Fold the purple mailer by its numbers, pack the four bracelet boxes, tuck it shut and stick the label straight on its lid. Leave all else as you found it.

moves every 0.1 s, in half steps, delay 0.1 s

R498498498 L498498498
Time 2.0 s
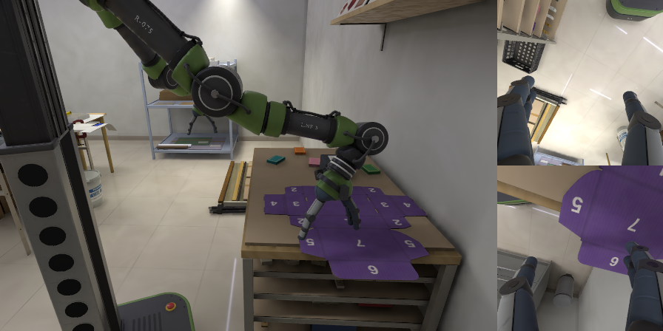C522 R547605399500600500595500532126t500425646i512574647m488574647e481522407 L437605631500600500405500468126t500575645i512426647m488426647e411528565

B501502495
B502507483
B504514466
B506521451
B508525440
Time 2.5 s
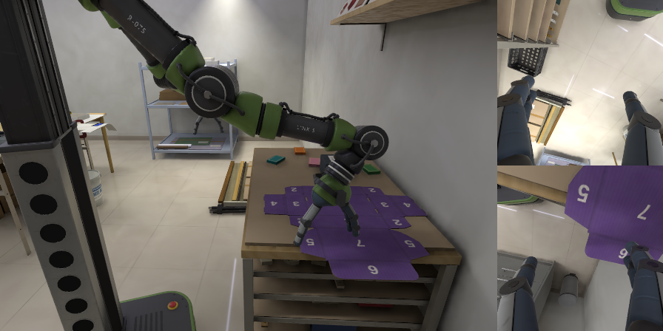C522 R544605393500600500596500527126t500425646i512574647m488574647e479522405 L445605631500600500404500473126t500575645i512426647m488426647e416527566

B509528433
B510529431
B509528433
B508524440
B506519452
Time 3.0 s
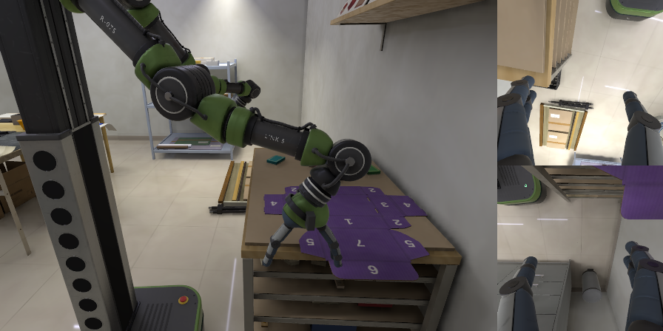C522 R525605371500600500600500503126t500425646i512574647m488574647e465522398 L487605626500600500400500497126t500575645i512426647m488426647e443527570

B504513467
B502507483
hold
hold
hold
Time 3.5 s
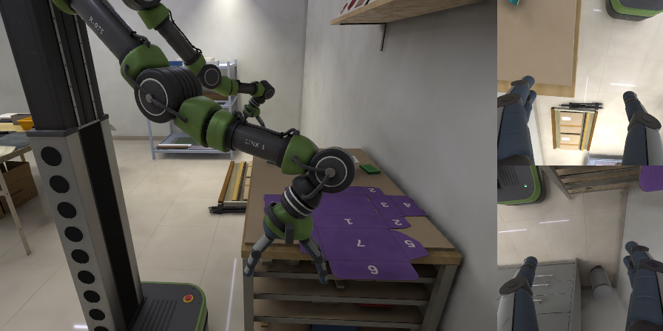C522 R515605363500600500600500493126t500425646i512574647m488574647e458522396 L504605620500600500400500508126t500575645i512426647m488426647e454528569

hold
hold
hold
R497504500e504502499 L497506500e504504502
R497520500e504516499 L497520500e504518502
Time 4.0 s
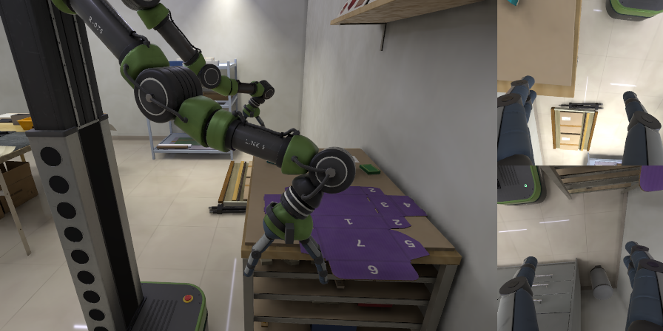C522 R515605363500600500600500493126t500425646i512574647m488574647e458522396 L504605620500600500400500507126t500575645i512426647m488426647e454527569

R496536501e504534499 L496536498e504536502
R497546500e504544499 L497544500e504546502
R497542500e504542499 L499542498e503544500
R497528500e504528499 L499528498e503530500
hold
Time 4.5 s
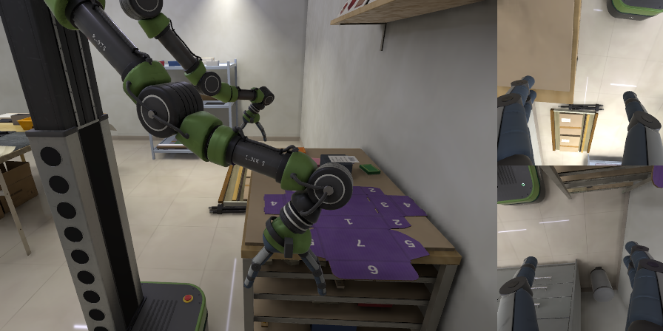C522 R515613363500600500600500493126t500425646i512574647m488574647e458529396 L504613620500600500400500507126t500575645i512426647m488426647e454535569

hold
hold
E503501
R497500500 E522507
E552517
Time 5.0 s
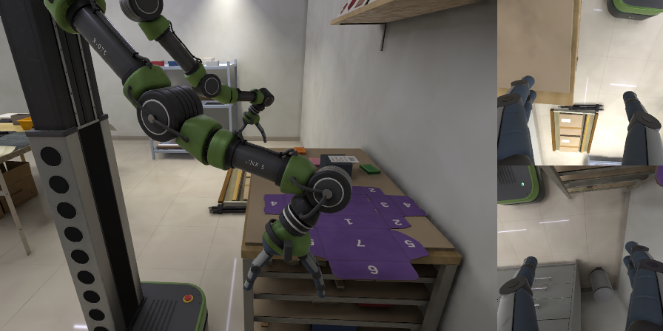C522 R515614363500600500600500493126t500425646i512574647m488574647e458531396 L504614620500600500400500507126t500575645i512426647m488426647e454537569

E583527
E601533
E598532
E574524
hold
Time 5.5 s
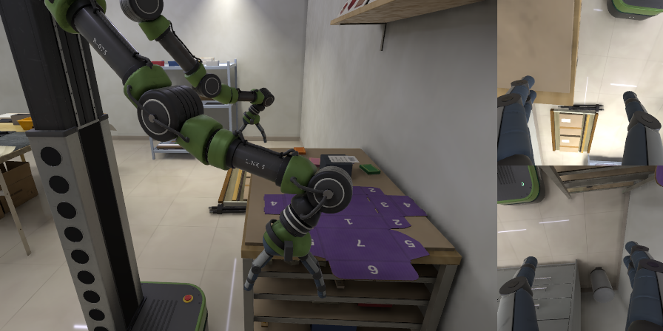C522 R515614363500600500600500493126t500425646i512574647m488574647e458531396 L504614620500600500400500507126t500575645i512426647m488426647e454537569

hold
L498498500
hold
hold
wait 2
R507506508499498490500t500508500i500492500m500492500 L510498475492514495500t500491500i500509500m500509500
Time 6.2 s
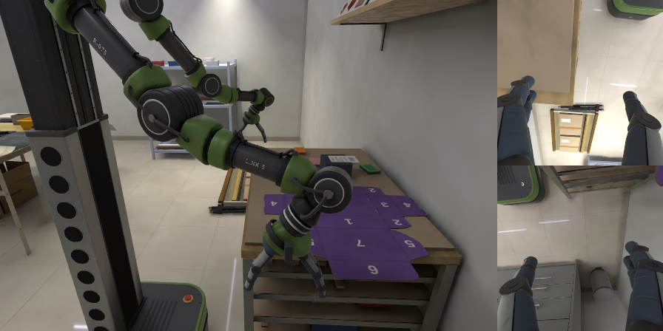C522 R515614363500600500600500493126t500425646i512574647m488574647e458531396 L504614620500600500400500507126t500575645i512426647m488426647e454537569

R515514513501498482500t500512500i500488500m500488500 L522496450485526487500t500488500i500512500m500512500
R520518521500498476500t500511500i500489500m500489500 L531496432479534484500t500489500i500511500m500511500
R520516521500500474500t500510499i500490499m500490499 L533492427479536484500t500489499i500511499m500511499
R518514523498500472500t500511500i500489500m500489500 L533492425477536484500t500489500i500511500m500511500
R516514523498500472500t500511500i500489500m500489500 L533490425477534484500t500489500i500511500m500511500
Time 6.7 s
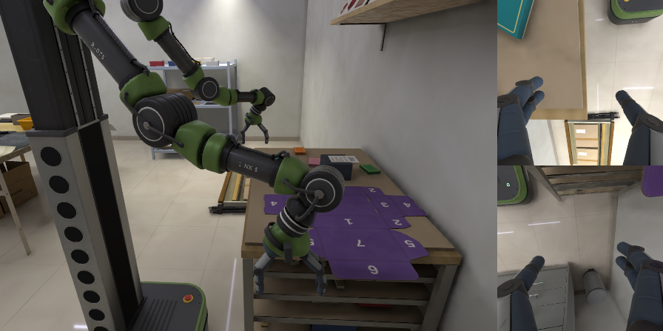C522 R519617365512599500599488494106t500438646i512561647m488561647e453536399 L509614610507599489403509524105t500562646i512439647m488439647e452540564

R516512523498500472500t500512500i500488500m500488500 L531490426477534486500t500488500i500512500m500512500
R514510523498500474500t500511500i500489500m500489500 L533488425479532486500t500488500i500512500m500512500
R516510523498502474500t500511500i500489500m500489500 L532488423479532486500t500489500i500512500m500512500
R514510521496502472500t500511500i500488500m500488500 L530490424479532486500t500488500i500512500m500512500
R514510521496502472500t500512500i500488500m500488500 L532488423479532484500t500496500i500503500m500503500
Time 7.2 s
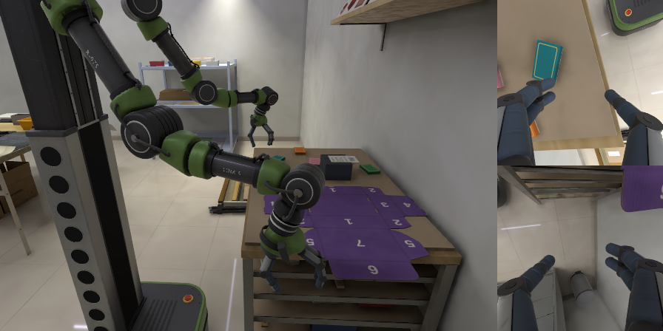C522 R523620371532595498595468494073t500455646i512544647m488544647e444543404 L517612593512595470415525545071t500545646i512457647m488457647e451543559

R512510523496502472500t500512500i500488500m500488500 L532488423479532484500t500486498i500511499m500511499
R514508523498502474500t500503499i500497499m500497499 L532488421479530484500t500499500i500501500m500501500
R512508523498502474500t500513497i500489498m500489498 L530488422479530486500t500488498i500510499m500510499
R514508523498502472500t500503500i500498500m500498500 L530490422479530484500t500502500i500499500m500499500
R512510523498502472500t500514497i500490498m500490498 L530490424481530483500t500502500
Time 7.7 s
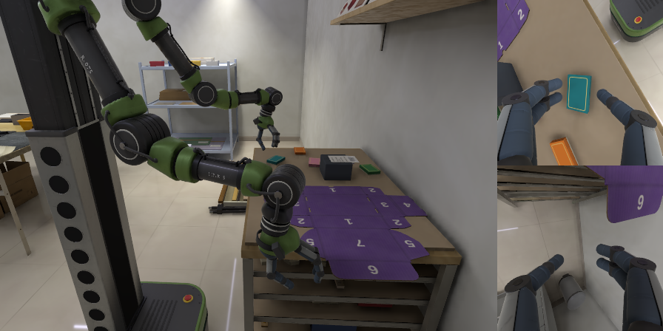C522 R527622375550586495586449493046t500468645i512531646m488531646e435549409 L525609575513587452432543559050t500534645i512466646m488466646e451544555

R512510523498502472500t500499501i500500501m500500501 L531492426481530483500t500505501
R512508523496502474500 L529492428481530483500
R512508523496502474500 L529494428481528481500
R512508523496502474500 L529496430480526479500
R514510523498502472500 L531500428480526479500
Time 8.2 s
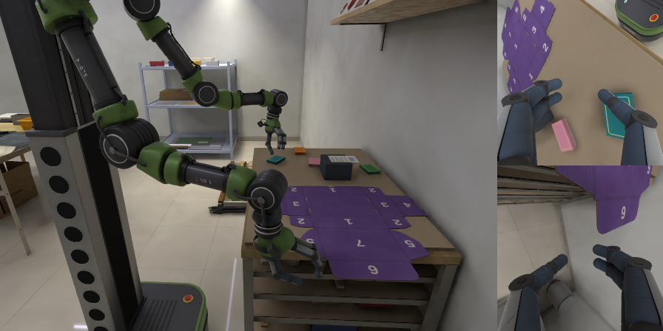C522 R531624381567574492574433493038t500472645i512527647m488527647e427552413 L532608558511577437453560565053t500536645i512465646m488465646e454543551

R512510523498502472500 L531502428480528477500
R514508523498502472500 L530504424480528475500
R512508525498502474500 L530504424478528476500
R514508525498502474500 L530504424480526475500
R512510525498502474500 L532504423480526473500
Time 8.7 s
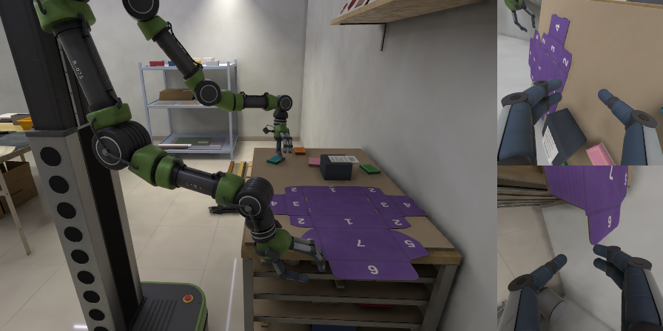C522 R535626386580559490558419494039t500472645i512527647m488527647e421554416 L539608541507564424478576562053t500536645i512465646m488465646e457541549

R514510523496502472500 L530506422480524473500
R512508525496502472500 L530506422482524471500
R512508525498502472500 L530504422482524471500
R512508525498502474500 L527504426484522473500
L518500449491514481500
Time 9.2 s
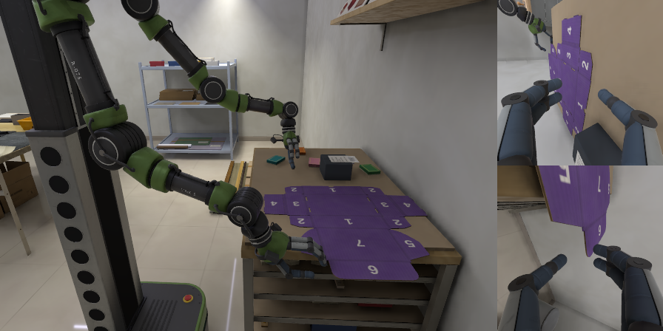C522 R538628391590541487541409495039t500472645i512527647m488527647e418555418 L546610524503551414506586551053t500536645i512465646m488465646e463538546

R503502508499500492500 L508500475495506490500
hold
hold
hold
hold
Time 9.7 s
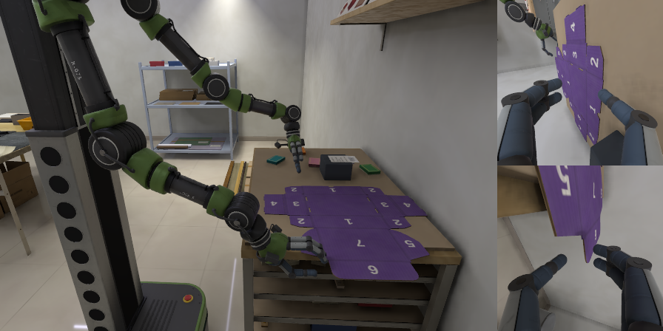C522 R540629394593534487534406495039t500472645i512527647m488527647e418555419 L549610517501547412516587546053t500536645i512465646m488465646e466536544

hold
L496496498
R498498498 L494496498
hold
hold
hold
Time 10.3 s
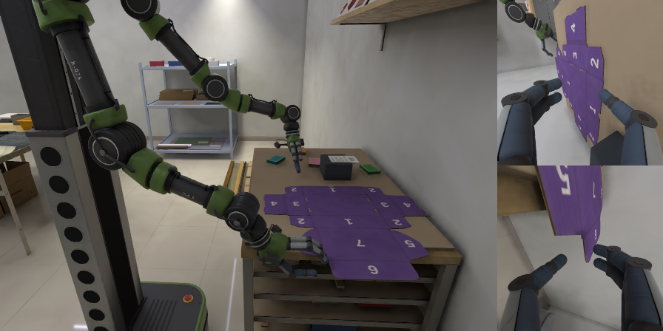C522 R540629393593534487534406495039t500472645i512527647m488527647e418555419 L549610517501547412516587546053t500536645i512465646m488465646e465536544

hold
R516500499t500504500i500495500m500495500
R532500498
R542500497t500504500i500495500m500495500
R538502497t500504500i500495500m500495500
R528502498t500504500i500495500m500495500
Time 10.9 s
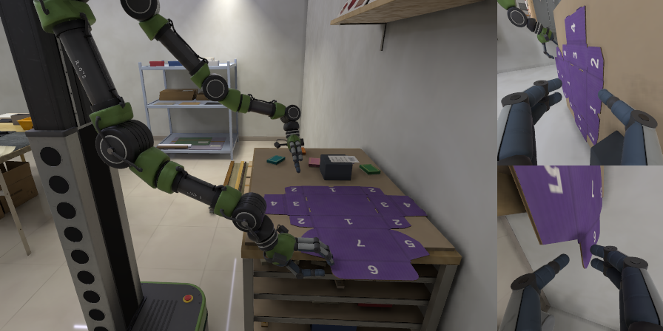C522 R545629393593534487534406495030t500475645i512523647m488523647e423554418 L549610517501547412516587546053t500536645i512465646m488465646e465536544

R518500499t500504500i500495500m500495500
R508498499t500504500i500495500m500495500
Rt500504500i500495500m500495500
Rt500504500i500495500m500495500
Rt500504500i500495500m500495500
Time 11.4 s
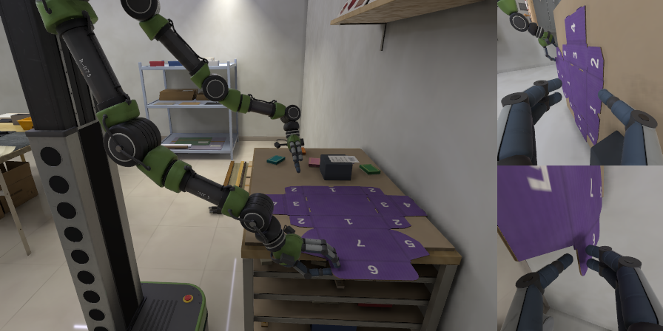C522 R549629393593534487534406495019t500481645i512517647m488517647e428553417 L549610517501547412516587546053t500536645i512465646m488465646e465536544

Rt500504500i500495500m500495500
Rt500504500i500495500m500495500
Rt500504500i500495500m500495500
Rt500504500i500495500m500495500
Rt500504501i500494500m500494500
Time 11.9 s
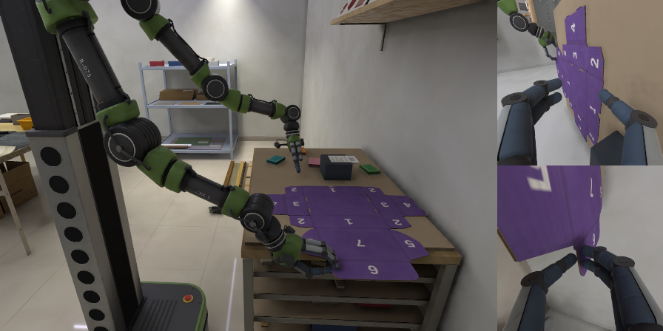C522 R549629393593534487534406495005t500487645i512509647m488509647e428552417 L549610517501547412516587546053t500536645i512465646m488465646e465536544

Rt500504500i500499499m500498499
R492500495500496500500t500505498i500495498m500495498
R485500489500494500500t500516491i500487493m500487493
R474498480500488500500t500525484i500478488m500479488
R466498474500486500500t500526483i500476487m500477487
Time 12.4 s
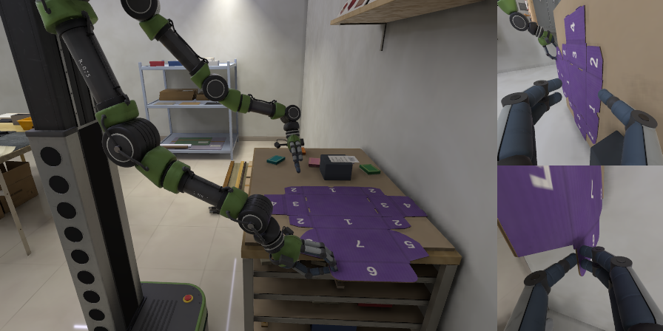C522 R548629392593534488534406496000t500490645i512507647m488507647e427553416 L549610517501547412516587546053t500536645i512465646m488465646e465536544

R457498467500480500500m500478488
R451500465500476500500m500479489
R451500467500474500500
R456498469500472500500
R460498475500472500500
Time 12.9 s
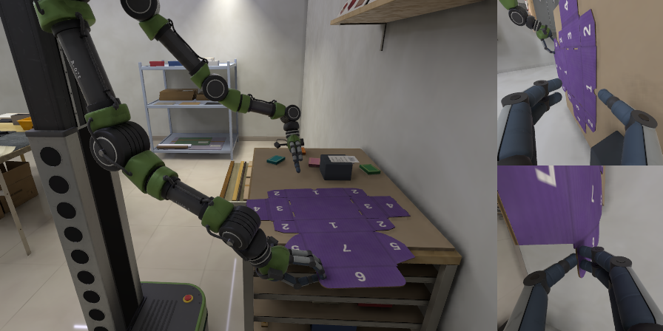C522 R538629385594534504534406501000t500491644i512506646m488506645e421554414 L548610517501547412516587546053t500536645i512465646m488465646e465536544

R462498481500472500500
R467498486500472500500
R473498492500472500500
R480498497500474502500
R486498505498474502500
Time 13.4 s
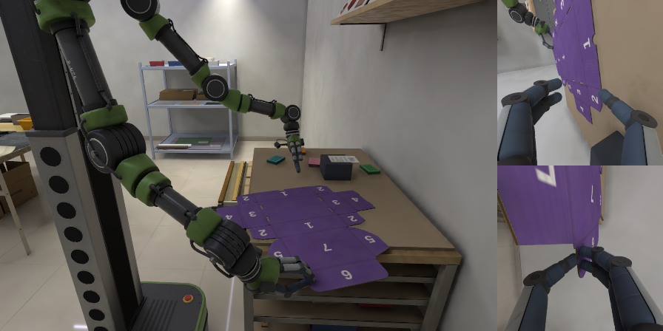C522 R531629382591533524532406508000t500491644i512506646m488505645e420554411 L549610517501547412516587546053t500536645i512465646m488465646e465536544

R495498512498472502500
R501500520500472500500
R506500528500474500500
R510500531500478500500
R510498527500484502500
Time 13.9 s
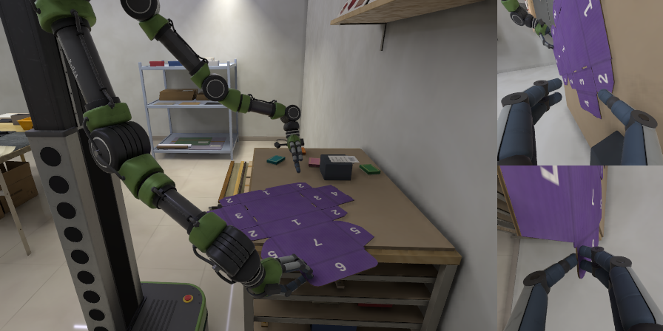C522 R531629386585533541530406515000t500491644i512506646m488505645e424552407 L549610517501547412516587546053t500536645i512465646m488465646e465536544

R509498519500488502500
R505498512
Rt500526484m500480490
hold
hold
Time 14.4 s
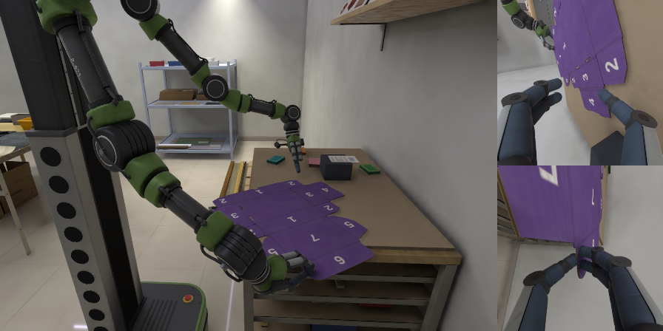C522 R532629389582533546529406516000t500491644i512506646m488505645e427551406 L549610517501547412516587546053t500536645i512465646m488465646e465536544

hold
hold
R498498502
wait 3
Rt500514493i500488494m500490496
Rt500501500i500499500m500499500
Rt500499500i500501500m500501500
Rt500498500i500503500m500503500
R498498502t500497500i500504500m500504500
Rt500492500i500511500m500510501
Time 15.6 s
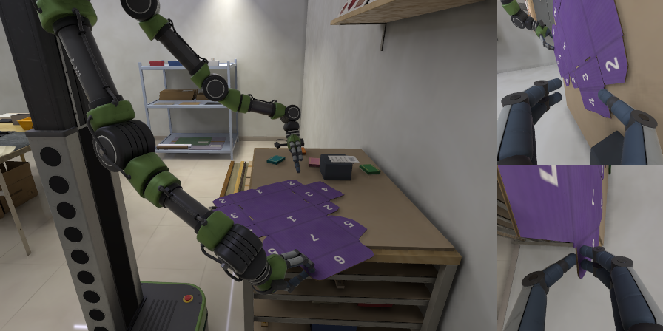C522 R532629390582534546530406516003t500488645i512509647m488508645e427551406 L549610517501547412516587546053t500536645i512465646m488465646e465536544

Rt500482500i500519500m500520501
R498498500t500486500
Rm500512500
hold
Rm500502500
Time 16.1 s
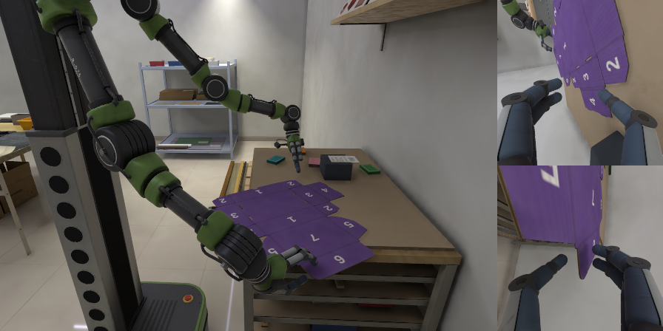C522 R532629390582534547530406516038t500472645i512527647m488526646e427551406 L549610517501547412516587546053t500536645i512465646m488465646e465536544

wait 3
R492498497
R483498491
R467498482
R450498474
R442482480494502502500
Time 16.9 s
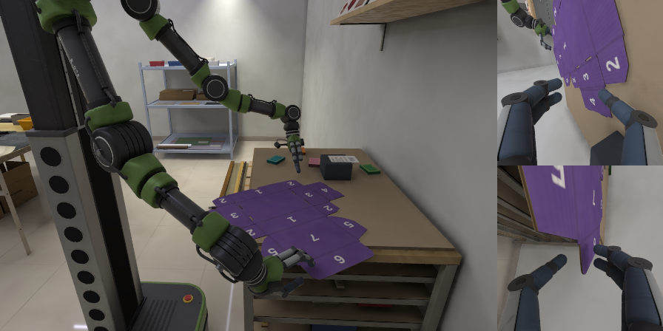C522 R530629388582534547530406517039t500472645i512528647m488528646e426552406 L549610517501547412516587546053t500536645i512465646m488465646e465536544

R452450500484506505500
R462424523477510510500
R462416557475518512500
R456424585481526513500
R452444612489532515500
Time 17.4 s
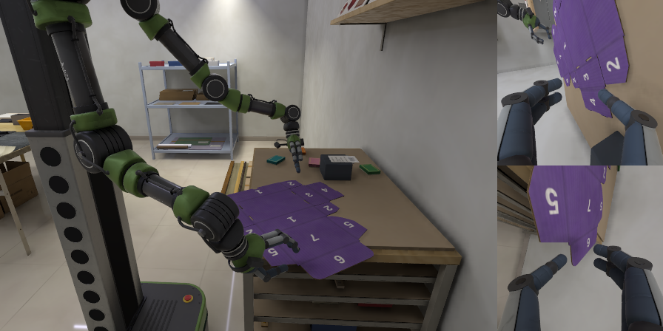C522 R520619389582543537536410525039t500472645i512528647m488528646e409557417 L548610517501547412516587546053t500536645i512465646m488465646e465536544

R451464626497534512500
R450480632503534510500
R450490632507534508500
R450496632511532507500
R450498632513532507500
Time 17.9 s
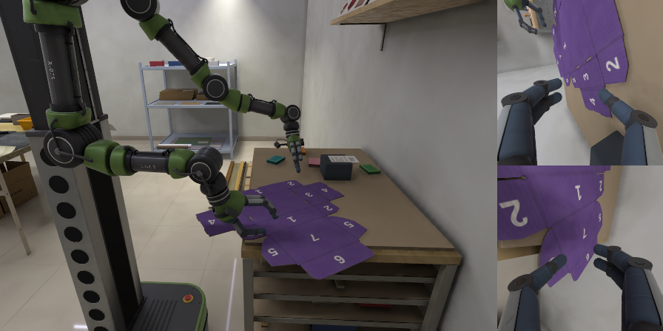C522 R509611419584553512551416516039t500472645i512528647m488528646e387557425 L549610517501547412516587546053t500536645i512465646m488465646e466536544

R450500634512530505500
R452500634512530505500
R450502634512530505500
R452502634512530505500
R450502634512530503500
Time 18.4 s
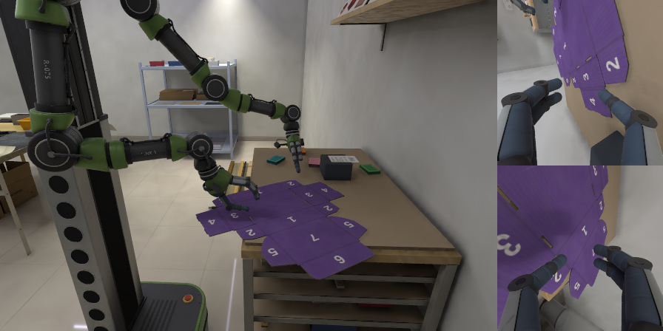C522 R498611448582557496556418496039t500472645i512528647m488528646e381556417 L549610517501547412516587546053t500536645i512465646m488465646e466536544

R452502634512532503500
R450504634510532503500
R450506634510532503500
R450510634508534499500
R452520632506536498500
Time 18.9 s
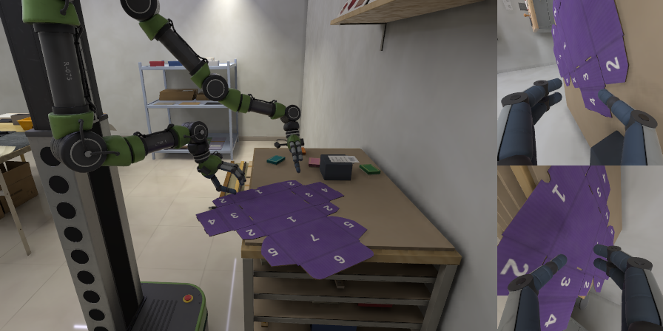C522 R487612477579558481554419476039t500472645i512528647m488528646e394557418 L549610517501547412516587546053t500536645i512465646m488465646e466536544

R459542619497536490500
R467564601487536485500
R484576559474530478500
R503574516466522474500
R509558487468512478500
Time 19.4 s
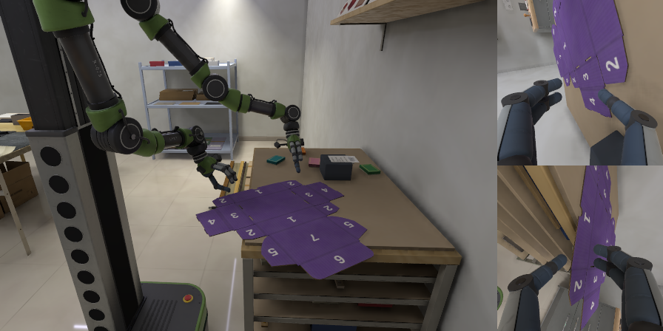C522 R480622498576549458539413470039t500472645i512528647m488528646e408555442 L549610517501547412516587546053t500536645i512465646m488465646e466536544

R507532483481506487500
R499512490
hold
hold
hold
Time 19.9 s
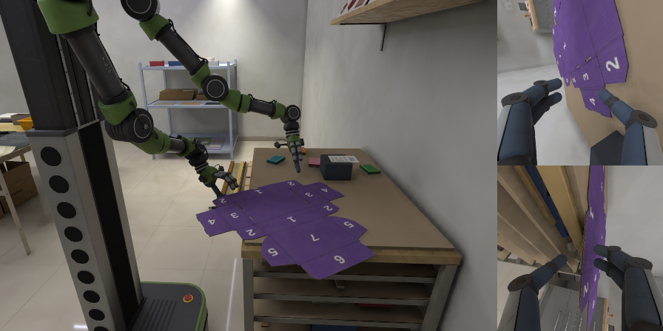C522 R482629497578534447528406481039t500472645i512528647m488528646e412551454 L549610517501547412516587546053t500536645i512465646m488465646e465536544

R500500498500500500500
R502500496t500503500i500496500m500496500
R511500487t500504500i500495500m500495500
R522500478
R530500474t500504500i500495500m500495500
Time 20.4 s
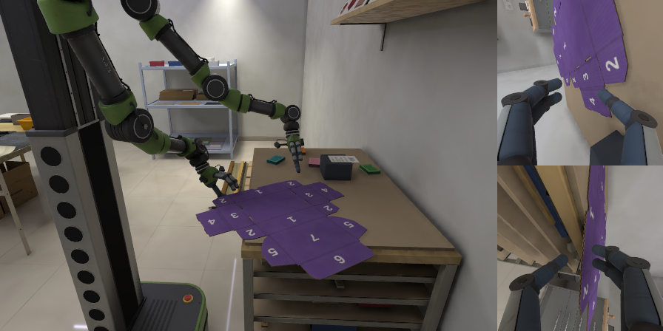C522 R482629496578534447528406481035t500474645i512526647m488525646e412552453 L549610517501547412516587546053t500536645i512465646m488465646e466536544

R530498474t500504500i500495500m500495500
R525498480500498500500i500495500
R517498485t500504500i500495500m500495500
Rt500504500i500495500m500495500
Ri500495500
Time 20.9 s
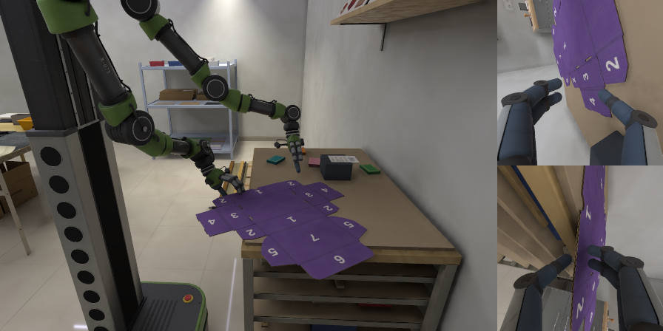C522 R489629491578534448529406481022t500479645i512518647m488518646e413552450 L549610517501547412516587546053t500536645i512465646m488465646e466536544

Rt500504500i500495500m500495500
Rt500504500i500495500m500495500
Ri500495500m500495500
Rt500504501i500495500m500495500
Rt500504501i500495500m500495500
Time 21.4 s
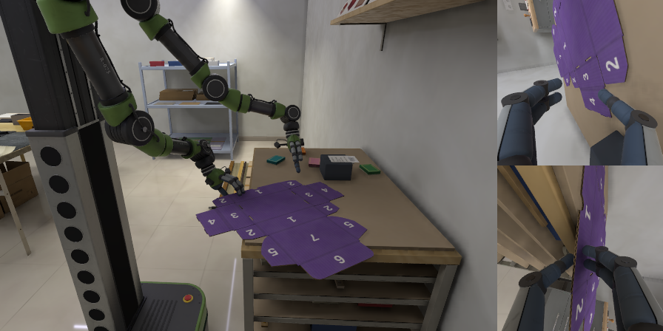C522 R489629491578534448529406481009t500485645i512511647m488511647e413552450 L549610517501547412516587546053t500536645i512465646m488465646e466536544

Rt500504500i500499500m500495500
Rt500505500m500501500
Rt500506500
R495500492500496500500m500501499
R493500488500492500500t500504498i500495498m500494498
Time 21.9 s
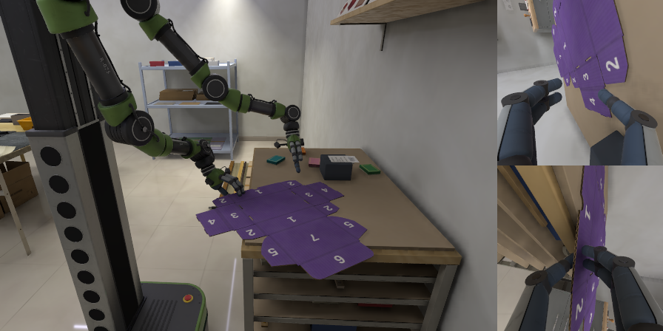C522 R489629491578534448529406481003t500491646i512511647m488511647e413552450 L549610517501547412516587546053t500536645i512465646m488465646e466536544

R488498479500484500500t500514492i500485494m500484494
R486498473500480500500t500524484i500477488m500477489
R481500465500472500500t500526482i500476487m500476488
R479500459500468500500t500527483i500477488
R479500455500464500500t500526483m500478489
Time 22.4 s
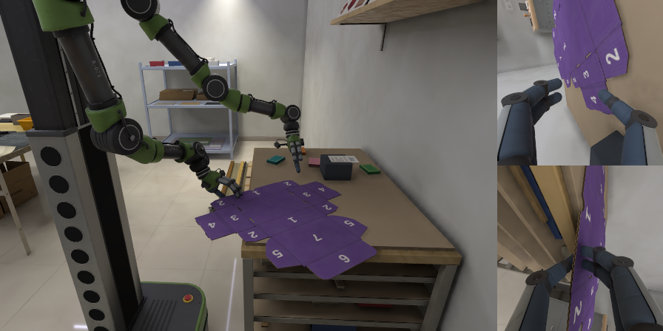C522 R487629487585534460531406486000t500493644i512508646m488508646e408555440 L549610517501547412516587546053t500536645i512465646m488465646e466536544

R479500453500464500500
R481500455500464500500
R481502455500462500500
R481502455500462500500
R483502453500462500500
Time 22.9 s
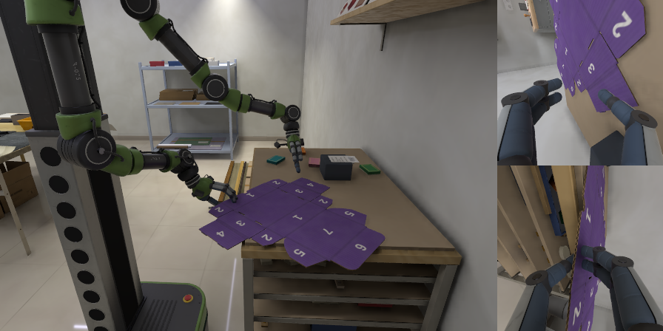C522 R483629478593534484534406495000t500493644i512508646m488508646e397557421 L549610517501547412516587546053t500536645i512465646m488465646e466536544

R483500455500464500500
R483500453500464500500
R483500455502464500500
R485502455500462500500
R485502455500462502500
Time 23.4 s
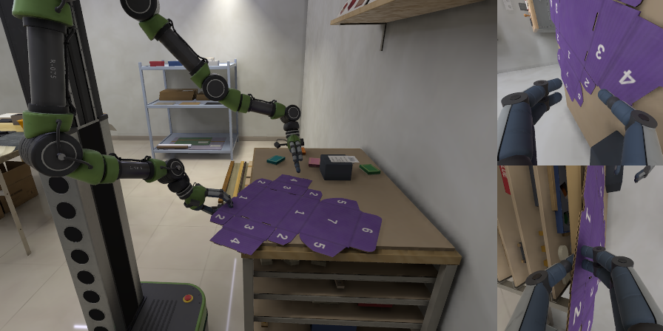C522 R480629469594534510534406504000t500493644i512508646m488507646e385555406 L549610517501547412516587546053t500536645i512465646m488465646e466536544

R487502455500462502500
R487502455500464500500
R489500455500464500500
R489500459500468500500
R491500465500472500500
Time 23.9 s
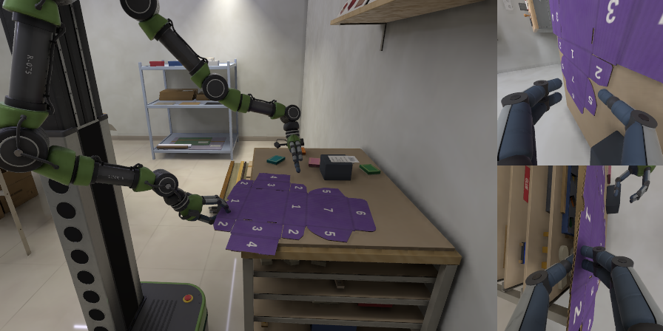C522 R477629460587534536532406513000t500493644i512508646m488508646e369551406 L548610517501547412516587546053t500536645i512465646m488465646e466536544

R494500474500478500500
R497500480500484500500
hold
hold
hold
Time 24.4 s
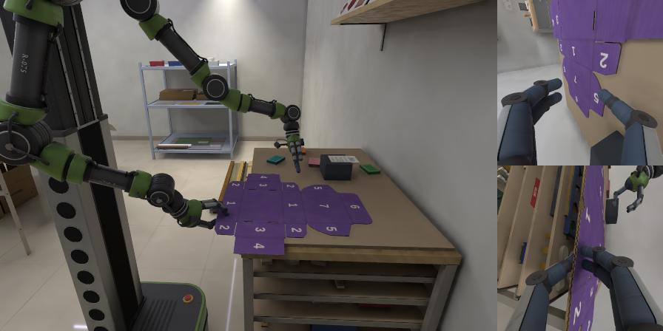C522 R476629455582534547529406517000t500493644i512508646m488507646e363550415 L549610517501547412516587546053t500536645i512465646m488465646e466536544

hold
R498508498496500496500
R498514498493500492500
R498520498491500487500 L500504498
R498522500489500485500 L504512498500502500500
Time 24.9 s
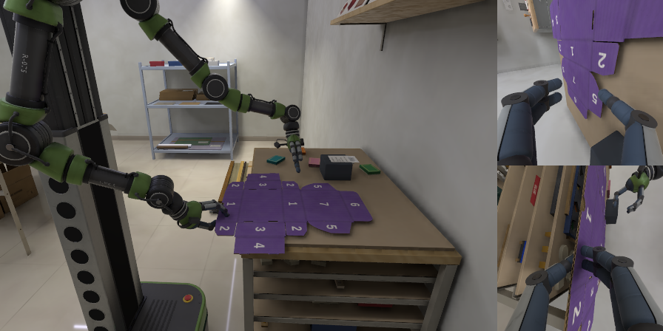C522 R476630455583532546526405519000t500493644i512508646m488508646e364550415 L548610517502547412516587546053t500536645i512465646m488465646e466536544

R500524500489500485500 L506518496
R500522500489500485500 L506520498
R500518500491500489500 L506520498500502498500
R500514500493500492500 L504516498
L502510498502502500500
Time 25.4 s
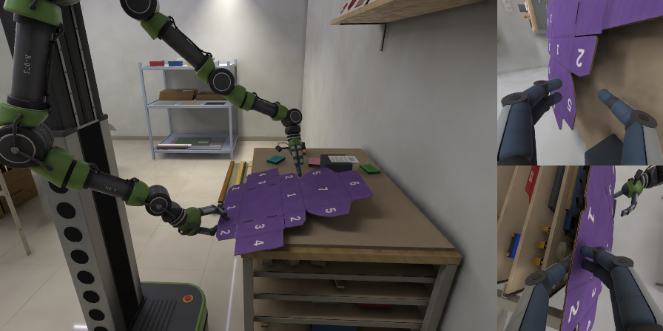C522 R477634455587524544514404525000t500492645i512508646m488507646e366551412 L550614517500546411517587546053t500536645i512465646m488465646e472530545

hold
hold
hold
Ri500477488m500479490
L498498494
L494504470
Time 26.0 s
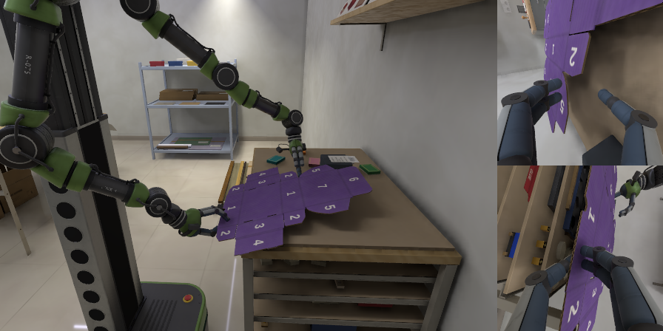C522 R477635455587523543513404526000t500492645i512508646m488508646e367551412 L550615516500547412517587546053t500536645i512465646m488465646e476526545

L492512442
L488514419
L489510407
L489506409
L490504417
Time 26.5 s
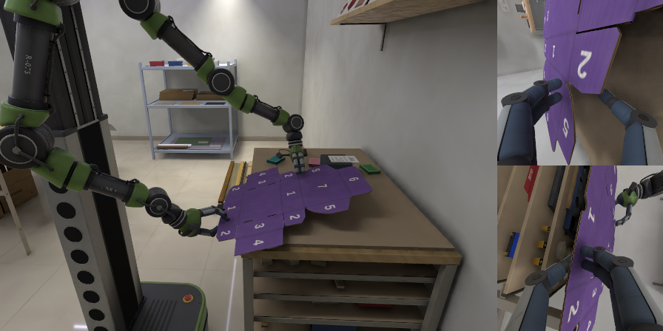C522 R477635455587523543513404526000t500492645i512508646m488508646e367551412 L549618502499547412517587547053t500536645i512465646m488465646e473530539

L491502436
R498502500 L493500454
R498496500501500508500 L496498474
R496490500505500514500
R496486500507498518500
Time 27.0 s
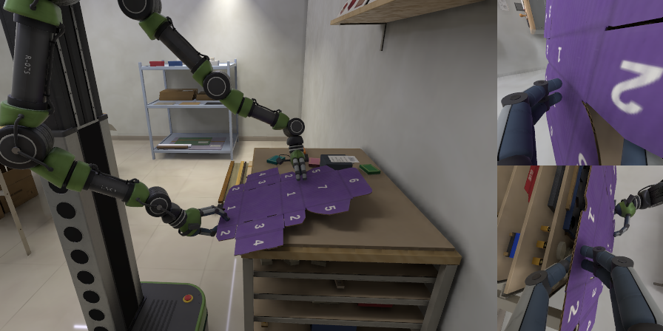C522 R477634455587524544514404525000t500492645i512508646m488507646e367551412 L548618490500547412518587547053t500536645i512465646m488465646e470533533

R496486500505498516500
R496490500503498510500
hold
hold
hold
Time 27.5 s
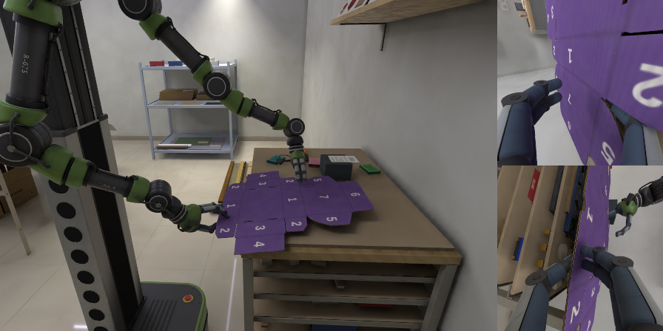C522 R477632455584529545521405522000t500492645i512508646m488507646e365550413 L548618490500547412517587546053t500536645i512465646m488465646e470533532

Rt500521488i500482491m500484493
Rt500508496i500494497m500495498
Rt500499500i500501500m500501500
R498500500500500502500t500498500i500502500m500502500
Rt500497500i500503500m500503500
Rt500496500i500504500m500504500
Rt500487500i500513500m500513500
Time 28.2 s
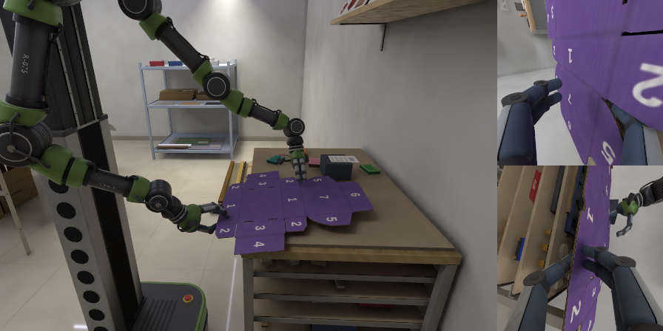C522 R476632455584530545522405522005t500489645i512511646m488510646e364550413 L548618490500547412517587546053t500536645i512465646m488465646e470533532

Rt500480500i500519500m500521500
Rt500479500i500520500m500521500
hold
Ri500508500m500507500 Lt500499500
hold
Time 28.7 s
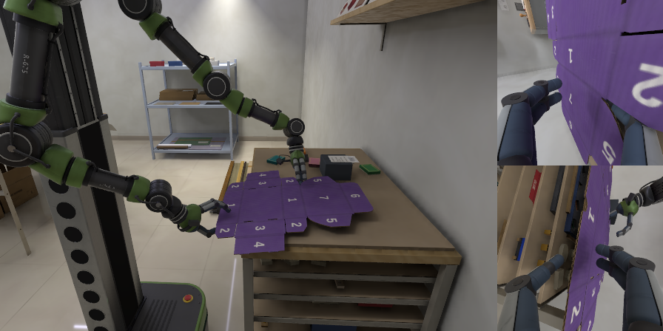C522 R476632455584530545522405522049t500466645i512532647m488533646e365550413 L548618490500547412517587546053t500536645i512465646m488465646e470533532

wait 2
R496498500
R488496495
R477492490
R462486481
R454482479498498500500
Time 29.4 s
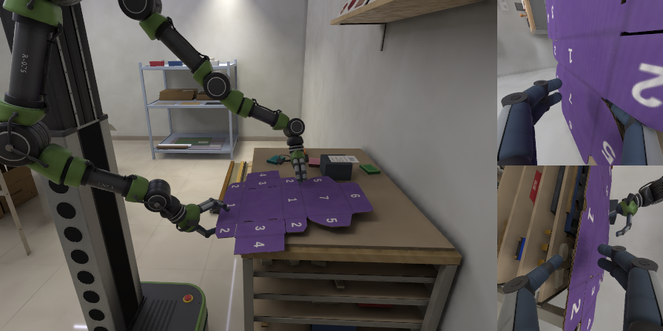C522 R475632454584530545522405522052t500465645i512534646m488534646e363550413 L548618490500547412517587546053t500535646i512465646m488465646e470533532

R457468493494490504500
R469456510487484509500
R494446527477476508500
R516446533468470504500
R543454535464468499500
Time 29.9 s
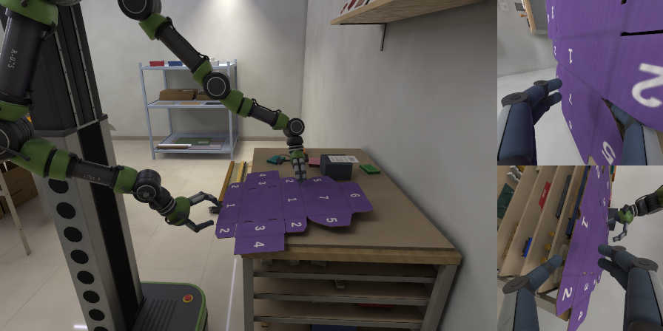C522 R468624454579537550524408530052t500465645i512534646m488534646e355546411 L548618490500547412518587546053t500535646i512465646m488465646e470533532

R557468536461468493500
R569480537461470491500
R573488537459472489500
R575492537457472489500
R575494537457474491500
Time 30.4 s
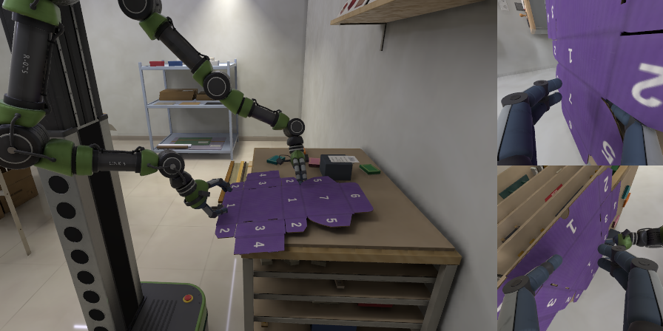C522 R478618461569548555511419557052t500465645i512534646m488534646e367551410 L548618490500547412517587546053t500535646i512465646m488465646e470533532

R575496537455476491500
R577496536455478491500
R575498537453478491500
R575498537453478493500
R573500537453480493500
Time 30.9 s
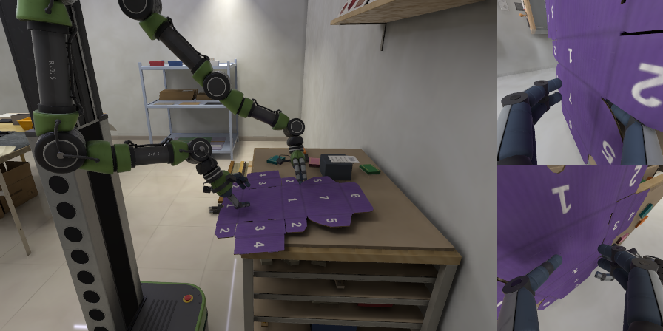C522 R497618470562563548491446583052t500465645i512534646m488534646e387556417 L548618490500547412517587546053t500535646i512465646m488465646e470533532

R569504535458482495500
R546512525470488496500
R523520512
R504524502
R498522498
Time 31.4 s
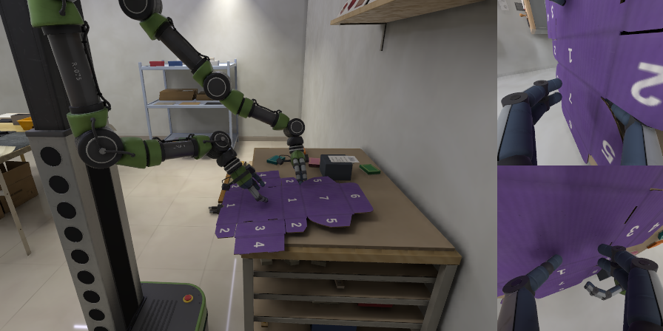C522 R510620476559572536479471593052t500465645i512534646m488534646e402557426 L548618490500547412517587546053t500535646i512465646m488465646e470533532

R496522498
R496526498 L498496500500500498500
R496524500 L496490500498506494500
Rt500498501 L490480503495514488500
R494516500t500497502 L482468505488524477500
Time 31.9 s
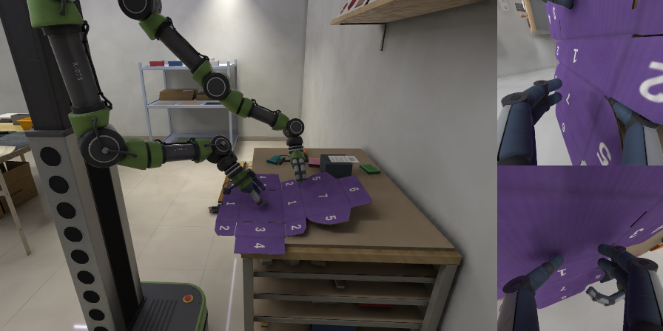C522 R511623476560572535478472594050t500467644i512534646m488534646e403557426 L547618490499546411519587546055t500538646i512465646m488465646e469534533

Rt500496502 L473458510484534467500t500496499
L461452515479540459500t500495499
Rt500495502 L451452518477542454500t500494499
Rt500494502 L439458517476536450500
L431468517478526445500t500493499
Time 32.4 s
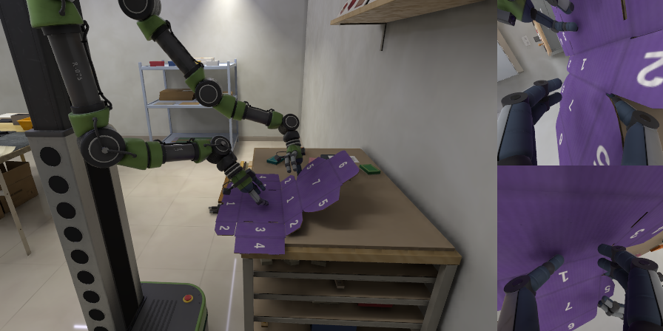C522 R510623476560572535478473594050t500467645i512534646m488534646e403557426 L542611492488538408545584529056t500539645i512465646m488465646e460541536

Rt500493502 L425480516478520443500
L423490516480516443500t500492499
Rt500492502 L423502510488506447500
L428510505498496450500
L434516501503486458500t500494500
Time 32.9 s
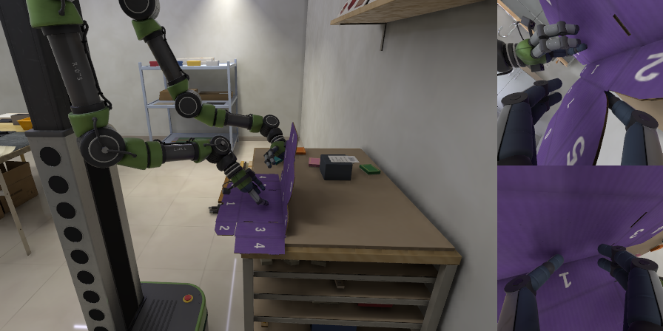C522 R510623476560572535478473594050t500466645i512534646m488534646e403557426 L525605496486529406582557505053t500536645i512465646m488465646e438552537

Rt500492501 L442518498503482466500
L452520498502480476500
Rt500492501 L462520497499480484500
Rt500492501 L478514498497486492500
Rt500491501 L488510499t500498499
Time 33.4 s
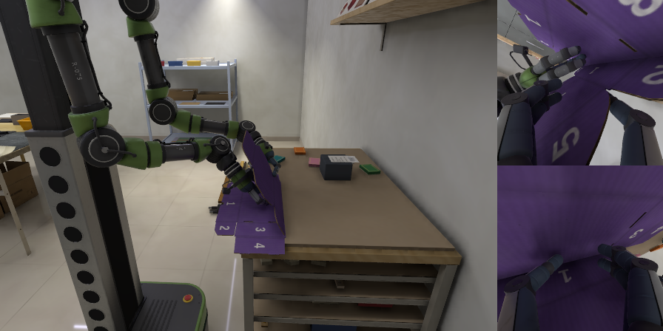C522 R510623476560572535478473594051t500466645i512534646m488534646e404557427 L515608496504533406593535516051t500533646i512465646m488465646e414557534

hold
hold
Lt500499500
hold
Lt500500501
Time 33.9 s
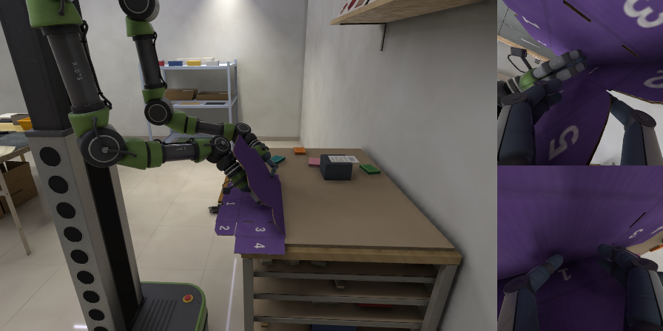C522 R510623476560572535478473594052t500465645i512534646m488534646e403557427 L513609495509532406593532519050t500533645i512465646m488465646e411557534

L502500500500500502500t500501500
L516492499501510510500t500501500
Rt500491501 L536482501502520522500t500501500
L560476502499524538500t500501500
Rt500491502 L576480502496520552500t500501500
L588488496501506562500
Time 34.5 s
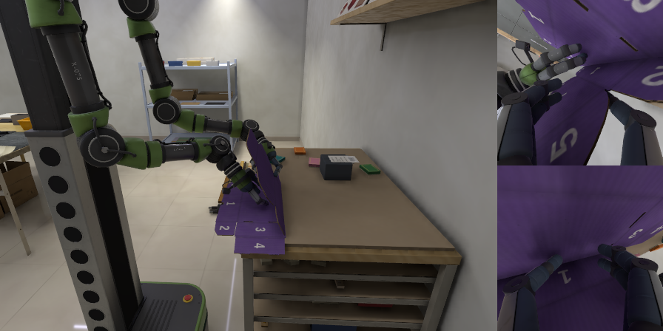C522 R510623476560572535478473594052t500465645i512534646m488534646e404557427 L518607496497532405590543511052t500534645i512465646m488465646e422556536

L592496491511492567500t500501500
L586508492521482565500
R496516496t500490501 L577518504522478559500
R496506498 L559516536519478545500
R498494496504500506500 L545510569516480531500
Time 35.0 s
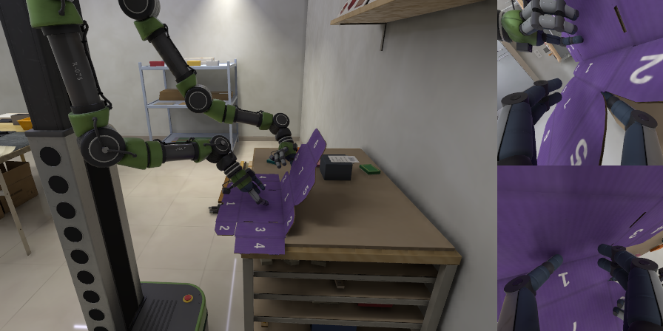C522 R510623476560572535478473594052t500465646i512534646m488534646e403557427 L536607495486533407559579519053t500536645i512465646m488465646e453545537

R497482490509502517500t500490501 L530498604511484519500
R499474484514502529500 L516490615509488511500
R499474482519502537500t500497500 L488482587507486510500
R499480482519502541500t500506499 L461480543509480509500
R499488480517500541500t500508499 L434480505509468513500
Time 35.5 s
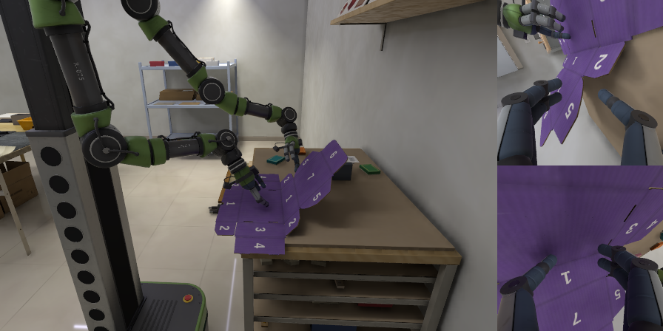C522 R510620474550577539484464592061t500456647i512534646m488534646e405557427 L543607515492539408542585532053t500536645i512465646m488465646e461540544

R501490480517500541500t500507499 L421480490511458517500
R503494480517500541500 L406488479512450521500
R505494480517502541500t500502500 L398500473510444523500
R505494480515502541500 L391512466508440525500
R503496480515502541500t500501500 L389518462508436525500
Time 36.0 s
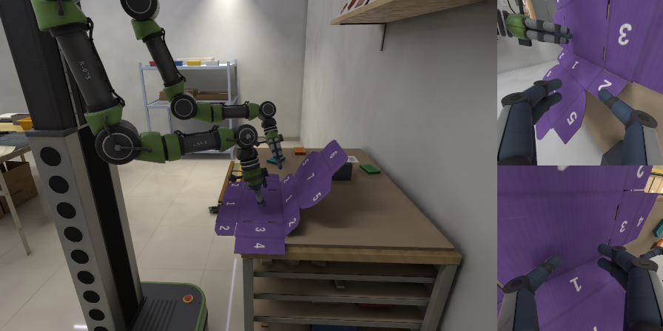C522 R510618470525583550498449586053t500464646i512534646m488534646e415556429 L527605514515547413516585549053t500536645i512465646m488465646e431554538

R503496480517502541500 L389522460508434525500
R503498480517502543500 L389522460508434525500
R505498480515502543500 L389522460508434523500
R505498480515500541500 L387524460508434523500
R505498480515500541500 L387526460508434523500
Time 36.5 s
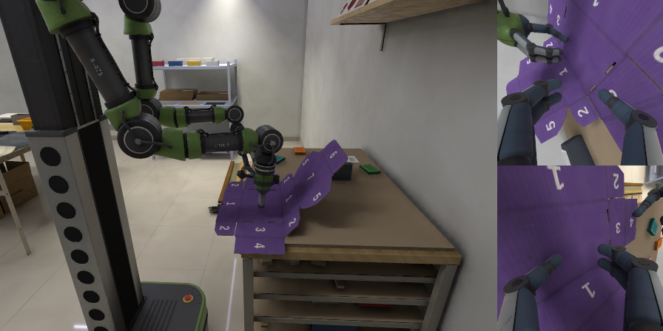C522 R511618466499580560518441579052t500464646i512534646m488534646e430552430 L503610506545559432474581553053t500536645i512465646m488465646e397557533

R503502482515502539500 L389526460508436521500
R501510488510502527500 L397528463505438518500
R500520494 L409532465505440514500
R498526496 L427544465502444504500
R498526498 L447552464500448496500
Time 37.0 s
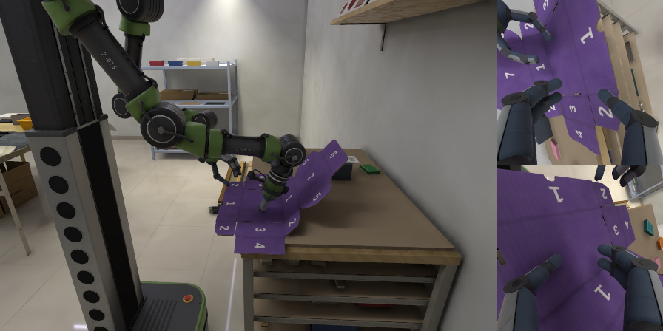C522 R511619463481571567533440573052t500464646i512534646m488534646e445545429 L480616498561570462440572535053t500536645i512465646m488465646e378552546

R498518500 L475554464497452484500
L501546464494454476500
Rt500494501 L525530464494460470500
R500510504502500498500t500492501 L536512467494466470500
Rt500491502 L528502478495480480500
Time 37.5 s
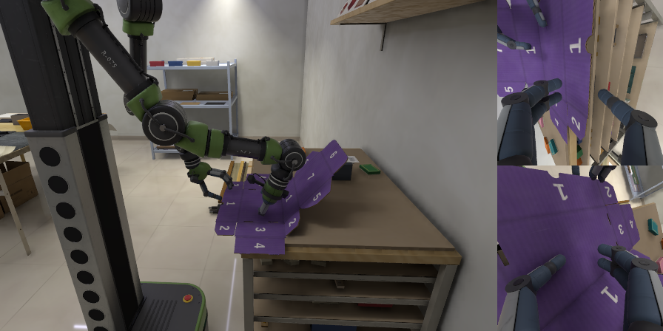C522 R511621462480572567533441573047t500470644i512534646m488534646e447544429 L475625491577562485439578513053t500536645i512465646m488465646e387552555

Rt500490502
Rt500489502
Rt500487502 L500498500500500500500
Rt500486502
hold
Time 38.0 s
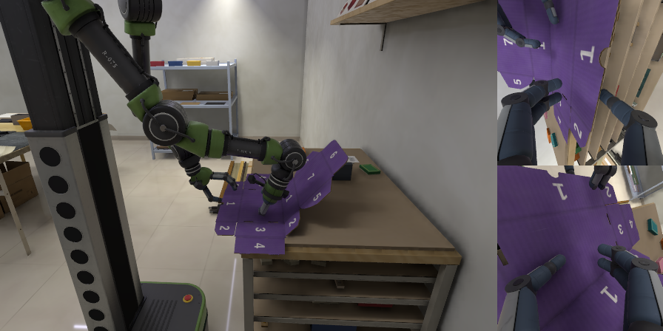C522 R511621463480572567533441573047t500470644i512534646m488534646e447544429 L480626488585553493447585504053t500536645i512465646m488465646e390554554

Rt500485502
Rt500484502
Rt500483502
Rt500482502 L502500502
hold
Rt500481502
Rt500481502
Rt500480502
hold
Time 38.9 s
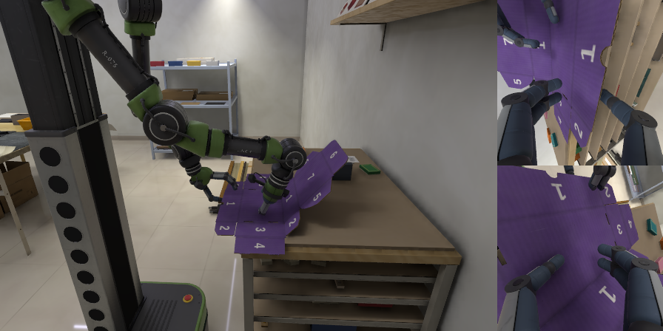C522 R511621463480571567533441573049t500467645i512534646m488534646e447544429 L480626488585553493447585504053t500536645i512465646m488465646e390554554

Rt500480501 L500494498
R498518500t500479501 L502480500500498502500
L506464500501498508500
R496520500t500478501 L512448499501500514500
L520440499501500520500
Rt500477501 L532438496502500522500t500498500
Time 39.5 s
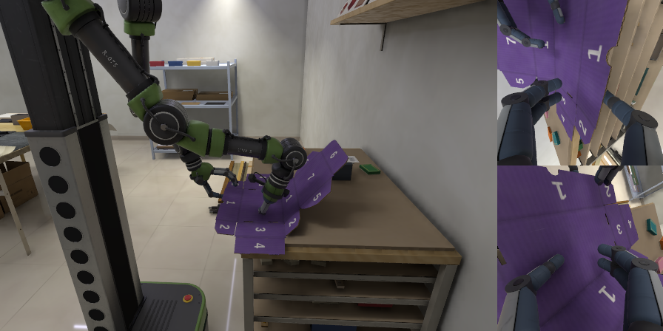C522 R511621463480571567533441573050t500467646i512534646m488534646e447544429 L480621488582556494444583504055t500537646i512465646m488465646e390554553

L544442495502500522500t500495499
Rt500476500 L558446494502500522500
Rt500475500 L568456493502500524500t500491499
L578468492502500522500
Rt500474500 L580484492501500520500t500490499
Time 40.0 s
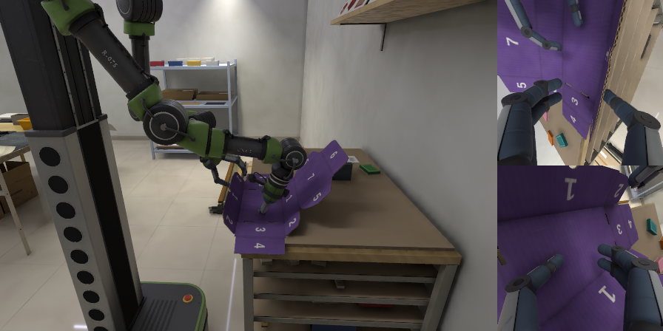C522 R511621463480572567533441573050t500467645i512534646m488534646e447544429 L488610487573568494432573505058t500541646i512465646m488465646e395556543

L580498492501498518500t500489499
L572508495503498516500t500489499
Rt500473499 L562516495503500512500t500490499
R496520500 L548518496501500510500
Rt500472499 L534518496
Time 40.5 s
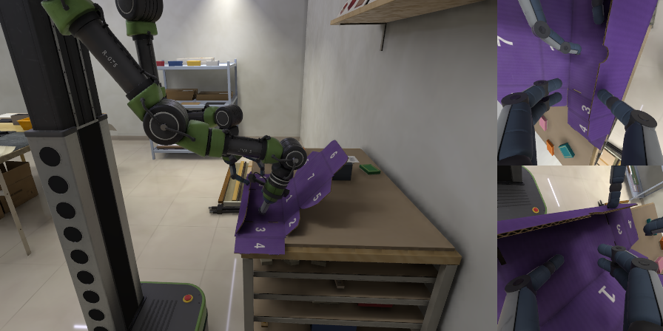C522 R511621463480572567533441573050t500467645i512534646m488534646e447544429 L503608486562579495422562506052t500535645i512465646m488465646e410557531

L522514496t500496500
Lt500498500
Rt500472499 Lt500499500
hold
Rt500471499 Lt500500501
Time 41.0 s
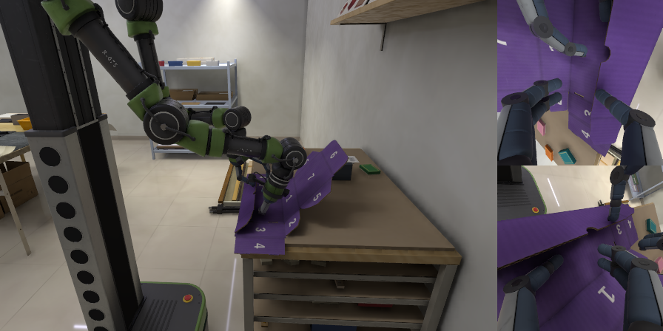C522 R511620463480572567533440573051t500466645i512534646m488534646e447544429 L508611486558581495419559506049t500532645i512465646m488465646e415557529

Lt500501501
R496520498
Lt500502501
Rt500471500 L494500500502500496500
L474490502501500492500t500503501
L448484504499500488500
L428486505499500484500t500504500
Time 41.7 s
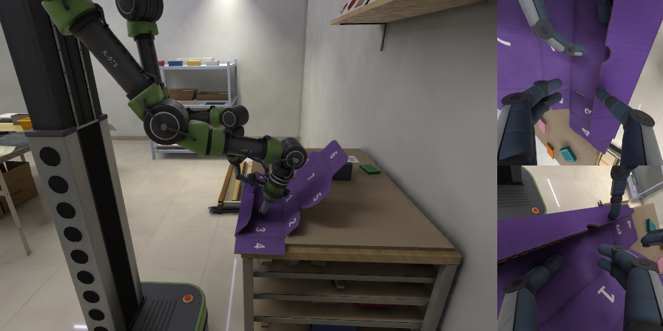C522 R511620463480571567533440573051t500465645i512534646m488534646e447544429 L507610486560580495420560506050t500533646i512465646m488465646e413557530

L422494506499500480500
L424506506499500480500t500502500
L443514514497508484500
L470516528495520492500t500499500
L493518541494530498500
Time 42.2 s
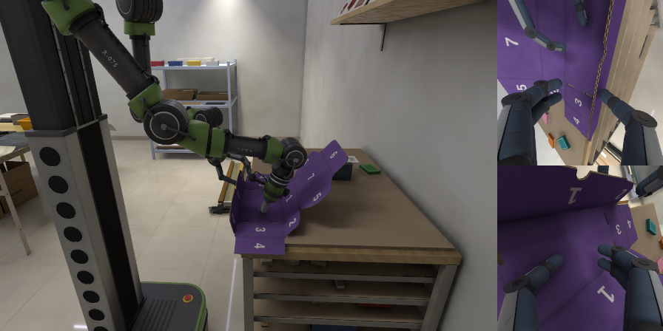C522 R511620463480571567533441573052t500465645i512534646m488534646e447544429 L491609488570571492429570507054t500537646i512465646m488465646e397557541

L504518548492536503500
L506518550492538505500
Rt500471499 L506516550494538504500
L506516550494538504500
L506516550494538504500
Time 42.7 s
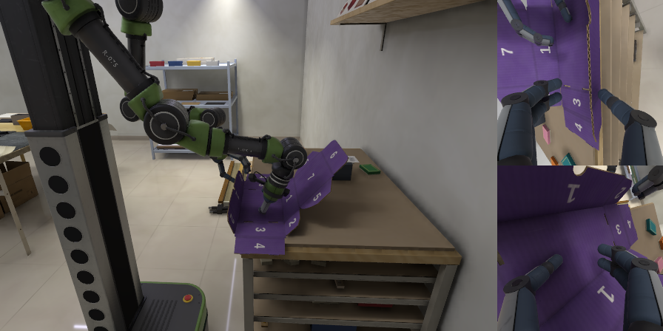C522 R511620463480571567533441573052t500465645i512534646m488534646e447544429 L491612499563571470432570522053t500536646i512465646m488465646e388555541

L508516548492538505500
L508516548492538503500
L508518548494538502500
L508518548494538502500
L517510539494536504500
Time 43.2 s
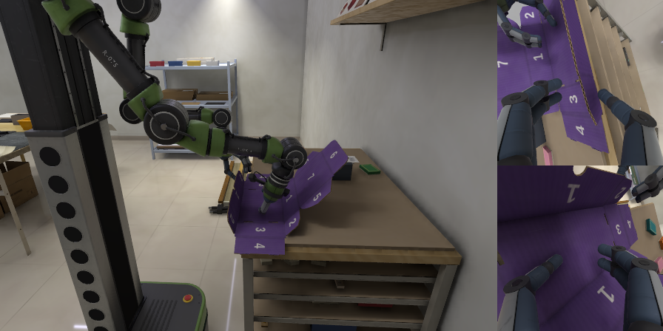C522 R511620463480571567533441573052t500465645i512534646m488534646e447544429 L491616509549571449439570538053t500536646i512465646m488465646e389556535

L536498521492532503500
L554488500492536503500
L567484483488546505500
L568484465488552505500
L562484449488554505500
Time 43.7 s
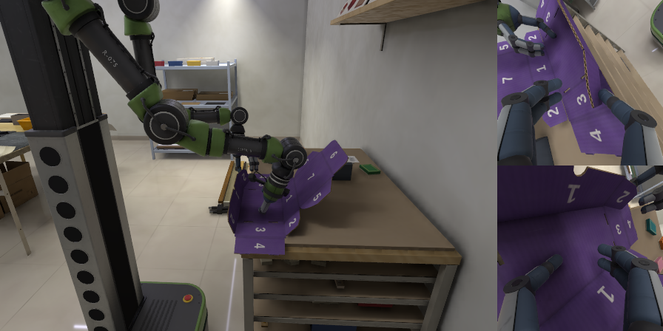C522 R511620463480572567533441573052t500465645i512534646m488534646e447544429 L500615511529567432450571549053t500536646i512465646m488465646e405557533

L545488432490550503500
L528492422492546501500
L506500419494540500500
L490504423498536500500t500499499
Rt500470498 L475508432500532500500
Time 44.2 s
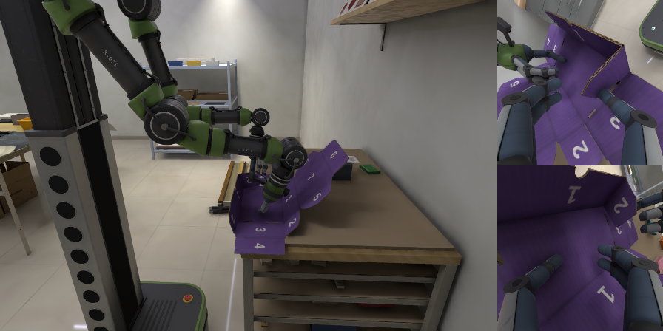C522 R511620463480572567534441573052t500465645i512534646m488534646e447544429 L507613496501563422469574559053t500536646i512465646m488465646e426555533

L468510444500530500500
L465514456500524500500
Rt500470499 L466514468500520500500
L470514478500516500500
L477510486500512500500
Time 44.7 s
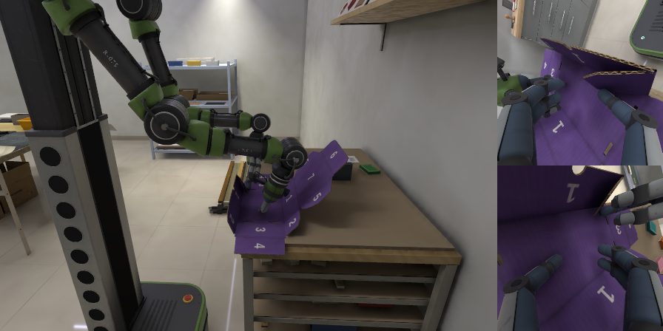C522 R511620463480571567534441573052t500465645i512534646m488534646e447544429 L499616486485563424482574565052t500535645i512465646m488465646e427555530

L485508491500508500500t500500501
hold
hold
Rt500471499
hold
Lt500501500
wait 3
Lt500501500
L502500498
hold
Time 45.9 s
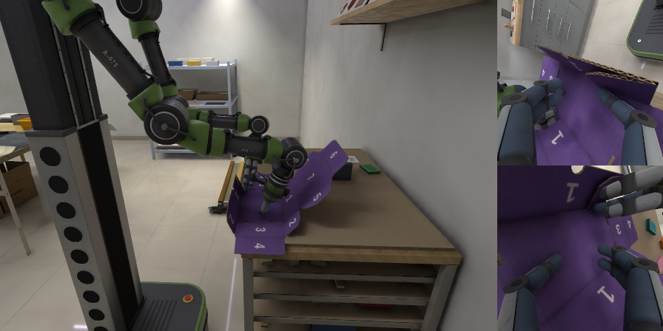C522 R511620463480571567534441573052t500465645i512534646m488534646e447544429 L497617485482563424485574565052t500535646i512465646m488465646e426555530

Lt500501500
hold
Lt500501500
hold
L504500500500498500500
L521492510500488500500
L542484525500476502500
L552480548500466502500
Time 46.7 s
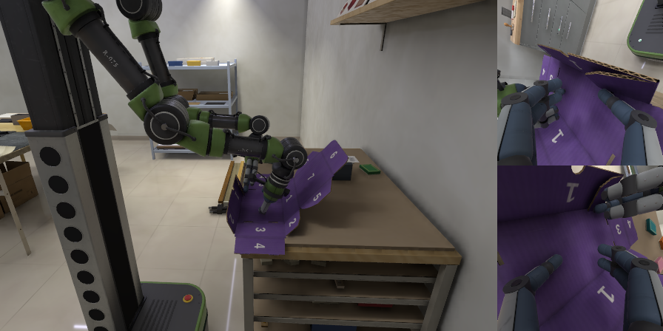C522 R511620463480571567534441573052t500465645i512534646m488534646e447544429 L498616485483563424484574565053t500536646i512465646m488465646e427555530

L549484567500462500500
L532490578500460500500
L520496577502464498500t500499500
L523496561503490492500
Rt500472499 L539494543507520481500
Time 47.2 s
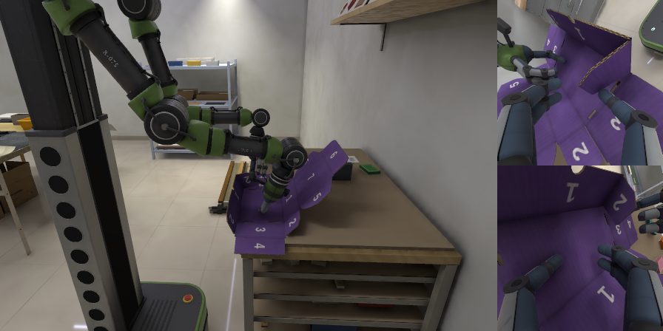C522 R511620463480571567534441573052t500465645i512534646m488534646e447544429 L507613499505563422466574558053t500536646i512465646m488465646e425556533

L558488532508546473500
L568488529512558471500
L572486529512564469500
L572486529514566469500
L572486531514566467500
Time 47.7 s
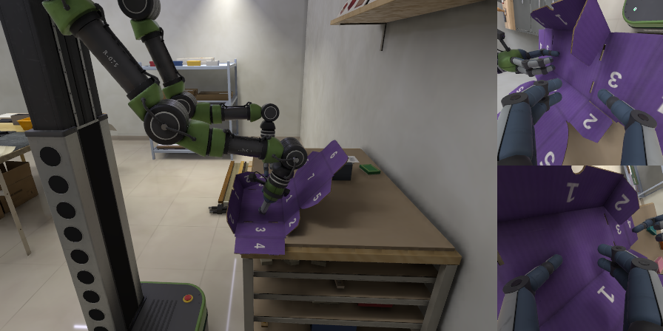C522 R511620463480571567534441573052t500465645i512534646m488534646e447544429 L517611508496566425494575566053t500535646i512465646m488465646e437552535

L570486529514564467500
L568490523514562469500
L561496518512558473500
L553508508508556477500
L546518501503554482500
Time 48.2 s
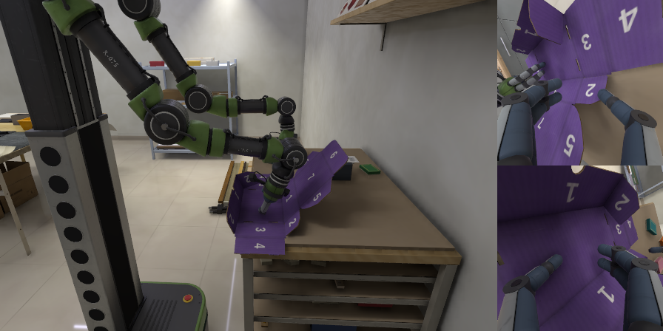C522 R511620463480572567534441573052t500465645i512534646m488534646e447544429 L534609515477577440548562562053t500535646i512465646m488465646e453545535

L533532490497554486500
L517540481493554492500
L492542473492552501500
L474536470490548507500
L458514479494534506500
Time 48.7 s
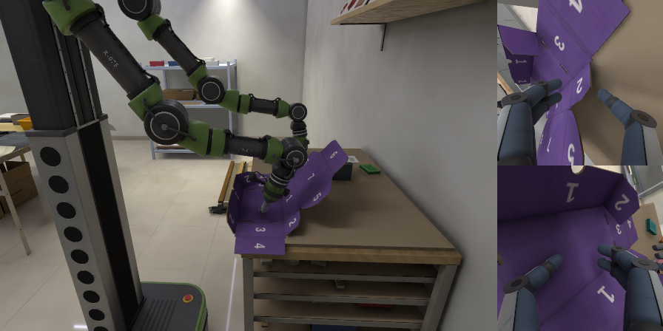C522 R511620463480572567534441573052t500465645i512534646m488534646e447544429 L540615514463579451573558537053t500535646i512465646m488465646e466537534

L451488492498520502500
L441470494502512498500
L435464487504508494500
L432470469501508490500
Rt500473499 L432478453497508484500
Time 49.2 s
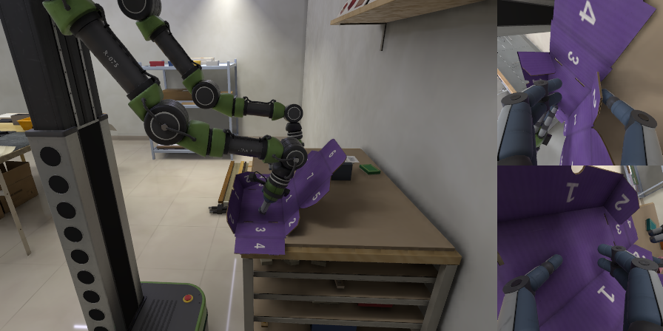C522 R511620463480572567534441573052t500465645i512534646m488534646e447544429 L528614510452577459578559519053t500536646i512465646m488465646e457543532

Rt500473500 L443490438493508480500
L457500429493506480500
L475510428497506480500
L491518430499506482500
L503524438499504482500
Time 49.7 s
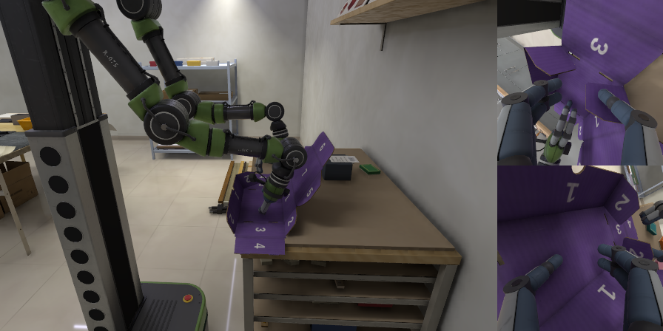C522 R511620463480572567534441573052t500465645i512534646m488534646e447544429 L517612498461583459587547514053t500536646i512465646m488465646e438552529

L512528447499502484500
L515528461501500486500
L518526471501500488500
L515522481501500492500
Rt500472499 L511516487502500494500
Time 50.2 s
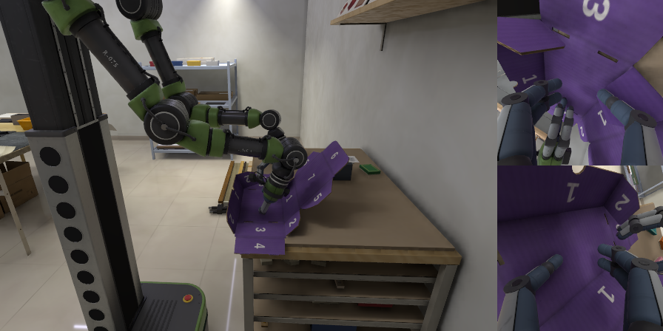C522 R511620463480571567534441573052t500465645i512534646m488534646e447544429 L519617487471587460592537512052t500535646i512465646m488465646e436552527

L508510493
hold
Lt500501499
hold
Lt500502500
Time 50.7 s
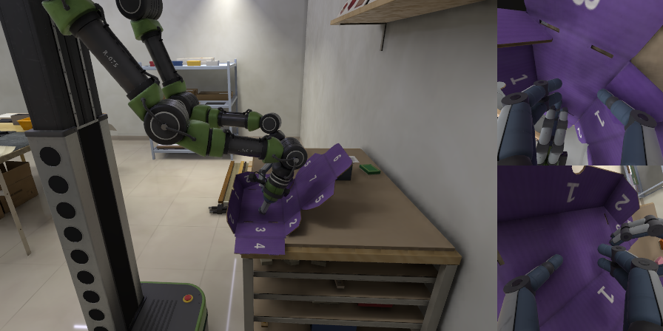C522 R511620463480571567534441573052t500465645i512534646m488534646e447544429 L521620486473588461593534512052t500535645i512465646m488465646e437552526

Rt500471499
hold
hold
L489482513498500506500
L480466532497500514500
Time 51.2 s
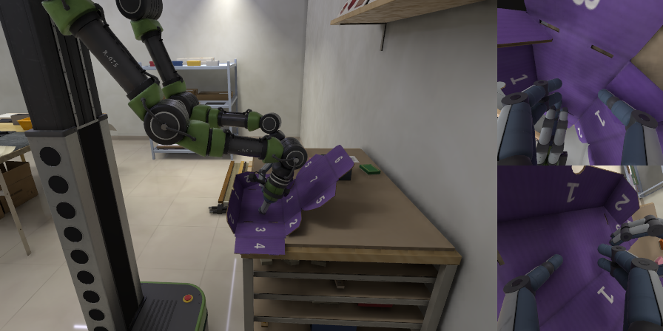C522 R511620463480571567534441573052t500465645i512534646m488534646e447544429 L521619486473588461593534512053t500536645i512465646m488465646e437552526

L480456554498498522500
R496520498 L487460569498496524500
R496512498 L502472576500494526500
R494500498 L513484573502494524500t500499500
R494492496 L512490553505486518500
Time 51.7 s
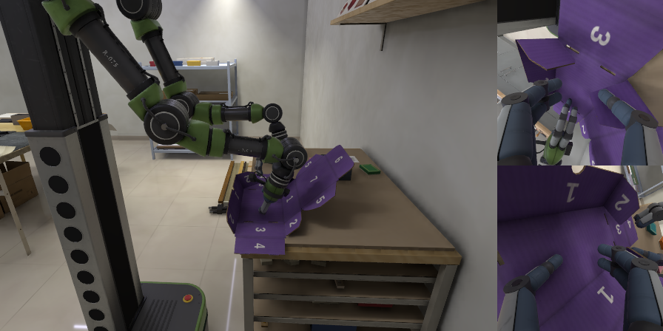C522 R512620463480571567534441573052t500464646i512534646m488534646e447544429 L517612498462582458587547514054t500536645i512465646m488465646e438552529

R489484493502502498500 L504492530509474511500
R468472474499514492500t500479498 L491490513511466507500
R443460458497528486500t500486498 L486490507510462505500
R420446444497542482500t500497499 L484488503510458505500
R409436437496550478500t500517501 L480488499510452505500
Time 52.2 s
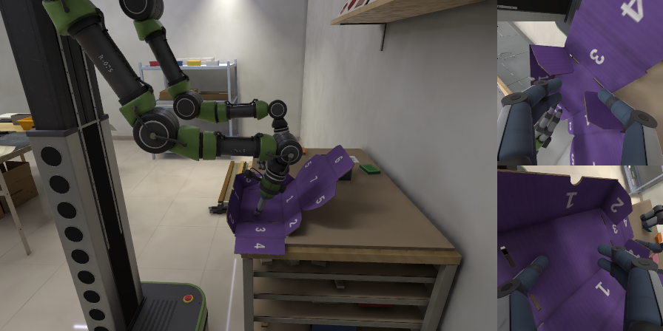C522 R510616461485572568536440572075t500442645i512534646m488534646e436550427 L519610505461580455579554529053t500535645i512465646m488465646e440552531

R407436437494552478500t500523501 L477490494508448505500
R409442441493552480500t500520500 L477492490509446507500
R416462444493552488500t500512500 L479494484507446508500
R418488448496550496500 L478494476507446508500
R436522451500548500500 L480498467504446506500
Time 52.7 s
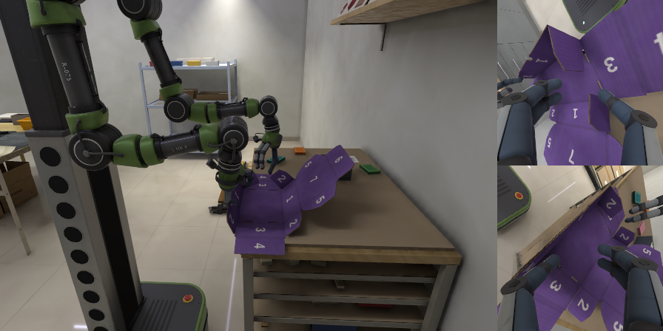C522 R492604448521575563551437559056t500461646i512534646m488534646e400557423 L515608504476582449559554560053t500535645i512465646m488465646e432554531

R456554453502542500500t500501500 L481502461502446506500
R487574455503536492500 L485508457500446504500
R513580457503530484500 L490512453498444502500
R522560466503522484500 L500516448496444500500
L506520445496444498500
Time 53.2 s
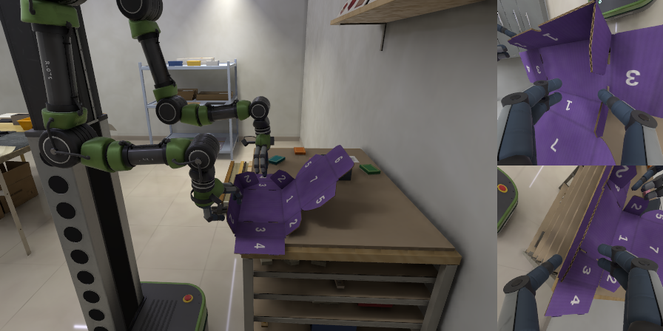C522 R483614436545573552565433537052t500464646i512534646m488534646e384556425 L512608495498583444523555580053t500535645i512465646m488465646e425556530

R504510494 L514524443496446496500
L520526442496446494500
L520528448493446490500
L517530459493448490500
L508534473493460492500
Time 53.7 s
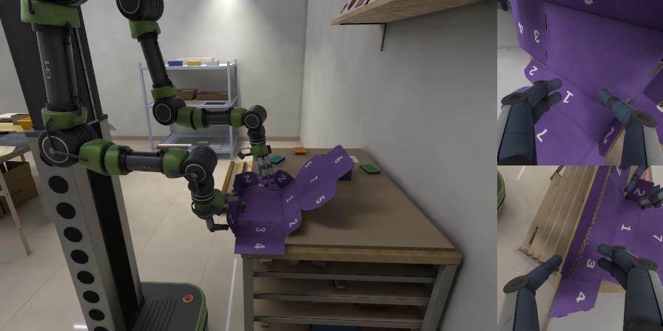C522 R485618434550570550564431533052t500464646i512534646m488534646e384556426 L515613484521581445493557582053t500535645i512465646m488465646e423556528

L503534488
L500534496
L498530500
L498522502
Lt500503501
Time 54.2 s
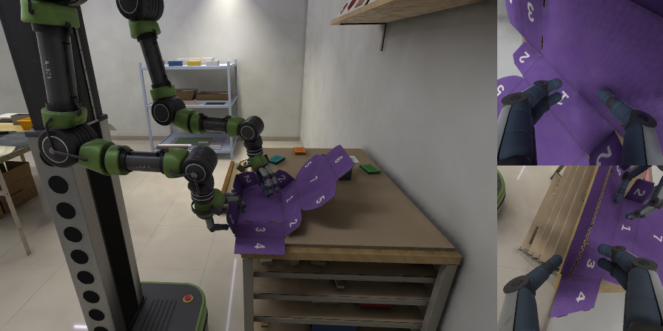C522 R485618434550570550564431533052t500464646i512534646m488534646e384556426 L517620479536578449478560577051t500534645i512465646m488465646e422556527

L498512498t500506501
Lt500508502
Lt500510502
Lt500511502
Lt500512502
Lt500513503
R502500498 Lt500514503
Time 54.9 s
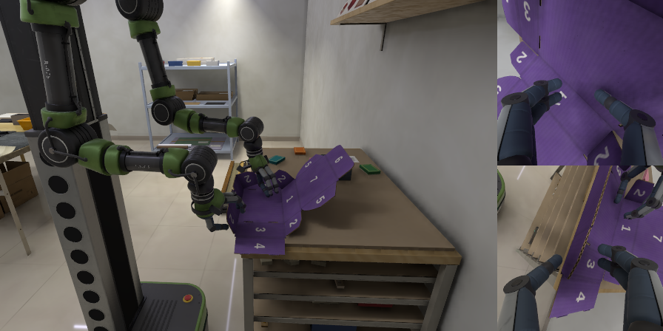C522 R485618434550570550564431533052t500464646i512534646m488534646e384556426 L517621479536579450478559577047t500530644i512465646m488465646e423556527

Lt500515503
Lt500515502
Lt500516502
Lt500516502
Lt500517502
R506498502500498500500 Lt500518502
R522492500502490500500 L498518498t500519502
R542484501506476500500 L498520498t500519502
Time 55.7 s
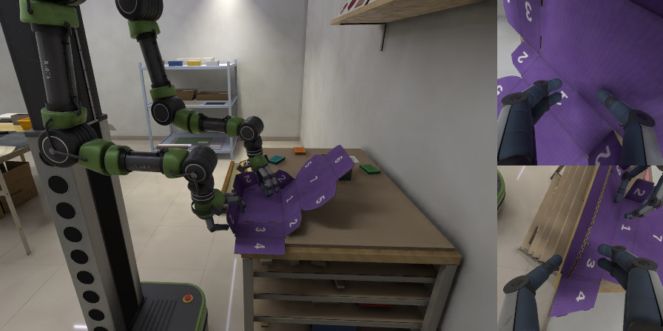C522 R486618433550570550564430533052t500464646i512534646m488534646e385556426 L517621479536579450478559577049t500532645i512465646m488465646e423556527

R561478508510460501500 L498522500t500520501
R569476517514450503500 L498522500498500500500
R569478535514446503500 Lt500521501
R560482552512448501500
R545488567508452499500 Lt500523501
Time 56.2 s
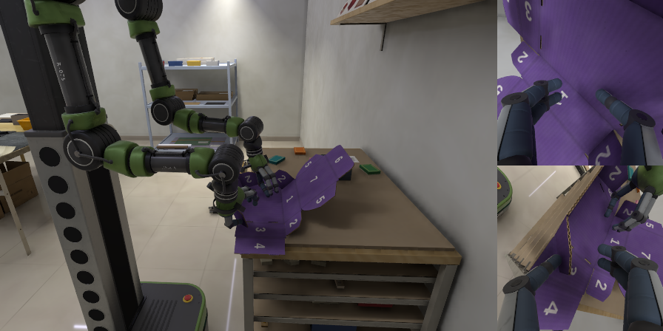C522 R495614436536567565555428543053t500464646i512534646m488534646e404557422 L517621479536579450478559578049t500532645i512465646m488465646e423556527

R528494576506458500500
R508502578504462502500 Lt500524501
R493510573502466502500t500502499 Lt500525501
R480514562500470500500
R476516552500474500500 Lt500526501
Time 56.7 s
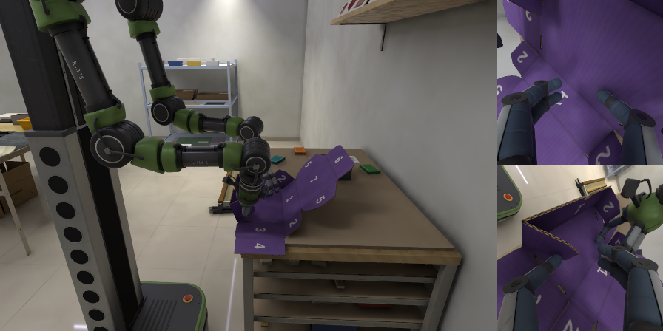C522 R502612451510563577538426555053t500464646i512534646m488534646e418555423 L517621479536579450478559578050t500532645i512465646m488465646e423556527

R473516540500478500500t500501500
R476516528500482500500 Lt500527500
R479514518500488500500 L498522500t500528500
R487510511500492500500t500499501
R492506507 Lt500528500
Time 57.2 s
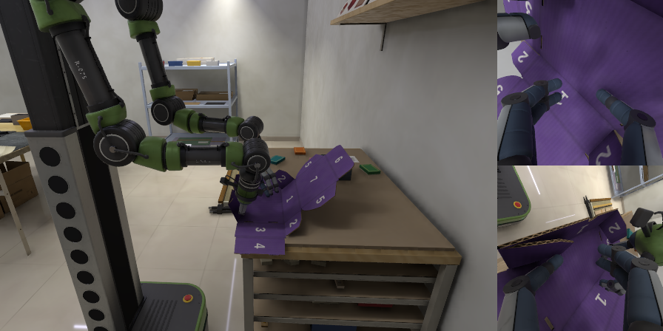C522 R496616460496563578527426562051t500466645i512534646m488534646e418555424 L517621479536579450478559577050t500533645i512465646m488465646e423556527

hold
Lt500528500
Rt500498500
hold
Rt500497500
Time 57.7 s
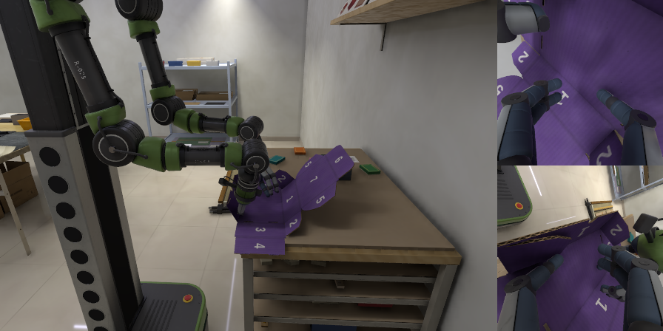C522 R494616461494563577525426562051t500466645i512534646m488534646e418555424 L518620479536579450478559577051t500534645i512465646m488465646e423556527

hold
R506498496500504500500
R523488480500514500500 Lt500529499
R537478461500526500500t500497500
R542474439500534500500
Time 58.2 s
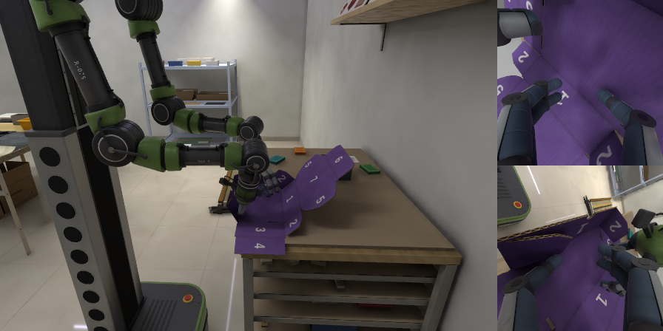C522 R496615459498563578528426561053t500464645i512534646m488534646e417556424 L518620479536579450478560577051t500534645i512465646m488465646e423556527

R535478425500540500500
R516488419500540500500t500501500
R506496423498532498500
R517502437493504490500t500502500
R540504449491472483500
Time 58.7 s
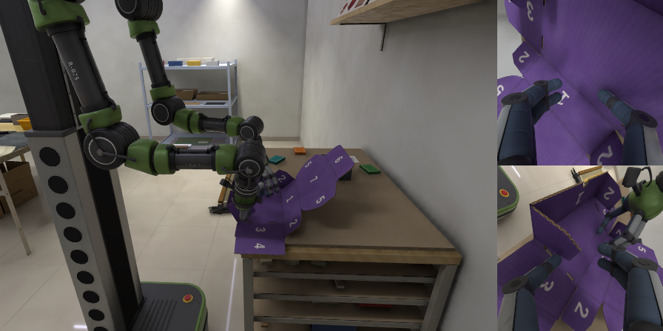C522 R502612443519563575543426552053t500463645i512534646m488534646e414556422 L518620479536579450478559577052t500535645i512465646m488465646e423556527

R559508456486448477500 Lt500528500
R569508455484436473500
R571510453484432473500 Lt500527500
R569508451484432473500
R565510453484434473500
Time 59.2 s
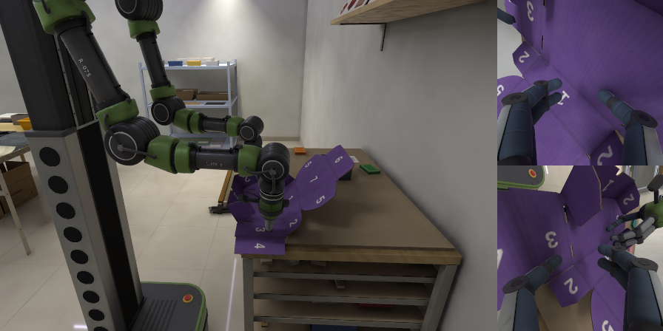C522 R514614432500568573504427568053t500464645i512534646m488534646e429552418 L518620479536579450478559577052t500535645i512465646m488465646e423556527

R561510455482438473500
R555510464484442477500
R552510472486444479500
R549512486493444480500
R544512499497446482500
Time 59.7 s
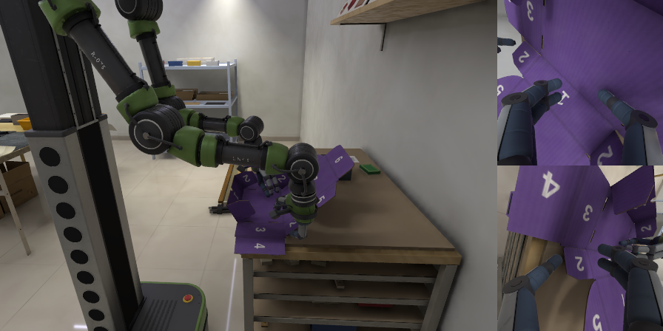C522 R526616423482577561458438566053t500464645i512534646m488534646e445545415 L518620479536579450478559577052t500535645i512465646m488465646e423556527

R535512513501446486500
R524510524505446490500
R505512538510448495500
R487510541510456501500 Lt500526500
R470496530506470502500
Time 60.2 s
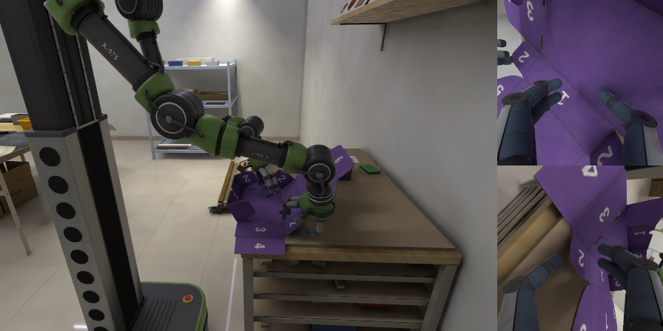C522 R532618426466578553432441544053t500464645i512534646m488534646e458536415 L518620479536579450478559577052t500535645i512465646m488465646e423556527

R457476517500484500500
R447462516498490496500
R442458526496492494500
R441466544499492488500
R446476560503492484500
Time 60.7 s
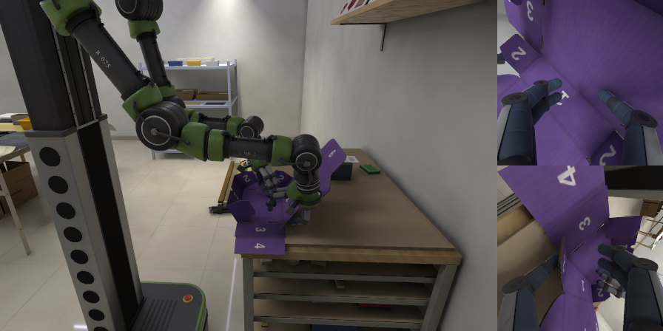C522 R521613432460578547425442532053t500464645i512534646m488534646e448544419 L518620479536579450478559577052t500535645i512465646m488465646e423556527

R457488571505492480500
R474498578503494480500
R490512577501494480500t500502500
R503522570499496482500
R514528557497496484500
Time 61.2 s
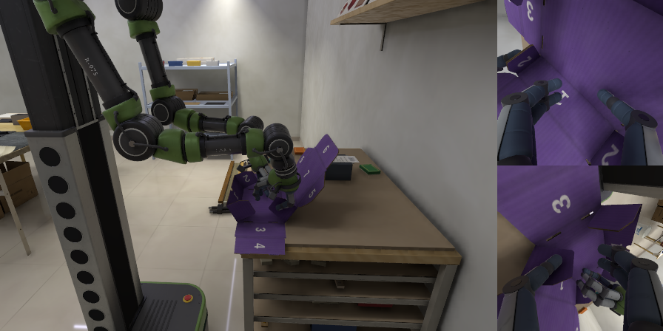C522 R514612447470584546415455527052t500464645i512534646m488534646e431552424 L518620479536579450478559577052t500535645i512465646m488465646e423556527

R521530545497498484500
R523530534497500486500
R520528525497500490500
R515522515497500492500
R511516509500500494500t500499500 Lt500525500
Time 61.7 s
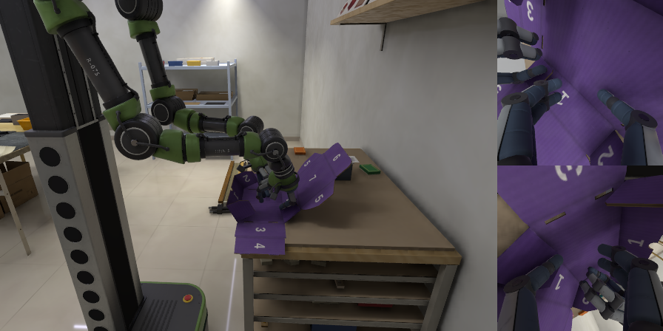C522 R518618455478587543411464527051t500466645i512534646m488534646e430552427 L518620479536579450478560577052t500535645i512465646m488465646e423556527

R506510506
hold
hold
Rt500498500 Lt500525501
hold
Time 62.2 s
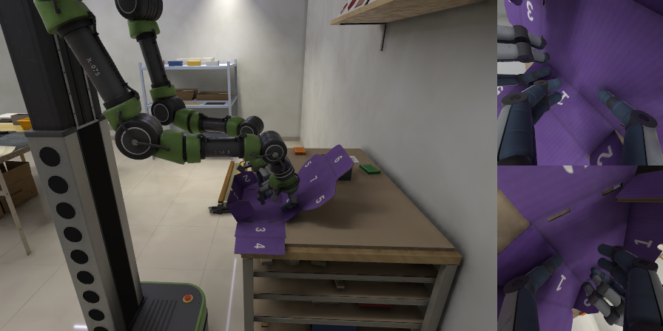C522 R519619456480588543410466527051t500465645i512534646m488534646e430552427 L518620479536579450478559577052t500535645i512465646m488465646e423556527

Rt500498501
R504502502
hold
hold
Lt500526500
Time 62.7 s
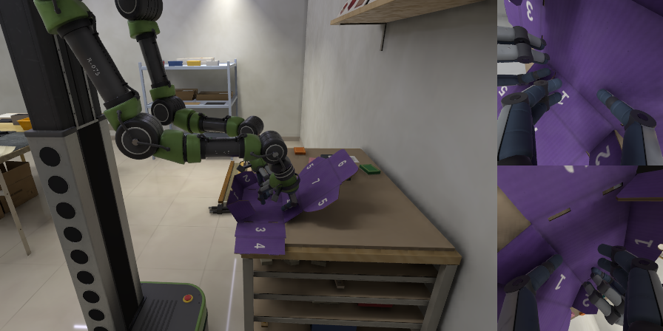C522 R519619456480588543410466527052t500465646i512534646m488534646e430552427 L518620479536579450478559577051t500534645i512465646m488465646e423556527

Rt500498500
Lt500527500
R498496498500500502500t500505500i500495500m500496501
R487480485503500508500
R478464468503500516500m500496500
R476456448506502522500t500505500i500495500m500495500
R483460431504504526500t500506498m500496499
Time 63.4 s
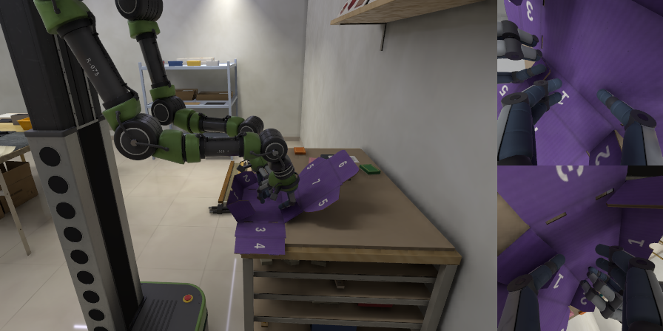C522 R517616454477587544411463527044t500469646i512530647m488530647e429552426 L518620479536579450478559577051t500534645i512465646m488465646e423556527

R496472422504504526500t500512496i500491498m500491498 Lt500528500
R507486427500508522500t500501500i500499500m500499500
R510492447495514518500t500497501
R510494467489524513500
R509492481485530511500
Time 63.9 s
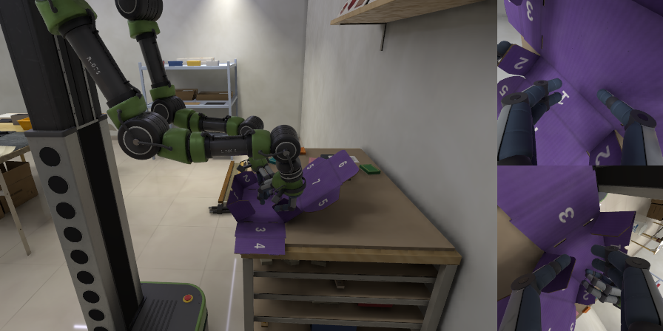C522 R515610440465581547419449529030t500477644i512524646m488525646e435550422 L518620479536579450478559577052t500534645i512465646m488465646e423556527

R511490489481536511500
R514488495479542514500
R514486499477546514500 Lt500529499
R514484503477548514500
R515482507475550514500
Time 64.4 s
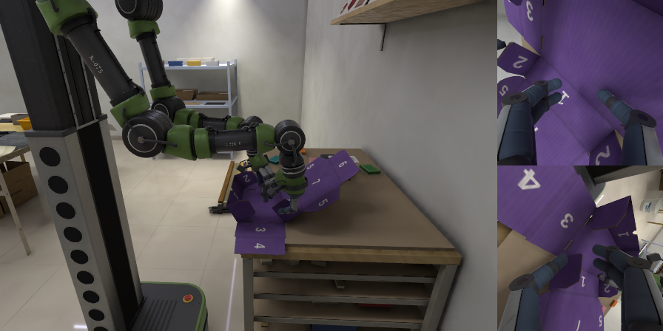C522 R517608436470584546436447555037t500472645i512526646m488527646e437549423 L518620479536579450478559577052t500534645i512465646m488465646e423556527

R515480509475550514500
R515482509475550512500
R513484509477550510500
R513484509477548508500
R513486509477548508500
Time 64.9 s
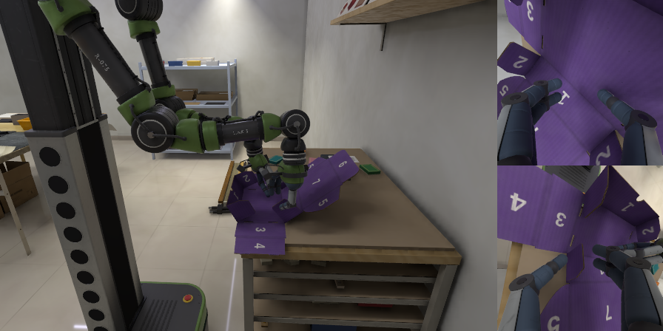C522 R521604437479590539471456585037t500472645i512526646m488527646e442547426 L518620479536579450478559577052t500535645i512465646m488465646e423556527

R513490509475548508500
R511494507474546506500
R508498505474540506500
R506502504484526503500
hold
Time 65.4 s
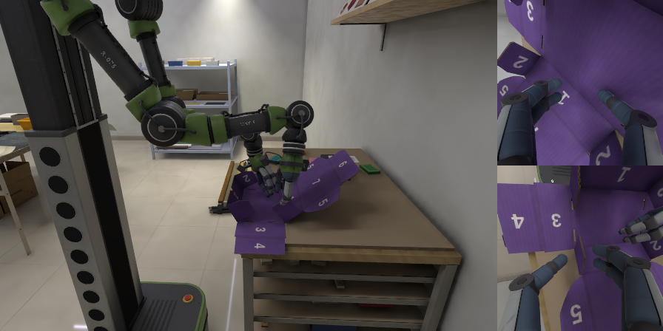C522 R523602438487595528506473596037t500472645i512526646m488527646e446544429 L518620479536579450478559577052t500535645i512465646m488465646e423556527

hold
hold
R499524514492506501500t500501500i500499500m500499500 Lt500529499
R496550526486510501500t500505500i500495500m500495500
R492566531488510501500
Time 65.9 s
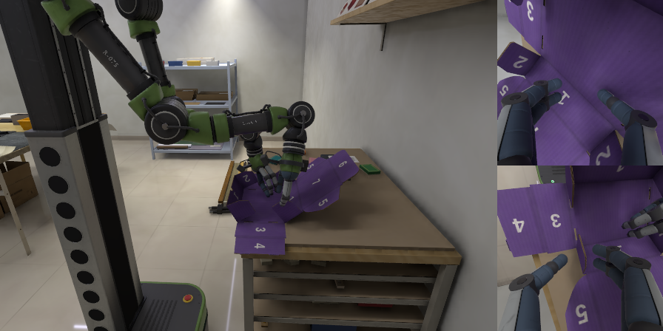C522 R523603438488596524513477597037t500472645i512526646m488527646e447544430 L518620479536579450478559577052t500535645i512465646m488465646e423556527

R494562523t500505500i500495500m500495500
R495546512498502500500t500505500i500495500m500495500
R496528506t500505500i500495500m500495500
R500514502t500505500i500495500m500495500
Rt500505500i500495500m500495500
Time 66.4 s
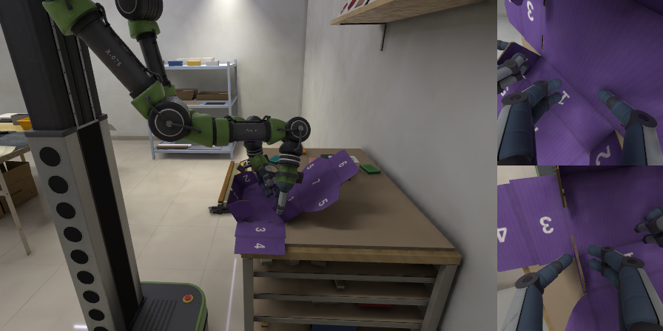C522 R522615443488597520517483597022t500480645i512519646m488520646e448543433 L518620479536579450478560577052t500535645i512465646m488465646e423556527

Rt500505500i500495500m500495500
Rt500505500i500495500m500495500
Rt500505500i500495500m500495500
Rt500505500i500495500m500495500
Rt500505500i500495500m500495500
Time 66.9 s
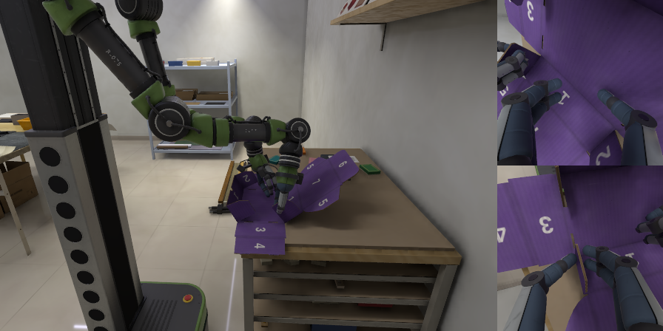C522 R522615443488597520517483597007t500488645i512512647m488512647e448543433 L518620479536579450478559577052t500535645i512465646m488465646e423556527

R498502502t500505500i500495500m500495500
R490504507495506492500t500505500i500495500m500495500
R483508509491512485500t500501499i500499499m500499499
R477514512490516479500t500511494i500491496m500492496
R475518514490518479500t500522487i500483491m500483491
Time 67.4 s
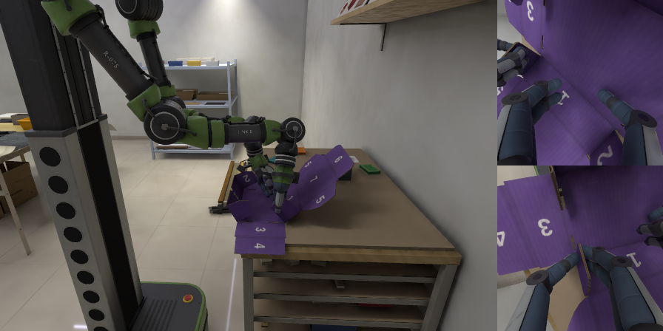C522 R520616443495598517520485597000t500491646i512508647m488508647e445545433 L518620479536579450478559577052t500535645i512465646m488465646e423556527

R475520514494520478500t500528482i500477487m500478488
R477520514496520476500
R479522512500520476500t500525484
R479524512502520476500i500477487
R481526511506522475500t500524485
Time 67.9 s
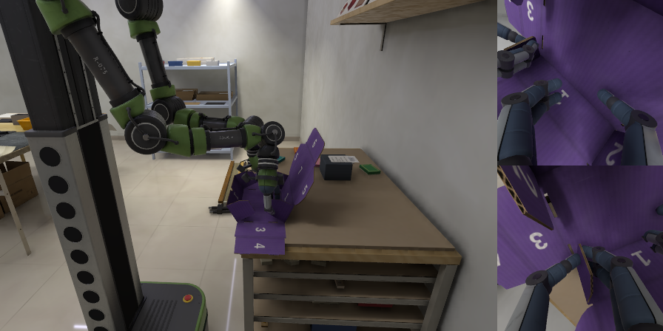C522 R517619445514598512530484594000t500494643i512508647m488507646e432551433 L518620479536579450478559577052t500535645i512465646m488465646e423556527

R483528511508520477500
R489528509507514485500
R492528507
R496528504
R498528502t500522487i500475485m500477488
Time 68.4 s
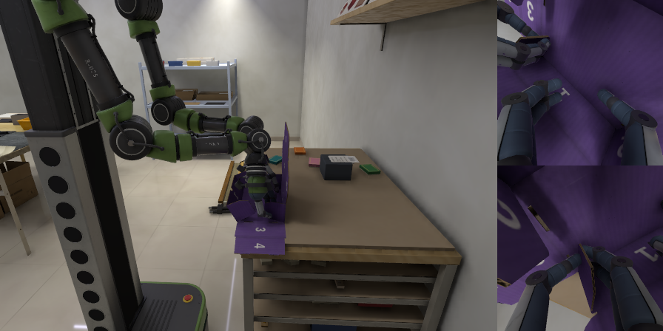C522 R514624447531594513539475589000t500495642i512508647m488508646e423554431 L518620479536579450478559577052t500535645i512465646m488465646e423556527

R498528502
R498532502t500523487i500476487m500478489
hold
Lt500528499
hold
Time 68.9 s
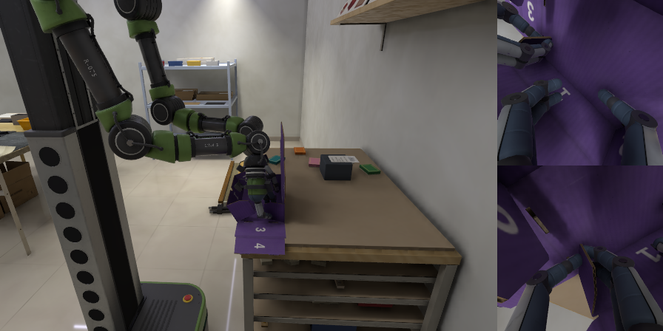C522 R514625447532594514539474588000t500496642i512510646m488508646e423554431 L518620479537578450479560577053t500536645i512465646m488465646e423556527

hold
R498528502 L496504504t500531498i500497500m500497500
R498526502498498506500 L496480506
R500524504493500515500 L489454517501502510500t500530497
R500524504490502523500 L484434529501502516500t500522497
R500524506486504529500 L488424549493496519500t500502500
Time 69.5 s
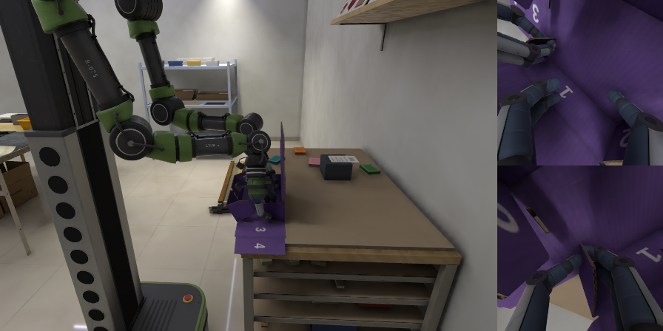C522 R514625447530595513539475589000t500497642i512510646m488508646e424554431 L517617479535579450478559578077t500558645i512463646m488463646e422556527

R502526506484502531500 L491428569485486519500t500480502
R502526504484502533500 L494450589473478516500t500475502
R500526504484500533500 L497472596463472513500t500480501
R498526502488500525500 L495494595457466509500t500489500
L490508585454464507500
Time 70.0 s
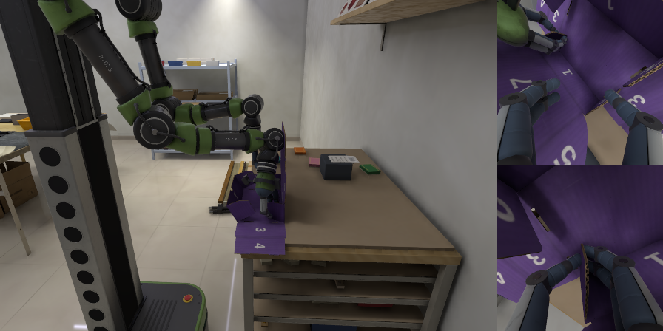C522 R515625448510599502545493589000t500496642i512510646m488508645e438548436 L514603495531576443462565566063t500543646i512463646m488463646e420557531

L481516570454462507500t500498500
L474522554452462508500
L469526542452460508500
L464530535450460508500
L462532529450458508500
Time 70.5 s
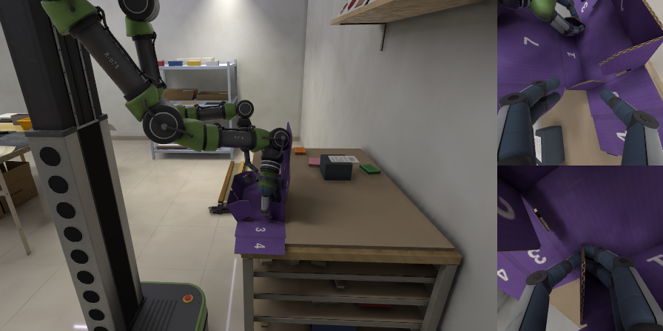C522 R515625448506600499545498589000t500495642i512510646m488507645e442546438 L510606510546554430445579525059t500539646i512463646m488463646e409557534

L460534525448456508500
L459534521449454510500
L457534519447454510500
L457534519449454510500
L459534519449454510500
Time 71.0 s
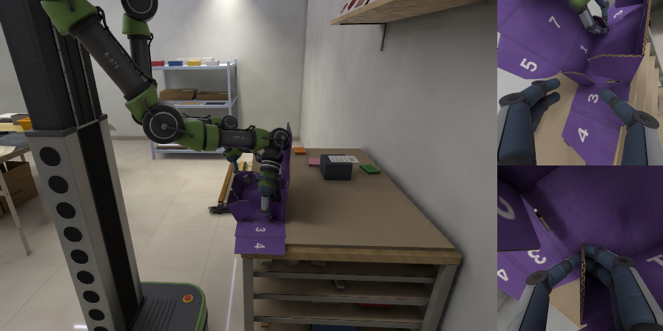C522 R515625448506600499545498589000t500495642i512510646m488507645e442546438 L502611515565532431439577479059t500539646i512463646m488463646e398557530

L461534517450456508500
L463532515452456508500
L465532513453456510500
L465532513453456510500
L469534512453458510500
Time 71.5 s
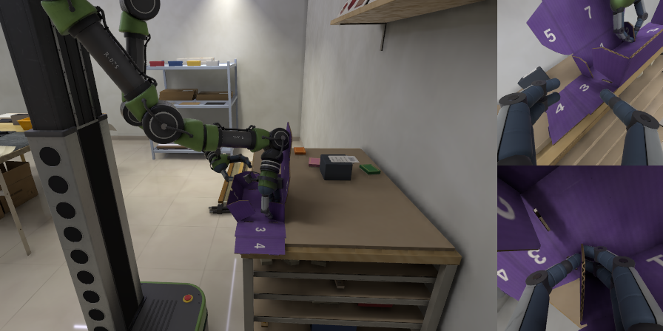C522 R515625448506600499545498589000t500495642i512510646m488507645e442546438 L493619520586512451453552429059t500539646i512463646m488463646e391556524

L471536512453460510500
L479538512453462512500
L485540511451464514500
L493542513449468514500
L499544512447470516500
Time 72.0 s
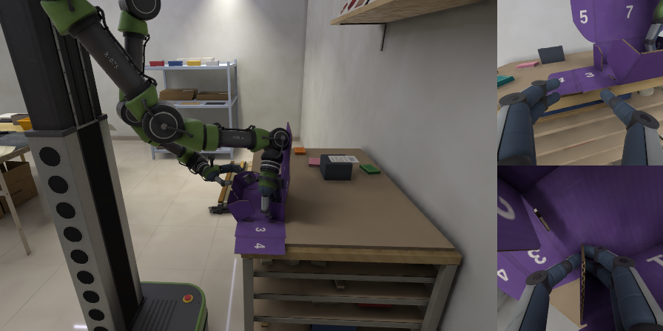C522 R515625448506600499545498589000t500495642i512510646m488507645e442546438 L487626523597506476476517405059t500539646i512463646m488463646e390555523

L505544512447472516500
L509542509447474516500
L513540509447476516500
L513536509451478516500
L511524507467484510500
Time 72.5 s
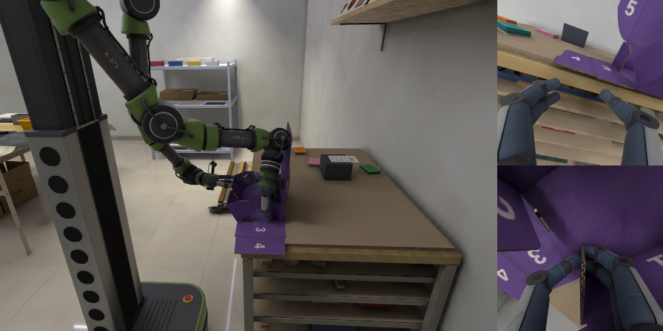C522 R515625448506600499545498589000t500495642i512510646m488507645e442546438 L488636526599512494497475403059t500539646i512463646m488463646e398557529

hold
L504504500496498502500
hold
hold
L522500496500500500500
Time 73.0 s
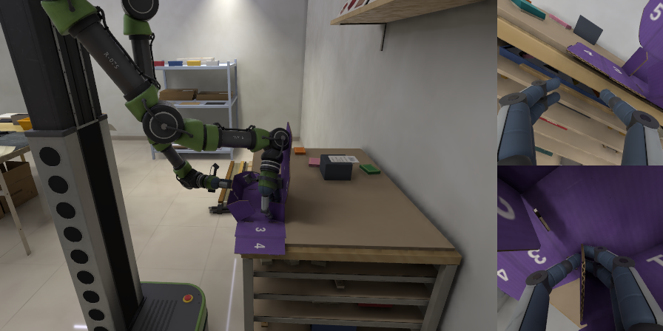C522 R515625448506600499545498589000t500495642i512510646m488507645e442546438 L489639528599516499505461408059t500539646i512463646m488463646e403557532

R494528498 L540498495
L546492495
L532484496504500500500
L518470499522500496500
L514454501543500489500
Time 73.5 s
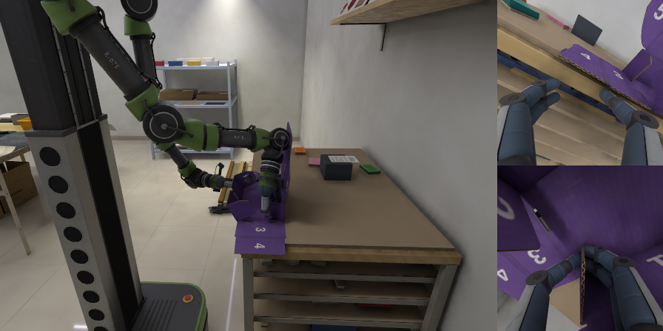C522 R515625448506600499545498589000t500495642i512510646m488507645e442546438 L495637527599516499505463407057t500537645i512463646m488463646e405557533

L514442501563500483500
L516438497577502478500t500503500
L517438489588508471500t500503500
L525438480596518467500
L530442470599526461500t500504500
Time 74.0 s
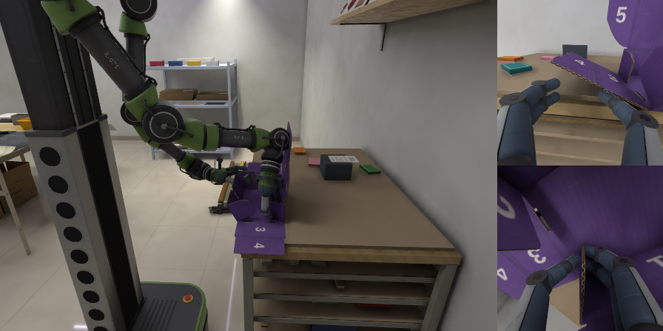C522 R515625448506600499546498589000t500495642i512510646m488507645e442546438 L497625526600500500500514401057t500537645i512463646m488463646e390556529

L531446462601532458500t500504501
L527456454595532459500
L522464450588532463500
L522474448580534466500
L522480448578536470500
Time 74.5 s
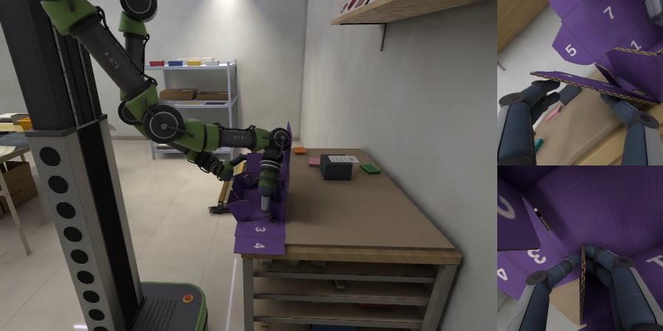C522 R515625448506600499546498589000t500495642i512510646m488507645e442546438 L502614518594481472494573432060t500540646i512463646m488463646e388555529

L522488450574538476500
L521492454569536481500
L517496465551528488500
L512498477534516494500
L507500483516508499500t500502500
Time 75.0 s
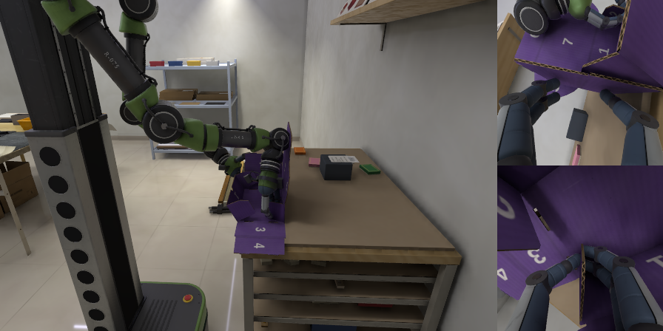C522 R515625448506600499546498589000t500495643i512510646m488507645e442546438 L506611508578491439499599485059t500539646i512463646m488463646e389556530

hold
L503502490
Li500500501
hold
L501502490496498504500t500507501i500496501m500495501
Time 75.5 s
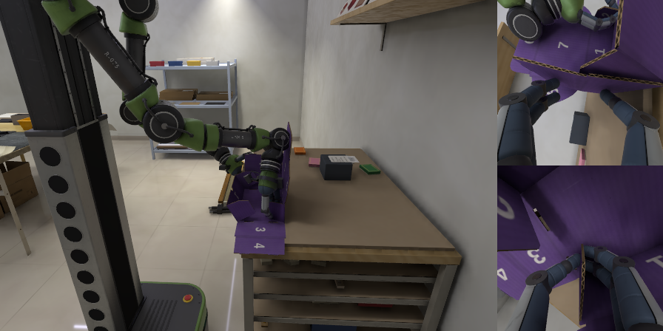C522 R515625448506600499546498589000t500495643i512510646m488507645e442546438 L506611507577494437500600490059t500539645i512462646m488463646e389556530

R494528496502498500500 L489506491499484516500t500511500i500492500m500493500
R492526497504498496500 L475510490502468528500t500512500i500491500
R492524497506500494500 L463510491507458538500t500512500i500492500
R492524495507498489500 L460504495513472545500
R492524495509498485500 L462498501520490551500i500498499
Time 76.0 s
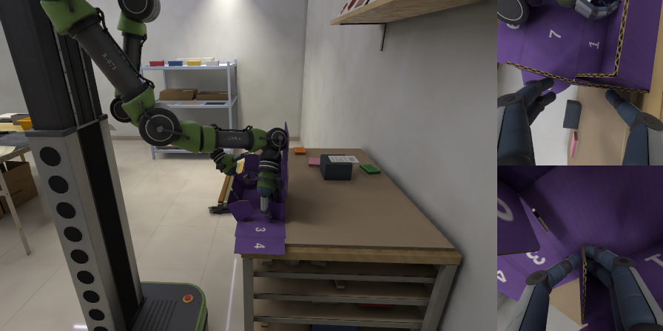C522 R515625448510600502546494589000t500495642i512510646m488507645e439547437 L502613506587509451486599493077t500548645i512453647m488456646e381554532

R492524495511496481500 L464498507524502554500t500496500i500502499m500503500
R492524497511498481500 L467496508524504556500t500483499i500511500m500510500
R492524497511496483500 L466496507518496559500t500472496i500521499m500518498
R492524497509496483500 L468494500513486563500t500471494i500525498m500520497
R494524498507496487500 L468492496511478567500t500509501i500499500m500492501
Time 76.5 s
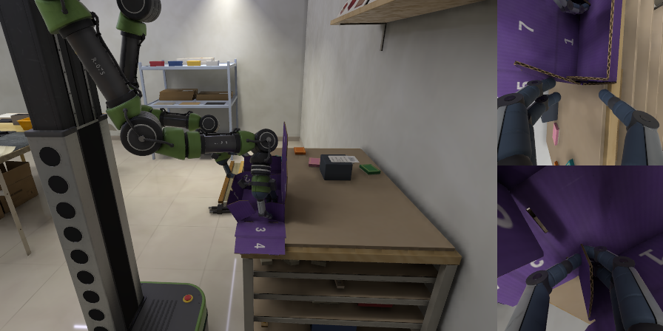C522 R515625447523597509543481589000t500496642i512510646m488508646e429552433 L495612508577546456452587507059t500537645i512456647m488464646e377553535

R494524498505498492500 L469490492509476568500m500485502
R496522498502498496500 L475492486498472554500i500490500
R494522498 L485496481485468537500i500492500
L490498479478462528500
L496498478478462522500
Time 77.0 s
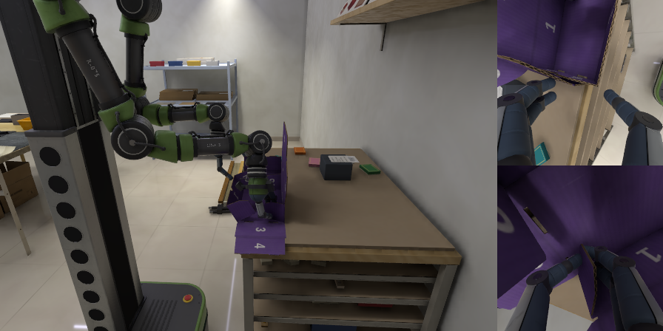C522 R515625447530594514540474588000t500496642i512510646m488508646e424554431 L489610506558576470419558491072t500545646i512455646m488456647e386555537

L516500479486466507500
L537504481497474488500
L553502484509482479500i500501501
L555500484516492479500
L541496479533510482500i500503501
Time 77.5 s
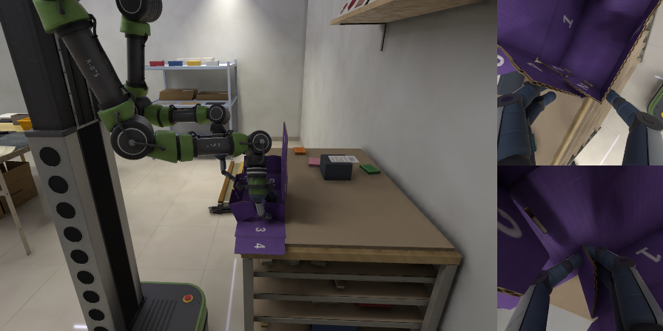C522 R515625447530594514540474588000t500496642i512510646m488508646e424554431 L494610503564573478424558471075t500546646i512452646m488456647e388555538

L522498472549526484500t500499500i500503500
L510504467560536492500t500498500i500504500
L503516466562538497500
L502530472552528500500i500505500
L501538480538516499500i500506500
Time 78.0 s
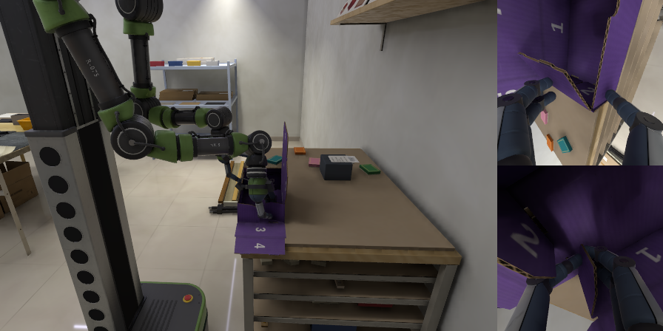C522 R515625447530594514540474588000t500496642i512510646m488508646e424554431 L499610498569572491428569505075t500546646i512452647m488456647e396557539

L501530490522508500500
Lt500497500i500507500
Li500508499
hold
Li500509499
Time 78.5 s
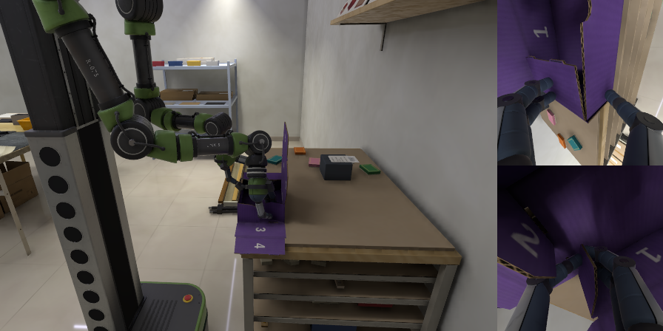C522 R515625447530594514540474588000t500497642i512511646m488508646e424554431 L498615496568573499429567522074t500546645i512453646m488456647e400557538

L502506504504506502500t500497500
L493500515517528509500i500509500
L486492527529552516500i500509500
L488492529531562512500i500509500
L496496522524558504500i500509500
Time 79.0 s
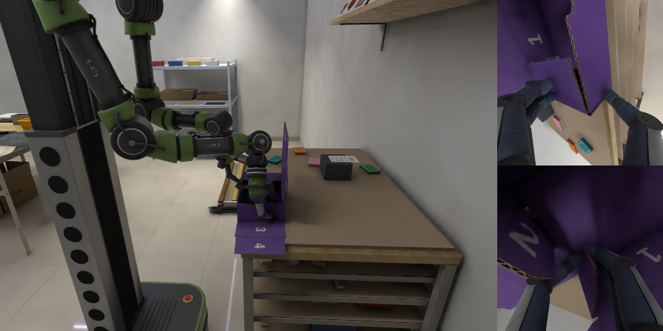C522 R515625447530594514540474588000t500497642i512511646m488508646e424554431 L498614497565576495431562537072t500544645i512454646m488456647e400557538

L505498514522554500500i500509500
L511498509522552498500t500501500
L513506507507550489500t500502500
L514514503487550481500
L514520503476550478500i500505500
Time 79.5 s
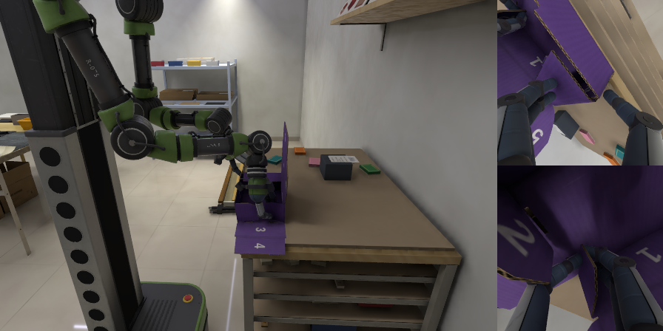C522 R515625447530594514540474588000t500497642i512511646m488508646e424554431 L499613500561577480454554570069t500544645i512458646m488456647e397557539

L516516501476554478500i500504500
L514512503487564481500i500502500
L510506505497570484500i500501501
L507504508503552490500
Li500501501
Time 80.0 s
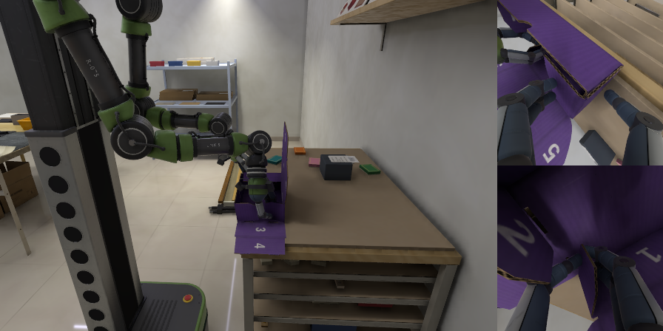C522 R515625447530594514540474588000t500497642i512511646m488508646e424554431 L502615499551563441501568573071t500545645i512458647m488456647e390556538

L498504502502508498500i500502500
hold
Li500502500
Lt500496501i500501500m500504500
L500504502502502504500t500488500i500500499m500512499
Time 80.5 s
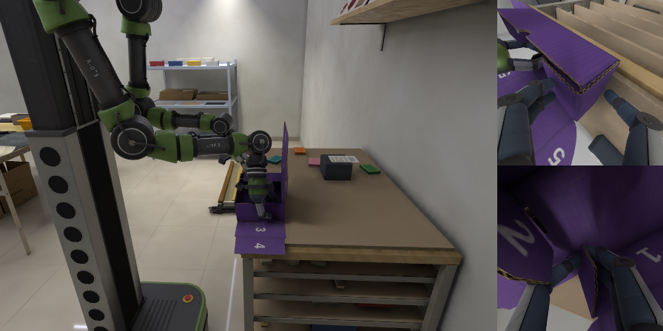C522 R515625447530594514540474588000t500497642i512511646m488508646e424554431 L502615499548562438507568573072t500545645i512456647m488456647e391556537

L502506504501506508500t500488500
L504508506501508510500t500488500i500500499m500512500
L504508506501510510500t500488500i500501500m500512500
L504508506507508510500t500497500m500501500
L504510504519508509500t500498499i500505501m500505499
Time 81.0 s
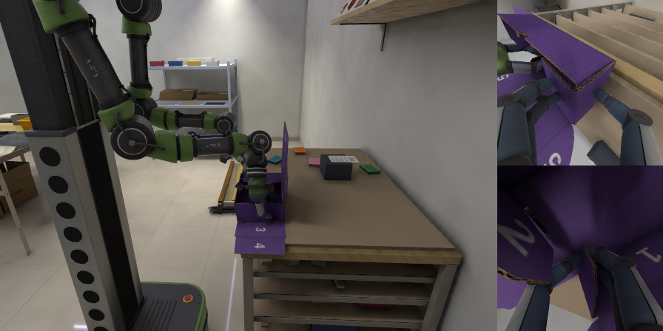C522 R515625447530594514540474588000t500497642i512511646m488508646e424554431 L502616500542565436507568573052t500529646i512454646m488464647e393556536

L504512502535508509500
L504514498547508509500t500499499i500505500
L504512498555506508500
L504512498555506508500
L504510500553504506500
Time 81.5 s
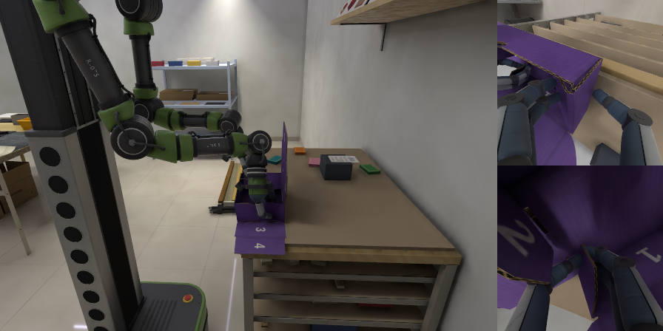C522 R515625447530594514540474588000t500497642i512511646m488508646e424554431 L503618501534583455508545589049t500528645i512458646m488465646e400557536

L504510500549504506500
L504508502545502507500
L504506504539502507500t500497500i500504500m500508500
L504504504534500505500
L502506502528500504500t500497500i500504500
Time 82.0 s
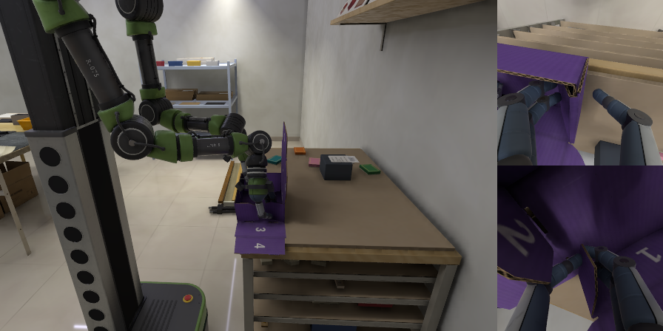C522 R515625447530594514540474588000t500497642i512511646m488508646e424554431 L503620502529595484509514599046t500527645i512460646m488467646e409557533

L502504500520500503500t500496500i500504500m500507500
Lt500495499i500505500m500508499
Lt500494499i500505500m500509499
L500502502t500494498i500506499m500510498
Lt500494498i500506499m500510498
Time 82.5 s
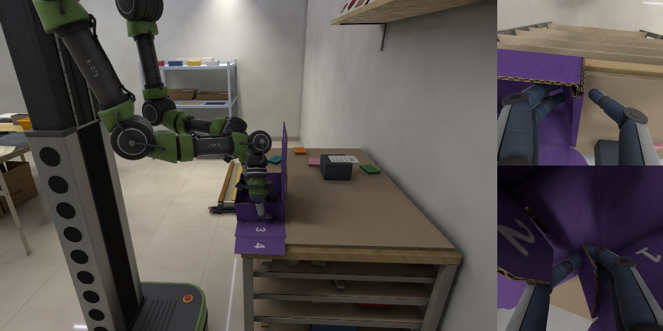C522 R515625447530594514540474588000t500497642i512511646m488508646e423554431 L503620502527596495509503600035t500521644i512465646m488471646e413557530

Lt500494498i500506499m500511498
Lt500494499i500506499m500511498
Lt500495499i500505499m500511498
Lt500494499i500506499m500512497
Lt500494498i500506499m500513497
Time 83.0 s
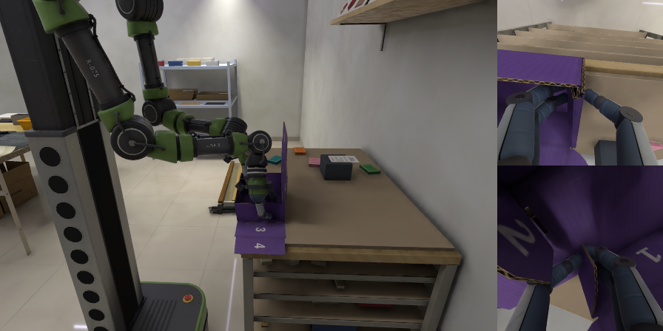C522 R515625447530594514539474588000t500497642i512511646m488508646e423554431 L503621502527596495509503600019t500512642i512474645m488477646e413557530

Lt500494498i500506499m500513497
Lt500494498i500506499m500513496
L500502502t500496499i500503500m500511497
L500506502t500499501i500499501m500508498
L500510500t500502502i500497501m500506499
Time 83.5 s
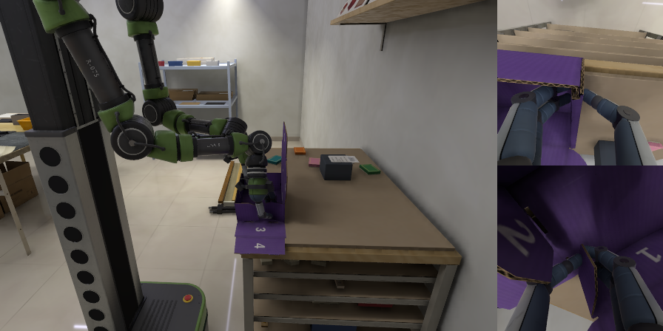C522 R515625447530594514540474588000t500497642i512511646m488508646e423554431 L503621502527596495509503600011t500509641i512479645m488481646e413557530

L500514500t500503502i500496501m500504499
L500516502t500504502m500503500
L500516502i500497501m500502500
L500512502t500503501i500497501
L500510502t500510502i500503501m500498500
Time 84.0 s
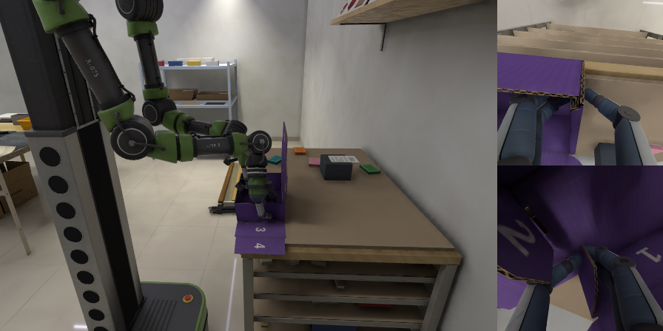C522 R515625447530594514539474588000t500497642i512511646m488508646e423554431 L503623502527596495509503600018t500513644i512475646m488480646e413557530

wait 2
Li500503500
Lt500501500i500503500m500502500
Li500504500
Lt500496500i500502500m500501500
Lt500495500i500501500m500500499
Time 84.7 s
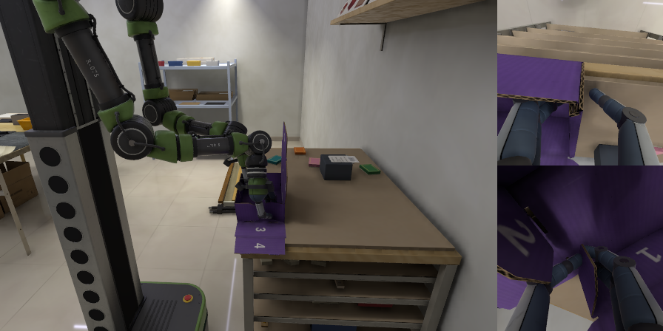C522 R515625447530594514540474588000t500497642i512511646m488508646e423554431 L503624502527596495509503600028t500522646i512477647m488477647e413557530

L500500502t500495500m500500499
Lt500494500m500500499
L500500500498500500500t500495500i500501499m500499500
L502500502490500501500t500495500
L502500504478500502500t500494500
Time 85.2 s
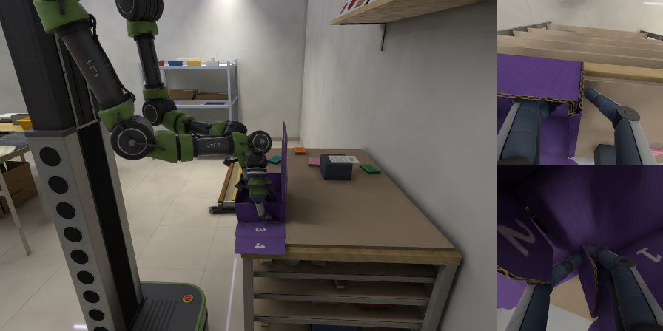C522 R515625447530594514540474588000t500497642i512511646m488508646e423554431 L503624502527596494509504600021t500514646i512476647m488476646e413557530

L500500506470500502500t500494500i500501500
L500500504466500502500t500494500
L500500504466500502500t500498499i500502499m500501500
L500500504468500502500t500489494i500512497m500510498
L502500502476500502500t500479487i500520493m500520494
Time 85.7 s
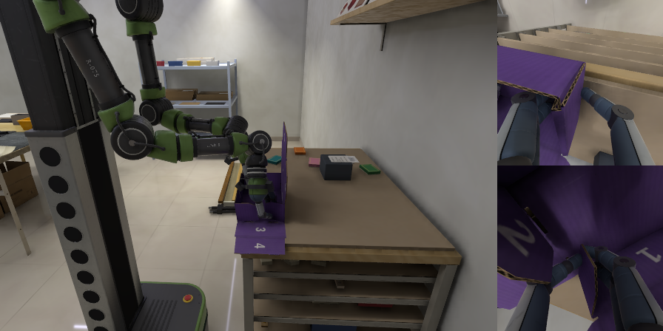C522 R515625447530594514540474588000t500497642i512511646m488508646e423554431 L503624503525593473509526596017t500509646i512475647m488475647e409557533

L502500500490500501500t500473482i500524491m500525491
L502498496512500499500i500518493m500520492
L499496492532500498500t500475485i500516494m500518493
L499494490546500495500
L499494490548500494500
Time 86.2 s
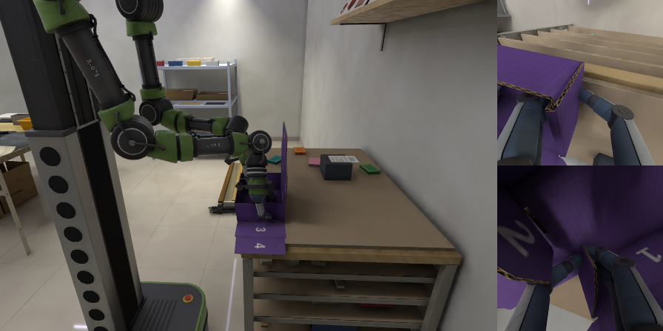C522 R515625447530594514540474588000t500497642i512511646m488508646e423554431 L503625503525593473508526596003t500504643i512484644m488483645e409557533

L501496492536500495500
hold
Lt500475483m500515494
hold
hold
R496510500t500513493i500486494m500487494
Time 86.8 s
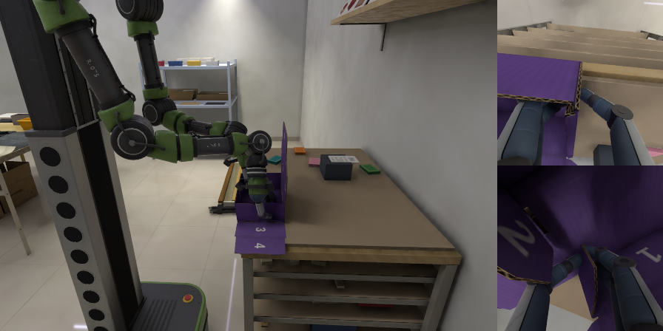C522 R515625447530594514540474588000t500497642i512511646m488508646e423554431 L503624502527596494509503600003t500505644i512485644m488485644e413557530

R496500500t500501500i500498500m500499500
R496498500t500499500i500501500m500501500
R494496500t500497500i500502500m500502500 L500498498
R490482499t500497499i500503499m500503499
R484460495t500492500i500506499m500508499
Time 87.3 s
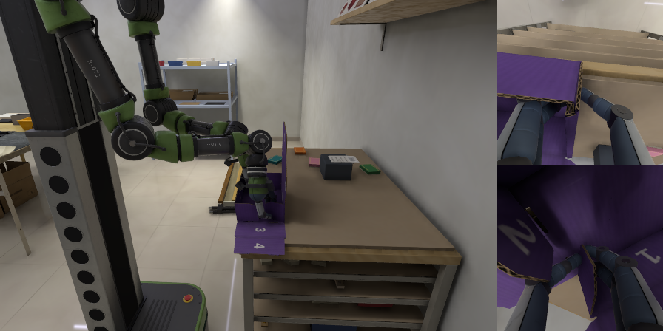C522 R514625447529595513540475588001t500494642i512513647m488511647e423554431 L504624502527596494509504600003t500505644i512485644m488484644e413557530

R479436491t500479502i500514500m500516500
R475422492t500474503i500520500m500522500 Li500514495
R491428509504494500500
R506442530508490501500t500488501i500510500
R516458555516486501500
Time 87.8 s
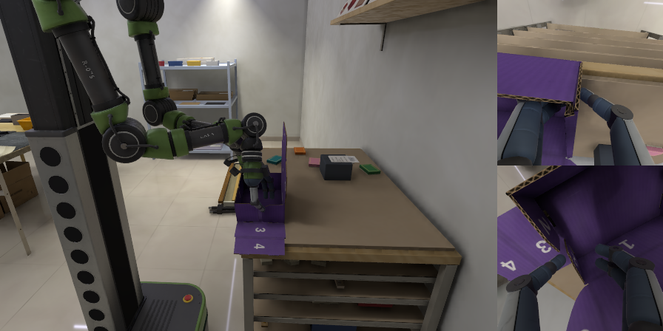C522 R511611447529594515538474589047t500468645i512532647m488532646e418555429 L504624502527596494509503600003t500505644i512485644m488484644e413557530

R515468571522484502500
R514482581532484500500
R514494585540482497500t500499500
R515508591546482495500
R519514597552480494500
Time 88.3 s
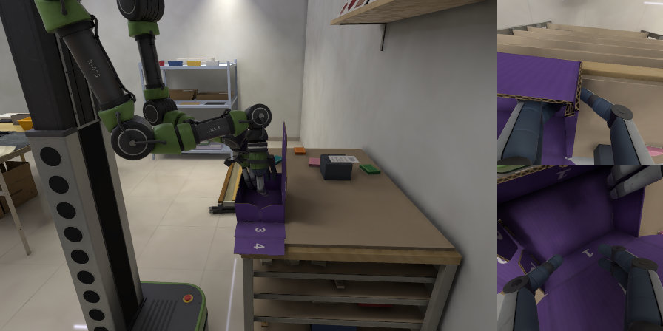C522 R515606464526589538527456585052t500465645i512534647m488534646e422554431 L504624502527596494509503600003t500505644i512485644m488484644e413557530

R521518601554480494500
R521518601554482492500
R519518599550484492500
R517516591545486491500
R513510563532492494500
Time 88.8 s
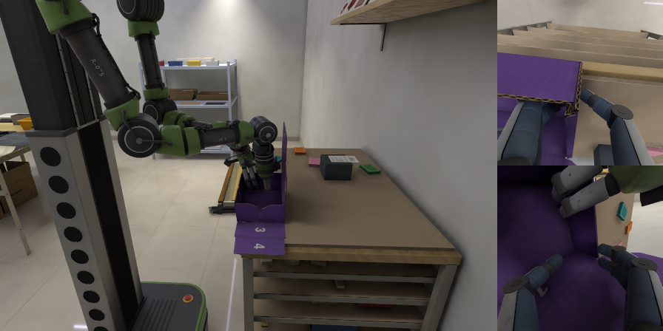C522 R520610487522566572513425565052t500465645i512534647m488534646e427553432 L504624502527596494509503600003t500505644i512485644m488484644e413557530

hold
hold
hold
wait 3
R494498498 L496498502
hold
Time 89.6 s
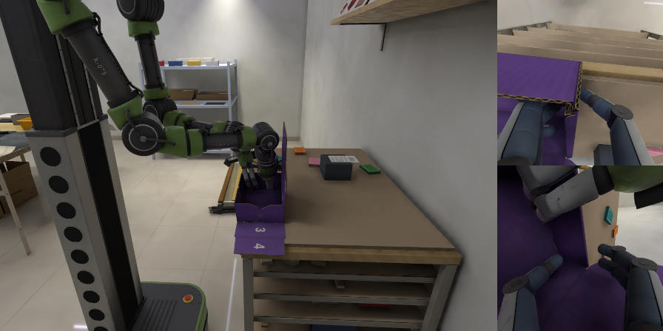C522 R521610493522558579510418557052t500465645i512534647m488534646e429552433 L504624502527596494509503600003t500505644i512485644m488484644e413557530

hold
hold
hold
R498510500500498500500
R496520500
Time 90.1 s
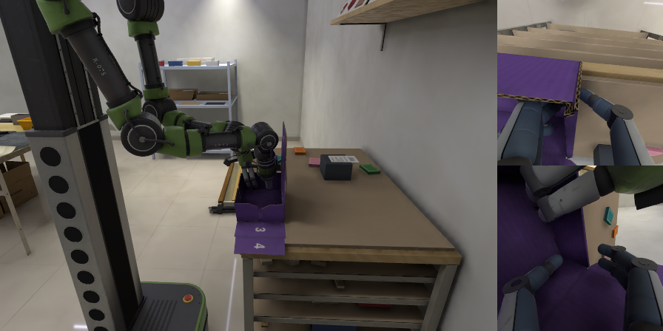C522 R520610493522558579510418557052t500465645i512534647m488534646e428552433 L503624502527596494509503600003t500505644i512484644m488484644e412557530

R496528498
R496528498
R498528498
R498526498
R498526496
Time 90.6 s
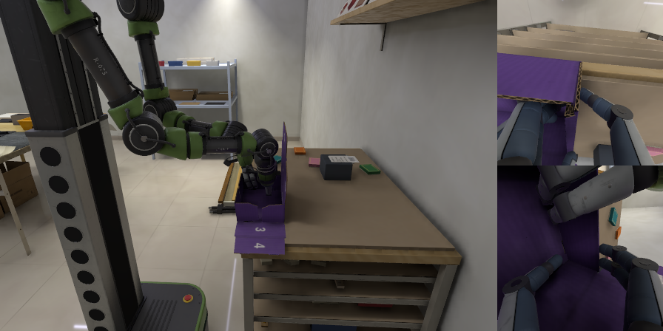C522 R520616493521557579509418557054t500465645i512536647m488536646e429552433 L503624502527596494509503600003t500505644i512484644m488484644e412557530

R496528496i500496500
R496528496i500493500m500493501
R496528498i500489500m500489501
Ri500486500m500486501
Ri500482499m500482499
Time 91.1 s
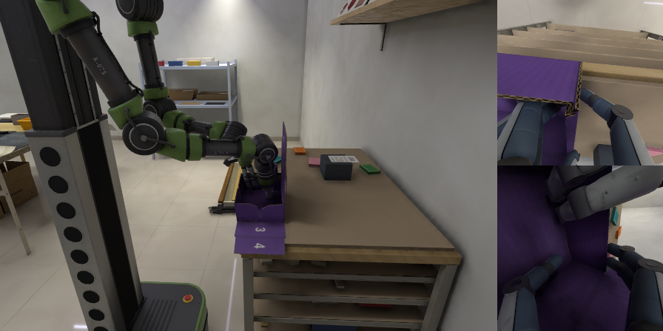C522 R520619492522556580508417555065t500465645i512546647m488547647e430551433 L503624502527596495509503600003t500505644i512485644m488484644e413557530

Ri500479499m500478499
Rt500509499i500490500m500490500
Rt500521495i500482499m500483499
Rt500531489i500474496m500474496
Rm500473497
Rt500509497i500477498m500477498 Lt500477485i500512497m500513495
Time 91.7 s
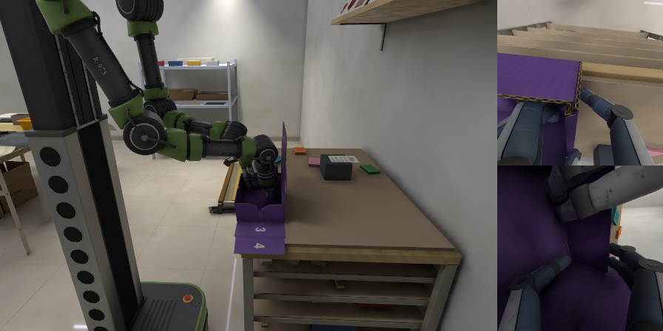C522 R521619493522556580508417555047t500483641i512547647m488547646e430551433 L503624502527596494509503600003t500505644i512484644m488484644e413557530

Rt500473509i500488501m500487501 Lt500482490i500507499m500509498
Rt500470510i500486500m500485500 Lt500488493i500502500m500504499
Ri500484500m500483501 Lt500491496i500500501m500502500
Ri500480499m500479500 Lt500493497i500499501m500501500
Ri500478498m500476499 Lt500495498i500499501m500501500
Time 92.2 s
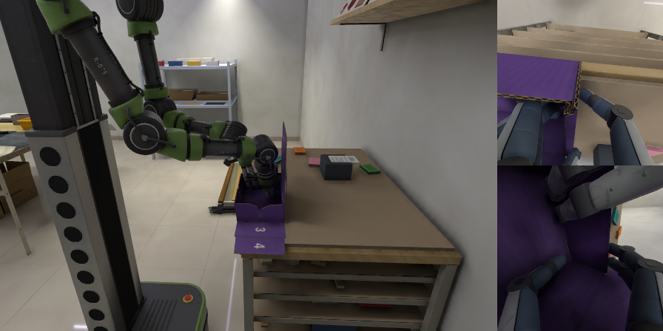C522 R521619493522556580508417555062t500468645i512546647m488547646e430551433 L503624503527596495509503600005t500505644i512483646m488483645e413557530

Ri500476498m500474498 Lt500496498m500501500
Ri500474497m500472498 Lt500497499i500499500m500499500
Ri500473497m500471497 Lt500498499
Ri500472496m500469496
Ri500471495m500468495 Lt500497499i500501500m500501500
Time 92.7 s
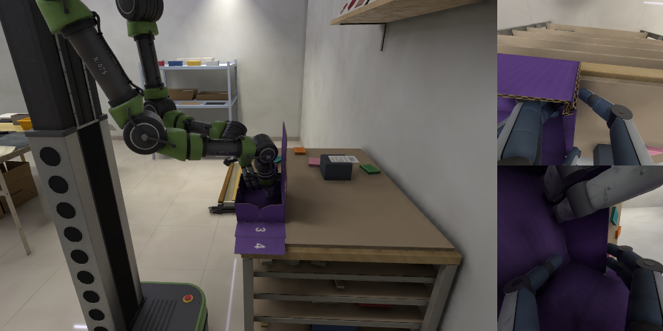C522 R521619493522556580508417555062t500465645i512543647m488544647e430551433 L503624503528596495509503600007t500505644i512480647m488480646e413557530

Ri500471495m500467495
R491522491i500470494m500467494 Lt500498500
R491528489i500470494m500466493
R491532485i500471493m500466493
R491528483i500475493m500469492 Li500503499
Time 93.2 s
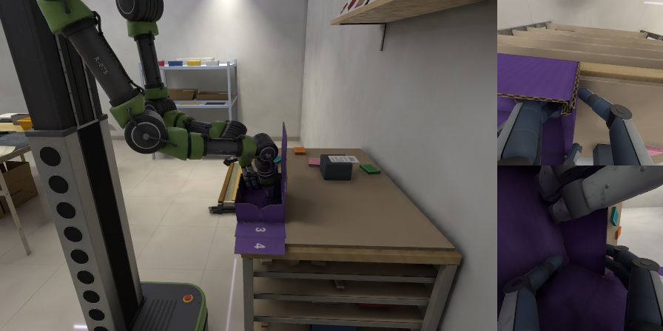C522 R521619494522556580508418556053t500466645i512534647m488537647e431551434 L503624503528596494509503600008t500504644i512479647m488479646e413557530

R489524483t500495501
Rt500492501i500487496m500481494
Rt500490502i500490498m500486496
Rt500489502i500492499m500488497
Rt500487502i500495500m500490498
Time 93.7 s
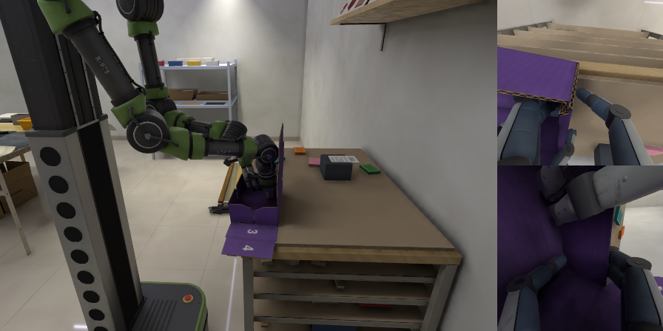C522 R521621494522558579509419557035t500471644i512523644m488523645e432551434 L504624502528596494509504600010t500503644i512477647m488475647e413557530

Rt500486501i500496500m500492498
Rt500484502i500498501m500494499
Rt500483502i500500501m500496499
Rt500481502i500501501m500497499
Rt500480502i500502501m500498500
Rt500478502i500503501m500499500
Rt500476501i500503500m500499500
Rt500474501i500503500m500501500
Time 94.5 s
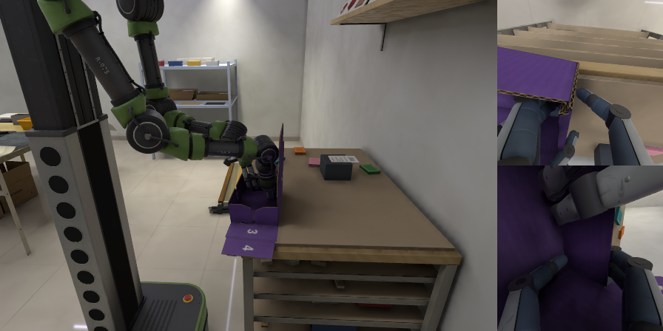C522 R521621493522557579509418557039t500473645i512529647m488528646e432551434 L504624502528596494509504600010t500503644i512477647m488475647e413557530

Rt500472501i500503500m500501500
Rt500471501i500504500m500502500
Rt500469500m500503500
Rt500468500m500503500
Rt500466500
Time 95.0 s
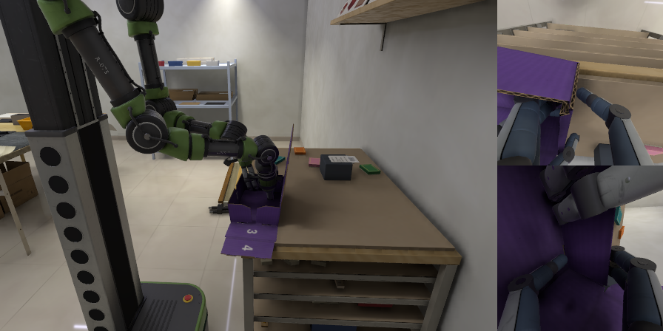C522 R521621493522557579509418557043t500472645i512533647m488531646e432551434 L503624502528596494509503600010t500503644i512477647m488475647e413557530

Rt500465499m500502500
Rt500464499
Rt500463498m500502500
Rt500463498m500501500
Rt500463498
Rt500463498
Rt500463498
Rt500462498
hold
hold
Rt500463498
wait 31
R492514495
R496502498 Lt500494497i500510497m500511497
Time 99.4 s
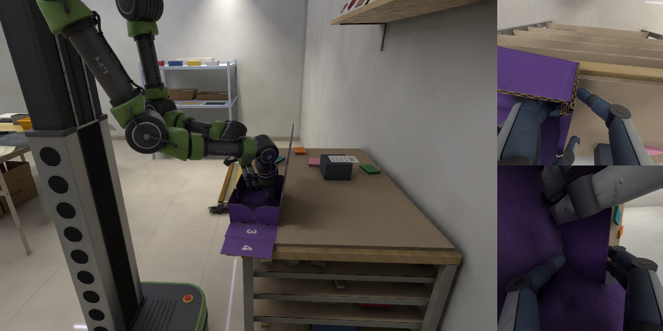C522 R521620493522557579509418556048t500469645i512534647m488534646e431551434 L503624502528596494509503600009t500503644i512477647m488475647e413557530

R498490500 Lt500485491i500518494m500519494
R498482498 Lt500477484i500526490m500527490
R496474496 L498500504
R494468496t500478497 Li500524490
R492466497t500486498
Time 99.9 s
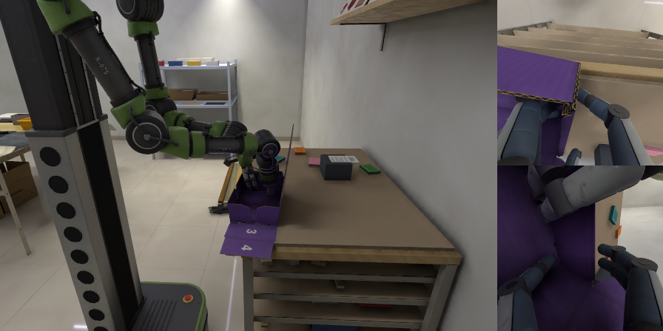C522 R522616494521557579510418557067t500450646i512534647m488534646e431551434 L504624502527596494509503600003t500499642i512480647m488478646e413557530

R492468497t500497499
R494476498t500517502
Rt500525502
Rt500523501
Rt500514500
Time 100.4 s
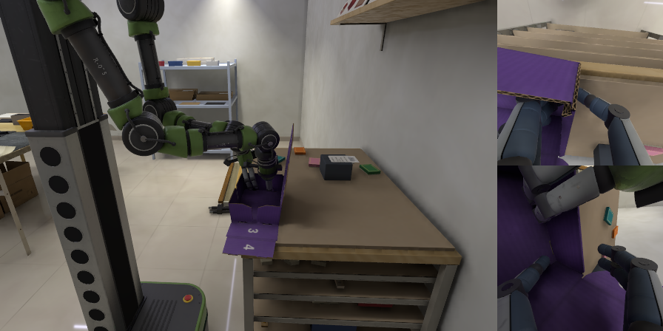C522 R521610493521558579510419557072t500445645i512534647m488534646e429552433 L503624502527596494509503600003t500500642i512480647m488478646e412557530

hold
Rt500503500
R496500500 L496500502502496500500
R494502502 L494500504502492500500
R492504503500498500500 L492498507500488500500
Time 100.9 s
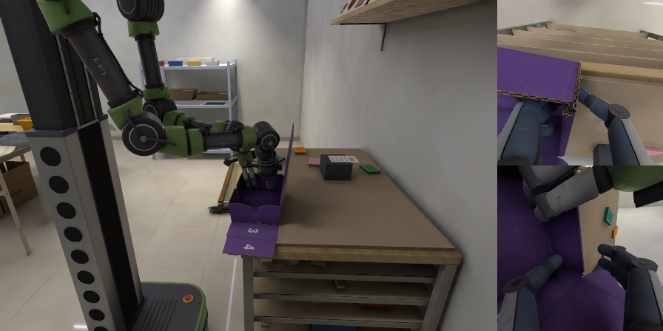C522 R521610493521558579510419557053t500464646i512534647m488534646e429552433 L503624503527596495508503600003t500500642i512481647m488479646e412557530

R492504505 L492498507500488500500
R492504505 L493500509500488500500
R492504505500498500500 L493500509502488500500
hold
R496500500
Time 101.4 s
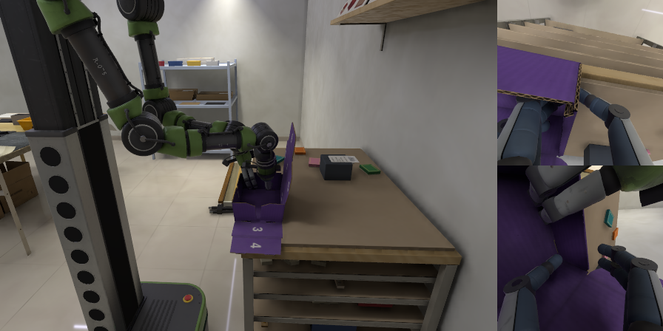C522 R520611494520558579509419557053t500464646i512534647m488534646e428552433 L502624504528596497500503600003t500500642i512481646m488478646e412557530

hold
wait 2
R498506496500502498500
R495516492502504498500
R495524492
R498526494
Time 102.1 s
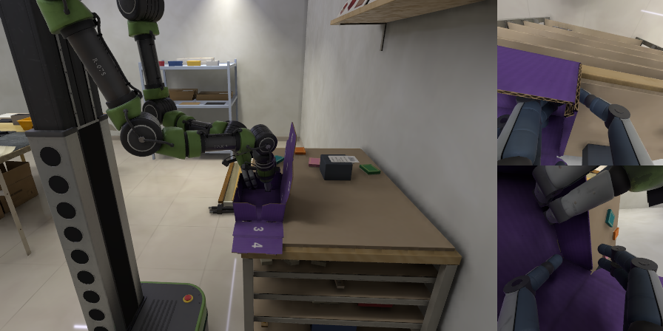C522 R519613493521557579509418557053t500464646i512534647m488534646e428552433 L502624505528596498499503600003t500500642i512481646m488479646e412557530

R498526496
R498524498
R498522498
R498524498i500495500
Ri500492500m500495501
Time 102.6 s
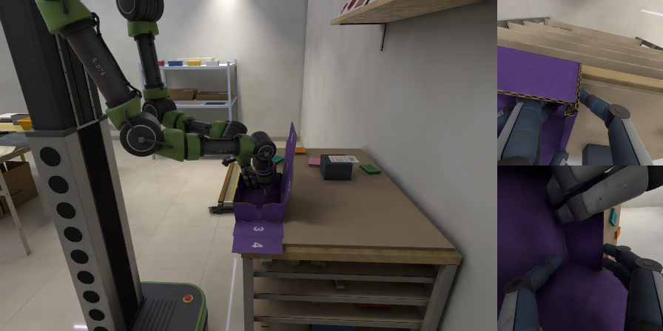C522 R519617492522556580509417556059t500464646i512541647m488540646e428552433 L502624504528596498498503600003t500500642i512481646m488479646e413557530

R496516502i500489500m500492501
Ri500486500m500489501
Ri500484499m500487500
Ri500482499m500486500
Ri500480498m500484500
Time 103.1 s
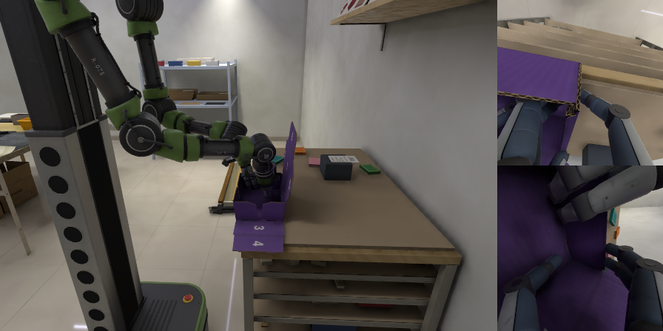C522 R519618492522555581508417555061t500464646i512544647m488542647e428552432 L502624504528596498498503600003t500500642i512481646m488479646e413557530

R496514502i500479498m500484500
Ri500478497m500483499
Ri500477497m500483499
Ri500476497m500482499 Lt500480487
R496520502i500475497m500482499
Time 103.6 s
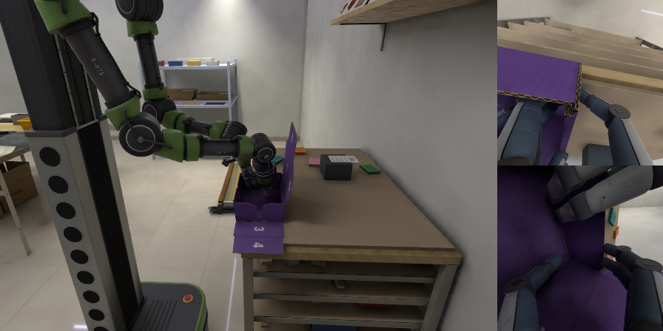C522 R519617492522554581508416554058t500464646i512541647m488538647e428552432 L502624504528596498498503600003t500500642i512481646m488479646e413557530

R496526502i500475496m500482498
R496528500i500474496m500482498
R494530500i500473495
Ri500471494m500482498
Ri500470494m500481498
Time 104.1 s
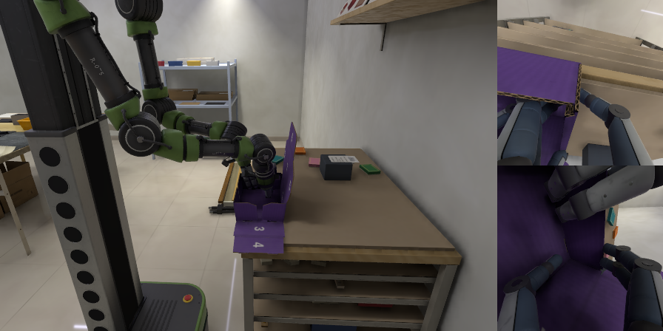C522 R520617492523553581507416553058t500464646i512541647m488537646e428552432 L502624504528596498498503600003t500500642i512481646m488479646e413557530

Ri500469494m500480498
Ri500468493
Ri500467493m500479498
Ri500466492 Lt500482489i500521491m500523491
Ri500465492m500478498 Lt500487493i500516494m500518494
Ri500464491 Lt500492496i500512495m500513495
Ri500463490m500478497 Lt500495498i500509497m500511497
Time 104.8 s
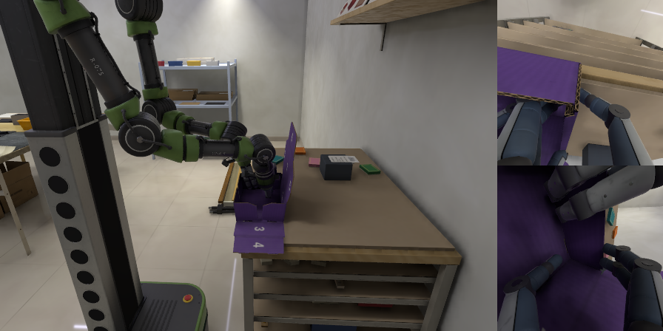C522 R520617492523553582507416553057t500464646i512540647m488537646e428552432 L502624504528596498498503600003t500500642i512481647m488479646e413557530

Ri500463490m500477497 Lt500497499i500508497m500509497
Ri500462490 Lt500498500i500506498m500508498
Ri500462489 Lt500498500m500507498
Ri500462489m500477497 Lt500499500i500505498m500506498
Ri500461489 Lt500498499i500504498
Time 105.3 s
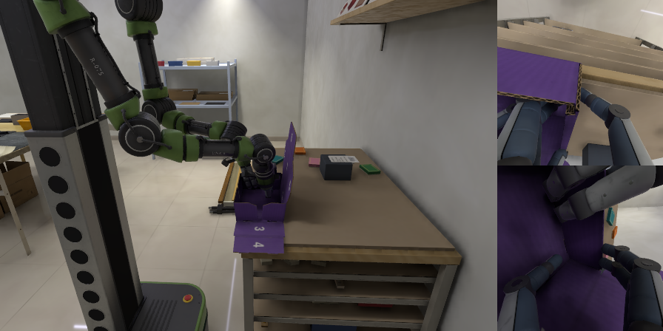C522 R520617492523553582507415553056t500464646i512538647m488536647e428552432 L502624504528596498498502600005t500502644i512481647m488478647e413557530

Ri500461489
R494532500i500461488 Lt500498499i500503499m500505498
Ri500461488
R494530500i500460488 Lt500499499
R494520500i500460487m500478496
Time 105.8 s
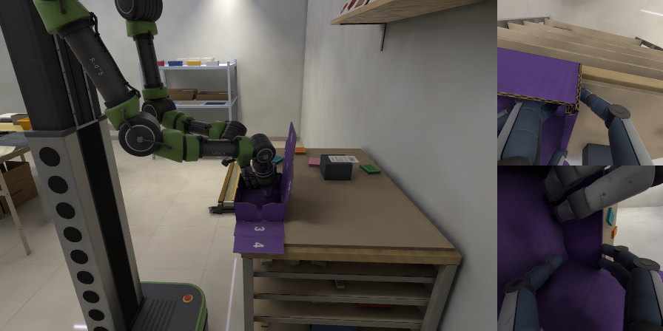C522 R520617493523553582507415553055t500464646i512537646m488535647e428552432 L502624504528596498498502600006t500502644i512480646m488478647e413557530

R494506500i500460487m500478496 Lm500505499
R494490500i500461487
R494480498 Li500503499
R492484497i500470489m500487497
Ri500476491m500501500
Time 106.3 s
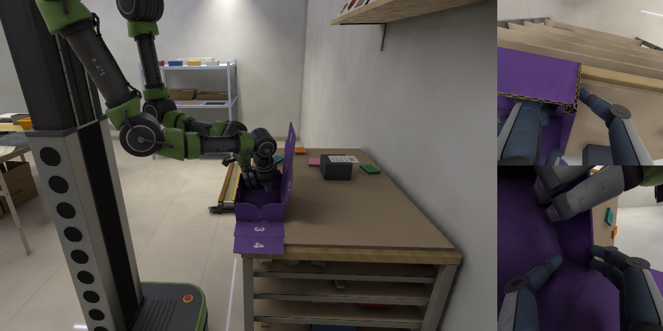C522 R520613493522555580509417555037t500464646i512520644m488517644e428552433 L502624504528596498498503600006t500502643i512480646m488477647e413557530

Ri500502501m500515503
R496496500498500500500i500526509m500518503
Ri500531510m500514502
Ri500524506m500508501
Ri500513502m500504500
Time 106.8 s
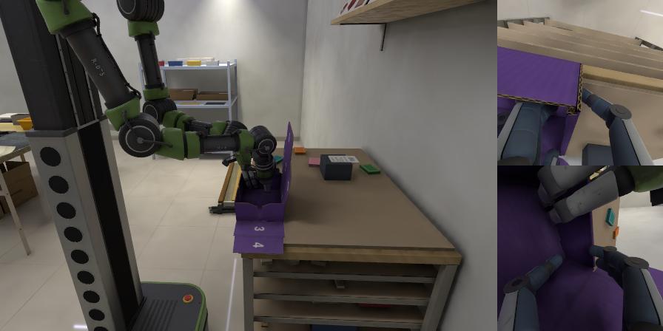C522 R519613493522557579510418557047t500464646i512525646m488532647e427553432 L502624504528596498498503600006t500503644i512480646m488479647e413557530

Rt500499500i500507500m500503500 Li500502500m500503499
R498490498t500497500i500506500m500504500 Lt500499500i500501500m500501500
R498480496502502502500 Lt500501500i500499500m500499500
R487474481513512513500 Lt500502500i500498500m500498500
R473472462526524528500 Lt500504500i500496500m500497500
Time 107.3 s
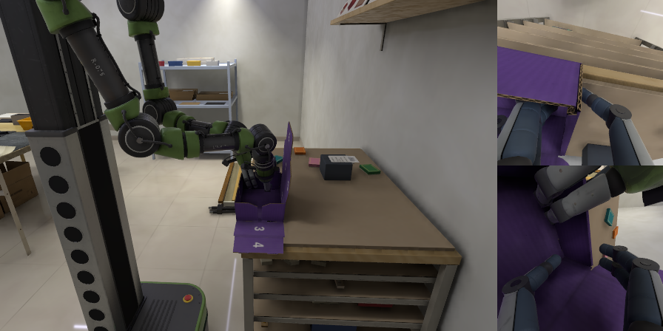C522 R519611492522557579511418556058t500462646i512537647m488537647e427553432 L502624505528596498498503600008t500504644i512480646m488478647e413557530

R462472447537534539500 Lt500505500i500495500m500496500
R459470439541538543500 Lt500520501i500489500m500488500
R457470437543540545500 L498494496t500528501i500482500m500482500
R455470437543538545500 L498486494i500486500m500487500
R455474439541536543500 L498472494i500493500m500495500
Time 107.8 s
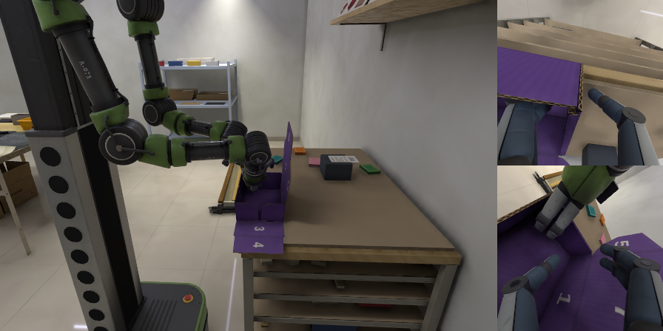C522 R511604480529541586547415524059t500462646i512537647m488537647e419555426 L502623504528596498498503600043t500526645i512466647m488464647e413557530

R458478443541534539500 L498458496t500506500i500501500m500502500
R458484449539534535500 L498438500i500503500m500505500
R458488451538532531500 L500420498498500500500i500503500
R458496453538532527500 L509418483496498502500
R458500453540532523500 L517432465492494507500
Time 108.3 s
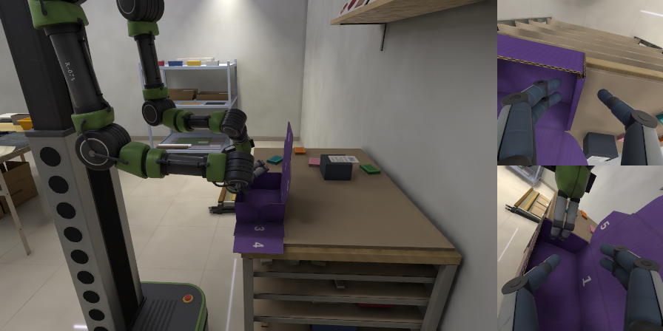C522 R502600468543525587571431484059t500462646i512537647m488537647e407557423 L502611503528596498498503600053t500535645i512465647m488465647e412557531

R456508453540534519500 L526454442485492509500
R456512453539536517500 L529474428479492512500
R456518453539538517500 L529500426469492512500
R456522453539540515500 L527522434463490513500
R456526453537540513500 L526540444459488513500
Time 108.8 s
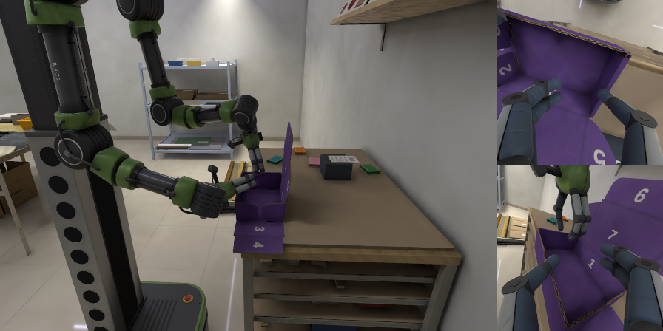C522 R494602457563507577570453447059t500462646i512537647m488537647e394557425 L508604490521597484492518598052t500535645i512465647m488466647e422556525

R457530455535542511500 L526550448457488515500
R461534455535544511500 L529556452455488515500
R463540455533546512500 L529558454455486513500
R465546454533548514500 L518552469469490508500
R466550452533548514500 L507544483
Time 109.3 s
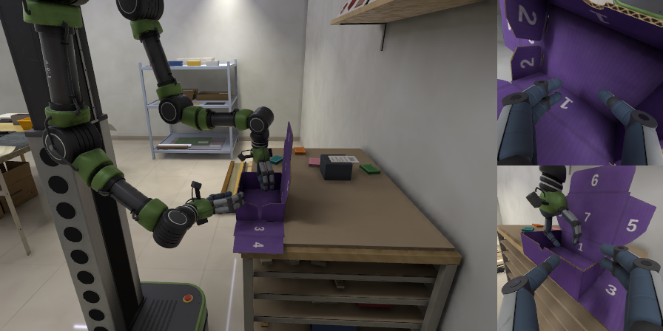C522 R486609446585497552550478417059t500462646i512537647m488537647e384556430 L514616477513588455479547586052t500535645i512465647m488466647e431554522

R466556450535550515500 L500536498494498500500
R470560450535552515500 L498528500498500500500
R472564452535550517500 L498518502
R478566451535548517500
R488568451538544519500 Lt500504502
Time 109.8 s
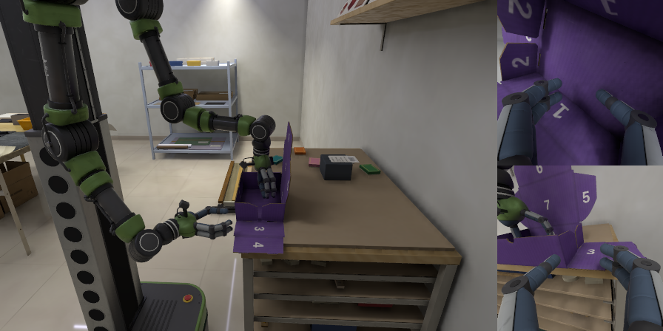C522 R480620435598498520520504402059t500462646i512537647m488537647e381555433 L515622476513587452477550584050t500532644i512465647m488466647e433553522

R496570450540542519500 Lt500506502
R504570450540538521500 L500510496t500507503
R507566453540536519500 Lt500508502
R506546468527524514500 Lt500509503
R503524484515514509500 Lt500510502
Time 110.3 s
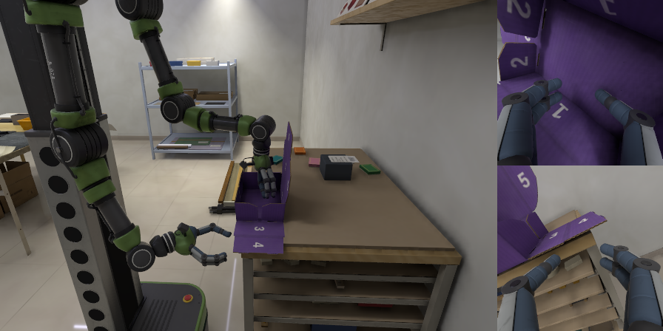C522 R479637423598513488484536408059t500462646i512537647m488537647e390557428 L514622477513587453477549584048t500531645i512465647m488466647e433553522

R502506494504504504500 Lt500511502
Lt500511502
Lt500512502
R504500500 Lt500512502
R522500496 L498516498t500513502
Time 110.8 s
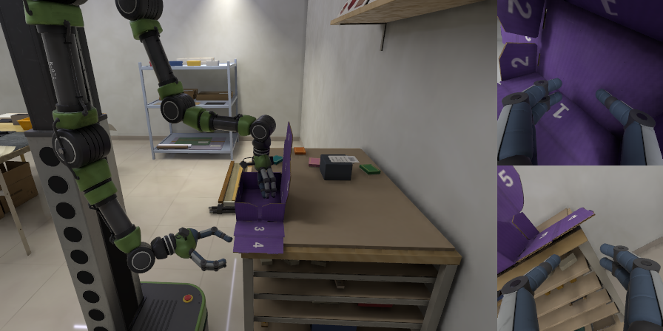C522 R479639421598516485480539410059t500462646i512537647m488537647e392557426 L515622477513587453477549584049t500532645i512465647m488466647e433553522

R542498493500498500500 L498520498t500513502
R546492493 L498522498t500514502
R534486496498500500500 Lt500515502
R520470497480500499500
R510458497458500497500 Lt500517502
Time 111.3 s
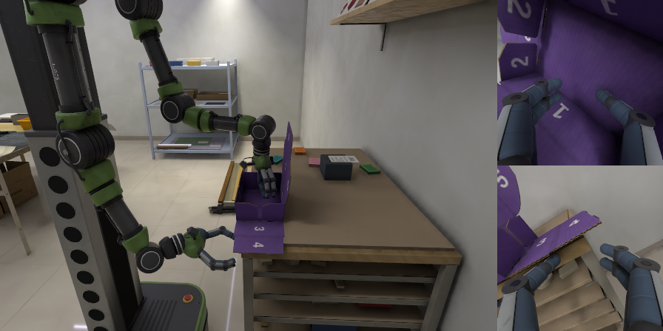C522 R486637420598515485480538410059t500462646i512537647m488537647e395557425 L515622477513587453477549584049t500532645i512465647m488466647e433553522

R506446500435500495500
R508440503423498492500 Lt500518502
R515438511411492487500 Lt500519501
R525438516402482483500t500498500
R532442524396474478500t500497500 Lt500520501
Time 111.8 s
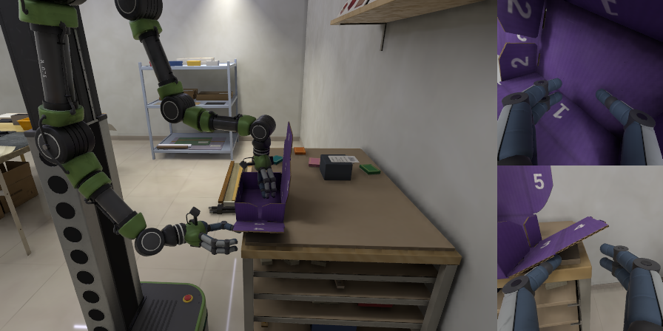C522 R488625421599500484484487402057t500463646i512537647m488537647e380555430 L515621476513587453477549584050t500533645i512465647m488466647e434553522

R536446531394468476500 Lt500520501
R535456538400468475500t500497500
R531464544410468477500 L498522500t500520502
R529474546416468480500 Lt500521502
R529480546419464484500 Lt500521501
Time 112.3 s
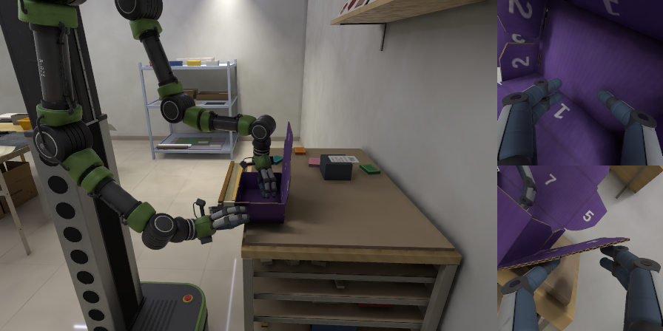C522 R494614428597481512494427431059t500461645i512538647m488537647e378555431 L515621476513587453477549584051t500534645i512465647m488466647e434553522

R531486546421462488500 Lt500521501
R529492542427464491500 Lt500521501
R522496532446472496500
R512500523464482499500 Lt500522501
R491500519468484502500
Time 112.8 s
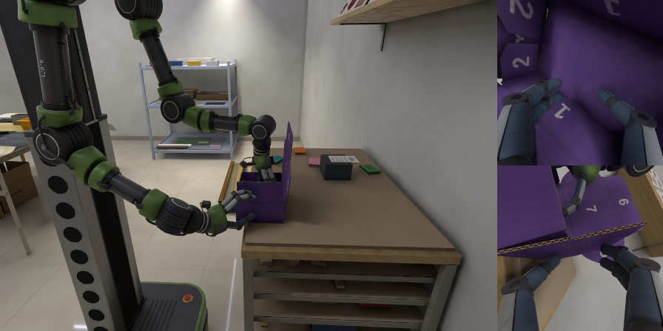C522 R499611438587490549498401484059t500461645i512538647m488537647e380555429 L515621476513587453477549584052t500534645i512465647m488466647e434553522

R473500518462482505500t500498500
R473500520450478508500
R486500523442476508500 Lt500523501
R500500524437476511500t500501500
R506502524435478513500
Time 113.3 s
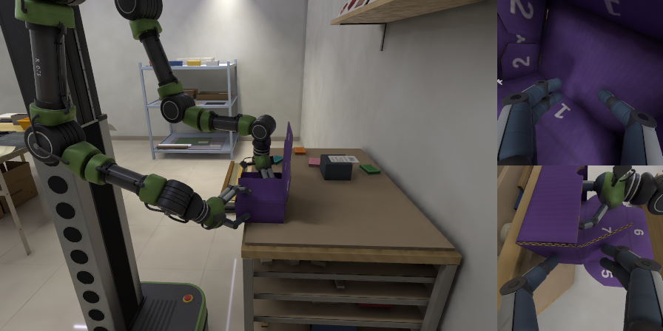C522 R495611442578513561501402520061t500459645i512539647m488537647e375554429 L515621476513587453477549584052t500534645i512465647m488466647e434553522

R505502518451486510500
R505502510t500501500i500498500 Lt500523501
hold
hold
Lt500524501
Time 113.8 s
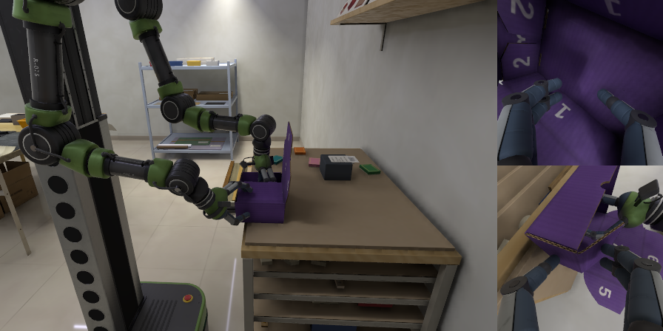C522 R496612444572533561502411545060t500461645i512539647m488537647e374554426 L515621476513587453477549584052t500535645i512465647m488466647e434553522

R502504504496500502500
R501506514475494508500
R502508524449490514500i500497500
R504510522443486516500 Lt500523500
R509510511453484517500
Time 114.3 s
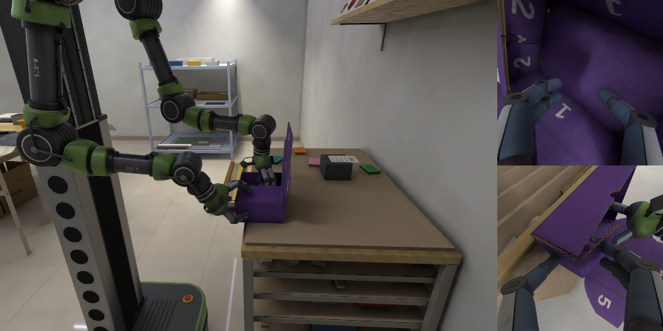C522 R495613447568547557505420560060t500461645i512538647m488537647e374554423 L515621476513587453477549584053t500535646i512465647m488466647e434553522

R508510503473488514500
hold
hold
Lt500524500
hold
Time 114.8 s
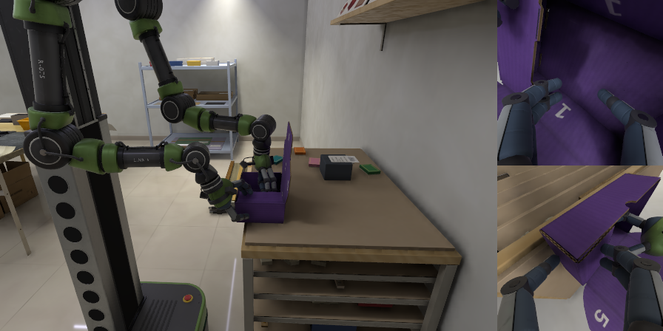C522 R496614447560560552506431572060t500461645i512538647m488537647e379555421 L515621476513587453477549584053t500535646i512465647m488466647e434553522

Rt500503500m500497500
R504506498498496504500t500512500i500499500m500488500 L498522504
R506508496497492510500t500512500i500499500m500488500 L498520504
R506510494499488512500t500512500i500499500m500488500
R506508494501488512500t500503499i500493499m500499499 L496520504
R506508496495490512500i500492499m500498499 L496520504
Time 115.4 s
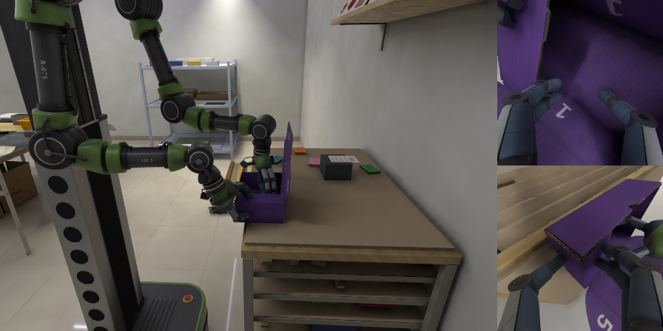C522 R496616446554564555506432573046t500471646i512539647m488529647e381556422 L515621476513587453477549584053t500536646i512465647m488466647e434553522

R506508498485492513500t500504499i500489499m500494498
R504512502469492514500i500491499m500493499
R504514502455492515500t500504499i500494499m500495499 Lt500522500
R504514502449494516500i500495500
R506512502447494516500t500503500i500495500m500495500
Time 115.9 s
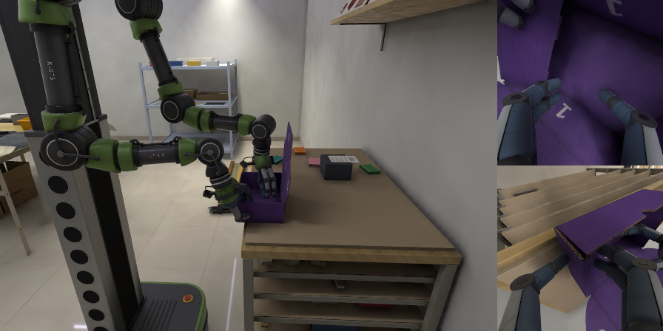C522 R496617446545575548506444583038t500475645i512532646m488527646e388557422 L515621476513587452477549584054t500536646i512465647m488466647e434553522

R504510502449496516500t500503500m500494500
R504510500453496515500t500504499i500495499m500493499
R504510498457498515500t500505499i500494499m500492499 Lt500521500
R504508498465500513500t500505499i500494499m500491499
R502506498477500508500t500505499i500494500m500492499
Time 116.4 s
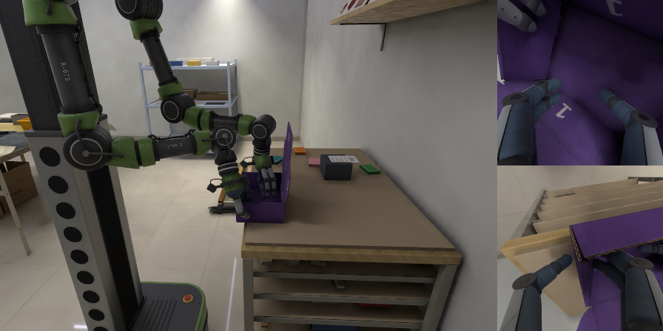C522 R497619445533593516508481598028t500480644i512526645m488524646e398557423 L515621476513587452477549584053t500536646i512465647m488466647e434553522

Rt500506498i500494499m500491498
Rt500506498i500494499m500491498
Rt500506499i500493499m500490498
R502500500500500500500t500505499i500493499m500489498 L502500500500500500500t500521500
Rt500505499i500492498m500488497
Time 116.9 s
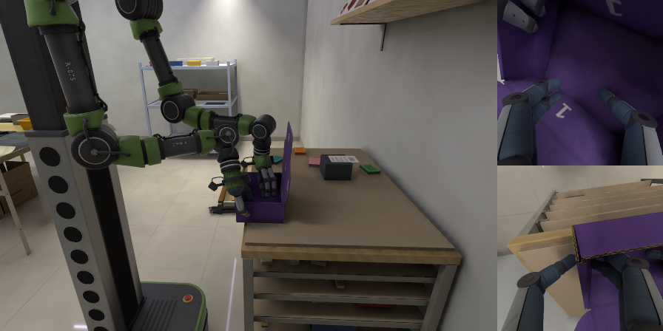C522 R497620445531595509508488599017t500487642i512522645m488521646e402557425 L515621476513587452477550584053t500536646i512465647m488466647e434553522

Rt500507498i500491498m500487497
R500502498t500508497i500490497m500486496 L496508504t500514499
Rt500509496 Lt500511500
Ri500490497m500486496 Lt500509500
Rt500504498i500494498m500489497 Lt500507500
Rt500501500i500497499m500492498 L494514504t500506500
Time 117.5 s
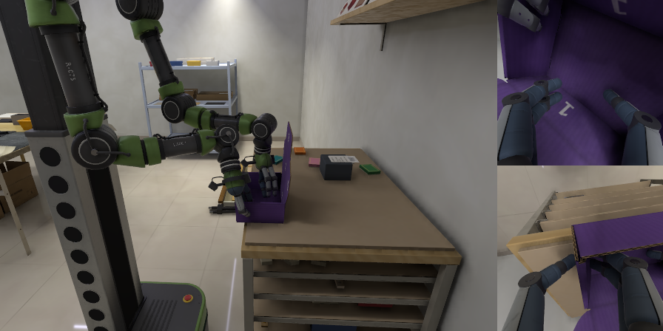C522 R497620445531595510508487599016t500488642i512521646m488519646e401557424 L516620475513587452477549584061t500543646i512465647m488466647e434553522

R500504496498502500500t500498501i500498500m500494499 L491526509t500504500
R500506494494502502500t500497502i500500501m500496500 L489536511498502500500t500503500
R502508494486502505500i500500501 L489534509t500504501
R502508496480500505500t500497501m500496499 Lt500507501
R502508496t500493502i500498500m500501500 L494526496
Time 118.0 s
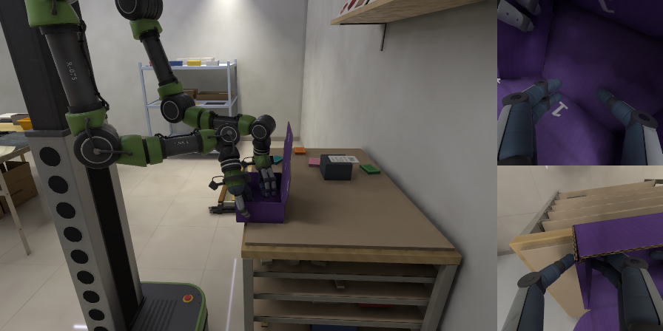C522 R497620445530595505508492599021t500484644i512523647m488521647e403557425 L515622478513587453478549584050t500533644i512465647m488466647e433553522

R502506494492500503500i500497500 L494524494496500500500t500513502
Rt500495501
Ri500496500 Lt500516503
Ri500495499m500498499
R500506496i500494499 Lt500517503
R500510496i500493499m500497499 Lt500518503
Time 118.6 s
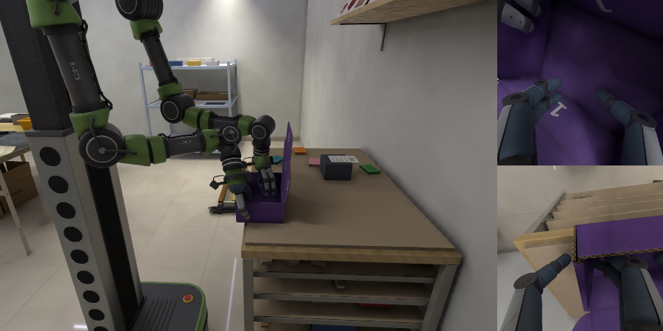C522 R497620444528596501508497600029t500478646i512525647m488523647e405557426 L515622478514587453478549584049t500532644i512465647m488466647e433553522

R500514494 Lt500518503
R500518494i500492499m500497500 Lt500519503
R500520494 Lt500519503
R500522494i500491498m500496500 Lt500520503
R499520492i500490498
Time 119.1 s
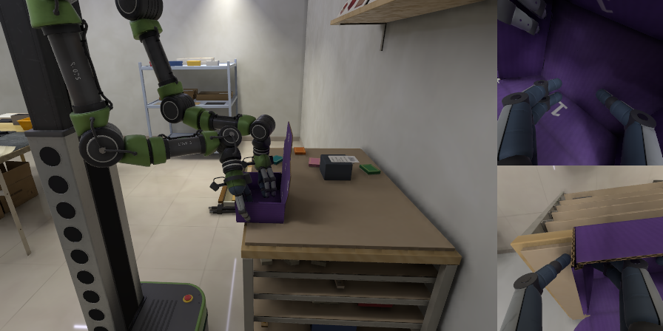C522 R497621445528596501508496600029t500478646i512525647m488523647e405557426 L515622478514587453478549584050t500533645i512465647m488466647e433553522

R499518492m500495500 Lt500521503
R499516490i500489498m500494499 Lt500522502
Ri500488498
hold
Ri500487497m500493499 Lt500523501
hold
Ri500486497 Lt500524501
Rt500505500i500494499m500497499 Lt500524500
Ri500498500m500498500 Lt500525500
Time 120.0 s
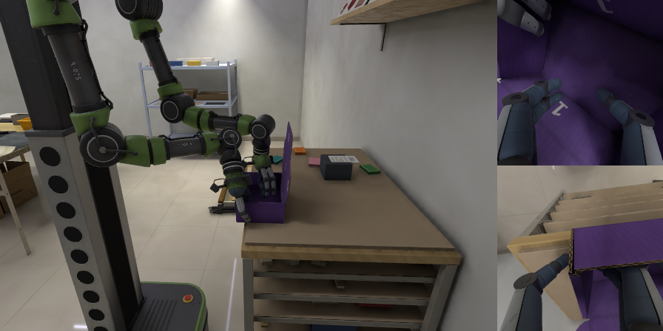C522 R497623445529596502508496600029t500478646i512524647m488523647e405557426 L515621478514587453478549584050t500533646i512465647m488466647e433553522

R499510488t500505500m500499500
R499510490t500505500i500498500m500499500 Lt500525500
R499510492500502502500t500505500i500498499
R499510492512502501500t500505500m500497499
R499508490522500498500t500505500i500498499m500497499
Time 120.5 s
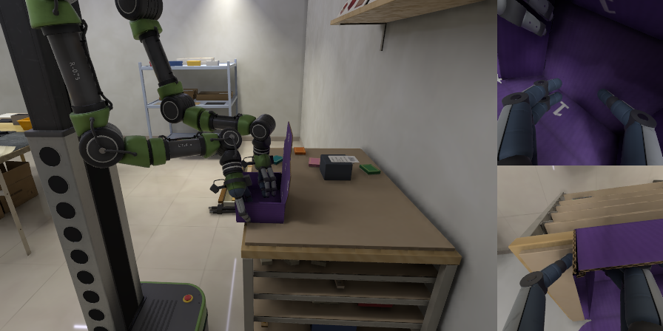C522 R497623445528596502509495600025t500486646i512528647m488527647e405557426 L515621477514587453478549584052t500535646i512465647m488466647e433553522

R499508488530500498500t500505500i500499500m500498499
R499506490532500498500t500507497i500492498m500491498 Lt500524500
R499504492534500497500t500516491i500482495m500480494
R500504494530500496500t500524485i500473491m500471490
R500502496520500497500t500524485i500472491m500470489
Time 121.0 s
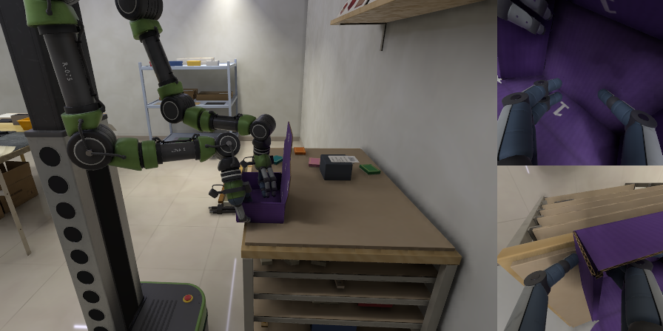C522 R497624444529593522508475596021t500491645i512529647m488529647e400557424 L515621477514587453478549584053t500535646i512465647m488466647e433553522

R500500498504500500500m500471489 Lt500524500
R500498502482500501500t500523487i500480493m500475491
R500496506464500503500t500523487i500488496m500482494
R501494508454500503500
R501496510456502503500
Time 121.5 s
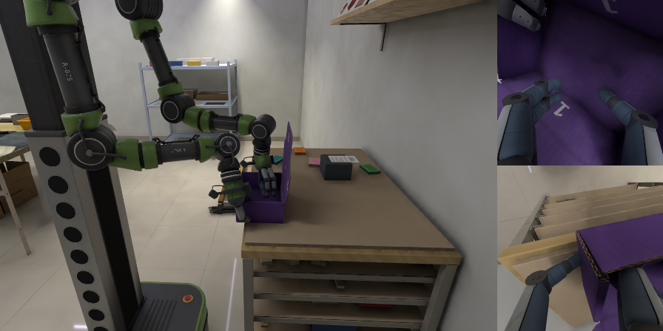C522 R497625443529594516508480598004t500495642i512515644m488516645e400557424 L515621477513588453477548585053t500536645i512465647m488466647e433553522

R501496508470502502500t500523486i500487495m500482493
Lt500523500
hold
hold
R500498502 L492510499
R500498500 L492492495492502501500
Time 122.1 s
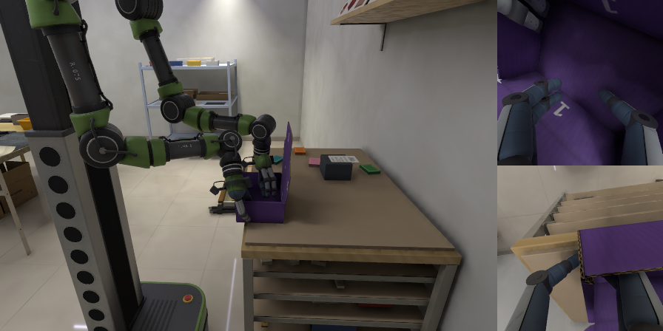C522 R497624443528596500509497600004t500495643i512515644m488515645e405557426 L515621477513587453477548585053t500536645i512465647m488466647e433553522

L494478468478510498500t500521500
L494470440464516495500
L494466416451522490500t500508500
L497466404449524488500t500498501
L499470404451522486500t500485501
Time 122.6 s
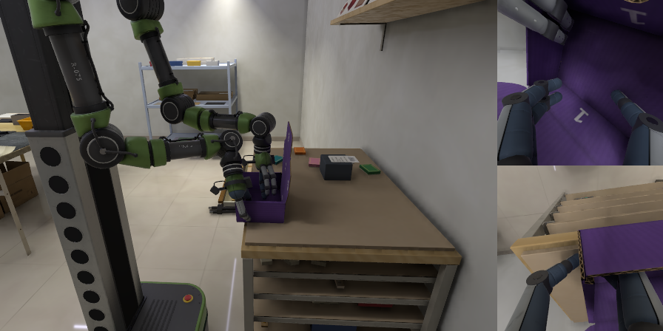C522 R497624443528596501509497600003t500495643i512515644m488516645e405557426 L515616468511578438485563576074t500557646i512465647m488466647e432553523

L499478410459520487500t500481500
L497486438471514490500t500484499
Lt500491499
Lt500496499
hold
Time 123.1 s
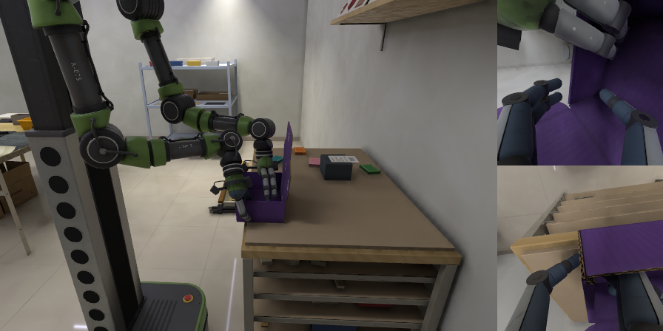C522 R497624443528596501509497600003t500495643i512515644m488516645e405557426 L515611451507557418500582558055t500537646i512465647m488466647e433553522

hold
L502508498
L504514498
L504522498
L500526500
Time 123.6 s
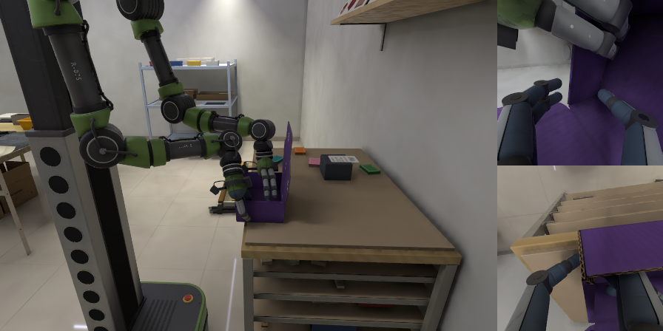C522 R497624443528596501509497600003t500495643i512515644m488516645e405557426 L515612450507557418500582557053t500536645i512465647m488466647e433553521

R498500500 L498528502502498500500
L496526502
L496524502
L496526502i500503500
L498526502
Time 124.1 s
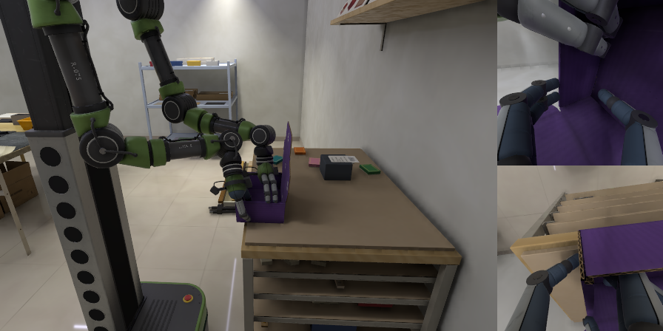C522 R497624443528596501509497600003t500495643i512515644m488516645e405557426 L515617450508557418500582557057t500536645i512461647m488461647e434552521

L498524500i500509500m500508499
L496520500i500512500m500512499
L496518500504500502500i500516500m500515499
Li500518499m500517499
Li500520499m500519499
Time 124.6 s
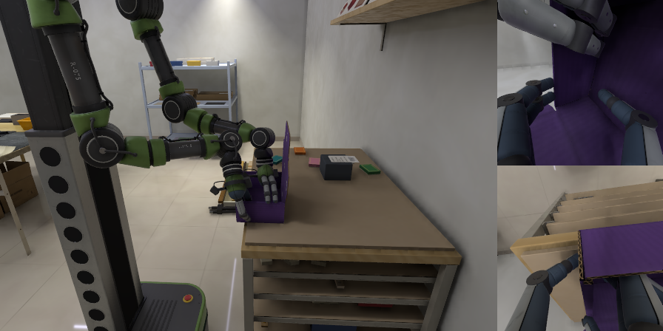C522 R497624443528596500509497600003t500495643i512515644m488515645e405557426 L516618451508555417501583556063t500536645i512455646m488456646e435552521

Rt500524484 Li500522499m500521499
Li500524498m500522498
Li500525498m500524498
Li500526498m500524498
Li500527497m500525497
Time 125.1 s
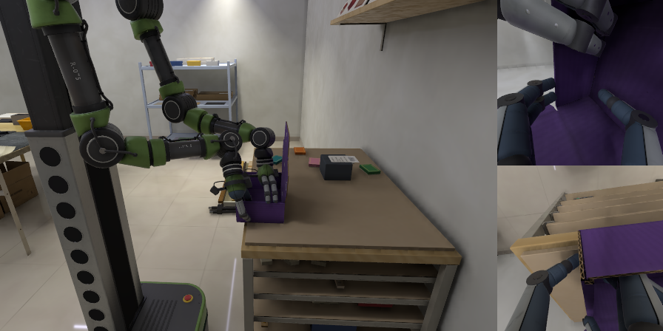C522 R497624443528596500509497600003t500495643i512515644m488516645e405557426 L516618451508555417502584555061t500536645i512457646m488458646e435552521

Li500528497m500526497
Li500528496m500526496
Li500529496m500527496
Rt500519489i500491497m500486495 Li500529495m500527496
Rt500514493i500496499m500491497 Li500530495m500527495
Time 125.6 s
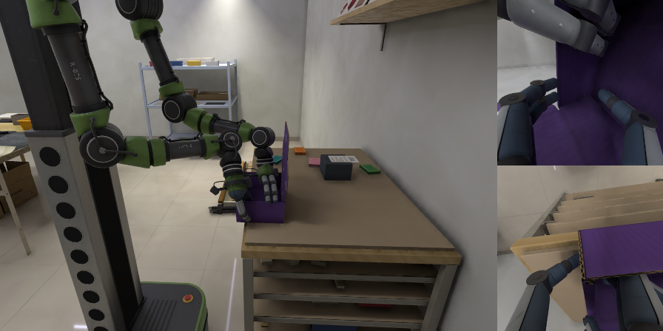C522 R497624443528596500509497600003t500495643i512516644m488516645e405557426 L516617450508554416502584555057t500536645i512461647m488462647e435552521

Rt500510495i500499500m500494498 Lm500527495
Rt500508497i500500501m500496499 Li500530494m500527495
Rt500506497i500501500m500497499 Li500531494m500527495
Rt500505498i500501500m500497499 Lm500527494
Rt500504498i500501500m500498499 Li500531493m500527494
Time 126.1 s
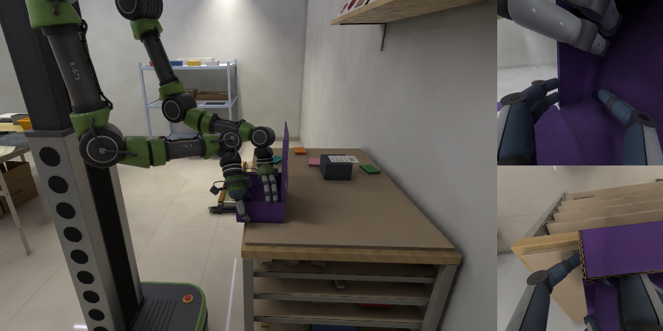C522 R497624443528596500509497600006t500495644i512518645m488518646e405557426 L516617450508554416502584554055t500536645i512463647m488464647e435552521

Li500531493m500527494
Rt500504499 Li500531493
Li500531493m500527494
Rt500503499 Li500532493
Rt500508496i500496499m500493498 L494524504
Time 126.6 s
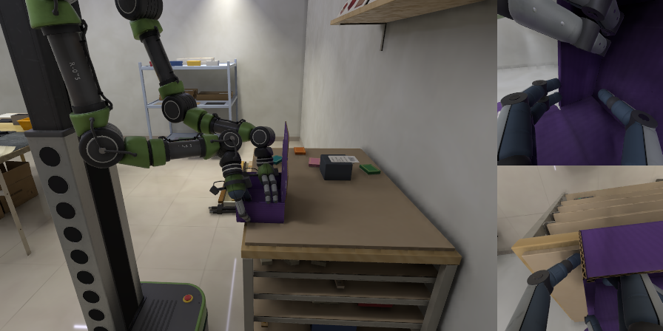C522 R497624443528596500509497600007t500495644i512519645m488518646e405557426 L516617450508554416502584554054t500536645i512464646m488465647e435552521

Rt500516491i500489497m500486496 L494514504
Rt500522486i500485494m500482493 L494504504
Rt500521487i500486495m500482493 L494492506
Rt500521487i500485495m500481493 L495480516m500521494
L496464532i500523493m500517495
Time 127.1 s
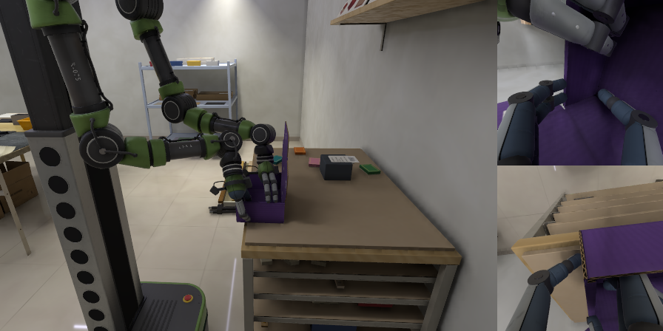C522 R497624443528596500509497600004t500497643i512517645m488517646e405557426 L516614450507556417501583556043t500536645i512475646m488476646e434553521

L497444544i500516494m500506498
L502416550i500491502m500484504
R500498504 L500408560i500477506m500479505
R509500509 L498412576i500475506m500481504
R521500516 L493426599i500483503
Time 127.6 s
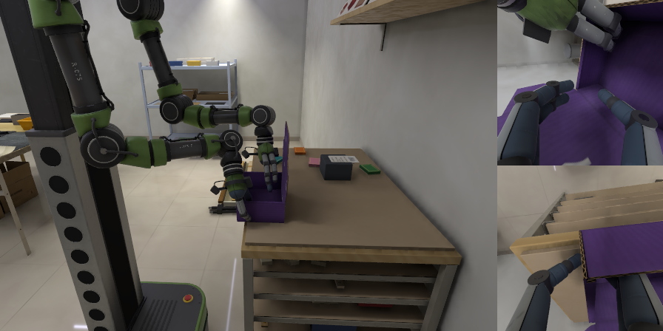C522 R497624444528596500509497600003t500496643i512517645m488517646e405557426 L516600461508557419500582558043t500536645i512478645m488473646e431554525

R532500524500498500500 L489444627m500495500
R543498533 L485460652
R551500542 L478472666
R560500548 L479484652
R564500549 L484492615
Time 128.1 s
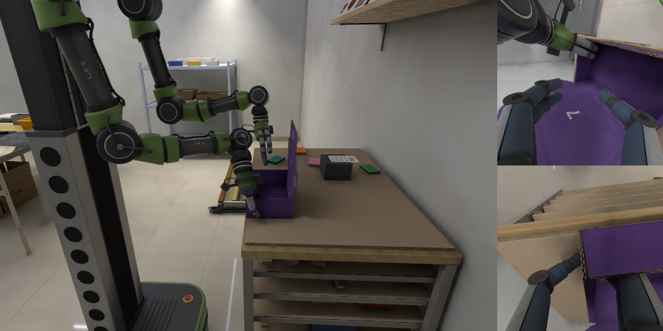C522 R506624450528596501508497600003t500496643i512517645m488517646e413556430 L513589491508557418500582558052t500536645i512466647m488466646e425556532

R566500549 L496498581
R566500549500498500500 L502500560
R566500549 L504500554
R564500549 L504500554
R553500542 L501500546
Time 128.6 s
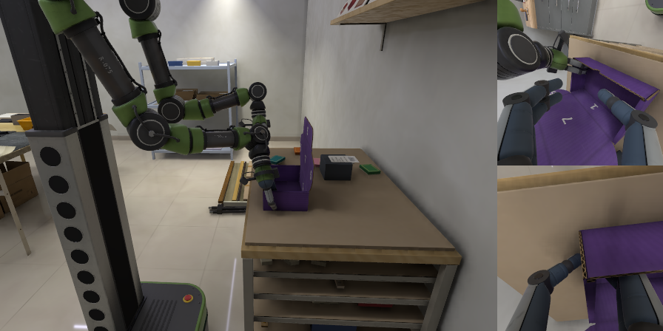C522 R521624461528596501507497600003t500496643i512517645m488517646e430551439 L513588509507557418500582557052t500536645i512466647m488466646e424556535

R532500528 L500500528
R513500511
hold
L498498498
Rt500520488
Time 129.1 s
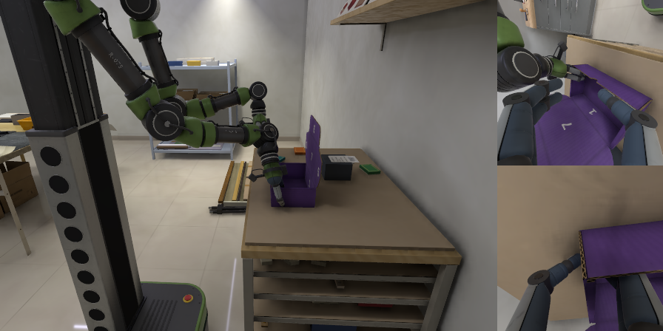C522 R527624466528596501507497600003t500496643i512517645m488517646e439546444 L513589514507557418500582557052t500536645i512466647m488466646e425556536

hold
Rt500511494i500492497m500489496
Rt500501500i500499500m500499500
Rt500499500i500501500m500501500
Rt500498500i500503500m500503500
Rt500497500i500504500m500503500
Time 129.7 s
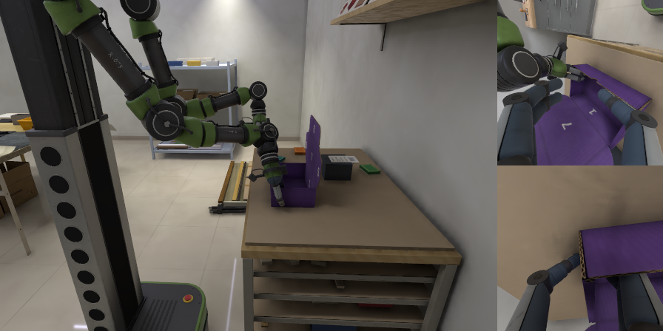C522 R527624466528596501507497600007t500494644i512518646m488519646e439546444 L513588514507557418500582558052t500536645i512466647m488466646e425556536

Rt500489500i500508500m500507500
Rt500476501i500517500m500514500
Rt500479501i500519500
Ri500512500m500507500
Ri500504501m500500501
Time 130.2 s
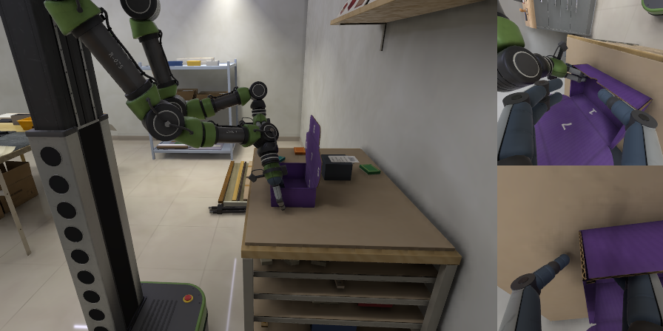C522 R527624466528596501508497600043t500473645i512535646m488532646e439546444 L513589514507557418500582558052t500536645i512466647m488466646e425556536

Rt500498501m500497501
Ri500498501
Rm500498500
Ri500498500
R498496498
R498490498i500498500
R498480498i500499500
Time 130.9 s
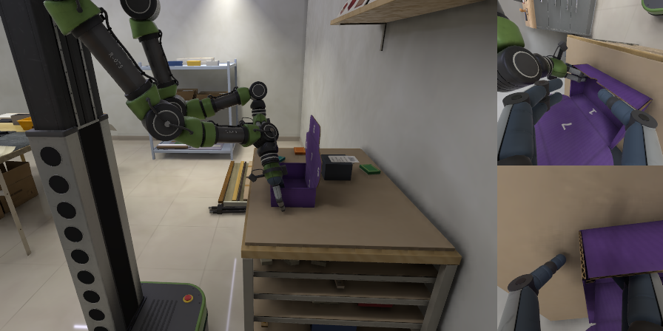C522 R527624466528596501508497600046t500470646i512536647m488529647e439546444 L513589514507557418500582558052t500536645i512466647m488466646e425556536

R498466498
R498448498i500498500
R498426498i500496500
R497416492504500500500i500495500
R496418478510502503500
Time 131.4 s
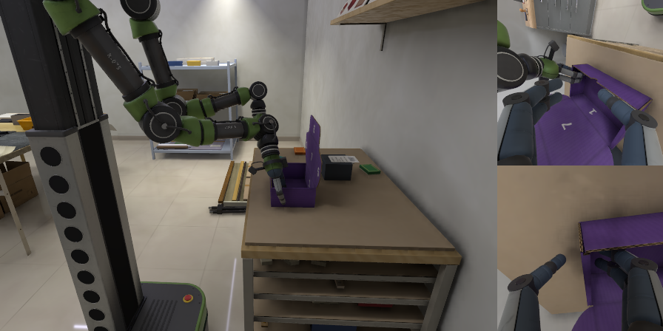C522 R527618466528596501507497600045t500470646i512534647m488529647e436547443 L513589514507557418500582558052t500536645i512466647m488466646e425556536

R496436452514502505500i500497500
R494458418512502505500
R492482390
R489506376496500500500
R487526373490498497500
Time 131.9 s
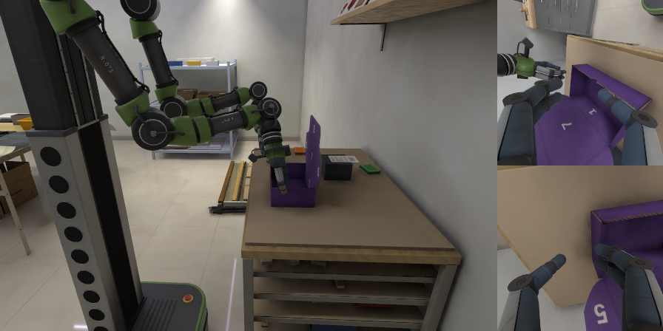C522 R526603457525596508509490599042t500470646i512530647m488529647e432550436 L513589514507557418500582557052t500536645i512466647m488466646e425556536

R485536373486498495500
R486534393488498495500
R491518434
R496506474
R498500494498500498500
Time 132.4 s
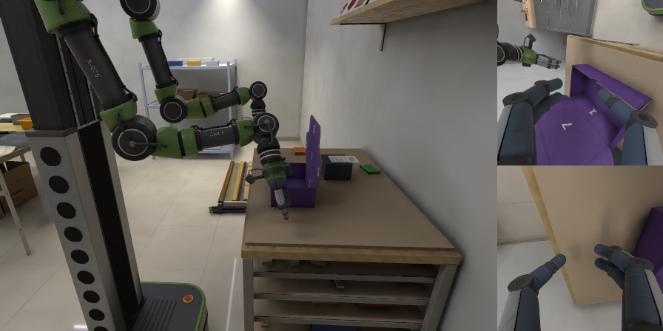C522 R524609429527596502507496600042t500470646i512529647m488529647e425554429 L513588514507557418500582558052t500536645i512466647m488466646e425556536

hold
hold
L501504512495478510500t500507500i500492500m500492500
L504510526490456521500t500513500i500487500m500487500
L507516536486438529500
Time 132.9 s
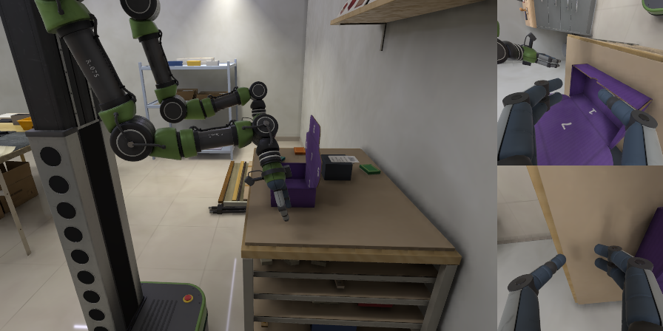C522 R524609428528596501507497600042t500470646i512529647m488529647e424554429 L513589514509557418497582557054t500537645i512465647m488465646e425556536

L507516540486434529500i500492500
L507516540486434531500
L507516540486436531500
L509516537484436529500
L509516537486436529500
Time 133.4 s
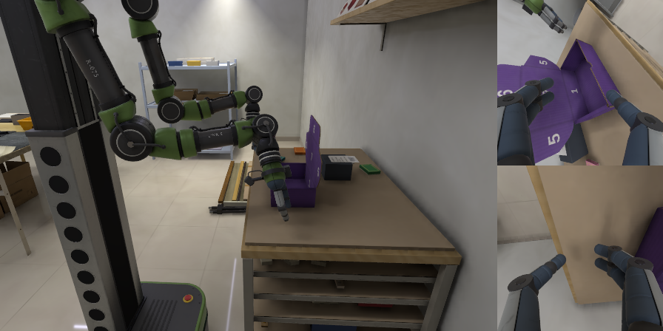C522 R523609428528596501507497600042t500470646i512529647m488529647e424554429 L516592523536553423455582536078t500548645i512453647m488453646e421556537

L509516537484434529500
L509516537484434529500
L509516537484434529500
L509514537484436529500
L509514537484436529500
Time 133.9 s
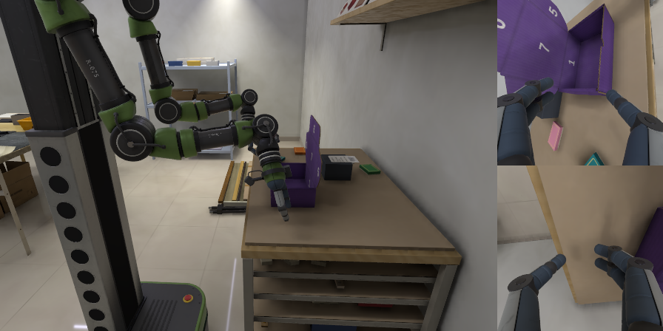C522 R524609428528596501507497600042t500470646i512529647m488529647e424554429 L519596532558556441429570496078t500548645i512453647m488453646e417557537

L509514537484434529500
L511516537484434529500
L511514537484434527500
L511514537484434527500
L509514537484434527500
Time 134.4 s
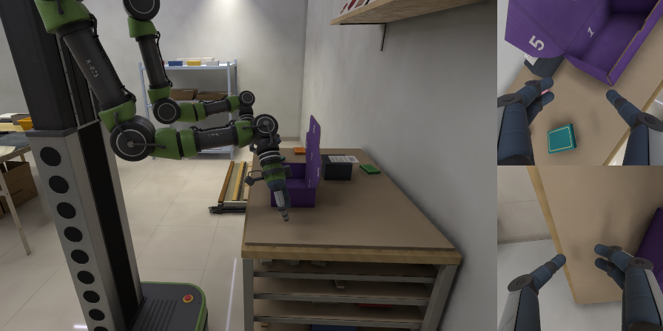C522 R524609428528596501507497600042t500470646i512529647m488529647e424554429 L522600541569564466429550451078t500548645i512453647m488453646e416557537

L511514537482434527500
L511514537482434525500
L513514537482434525500
L511516537482434525500
L511514537482434525500
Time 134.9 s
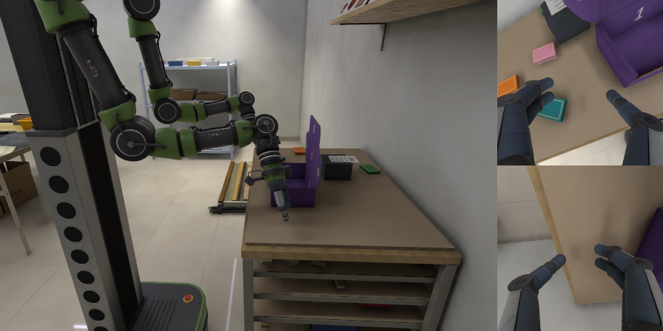C522 R524609428528596501507497600042t500470646i512529647m488529647e424554429 L525604550565575491455529415078t500548645i512453647m488453646e416557537

L513514537482432525500
L513512537482432523500
L513514537482432523500
L511514537482434523500
L513514539482434523500
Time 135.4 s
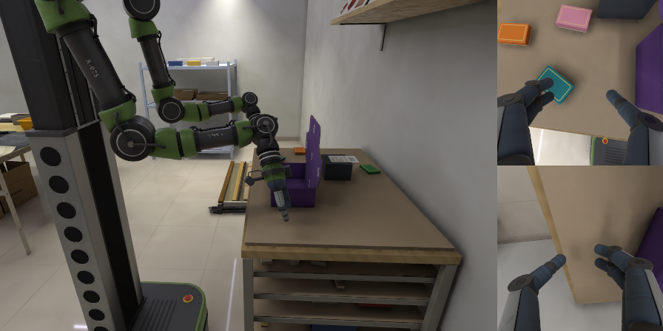C522 R524609428528596501507497600042t500470646i512529647m488529647e424554429 L528607558551586508495512401078t500548645i512453647m488453646e420556539

L513514539482434521500
L513512539482432521500
L511514539482432521500
L513512539482432521500
L513514539481432519500
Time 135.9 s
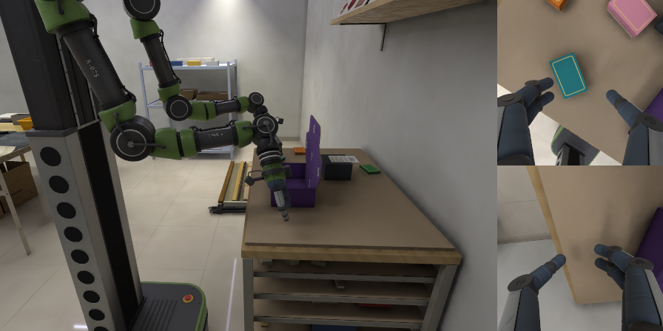C522 R524609428528596501507497600042t500470646i512529647m488529647e424554429 L531611568526595515549501413078t500548645i512453647m488453646e427555542

L513512537481436517500
L508508525487456513500
L501502512494478506500
hold
hold
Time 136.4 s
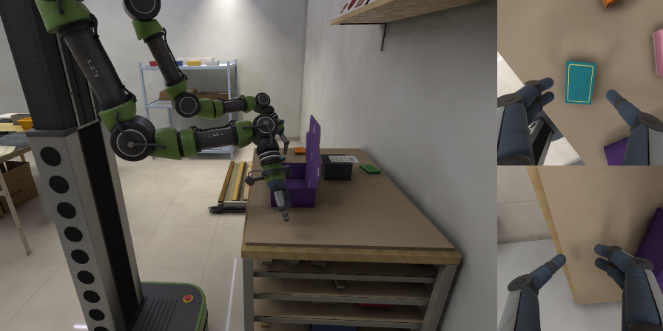C522 R524609428528596501507497600042t500470646i512529647m488529647e424554429 L533614575509599510579500439078t500548645i512453647m488453646e435552546

hold
hold
hold
L500518500
L500538500
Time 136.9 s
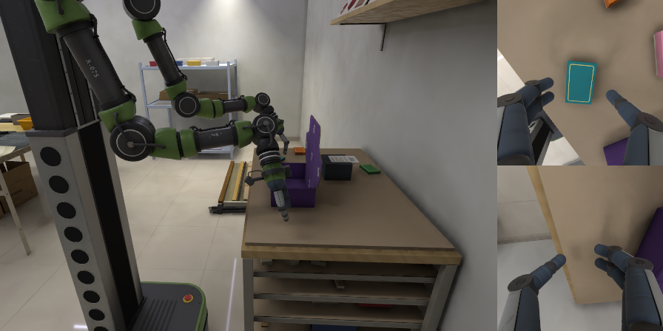C522 R524609428528596501507497600042t500470646i512529647m488529647e424554429 L533614575509599511579500439078t500548645i512453647m488453646e434553545

L500550500
L498548498
L498536498
L498524498
L498512500
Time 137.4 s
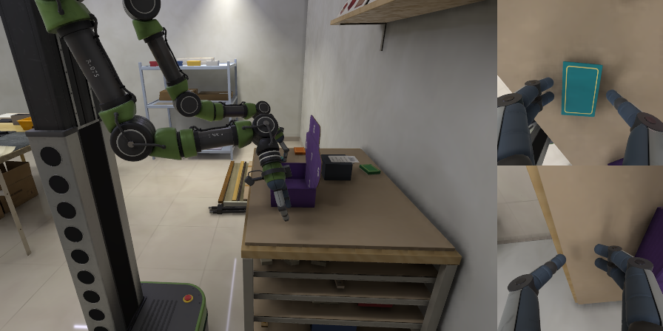C522 R524609428528596501507497600042t500470646i512529647m488529647e424554429 L533624575509599511579500439078t500548645i512453647m488453646e436552546

hold
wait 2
Lt500495500i500504500m500505500
hold
Lt500495500i500505500m500505500
Lt500495500i500505500m500505500
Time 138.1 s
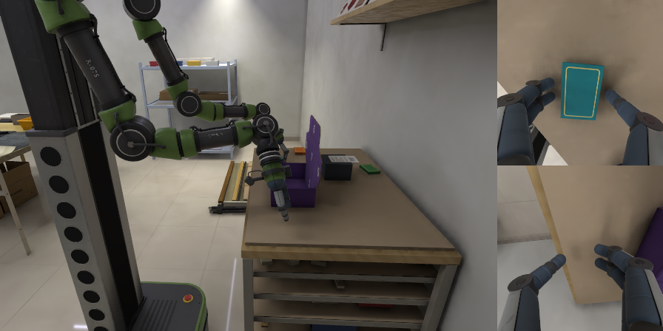C522 R524609428528596501507497600042t500470646i512529647m488529647e424554429 L533625575509599511579500439075t500547645i512454647m488455646e436552546

Lt500495500i500505500m500505500
Lt500495500i500505500m500505500
Lt500495500i500505500m500505500
Lt500495500i500505500m500505500
Lt500495500i500505500m500505500
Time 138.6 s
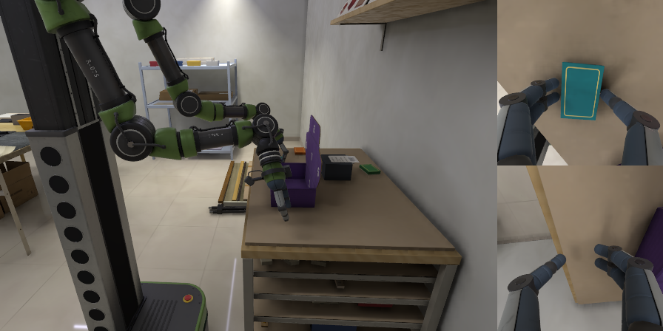C522 R524609428528596501507497600042t500470646i512529647m488529647e424554429 L533625575509599511579500439059t500539645i512462647m488463646e436552546

Lt500495500i500505500m500505500
Lt500499500i500505500m500505500
Lt500499500i500501500m500501500
L500498498t500495499i500503499m500503499
Lt500491498i500505499m500505499
Lt500490498i500506499m500506499
hold
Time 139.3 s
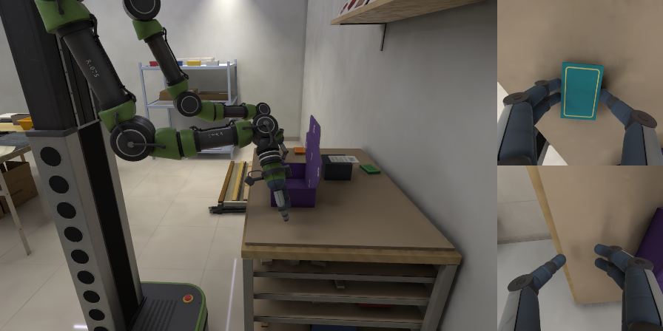C522 R524609428528596501507497600042t500470646i512529647m488529647e424554429 L533625575509599511579500439052t500535645i512466647m488466646e436552546

Li500507499m500507499
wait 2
L498490498
L498480494500502500500
L498460468498516500500
L499444438498532500500
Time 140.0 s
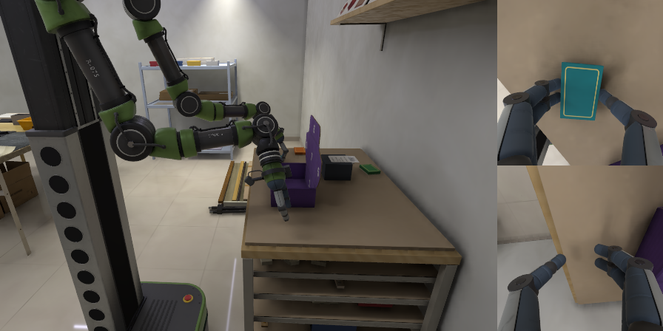C522 R524609428528596501507497600042t500470646i512529647m488529647e424554429 L533623575509599511579500438050t500534645i512466647m488466646e436552546

L500434414496544502500
L499430402494548502500
L498430396492550503500
L500430394492550503500
L500434392492550501500
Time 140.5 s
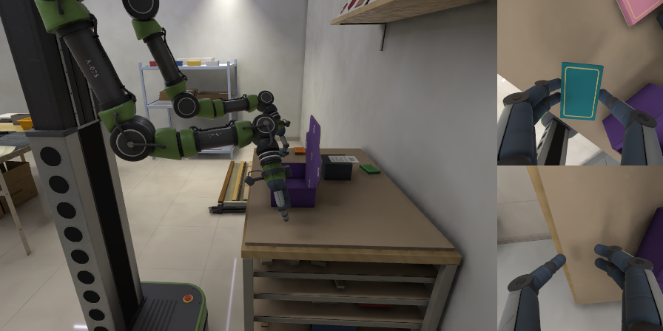C522 R523609428528596501507497600042t500470646i512529647m488529647e424554429 L533611557510599505557498418050t500534645i512466647m488466646e435553543

L500438392494550498500
L498450386498548494500
L497464380503546490500
L501482374505544490500
L505498371507542491500
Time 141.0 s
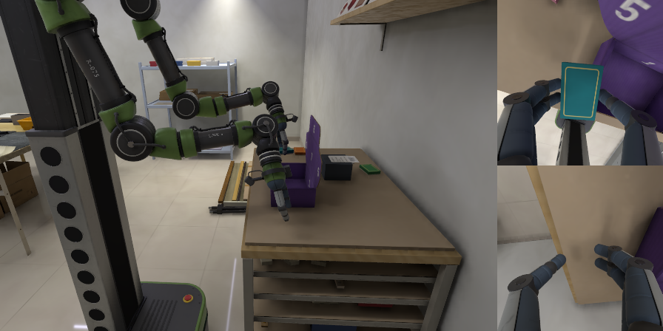C522 R524609428528596501507497600042t500470646i512529647m488529647e424554429 L534598530514599499520496402050t500534645i512466647m488466646e437552538

L513516379506540498500
L516530391504538504500
L513524427502526506500
hold
hold
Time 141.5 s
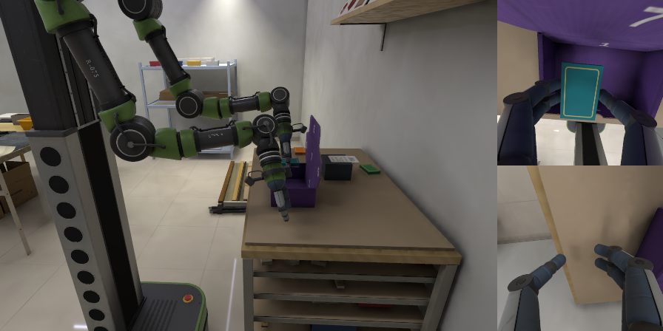C522 R524609428528596501507497600042t500470646i512529647m488529647e424554429 L537602507514599500493501400050t500534645i512466647m488466646e443550531

L496498500
hold
hold
hold
L502520502
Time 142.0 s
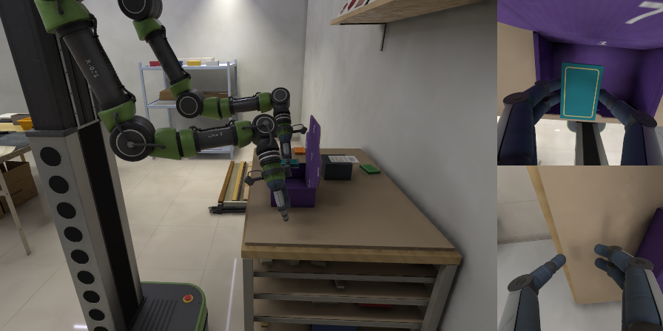C522 R523609428528596501507497600042t500470646i512529647m488529647e424554429 L536602506514599499492500400050t500534645i512466647m488466646e444550531

L502542504
L502564504
L500572502
L498572500
L496564500
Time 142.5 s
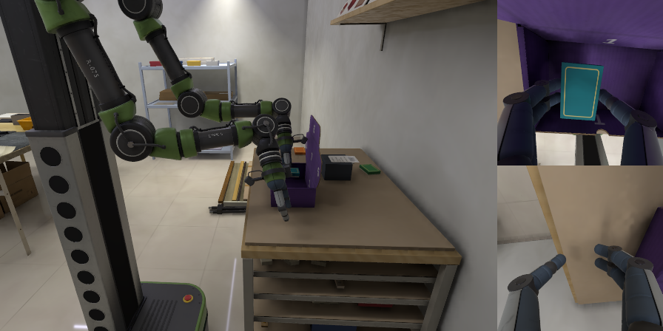C522 R524609428528596501507497600042t500470646i512529647m488529647e424554429 L537614507513599499492500400050t500534645i512466647m488466646e445549531

L496552500
L498538500
L498524500
L498512498
hold
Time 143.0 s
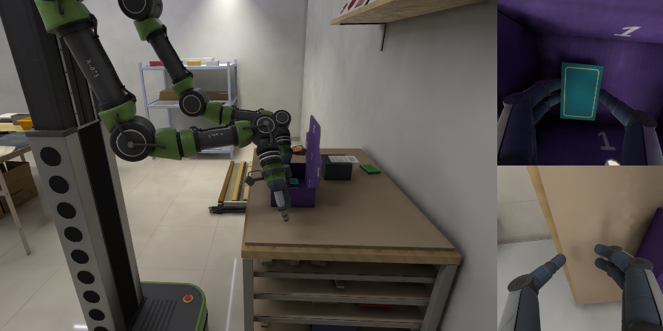C522 R524609428528596501507497600042t500470646i512529647m488529647e424554429 L537624507513599499492500400050t500534645i512466647m488466646e447549531

hold
L498498500
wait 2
Lt500496500i500504500m500504500
Lt500501500i500501500m500501500
Lt500502500i500498500m500498500
Lt500503500i500497500m500497500
Lt500503500i500496500m500496500
Lt500503500i500496500m500496500
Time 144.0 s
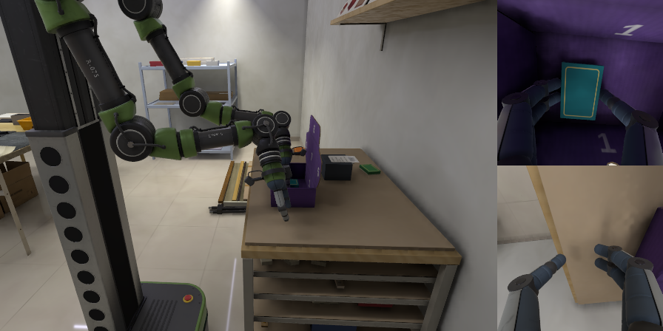C522 R524609428528596501507497600042t500470646i512529647m488529647e424554429 L537624507514599499492500400055t500537645i512464647m488464646e447549531

Lt500503500
hold
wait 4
R520498474 L498482500
R544498449 L498462500
R561498427 L498442500
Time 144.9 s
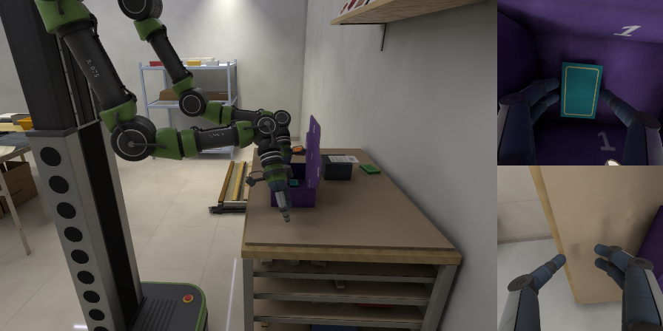C522 R526609426528596501507497600042t500470646i512529647m488529647e425554428 L537623507514599499492500400061t500540645i512461647m488461646e447549531

R559498427 L498432498500498496500
R538498449 L494420494501498484500
R518498475 L490412495502496472500
L494410527501498466500
L505416564500498470500
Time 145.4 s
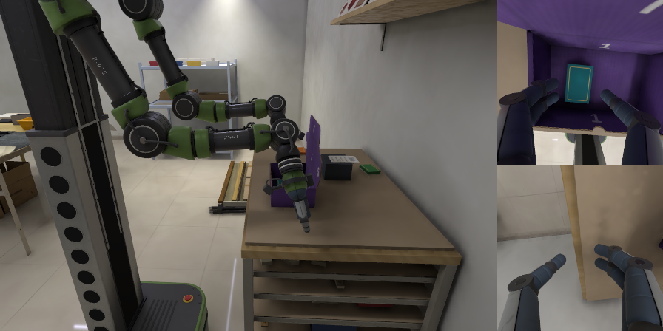C522 R535610415528596501507497600042t500470646i512529647m488529647e434550426 L537607506524597500494501400061t500540645i512461647m488461646e439552531

L517430599498500476500
L526442614497500482500
L531452622497502488500
L535454622497502490500
L535454622497502492500
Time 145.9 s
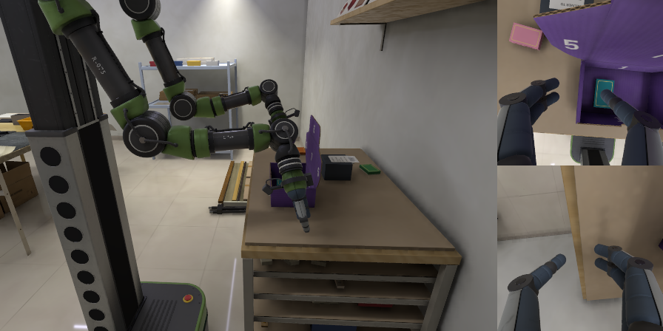C522 R535609415528596501507497600042t500470646i512529647m488529647e434550426 L541593526539592498494501400061t500540645i512461647m488461646e435553536

L533452620499500492500
L533452622499500490500
R496498500 L533452622499500490500
L533454622499500488500
L532456612501500488500
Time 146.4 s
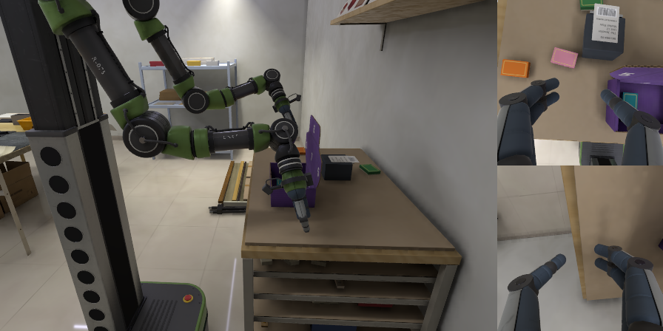C522 R535609415528596501507497600042t500470646i512529647m488529647e434550426 L549583553545589496493499400061t500540645i512461647m488461646e444549546

L520470577
L509484537
hold
hold
hold
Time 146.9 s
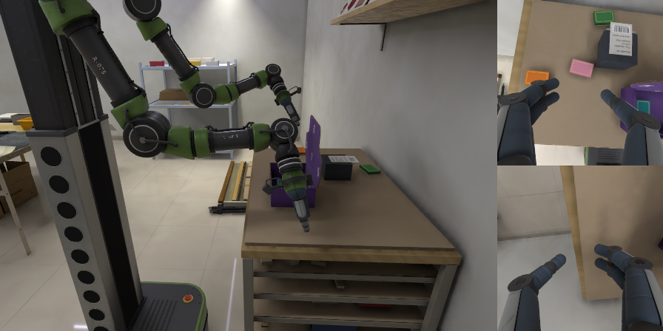C522 R535609415528596501507497600042t500470646i512529647m488529647e434550426 L554578569550587496493500400061t500540645i512461647m488461646e450545553

hold
hold
B500502497
B502508488
B504517475
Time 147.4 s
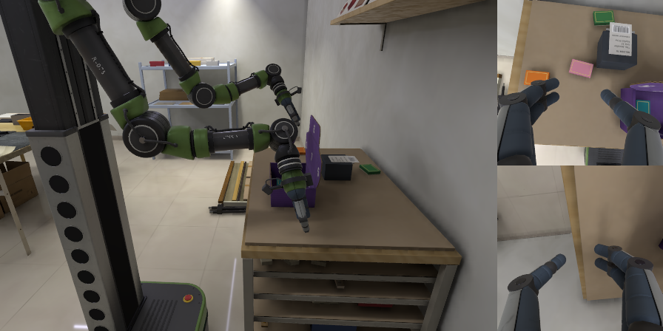C522 R535609414528596501508497600042t500470646i512529647m488529647e434550426 L555577568550587496492500400061t500540645i512461647m488461646e450545553

B505526462
B507534450
B509541440
B511546433
B512549427
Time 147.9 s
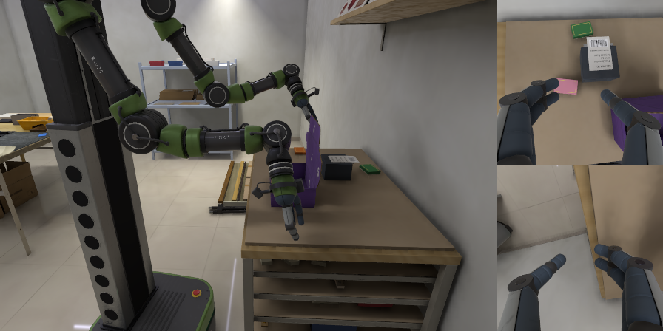C522 R528609406528596496522497597042t500470646i512529647m488529647e430550433 L570577555549587489478500403061t500540645i512461647m488461646e465545556

B513551424
B513551423
B512550426
B511547430
B510542437
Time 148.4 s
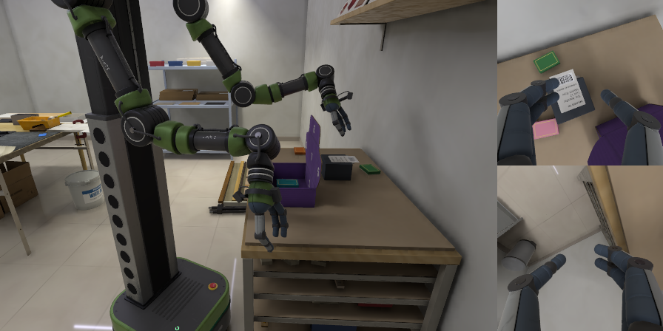C522 R511609395525596488551497586042t500470646i512529647m488529647e426550448 L597578524543587475449500414061t500540645i512461647m488461646e494545556

B509536445
B507529456
B504521469
B502512482
hold
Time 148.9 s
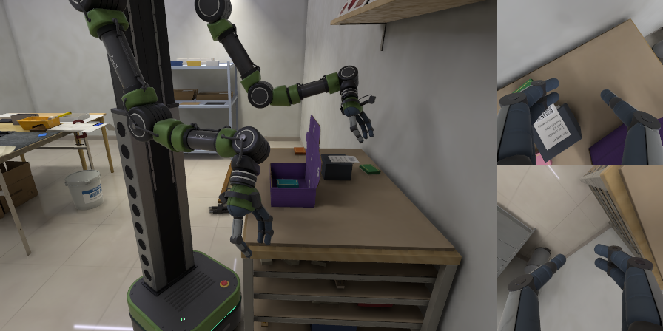C522 R501609390523596484564497577042t500470646i512529647m488529647e425550458 L606578504538587468436500423061t500540645i512461647m488461646e512545552

hold
hold
hold
hold
hold
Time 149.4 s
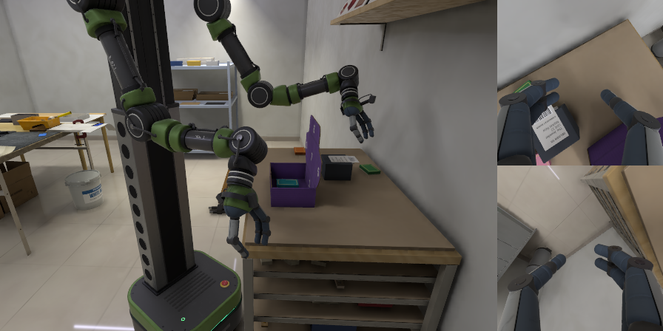C522 R500609389523596484565497576042t500470646i512529647m488529647e425550458 L606577502538587468435500424061t500540645i512461647m488461646e513545551

R498504501e503504497 L498506501e502504499
R496518501e503518497 L496516501e502518499
R494536500e503534497 L494534500e502534499
R496552498e503544497 L496550498e502546499
R499560498e505548496 L497560500e502550499
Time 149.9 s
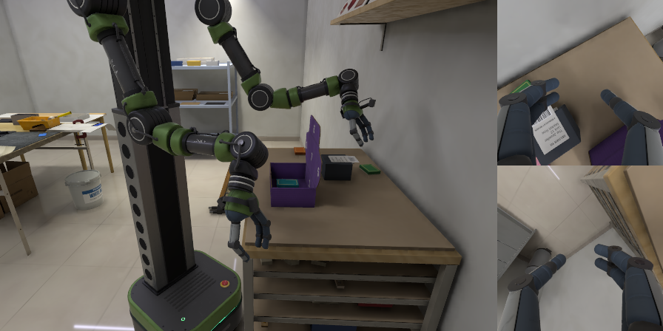C522 R500614390523596484565497576042t500470646i512529647m488529647e425553458 L606582502538587468435500424061t500540645i512461647m488461646e513548551

R500556500e503550497 L497556500e502550499
R498552501e503550497 L498552501e502550499
R498548501e502550499 L497546500e503550497
R496550501e503550497 L497548500e503550497
R497550500e503550497 L497548500e503550497
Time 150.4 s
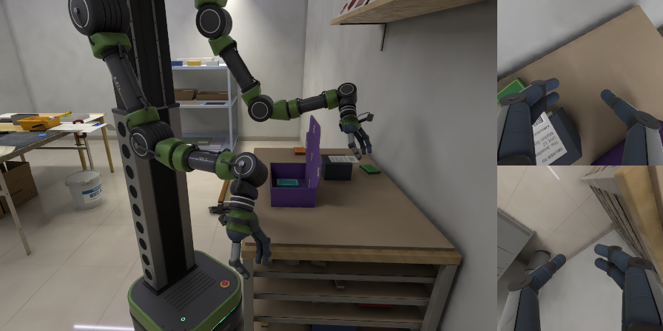C522 R500625390523596484565497576042t500470646i512529647m488529647e425564458 L606593502538587468435500424061t500540645i512461647m488461646e513559551

R497548500e503550497 L497548500e504550499
R497540500e503550497 L497540500e504548499
R497526500e502540499 L497526500e504538499
hold
hold
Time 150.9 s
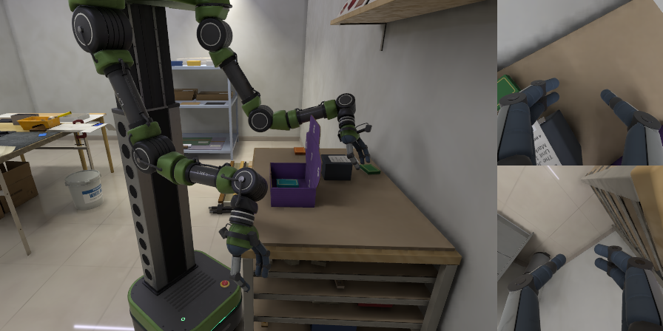C522 R500635390523596484565497576042t500470646i512529647m488529647e425576458 L606604502538587468435500424061t500540645i512461647m488461646e513570551

hold
hold
R498500501
hold
L504496505506510492500t500508500i500492499m500492500
L515490511516526479500t500509500
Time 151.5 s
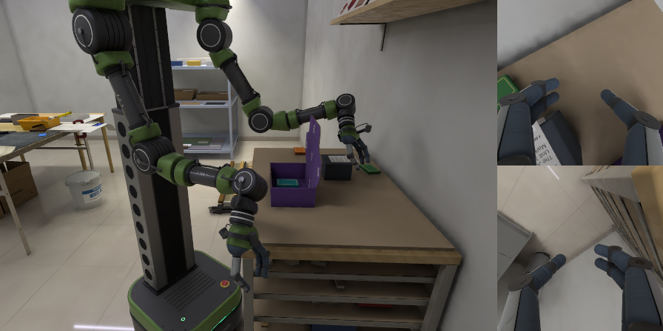C522 R500635390523596484565497576042t500470646i512529647m488529647e425577458 L606604502538587468435500424062t500540645i512461647m488461646e513571551

L521482516524542466500i500493500
L527480519527548461500
L530480519529552460500
L530480519530552458500m500499500
L530480519530552458500
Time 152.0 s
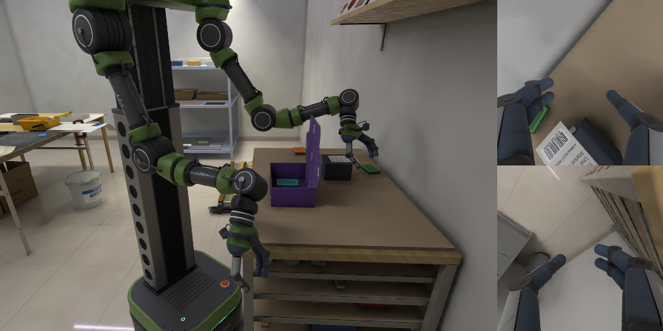C522 R500635390523596484565497576042t500470646i512529647m488529647e425577458 L612600506550581469419531451078t500548645i512453647m488454646e516569550

L528480521531552460500
L528480521533552461500
L528480521534550463500
L528482521534550463500
L528484521535552464500
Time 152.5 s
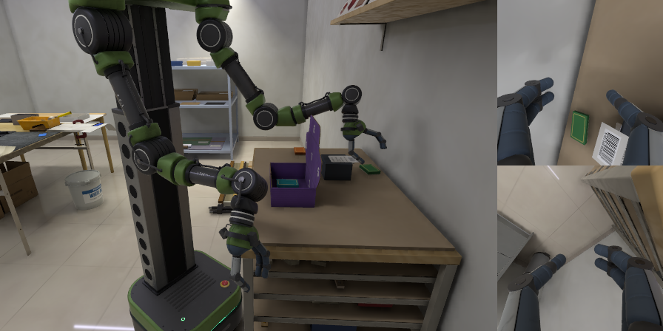C522 R500635390523596484565497576042t500470646i512529647m488529647e425577458 L619596510560572466422563496078t500548645i512453647m488453646e518568549

L525486520537552466500
L524492522538552467500
L521498524539552469500
L519504528542554472500
L516510531543554476500
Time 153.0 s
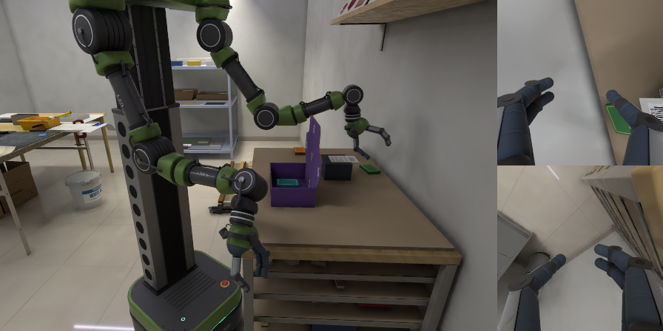C522 R500635390523596484565497576042t500470646i512529647m488529647e425577458 L626594515562567460448574543078t500548645i512453647m488453646e519567549

L516514531543554479500
L515516532544554481500
L515518532545554482500
L512518532545554485500
L513518531546552487500
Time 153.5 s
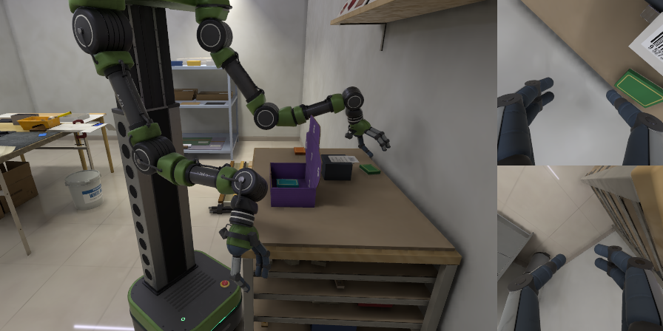C522 R500635390523596484565497576042t500470646i512529647m488529647e425577458 L629598522555572459485558580078t500549645i512453647m488453646e519567550

L513518531546552489500
L513518531549552492500
L513518531549554495500
L512518529549554495500
L512518529548554498500
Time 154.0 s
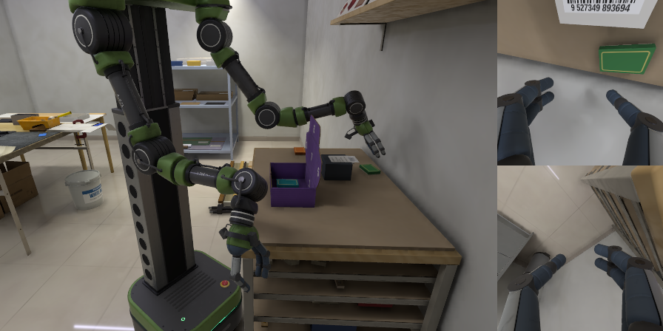C522 R500635390523596484565497576042t500470646i512529647m488529647e425577458 L633603529544583466525525594078t500549645i512453647m488453646e520566550

L511518528547552499500
L509516526548552504500
L508516525545554506500
L505516522543556510500
L503516519541556515500
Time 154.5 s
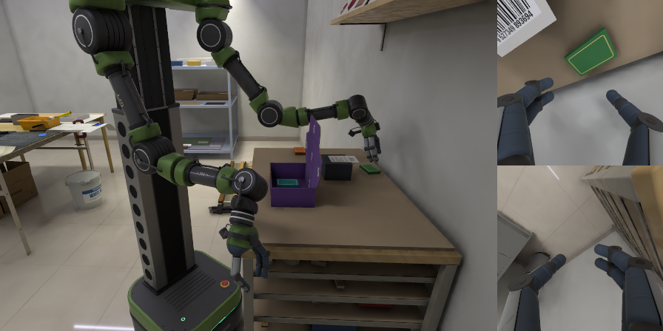C522 R500635390523596484565497576042t500470646i512529647m488529647e425577458 L635608536531594483562494579078t500549645i512453647m488453646e522565549

L499514517540556519500
L497514515535558523500
L496512514532558525500
L496510511529556525500
L495510510526552525500
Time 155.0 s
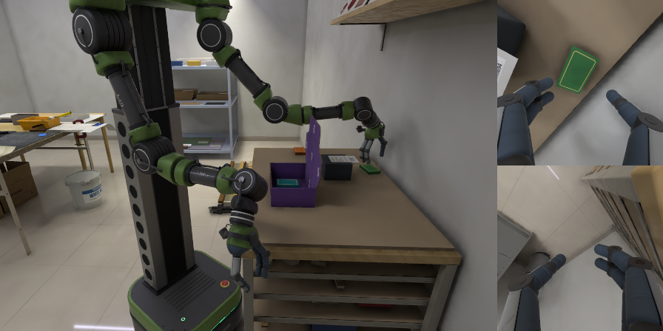C522 R500635390523596484565497576042t500470646i512529647m488529647e425577458 L635612540511599501590490542078t500549645i512453647m488453646e527560549

L494510508524552525500
L494508505518542518500
L495504504510526512500
hold
hold
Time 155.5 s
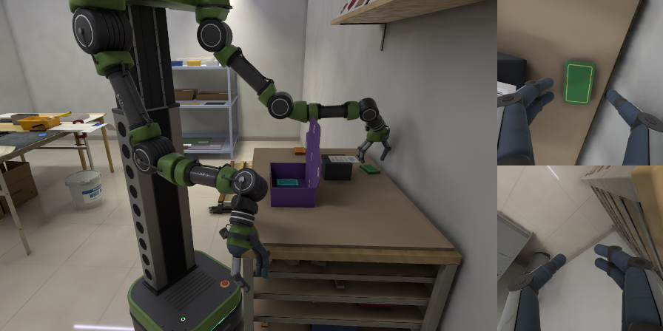C522 R500635390523596484565497576042t500470646i512529647m488529647e425577458 L635614541498599514599500511078t500549645i512453647m488453646e533556548

hold
hold
hold
L494496500
L493496498
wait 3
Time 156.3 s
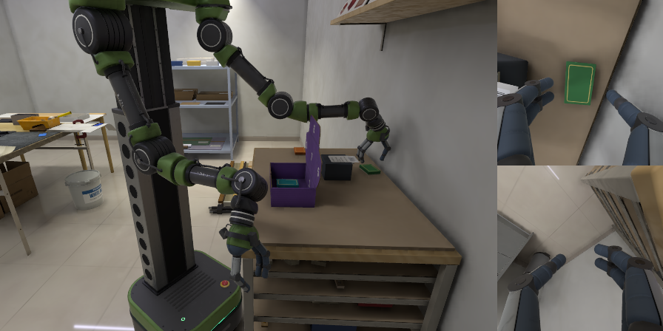C522 R500635390523596484565497576042t500470646i512529647m488529647e425577458 L634614541498599514599500511078t500549645i512453647m488453646e532556548

L496516498
L496536498500500497500
L494550500
L494548500
L497536500
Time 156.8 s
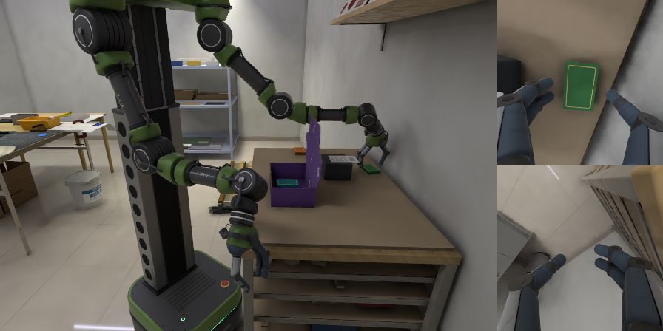C522 R500635390523596484565497576042t500470646i512529647m488529647e425577458 L634621541499599514599500511078t500549645i512453647m488453646e532556548

L497524500
hold
hold
hold
hold
Lt500494500i500505500m500505500
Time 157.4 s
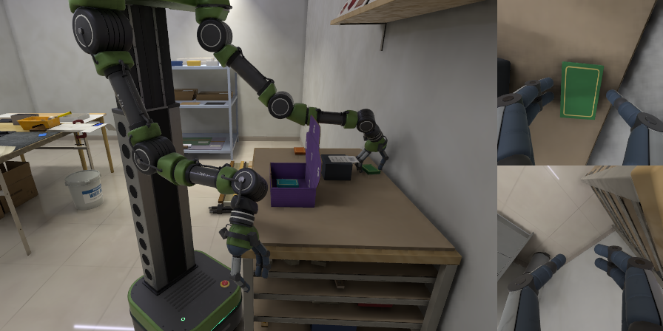C522 R500635390523596484565497576042t500470646i512529647m488529647e425577458 L634625541499599514599499511078t500549645i512453647m488453646e533555548

hold
Li500505500m500505500
Lt500495500i500505500m500505500
Lt500495500i500505500m500505500
Lt500495500i500505500m500505500
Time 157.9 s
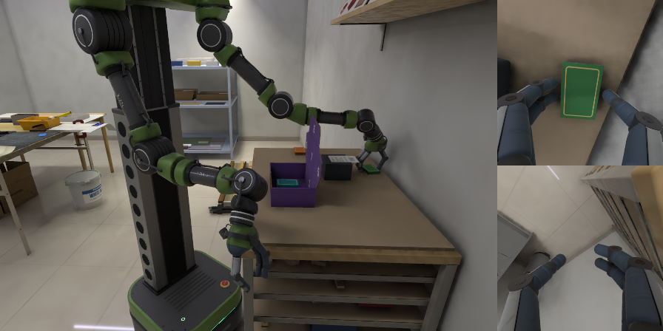C522 R500635390523596484565497576042t500470646i512529647m488529647e425577458 L634625541499599514599499511065t500542645i512459647m488459646e533555548

Lt500495500i500505500m500505500
Lt500495500i500505500m500505500
Lt500495500i500505500m500505500
Lt500495500i500505500m500505500
Lt500500501i500505500m500501500
Lt500497500i500502500m500502500
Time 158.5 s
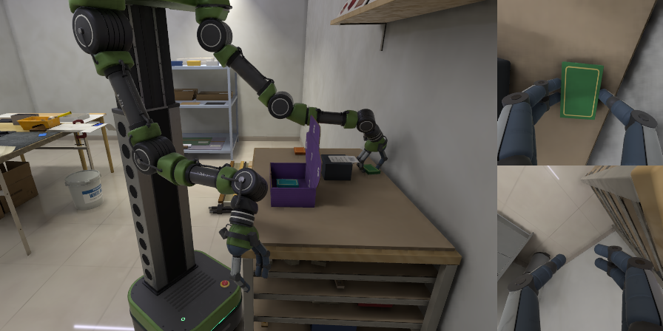C522 R500635390523596484565497576042t500470646i512529647m488529647e425577458 L634625541499599514599499511053t500535645i512465647m488465647e533555548

L497498500t500494499i500504499m500504499
Lt500490498i500506499m500506499
hold
Lt500490498i500507499m500507499
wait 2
L497490500
L496480498497498500500
L499470490488486495500
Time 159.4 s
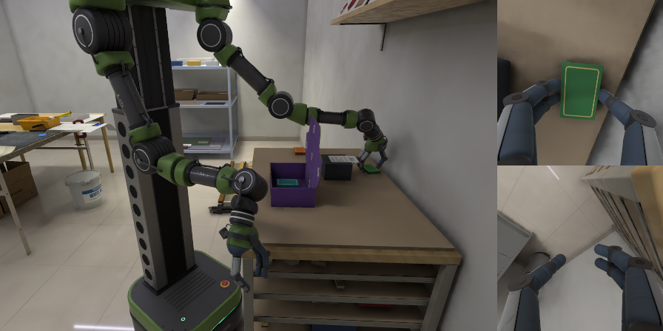C522 R500635390523596484565497576042t500470646i512529647m488529647e425577458 L634625541499599514599499511050t500533645i512466647m488466646e533555548

L502466480475470490500
L502460472466458485500
L500458466460452484500
L496456461456450485500
L495452457453448485500
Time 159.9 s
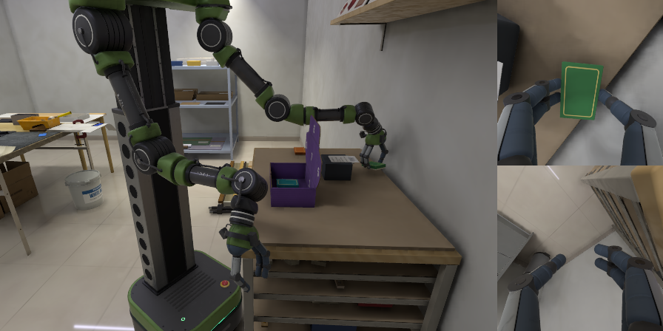C522 R500635390523596484565497576042t500470646i512529647m488529647e425577458 L635618536506600496594496533050t500533645i512466647m488466646e530559549

L488452455450448485500
L481450450448448489500
L473450447448448495500
L469448445446448501500
L463448445446450507500
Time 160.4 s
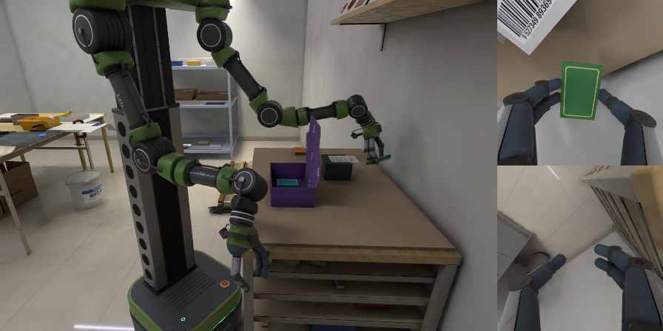C522 R500635390523596484565497576042t500470646i512529647m488529647e425577458 L632606524525589462571510570050t500533645i512466647m488466646e522565550

L459446443445452513500
L456446443446452517500
L453446442447452521500
L451448442447454524500
L449448441447454527500
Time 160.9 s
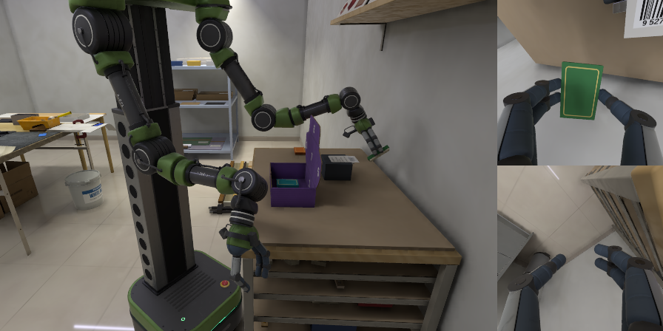C522 R500635390523596484565497576042t500470646i512529647m488529647e425577458 L624596512534573442542544580050t500533645i512466647m488466646e516569550

L448446439448454529500
L448448439449454530500
L448448436454454532500
L447448435455452533500
L447448432456452535500
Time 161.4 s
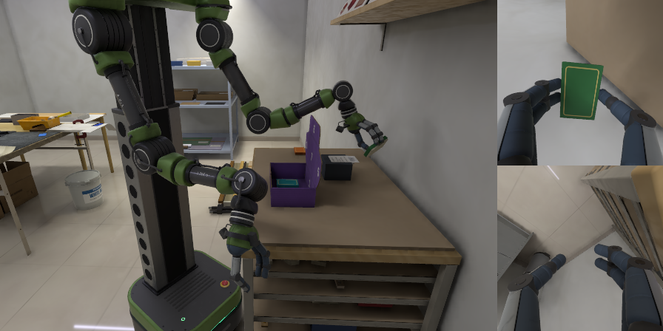C522 R500635390523596484565497576042t500470646i512529647m488529647e425577458 L613583496545555430498579561050t500533645i512466647m488466646e511571548

L446448431457450536500
L445448429460450539500
L445450429464450541500
L442452426465450543500
L442452426468450543500
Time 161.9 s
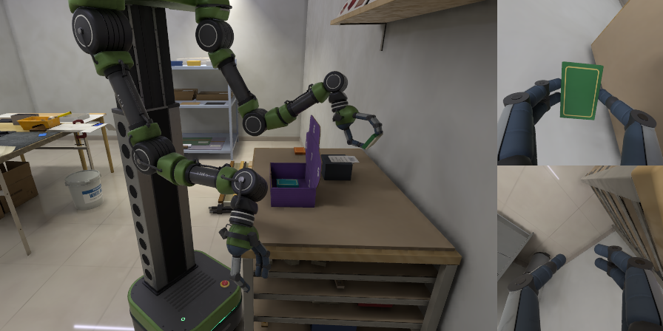C522 R500635390523596484565497576042t500470646i512529647m488529647e425577458 L602573482556549433460587529050t500533645i512466647m488466646e508572544

L436456426471448546500
L431458425475448545500
L421464426479446547500
L411470426482446544500
L399480428487444537500
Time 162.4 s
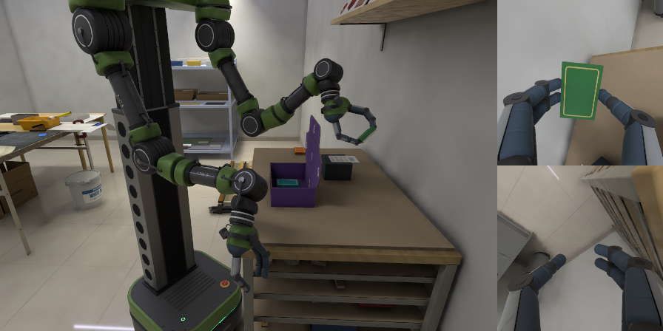C522 R500635390523596484565497576042t500470646i512529647m488529647e425577458 L586563464564558449427567485050t500533645i512466647m488466646e507571535

L387490433490446532500
L380504442495446528500
L375514452498448525500
L372526467500448524500
L374536485500448524500
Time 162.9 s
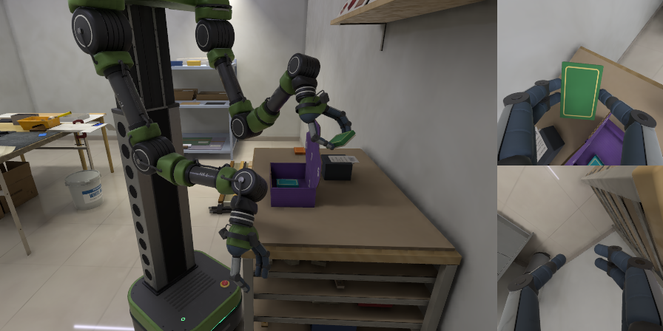C522 R500636390523596484565497576042t500470646i512529647m488529647e425577458 L561563451565571473427548451050t500533645i512466647m488466646e497571526

L384548512495448525500
L398556537492446528500
L417564563488446532500
L434570577486446536500
L456576587486448539500
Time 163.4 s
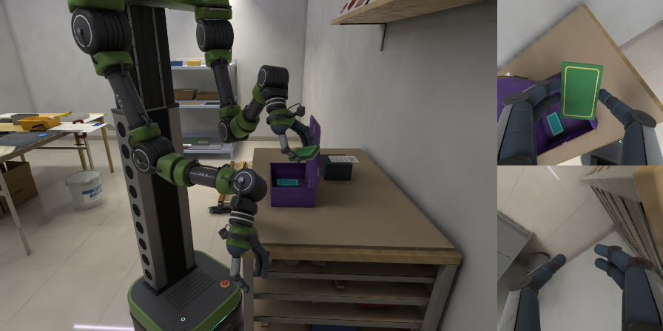C522 R500636389523596484565497576042t500470646i512529647m488529647e425577458 L540574455557582493443533425050t500533645i512466647m488466646e484577531

L476580592486448539500
L493582593484448540500
L503584592485448541500
L510582592485448541500
L513576586487452537500
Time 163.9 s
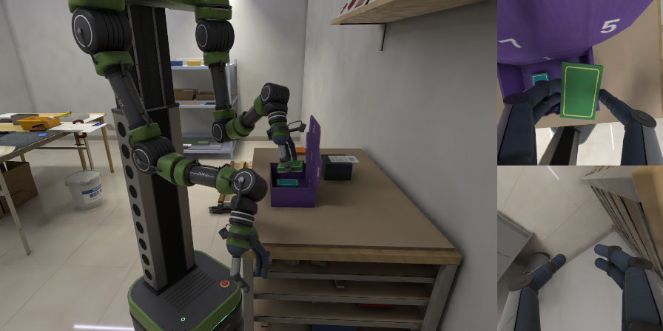C522 R500636390523596484565497576042t500470646i512529647m488529647e425576458 L534592475531595500471510405050t500533645i512466647m488466646e476582550

L510552560491468523500
L505524530496484511500
L499506508
hold
hold
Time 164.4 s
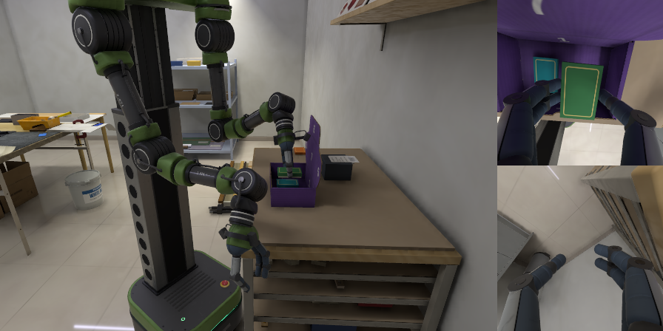C522 R500635390523596484565497576042t500470646i512529647m488529647e425576458 L535603486514599499493500400050t500533645i512466647m488466646e471583558

hold
hold
hold
L500498503
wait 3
L500518500498500501500
L502540499498498501500
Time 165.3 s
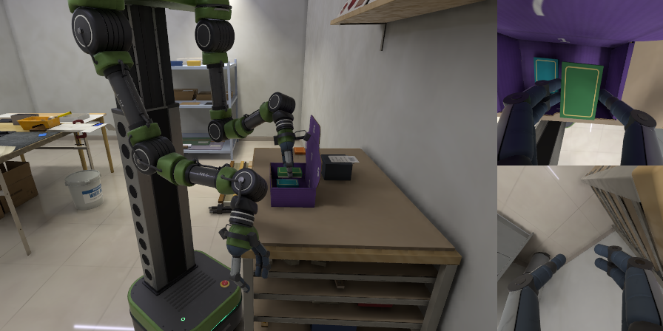C522 R500636390523596484565497576042t500470646i512529647m488529647e425576458 L535603486514599500493501400050t500533645i512466647m488466646e471583558

L503562500
L500572500
L498572501
L498566501
L498552501
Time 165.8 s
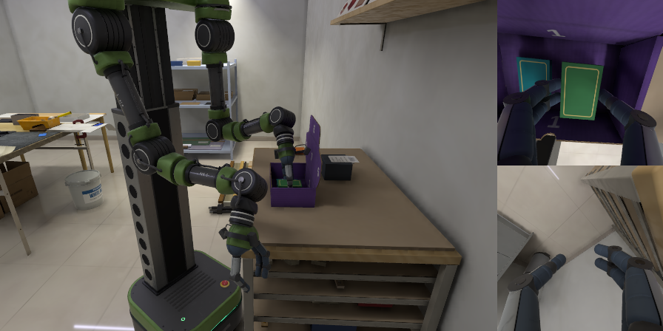C522 R500635390523596484565497576042t500470646i512529647m488529647e425576458 L536617486514599499494500400050t500533645i512466647m488466646e468583560

L498538501
L498524501
L498514501
hold
hold
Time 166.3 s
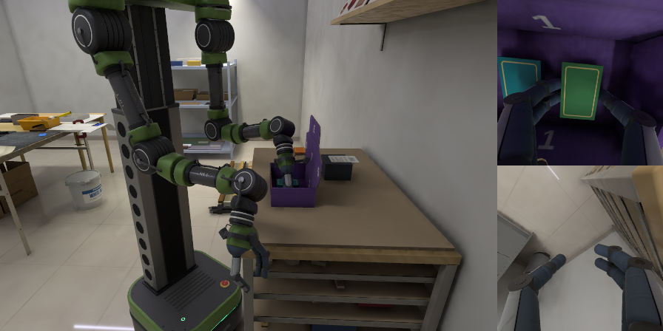C522 R500636390523596484565497576042t500470646i512529647m488529647e425576458 L536624486514599499494500400050t500533645i512466647m488466646e466583562

hold
Lt500494499i500506499m500506499
Lt500498500i500502500m500502500
Lt500501500i500499500m500499500
Lt500502500i500498500m500498500
Lt500503500i500496500m500496500
Lt500504500i500496500m500496500
Lt500504500i500496500m500496500
Lm500498500
Lt500502500
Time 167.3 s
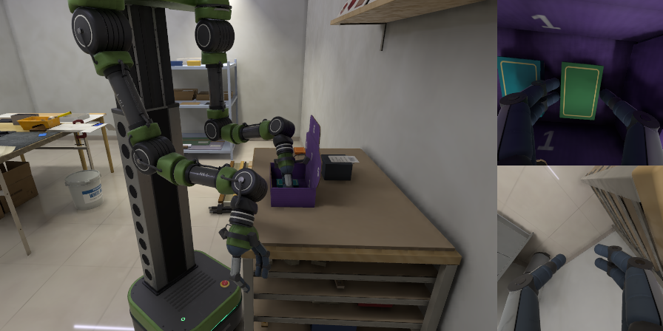C522 R500636390523596484565497576042t500470646i512529647m488529647e425576458 L536624486514599499494500400059t500538645i512462647m488462647e466583562

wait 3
L498482501
L498462501
L498442501
L497434505499502498500
L489440533499504490500
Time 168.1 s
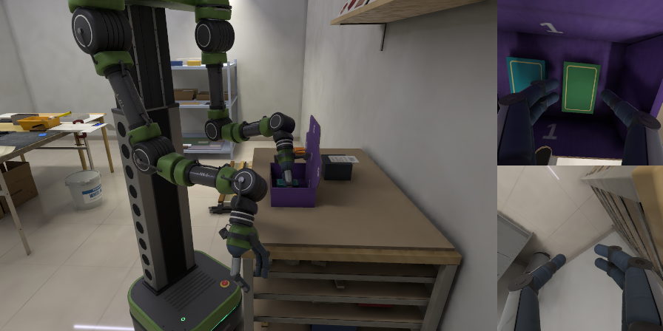C522 R500636390523596484565497576042t500470646i512529647m488529647e425576458 L536621486514599499493500400062t500540645i512461647m488461646e467583561

L482450562500506484500
L486462591500502494500
L497468598499496508500
L503480571500494513500
hold
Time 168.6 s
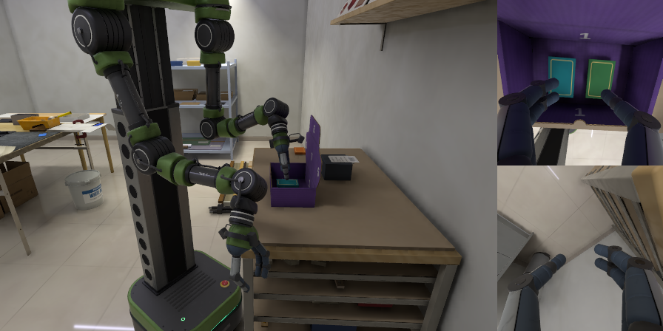C522 R500635390523596484565497576042t500470646i512529647m488529647e425576458 L534608500518598498492499400062t500540645i512461647m488461646e460583566

hold
hold
hold
hold
hold
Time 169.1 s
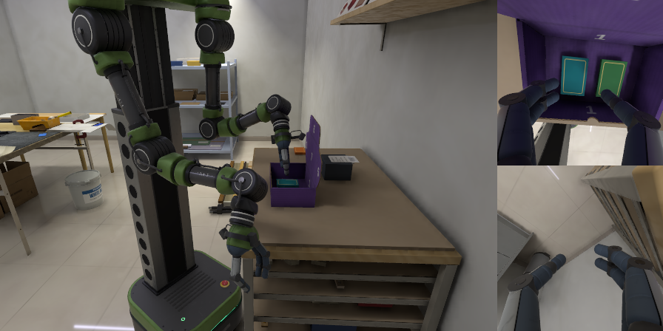C522 R500636389523596484565497576042t500470646i512529647m488529647e425576458 L535607504514599499494500400062t500540645i512461647m488461646e460583566

L496470530508484491500t500508500i500492500m500492500
L498446559513466484500
L503444592513452484500
L511462612505448490500
L519484623499448496500
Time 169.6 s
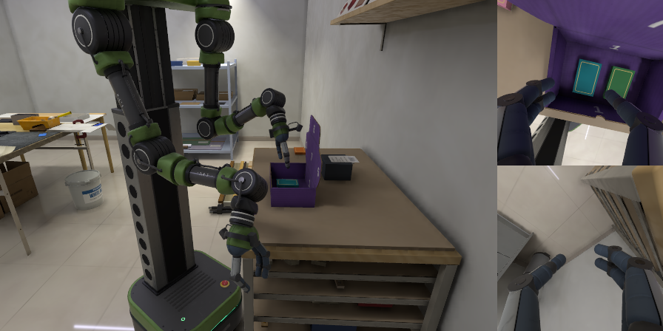C522 R500636390523596484565497576042t500470646i512529647m488529647e425576458 L535601512520598507510505401076t500547645i512454647m488454647e456583568

L526498628496448498500m500499500
L527508630496450501500
L530514630497450503500
L533518627497450503500
L534522626497450500500
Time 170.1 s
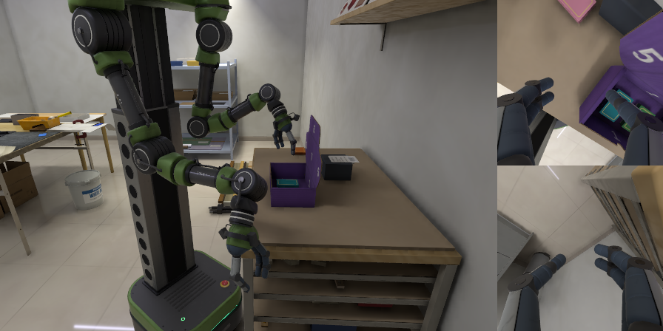C522 R500635390523596484565497576042t500470646i512529647m488529647e425576458 L540600540517598511547502412077t500548645i512453647m488453647e446581566

L540524624499448498500
L546524621500448500500
L550524620500446500500
L555526619498448501500
L556526621498448501500
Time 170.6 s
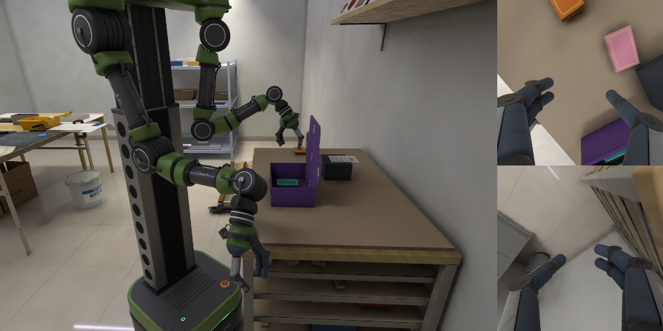C522 R500635390523596484565497576042t500470646i512529647m488529647e425576458 L549605567511598515578501437077t500548645i512453647m488453647e450582559

L557524619498448501500
L556524621498450501500
L556524621497450500500
L556526621497452500500
L552524613496454498500
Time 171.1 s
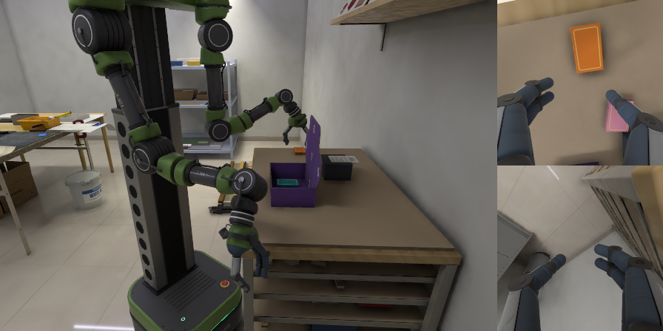C522 R500635390523596484565497576042t500470646i512529647m488529647e425576458 L561611593503599515596501472077t500548645i512453647m488453647e466583561

L536516579499468498500
L518506540
hold
hold
hold
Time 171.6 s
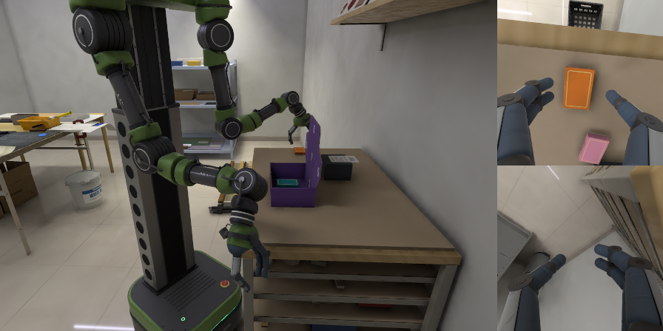C522 R500635390523596484565497576042t500470646i512529647m488529647e425576458 L568614609500599513600501493077t500548645i512453647m488453647e476583566

hold
hold
hold
L499500498
hold
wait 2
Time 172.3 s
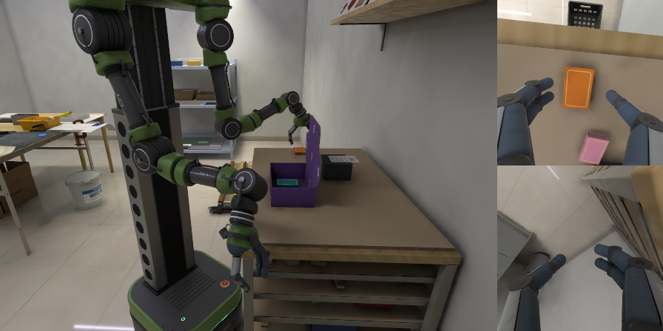C522 R500635390523596484565497576042t500470646i512529647m488529647e425576458 L568614608501599514600500493077t500548645i512453647m488453647e476583566

L492518491499502498500
L489536484499504498500
L489548484
L494546490
L497538497
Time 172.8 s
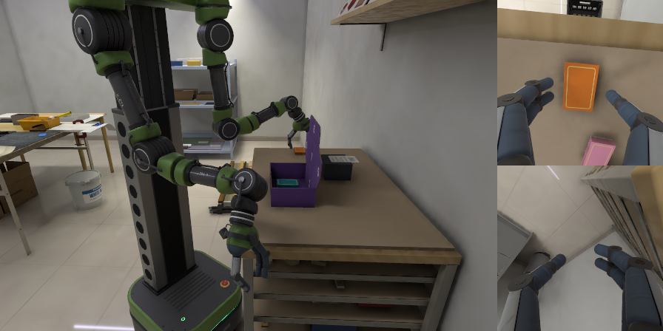C522 R500635390523596484565497576042t500470646i512529647m488529647e425576458 L567619606501599513600500491077t500548645i512453647m488453647e473583564

L497526500
L498514501
hold
hold
hold
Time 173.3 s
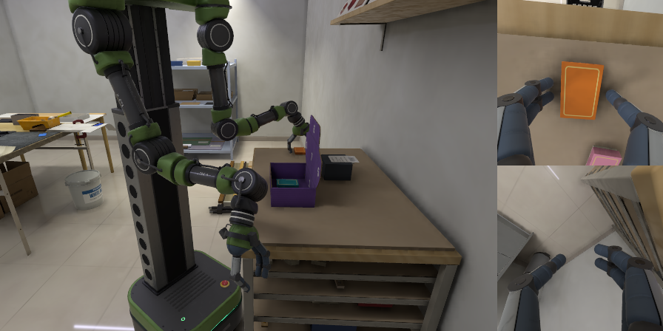C522 R500635390523596484565497576042t500470646i512529647m488529647e425576458 L567625606501599513600500491077t500548645i512453647m488453647e472583563

hold
L497498500
hold
L496496501
hold
hold
L497498500
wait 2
Lt500494500i500505500m500505500
hold
Lm500505500
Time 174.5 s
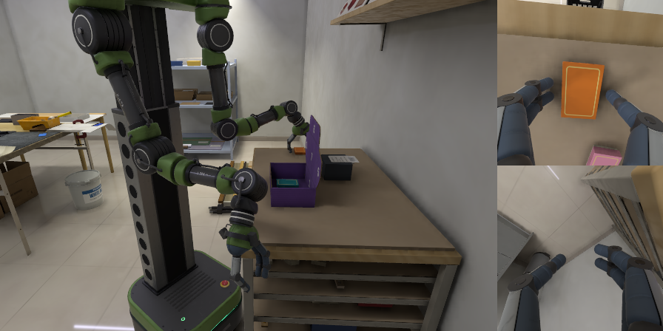C522 R500635390523596484565497576042t500470646i512529647m488529647e425576458 L567625606501599513600500491076t500547645i512453647m488454647e472583563

Lt500495500i500505500m500505500
Lt500495500i500505500m500505500
Lt500495500i500505500m500505500
Lt500495500i500505500m500505500
Lt500495500i500505500m500505500
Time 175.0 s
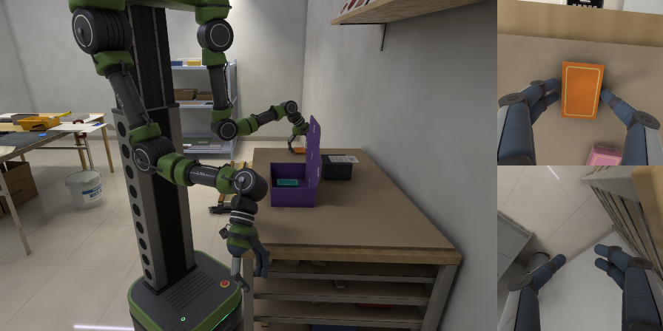C522 R500635390523596484565497576042t500470646i512529647m488529647e425576458 L567625606501599513600500491060t500539645i512461647m488461647e472583563

Lt500495500i500505500m500505500
Lt500495500i500505500m500505500
Lt500499500i500501500m500501500
Lt500497500i500503500m500502500
Lt500493499i500505499m500505499
Lt500491498i500507499m500507499
hold
Lt500491498i500508499m500508499
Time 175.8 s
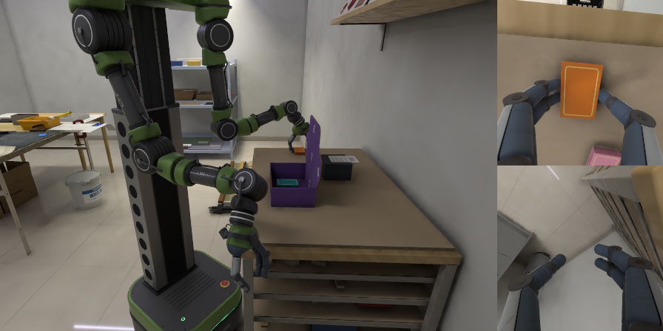C522 R500635390523596484565497576042t500470646i512529647m488529647e425576458 L567625606501599513600500491051t500534645i512466647m488466647e472583563

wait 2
L497490500
L495480494500502500500
L484462469502512499500
L469448437503524500500
L456442409503534500500
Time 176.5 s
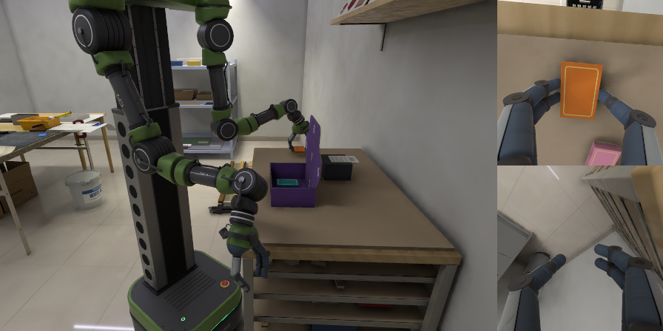C522 R500635390523596484565497576042t500470646i512529647m488529647e425576458 L566622604502599514599500489050t500533645i512466647m488466647e471583563

L450444395503540500500
L446450388504544499500
L445456387504546499500
L445462387503548500500
L446464388502548499500
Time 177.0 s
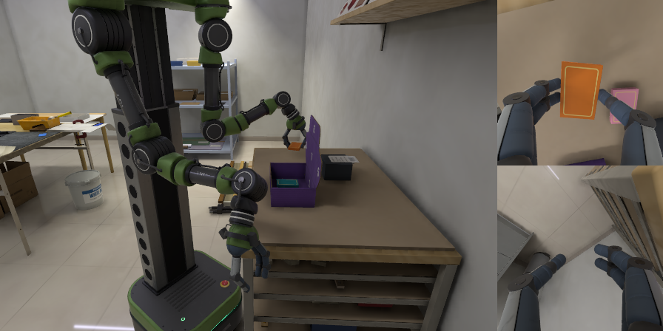C522 R500635390523596484565497576042t500470646i512529647m488529647e425576458 L556611582507598516592500460050t500533645i512466647m488466647e458583558

L446466388500550500500
L448466390500552500500
L449466388497554500500
L452466388497554500500
L455470386497554500500
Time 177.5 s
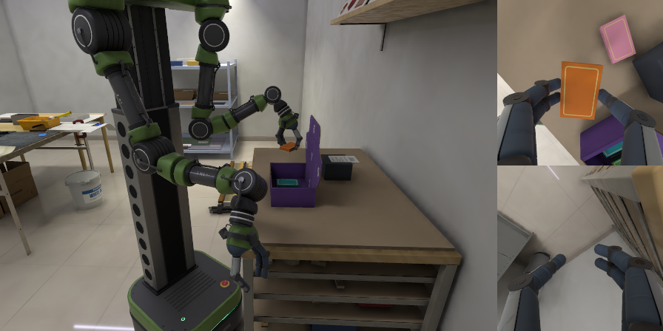C522 R500635390523596484565497576042t500470646i512529647m488529647e425576458 L545603557513598514570501429050t500533645i512466647m488466647e446581561

L459472385497554497500
L465478382497556497500
L471484380499558496500
L478496379500558497500
L487508380498558501500
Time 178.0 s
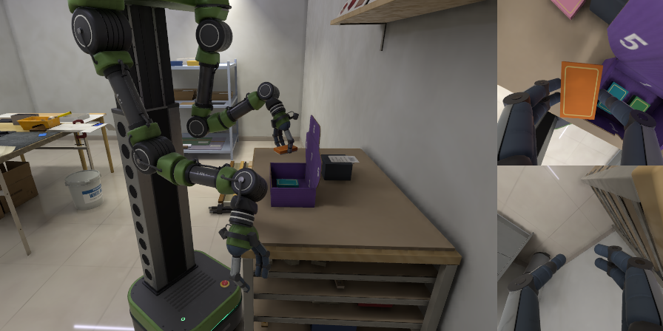C522 R500635390523596484565497576042t500470646i512529647m488529647e425576458 L538597534519598508539500408050t500533645i512466647m488466647e446581568

L499522385498556510500
L505532395497552515500
L507526428499536514500
hold
hold
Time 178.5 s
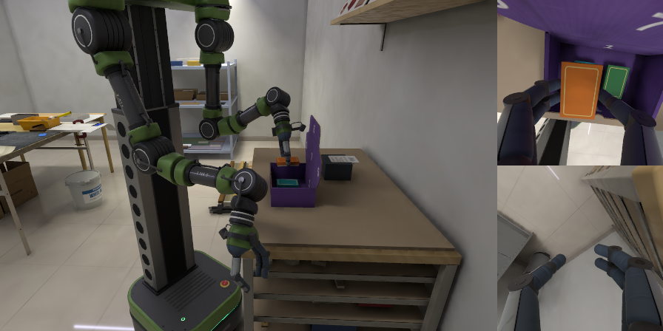C522 R500636390523596484565497576042t500470646i512529647m488529647e425576458 L537602508515599500496500400050t500533645i512466647m488466647e461583564

hold
hold
hold
hold
L500500500
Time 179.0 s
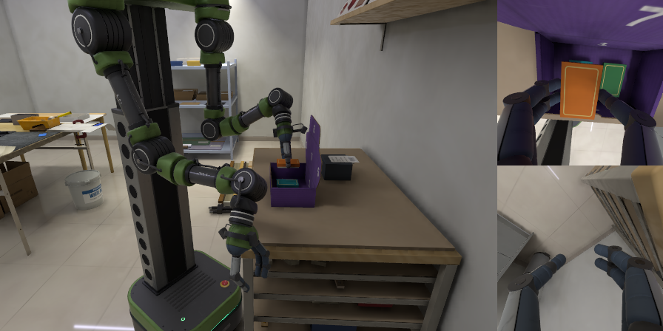C522 R500635390523596484565497576042t500470646i512529647m488529647e425576458 L536602507514599499493500400050t500533645i512466647m488466647e462583564

L501500502
hold
hold
hold
L498520501
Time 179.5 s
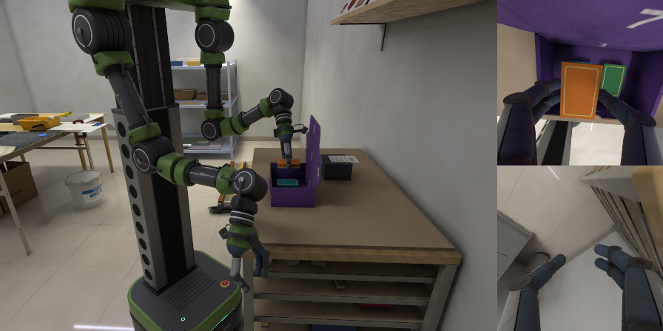C522 R500635390523596484565497576042t500470646i512529647m488529647e425576458 L537602507514599499493500400050t500533645i512466647m488466647e462583564

L497542503
L497562503
L497566503
L498562501
L498552501
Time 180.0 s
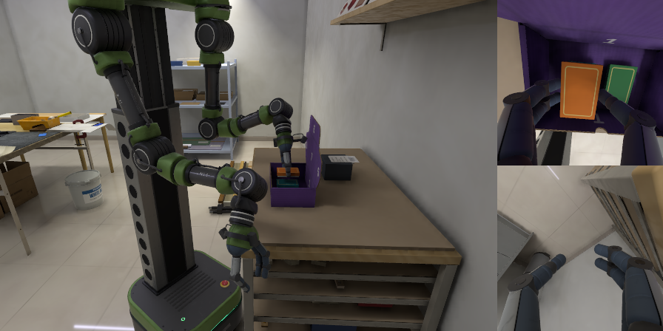C522 R500635390523596484565497576042t500470646i512529647m488529647e425576458 L537613507514599499493500400050t500533645i512466647m488466647e459583566

L498536501
L497524500
hold
hold
hold
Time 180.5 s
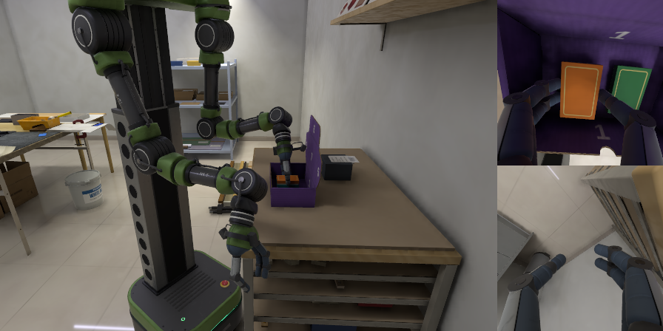C522 R500636390523596484565497576042t500470646i512529647m488529647e425576458 L537620507514599499493500400050t500533645i512466647m488466647e457583567

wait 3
L497498503
hold
hold
L498498501
hold
hold
Lt500496499i500504499m500504499
Lt500499500i500501500m500501500
Lt500501500i500498500m500498500
Lt500503500i500497500m500497500
Lt500504500i500496500m500496500
Lt500505500i500496500m500496500
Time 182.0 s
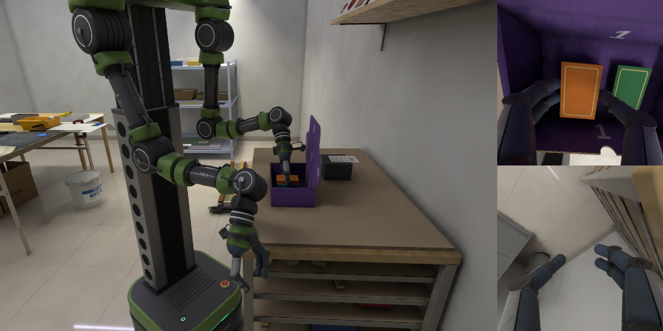C522 R500635390523596484565497576042t500470646i512529647m488529647e425576458 L537620507514599499493500400054t500535645i512464647m488464647e457583567

Li500497500m500497500
hold
hold
hold
L498472501t500509501i500492500m500492500
L497446500500498497500
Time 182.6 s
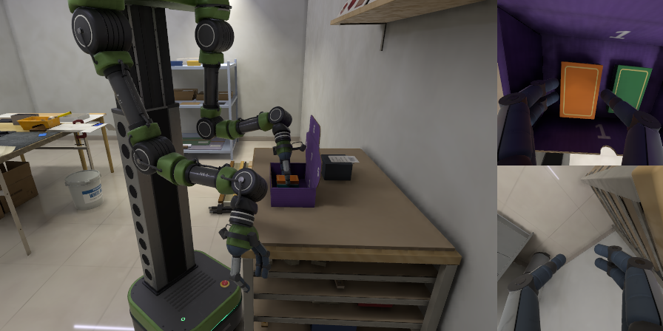C522 R500636390523596484565497576042t500470646i512529647m488529647e425576458 L537620507514599499493500400062t500540645i512460647m488460647e457583567

L489418493508490491500t500507500
L482410494515478484500
L482416526514462485500
L491432566505450490500
L502460604494446500500
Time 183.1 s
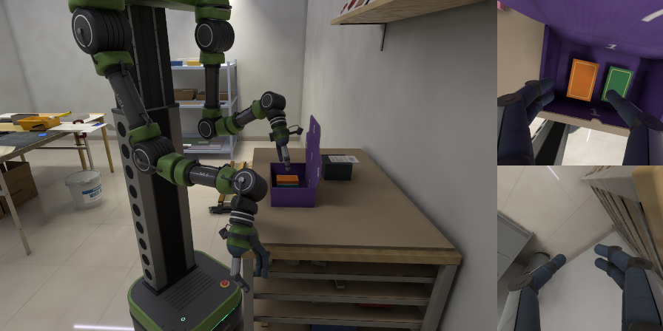C522 R500636390523596484565497576042t500470646i512529647m488529647e425576458 L535603509521597508509507401078t500548645i512453647m488453647e458583567

L512482621485446505500
L517498628484448509500
L520506628484448509500
L523512625485448507500
L527518624485446505500
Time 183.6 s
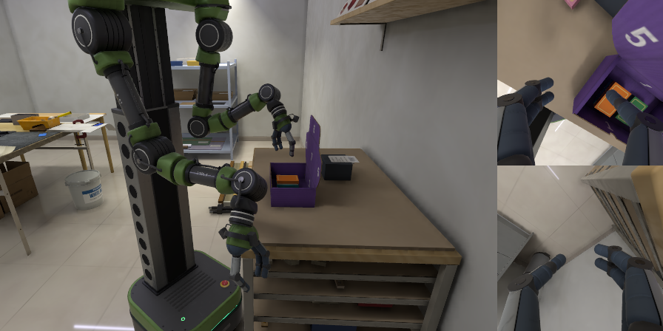C522 R500635390523596484565497576042t500470646i512529647m488529647e425576458 L538600535513599505548498412078t500548645i512453647m488453647e447581567

L541524615489444502500
L557528604492442499500
L581530586499442498500
L598532569504444502500
L612534551508448503500
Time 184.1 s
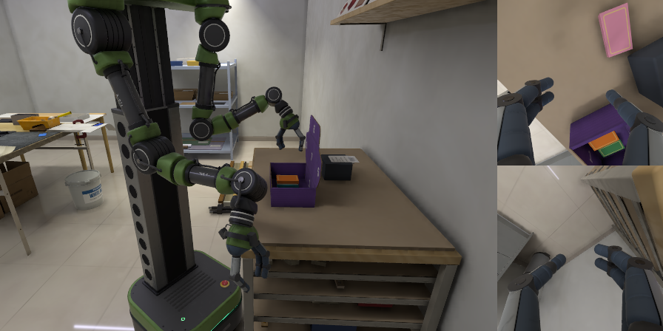C522 R500635390523596484565497576042t500470646i512529647m488529647e425576458 L549605558510599502581493441078t500548645i512453647m488453647e448581559

L622534541511452504500
L627534531511456504500
L622532522511460504500
L587522512508474501500
hold
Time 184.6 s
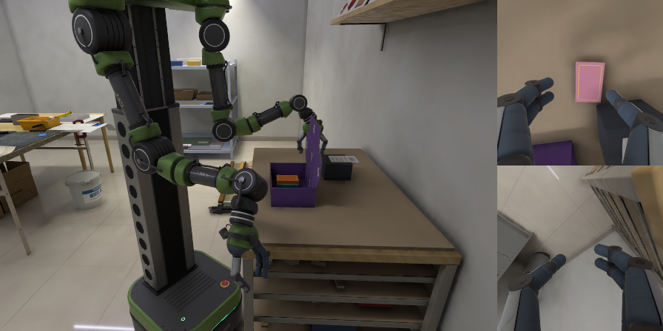C522 R500635390523596484565497576042t500470646i512529647m488529647e425576458 L576613566503599512596500472078t500548645i512453647m488453647e472583561

hold
hold
L497498500500500500500
L499498498
hold
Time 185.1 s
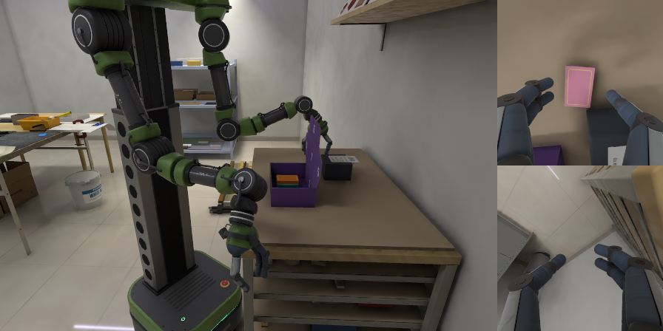C522 R500635390523596484565497576042t500470646i512529647m488529647e425576458 L579614567504599513597500475078t500548645i512453647m488453647e477583561

L499502498
L493520492500498500500
L491540487
L491552487
L495550494
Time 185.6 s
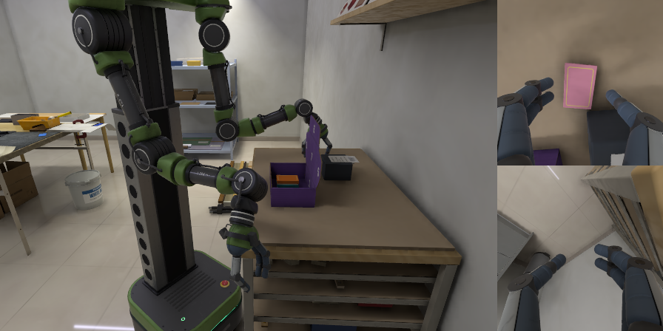C522 R500635390523596484565497576042t500470646i512529647m488529647e425576458 L578618565503599513597500476078t500548645i512453647m488453647e476583561

L499538498
L497526500
L497512500
hold
L498500501
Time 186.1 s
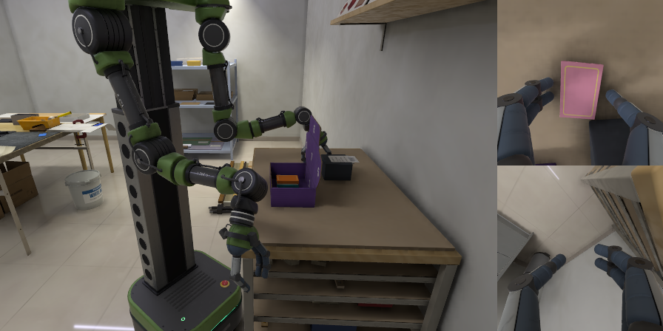C522 R500635390523596484565497576042t500470646i512529647m488529647e425576458 L578625564503599513597500476078t500548645i512453647m488453647e474583561

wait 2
Lt500495500i500504500m500504500
Lm500505500
Lt500495500i500505500
Lt500495500i500505500m500505500
Lt500495500i500505500m500505500
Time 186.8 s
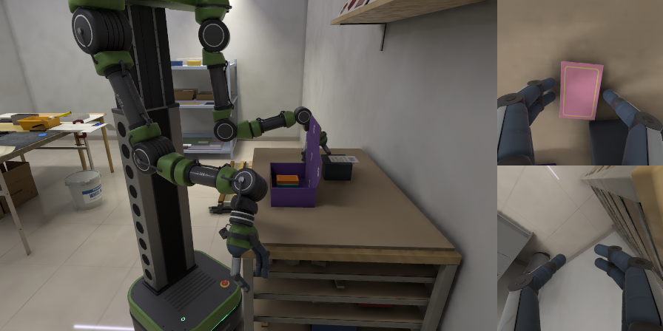C522 R500635390523596484565497576042t500470646i512529647m488529647e425576458 L578625564503599513597500476069t500543645i512457647m488456646e474583561

Lt500495500i500505500m500505500
Lt500495500i500505500m500505500
Lt500495500i500505500m500505500
Lt500495500i500505500m500505500
Lt500495500i500505500m500505500
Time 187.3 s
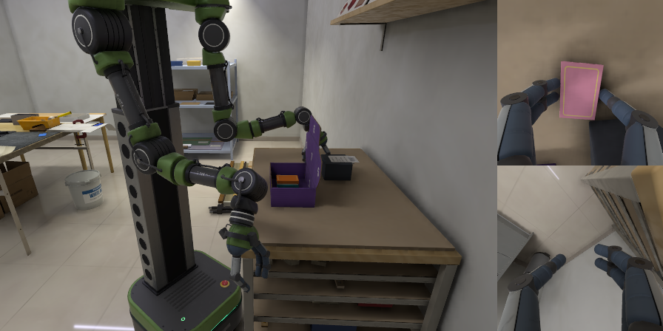C522 R500635390523596484565497576042t500470646i512529647m488529647e425576458 L578625564503599513597500476056t500536645i512464647m488462647e474583561

Lt500495500i500505500m500505500
Lt500501500i500500499m500505500
Lt500501500m500505500
Lt500497500i500502500m500501500
Lt500492499i500505500m500502500
Lt500489498i500508499m500505499
Lm500506499
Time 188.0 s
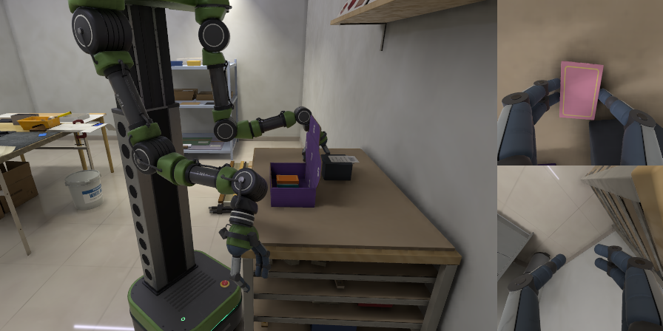C522 R500635390523596484565497576042t500470646i512529647m488529647e425576458 L578625564503599513597500476051t500533646i512465647m488465647e474583561

Lt500491498i500509499m500507499
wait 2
L497490500
L492480499
L465464499497506497500
L428452496493514498500
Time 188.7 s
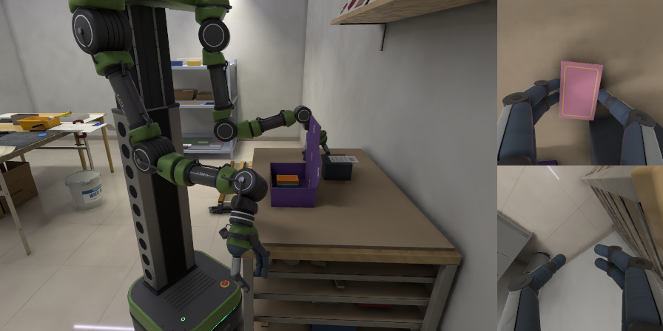C522 R500636390523596484565497576042t500470646i512529647m488529647e425576458 L577623564503599513597500476050t500532645i512465647m488465647e474583561

L400442488489524496500
L388438477486532496500
L388440464486538496500
L393444455487542498500
L401448443489546499500
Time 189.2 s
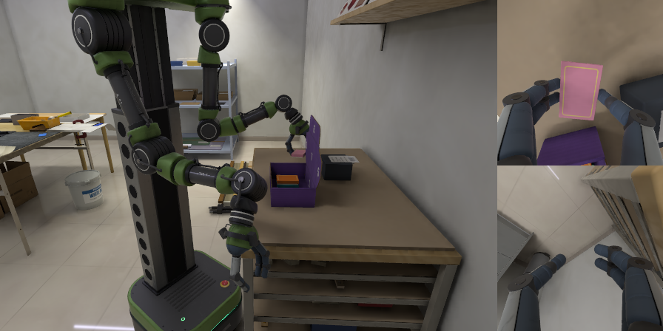C522 R500635390523596484565497576042t500470646i512529647m488529647e425576458 L558612561508600505591495459050t500532645i512465647m488465647e456583560

L410450432492550499500
L429452414496552501500
L448458400502552499500
L465466388507552496500
L474474380509552492500
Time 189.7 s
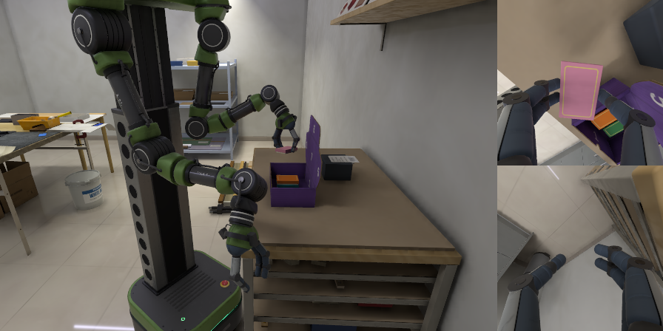C522 R500635390523596484565497576042t500470646i512529647m488529647e425576458 L540601542510600498567492426050t500532645i512465647m488465647e444581562

L480482378510550487500
L481490377510550484500
L483498375508550482500
L487502374508552485500
L491508373508552493500
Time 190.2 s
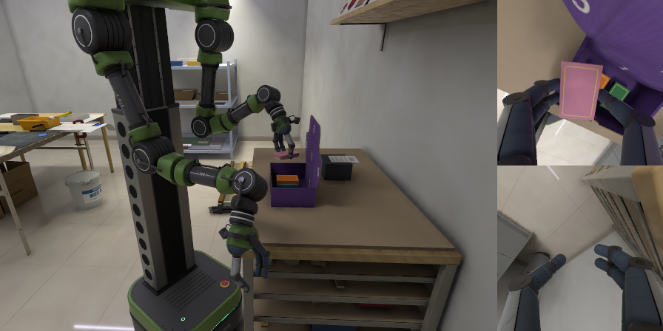C522 R500635390523596484565497576042t500470646i512529647m488529647e425576458 L536598518519598501537494407050t500532645i512465647m488465647e450582570

L498512375507552502500
L502520380506550510500
L503524390506544516500
L502518425503530513500
hold
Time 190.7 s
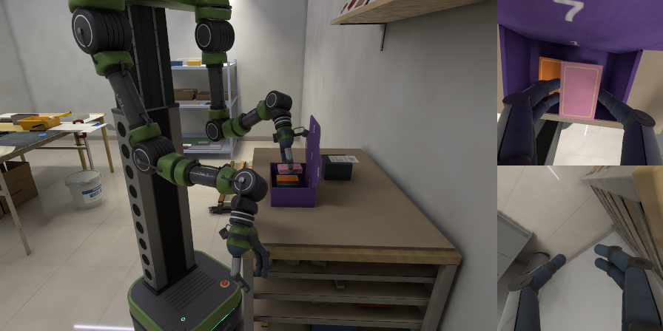C522 R500636390523596484565497576042t500470646i512529647m488529647e425576458 L536602489516599500497500400050t500532645i512465647m488465647e468583560

hold
hold
hold
L497520500
L497542500
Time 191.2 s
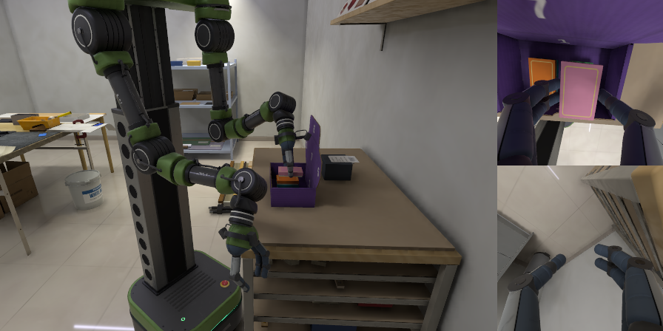C522 R500635390523596484565497576042t500470646i512529647m488529647e425576458 L536603486514599499494500400050t500532645i512465647m488465647e471583557

L497560500
L497564500
L497562503
L497552503
L498538501
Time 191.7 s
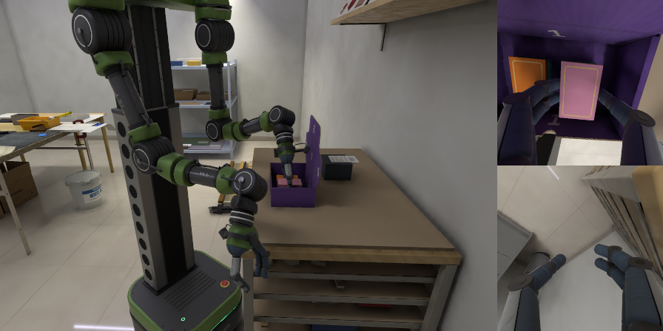C522 R500635390523596484565497576042t500470646i512529647m488529647e425576458 L536614486514599499494500400050t500532645i512465647m488465647e468583560

L498522501
L498510501
hold
L498500501
hold
hold
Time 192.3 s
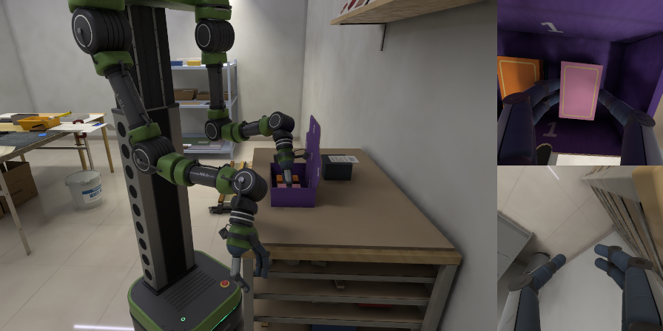C522 R500636390523596484565497576042t500470646i512529647m488529647e425576458 L536620486514599499494500400050t500532645i512465647m488465647e467583561

Lt500496499i500505499m500503499
Lt500501500i500501500m500501500
Lt500501500i500498500m500498500
Lt500502500i500497500m500497500
Lt500503500i500496500m500496500
Lt500506500i500495500m500495500
Li500497500m500498500
Li500499500
hold
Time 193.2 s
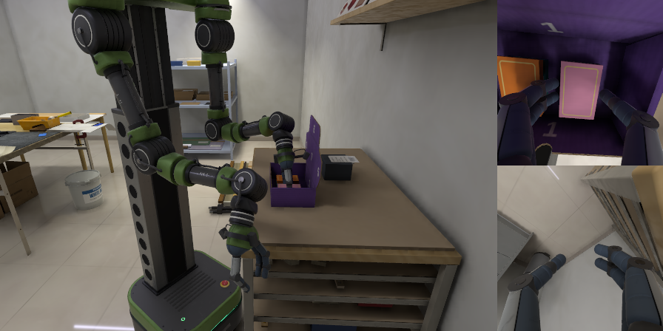C522 R500635390523596484565497576042t500470646i512529647m488529647e425576458 L536620486514599499494500400061t500539645i512460647m488460647e467583561

hold
R467498465t500501500i500499500m500499500 L498472501t500491500i500508500m500508500
R440498433 L498448501497500497500t500499500i500501500m500501500
R443500436 L494430505489500484500t500495500i500504500m500504500
R467500465i500499500m500499500 L488434508477500470500t500495500i500505500m500505500
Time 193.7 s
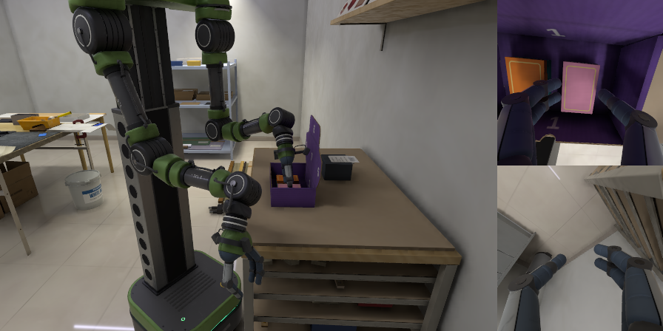C522 R494635383523596484565497576041t500471646i512529647m488529647e424577457 L536614486515599498494499400055t500536645i512464647m488464647e467583561

L490456506465500459500t500495500m500505500
L495480504459500456500t500495500i500505500m500505500
R500496503 L500496503470500468500t500496500i500505500m500505500
Lt500498500i500503500m500502500
Lt500494499i500505499m500505499
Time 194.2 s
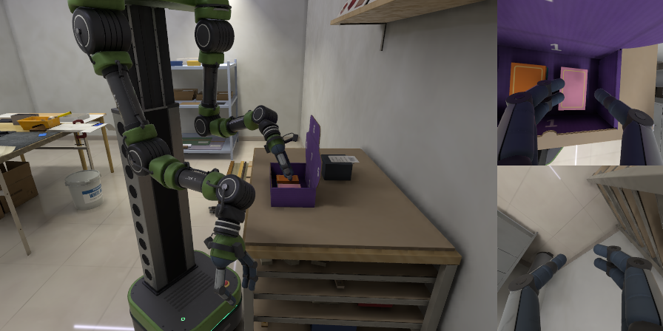C522 R491635380523596484565497576040t500471646i512528647m488528647e422577456 L535607486539589477491479403044t500531645i512469647m488469647e454582574

Lt500499500i500502500m500501500
Lm500502500
hold
hold
L498498504
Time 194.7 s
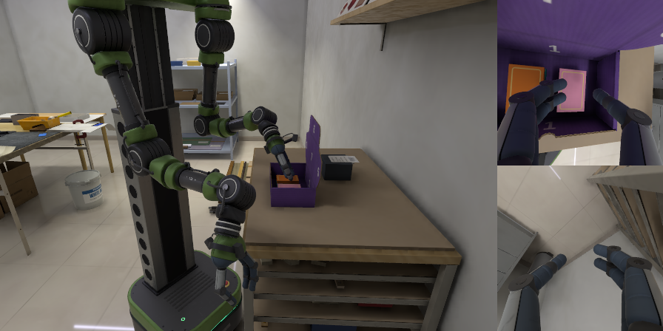C522 R492636380523596484565497576040t500471646i512528647m488528647e422577456 L535607486541588475490477403039t500528645i512472647m488472647e453581574

R498496501
hold
hold
hold
R498498504 L497498503
R498492504e500494500 L497492503e500494500
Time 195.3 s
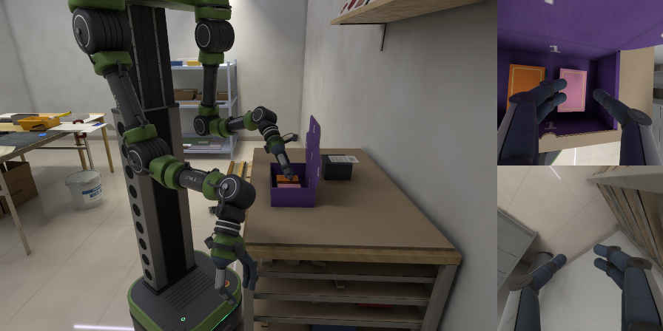C522 R492635380523596484565497576040t500471646i512528647m488528647e422577456 L535607486541588475490477403039t500528645i512472647m488472647e453581575

R498478501e502480499 L498480501e500480500
R498462501e502462499 L498462501e500464500
R498448501e502452499 L498448501e502452499
R498436501e502448499 L498436501e503450497
R498438501e502448499 L498438501e503450497
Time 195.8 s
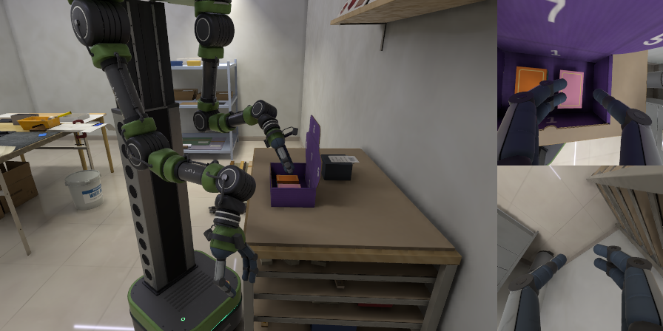C522 R492630380523596484565497576040t500471646i512528647m488528647e422572456 L535602486541588475490477403039t500528645i512472647m488472647e452576575

R498444501e502448499 L498444501e502450499
R498446501e502448499 L498446501e502450499
R500446500e502448499 L498448501e500450500
R498448501e502448499 L498448501e500450500
R498448501e502448499 L498448501e500450500
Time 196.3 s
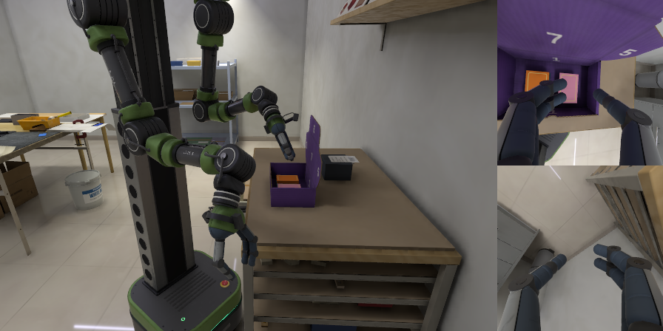C522 R492616380523596484565497576040t500471646i512528647m488528647e422560456 L535588486541588476490477403039t500528645i512472647m488472647e453565574

R498450501e502448499 L498448501e500450500
R498448501e502448499 L498450501e500450500
R498450501e502448499 L498450501e500450500
R498456501e502448499 L498456501e498448501
R498468501e502456499 L498468501e498456501
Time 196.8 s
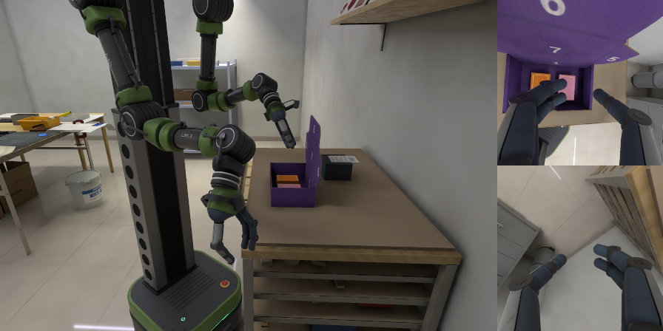C522 R492605380523596484565497576040t500471646i512528647m488528647e422549456 L535577486541588475490477403039t500528645i512472647m488472647e453554574

hold
hold
hold
hold
hold
B500499501
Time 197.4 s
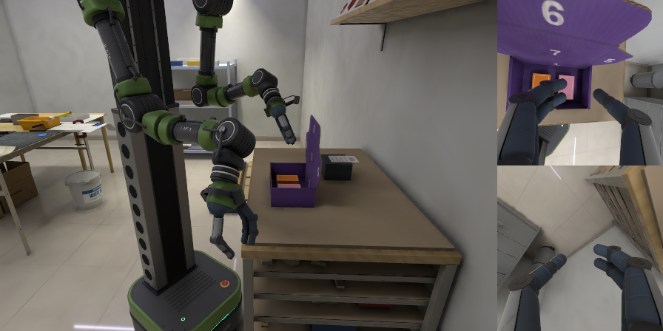C522 R492602380523596484565497576040t500471646i512528647m488528647e422544456 L535574486541588475490477403039t500528645i512472647m488472647e452548575

B499496508
B497492521
B496487535
B495482546
B493477556
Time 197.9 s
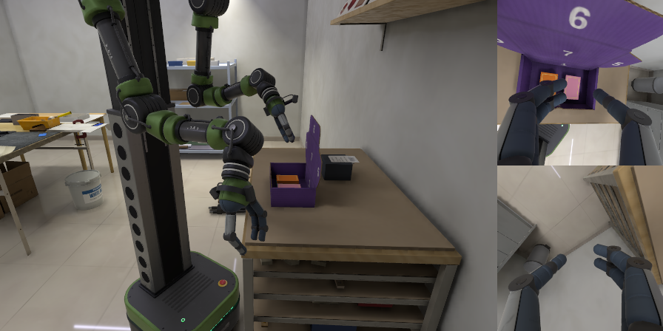C522 R499602384524596486559497581040t500471646i512528647m488528647e424544455 L535574493543588479498477403039t500528645i512472647m488472647e447548575

B492474564
B492472571
B492470575
B492469577
B492470576
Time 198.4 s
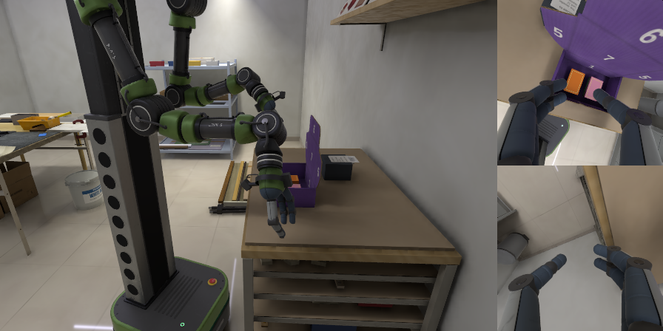C522 R522602401527596492537497593040t500471646i512528647m488528647e431544450 L528574515547588490522477405039t500528645i512472647m488472647e424548572

B493471573
B493473568
B493476561
B494481551
B496485539
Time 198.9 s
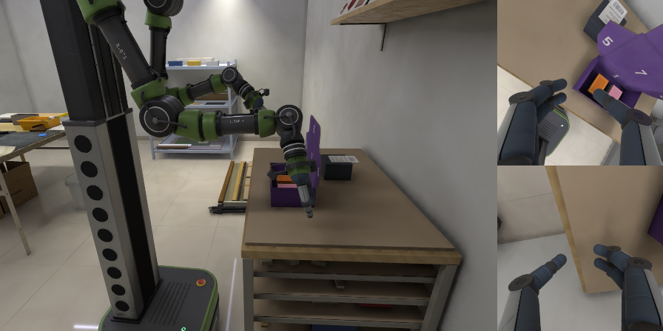C522 R540602422528596499512497599040t500471646i512528647m488528647e439544447 L517574535548588502545477414039t500528645i512472647m488472647e401548564

B497489527
B498494514
hold
hold
hold
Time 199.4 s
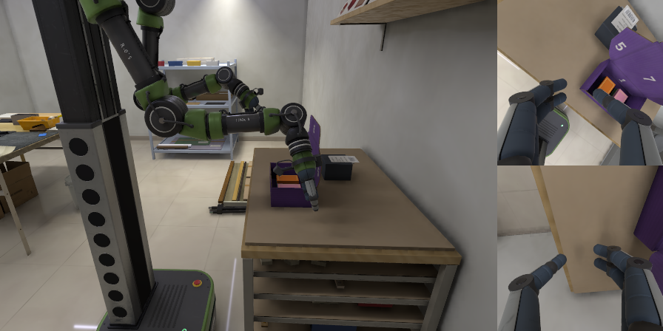C522 R544602428528596501505497600040t500471646i512528647m488528647e442544447 L514574539548588506551477417039t500528645i512472647m488472647e394548559

hold
hold
hold
R500494504516520503500 L516504501504516496500
R505490510532540504500 L536512504508532494500
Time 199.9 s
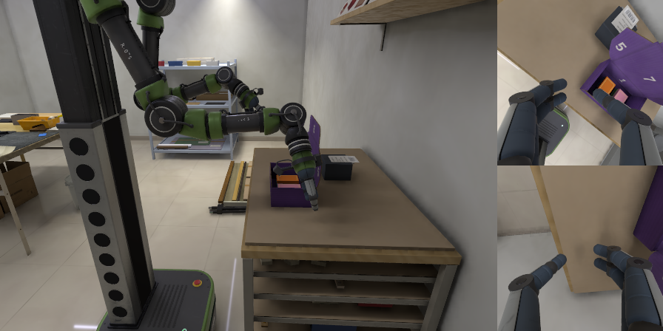C522 R543602429528596501506497600040t500471646i512528647m488528647e442544447 L514574540548588505551477417039t500528645i512472647m488472647e394548559

R509486514542554506500 L550516507507542490500
R509488518546556507500 L555516509507546490500
R509488516547556509500 L551514509507546488500
R507486516547556511500 L548514507507546488500
R505484516547558511500 L546514507505546486500
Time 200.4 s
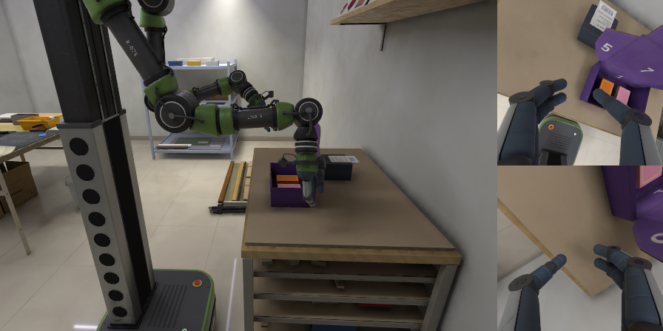C522 R546600432528594521545468583040t500471646i512528647m488528647e451540444 L525578541554584494520480404039t500528645i512472647m488472647e405550557

R505486516547558511500 L546514507503546486500
R505486516547556511500 L547514509501544484500
R507486516547556513500 L547516509501544484500
R505488518547554513500 L547516509501544482500
R507486516547554515500 L544514508501544482500
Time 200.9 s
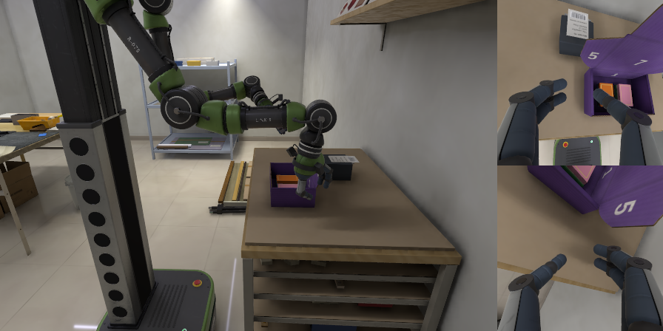C522 R547597436533585540577451541040t500471646i512528647m488528647e457536438 L536581542558578476484482403039t500528645i512472647m488472647e420550558

R507486516549554515500 L544514508499544482500
R505486518549554517500 L545514510499544482500
R505486518549554519500 L547514509499544480500
R507484520547552521500 L546514507499544480500
R507484520547550523500 L546516505499542480500
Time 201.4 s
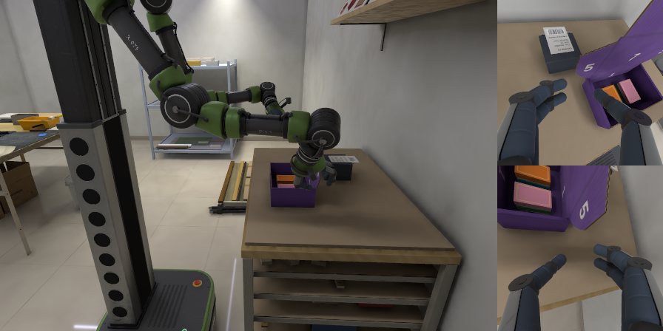C522 R550594441543573553589457487040t500471646i512528647m488528647e458534433 L547585543558569456450487414039t500528645i512472647m488472647e437547563

R507484522549548525500 L546514501499542480500
R511484525548546527500 L546514495499540480500
R514484529545544526500 L543512488499540482500
R516484535541540522500 L537510480499536484500
R516488535535534518500 L529506476501530486500
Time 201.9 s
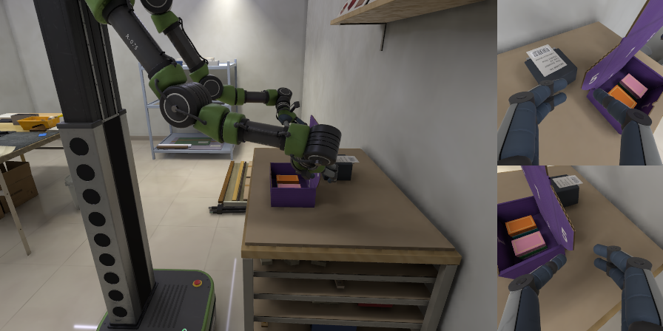C522 R552591446550563560584484448040t500471646i512528647m488528647e459533430 L556588543551561439426495433039t500528645i512472647m488472647e458539568

R509490526523522511500 L515502481501518490500
R503494512 L505500490
hold
hold
hold
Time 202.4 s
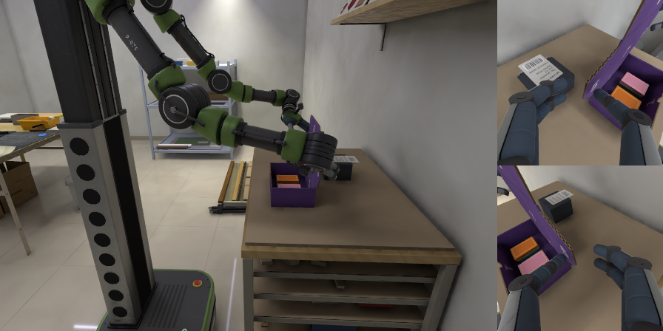C522 R555589450554558561575500434040t500471646i512528647m488528647e458534431 L560589539546557432418500443039t500528645i512472647m488472647e467533569

hold
hold
hold
R500500502 L500498500
hold
hold
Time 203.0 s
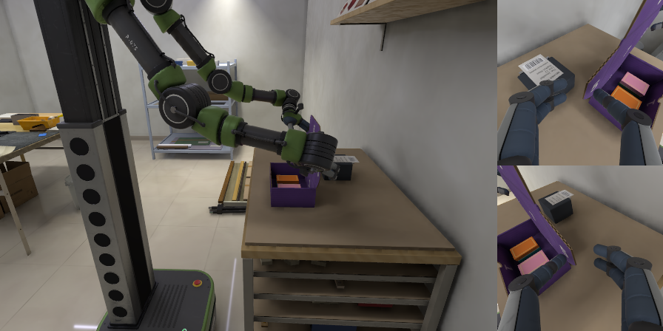C522 R555589450554557561575500434040t500471646i512528647m488528647e458534431 L560589539546558433418500443039t500528645i512472647m488472647e467533569

hold
R498496532500504500500 L496496470
R498496564500506500500 L495496438500496500500
R497496586502510500500 L491498418498492500500
R498496578500516500500 L488498423498484500500
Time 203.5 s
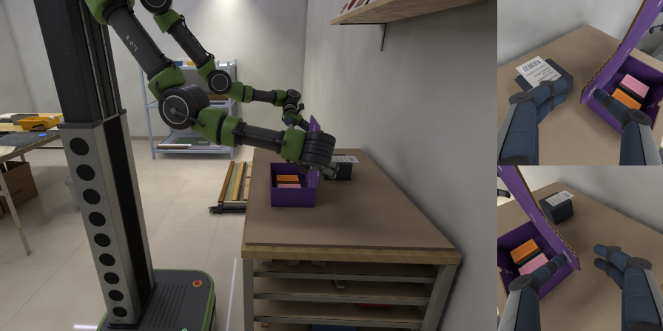C522 R556589455555558560574500433040t500471646i512528647m488528647e457535433 L561589535547558433418500443039t500528645i512472647m488472647e467534567

R495498550500536500500 L487498451500466500500
R491498523500556500500 L487498477500444500500
R484498505502576500500 L484500497500424498500
R480496501502588498500 L480498501500412498500
R474498503500596498500 L474498499500404498500
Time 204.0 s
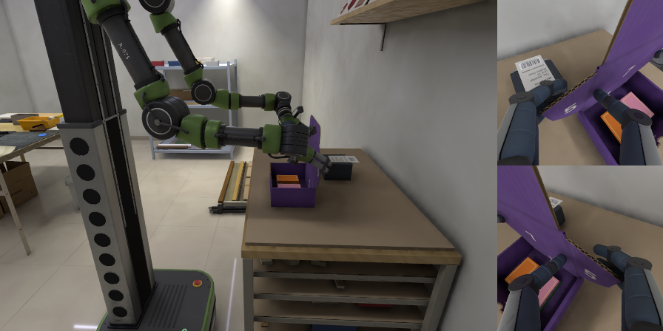C522 R556589465570558540550500413040t500471646i512528647m488528647e440544442 L559589525565558451439500421039t500529645i512472647m488472647e448544560

R474498505500600498500 L474498497500400500500
R476498507500594498500 L476498495500408498500
R480498507500582498500t500502499m500498499 L480498495500418498500
R486498509500572498500t500503499 L484500493500428498500
R489496511500562498500m500497499 L487498491500438498500m500502500
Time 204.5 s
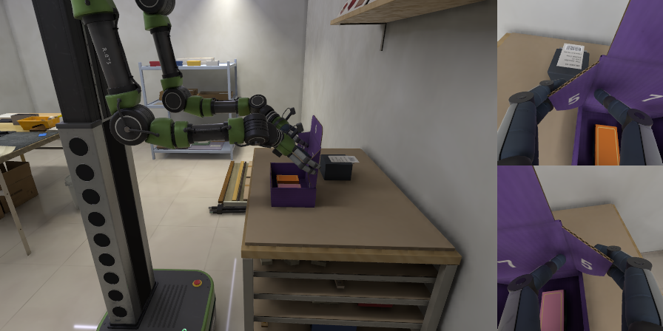C522 R551589465580559490487499401042t500470646i512528647m488529647e417550448 L555589526581559499499501400041t500530646i512472647m488471647e424550556

R491496515500554496500 L489498489498446496500t500499500
R493494510502540496500 L491496490498460496500t500499500
Lm500502499
hold
R496498500t500499501 Lm500503499
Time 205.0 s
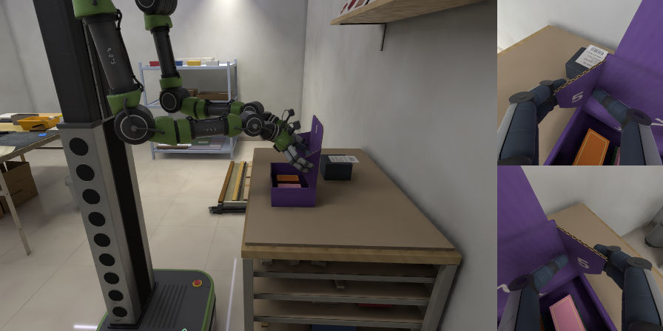C522 R549589466570558458448500415038t500473645i512528647m488528646e418550450 L553589524575557532540500408039t500528645i512472647m488471647e423550554

Rt500498501m500498500 Lt500501500
L498498500
hold
R496500502500498500500t500505500i500495500m500499500 L496498500500502500500t500496501i500506500m500501500
R492500504500490500500m500500499 L492498496500510500500t500496500m500501500
R486498509500482500500t500505500i500495500 L486498493500518500500t500495500i500506499m500500501
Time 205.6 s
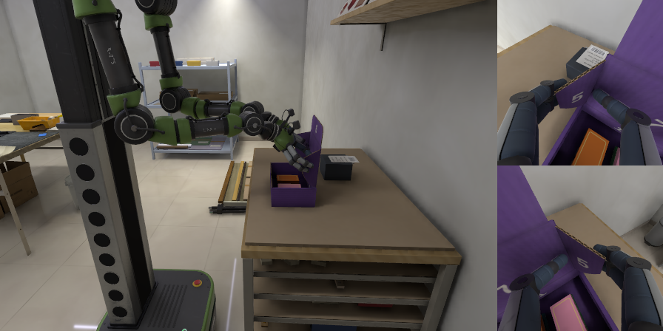C522 R549589466570558458448500414036t500474646i512526647m488528647e418550450 L552589524575557532540500408036t500527646i512475647m488472647e423550554

R485498511500478500500t500505500i500494500m500499500 L483498491500522500500t500494500i500506500m500501500
R483496513500476500500t500505500i500495500m500500501 L481496489500524500500i500506500m500501500
R485498513500474500500t500505500i500494500m500500501 L481498489500526500500t500495500i500505500m500502499
R485498513500474500500t500505500i500499500m500499500 L483498489500526500500t500495500i500502500
R485498513500474500500t500505500m500499499 L483498489500526500500t500495500i500500499
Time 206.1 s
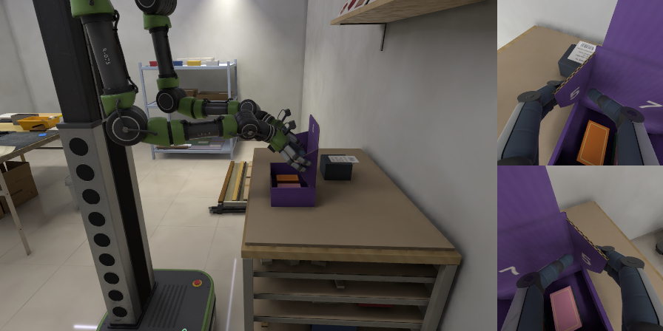C522 R546589469576558469462500407027t500481646i512520647m488531647e413550449 L550589523579558521525500403027t500520646i512481647m488471647e419550556

R487498511500478500500t500505500 L485498491500522500500t500495500i500500499
R490498509500486500500t500505500 L490498493500514500500t500495500m500501500
R494498504t500505500 Lt500495500
R496498502500498500500t500505500m500499500 L496498498500502500500t500495500i500502500
Rt500505500i500497499 L498498500t500495500
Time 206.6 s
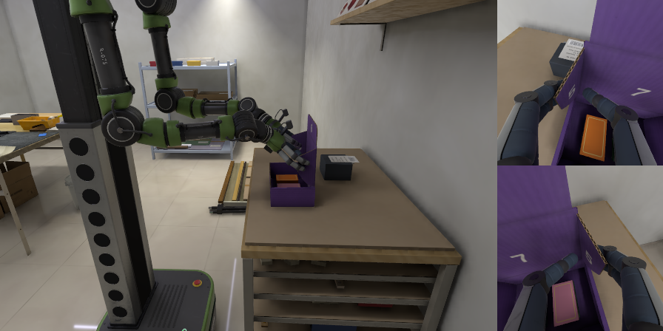C522 R544589471579558480476500403021t500489646i512523648m488531647e411550448 L547589520581558509511500401021t500512646i512478647m488470647e417550557

Rt500505500 Lt500495500i500502499
Rt500506497i500492497m500494499 Lt500498499i500504498m500503499
Rt500514492i500484495m500486497 Lt500490494i500512496m500511497
Rt500520486i500477491m500479494 Lt500482489i500519493m500519495
Rt500517488i500479492m500482494 Lt500479487i500522492m500521494
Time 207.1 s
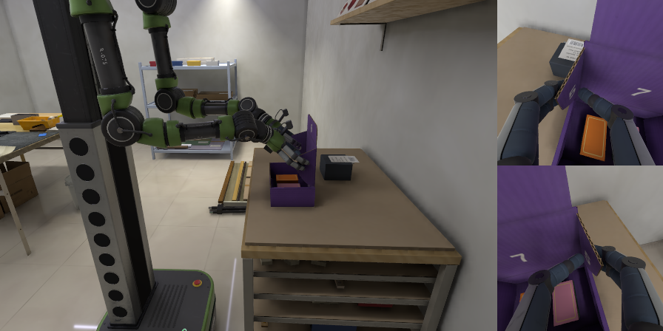C522 R544589471579558481476500403004t500500641i512518646m488524646e411550448 L547589521581558509511500401009t500503643i512480646m488474646e417550557

Rt500513493i500480493m500486496 Lt500486491
Rt500511494i500481493 Lt500488493i500518493m500514496
Rm500488496
Rt500513493i500480492m500487496
R500498504 L498498496t500487492i500518493
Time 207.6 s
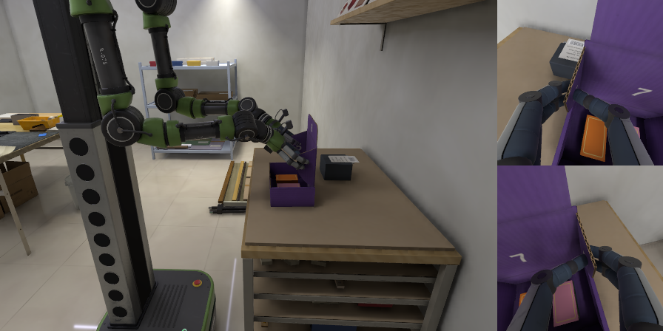C522 R544589471579558480476500403000t500504639i512516646m488520645e411550448 L547589521581558509511500401000t500497640i512485645m488481645e417550557

R505500512500498500500 L501500488500502498500
R505502518500498498500 L501502484500502496500
R499504516499502490500 L497504484499500490500
R487508515499504480500t500513491i500478490 L487508487497496482500t500486492i500520492
R475514513498502468500 L473512489496498470500
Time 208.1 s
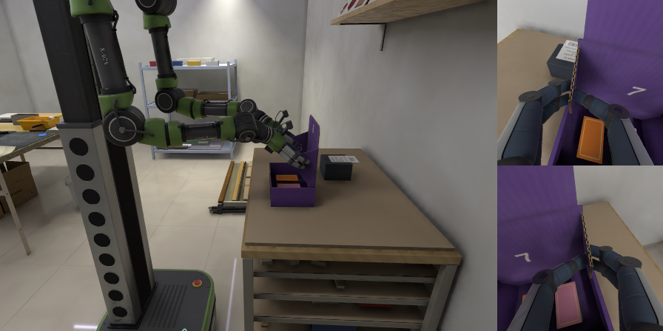C522 R545589473580556480476500403000t500504640i512517647m488519645e412550448 L548589519582556509511500401000t500497640i512484646m488482645e418550556

R466518510498498462500 L466518496498500462500
R468520504496494466500 L468520502500504464500i500522490m500511496
R474520499494492472500 L474520503502508470500
R480518499495488476500 L480518503503512476500
R482518501493486476500 L482518503503514476500
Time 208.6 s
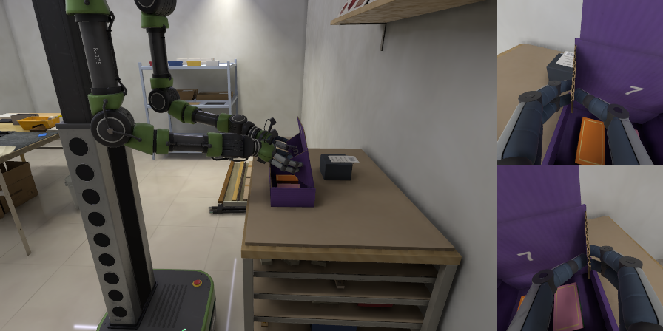C522 R539593474592534481479504402000t500504640i512518647m488518645e405550446 L542593518594534507509496400000t500498641i512483646m488483645e411550559

R480522503493484474500 L482520501503516474500
R478528501490480466500i500475489m500489496 L478528503506520466500
R476534499488478461500 L476534503508522458500
R474542499483476455500 L476540505511524451500
R476546499481478453500 L476544505511524451500
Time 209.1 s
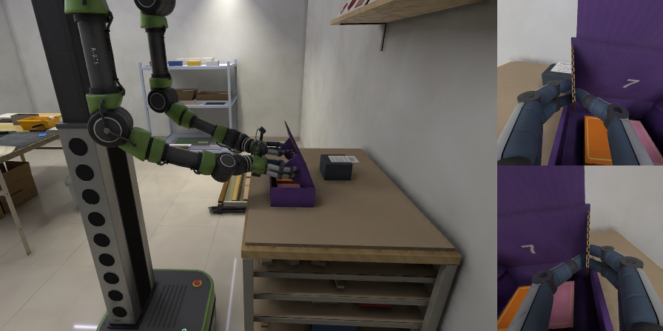C522 R535598474599510492492501400000t500504641i512519647m488518645e404550446 L538598519599510494494499400000t500498641i512482646m488483645e410550559

R480546501484484459500 L480544503510518459500
R486540503490490470500m500491497 L486540501506508470500t500485490i500525490m500509497
R492528504495496484500 L492526498
L496514498
L498506496502502498500
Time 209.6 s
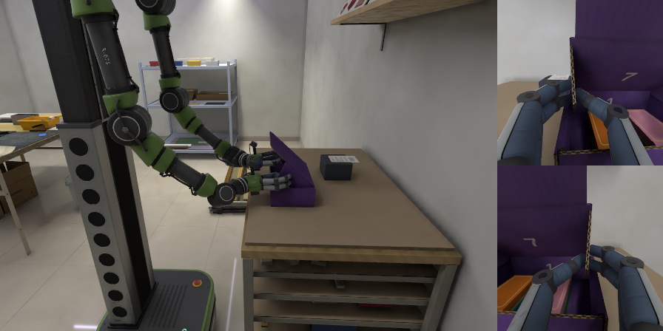C522 R531605473599485500499493400000t500503641i512519646m488518645e416550448 L534605520598486486487507401000t500498641i512482646m488483645e422550556

hold
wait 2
Lt500487491i500521492m500508497
Lt500494497i500509497m500503499
Lt500501500i500500501m500499500
Lt500502500i500498500m500498500
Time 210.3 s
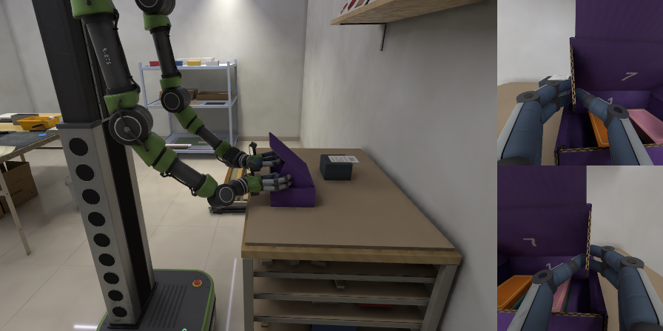C522 R531605473599485500499493400000t500503641i512519646m488518645e417550448 L534605520598485486487507401000t500498641i512481646m488483645e424550556

Lt500503500i500498500m500497500
Lt500504500i500498499m500497500
Lt500520503i500492500m500488501
Lt500525504i500488500m500483501
Lt500522503i500488499m500482501
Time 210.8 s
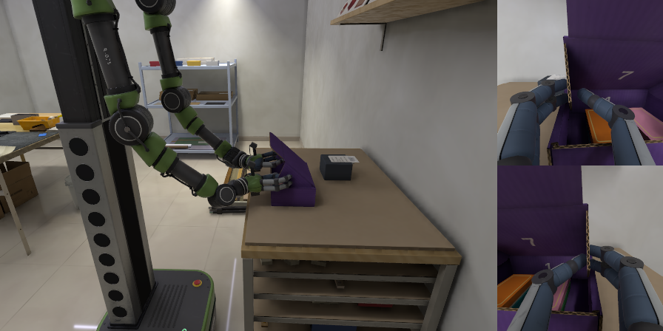C522 R531605473599485500499493400000t500503641i512518646m488518645e417550448 L534605520598485486487507401012t500504642i512474647m488477645e424550556

Lt500513501i500491499m500486500
Li500499499m500498500
Lt500503500i500505500m500506500
Li500509500m500511500
Li500508500m500511500
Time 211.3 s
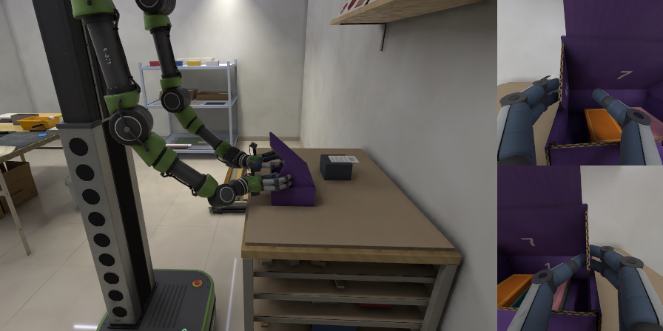C522 R531605474599485500499493400000t500503641i512518646m488518645e417550448 L534605519598485485486508401045t500527645i512466646m488464646e424550556

hold
L488500503i500505500
L476502503i500505500m500503500
L458504506i500505500m500503500
L446504507i500505500m500503500
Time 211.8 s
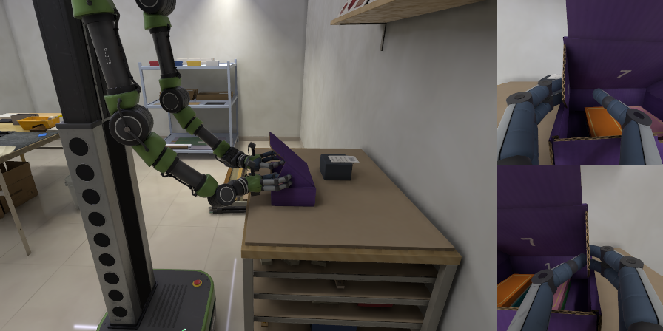C522 R531605474599485500499493400000t500503641i512518646m488518645e417550448 L532606520598485485486508401039t500528645i512471647m488472647e422550556

L445484515506508498500i500505500
L451456523514516493500
L462420528526528493500m500499500
L468396528538536494500i500501500m500499500
L473384526550538501500i500498500
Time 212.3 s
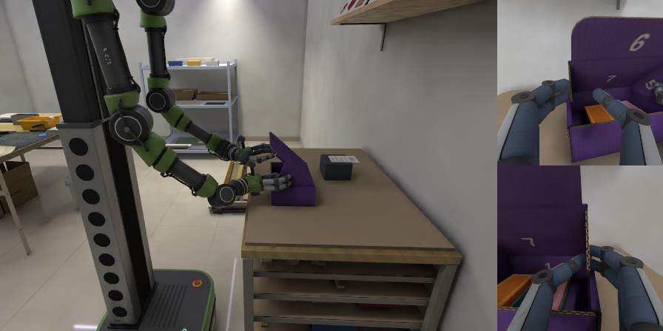C522 R531605474599485500499493400000t500503641i512518646m488518645e417550448 L522600523596484476478515404036t500528645i512475647m488474647e407550558

L479382519558536507500
L488388507563530513500
L496398492565526516500
L503410478565520516500
L508420469565516516500
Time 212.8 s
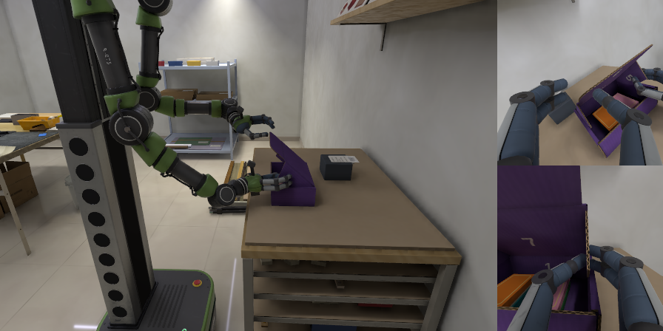C522 R531605474599485500499493400000t500503641i512518646m488518645e417550448 L518573524585511448451552430037t500528645i512473647m488473647e395548555

Rt500515490m500492498 L516430463565510516500
L524436459567504514500
L532448456567496508500
L539458454568492502500
L543474453568488496500
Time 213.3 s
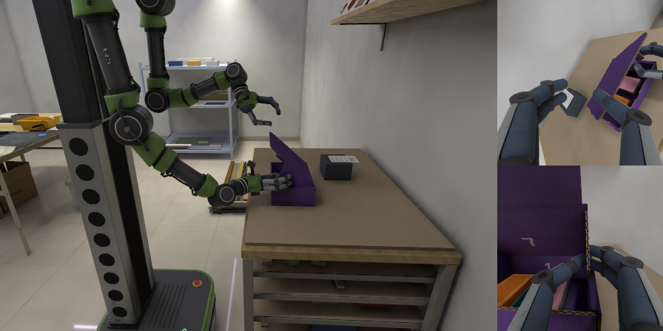C522 R531605474599485500499493400000t500503641i512518646m488518645e417550448 L523560516580544459442573465037t500528645i512473647m488473647e406550558

L545486453566484492500
L540504456564482490500
L532516460557484489500
L517530473541490490500
L501540488
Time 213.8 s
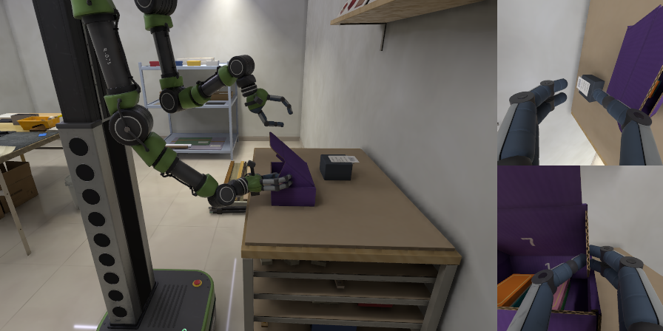C522 R531605474599485500499493400000t500503641i512518646m488518645e417550448 L532560507585551492448586498037t500528645i512473647m488473647e424549552

L484542501508498500500
L470534504500500506500
L466528504501500510500
L466530502501500512500
L470536502501500512500
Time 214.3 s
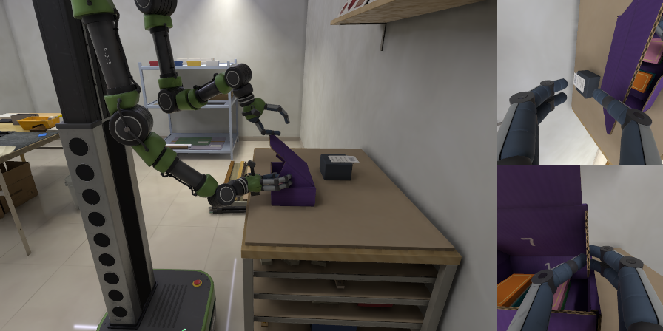C522 R531605474599485500499493400000t500503641i512518646m488518645e417550448 L529567506585553496447585502037t500528645i512473647m488473647e422550552

L476542501499500512500
L484544503499500512500t500502501
L492546502501500512500
L500546500501500510500
R498498500498500500500 L506544500501500510500t500503501
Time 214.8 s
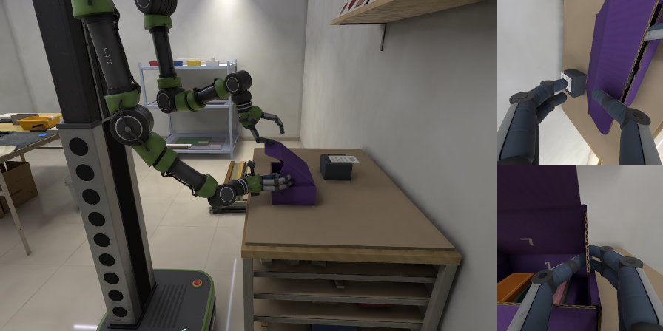C522 R531605474599486501500493400000t500503641i512517646m488518645e417550448 L524577506579561496439579503036t500527645i512473647m488473647e421550553

L512540499501500512500t500504501
R498498500 L518538501501500514500
Rt500517488i500478490 L524536501501500516500t500508502
L528536500501500516500t500511502
L530536500501500516500t500514503
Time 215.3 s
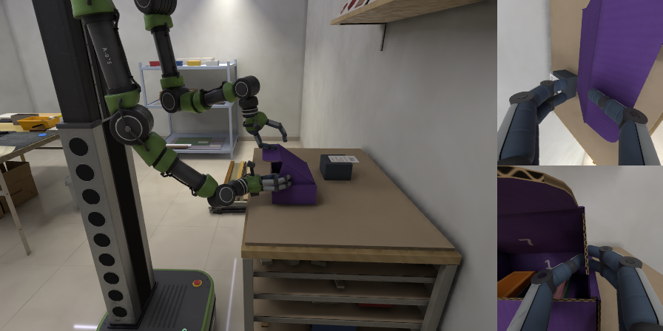C522 R531606474599486501500493400000t500502641i512516646m488517645e417550448 L527584506573568497432573503030t500520643i512473647m488473647e426549551

L532538500501500516500t500518504
L528534500t500521505
L518528501500500506500t500523506
Lt500525506
Lt500524505
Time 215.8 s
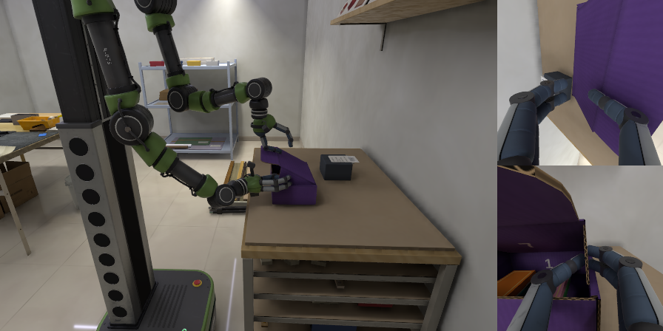C522 R531606474599486501500493400000t500502641i512516645m488517645e417550448 L532588506565576497424565503031t500521643i512473647m488473647e434547547

Lt500524504
Lt500524503
L498516502t500523502
Rt500515490i500482493m500494498
R500494500t500507496i500492498m500498499 L496510502t500521501
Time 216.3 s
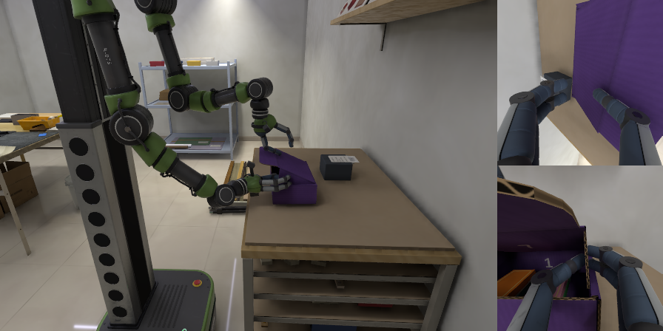C522 R531606474599486501500493400000t500502641i512516645m488517646e417550448 L532588506565576497424565503038t500529646i512473647m488473647e434547547

R498496500t500499500i500501500m500501500 L496506502
Rt500498500i500502500m500502500 L496502502t500518500
R498500500t500497500i500503500m500504500 L496496502t500511500
L500490500t500504500
Rt500498500m500501500 L504484500t500499500
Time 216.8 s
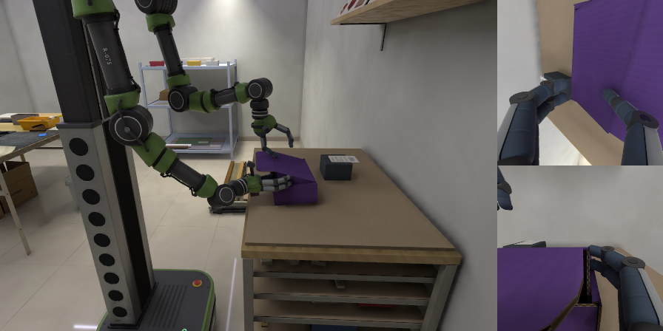C522 R531606474599485501500493400003t500499642i512519646m488520646e416550448 L532588506565576497424565503053t500544647i512473647m488473647e434548547

Rm500498500 L510480499t500495500
R500498500m500495500 L514478501t500492499
R502498500m500494500 L516476501t500490499
R504496500 L516478501t500491499
Ri500499500m500495500 L514480499t500492499
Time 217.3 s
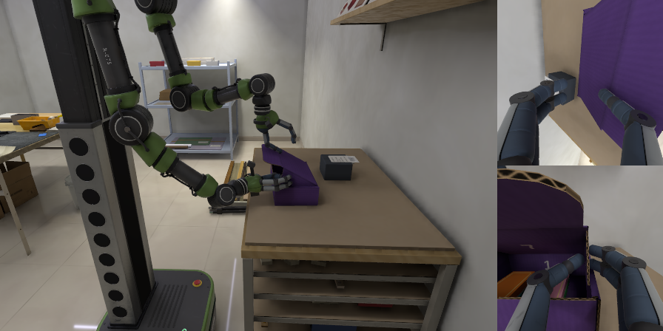C522 R531605474599486501500492400004t500498642i512520646m488518646e417550448 L535584506565576497424565503045t500535646i512473647m488473647e436547546

R500498502i500497500m500495499 L512484499
Ri500495500m500495499
Ri500495500m500495498
Ri500495499m500495498 L498498502t500499500
Ri500495499
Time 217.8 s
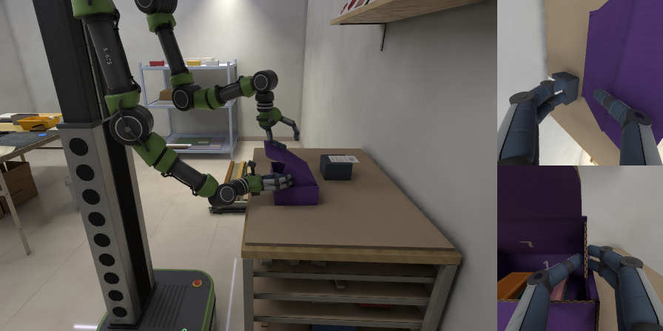C522 R532605474599486501500492400002t500497642i512517646m488515646e417550448 L537581505565576497424565503039t500529646i512473647m488473647e439546545

hold
Rt500501500i500495499
hold
hold
Ri500495498
hold
Rt500502499
Ri500494498
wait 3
Rt500502498i500494497
hold
Ri500493497
hold
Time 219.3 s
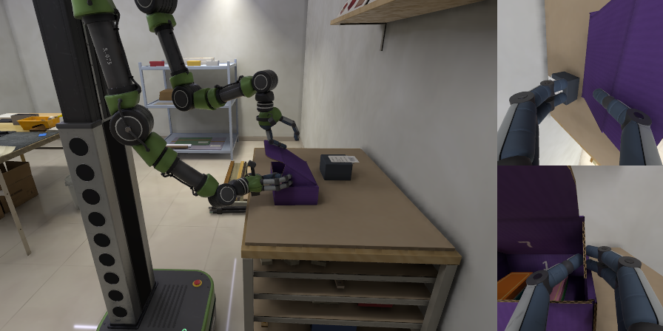C522 R532605474599486501500492400000t500497641i512514645m488514645e417550448 L537581505565576497425566503038t500528646i512473647m488473647e439546545

Rt500500501i500495499m500496499 L498494502
Rt500509496i500488496m500488496 L498484502
Rt500518489i500481492m500481492 L494474502500500496500
Rt500519487i500481491m500481491 L484468505499498488500
Rt500520487i500481491m500481491 L472470508499498480500
L466470510499498474500
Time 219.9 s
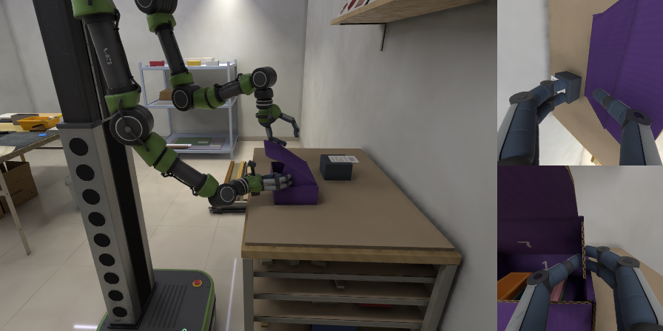C522 R532605474599486501500492400000t500498641i512513645m488512645e417550448 L536578506567574497426567503038t500528646i512473647m488473647e438546545

R498496502t500519488 L466474508499498474500
R498494502 L470482508501498476500
R500490500 L474488507501498480500
R502488500 L476492507499500480500
R504486500 L478492507499500482500
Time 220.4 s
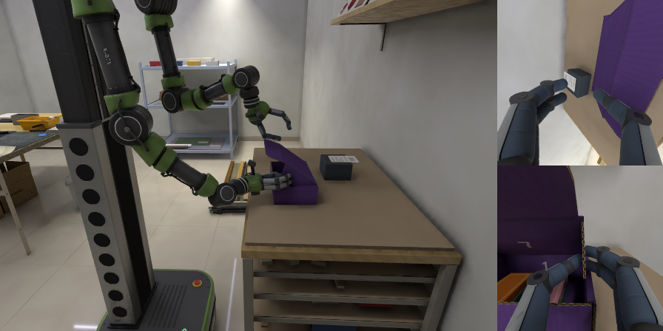C522 R532605474599486501500492400000t500498641i512513645m488511645e416550448 L530573507579561498439579502038t500528646i512473647m488473647e426549551

R502488502 L476494505499500482500
R500490500 L478492505499498484500
R498494500
hold
hold
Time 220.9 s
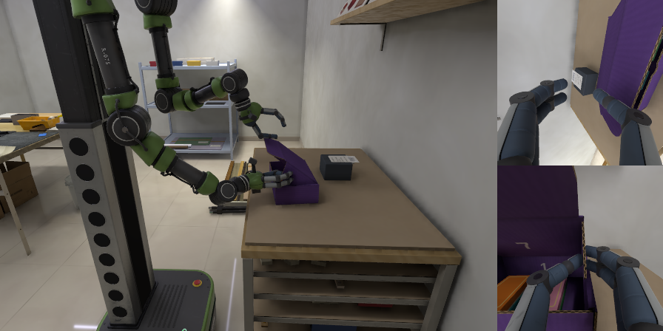C522 R532603474599486501500492400000t500498641i512513645m488511645e415550448 L526571509586550498450586501038t500528646i512473647m488473647e417550555

L498500500
hold
L492504500500498500500
L482514499500494504500
L474524499500492508500
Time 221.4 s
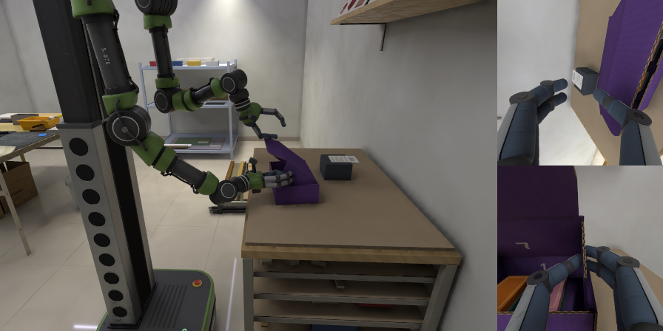C522 R533603474599486501500492400000t500498641i512513645m488511645e415550448 L526571509586550498450587501038t500528646i512473647m488473647e417550555

L474530499501494510500
L478534499501496512500
L484538499501498512500
L490540501501500510500
L494540500500500508500
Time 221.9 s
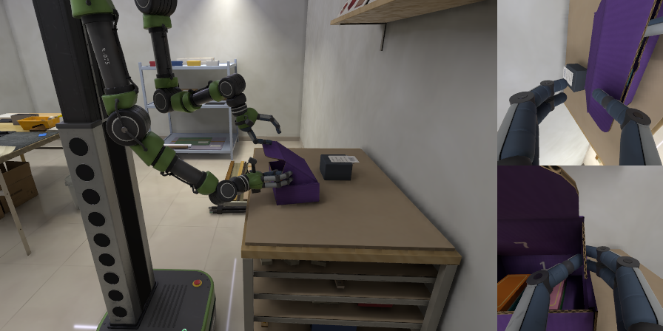C522 R532603474599486501500492400000t500498641i512513645m488511645e415550448 L522577508583556502444583499037t500527645i512473647m488473647e416550556

L498538500498500506500t500503501
L504536500498500506500t500505501
L506530500t500506501
L504522500500502504500t500507501
Lt500509502
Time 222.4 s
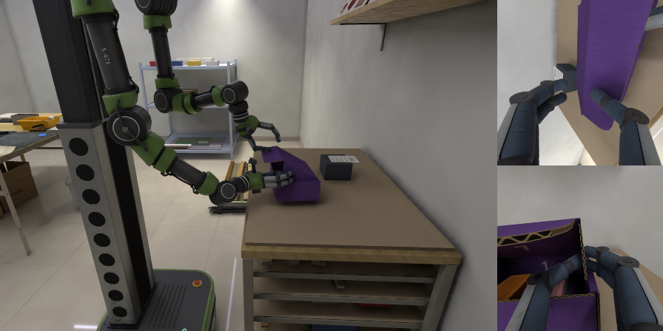C522 R533603474599486501500492400000t500498641i512512644m488512645e415550448 L521586508579561502439579498032t500523644i512473647m488473647e417550555

R498496502500498500500 Lt500511503
Lt500512503
Lt500513503
R498498500 Lt500514503
hold
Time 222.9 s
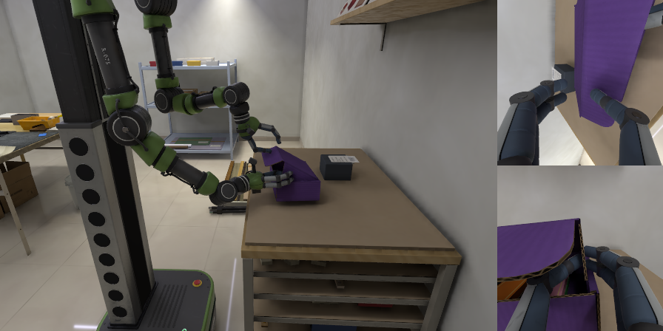C522 R533603474599485501500492400000t500498641i512512644m488512645e415550448 L522587508579562501438579499034t500524645i512473647m488473647e418550555

Lt500514502
Lt500514502
hold
Lt500513502
hold
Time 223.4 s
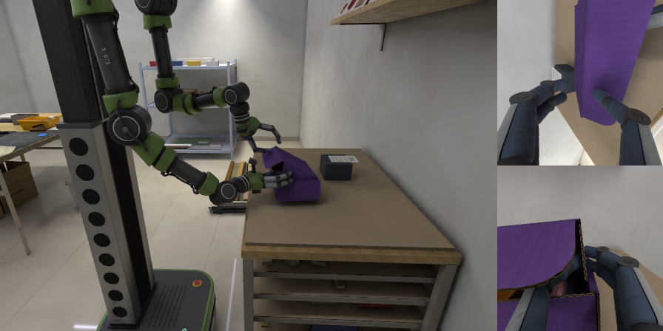C522 R532603474599485501500492400000t500498641i512512644m488512645e416550448 L522587508579562501438579499037t500528645i512473647m488473647e418550555

Lt500512501
hold
Lt500510501
Ri500483493 Lt500508501
Lt500506501
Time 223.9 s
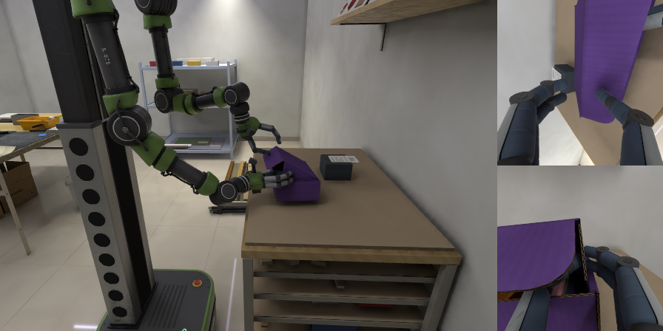C522 R533603474599485501500492400000t500498641i512512644m488512645e415550448 L522587508579562501438579499042t500532646i512473647m488473647e418550555

Lt500505501
L498496500500498498500t500504501
L496482496500498496500
L496466496500500494500t500503501
R498500502 L500452496501500490500t500501500
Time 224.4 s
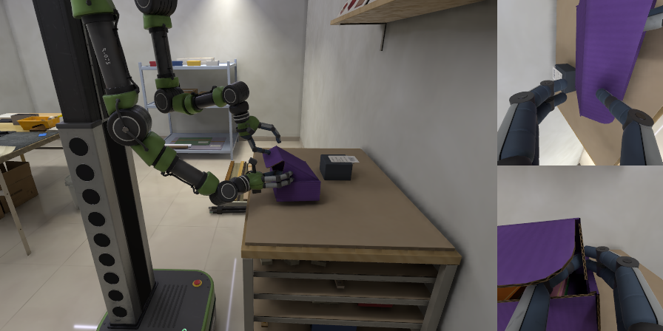C522 R533603474599485501500492400000t500498641i512512645m488512645e415550448 L522586508579561502439579498042t500533646i512473647m488473647e418550555

R496502502 L506446498501500488500
R496504502 L514446499499500488500t500499500
R496504502 L514458501499500490500t500498500
Lt500496499
L502490502t500496499
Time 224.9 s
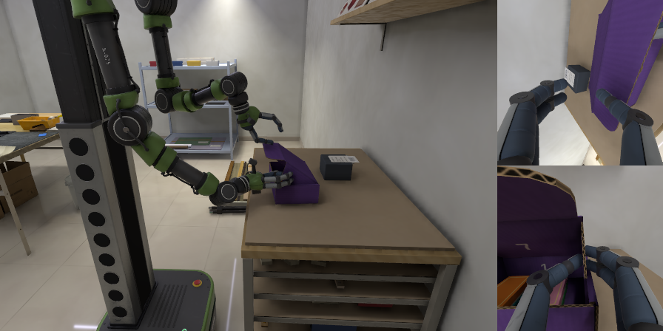C522 R533603474599486501500492400000t500498641i512512645m488511645e416550448 L524575508583555502445583499042t500532646i512473647m488473647e418550555

hold
Lt500498500
hold
R498500500t500510494i500490496m500490496 Lt500499500
Rt500501500i500499500m500499500
Rt500499500i500501500m500501500
Rt500498500i500503500m500503500
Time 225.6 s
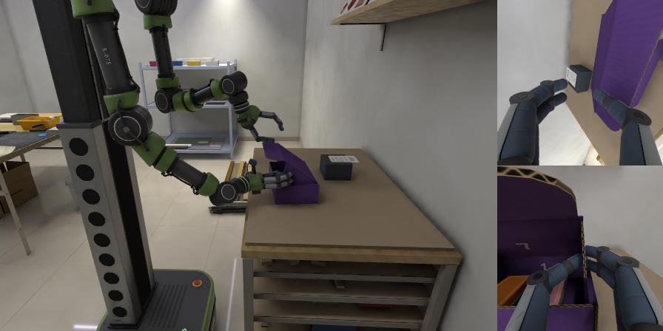C522 R533604474599486501500492400000t500497641i512513646m488512645e416550448 L524574508584554502446584499038t500528646i512473647m488473647e418550555

Rt500497500i500503500m500504500
Rt500489501i500506500m500507500
Rt500486503i500506500m500506501
Rt500488503i500503500m500503501
Rt500492502m500501501
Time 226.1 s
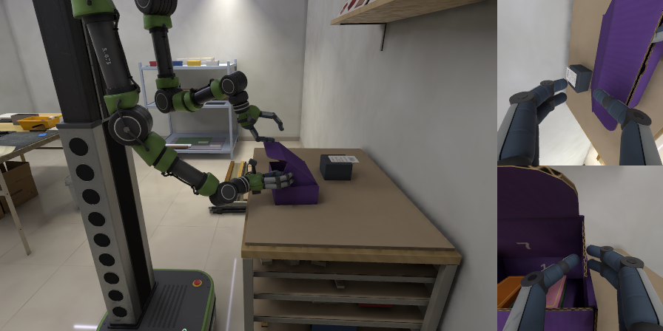C522 R533604474599486502500492400014t500488643i512519646m488518645e416550448 L524574508584555502446584499038t500528646i512473647m488473647e418550555

hold
Rt500498501i500500501
Rt500499501
R500502498
R504508496504498498500t500499500
R508512494506494498500
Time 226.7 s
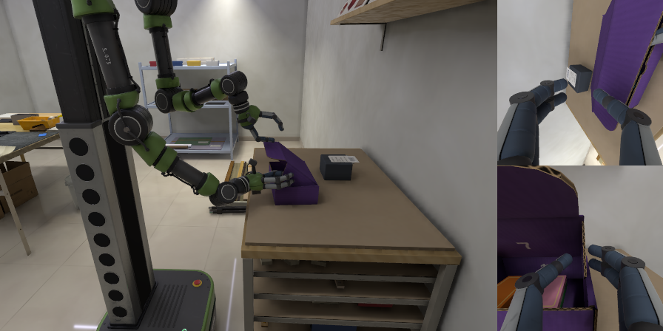C522 R533604474599486502500492400023t500480645i512520647m488520646e416550448 L524574508584555502446584499038t500528646i512473647m488473647e418550555

R508516492506494498500
R508512492504494498500
hold
hold
L496498500
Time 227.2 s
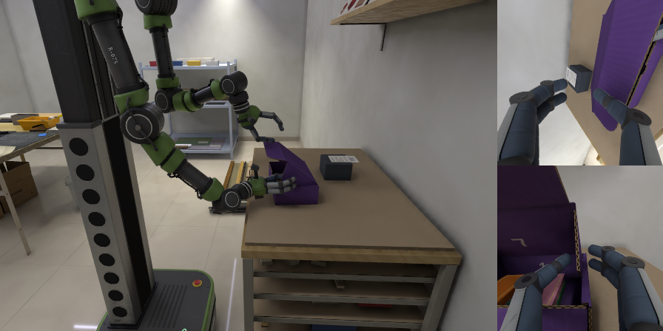C522 R534607473599484505504496400024t500479645i512520647m488520646e425549448 L524574508584555502445584499038t500528646i512473647m488473647e418550555

hold
hold
Rt500505500i500494500m500495500
hold
Ri500494500
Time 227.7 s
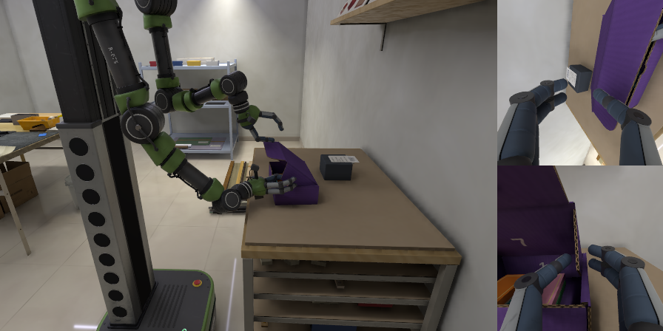C522 R534607473599484505504496400024t500479645i512520647m488519646e425549448 L524574508584554502446584499038t500528646i512473647m488473647e418550555

Rt500505500i500494499m500495500
Rt500504500i500494500m500495500
Rt500505500i500494500
Rt500505500i500495500m500495500
Rt500505500i500494500m500495500
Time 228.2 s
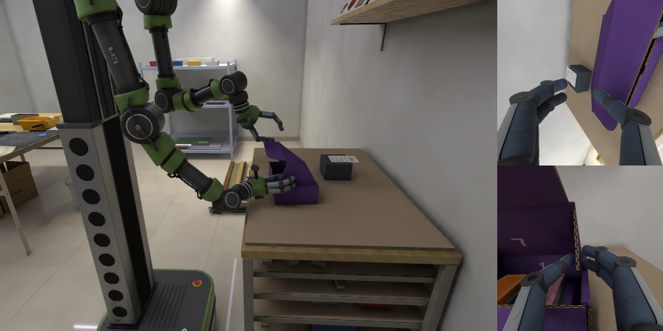C522 R534607473599484505504496400007t500487645i512511647m488512647e425549448 L524574508584554502446584499038t500528646i512473647m488473647e418550555

Rt500505500i500495500m500495500
Rt500499500i500499500m500495500
Rt500510495i500491496m500493497
Rt500521488i500483491m500485492
Rt500529482i500477487m500479488
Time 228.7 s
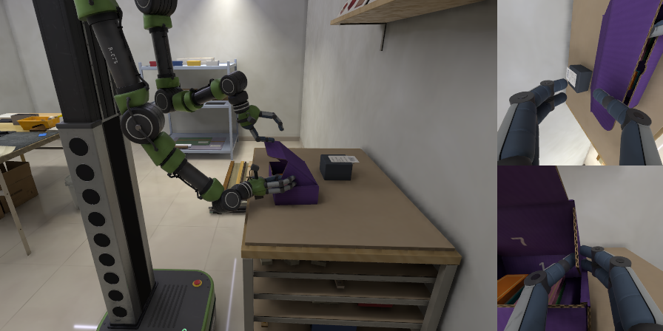C522 R534607472599484505504496400000t500491645i512507647m488506647e425549448 L524574508584554502446584499038t500528646i512473647m488473647e418550555

Rt500527483m500480488
Ri500477487
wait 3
L492504504500502500500
L481514511500504500500
L473524514500504500500
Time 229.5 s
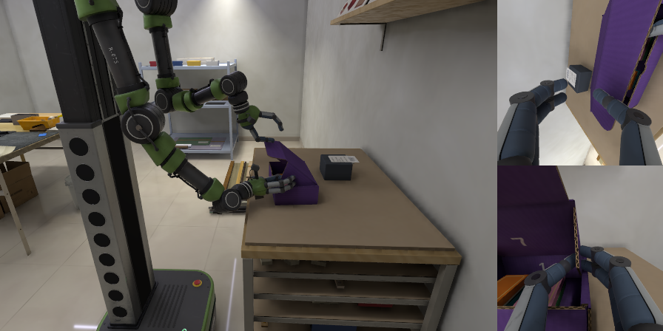C522 R535607473599484505504496400000t500492644i512506646m488506646e425549448 L524575508584555501445584499038t500528646i512473647m488473647e418550555

L474532509500504502500
L482536503500502504500
L488540501500500508500
L494540500501500510500t500502500
L500540500498500508500
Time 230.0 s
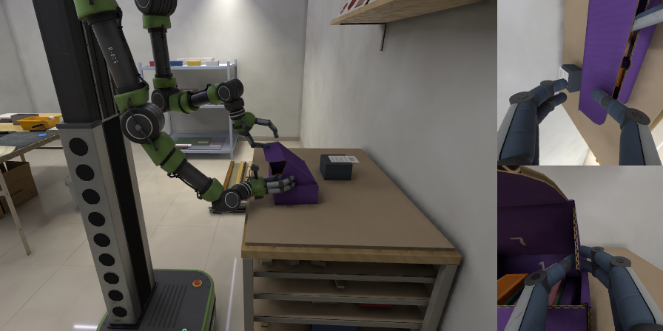C522 R534607473599484505504496400000t500492644i512506646m488506646e425549448 L520581509583556500444583500035t500526645i512473647m488473647e414550558

L506538502498500508500t500505501
L510536501501500510500t500507502
L512534501501500512500t500509502
L516530501501500512500t500510502
L514524501t500509502
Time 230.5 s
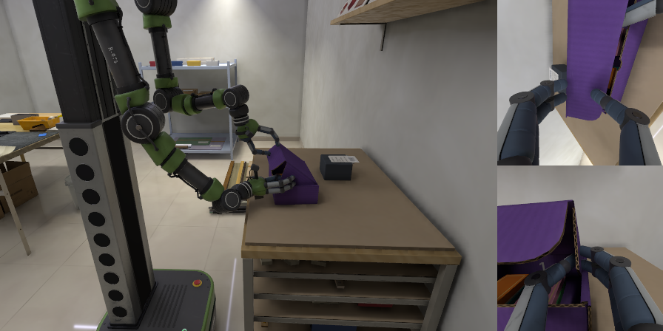C522 R534607473599484505504496400000t500492644i512506646m488506646e425549448 L521590509578563500437578500035t500526645i512473647m488473647e416550556

L510514501500500504500t500507502
L504508502500500502500t500505501
L504506502
hold
Lt500497499i500502500m500502500
L506500500t500491498i500505499m500505499
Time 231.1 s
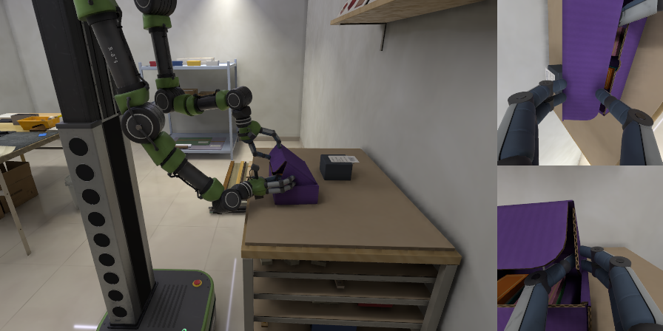C522 R534607473599484505504496400000t500492644i512506646m488506646e425548448 L522592509576565500435576500042t500532646i512472646m488472646e418550555

L508490500500500504500t500486496i500509498m500509498
L512484499t500485496i500511498m500510498
L514486499500502504500t500492498i500507499m500507499
L514496499500502504500t500500501i500502500m500502500
L514504501500500506500t500505502i500498500m500498500
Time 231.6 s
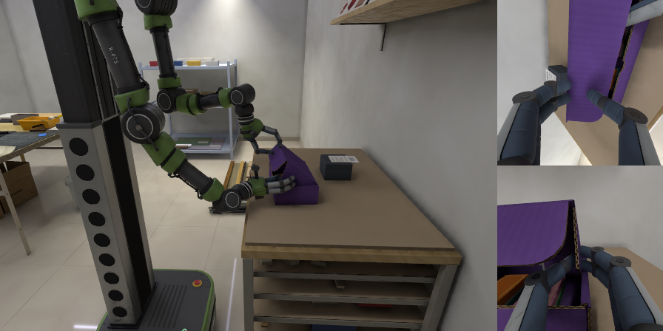C522 R535607472599484505504496400000t500492644i512506646m488506646e425549448 L524590509575567500433575501022t500518642i512479645m488479645e421550554

L518510501499500510500t500507502i500497500m500496500
L520514501499500514500t500507502i500496501m500495501
L524520501501500516500t500507502i500495502
L524526499501500516500t500506502m500496502
L520528499i500495502m500496502
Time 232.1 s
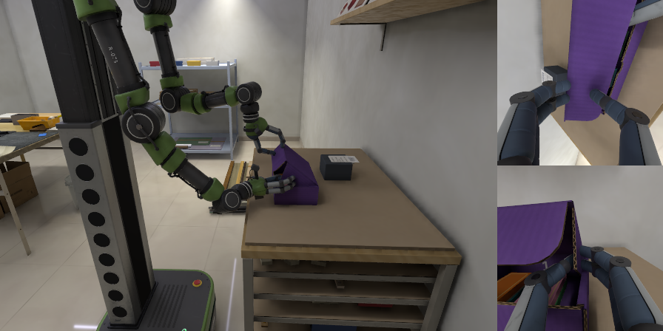C522 R535607472599484504504496400000t500492644i512506646m488506646e426548449 L527590509569572499428569500028t500523644i512478643m488477644e426549551

L516526499501500510500t500504501i500495503
L514526499t500504501m500495503
hold
hold
L510512499502500500500t500503501i500494504m500495503
L504498500502500494500t500506501i500492504m500493503
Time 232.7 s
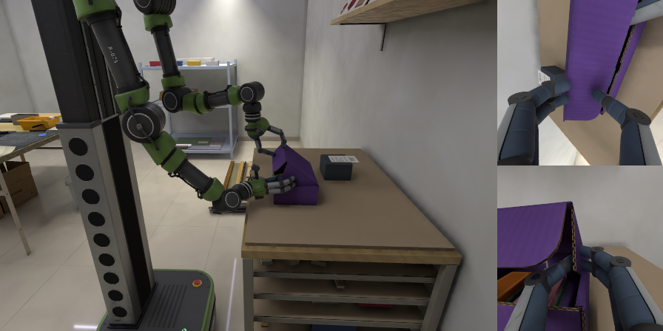C522 R535607472599485504504496400000t500492644i512506646m488506646e426548449 L527591509567574499426567500031t500526645i512478643m488477643e428549550

L502490500501498486500t500508501i500489504m500490503
L500486500499498480500t500509501i500489503m500490502
L498484502499500478500t500508501i500490502
L494486502499500480500t500505500i500496500
L496490500501500486500t500504500
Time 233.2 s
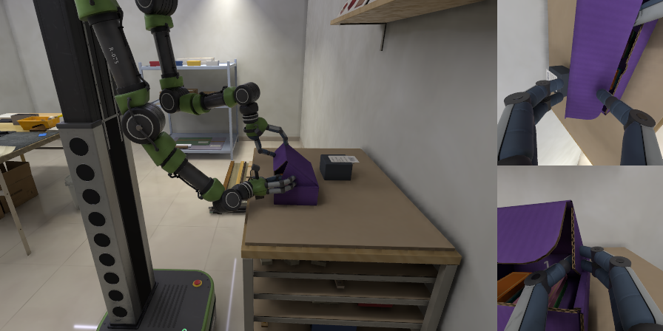C522 R535607472599484504504496400000t500492644i512506646m488506646e425549448 L528589509575566499434575500050t500534646i512467647m488467647e423550552

L500496500
hold
hold
Lt500499500
hold
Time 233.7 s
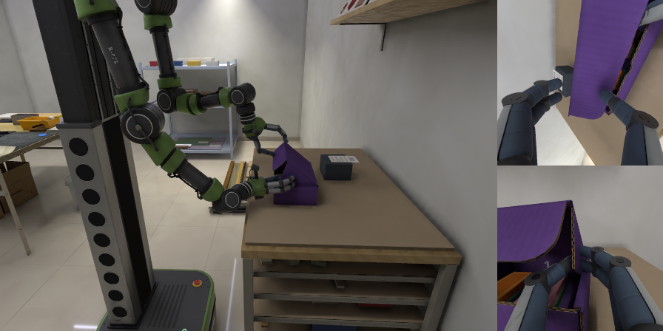C522 R534607472599484504504496400000t500492644i512506646m488506645e425549448 L527588509579562500438579501055t500538645i512465646m488466647e421550553

L504502502500502502500
L510508499500504508500t500498500
L518514499499506514500
L524518497499508518500t500498500
L528518496501510518500t500498500
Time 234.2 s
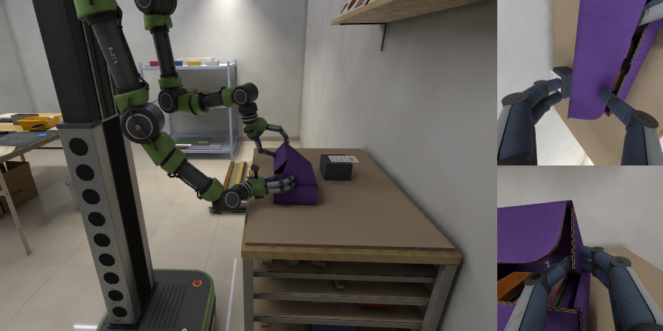C522 R534607473599484504504496400000t500492644i512506646m488506645e425549448 L529589509576565498435576502054t500537645i512465646m488466647e423550552

L528518496501512518500
L522516497501510516500
L514512497501506512500
hold
L504502500
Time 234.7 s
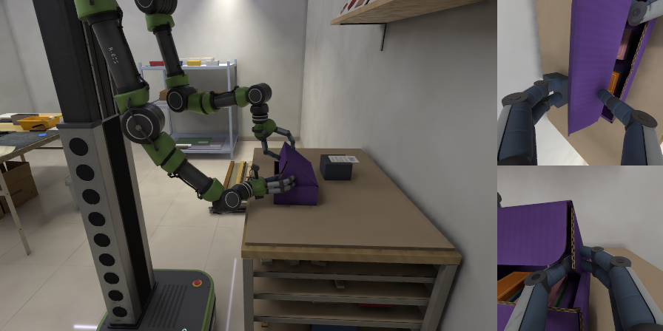C522 R535607472599484504504496400000t500492644i512506646m488506645e425549448 L533592509567574494426567507052t500535645i512465646m488466647e432548548

hold
hold
Lt500500501
hold
L498502500i500505500m500505500
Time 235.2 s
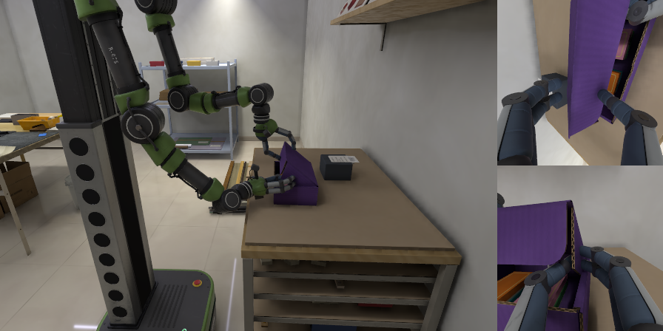C522 R534607472599484504504496400000t500492644i512506646m488506645e425549448 L534593509565575494425566508052t500535645i512465646m488466647e433548548

L496504500
Li500505500m500505500
Lt500501500i500505500m500504500
L498502500t500493498i500503499m500504499
hold
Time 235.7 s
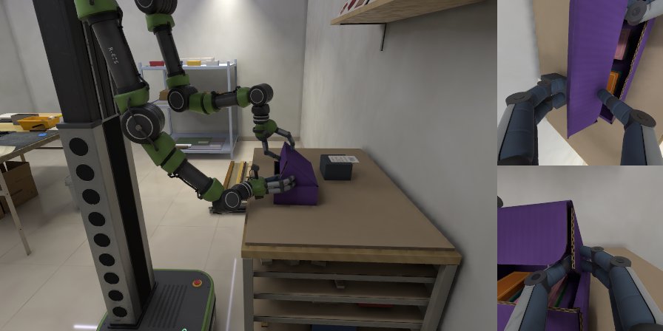C522 R534607472599484504504496400000t500492644i512506646m488506645e425549448 L534593508565575494425566508047t500535646i512470647m488470647e433548548

Lt500492499i500502499m500503499
Li500502500m500503500
hold
Li500503500
Lm500503499
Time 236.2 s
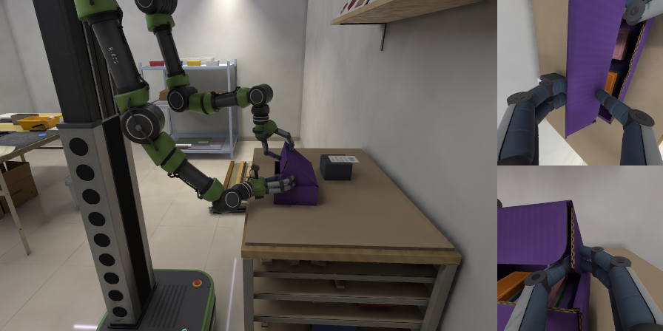C522 R535607473599484504504496400000t500492644i512506646m488506645e425549448 L534594509565575494425566508041t500531645i512473646m488473646e433548548

Rt500514493i500488495m500490496
Rt500499500i500499500m500499500
Rt500499500i500501500m500501500
Rt500498500i500503500m500503500
Rt500497499i500504499m500504499
Rt500492500i500510500m500509500 Lt500495499i500503499m500504499
Rt500488501i500512500m500511501
Rt500491501i500509500m500509501
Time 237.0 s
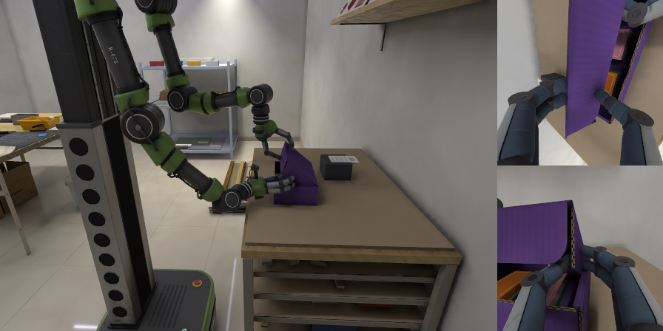C522 R534607473599484505504496400004t500488644i512509646m488509645e425549448 L534594508565575494425566508040t500530645i512473646m488473646e433548548

Ri500505500 Li500503500
Rt500497500
hold
Rt500499500
Rt500501500
hold
R492500500 Lm500504500
R480500501
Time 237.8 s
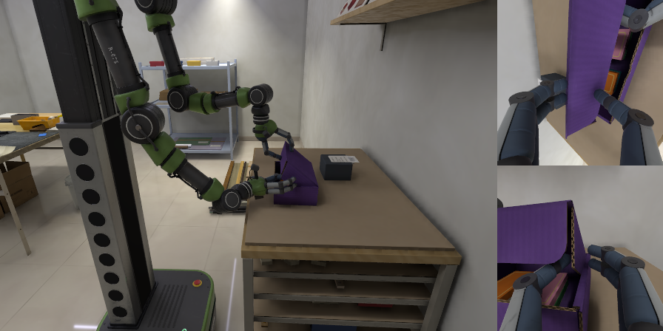C522 R534607473599484505504496400025t500477645i512520646m488519646e425549448 L534593508565575494425566508038t500529645i512474646m488474646e433548548

R464504500 L496504500500500496500
R450506499 L494510502500500492500
R428496474t500501500 L488516503497500486500t500495500i500504499
R404474431 L486520503497500480500
R405466419 L484528503497500476500
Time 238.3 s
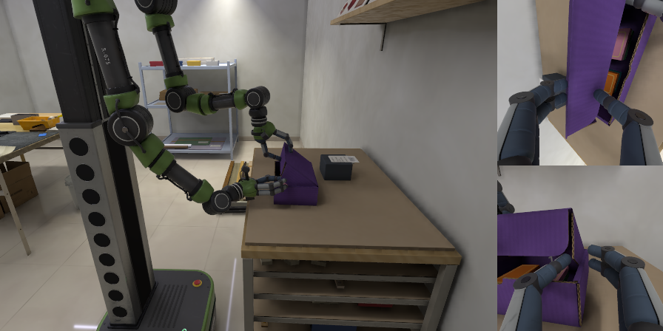C522 R524607470599484505504496400025t500477645i512520646m488519646e416550448 L533595509569572493429570507037t500529645i512474646m488474646e430548549

R437474443 L482534503498500472500
R475488477 L480536505498500472500t500497499i500503499
L478538509499500480500t500498499i500502499m500503499
L477530511498500496500t500499500i500501500m500502500
L472520510501500514500m500501500
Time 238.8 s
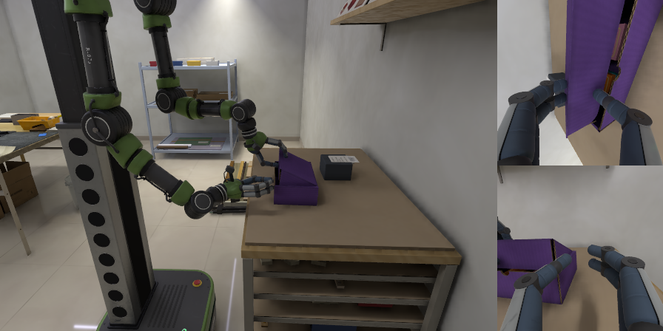C522 R514603461599484505504496400024t500479645i512520646m488519646e400550448 L529601509581559492442581506037t500528645i512474646m488474647e420550554

L472510508502500528500i500503500m500504499
L476508505504500540500t500498500i500504499
L482512503505500546500i500503500m500503499
L484518503505500550500t500501500i500501500
L488522501505500546500t500502500i500499500m500499500
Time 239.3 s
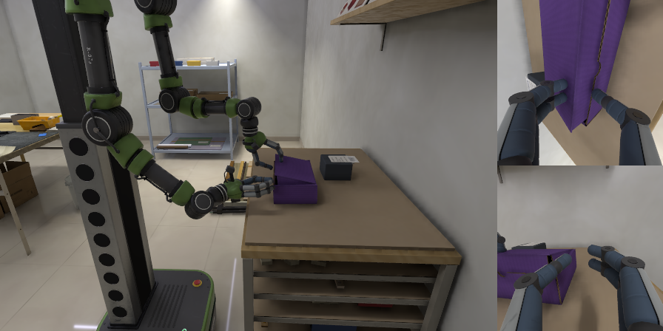C522 R514603461599484505504496400024t500479645i512520646m488519646e400550448 L524605510565576493424565508035t500526645i512473646m488473646e423550553

L490522501504500538500
L492522500504500530500
L494518500503500520500i500501500m500501500
L496516500501500514500
L496514502m500503500
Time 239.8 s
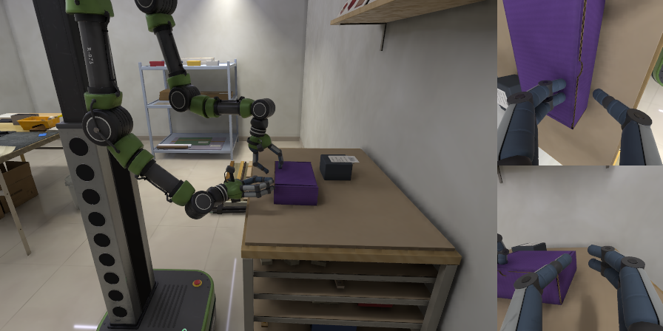C522 R515603461599484505504496400024t500479645i512520646m488519646e400550448 L522611511544590496411544509040t500528645i512471647m488471647e435547548

L498510502i500503500
Li500503500
L498496500i500503500m500503500
L498486500m500504500
L498466500i500504500
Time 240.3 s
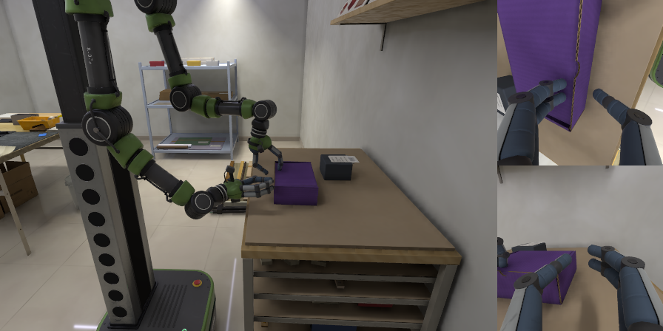C522 R514603461599484505504496400024t500479645i512520646m488519646e400550448 L522612511542591496410542509038t500528645i512472647m488472647e436547547

L500442500i500501500m500501500
L498442502i500499500m500499500
L498462502m500498500
hold
L498496500
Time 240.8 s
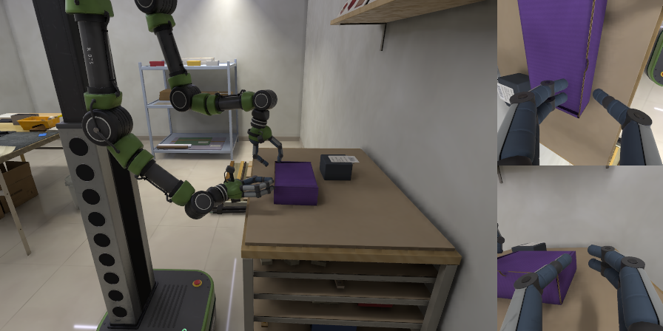C522 R514603461599484505504496400024t500479645i512520646m488519646e400550448 L522602511542591495410542509037t500528645i512473647m488473647e436547547

hold
hold
R496486458481502489500t500492500i500509500m500509500 L499484480496482496500t500496501i500504500m500505500
R491476414463502478500t500490500i500511500m500511500 L502470458490462495500
R489468380448504473500 L503458442488446495500t500500501i500501500m500501500
R489466374446502473500 L504454436486442497500t500494498i500506498m500505498
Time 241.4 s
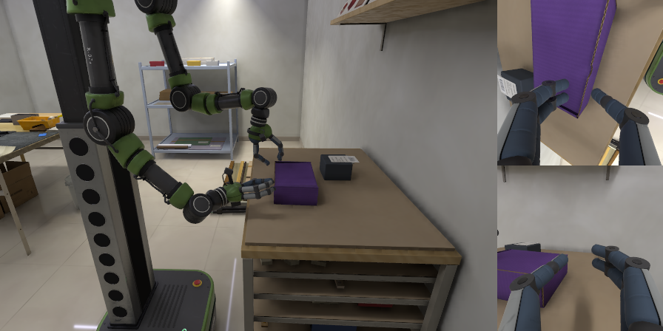C522 R514600452597477507503482402039t500471645i512527646m488527647e401550449 L522599506544590498410544495031t500525646i512476647m488476647e436547547

R491464372445502475500 L504452436488442501500t500499500i500501500m500501500
R491464372443500475500 L506452436486442503500i500501500
R489464372443498477500 L505452438486442507500
R489462372443496481500 L505450440486444507500
R489460372441494483500 L505450440486444507500
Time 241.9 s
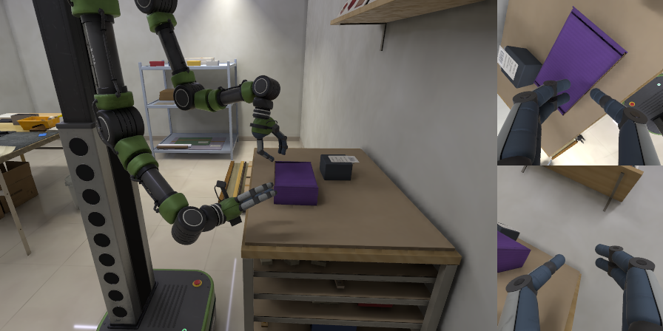C522 R512593424591465520496443418045t500469645i512530646m488530647e409550447 L524589492541591509422540452029t500524646i512478646m488477647e441545541

R489458372441492485500 L505450440486444507500
R487458373441492487500 L505450440484442509500
R487458375441490489500 L505450442485442511500
R487458375439490491500 L505452442485444511500
R487456377439490491500 L505452444485444511500
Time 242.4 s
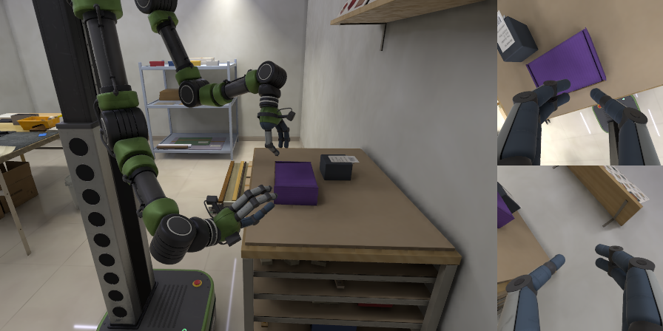C522 R509584396586470542493413451045t500469645i512530646m488530647e418548432 L525578479529594515448529420029t500524646i512478646m488477647e448540534

R487456377440490493500 L505452444483444511500
R487456377440490495500 L505450444483444511500
R485454377440490497500 L505450444483444511500
R485454379440490499500 L503452444483446511500
R485454379440490499500 L505452446481446513500
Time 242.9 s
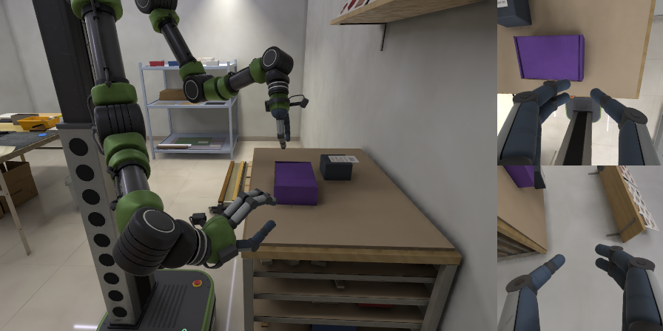C522 R506577371581487557491401490045t500469645i512530646m488530647e424542413 L527569466516598513481516403029t500524646i512478646m488477647e455535527

R485454379440490501500 L505452448481446513500
R485452381440490501500 L505450448481446513500
R486454389442490503500 L503454450481448513500
R490468424460492502500 L500468464486464509500
R494482462
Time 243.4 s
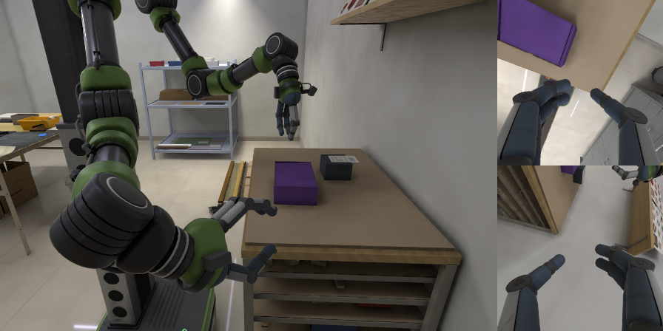C522 R503567342575518563491408538045t500469645i512530646m488530647e428532395 L528558453501600502525501403029t500524646i512478646m488477647e459530521

R496494492494500500500
hold
hold
R498498504
hold
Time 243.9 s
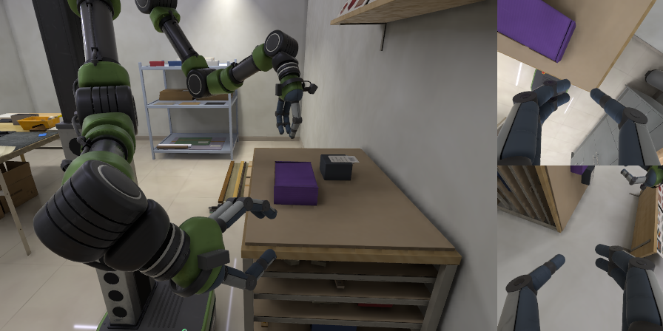C522 R503566339575522562491410543045t500469645i512530646m488530647e428530393 L528557451500600500529500404029t500524646i512478646m488477647e459530520

R498498504
R498498506 L498498504
R498498506
hold
hold
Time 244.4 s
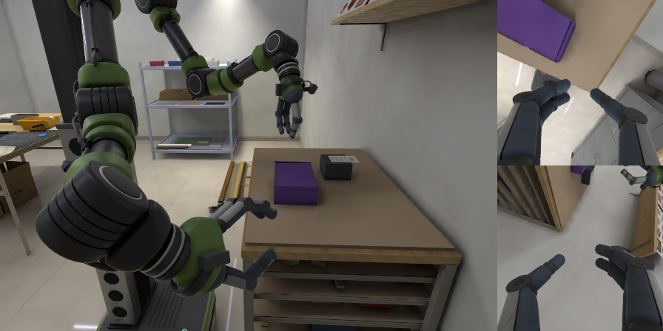C522 R503566339575522562491410542045t500469645i512530646m488530647e428530393 L528557451500600500529500404029t500524646i512478646m488477647e459530520

hold
hold
B500500502
B501499508
B502497517
B502494527
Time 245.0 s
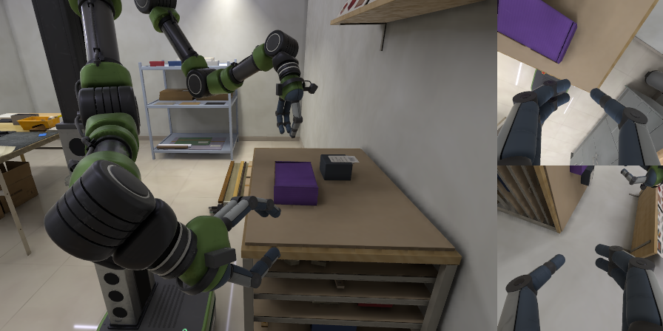C522 R504566340575522563490410542045t500469645i512530646m488530647e430530393 L528557453500600500530500405029t500524646i512478646m488477647e459530521

B503493536
B504491544
B505490551
B506489558
B507488565
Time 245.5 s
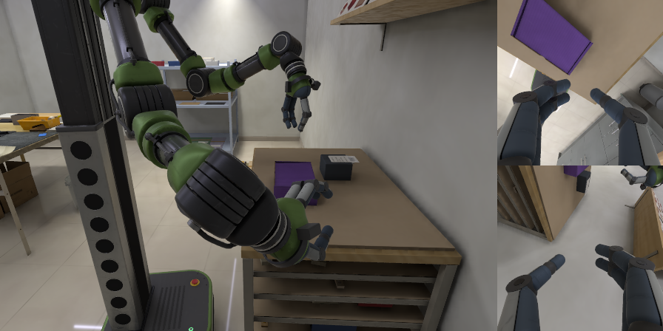C522 R532566356563522574484410540045t500469645i512530646m488530647e447530395 L537557471500600500545500411029t500524646i512478646m488477647e458530526

B507487570
L497500504 B507486575
B508485578
B508484581
B508484582
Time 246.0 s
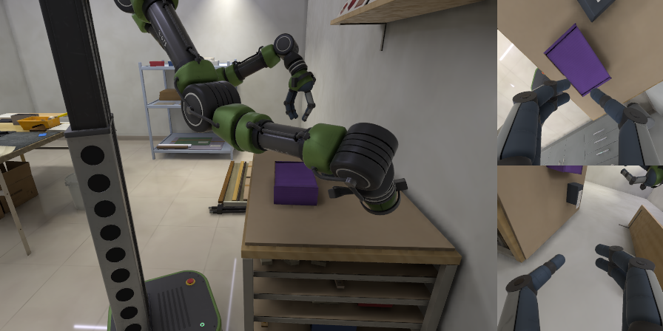C522 R571566393541522589473410534045t500469645i512530646m488530647e477530407 L544557505500600500568500426029t500524646i512478646m488477647e453530536

B508485583
B508485582
B508485580
B508485578
B508486574
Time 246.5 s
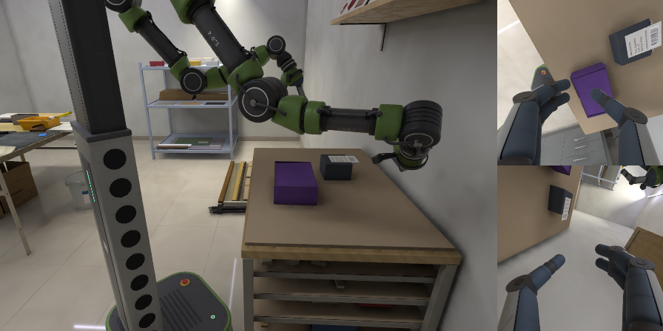C522 R600566444512522597464410525045t500469645i512530646m488530647e507530429 L541557543500600500587500450029t500524646i512478646m488477647e445530545

B507487569
B506488564
B505489558
B504490550
B504492542
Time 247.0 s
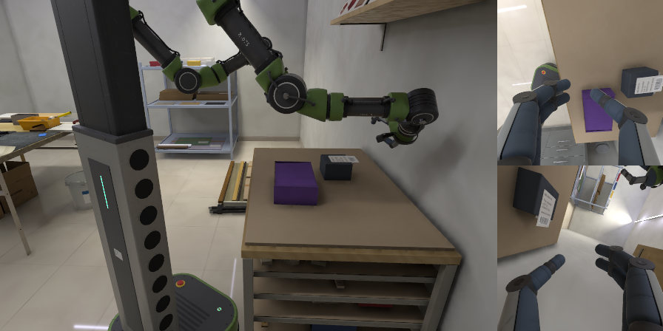C522 R611566486490522597460410516045t500469645i512530646m488530647e525530454 L532557569500600500596500471029t500524646i512478646m488477647e437530550

B503494534
B503495525
B501497516
B501499507
hold
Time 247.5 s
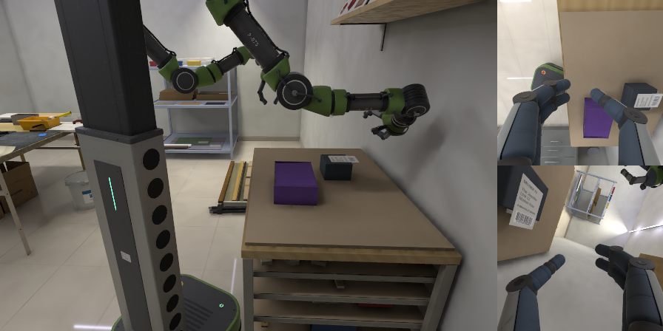C522 R613566508479522595458410511045t500469645i512530646m488530647e532530466 L525557582500600500598500482029t500524646i512478646m488477647e432530552

hold
hold
hold
hold
R497500499 L497502499
R497510499e504510500 L497510499e503510501
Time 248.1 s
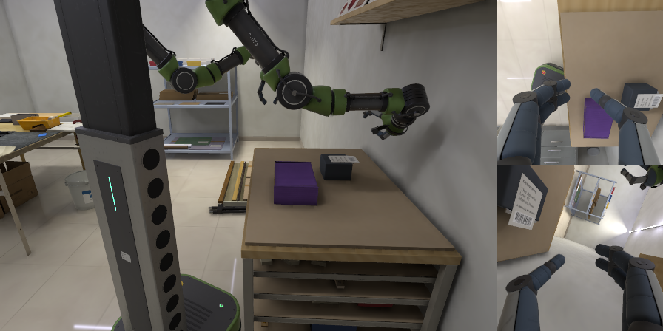C522 R613566509479522595458410511045t500469645i512530646m488530647e532530467 L525557582500600500598500482029t500524646i512478646m488477647e432530552

R495524499e504526500 L495526499e503526501
R495542499e504540500 L495542499e503542501
R497554499e504546500 L497556499e500548500
R497560499e506546499 L497560499e500550500
R497556499e504546500 L497556499e502550499
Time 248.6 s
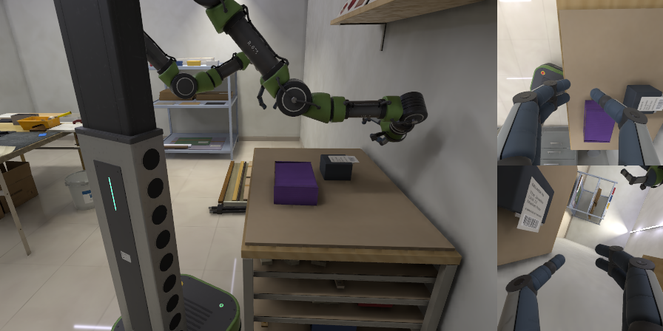C522 R613573508479522595458410511045t500469645i512530646m488530647e532536467 L525564582500600500598500482029t500524646i512478646m488477647e432536552

R497550499e504546500 L497550499e503548501
R497544499e503548501 L497546499e503548501
R496546500e503548501 L497546499e504548502
R496546500e503548501 L497546499e503548501
R497548499e504548500 L497548499e503548501
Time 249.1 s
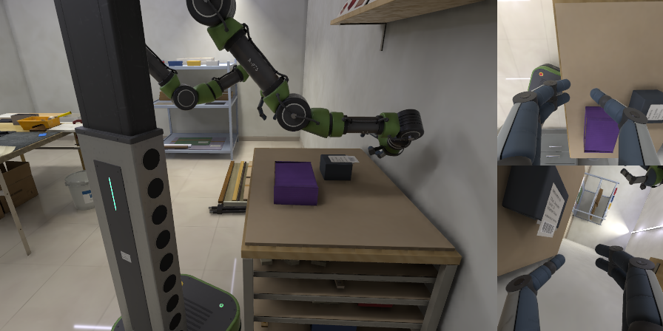C522 R613585508479522595458410511045t500469645i512530646m488530647e532547467 L525576582500600500598500482029t500524646i512478646m488477647e432548552

R497548499e504548500 L497550499e503548501
R497542499e503548501 L497544499e504548502
R497528499e503544501 L497530499e505540501
hold
hold
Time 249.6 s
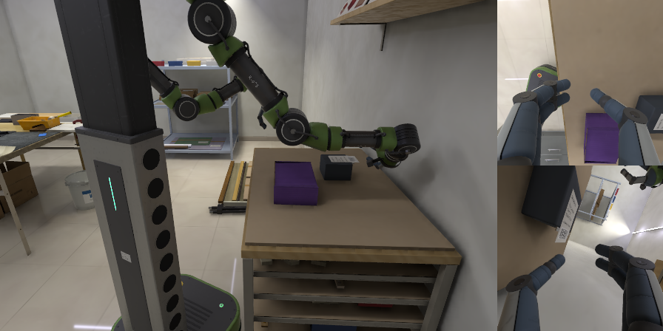C522 R613595509479522595458410511045t500469645i512530646m488530647e532559467 L525586582500600500598500482029t500524646i512478646m488477647e432559552

R495498499
hold
hold
hold
R502518508500498500500
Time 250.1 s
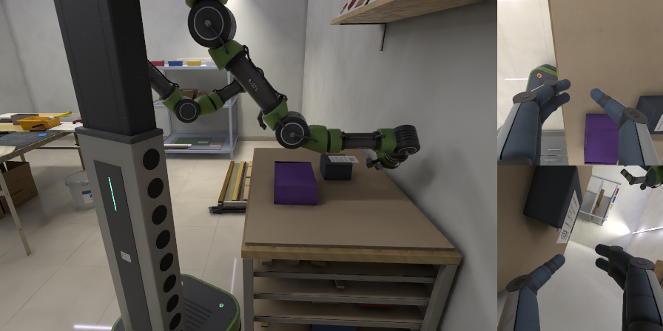C522 R613596508479522595458410511045t500469645i512530646m488530647e532560467 L525587582500600500598500482029t500524646i512478646m488477647e432560552

R506536515500496500500
R507548519500496500500
R505548520500496500500
R498544529
R491538540499498498500
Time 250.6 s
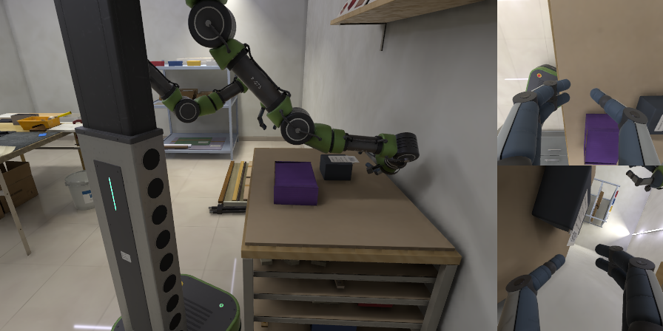C522 R614602511477521595458410510045t500469645i512530646m488530647e536557468 L525587582500600500598500482029t500524646i512478646m488477647e432560552

R485526553
R481516562
R479506563
R482502559
R484498549
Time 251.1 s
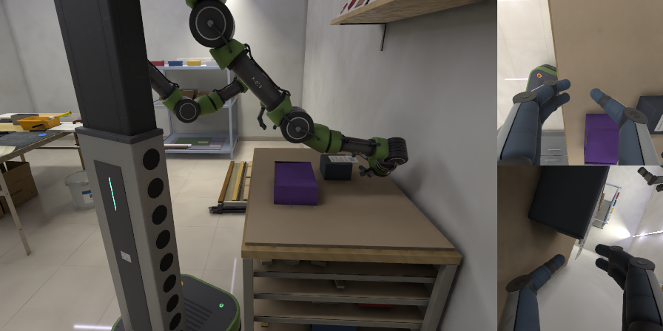C522 R612610523475522594458410510045t500469645i512530646m488530647e535558473 L525587582500600500598500482029t500524646i512478646m488477647e432560552

R487498540 L496498498
R491498524
hold
hold
hold
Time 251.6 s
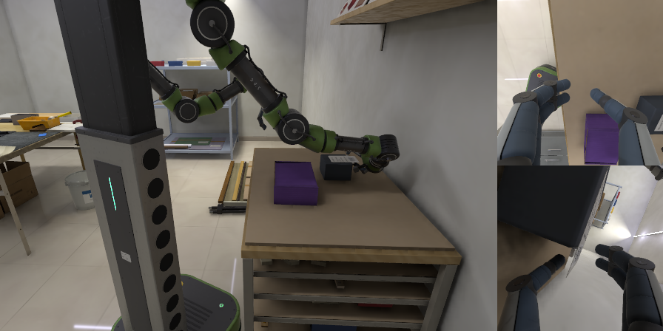C522 R610610531476522594458410510045t500469645i512530646m488530647e532560476 L525587582500600500598500482029t500524646i512478646m488477647e432560552

hold
hold
R496496498
hold
R496496498
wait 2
Rt500505500i500495500m500495500
hold
Rm500495500
Rt500505500i500495500m500495500
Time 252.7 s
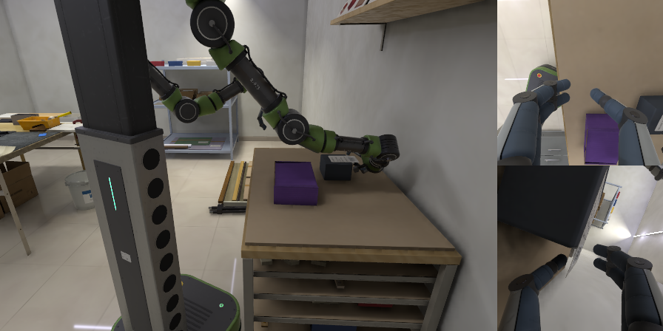C522 R610610531476522595458410510039t500472645i512528646m488527647e532560476 L525587582500600500598500482029t500524646i512478646m488477647e432560552

Rt500505500i500495500m500495500
Rm500495500
Rt500505500i500495500m500495500
Rt500505500i500495500m500495500
Rm500495500
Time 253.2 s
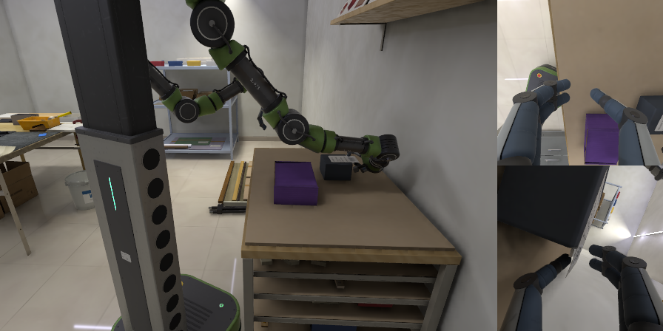C522 R610610531476522595458410510026t500478645i512521646m488521647e532560476 L525587582500600500598500482029t500524646i512478646m488477647e432560552

Rt500505500i500495500m500495500
Rt500504500i500495500m500495500
Rt500504500m500495500
Rt500505500i500495500m500495500
Ri500495500m500495500
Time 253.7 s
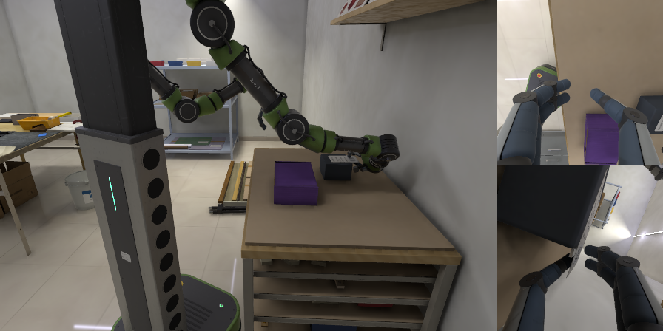C522 R610610531476522595458410510012t500485645i512515646m488514647e532560476 L525587582500600500598500482029t500524646i512478646m488477647e432560552

Rt500505500i500495500m500495500
Rt500505500i500495500m500495500
Rt500505500i500495500m500495500
Rt500505500i500499500m500496500
Rt500502499i500497499m500498499
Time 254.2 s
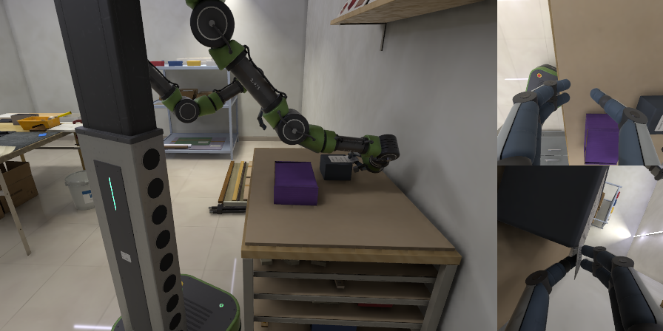C522 R610610531476522595458410510000t500492646i512509647m488507647e532560476 L525587582500600500598500482029t500524646i512478646m488477647e432560552

Rt500506496i500494497m500495497
Rt500509495i500491496m500493496
Rt500509495
Rt500509496i500491497m500493497
hold
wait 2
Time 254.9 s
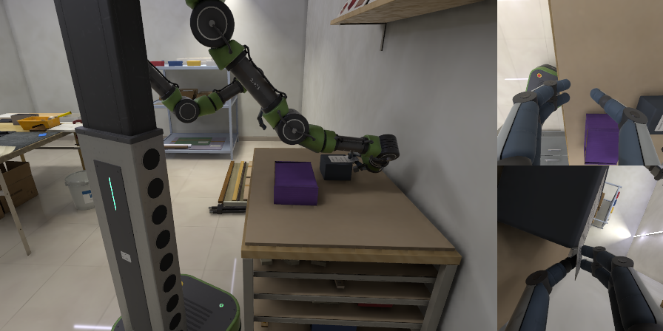C522 R610610531476522595458410510000t500493644i512509647m488506646e532560476 L525587582500600500598500482029t500524646i512478646m488477647e432560552

Ri500491496
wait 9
R499494498
R501490497
R505482497
R510476497
R514464496t500507497i500493497
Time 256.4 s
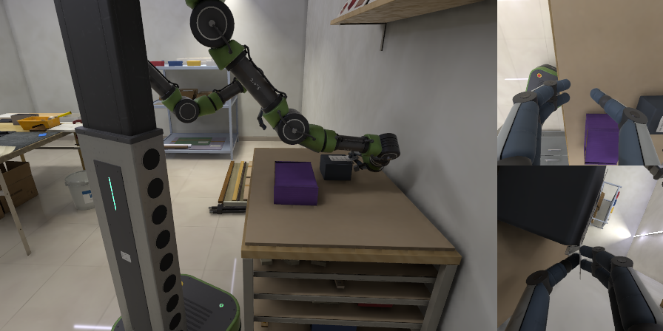C522 R611608531476522595458410510000t500494644i512507646m488506646e532560476 L525587582500600500598500482029t500524646i512478646m488477647e432560552

R515452498t500504498i500495498m500495498
R516430500
R513416499
R509434499
R502464499
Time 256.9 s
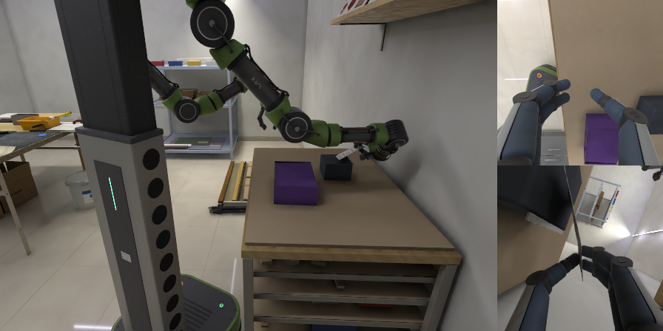C522 R615597530476522594458410510000t500493644i512507646m488506646e534558476 L525587582500600500598500482029t500524646i512478646m488477647e432560552

hold
hold
hold
R497476499
R491456501501502502500
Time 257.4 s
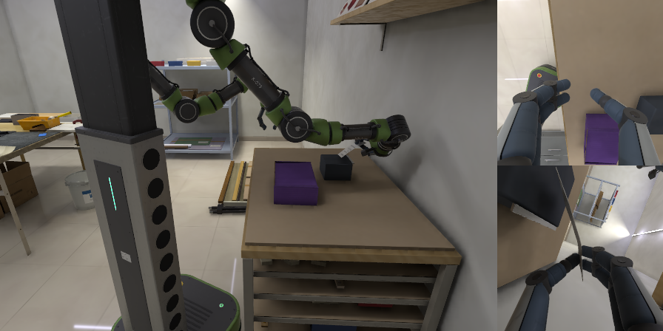C522 R615593530476522594458410510000t500493644i512507646m488506646e535558476 L525587582500600500598500482029t500524646i512478646m488477647e432560552

R470450508503512510500
R442462515504526519500
R413474525503540521500
R394484532498552520500t500506498i500494498m500494498
R382492536494558513500t500507497i500493497m500493497
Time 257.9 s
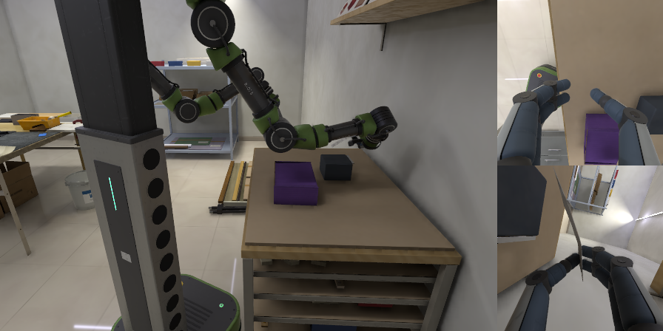C522 R606585534491519598469406516000t500493644i512507646m488506646e523566476 L525587582500600500598500482029t500524646i512478646m488477647e432560552

R378498537491560508500t500508497
R380502536490560503500
R380502536490560503500
R380504536494558501500
R378504537495556499500
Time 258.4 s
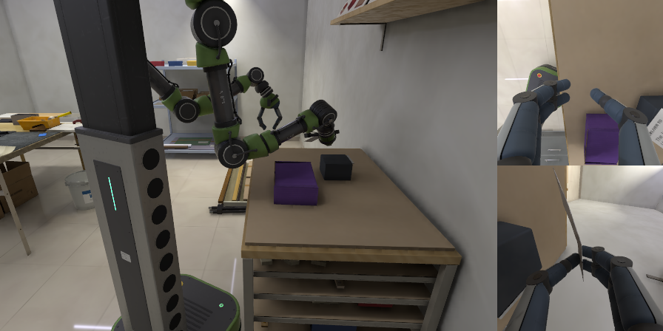C522 R583586541530527592484407532000t500493644i512507646m488506646e483580476 L525587582500600500598500482029t500524646i512478646m488477647e432560552

R375506536498554497500
R373506533503552494500
R371508529512544493500
R369510526520536491500
R369510521530522492500
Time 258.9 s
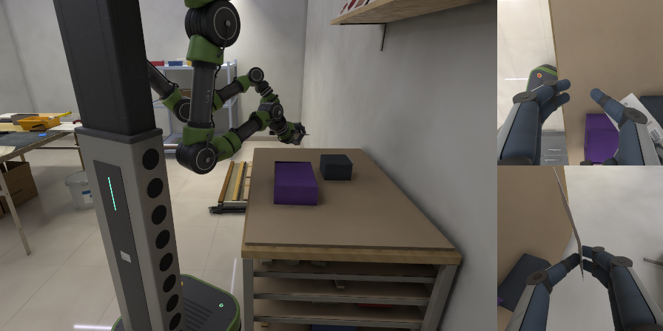C522 R554588549567525570497407536000t500493644i512507646m488506646e458578458 L525587582500600500598500482029t500524646i512478646m488477647e433560552

R376512517535512493500
R413508509529502497500
hold
hold
Rt500504498i500496498m500494497
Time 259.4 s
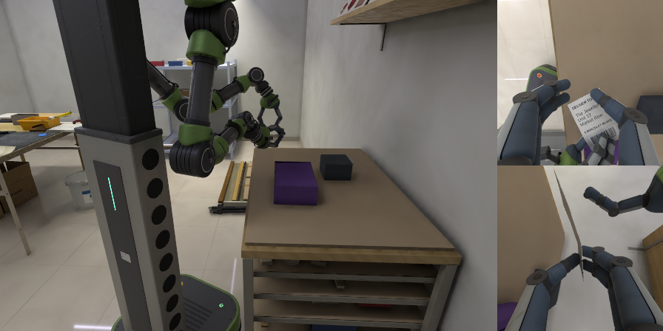C522 R535589552573510568496402519000t500493644i512507646m488506646e459572438 L525587582500600500598500482029t500524646i512478646m488477647e433560552

hold
hold
Ri500495498m500495498
B500501497
B499502486
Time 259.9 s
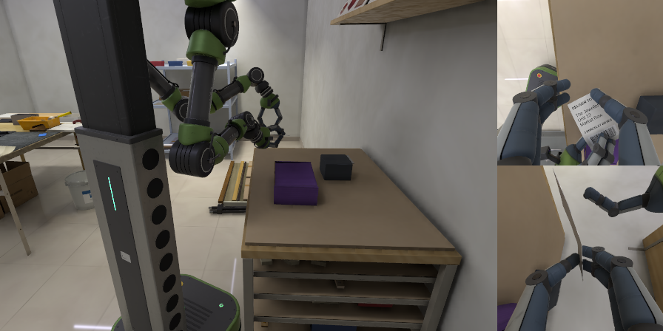C522 R535589552572510568496402518000t500493644i512507646m488505646e459572438 L525587582500600500598500482029t500524646i512478646m488477647e433560552

B497504471
B496507456
B495509444
B494511435
B493511430
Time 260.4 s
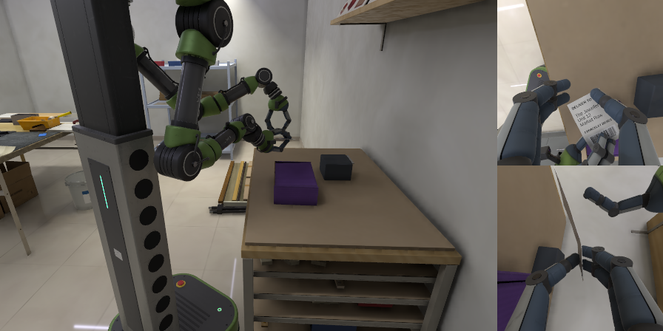C522 R540589534582510557499402519000t500493644i512507646m488505646e450572433 L534587565500600500595500468029t500524646i512478646m488477647e438560550

B493512428
B494511429
B494511434
B495509443
B496507454
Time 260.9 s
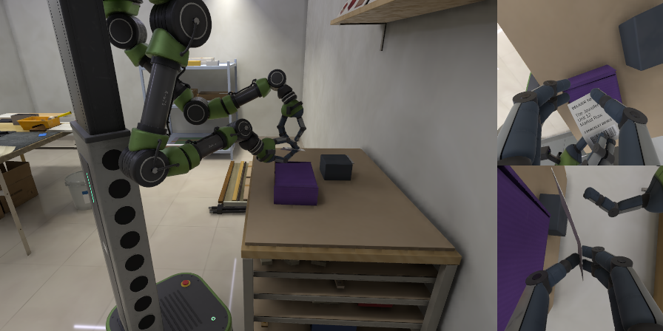C522 R541589501593510534504402518000t500493644i512507646m488505646e428572427 L544587533500600500583500445029t500524646i512478646m488477647e447560543

B497505468
B498502483
hold
hold
hold
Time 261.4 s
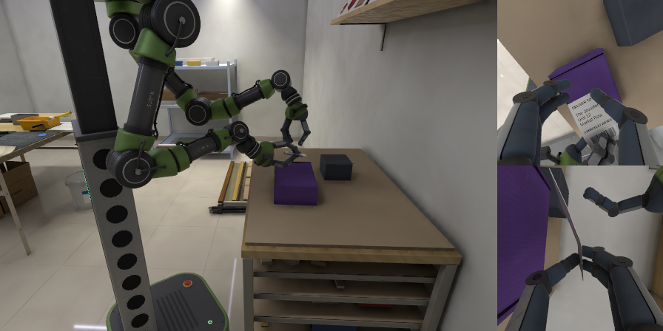C522 R540589491596510527505402518000t500493644i512507646m488505646e420572426 L545587522500600500579500438029t500524646i512478646m488477647e450560539

hold
hold
R496518502496504488500 L495500497
R496536507490506478500 L497506493
R495548508488504478500 L497514486
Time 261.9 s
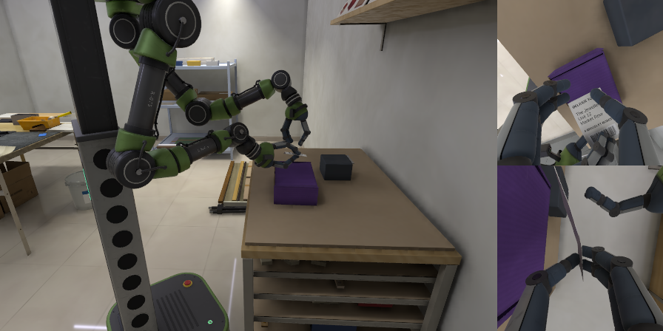C522 R540590491596508526504402518000t500493644i512507646m488505646e420572426 L545587522500600500579500438029t500524646i512478646m488477647e450560539

R496542507483500489500 L495520481
R497534501471500498500 L494530472
R497526498456500503500 L492536464
R496520495447500505500 L490540459
R496516495444500507500 L492540460
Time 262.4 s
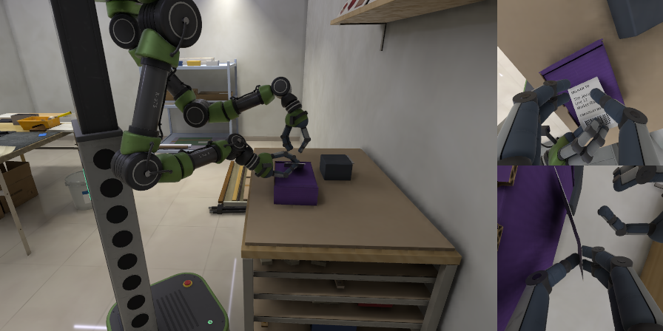C522 R540599492597506524496408540000t500493644i512507646m488505646e424573424 L545593516500600500579500438029t500524646i512478646m488477647e449561537

R498514496448500508500 L492540460
R498512499452502505500 L493536465
R499510502462502505500 L494528472
R498508503472500504500 L494520480
R496504502483500501500 L496510488
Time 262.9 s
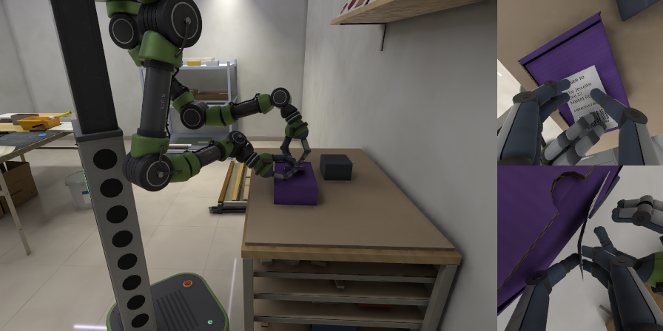C522 R540603491596519519500429570000t500493644i512507646m488505646e430575427 L544601508500600501579500438029t500524646i512478646m488477647e446562534

R496502502 L496504495
hold
hold
R497498501
hold
hold
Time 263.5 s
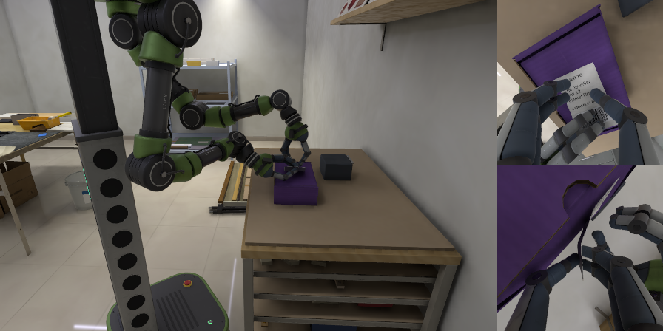C522 R540604491596520518500432574000t500493644i512507646m488505646e432576427 L544602507500600500579500438029t500524646i512478646m488477647e446562533

hold
L498498499
Rt500504499m500494497
hold
hold
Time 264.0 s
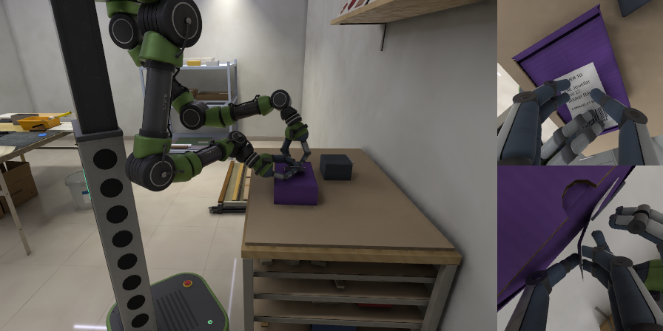C522 R540604491596520518500432574000t500493644i512507646m488505646e432576427 L544602507500600500579500438029t500524646i512478646m488477647e446562533

R500498500500498500500
R500498500500494500500 L497502501
R500498500 L498506499
L496510500
R499498502 L496512500
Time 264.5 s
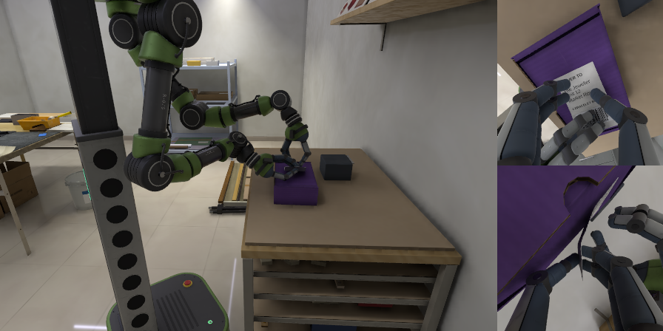C522 R540604491596520520498432574000t500492645i512507646m488505646e431575427 L544603507500600500579500438029t500524646i512478646m488477647e446562533

L497514501
R498500503 L499514502
R498500503 L497516501
R498500503 L497516501
L497516501
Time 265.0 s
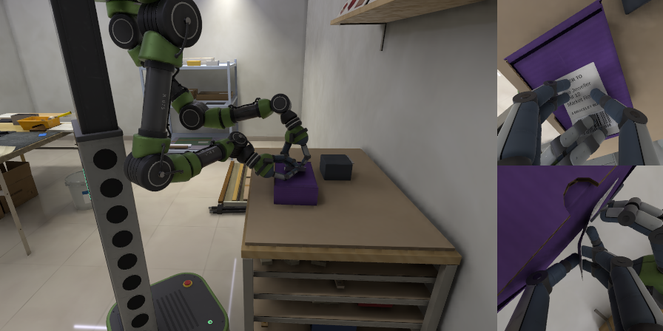C522 R541604492596520520498432574000t500492645i512507646m488505646e431575427 L544606507500600500579500438029t500524646i512478646m488477647e446562533

L497518501
Rt500506498i500497499 L494522501
Rt500507497m500493497
Rt500509496i500496498m500492496 L493520503t500503501
Rm500491496 Lt500504501
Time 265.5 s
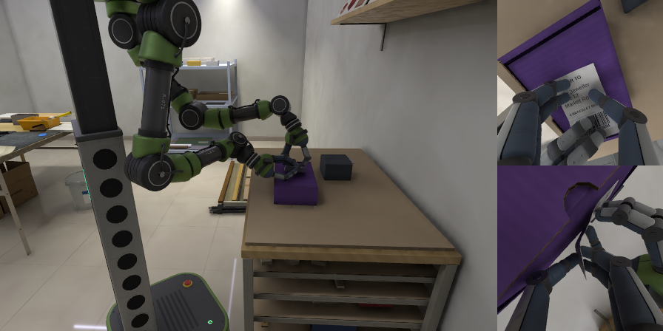C522 R540604492596520520498433574000t500492645i512506646m488506646e431575428 L544607506502600499579498438026t500521644i512477646m488477647e445563533

Ri500496498 Lt500504502
Rt500509496 Lt500505502
Rt500494501i500504500m500504500
Lt500506503
Rt500495500
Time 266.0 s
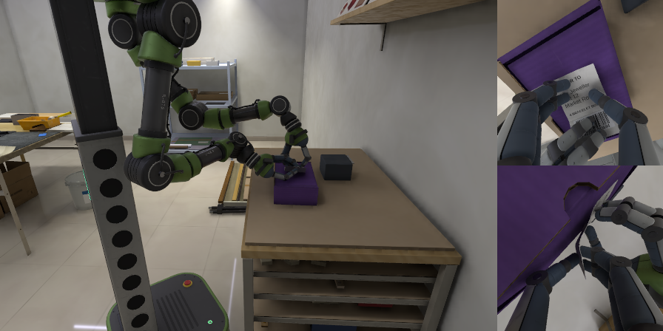C522 R541604492596520520498433574000t500492645i512506645m488506646e431576428 L544607506502600499579498438027t500521644i512477646m488477647e445563534

Rt500495500i500504500m500504500 Lt500506503
Rt500497499i500504500m500504500
Rt500500499i500504500m500504500 Lt500506502i500499501
Rt500504498i500505500m500505500
Rt500507499i500505501m500505501 Lt500507502
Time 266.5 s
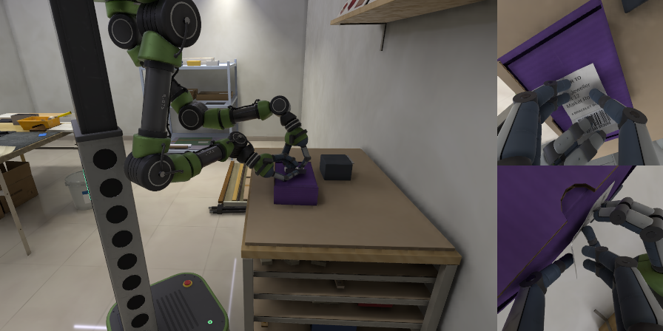C522 R541604492596520521498432574011t500483646i512512645m488512646e431576428 L544608507502600499579498438027t500522645i512478646m488478647e445563534

Rt500506500i500506501m500506501
Rt500504501i500506501m500506501
Rt500504501i500506501m500506501 Li500498501
Rt500504500i500506501m500506501
Ri500506500m500506500
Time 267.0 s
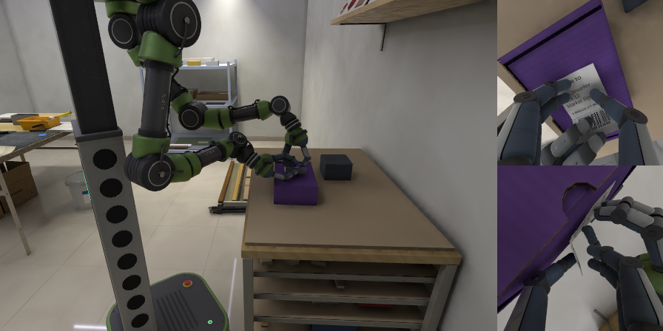C522 R540604492596520521498432574015t500487647i512519647m488519647e431576428 L544608507502600499579498438028t500523645i512479647m488478647e445563534

Rt500501498i500505500m500505500 Lt500507503
Rt500497499i500505500m500505500 Li500497501
R498496492t500496499i500505500m500505500
R496496483t500496499 Lt500508502
R496496472t500499498
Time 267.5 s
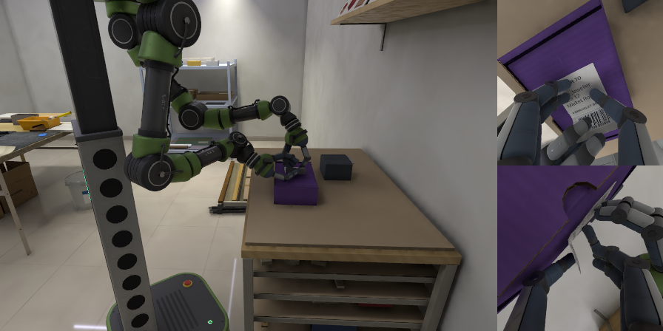C522 R540604492596520521498432574024t500485647i512527647m488527647e431576428 L544608507502600499579498438027t500523646i512478647m488478647e445563534

R494494464t500503498
R493492454t500508497 L494518501502500504500
R492494453t500505500 Li500499500
R493496465t500502501 Lt500504501
hold
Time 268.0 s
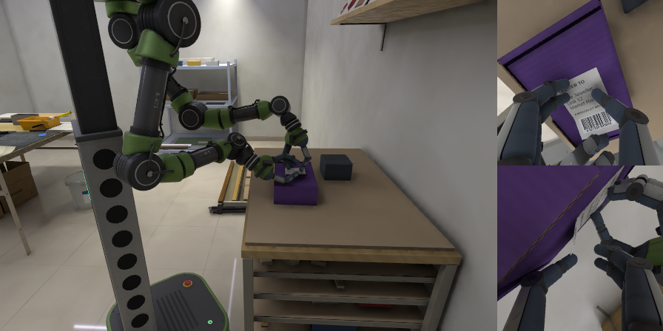C522 R540603484596520521498432574023t500488644i512529647m488529647e425573425 L544608507502600499579498438031t500526646i512476647m488478647e445563534

Lt500503501i500500499
R500498500
Rm500501499 Lt500502501
R499498497 Li500501500
R496496488499502502500 L491514499
R492490474496502502500 L489512495t500502501
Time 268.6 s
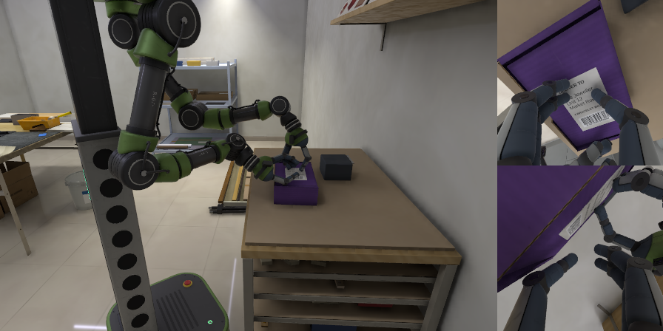C522 R539602481596520520498432574024t500488646i512529647m488529647e423572424 L544608507502600499579498438031t500525646i512477646m488478647e445563534

R486484458495504504500 L489510488t500501501
R480478445494506506500 L486508477
R476476436493508507500 L485508463t500501501
R474474432491508506500 L484508450
R477476434492508505500 L485508441t500502501
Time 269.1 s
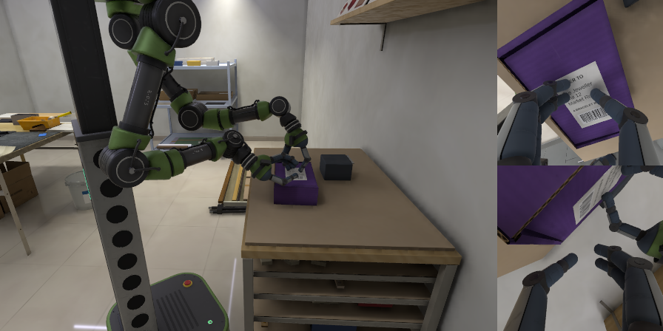C522 R536599472596524517503435576024t500488646i512529647m488530646e416570423 L543608504502600500579499438029t500524646i512477646m488478647e445563532

R479478442492506505500 L486508435
R484482454495506504500 L490508440
R488486467496504502500 L492508448t500504501
R493492481 L495508462
L499508476
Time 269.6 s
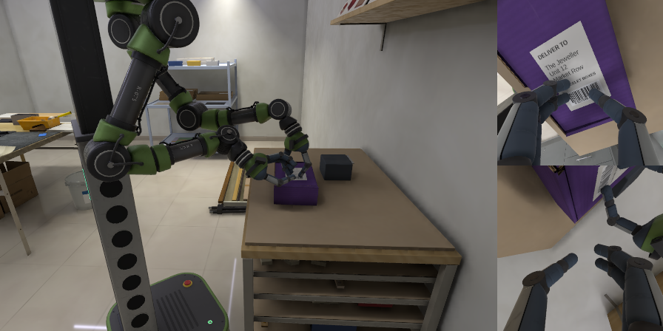C522 R532595460595528511509439579024t500488646i512529647m488530646e407565424 L542608491501600500579499438027t500522645i512477646m488478647e445562527

L498506487t500505501
Lt500506502
Lt500507502
L497506498
Lt500507502
Lt500507502
Lt500508502
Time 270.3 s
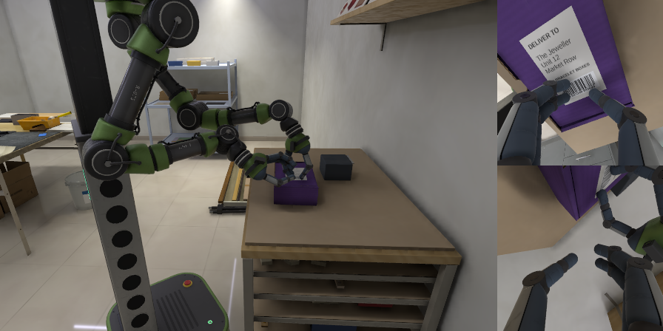C522 R532594459595528510509440579024t500488646i512529647m488530646e406565424 L542608488501600500579499438027t500522645i512477646m488478647e446561526

R500500500
R501502498 Lt500508502
Lt500508502
hold
Lt500508502
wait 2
L503508502
L510510504
L514510511t500508501
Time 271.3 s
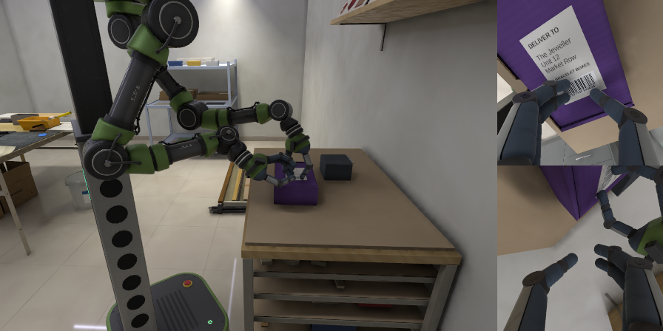C522 R532595459595528510509440579024t500488646i512529647m488530646e406565425 L542608488501600500579499438028t500523646i512477646m488478647e446561526

L514510523
L511510540
L507510556
L506510570t500503501
L505510576t500500501
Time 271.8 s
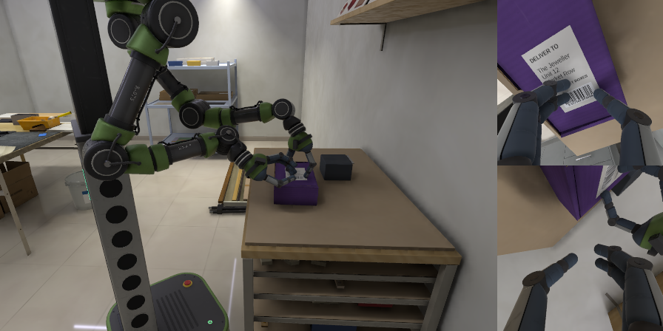C522 R532595459595528510509439579024t500488646i512529647m488530646e406565425 L545608493501600499578498438035t500530646i512477646m488478647e448560528

L504510578t500497501
L503510575t500495500
L502510565t500494500
L500508554t500493500
L498498537t500493500
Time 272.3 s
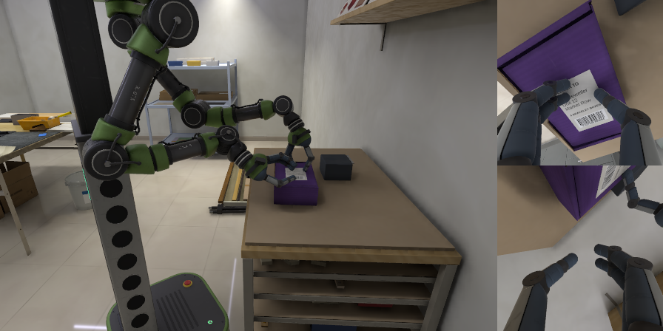C522 R532595459595528510509439579024t500488646i512529647m488530646e406565425 L547608507502600499578498438034t500529646i512477646m488478647e448561534

L496488521t500494499
L496486510t500495499
Lt500499499
Lt500501500
hold
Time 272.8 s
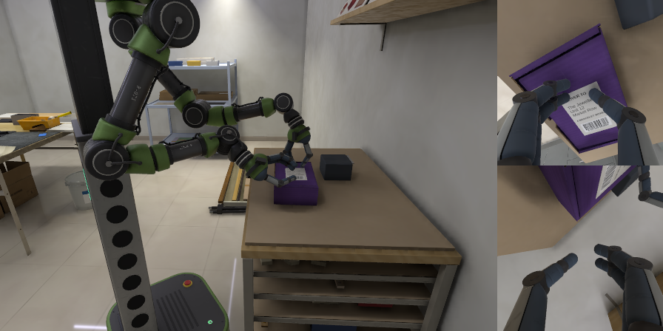C522 R533595459595528510509440579024t500488646i512529647m488530646e406565425 L547606512500600500578500438027t500522646i512477646m488478647e448561535

hold
Rt500487500i500495500m500495500 L496476510t500505500i500497500m500496500
Rt500478500i500504500m500503500 L494454522t500513500i500488500m500488500
Rt500479500i500506500m500505500 L489426545
L483412565
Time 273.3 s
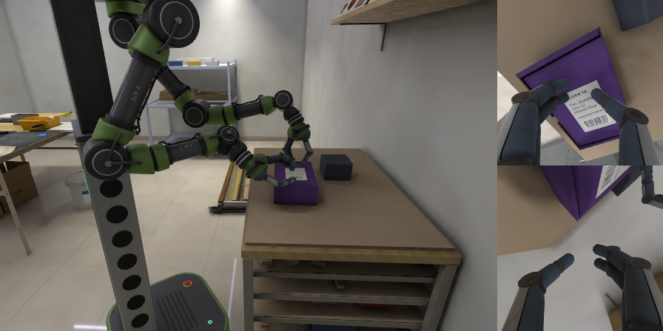C522 R532595459595528510509439579032t500478646i512527647m488528646e406565425 L547602513500600500579500438035t500527646i512474647m488474647e448561536

L479410591
Rt500498500 L476420610
L477440620
L480458612
L486476576
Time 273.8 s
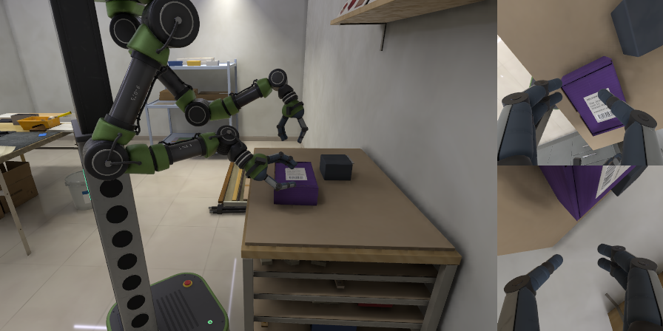C522 R532595459595528510509439579052t500465646i512534647m488534646e405565425 L543586530501600500579499438052t500536646i512466647m488466647e449561544

hold
L496496510
hold
hold
hold
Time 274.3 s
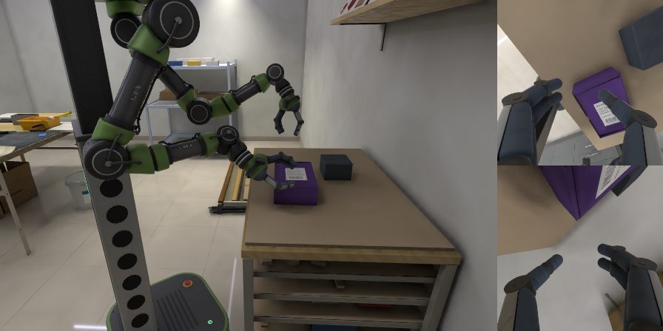C522 R532595459595528510509440579052t500465646i512534647m488534646e405565425 L542582543500600500579500438053t500536646i512465647m488466647e449561548

hold
hold
hold
hold
hold
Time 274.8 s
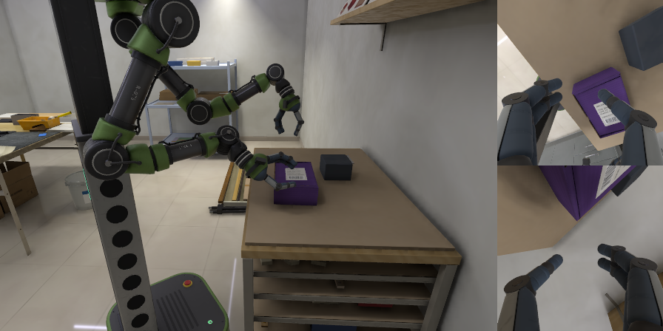C522 R532595459595528510509440579052t500465646i512534647m488534646e405565425 L542582543500600500579500438053t500536646i512465647m488466647e449561548

hold
hold
hold
hold
hold
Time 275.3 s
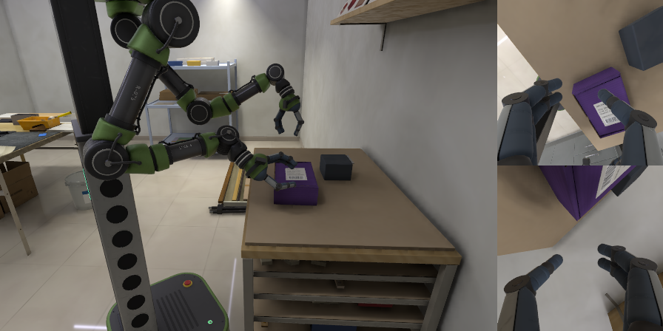C522 R532595459595528510509440579052t500465646i512534647m488534646e405565425 L542582543500600500579500438053t500536646i512465647m488466647e449561548

done
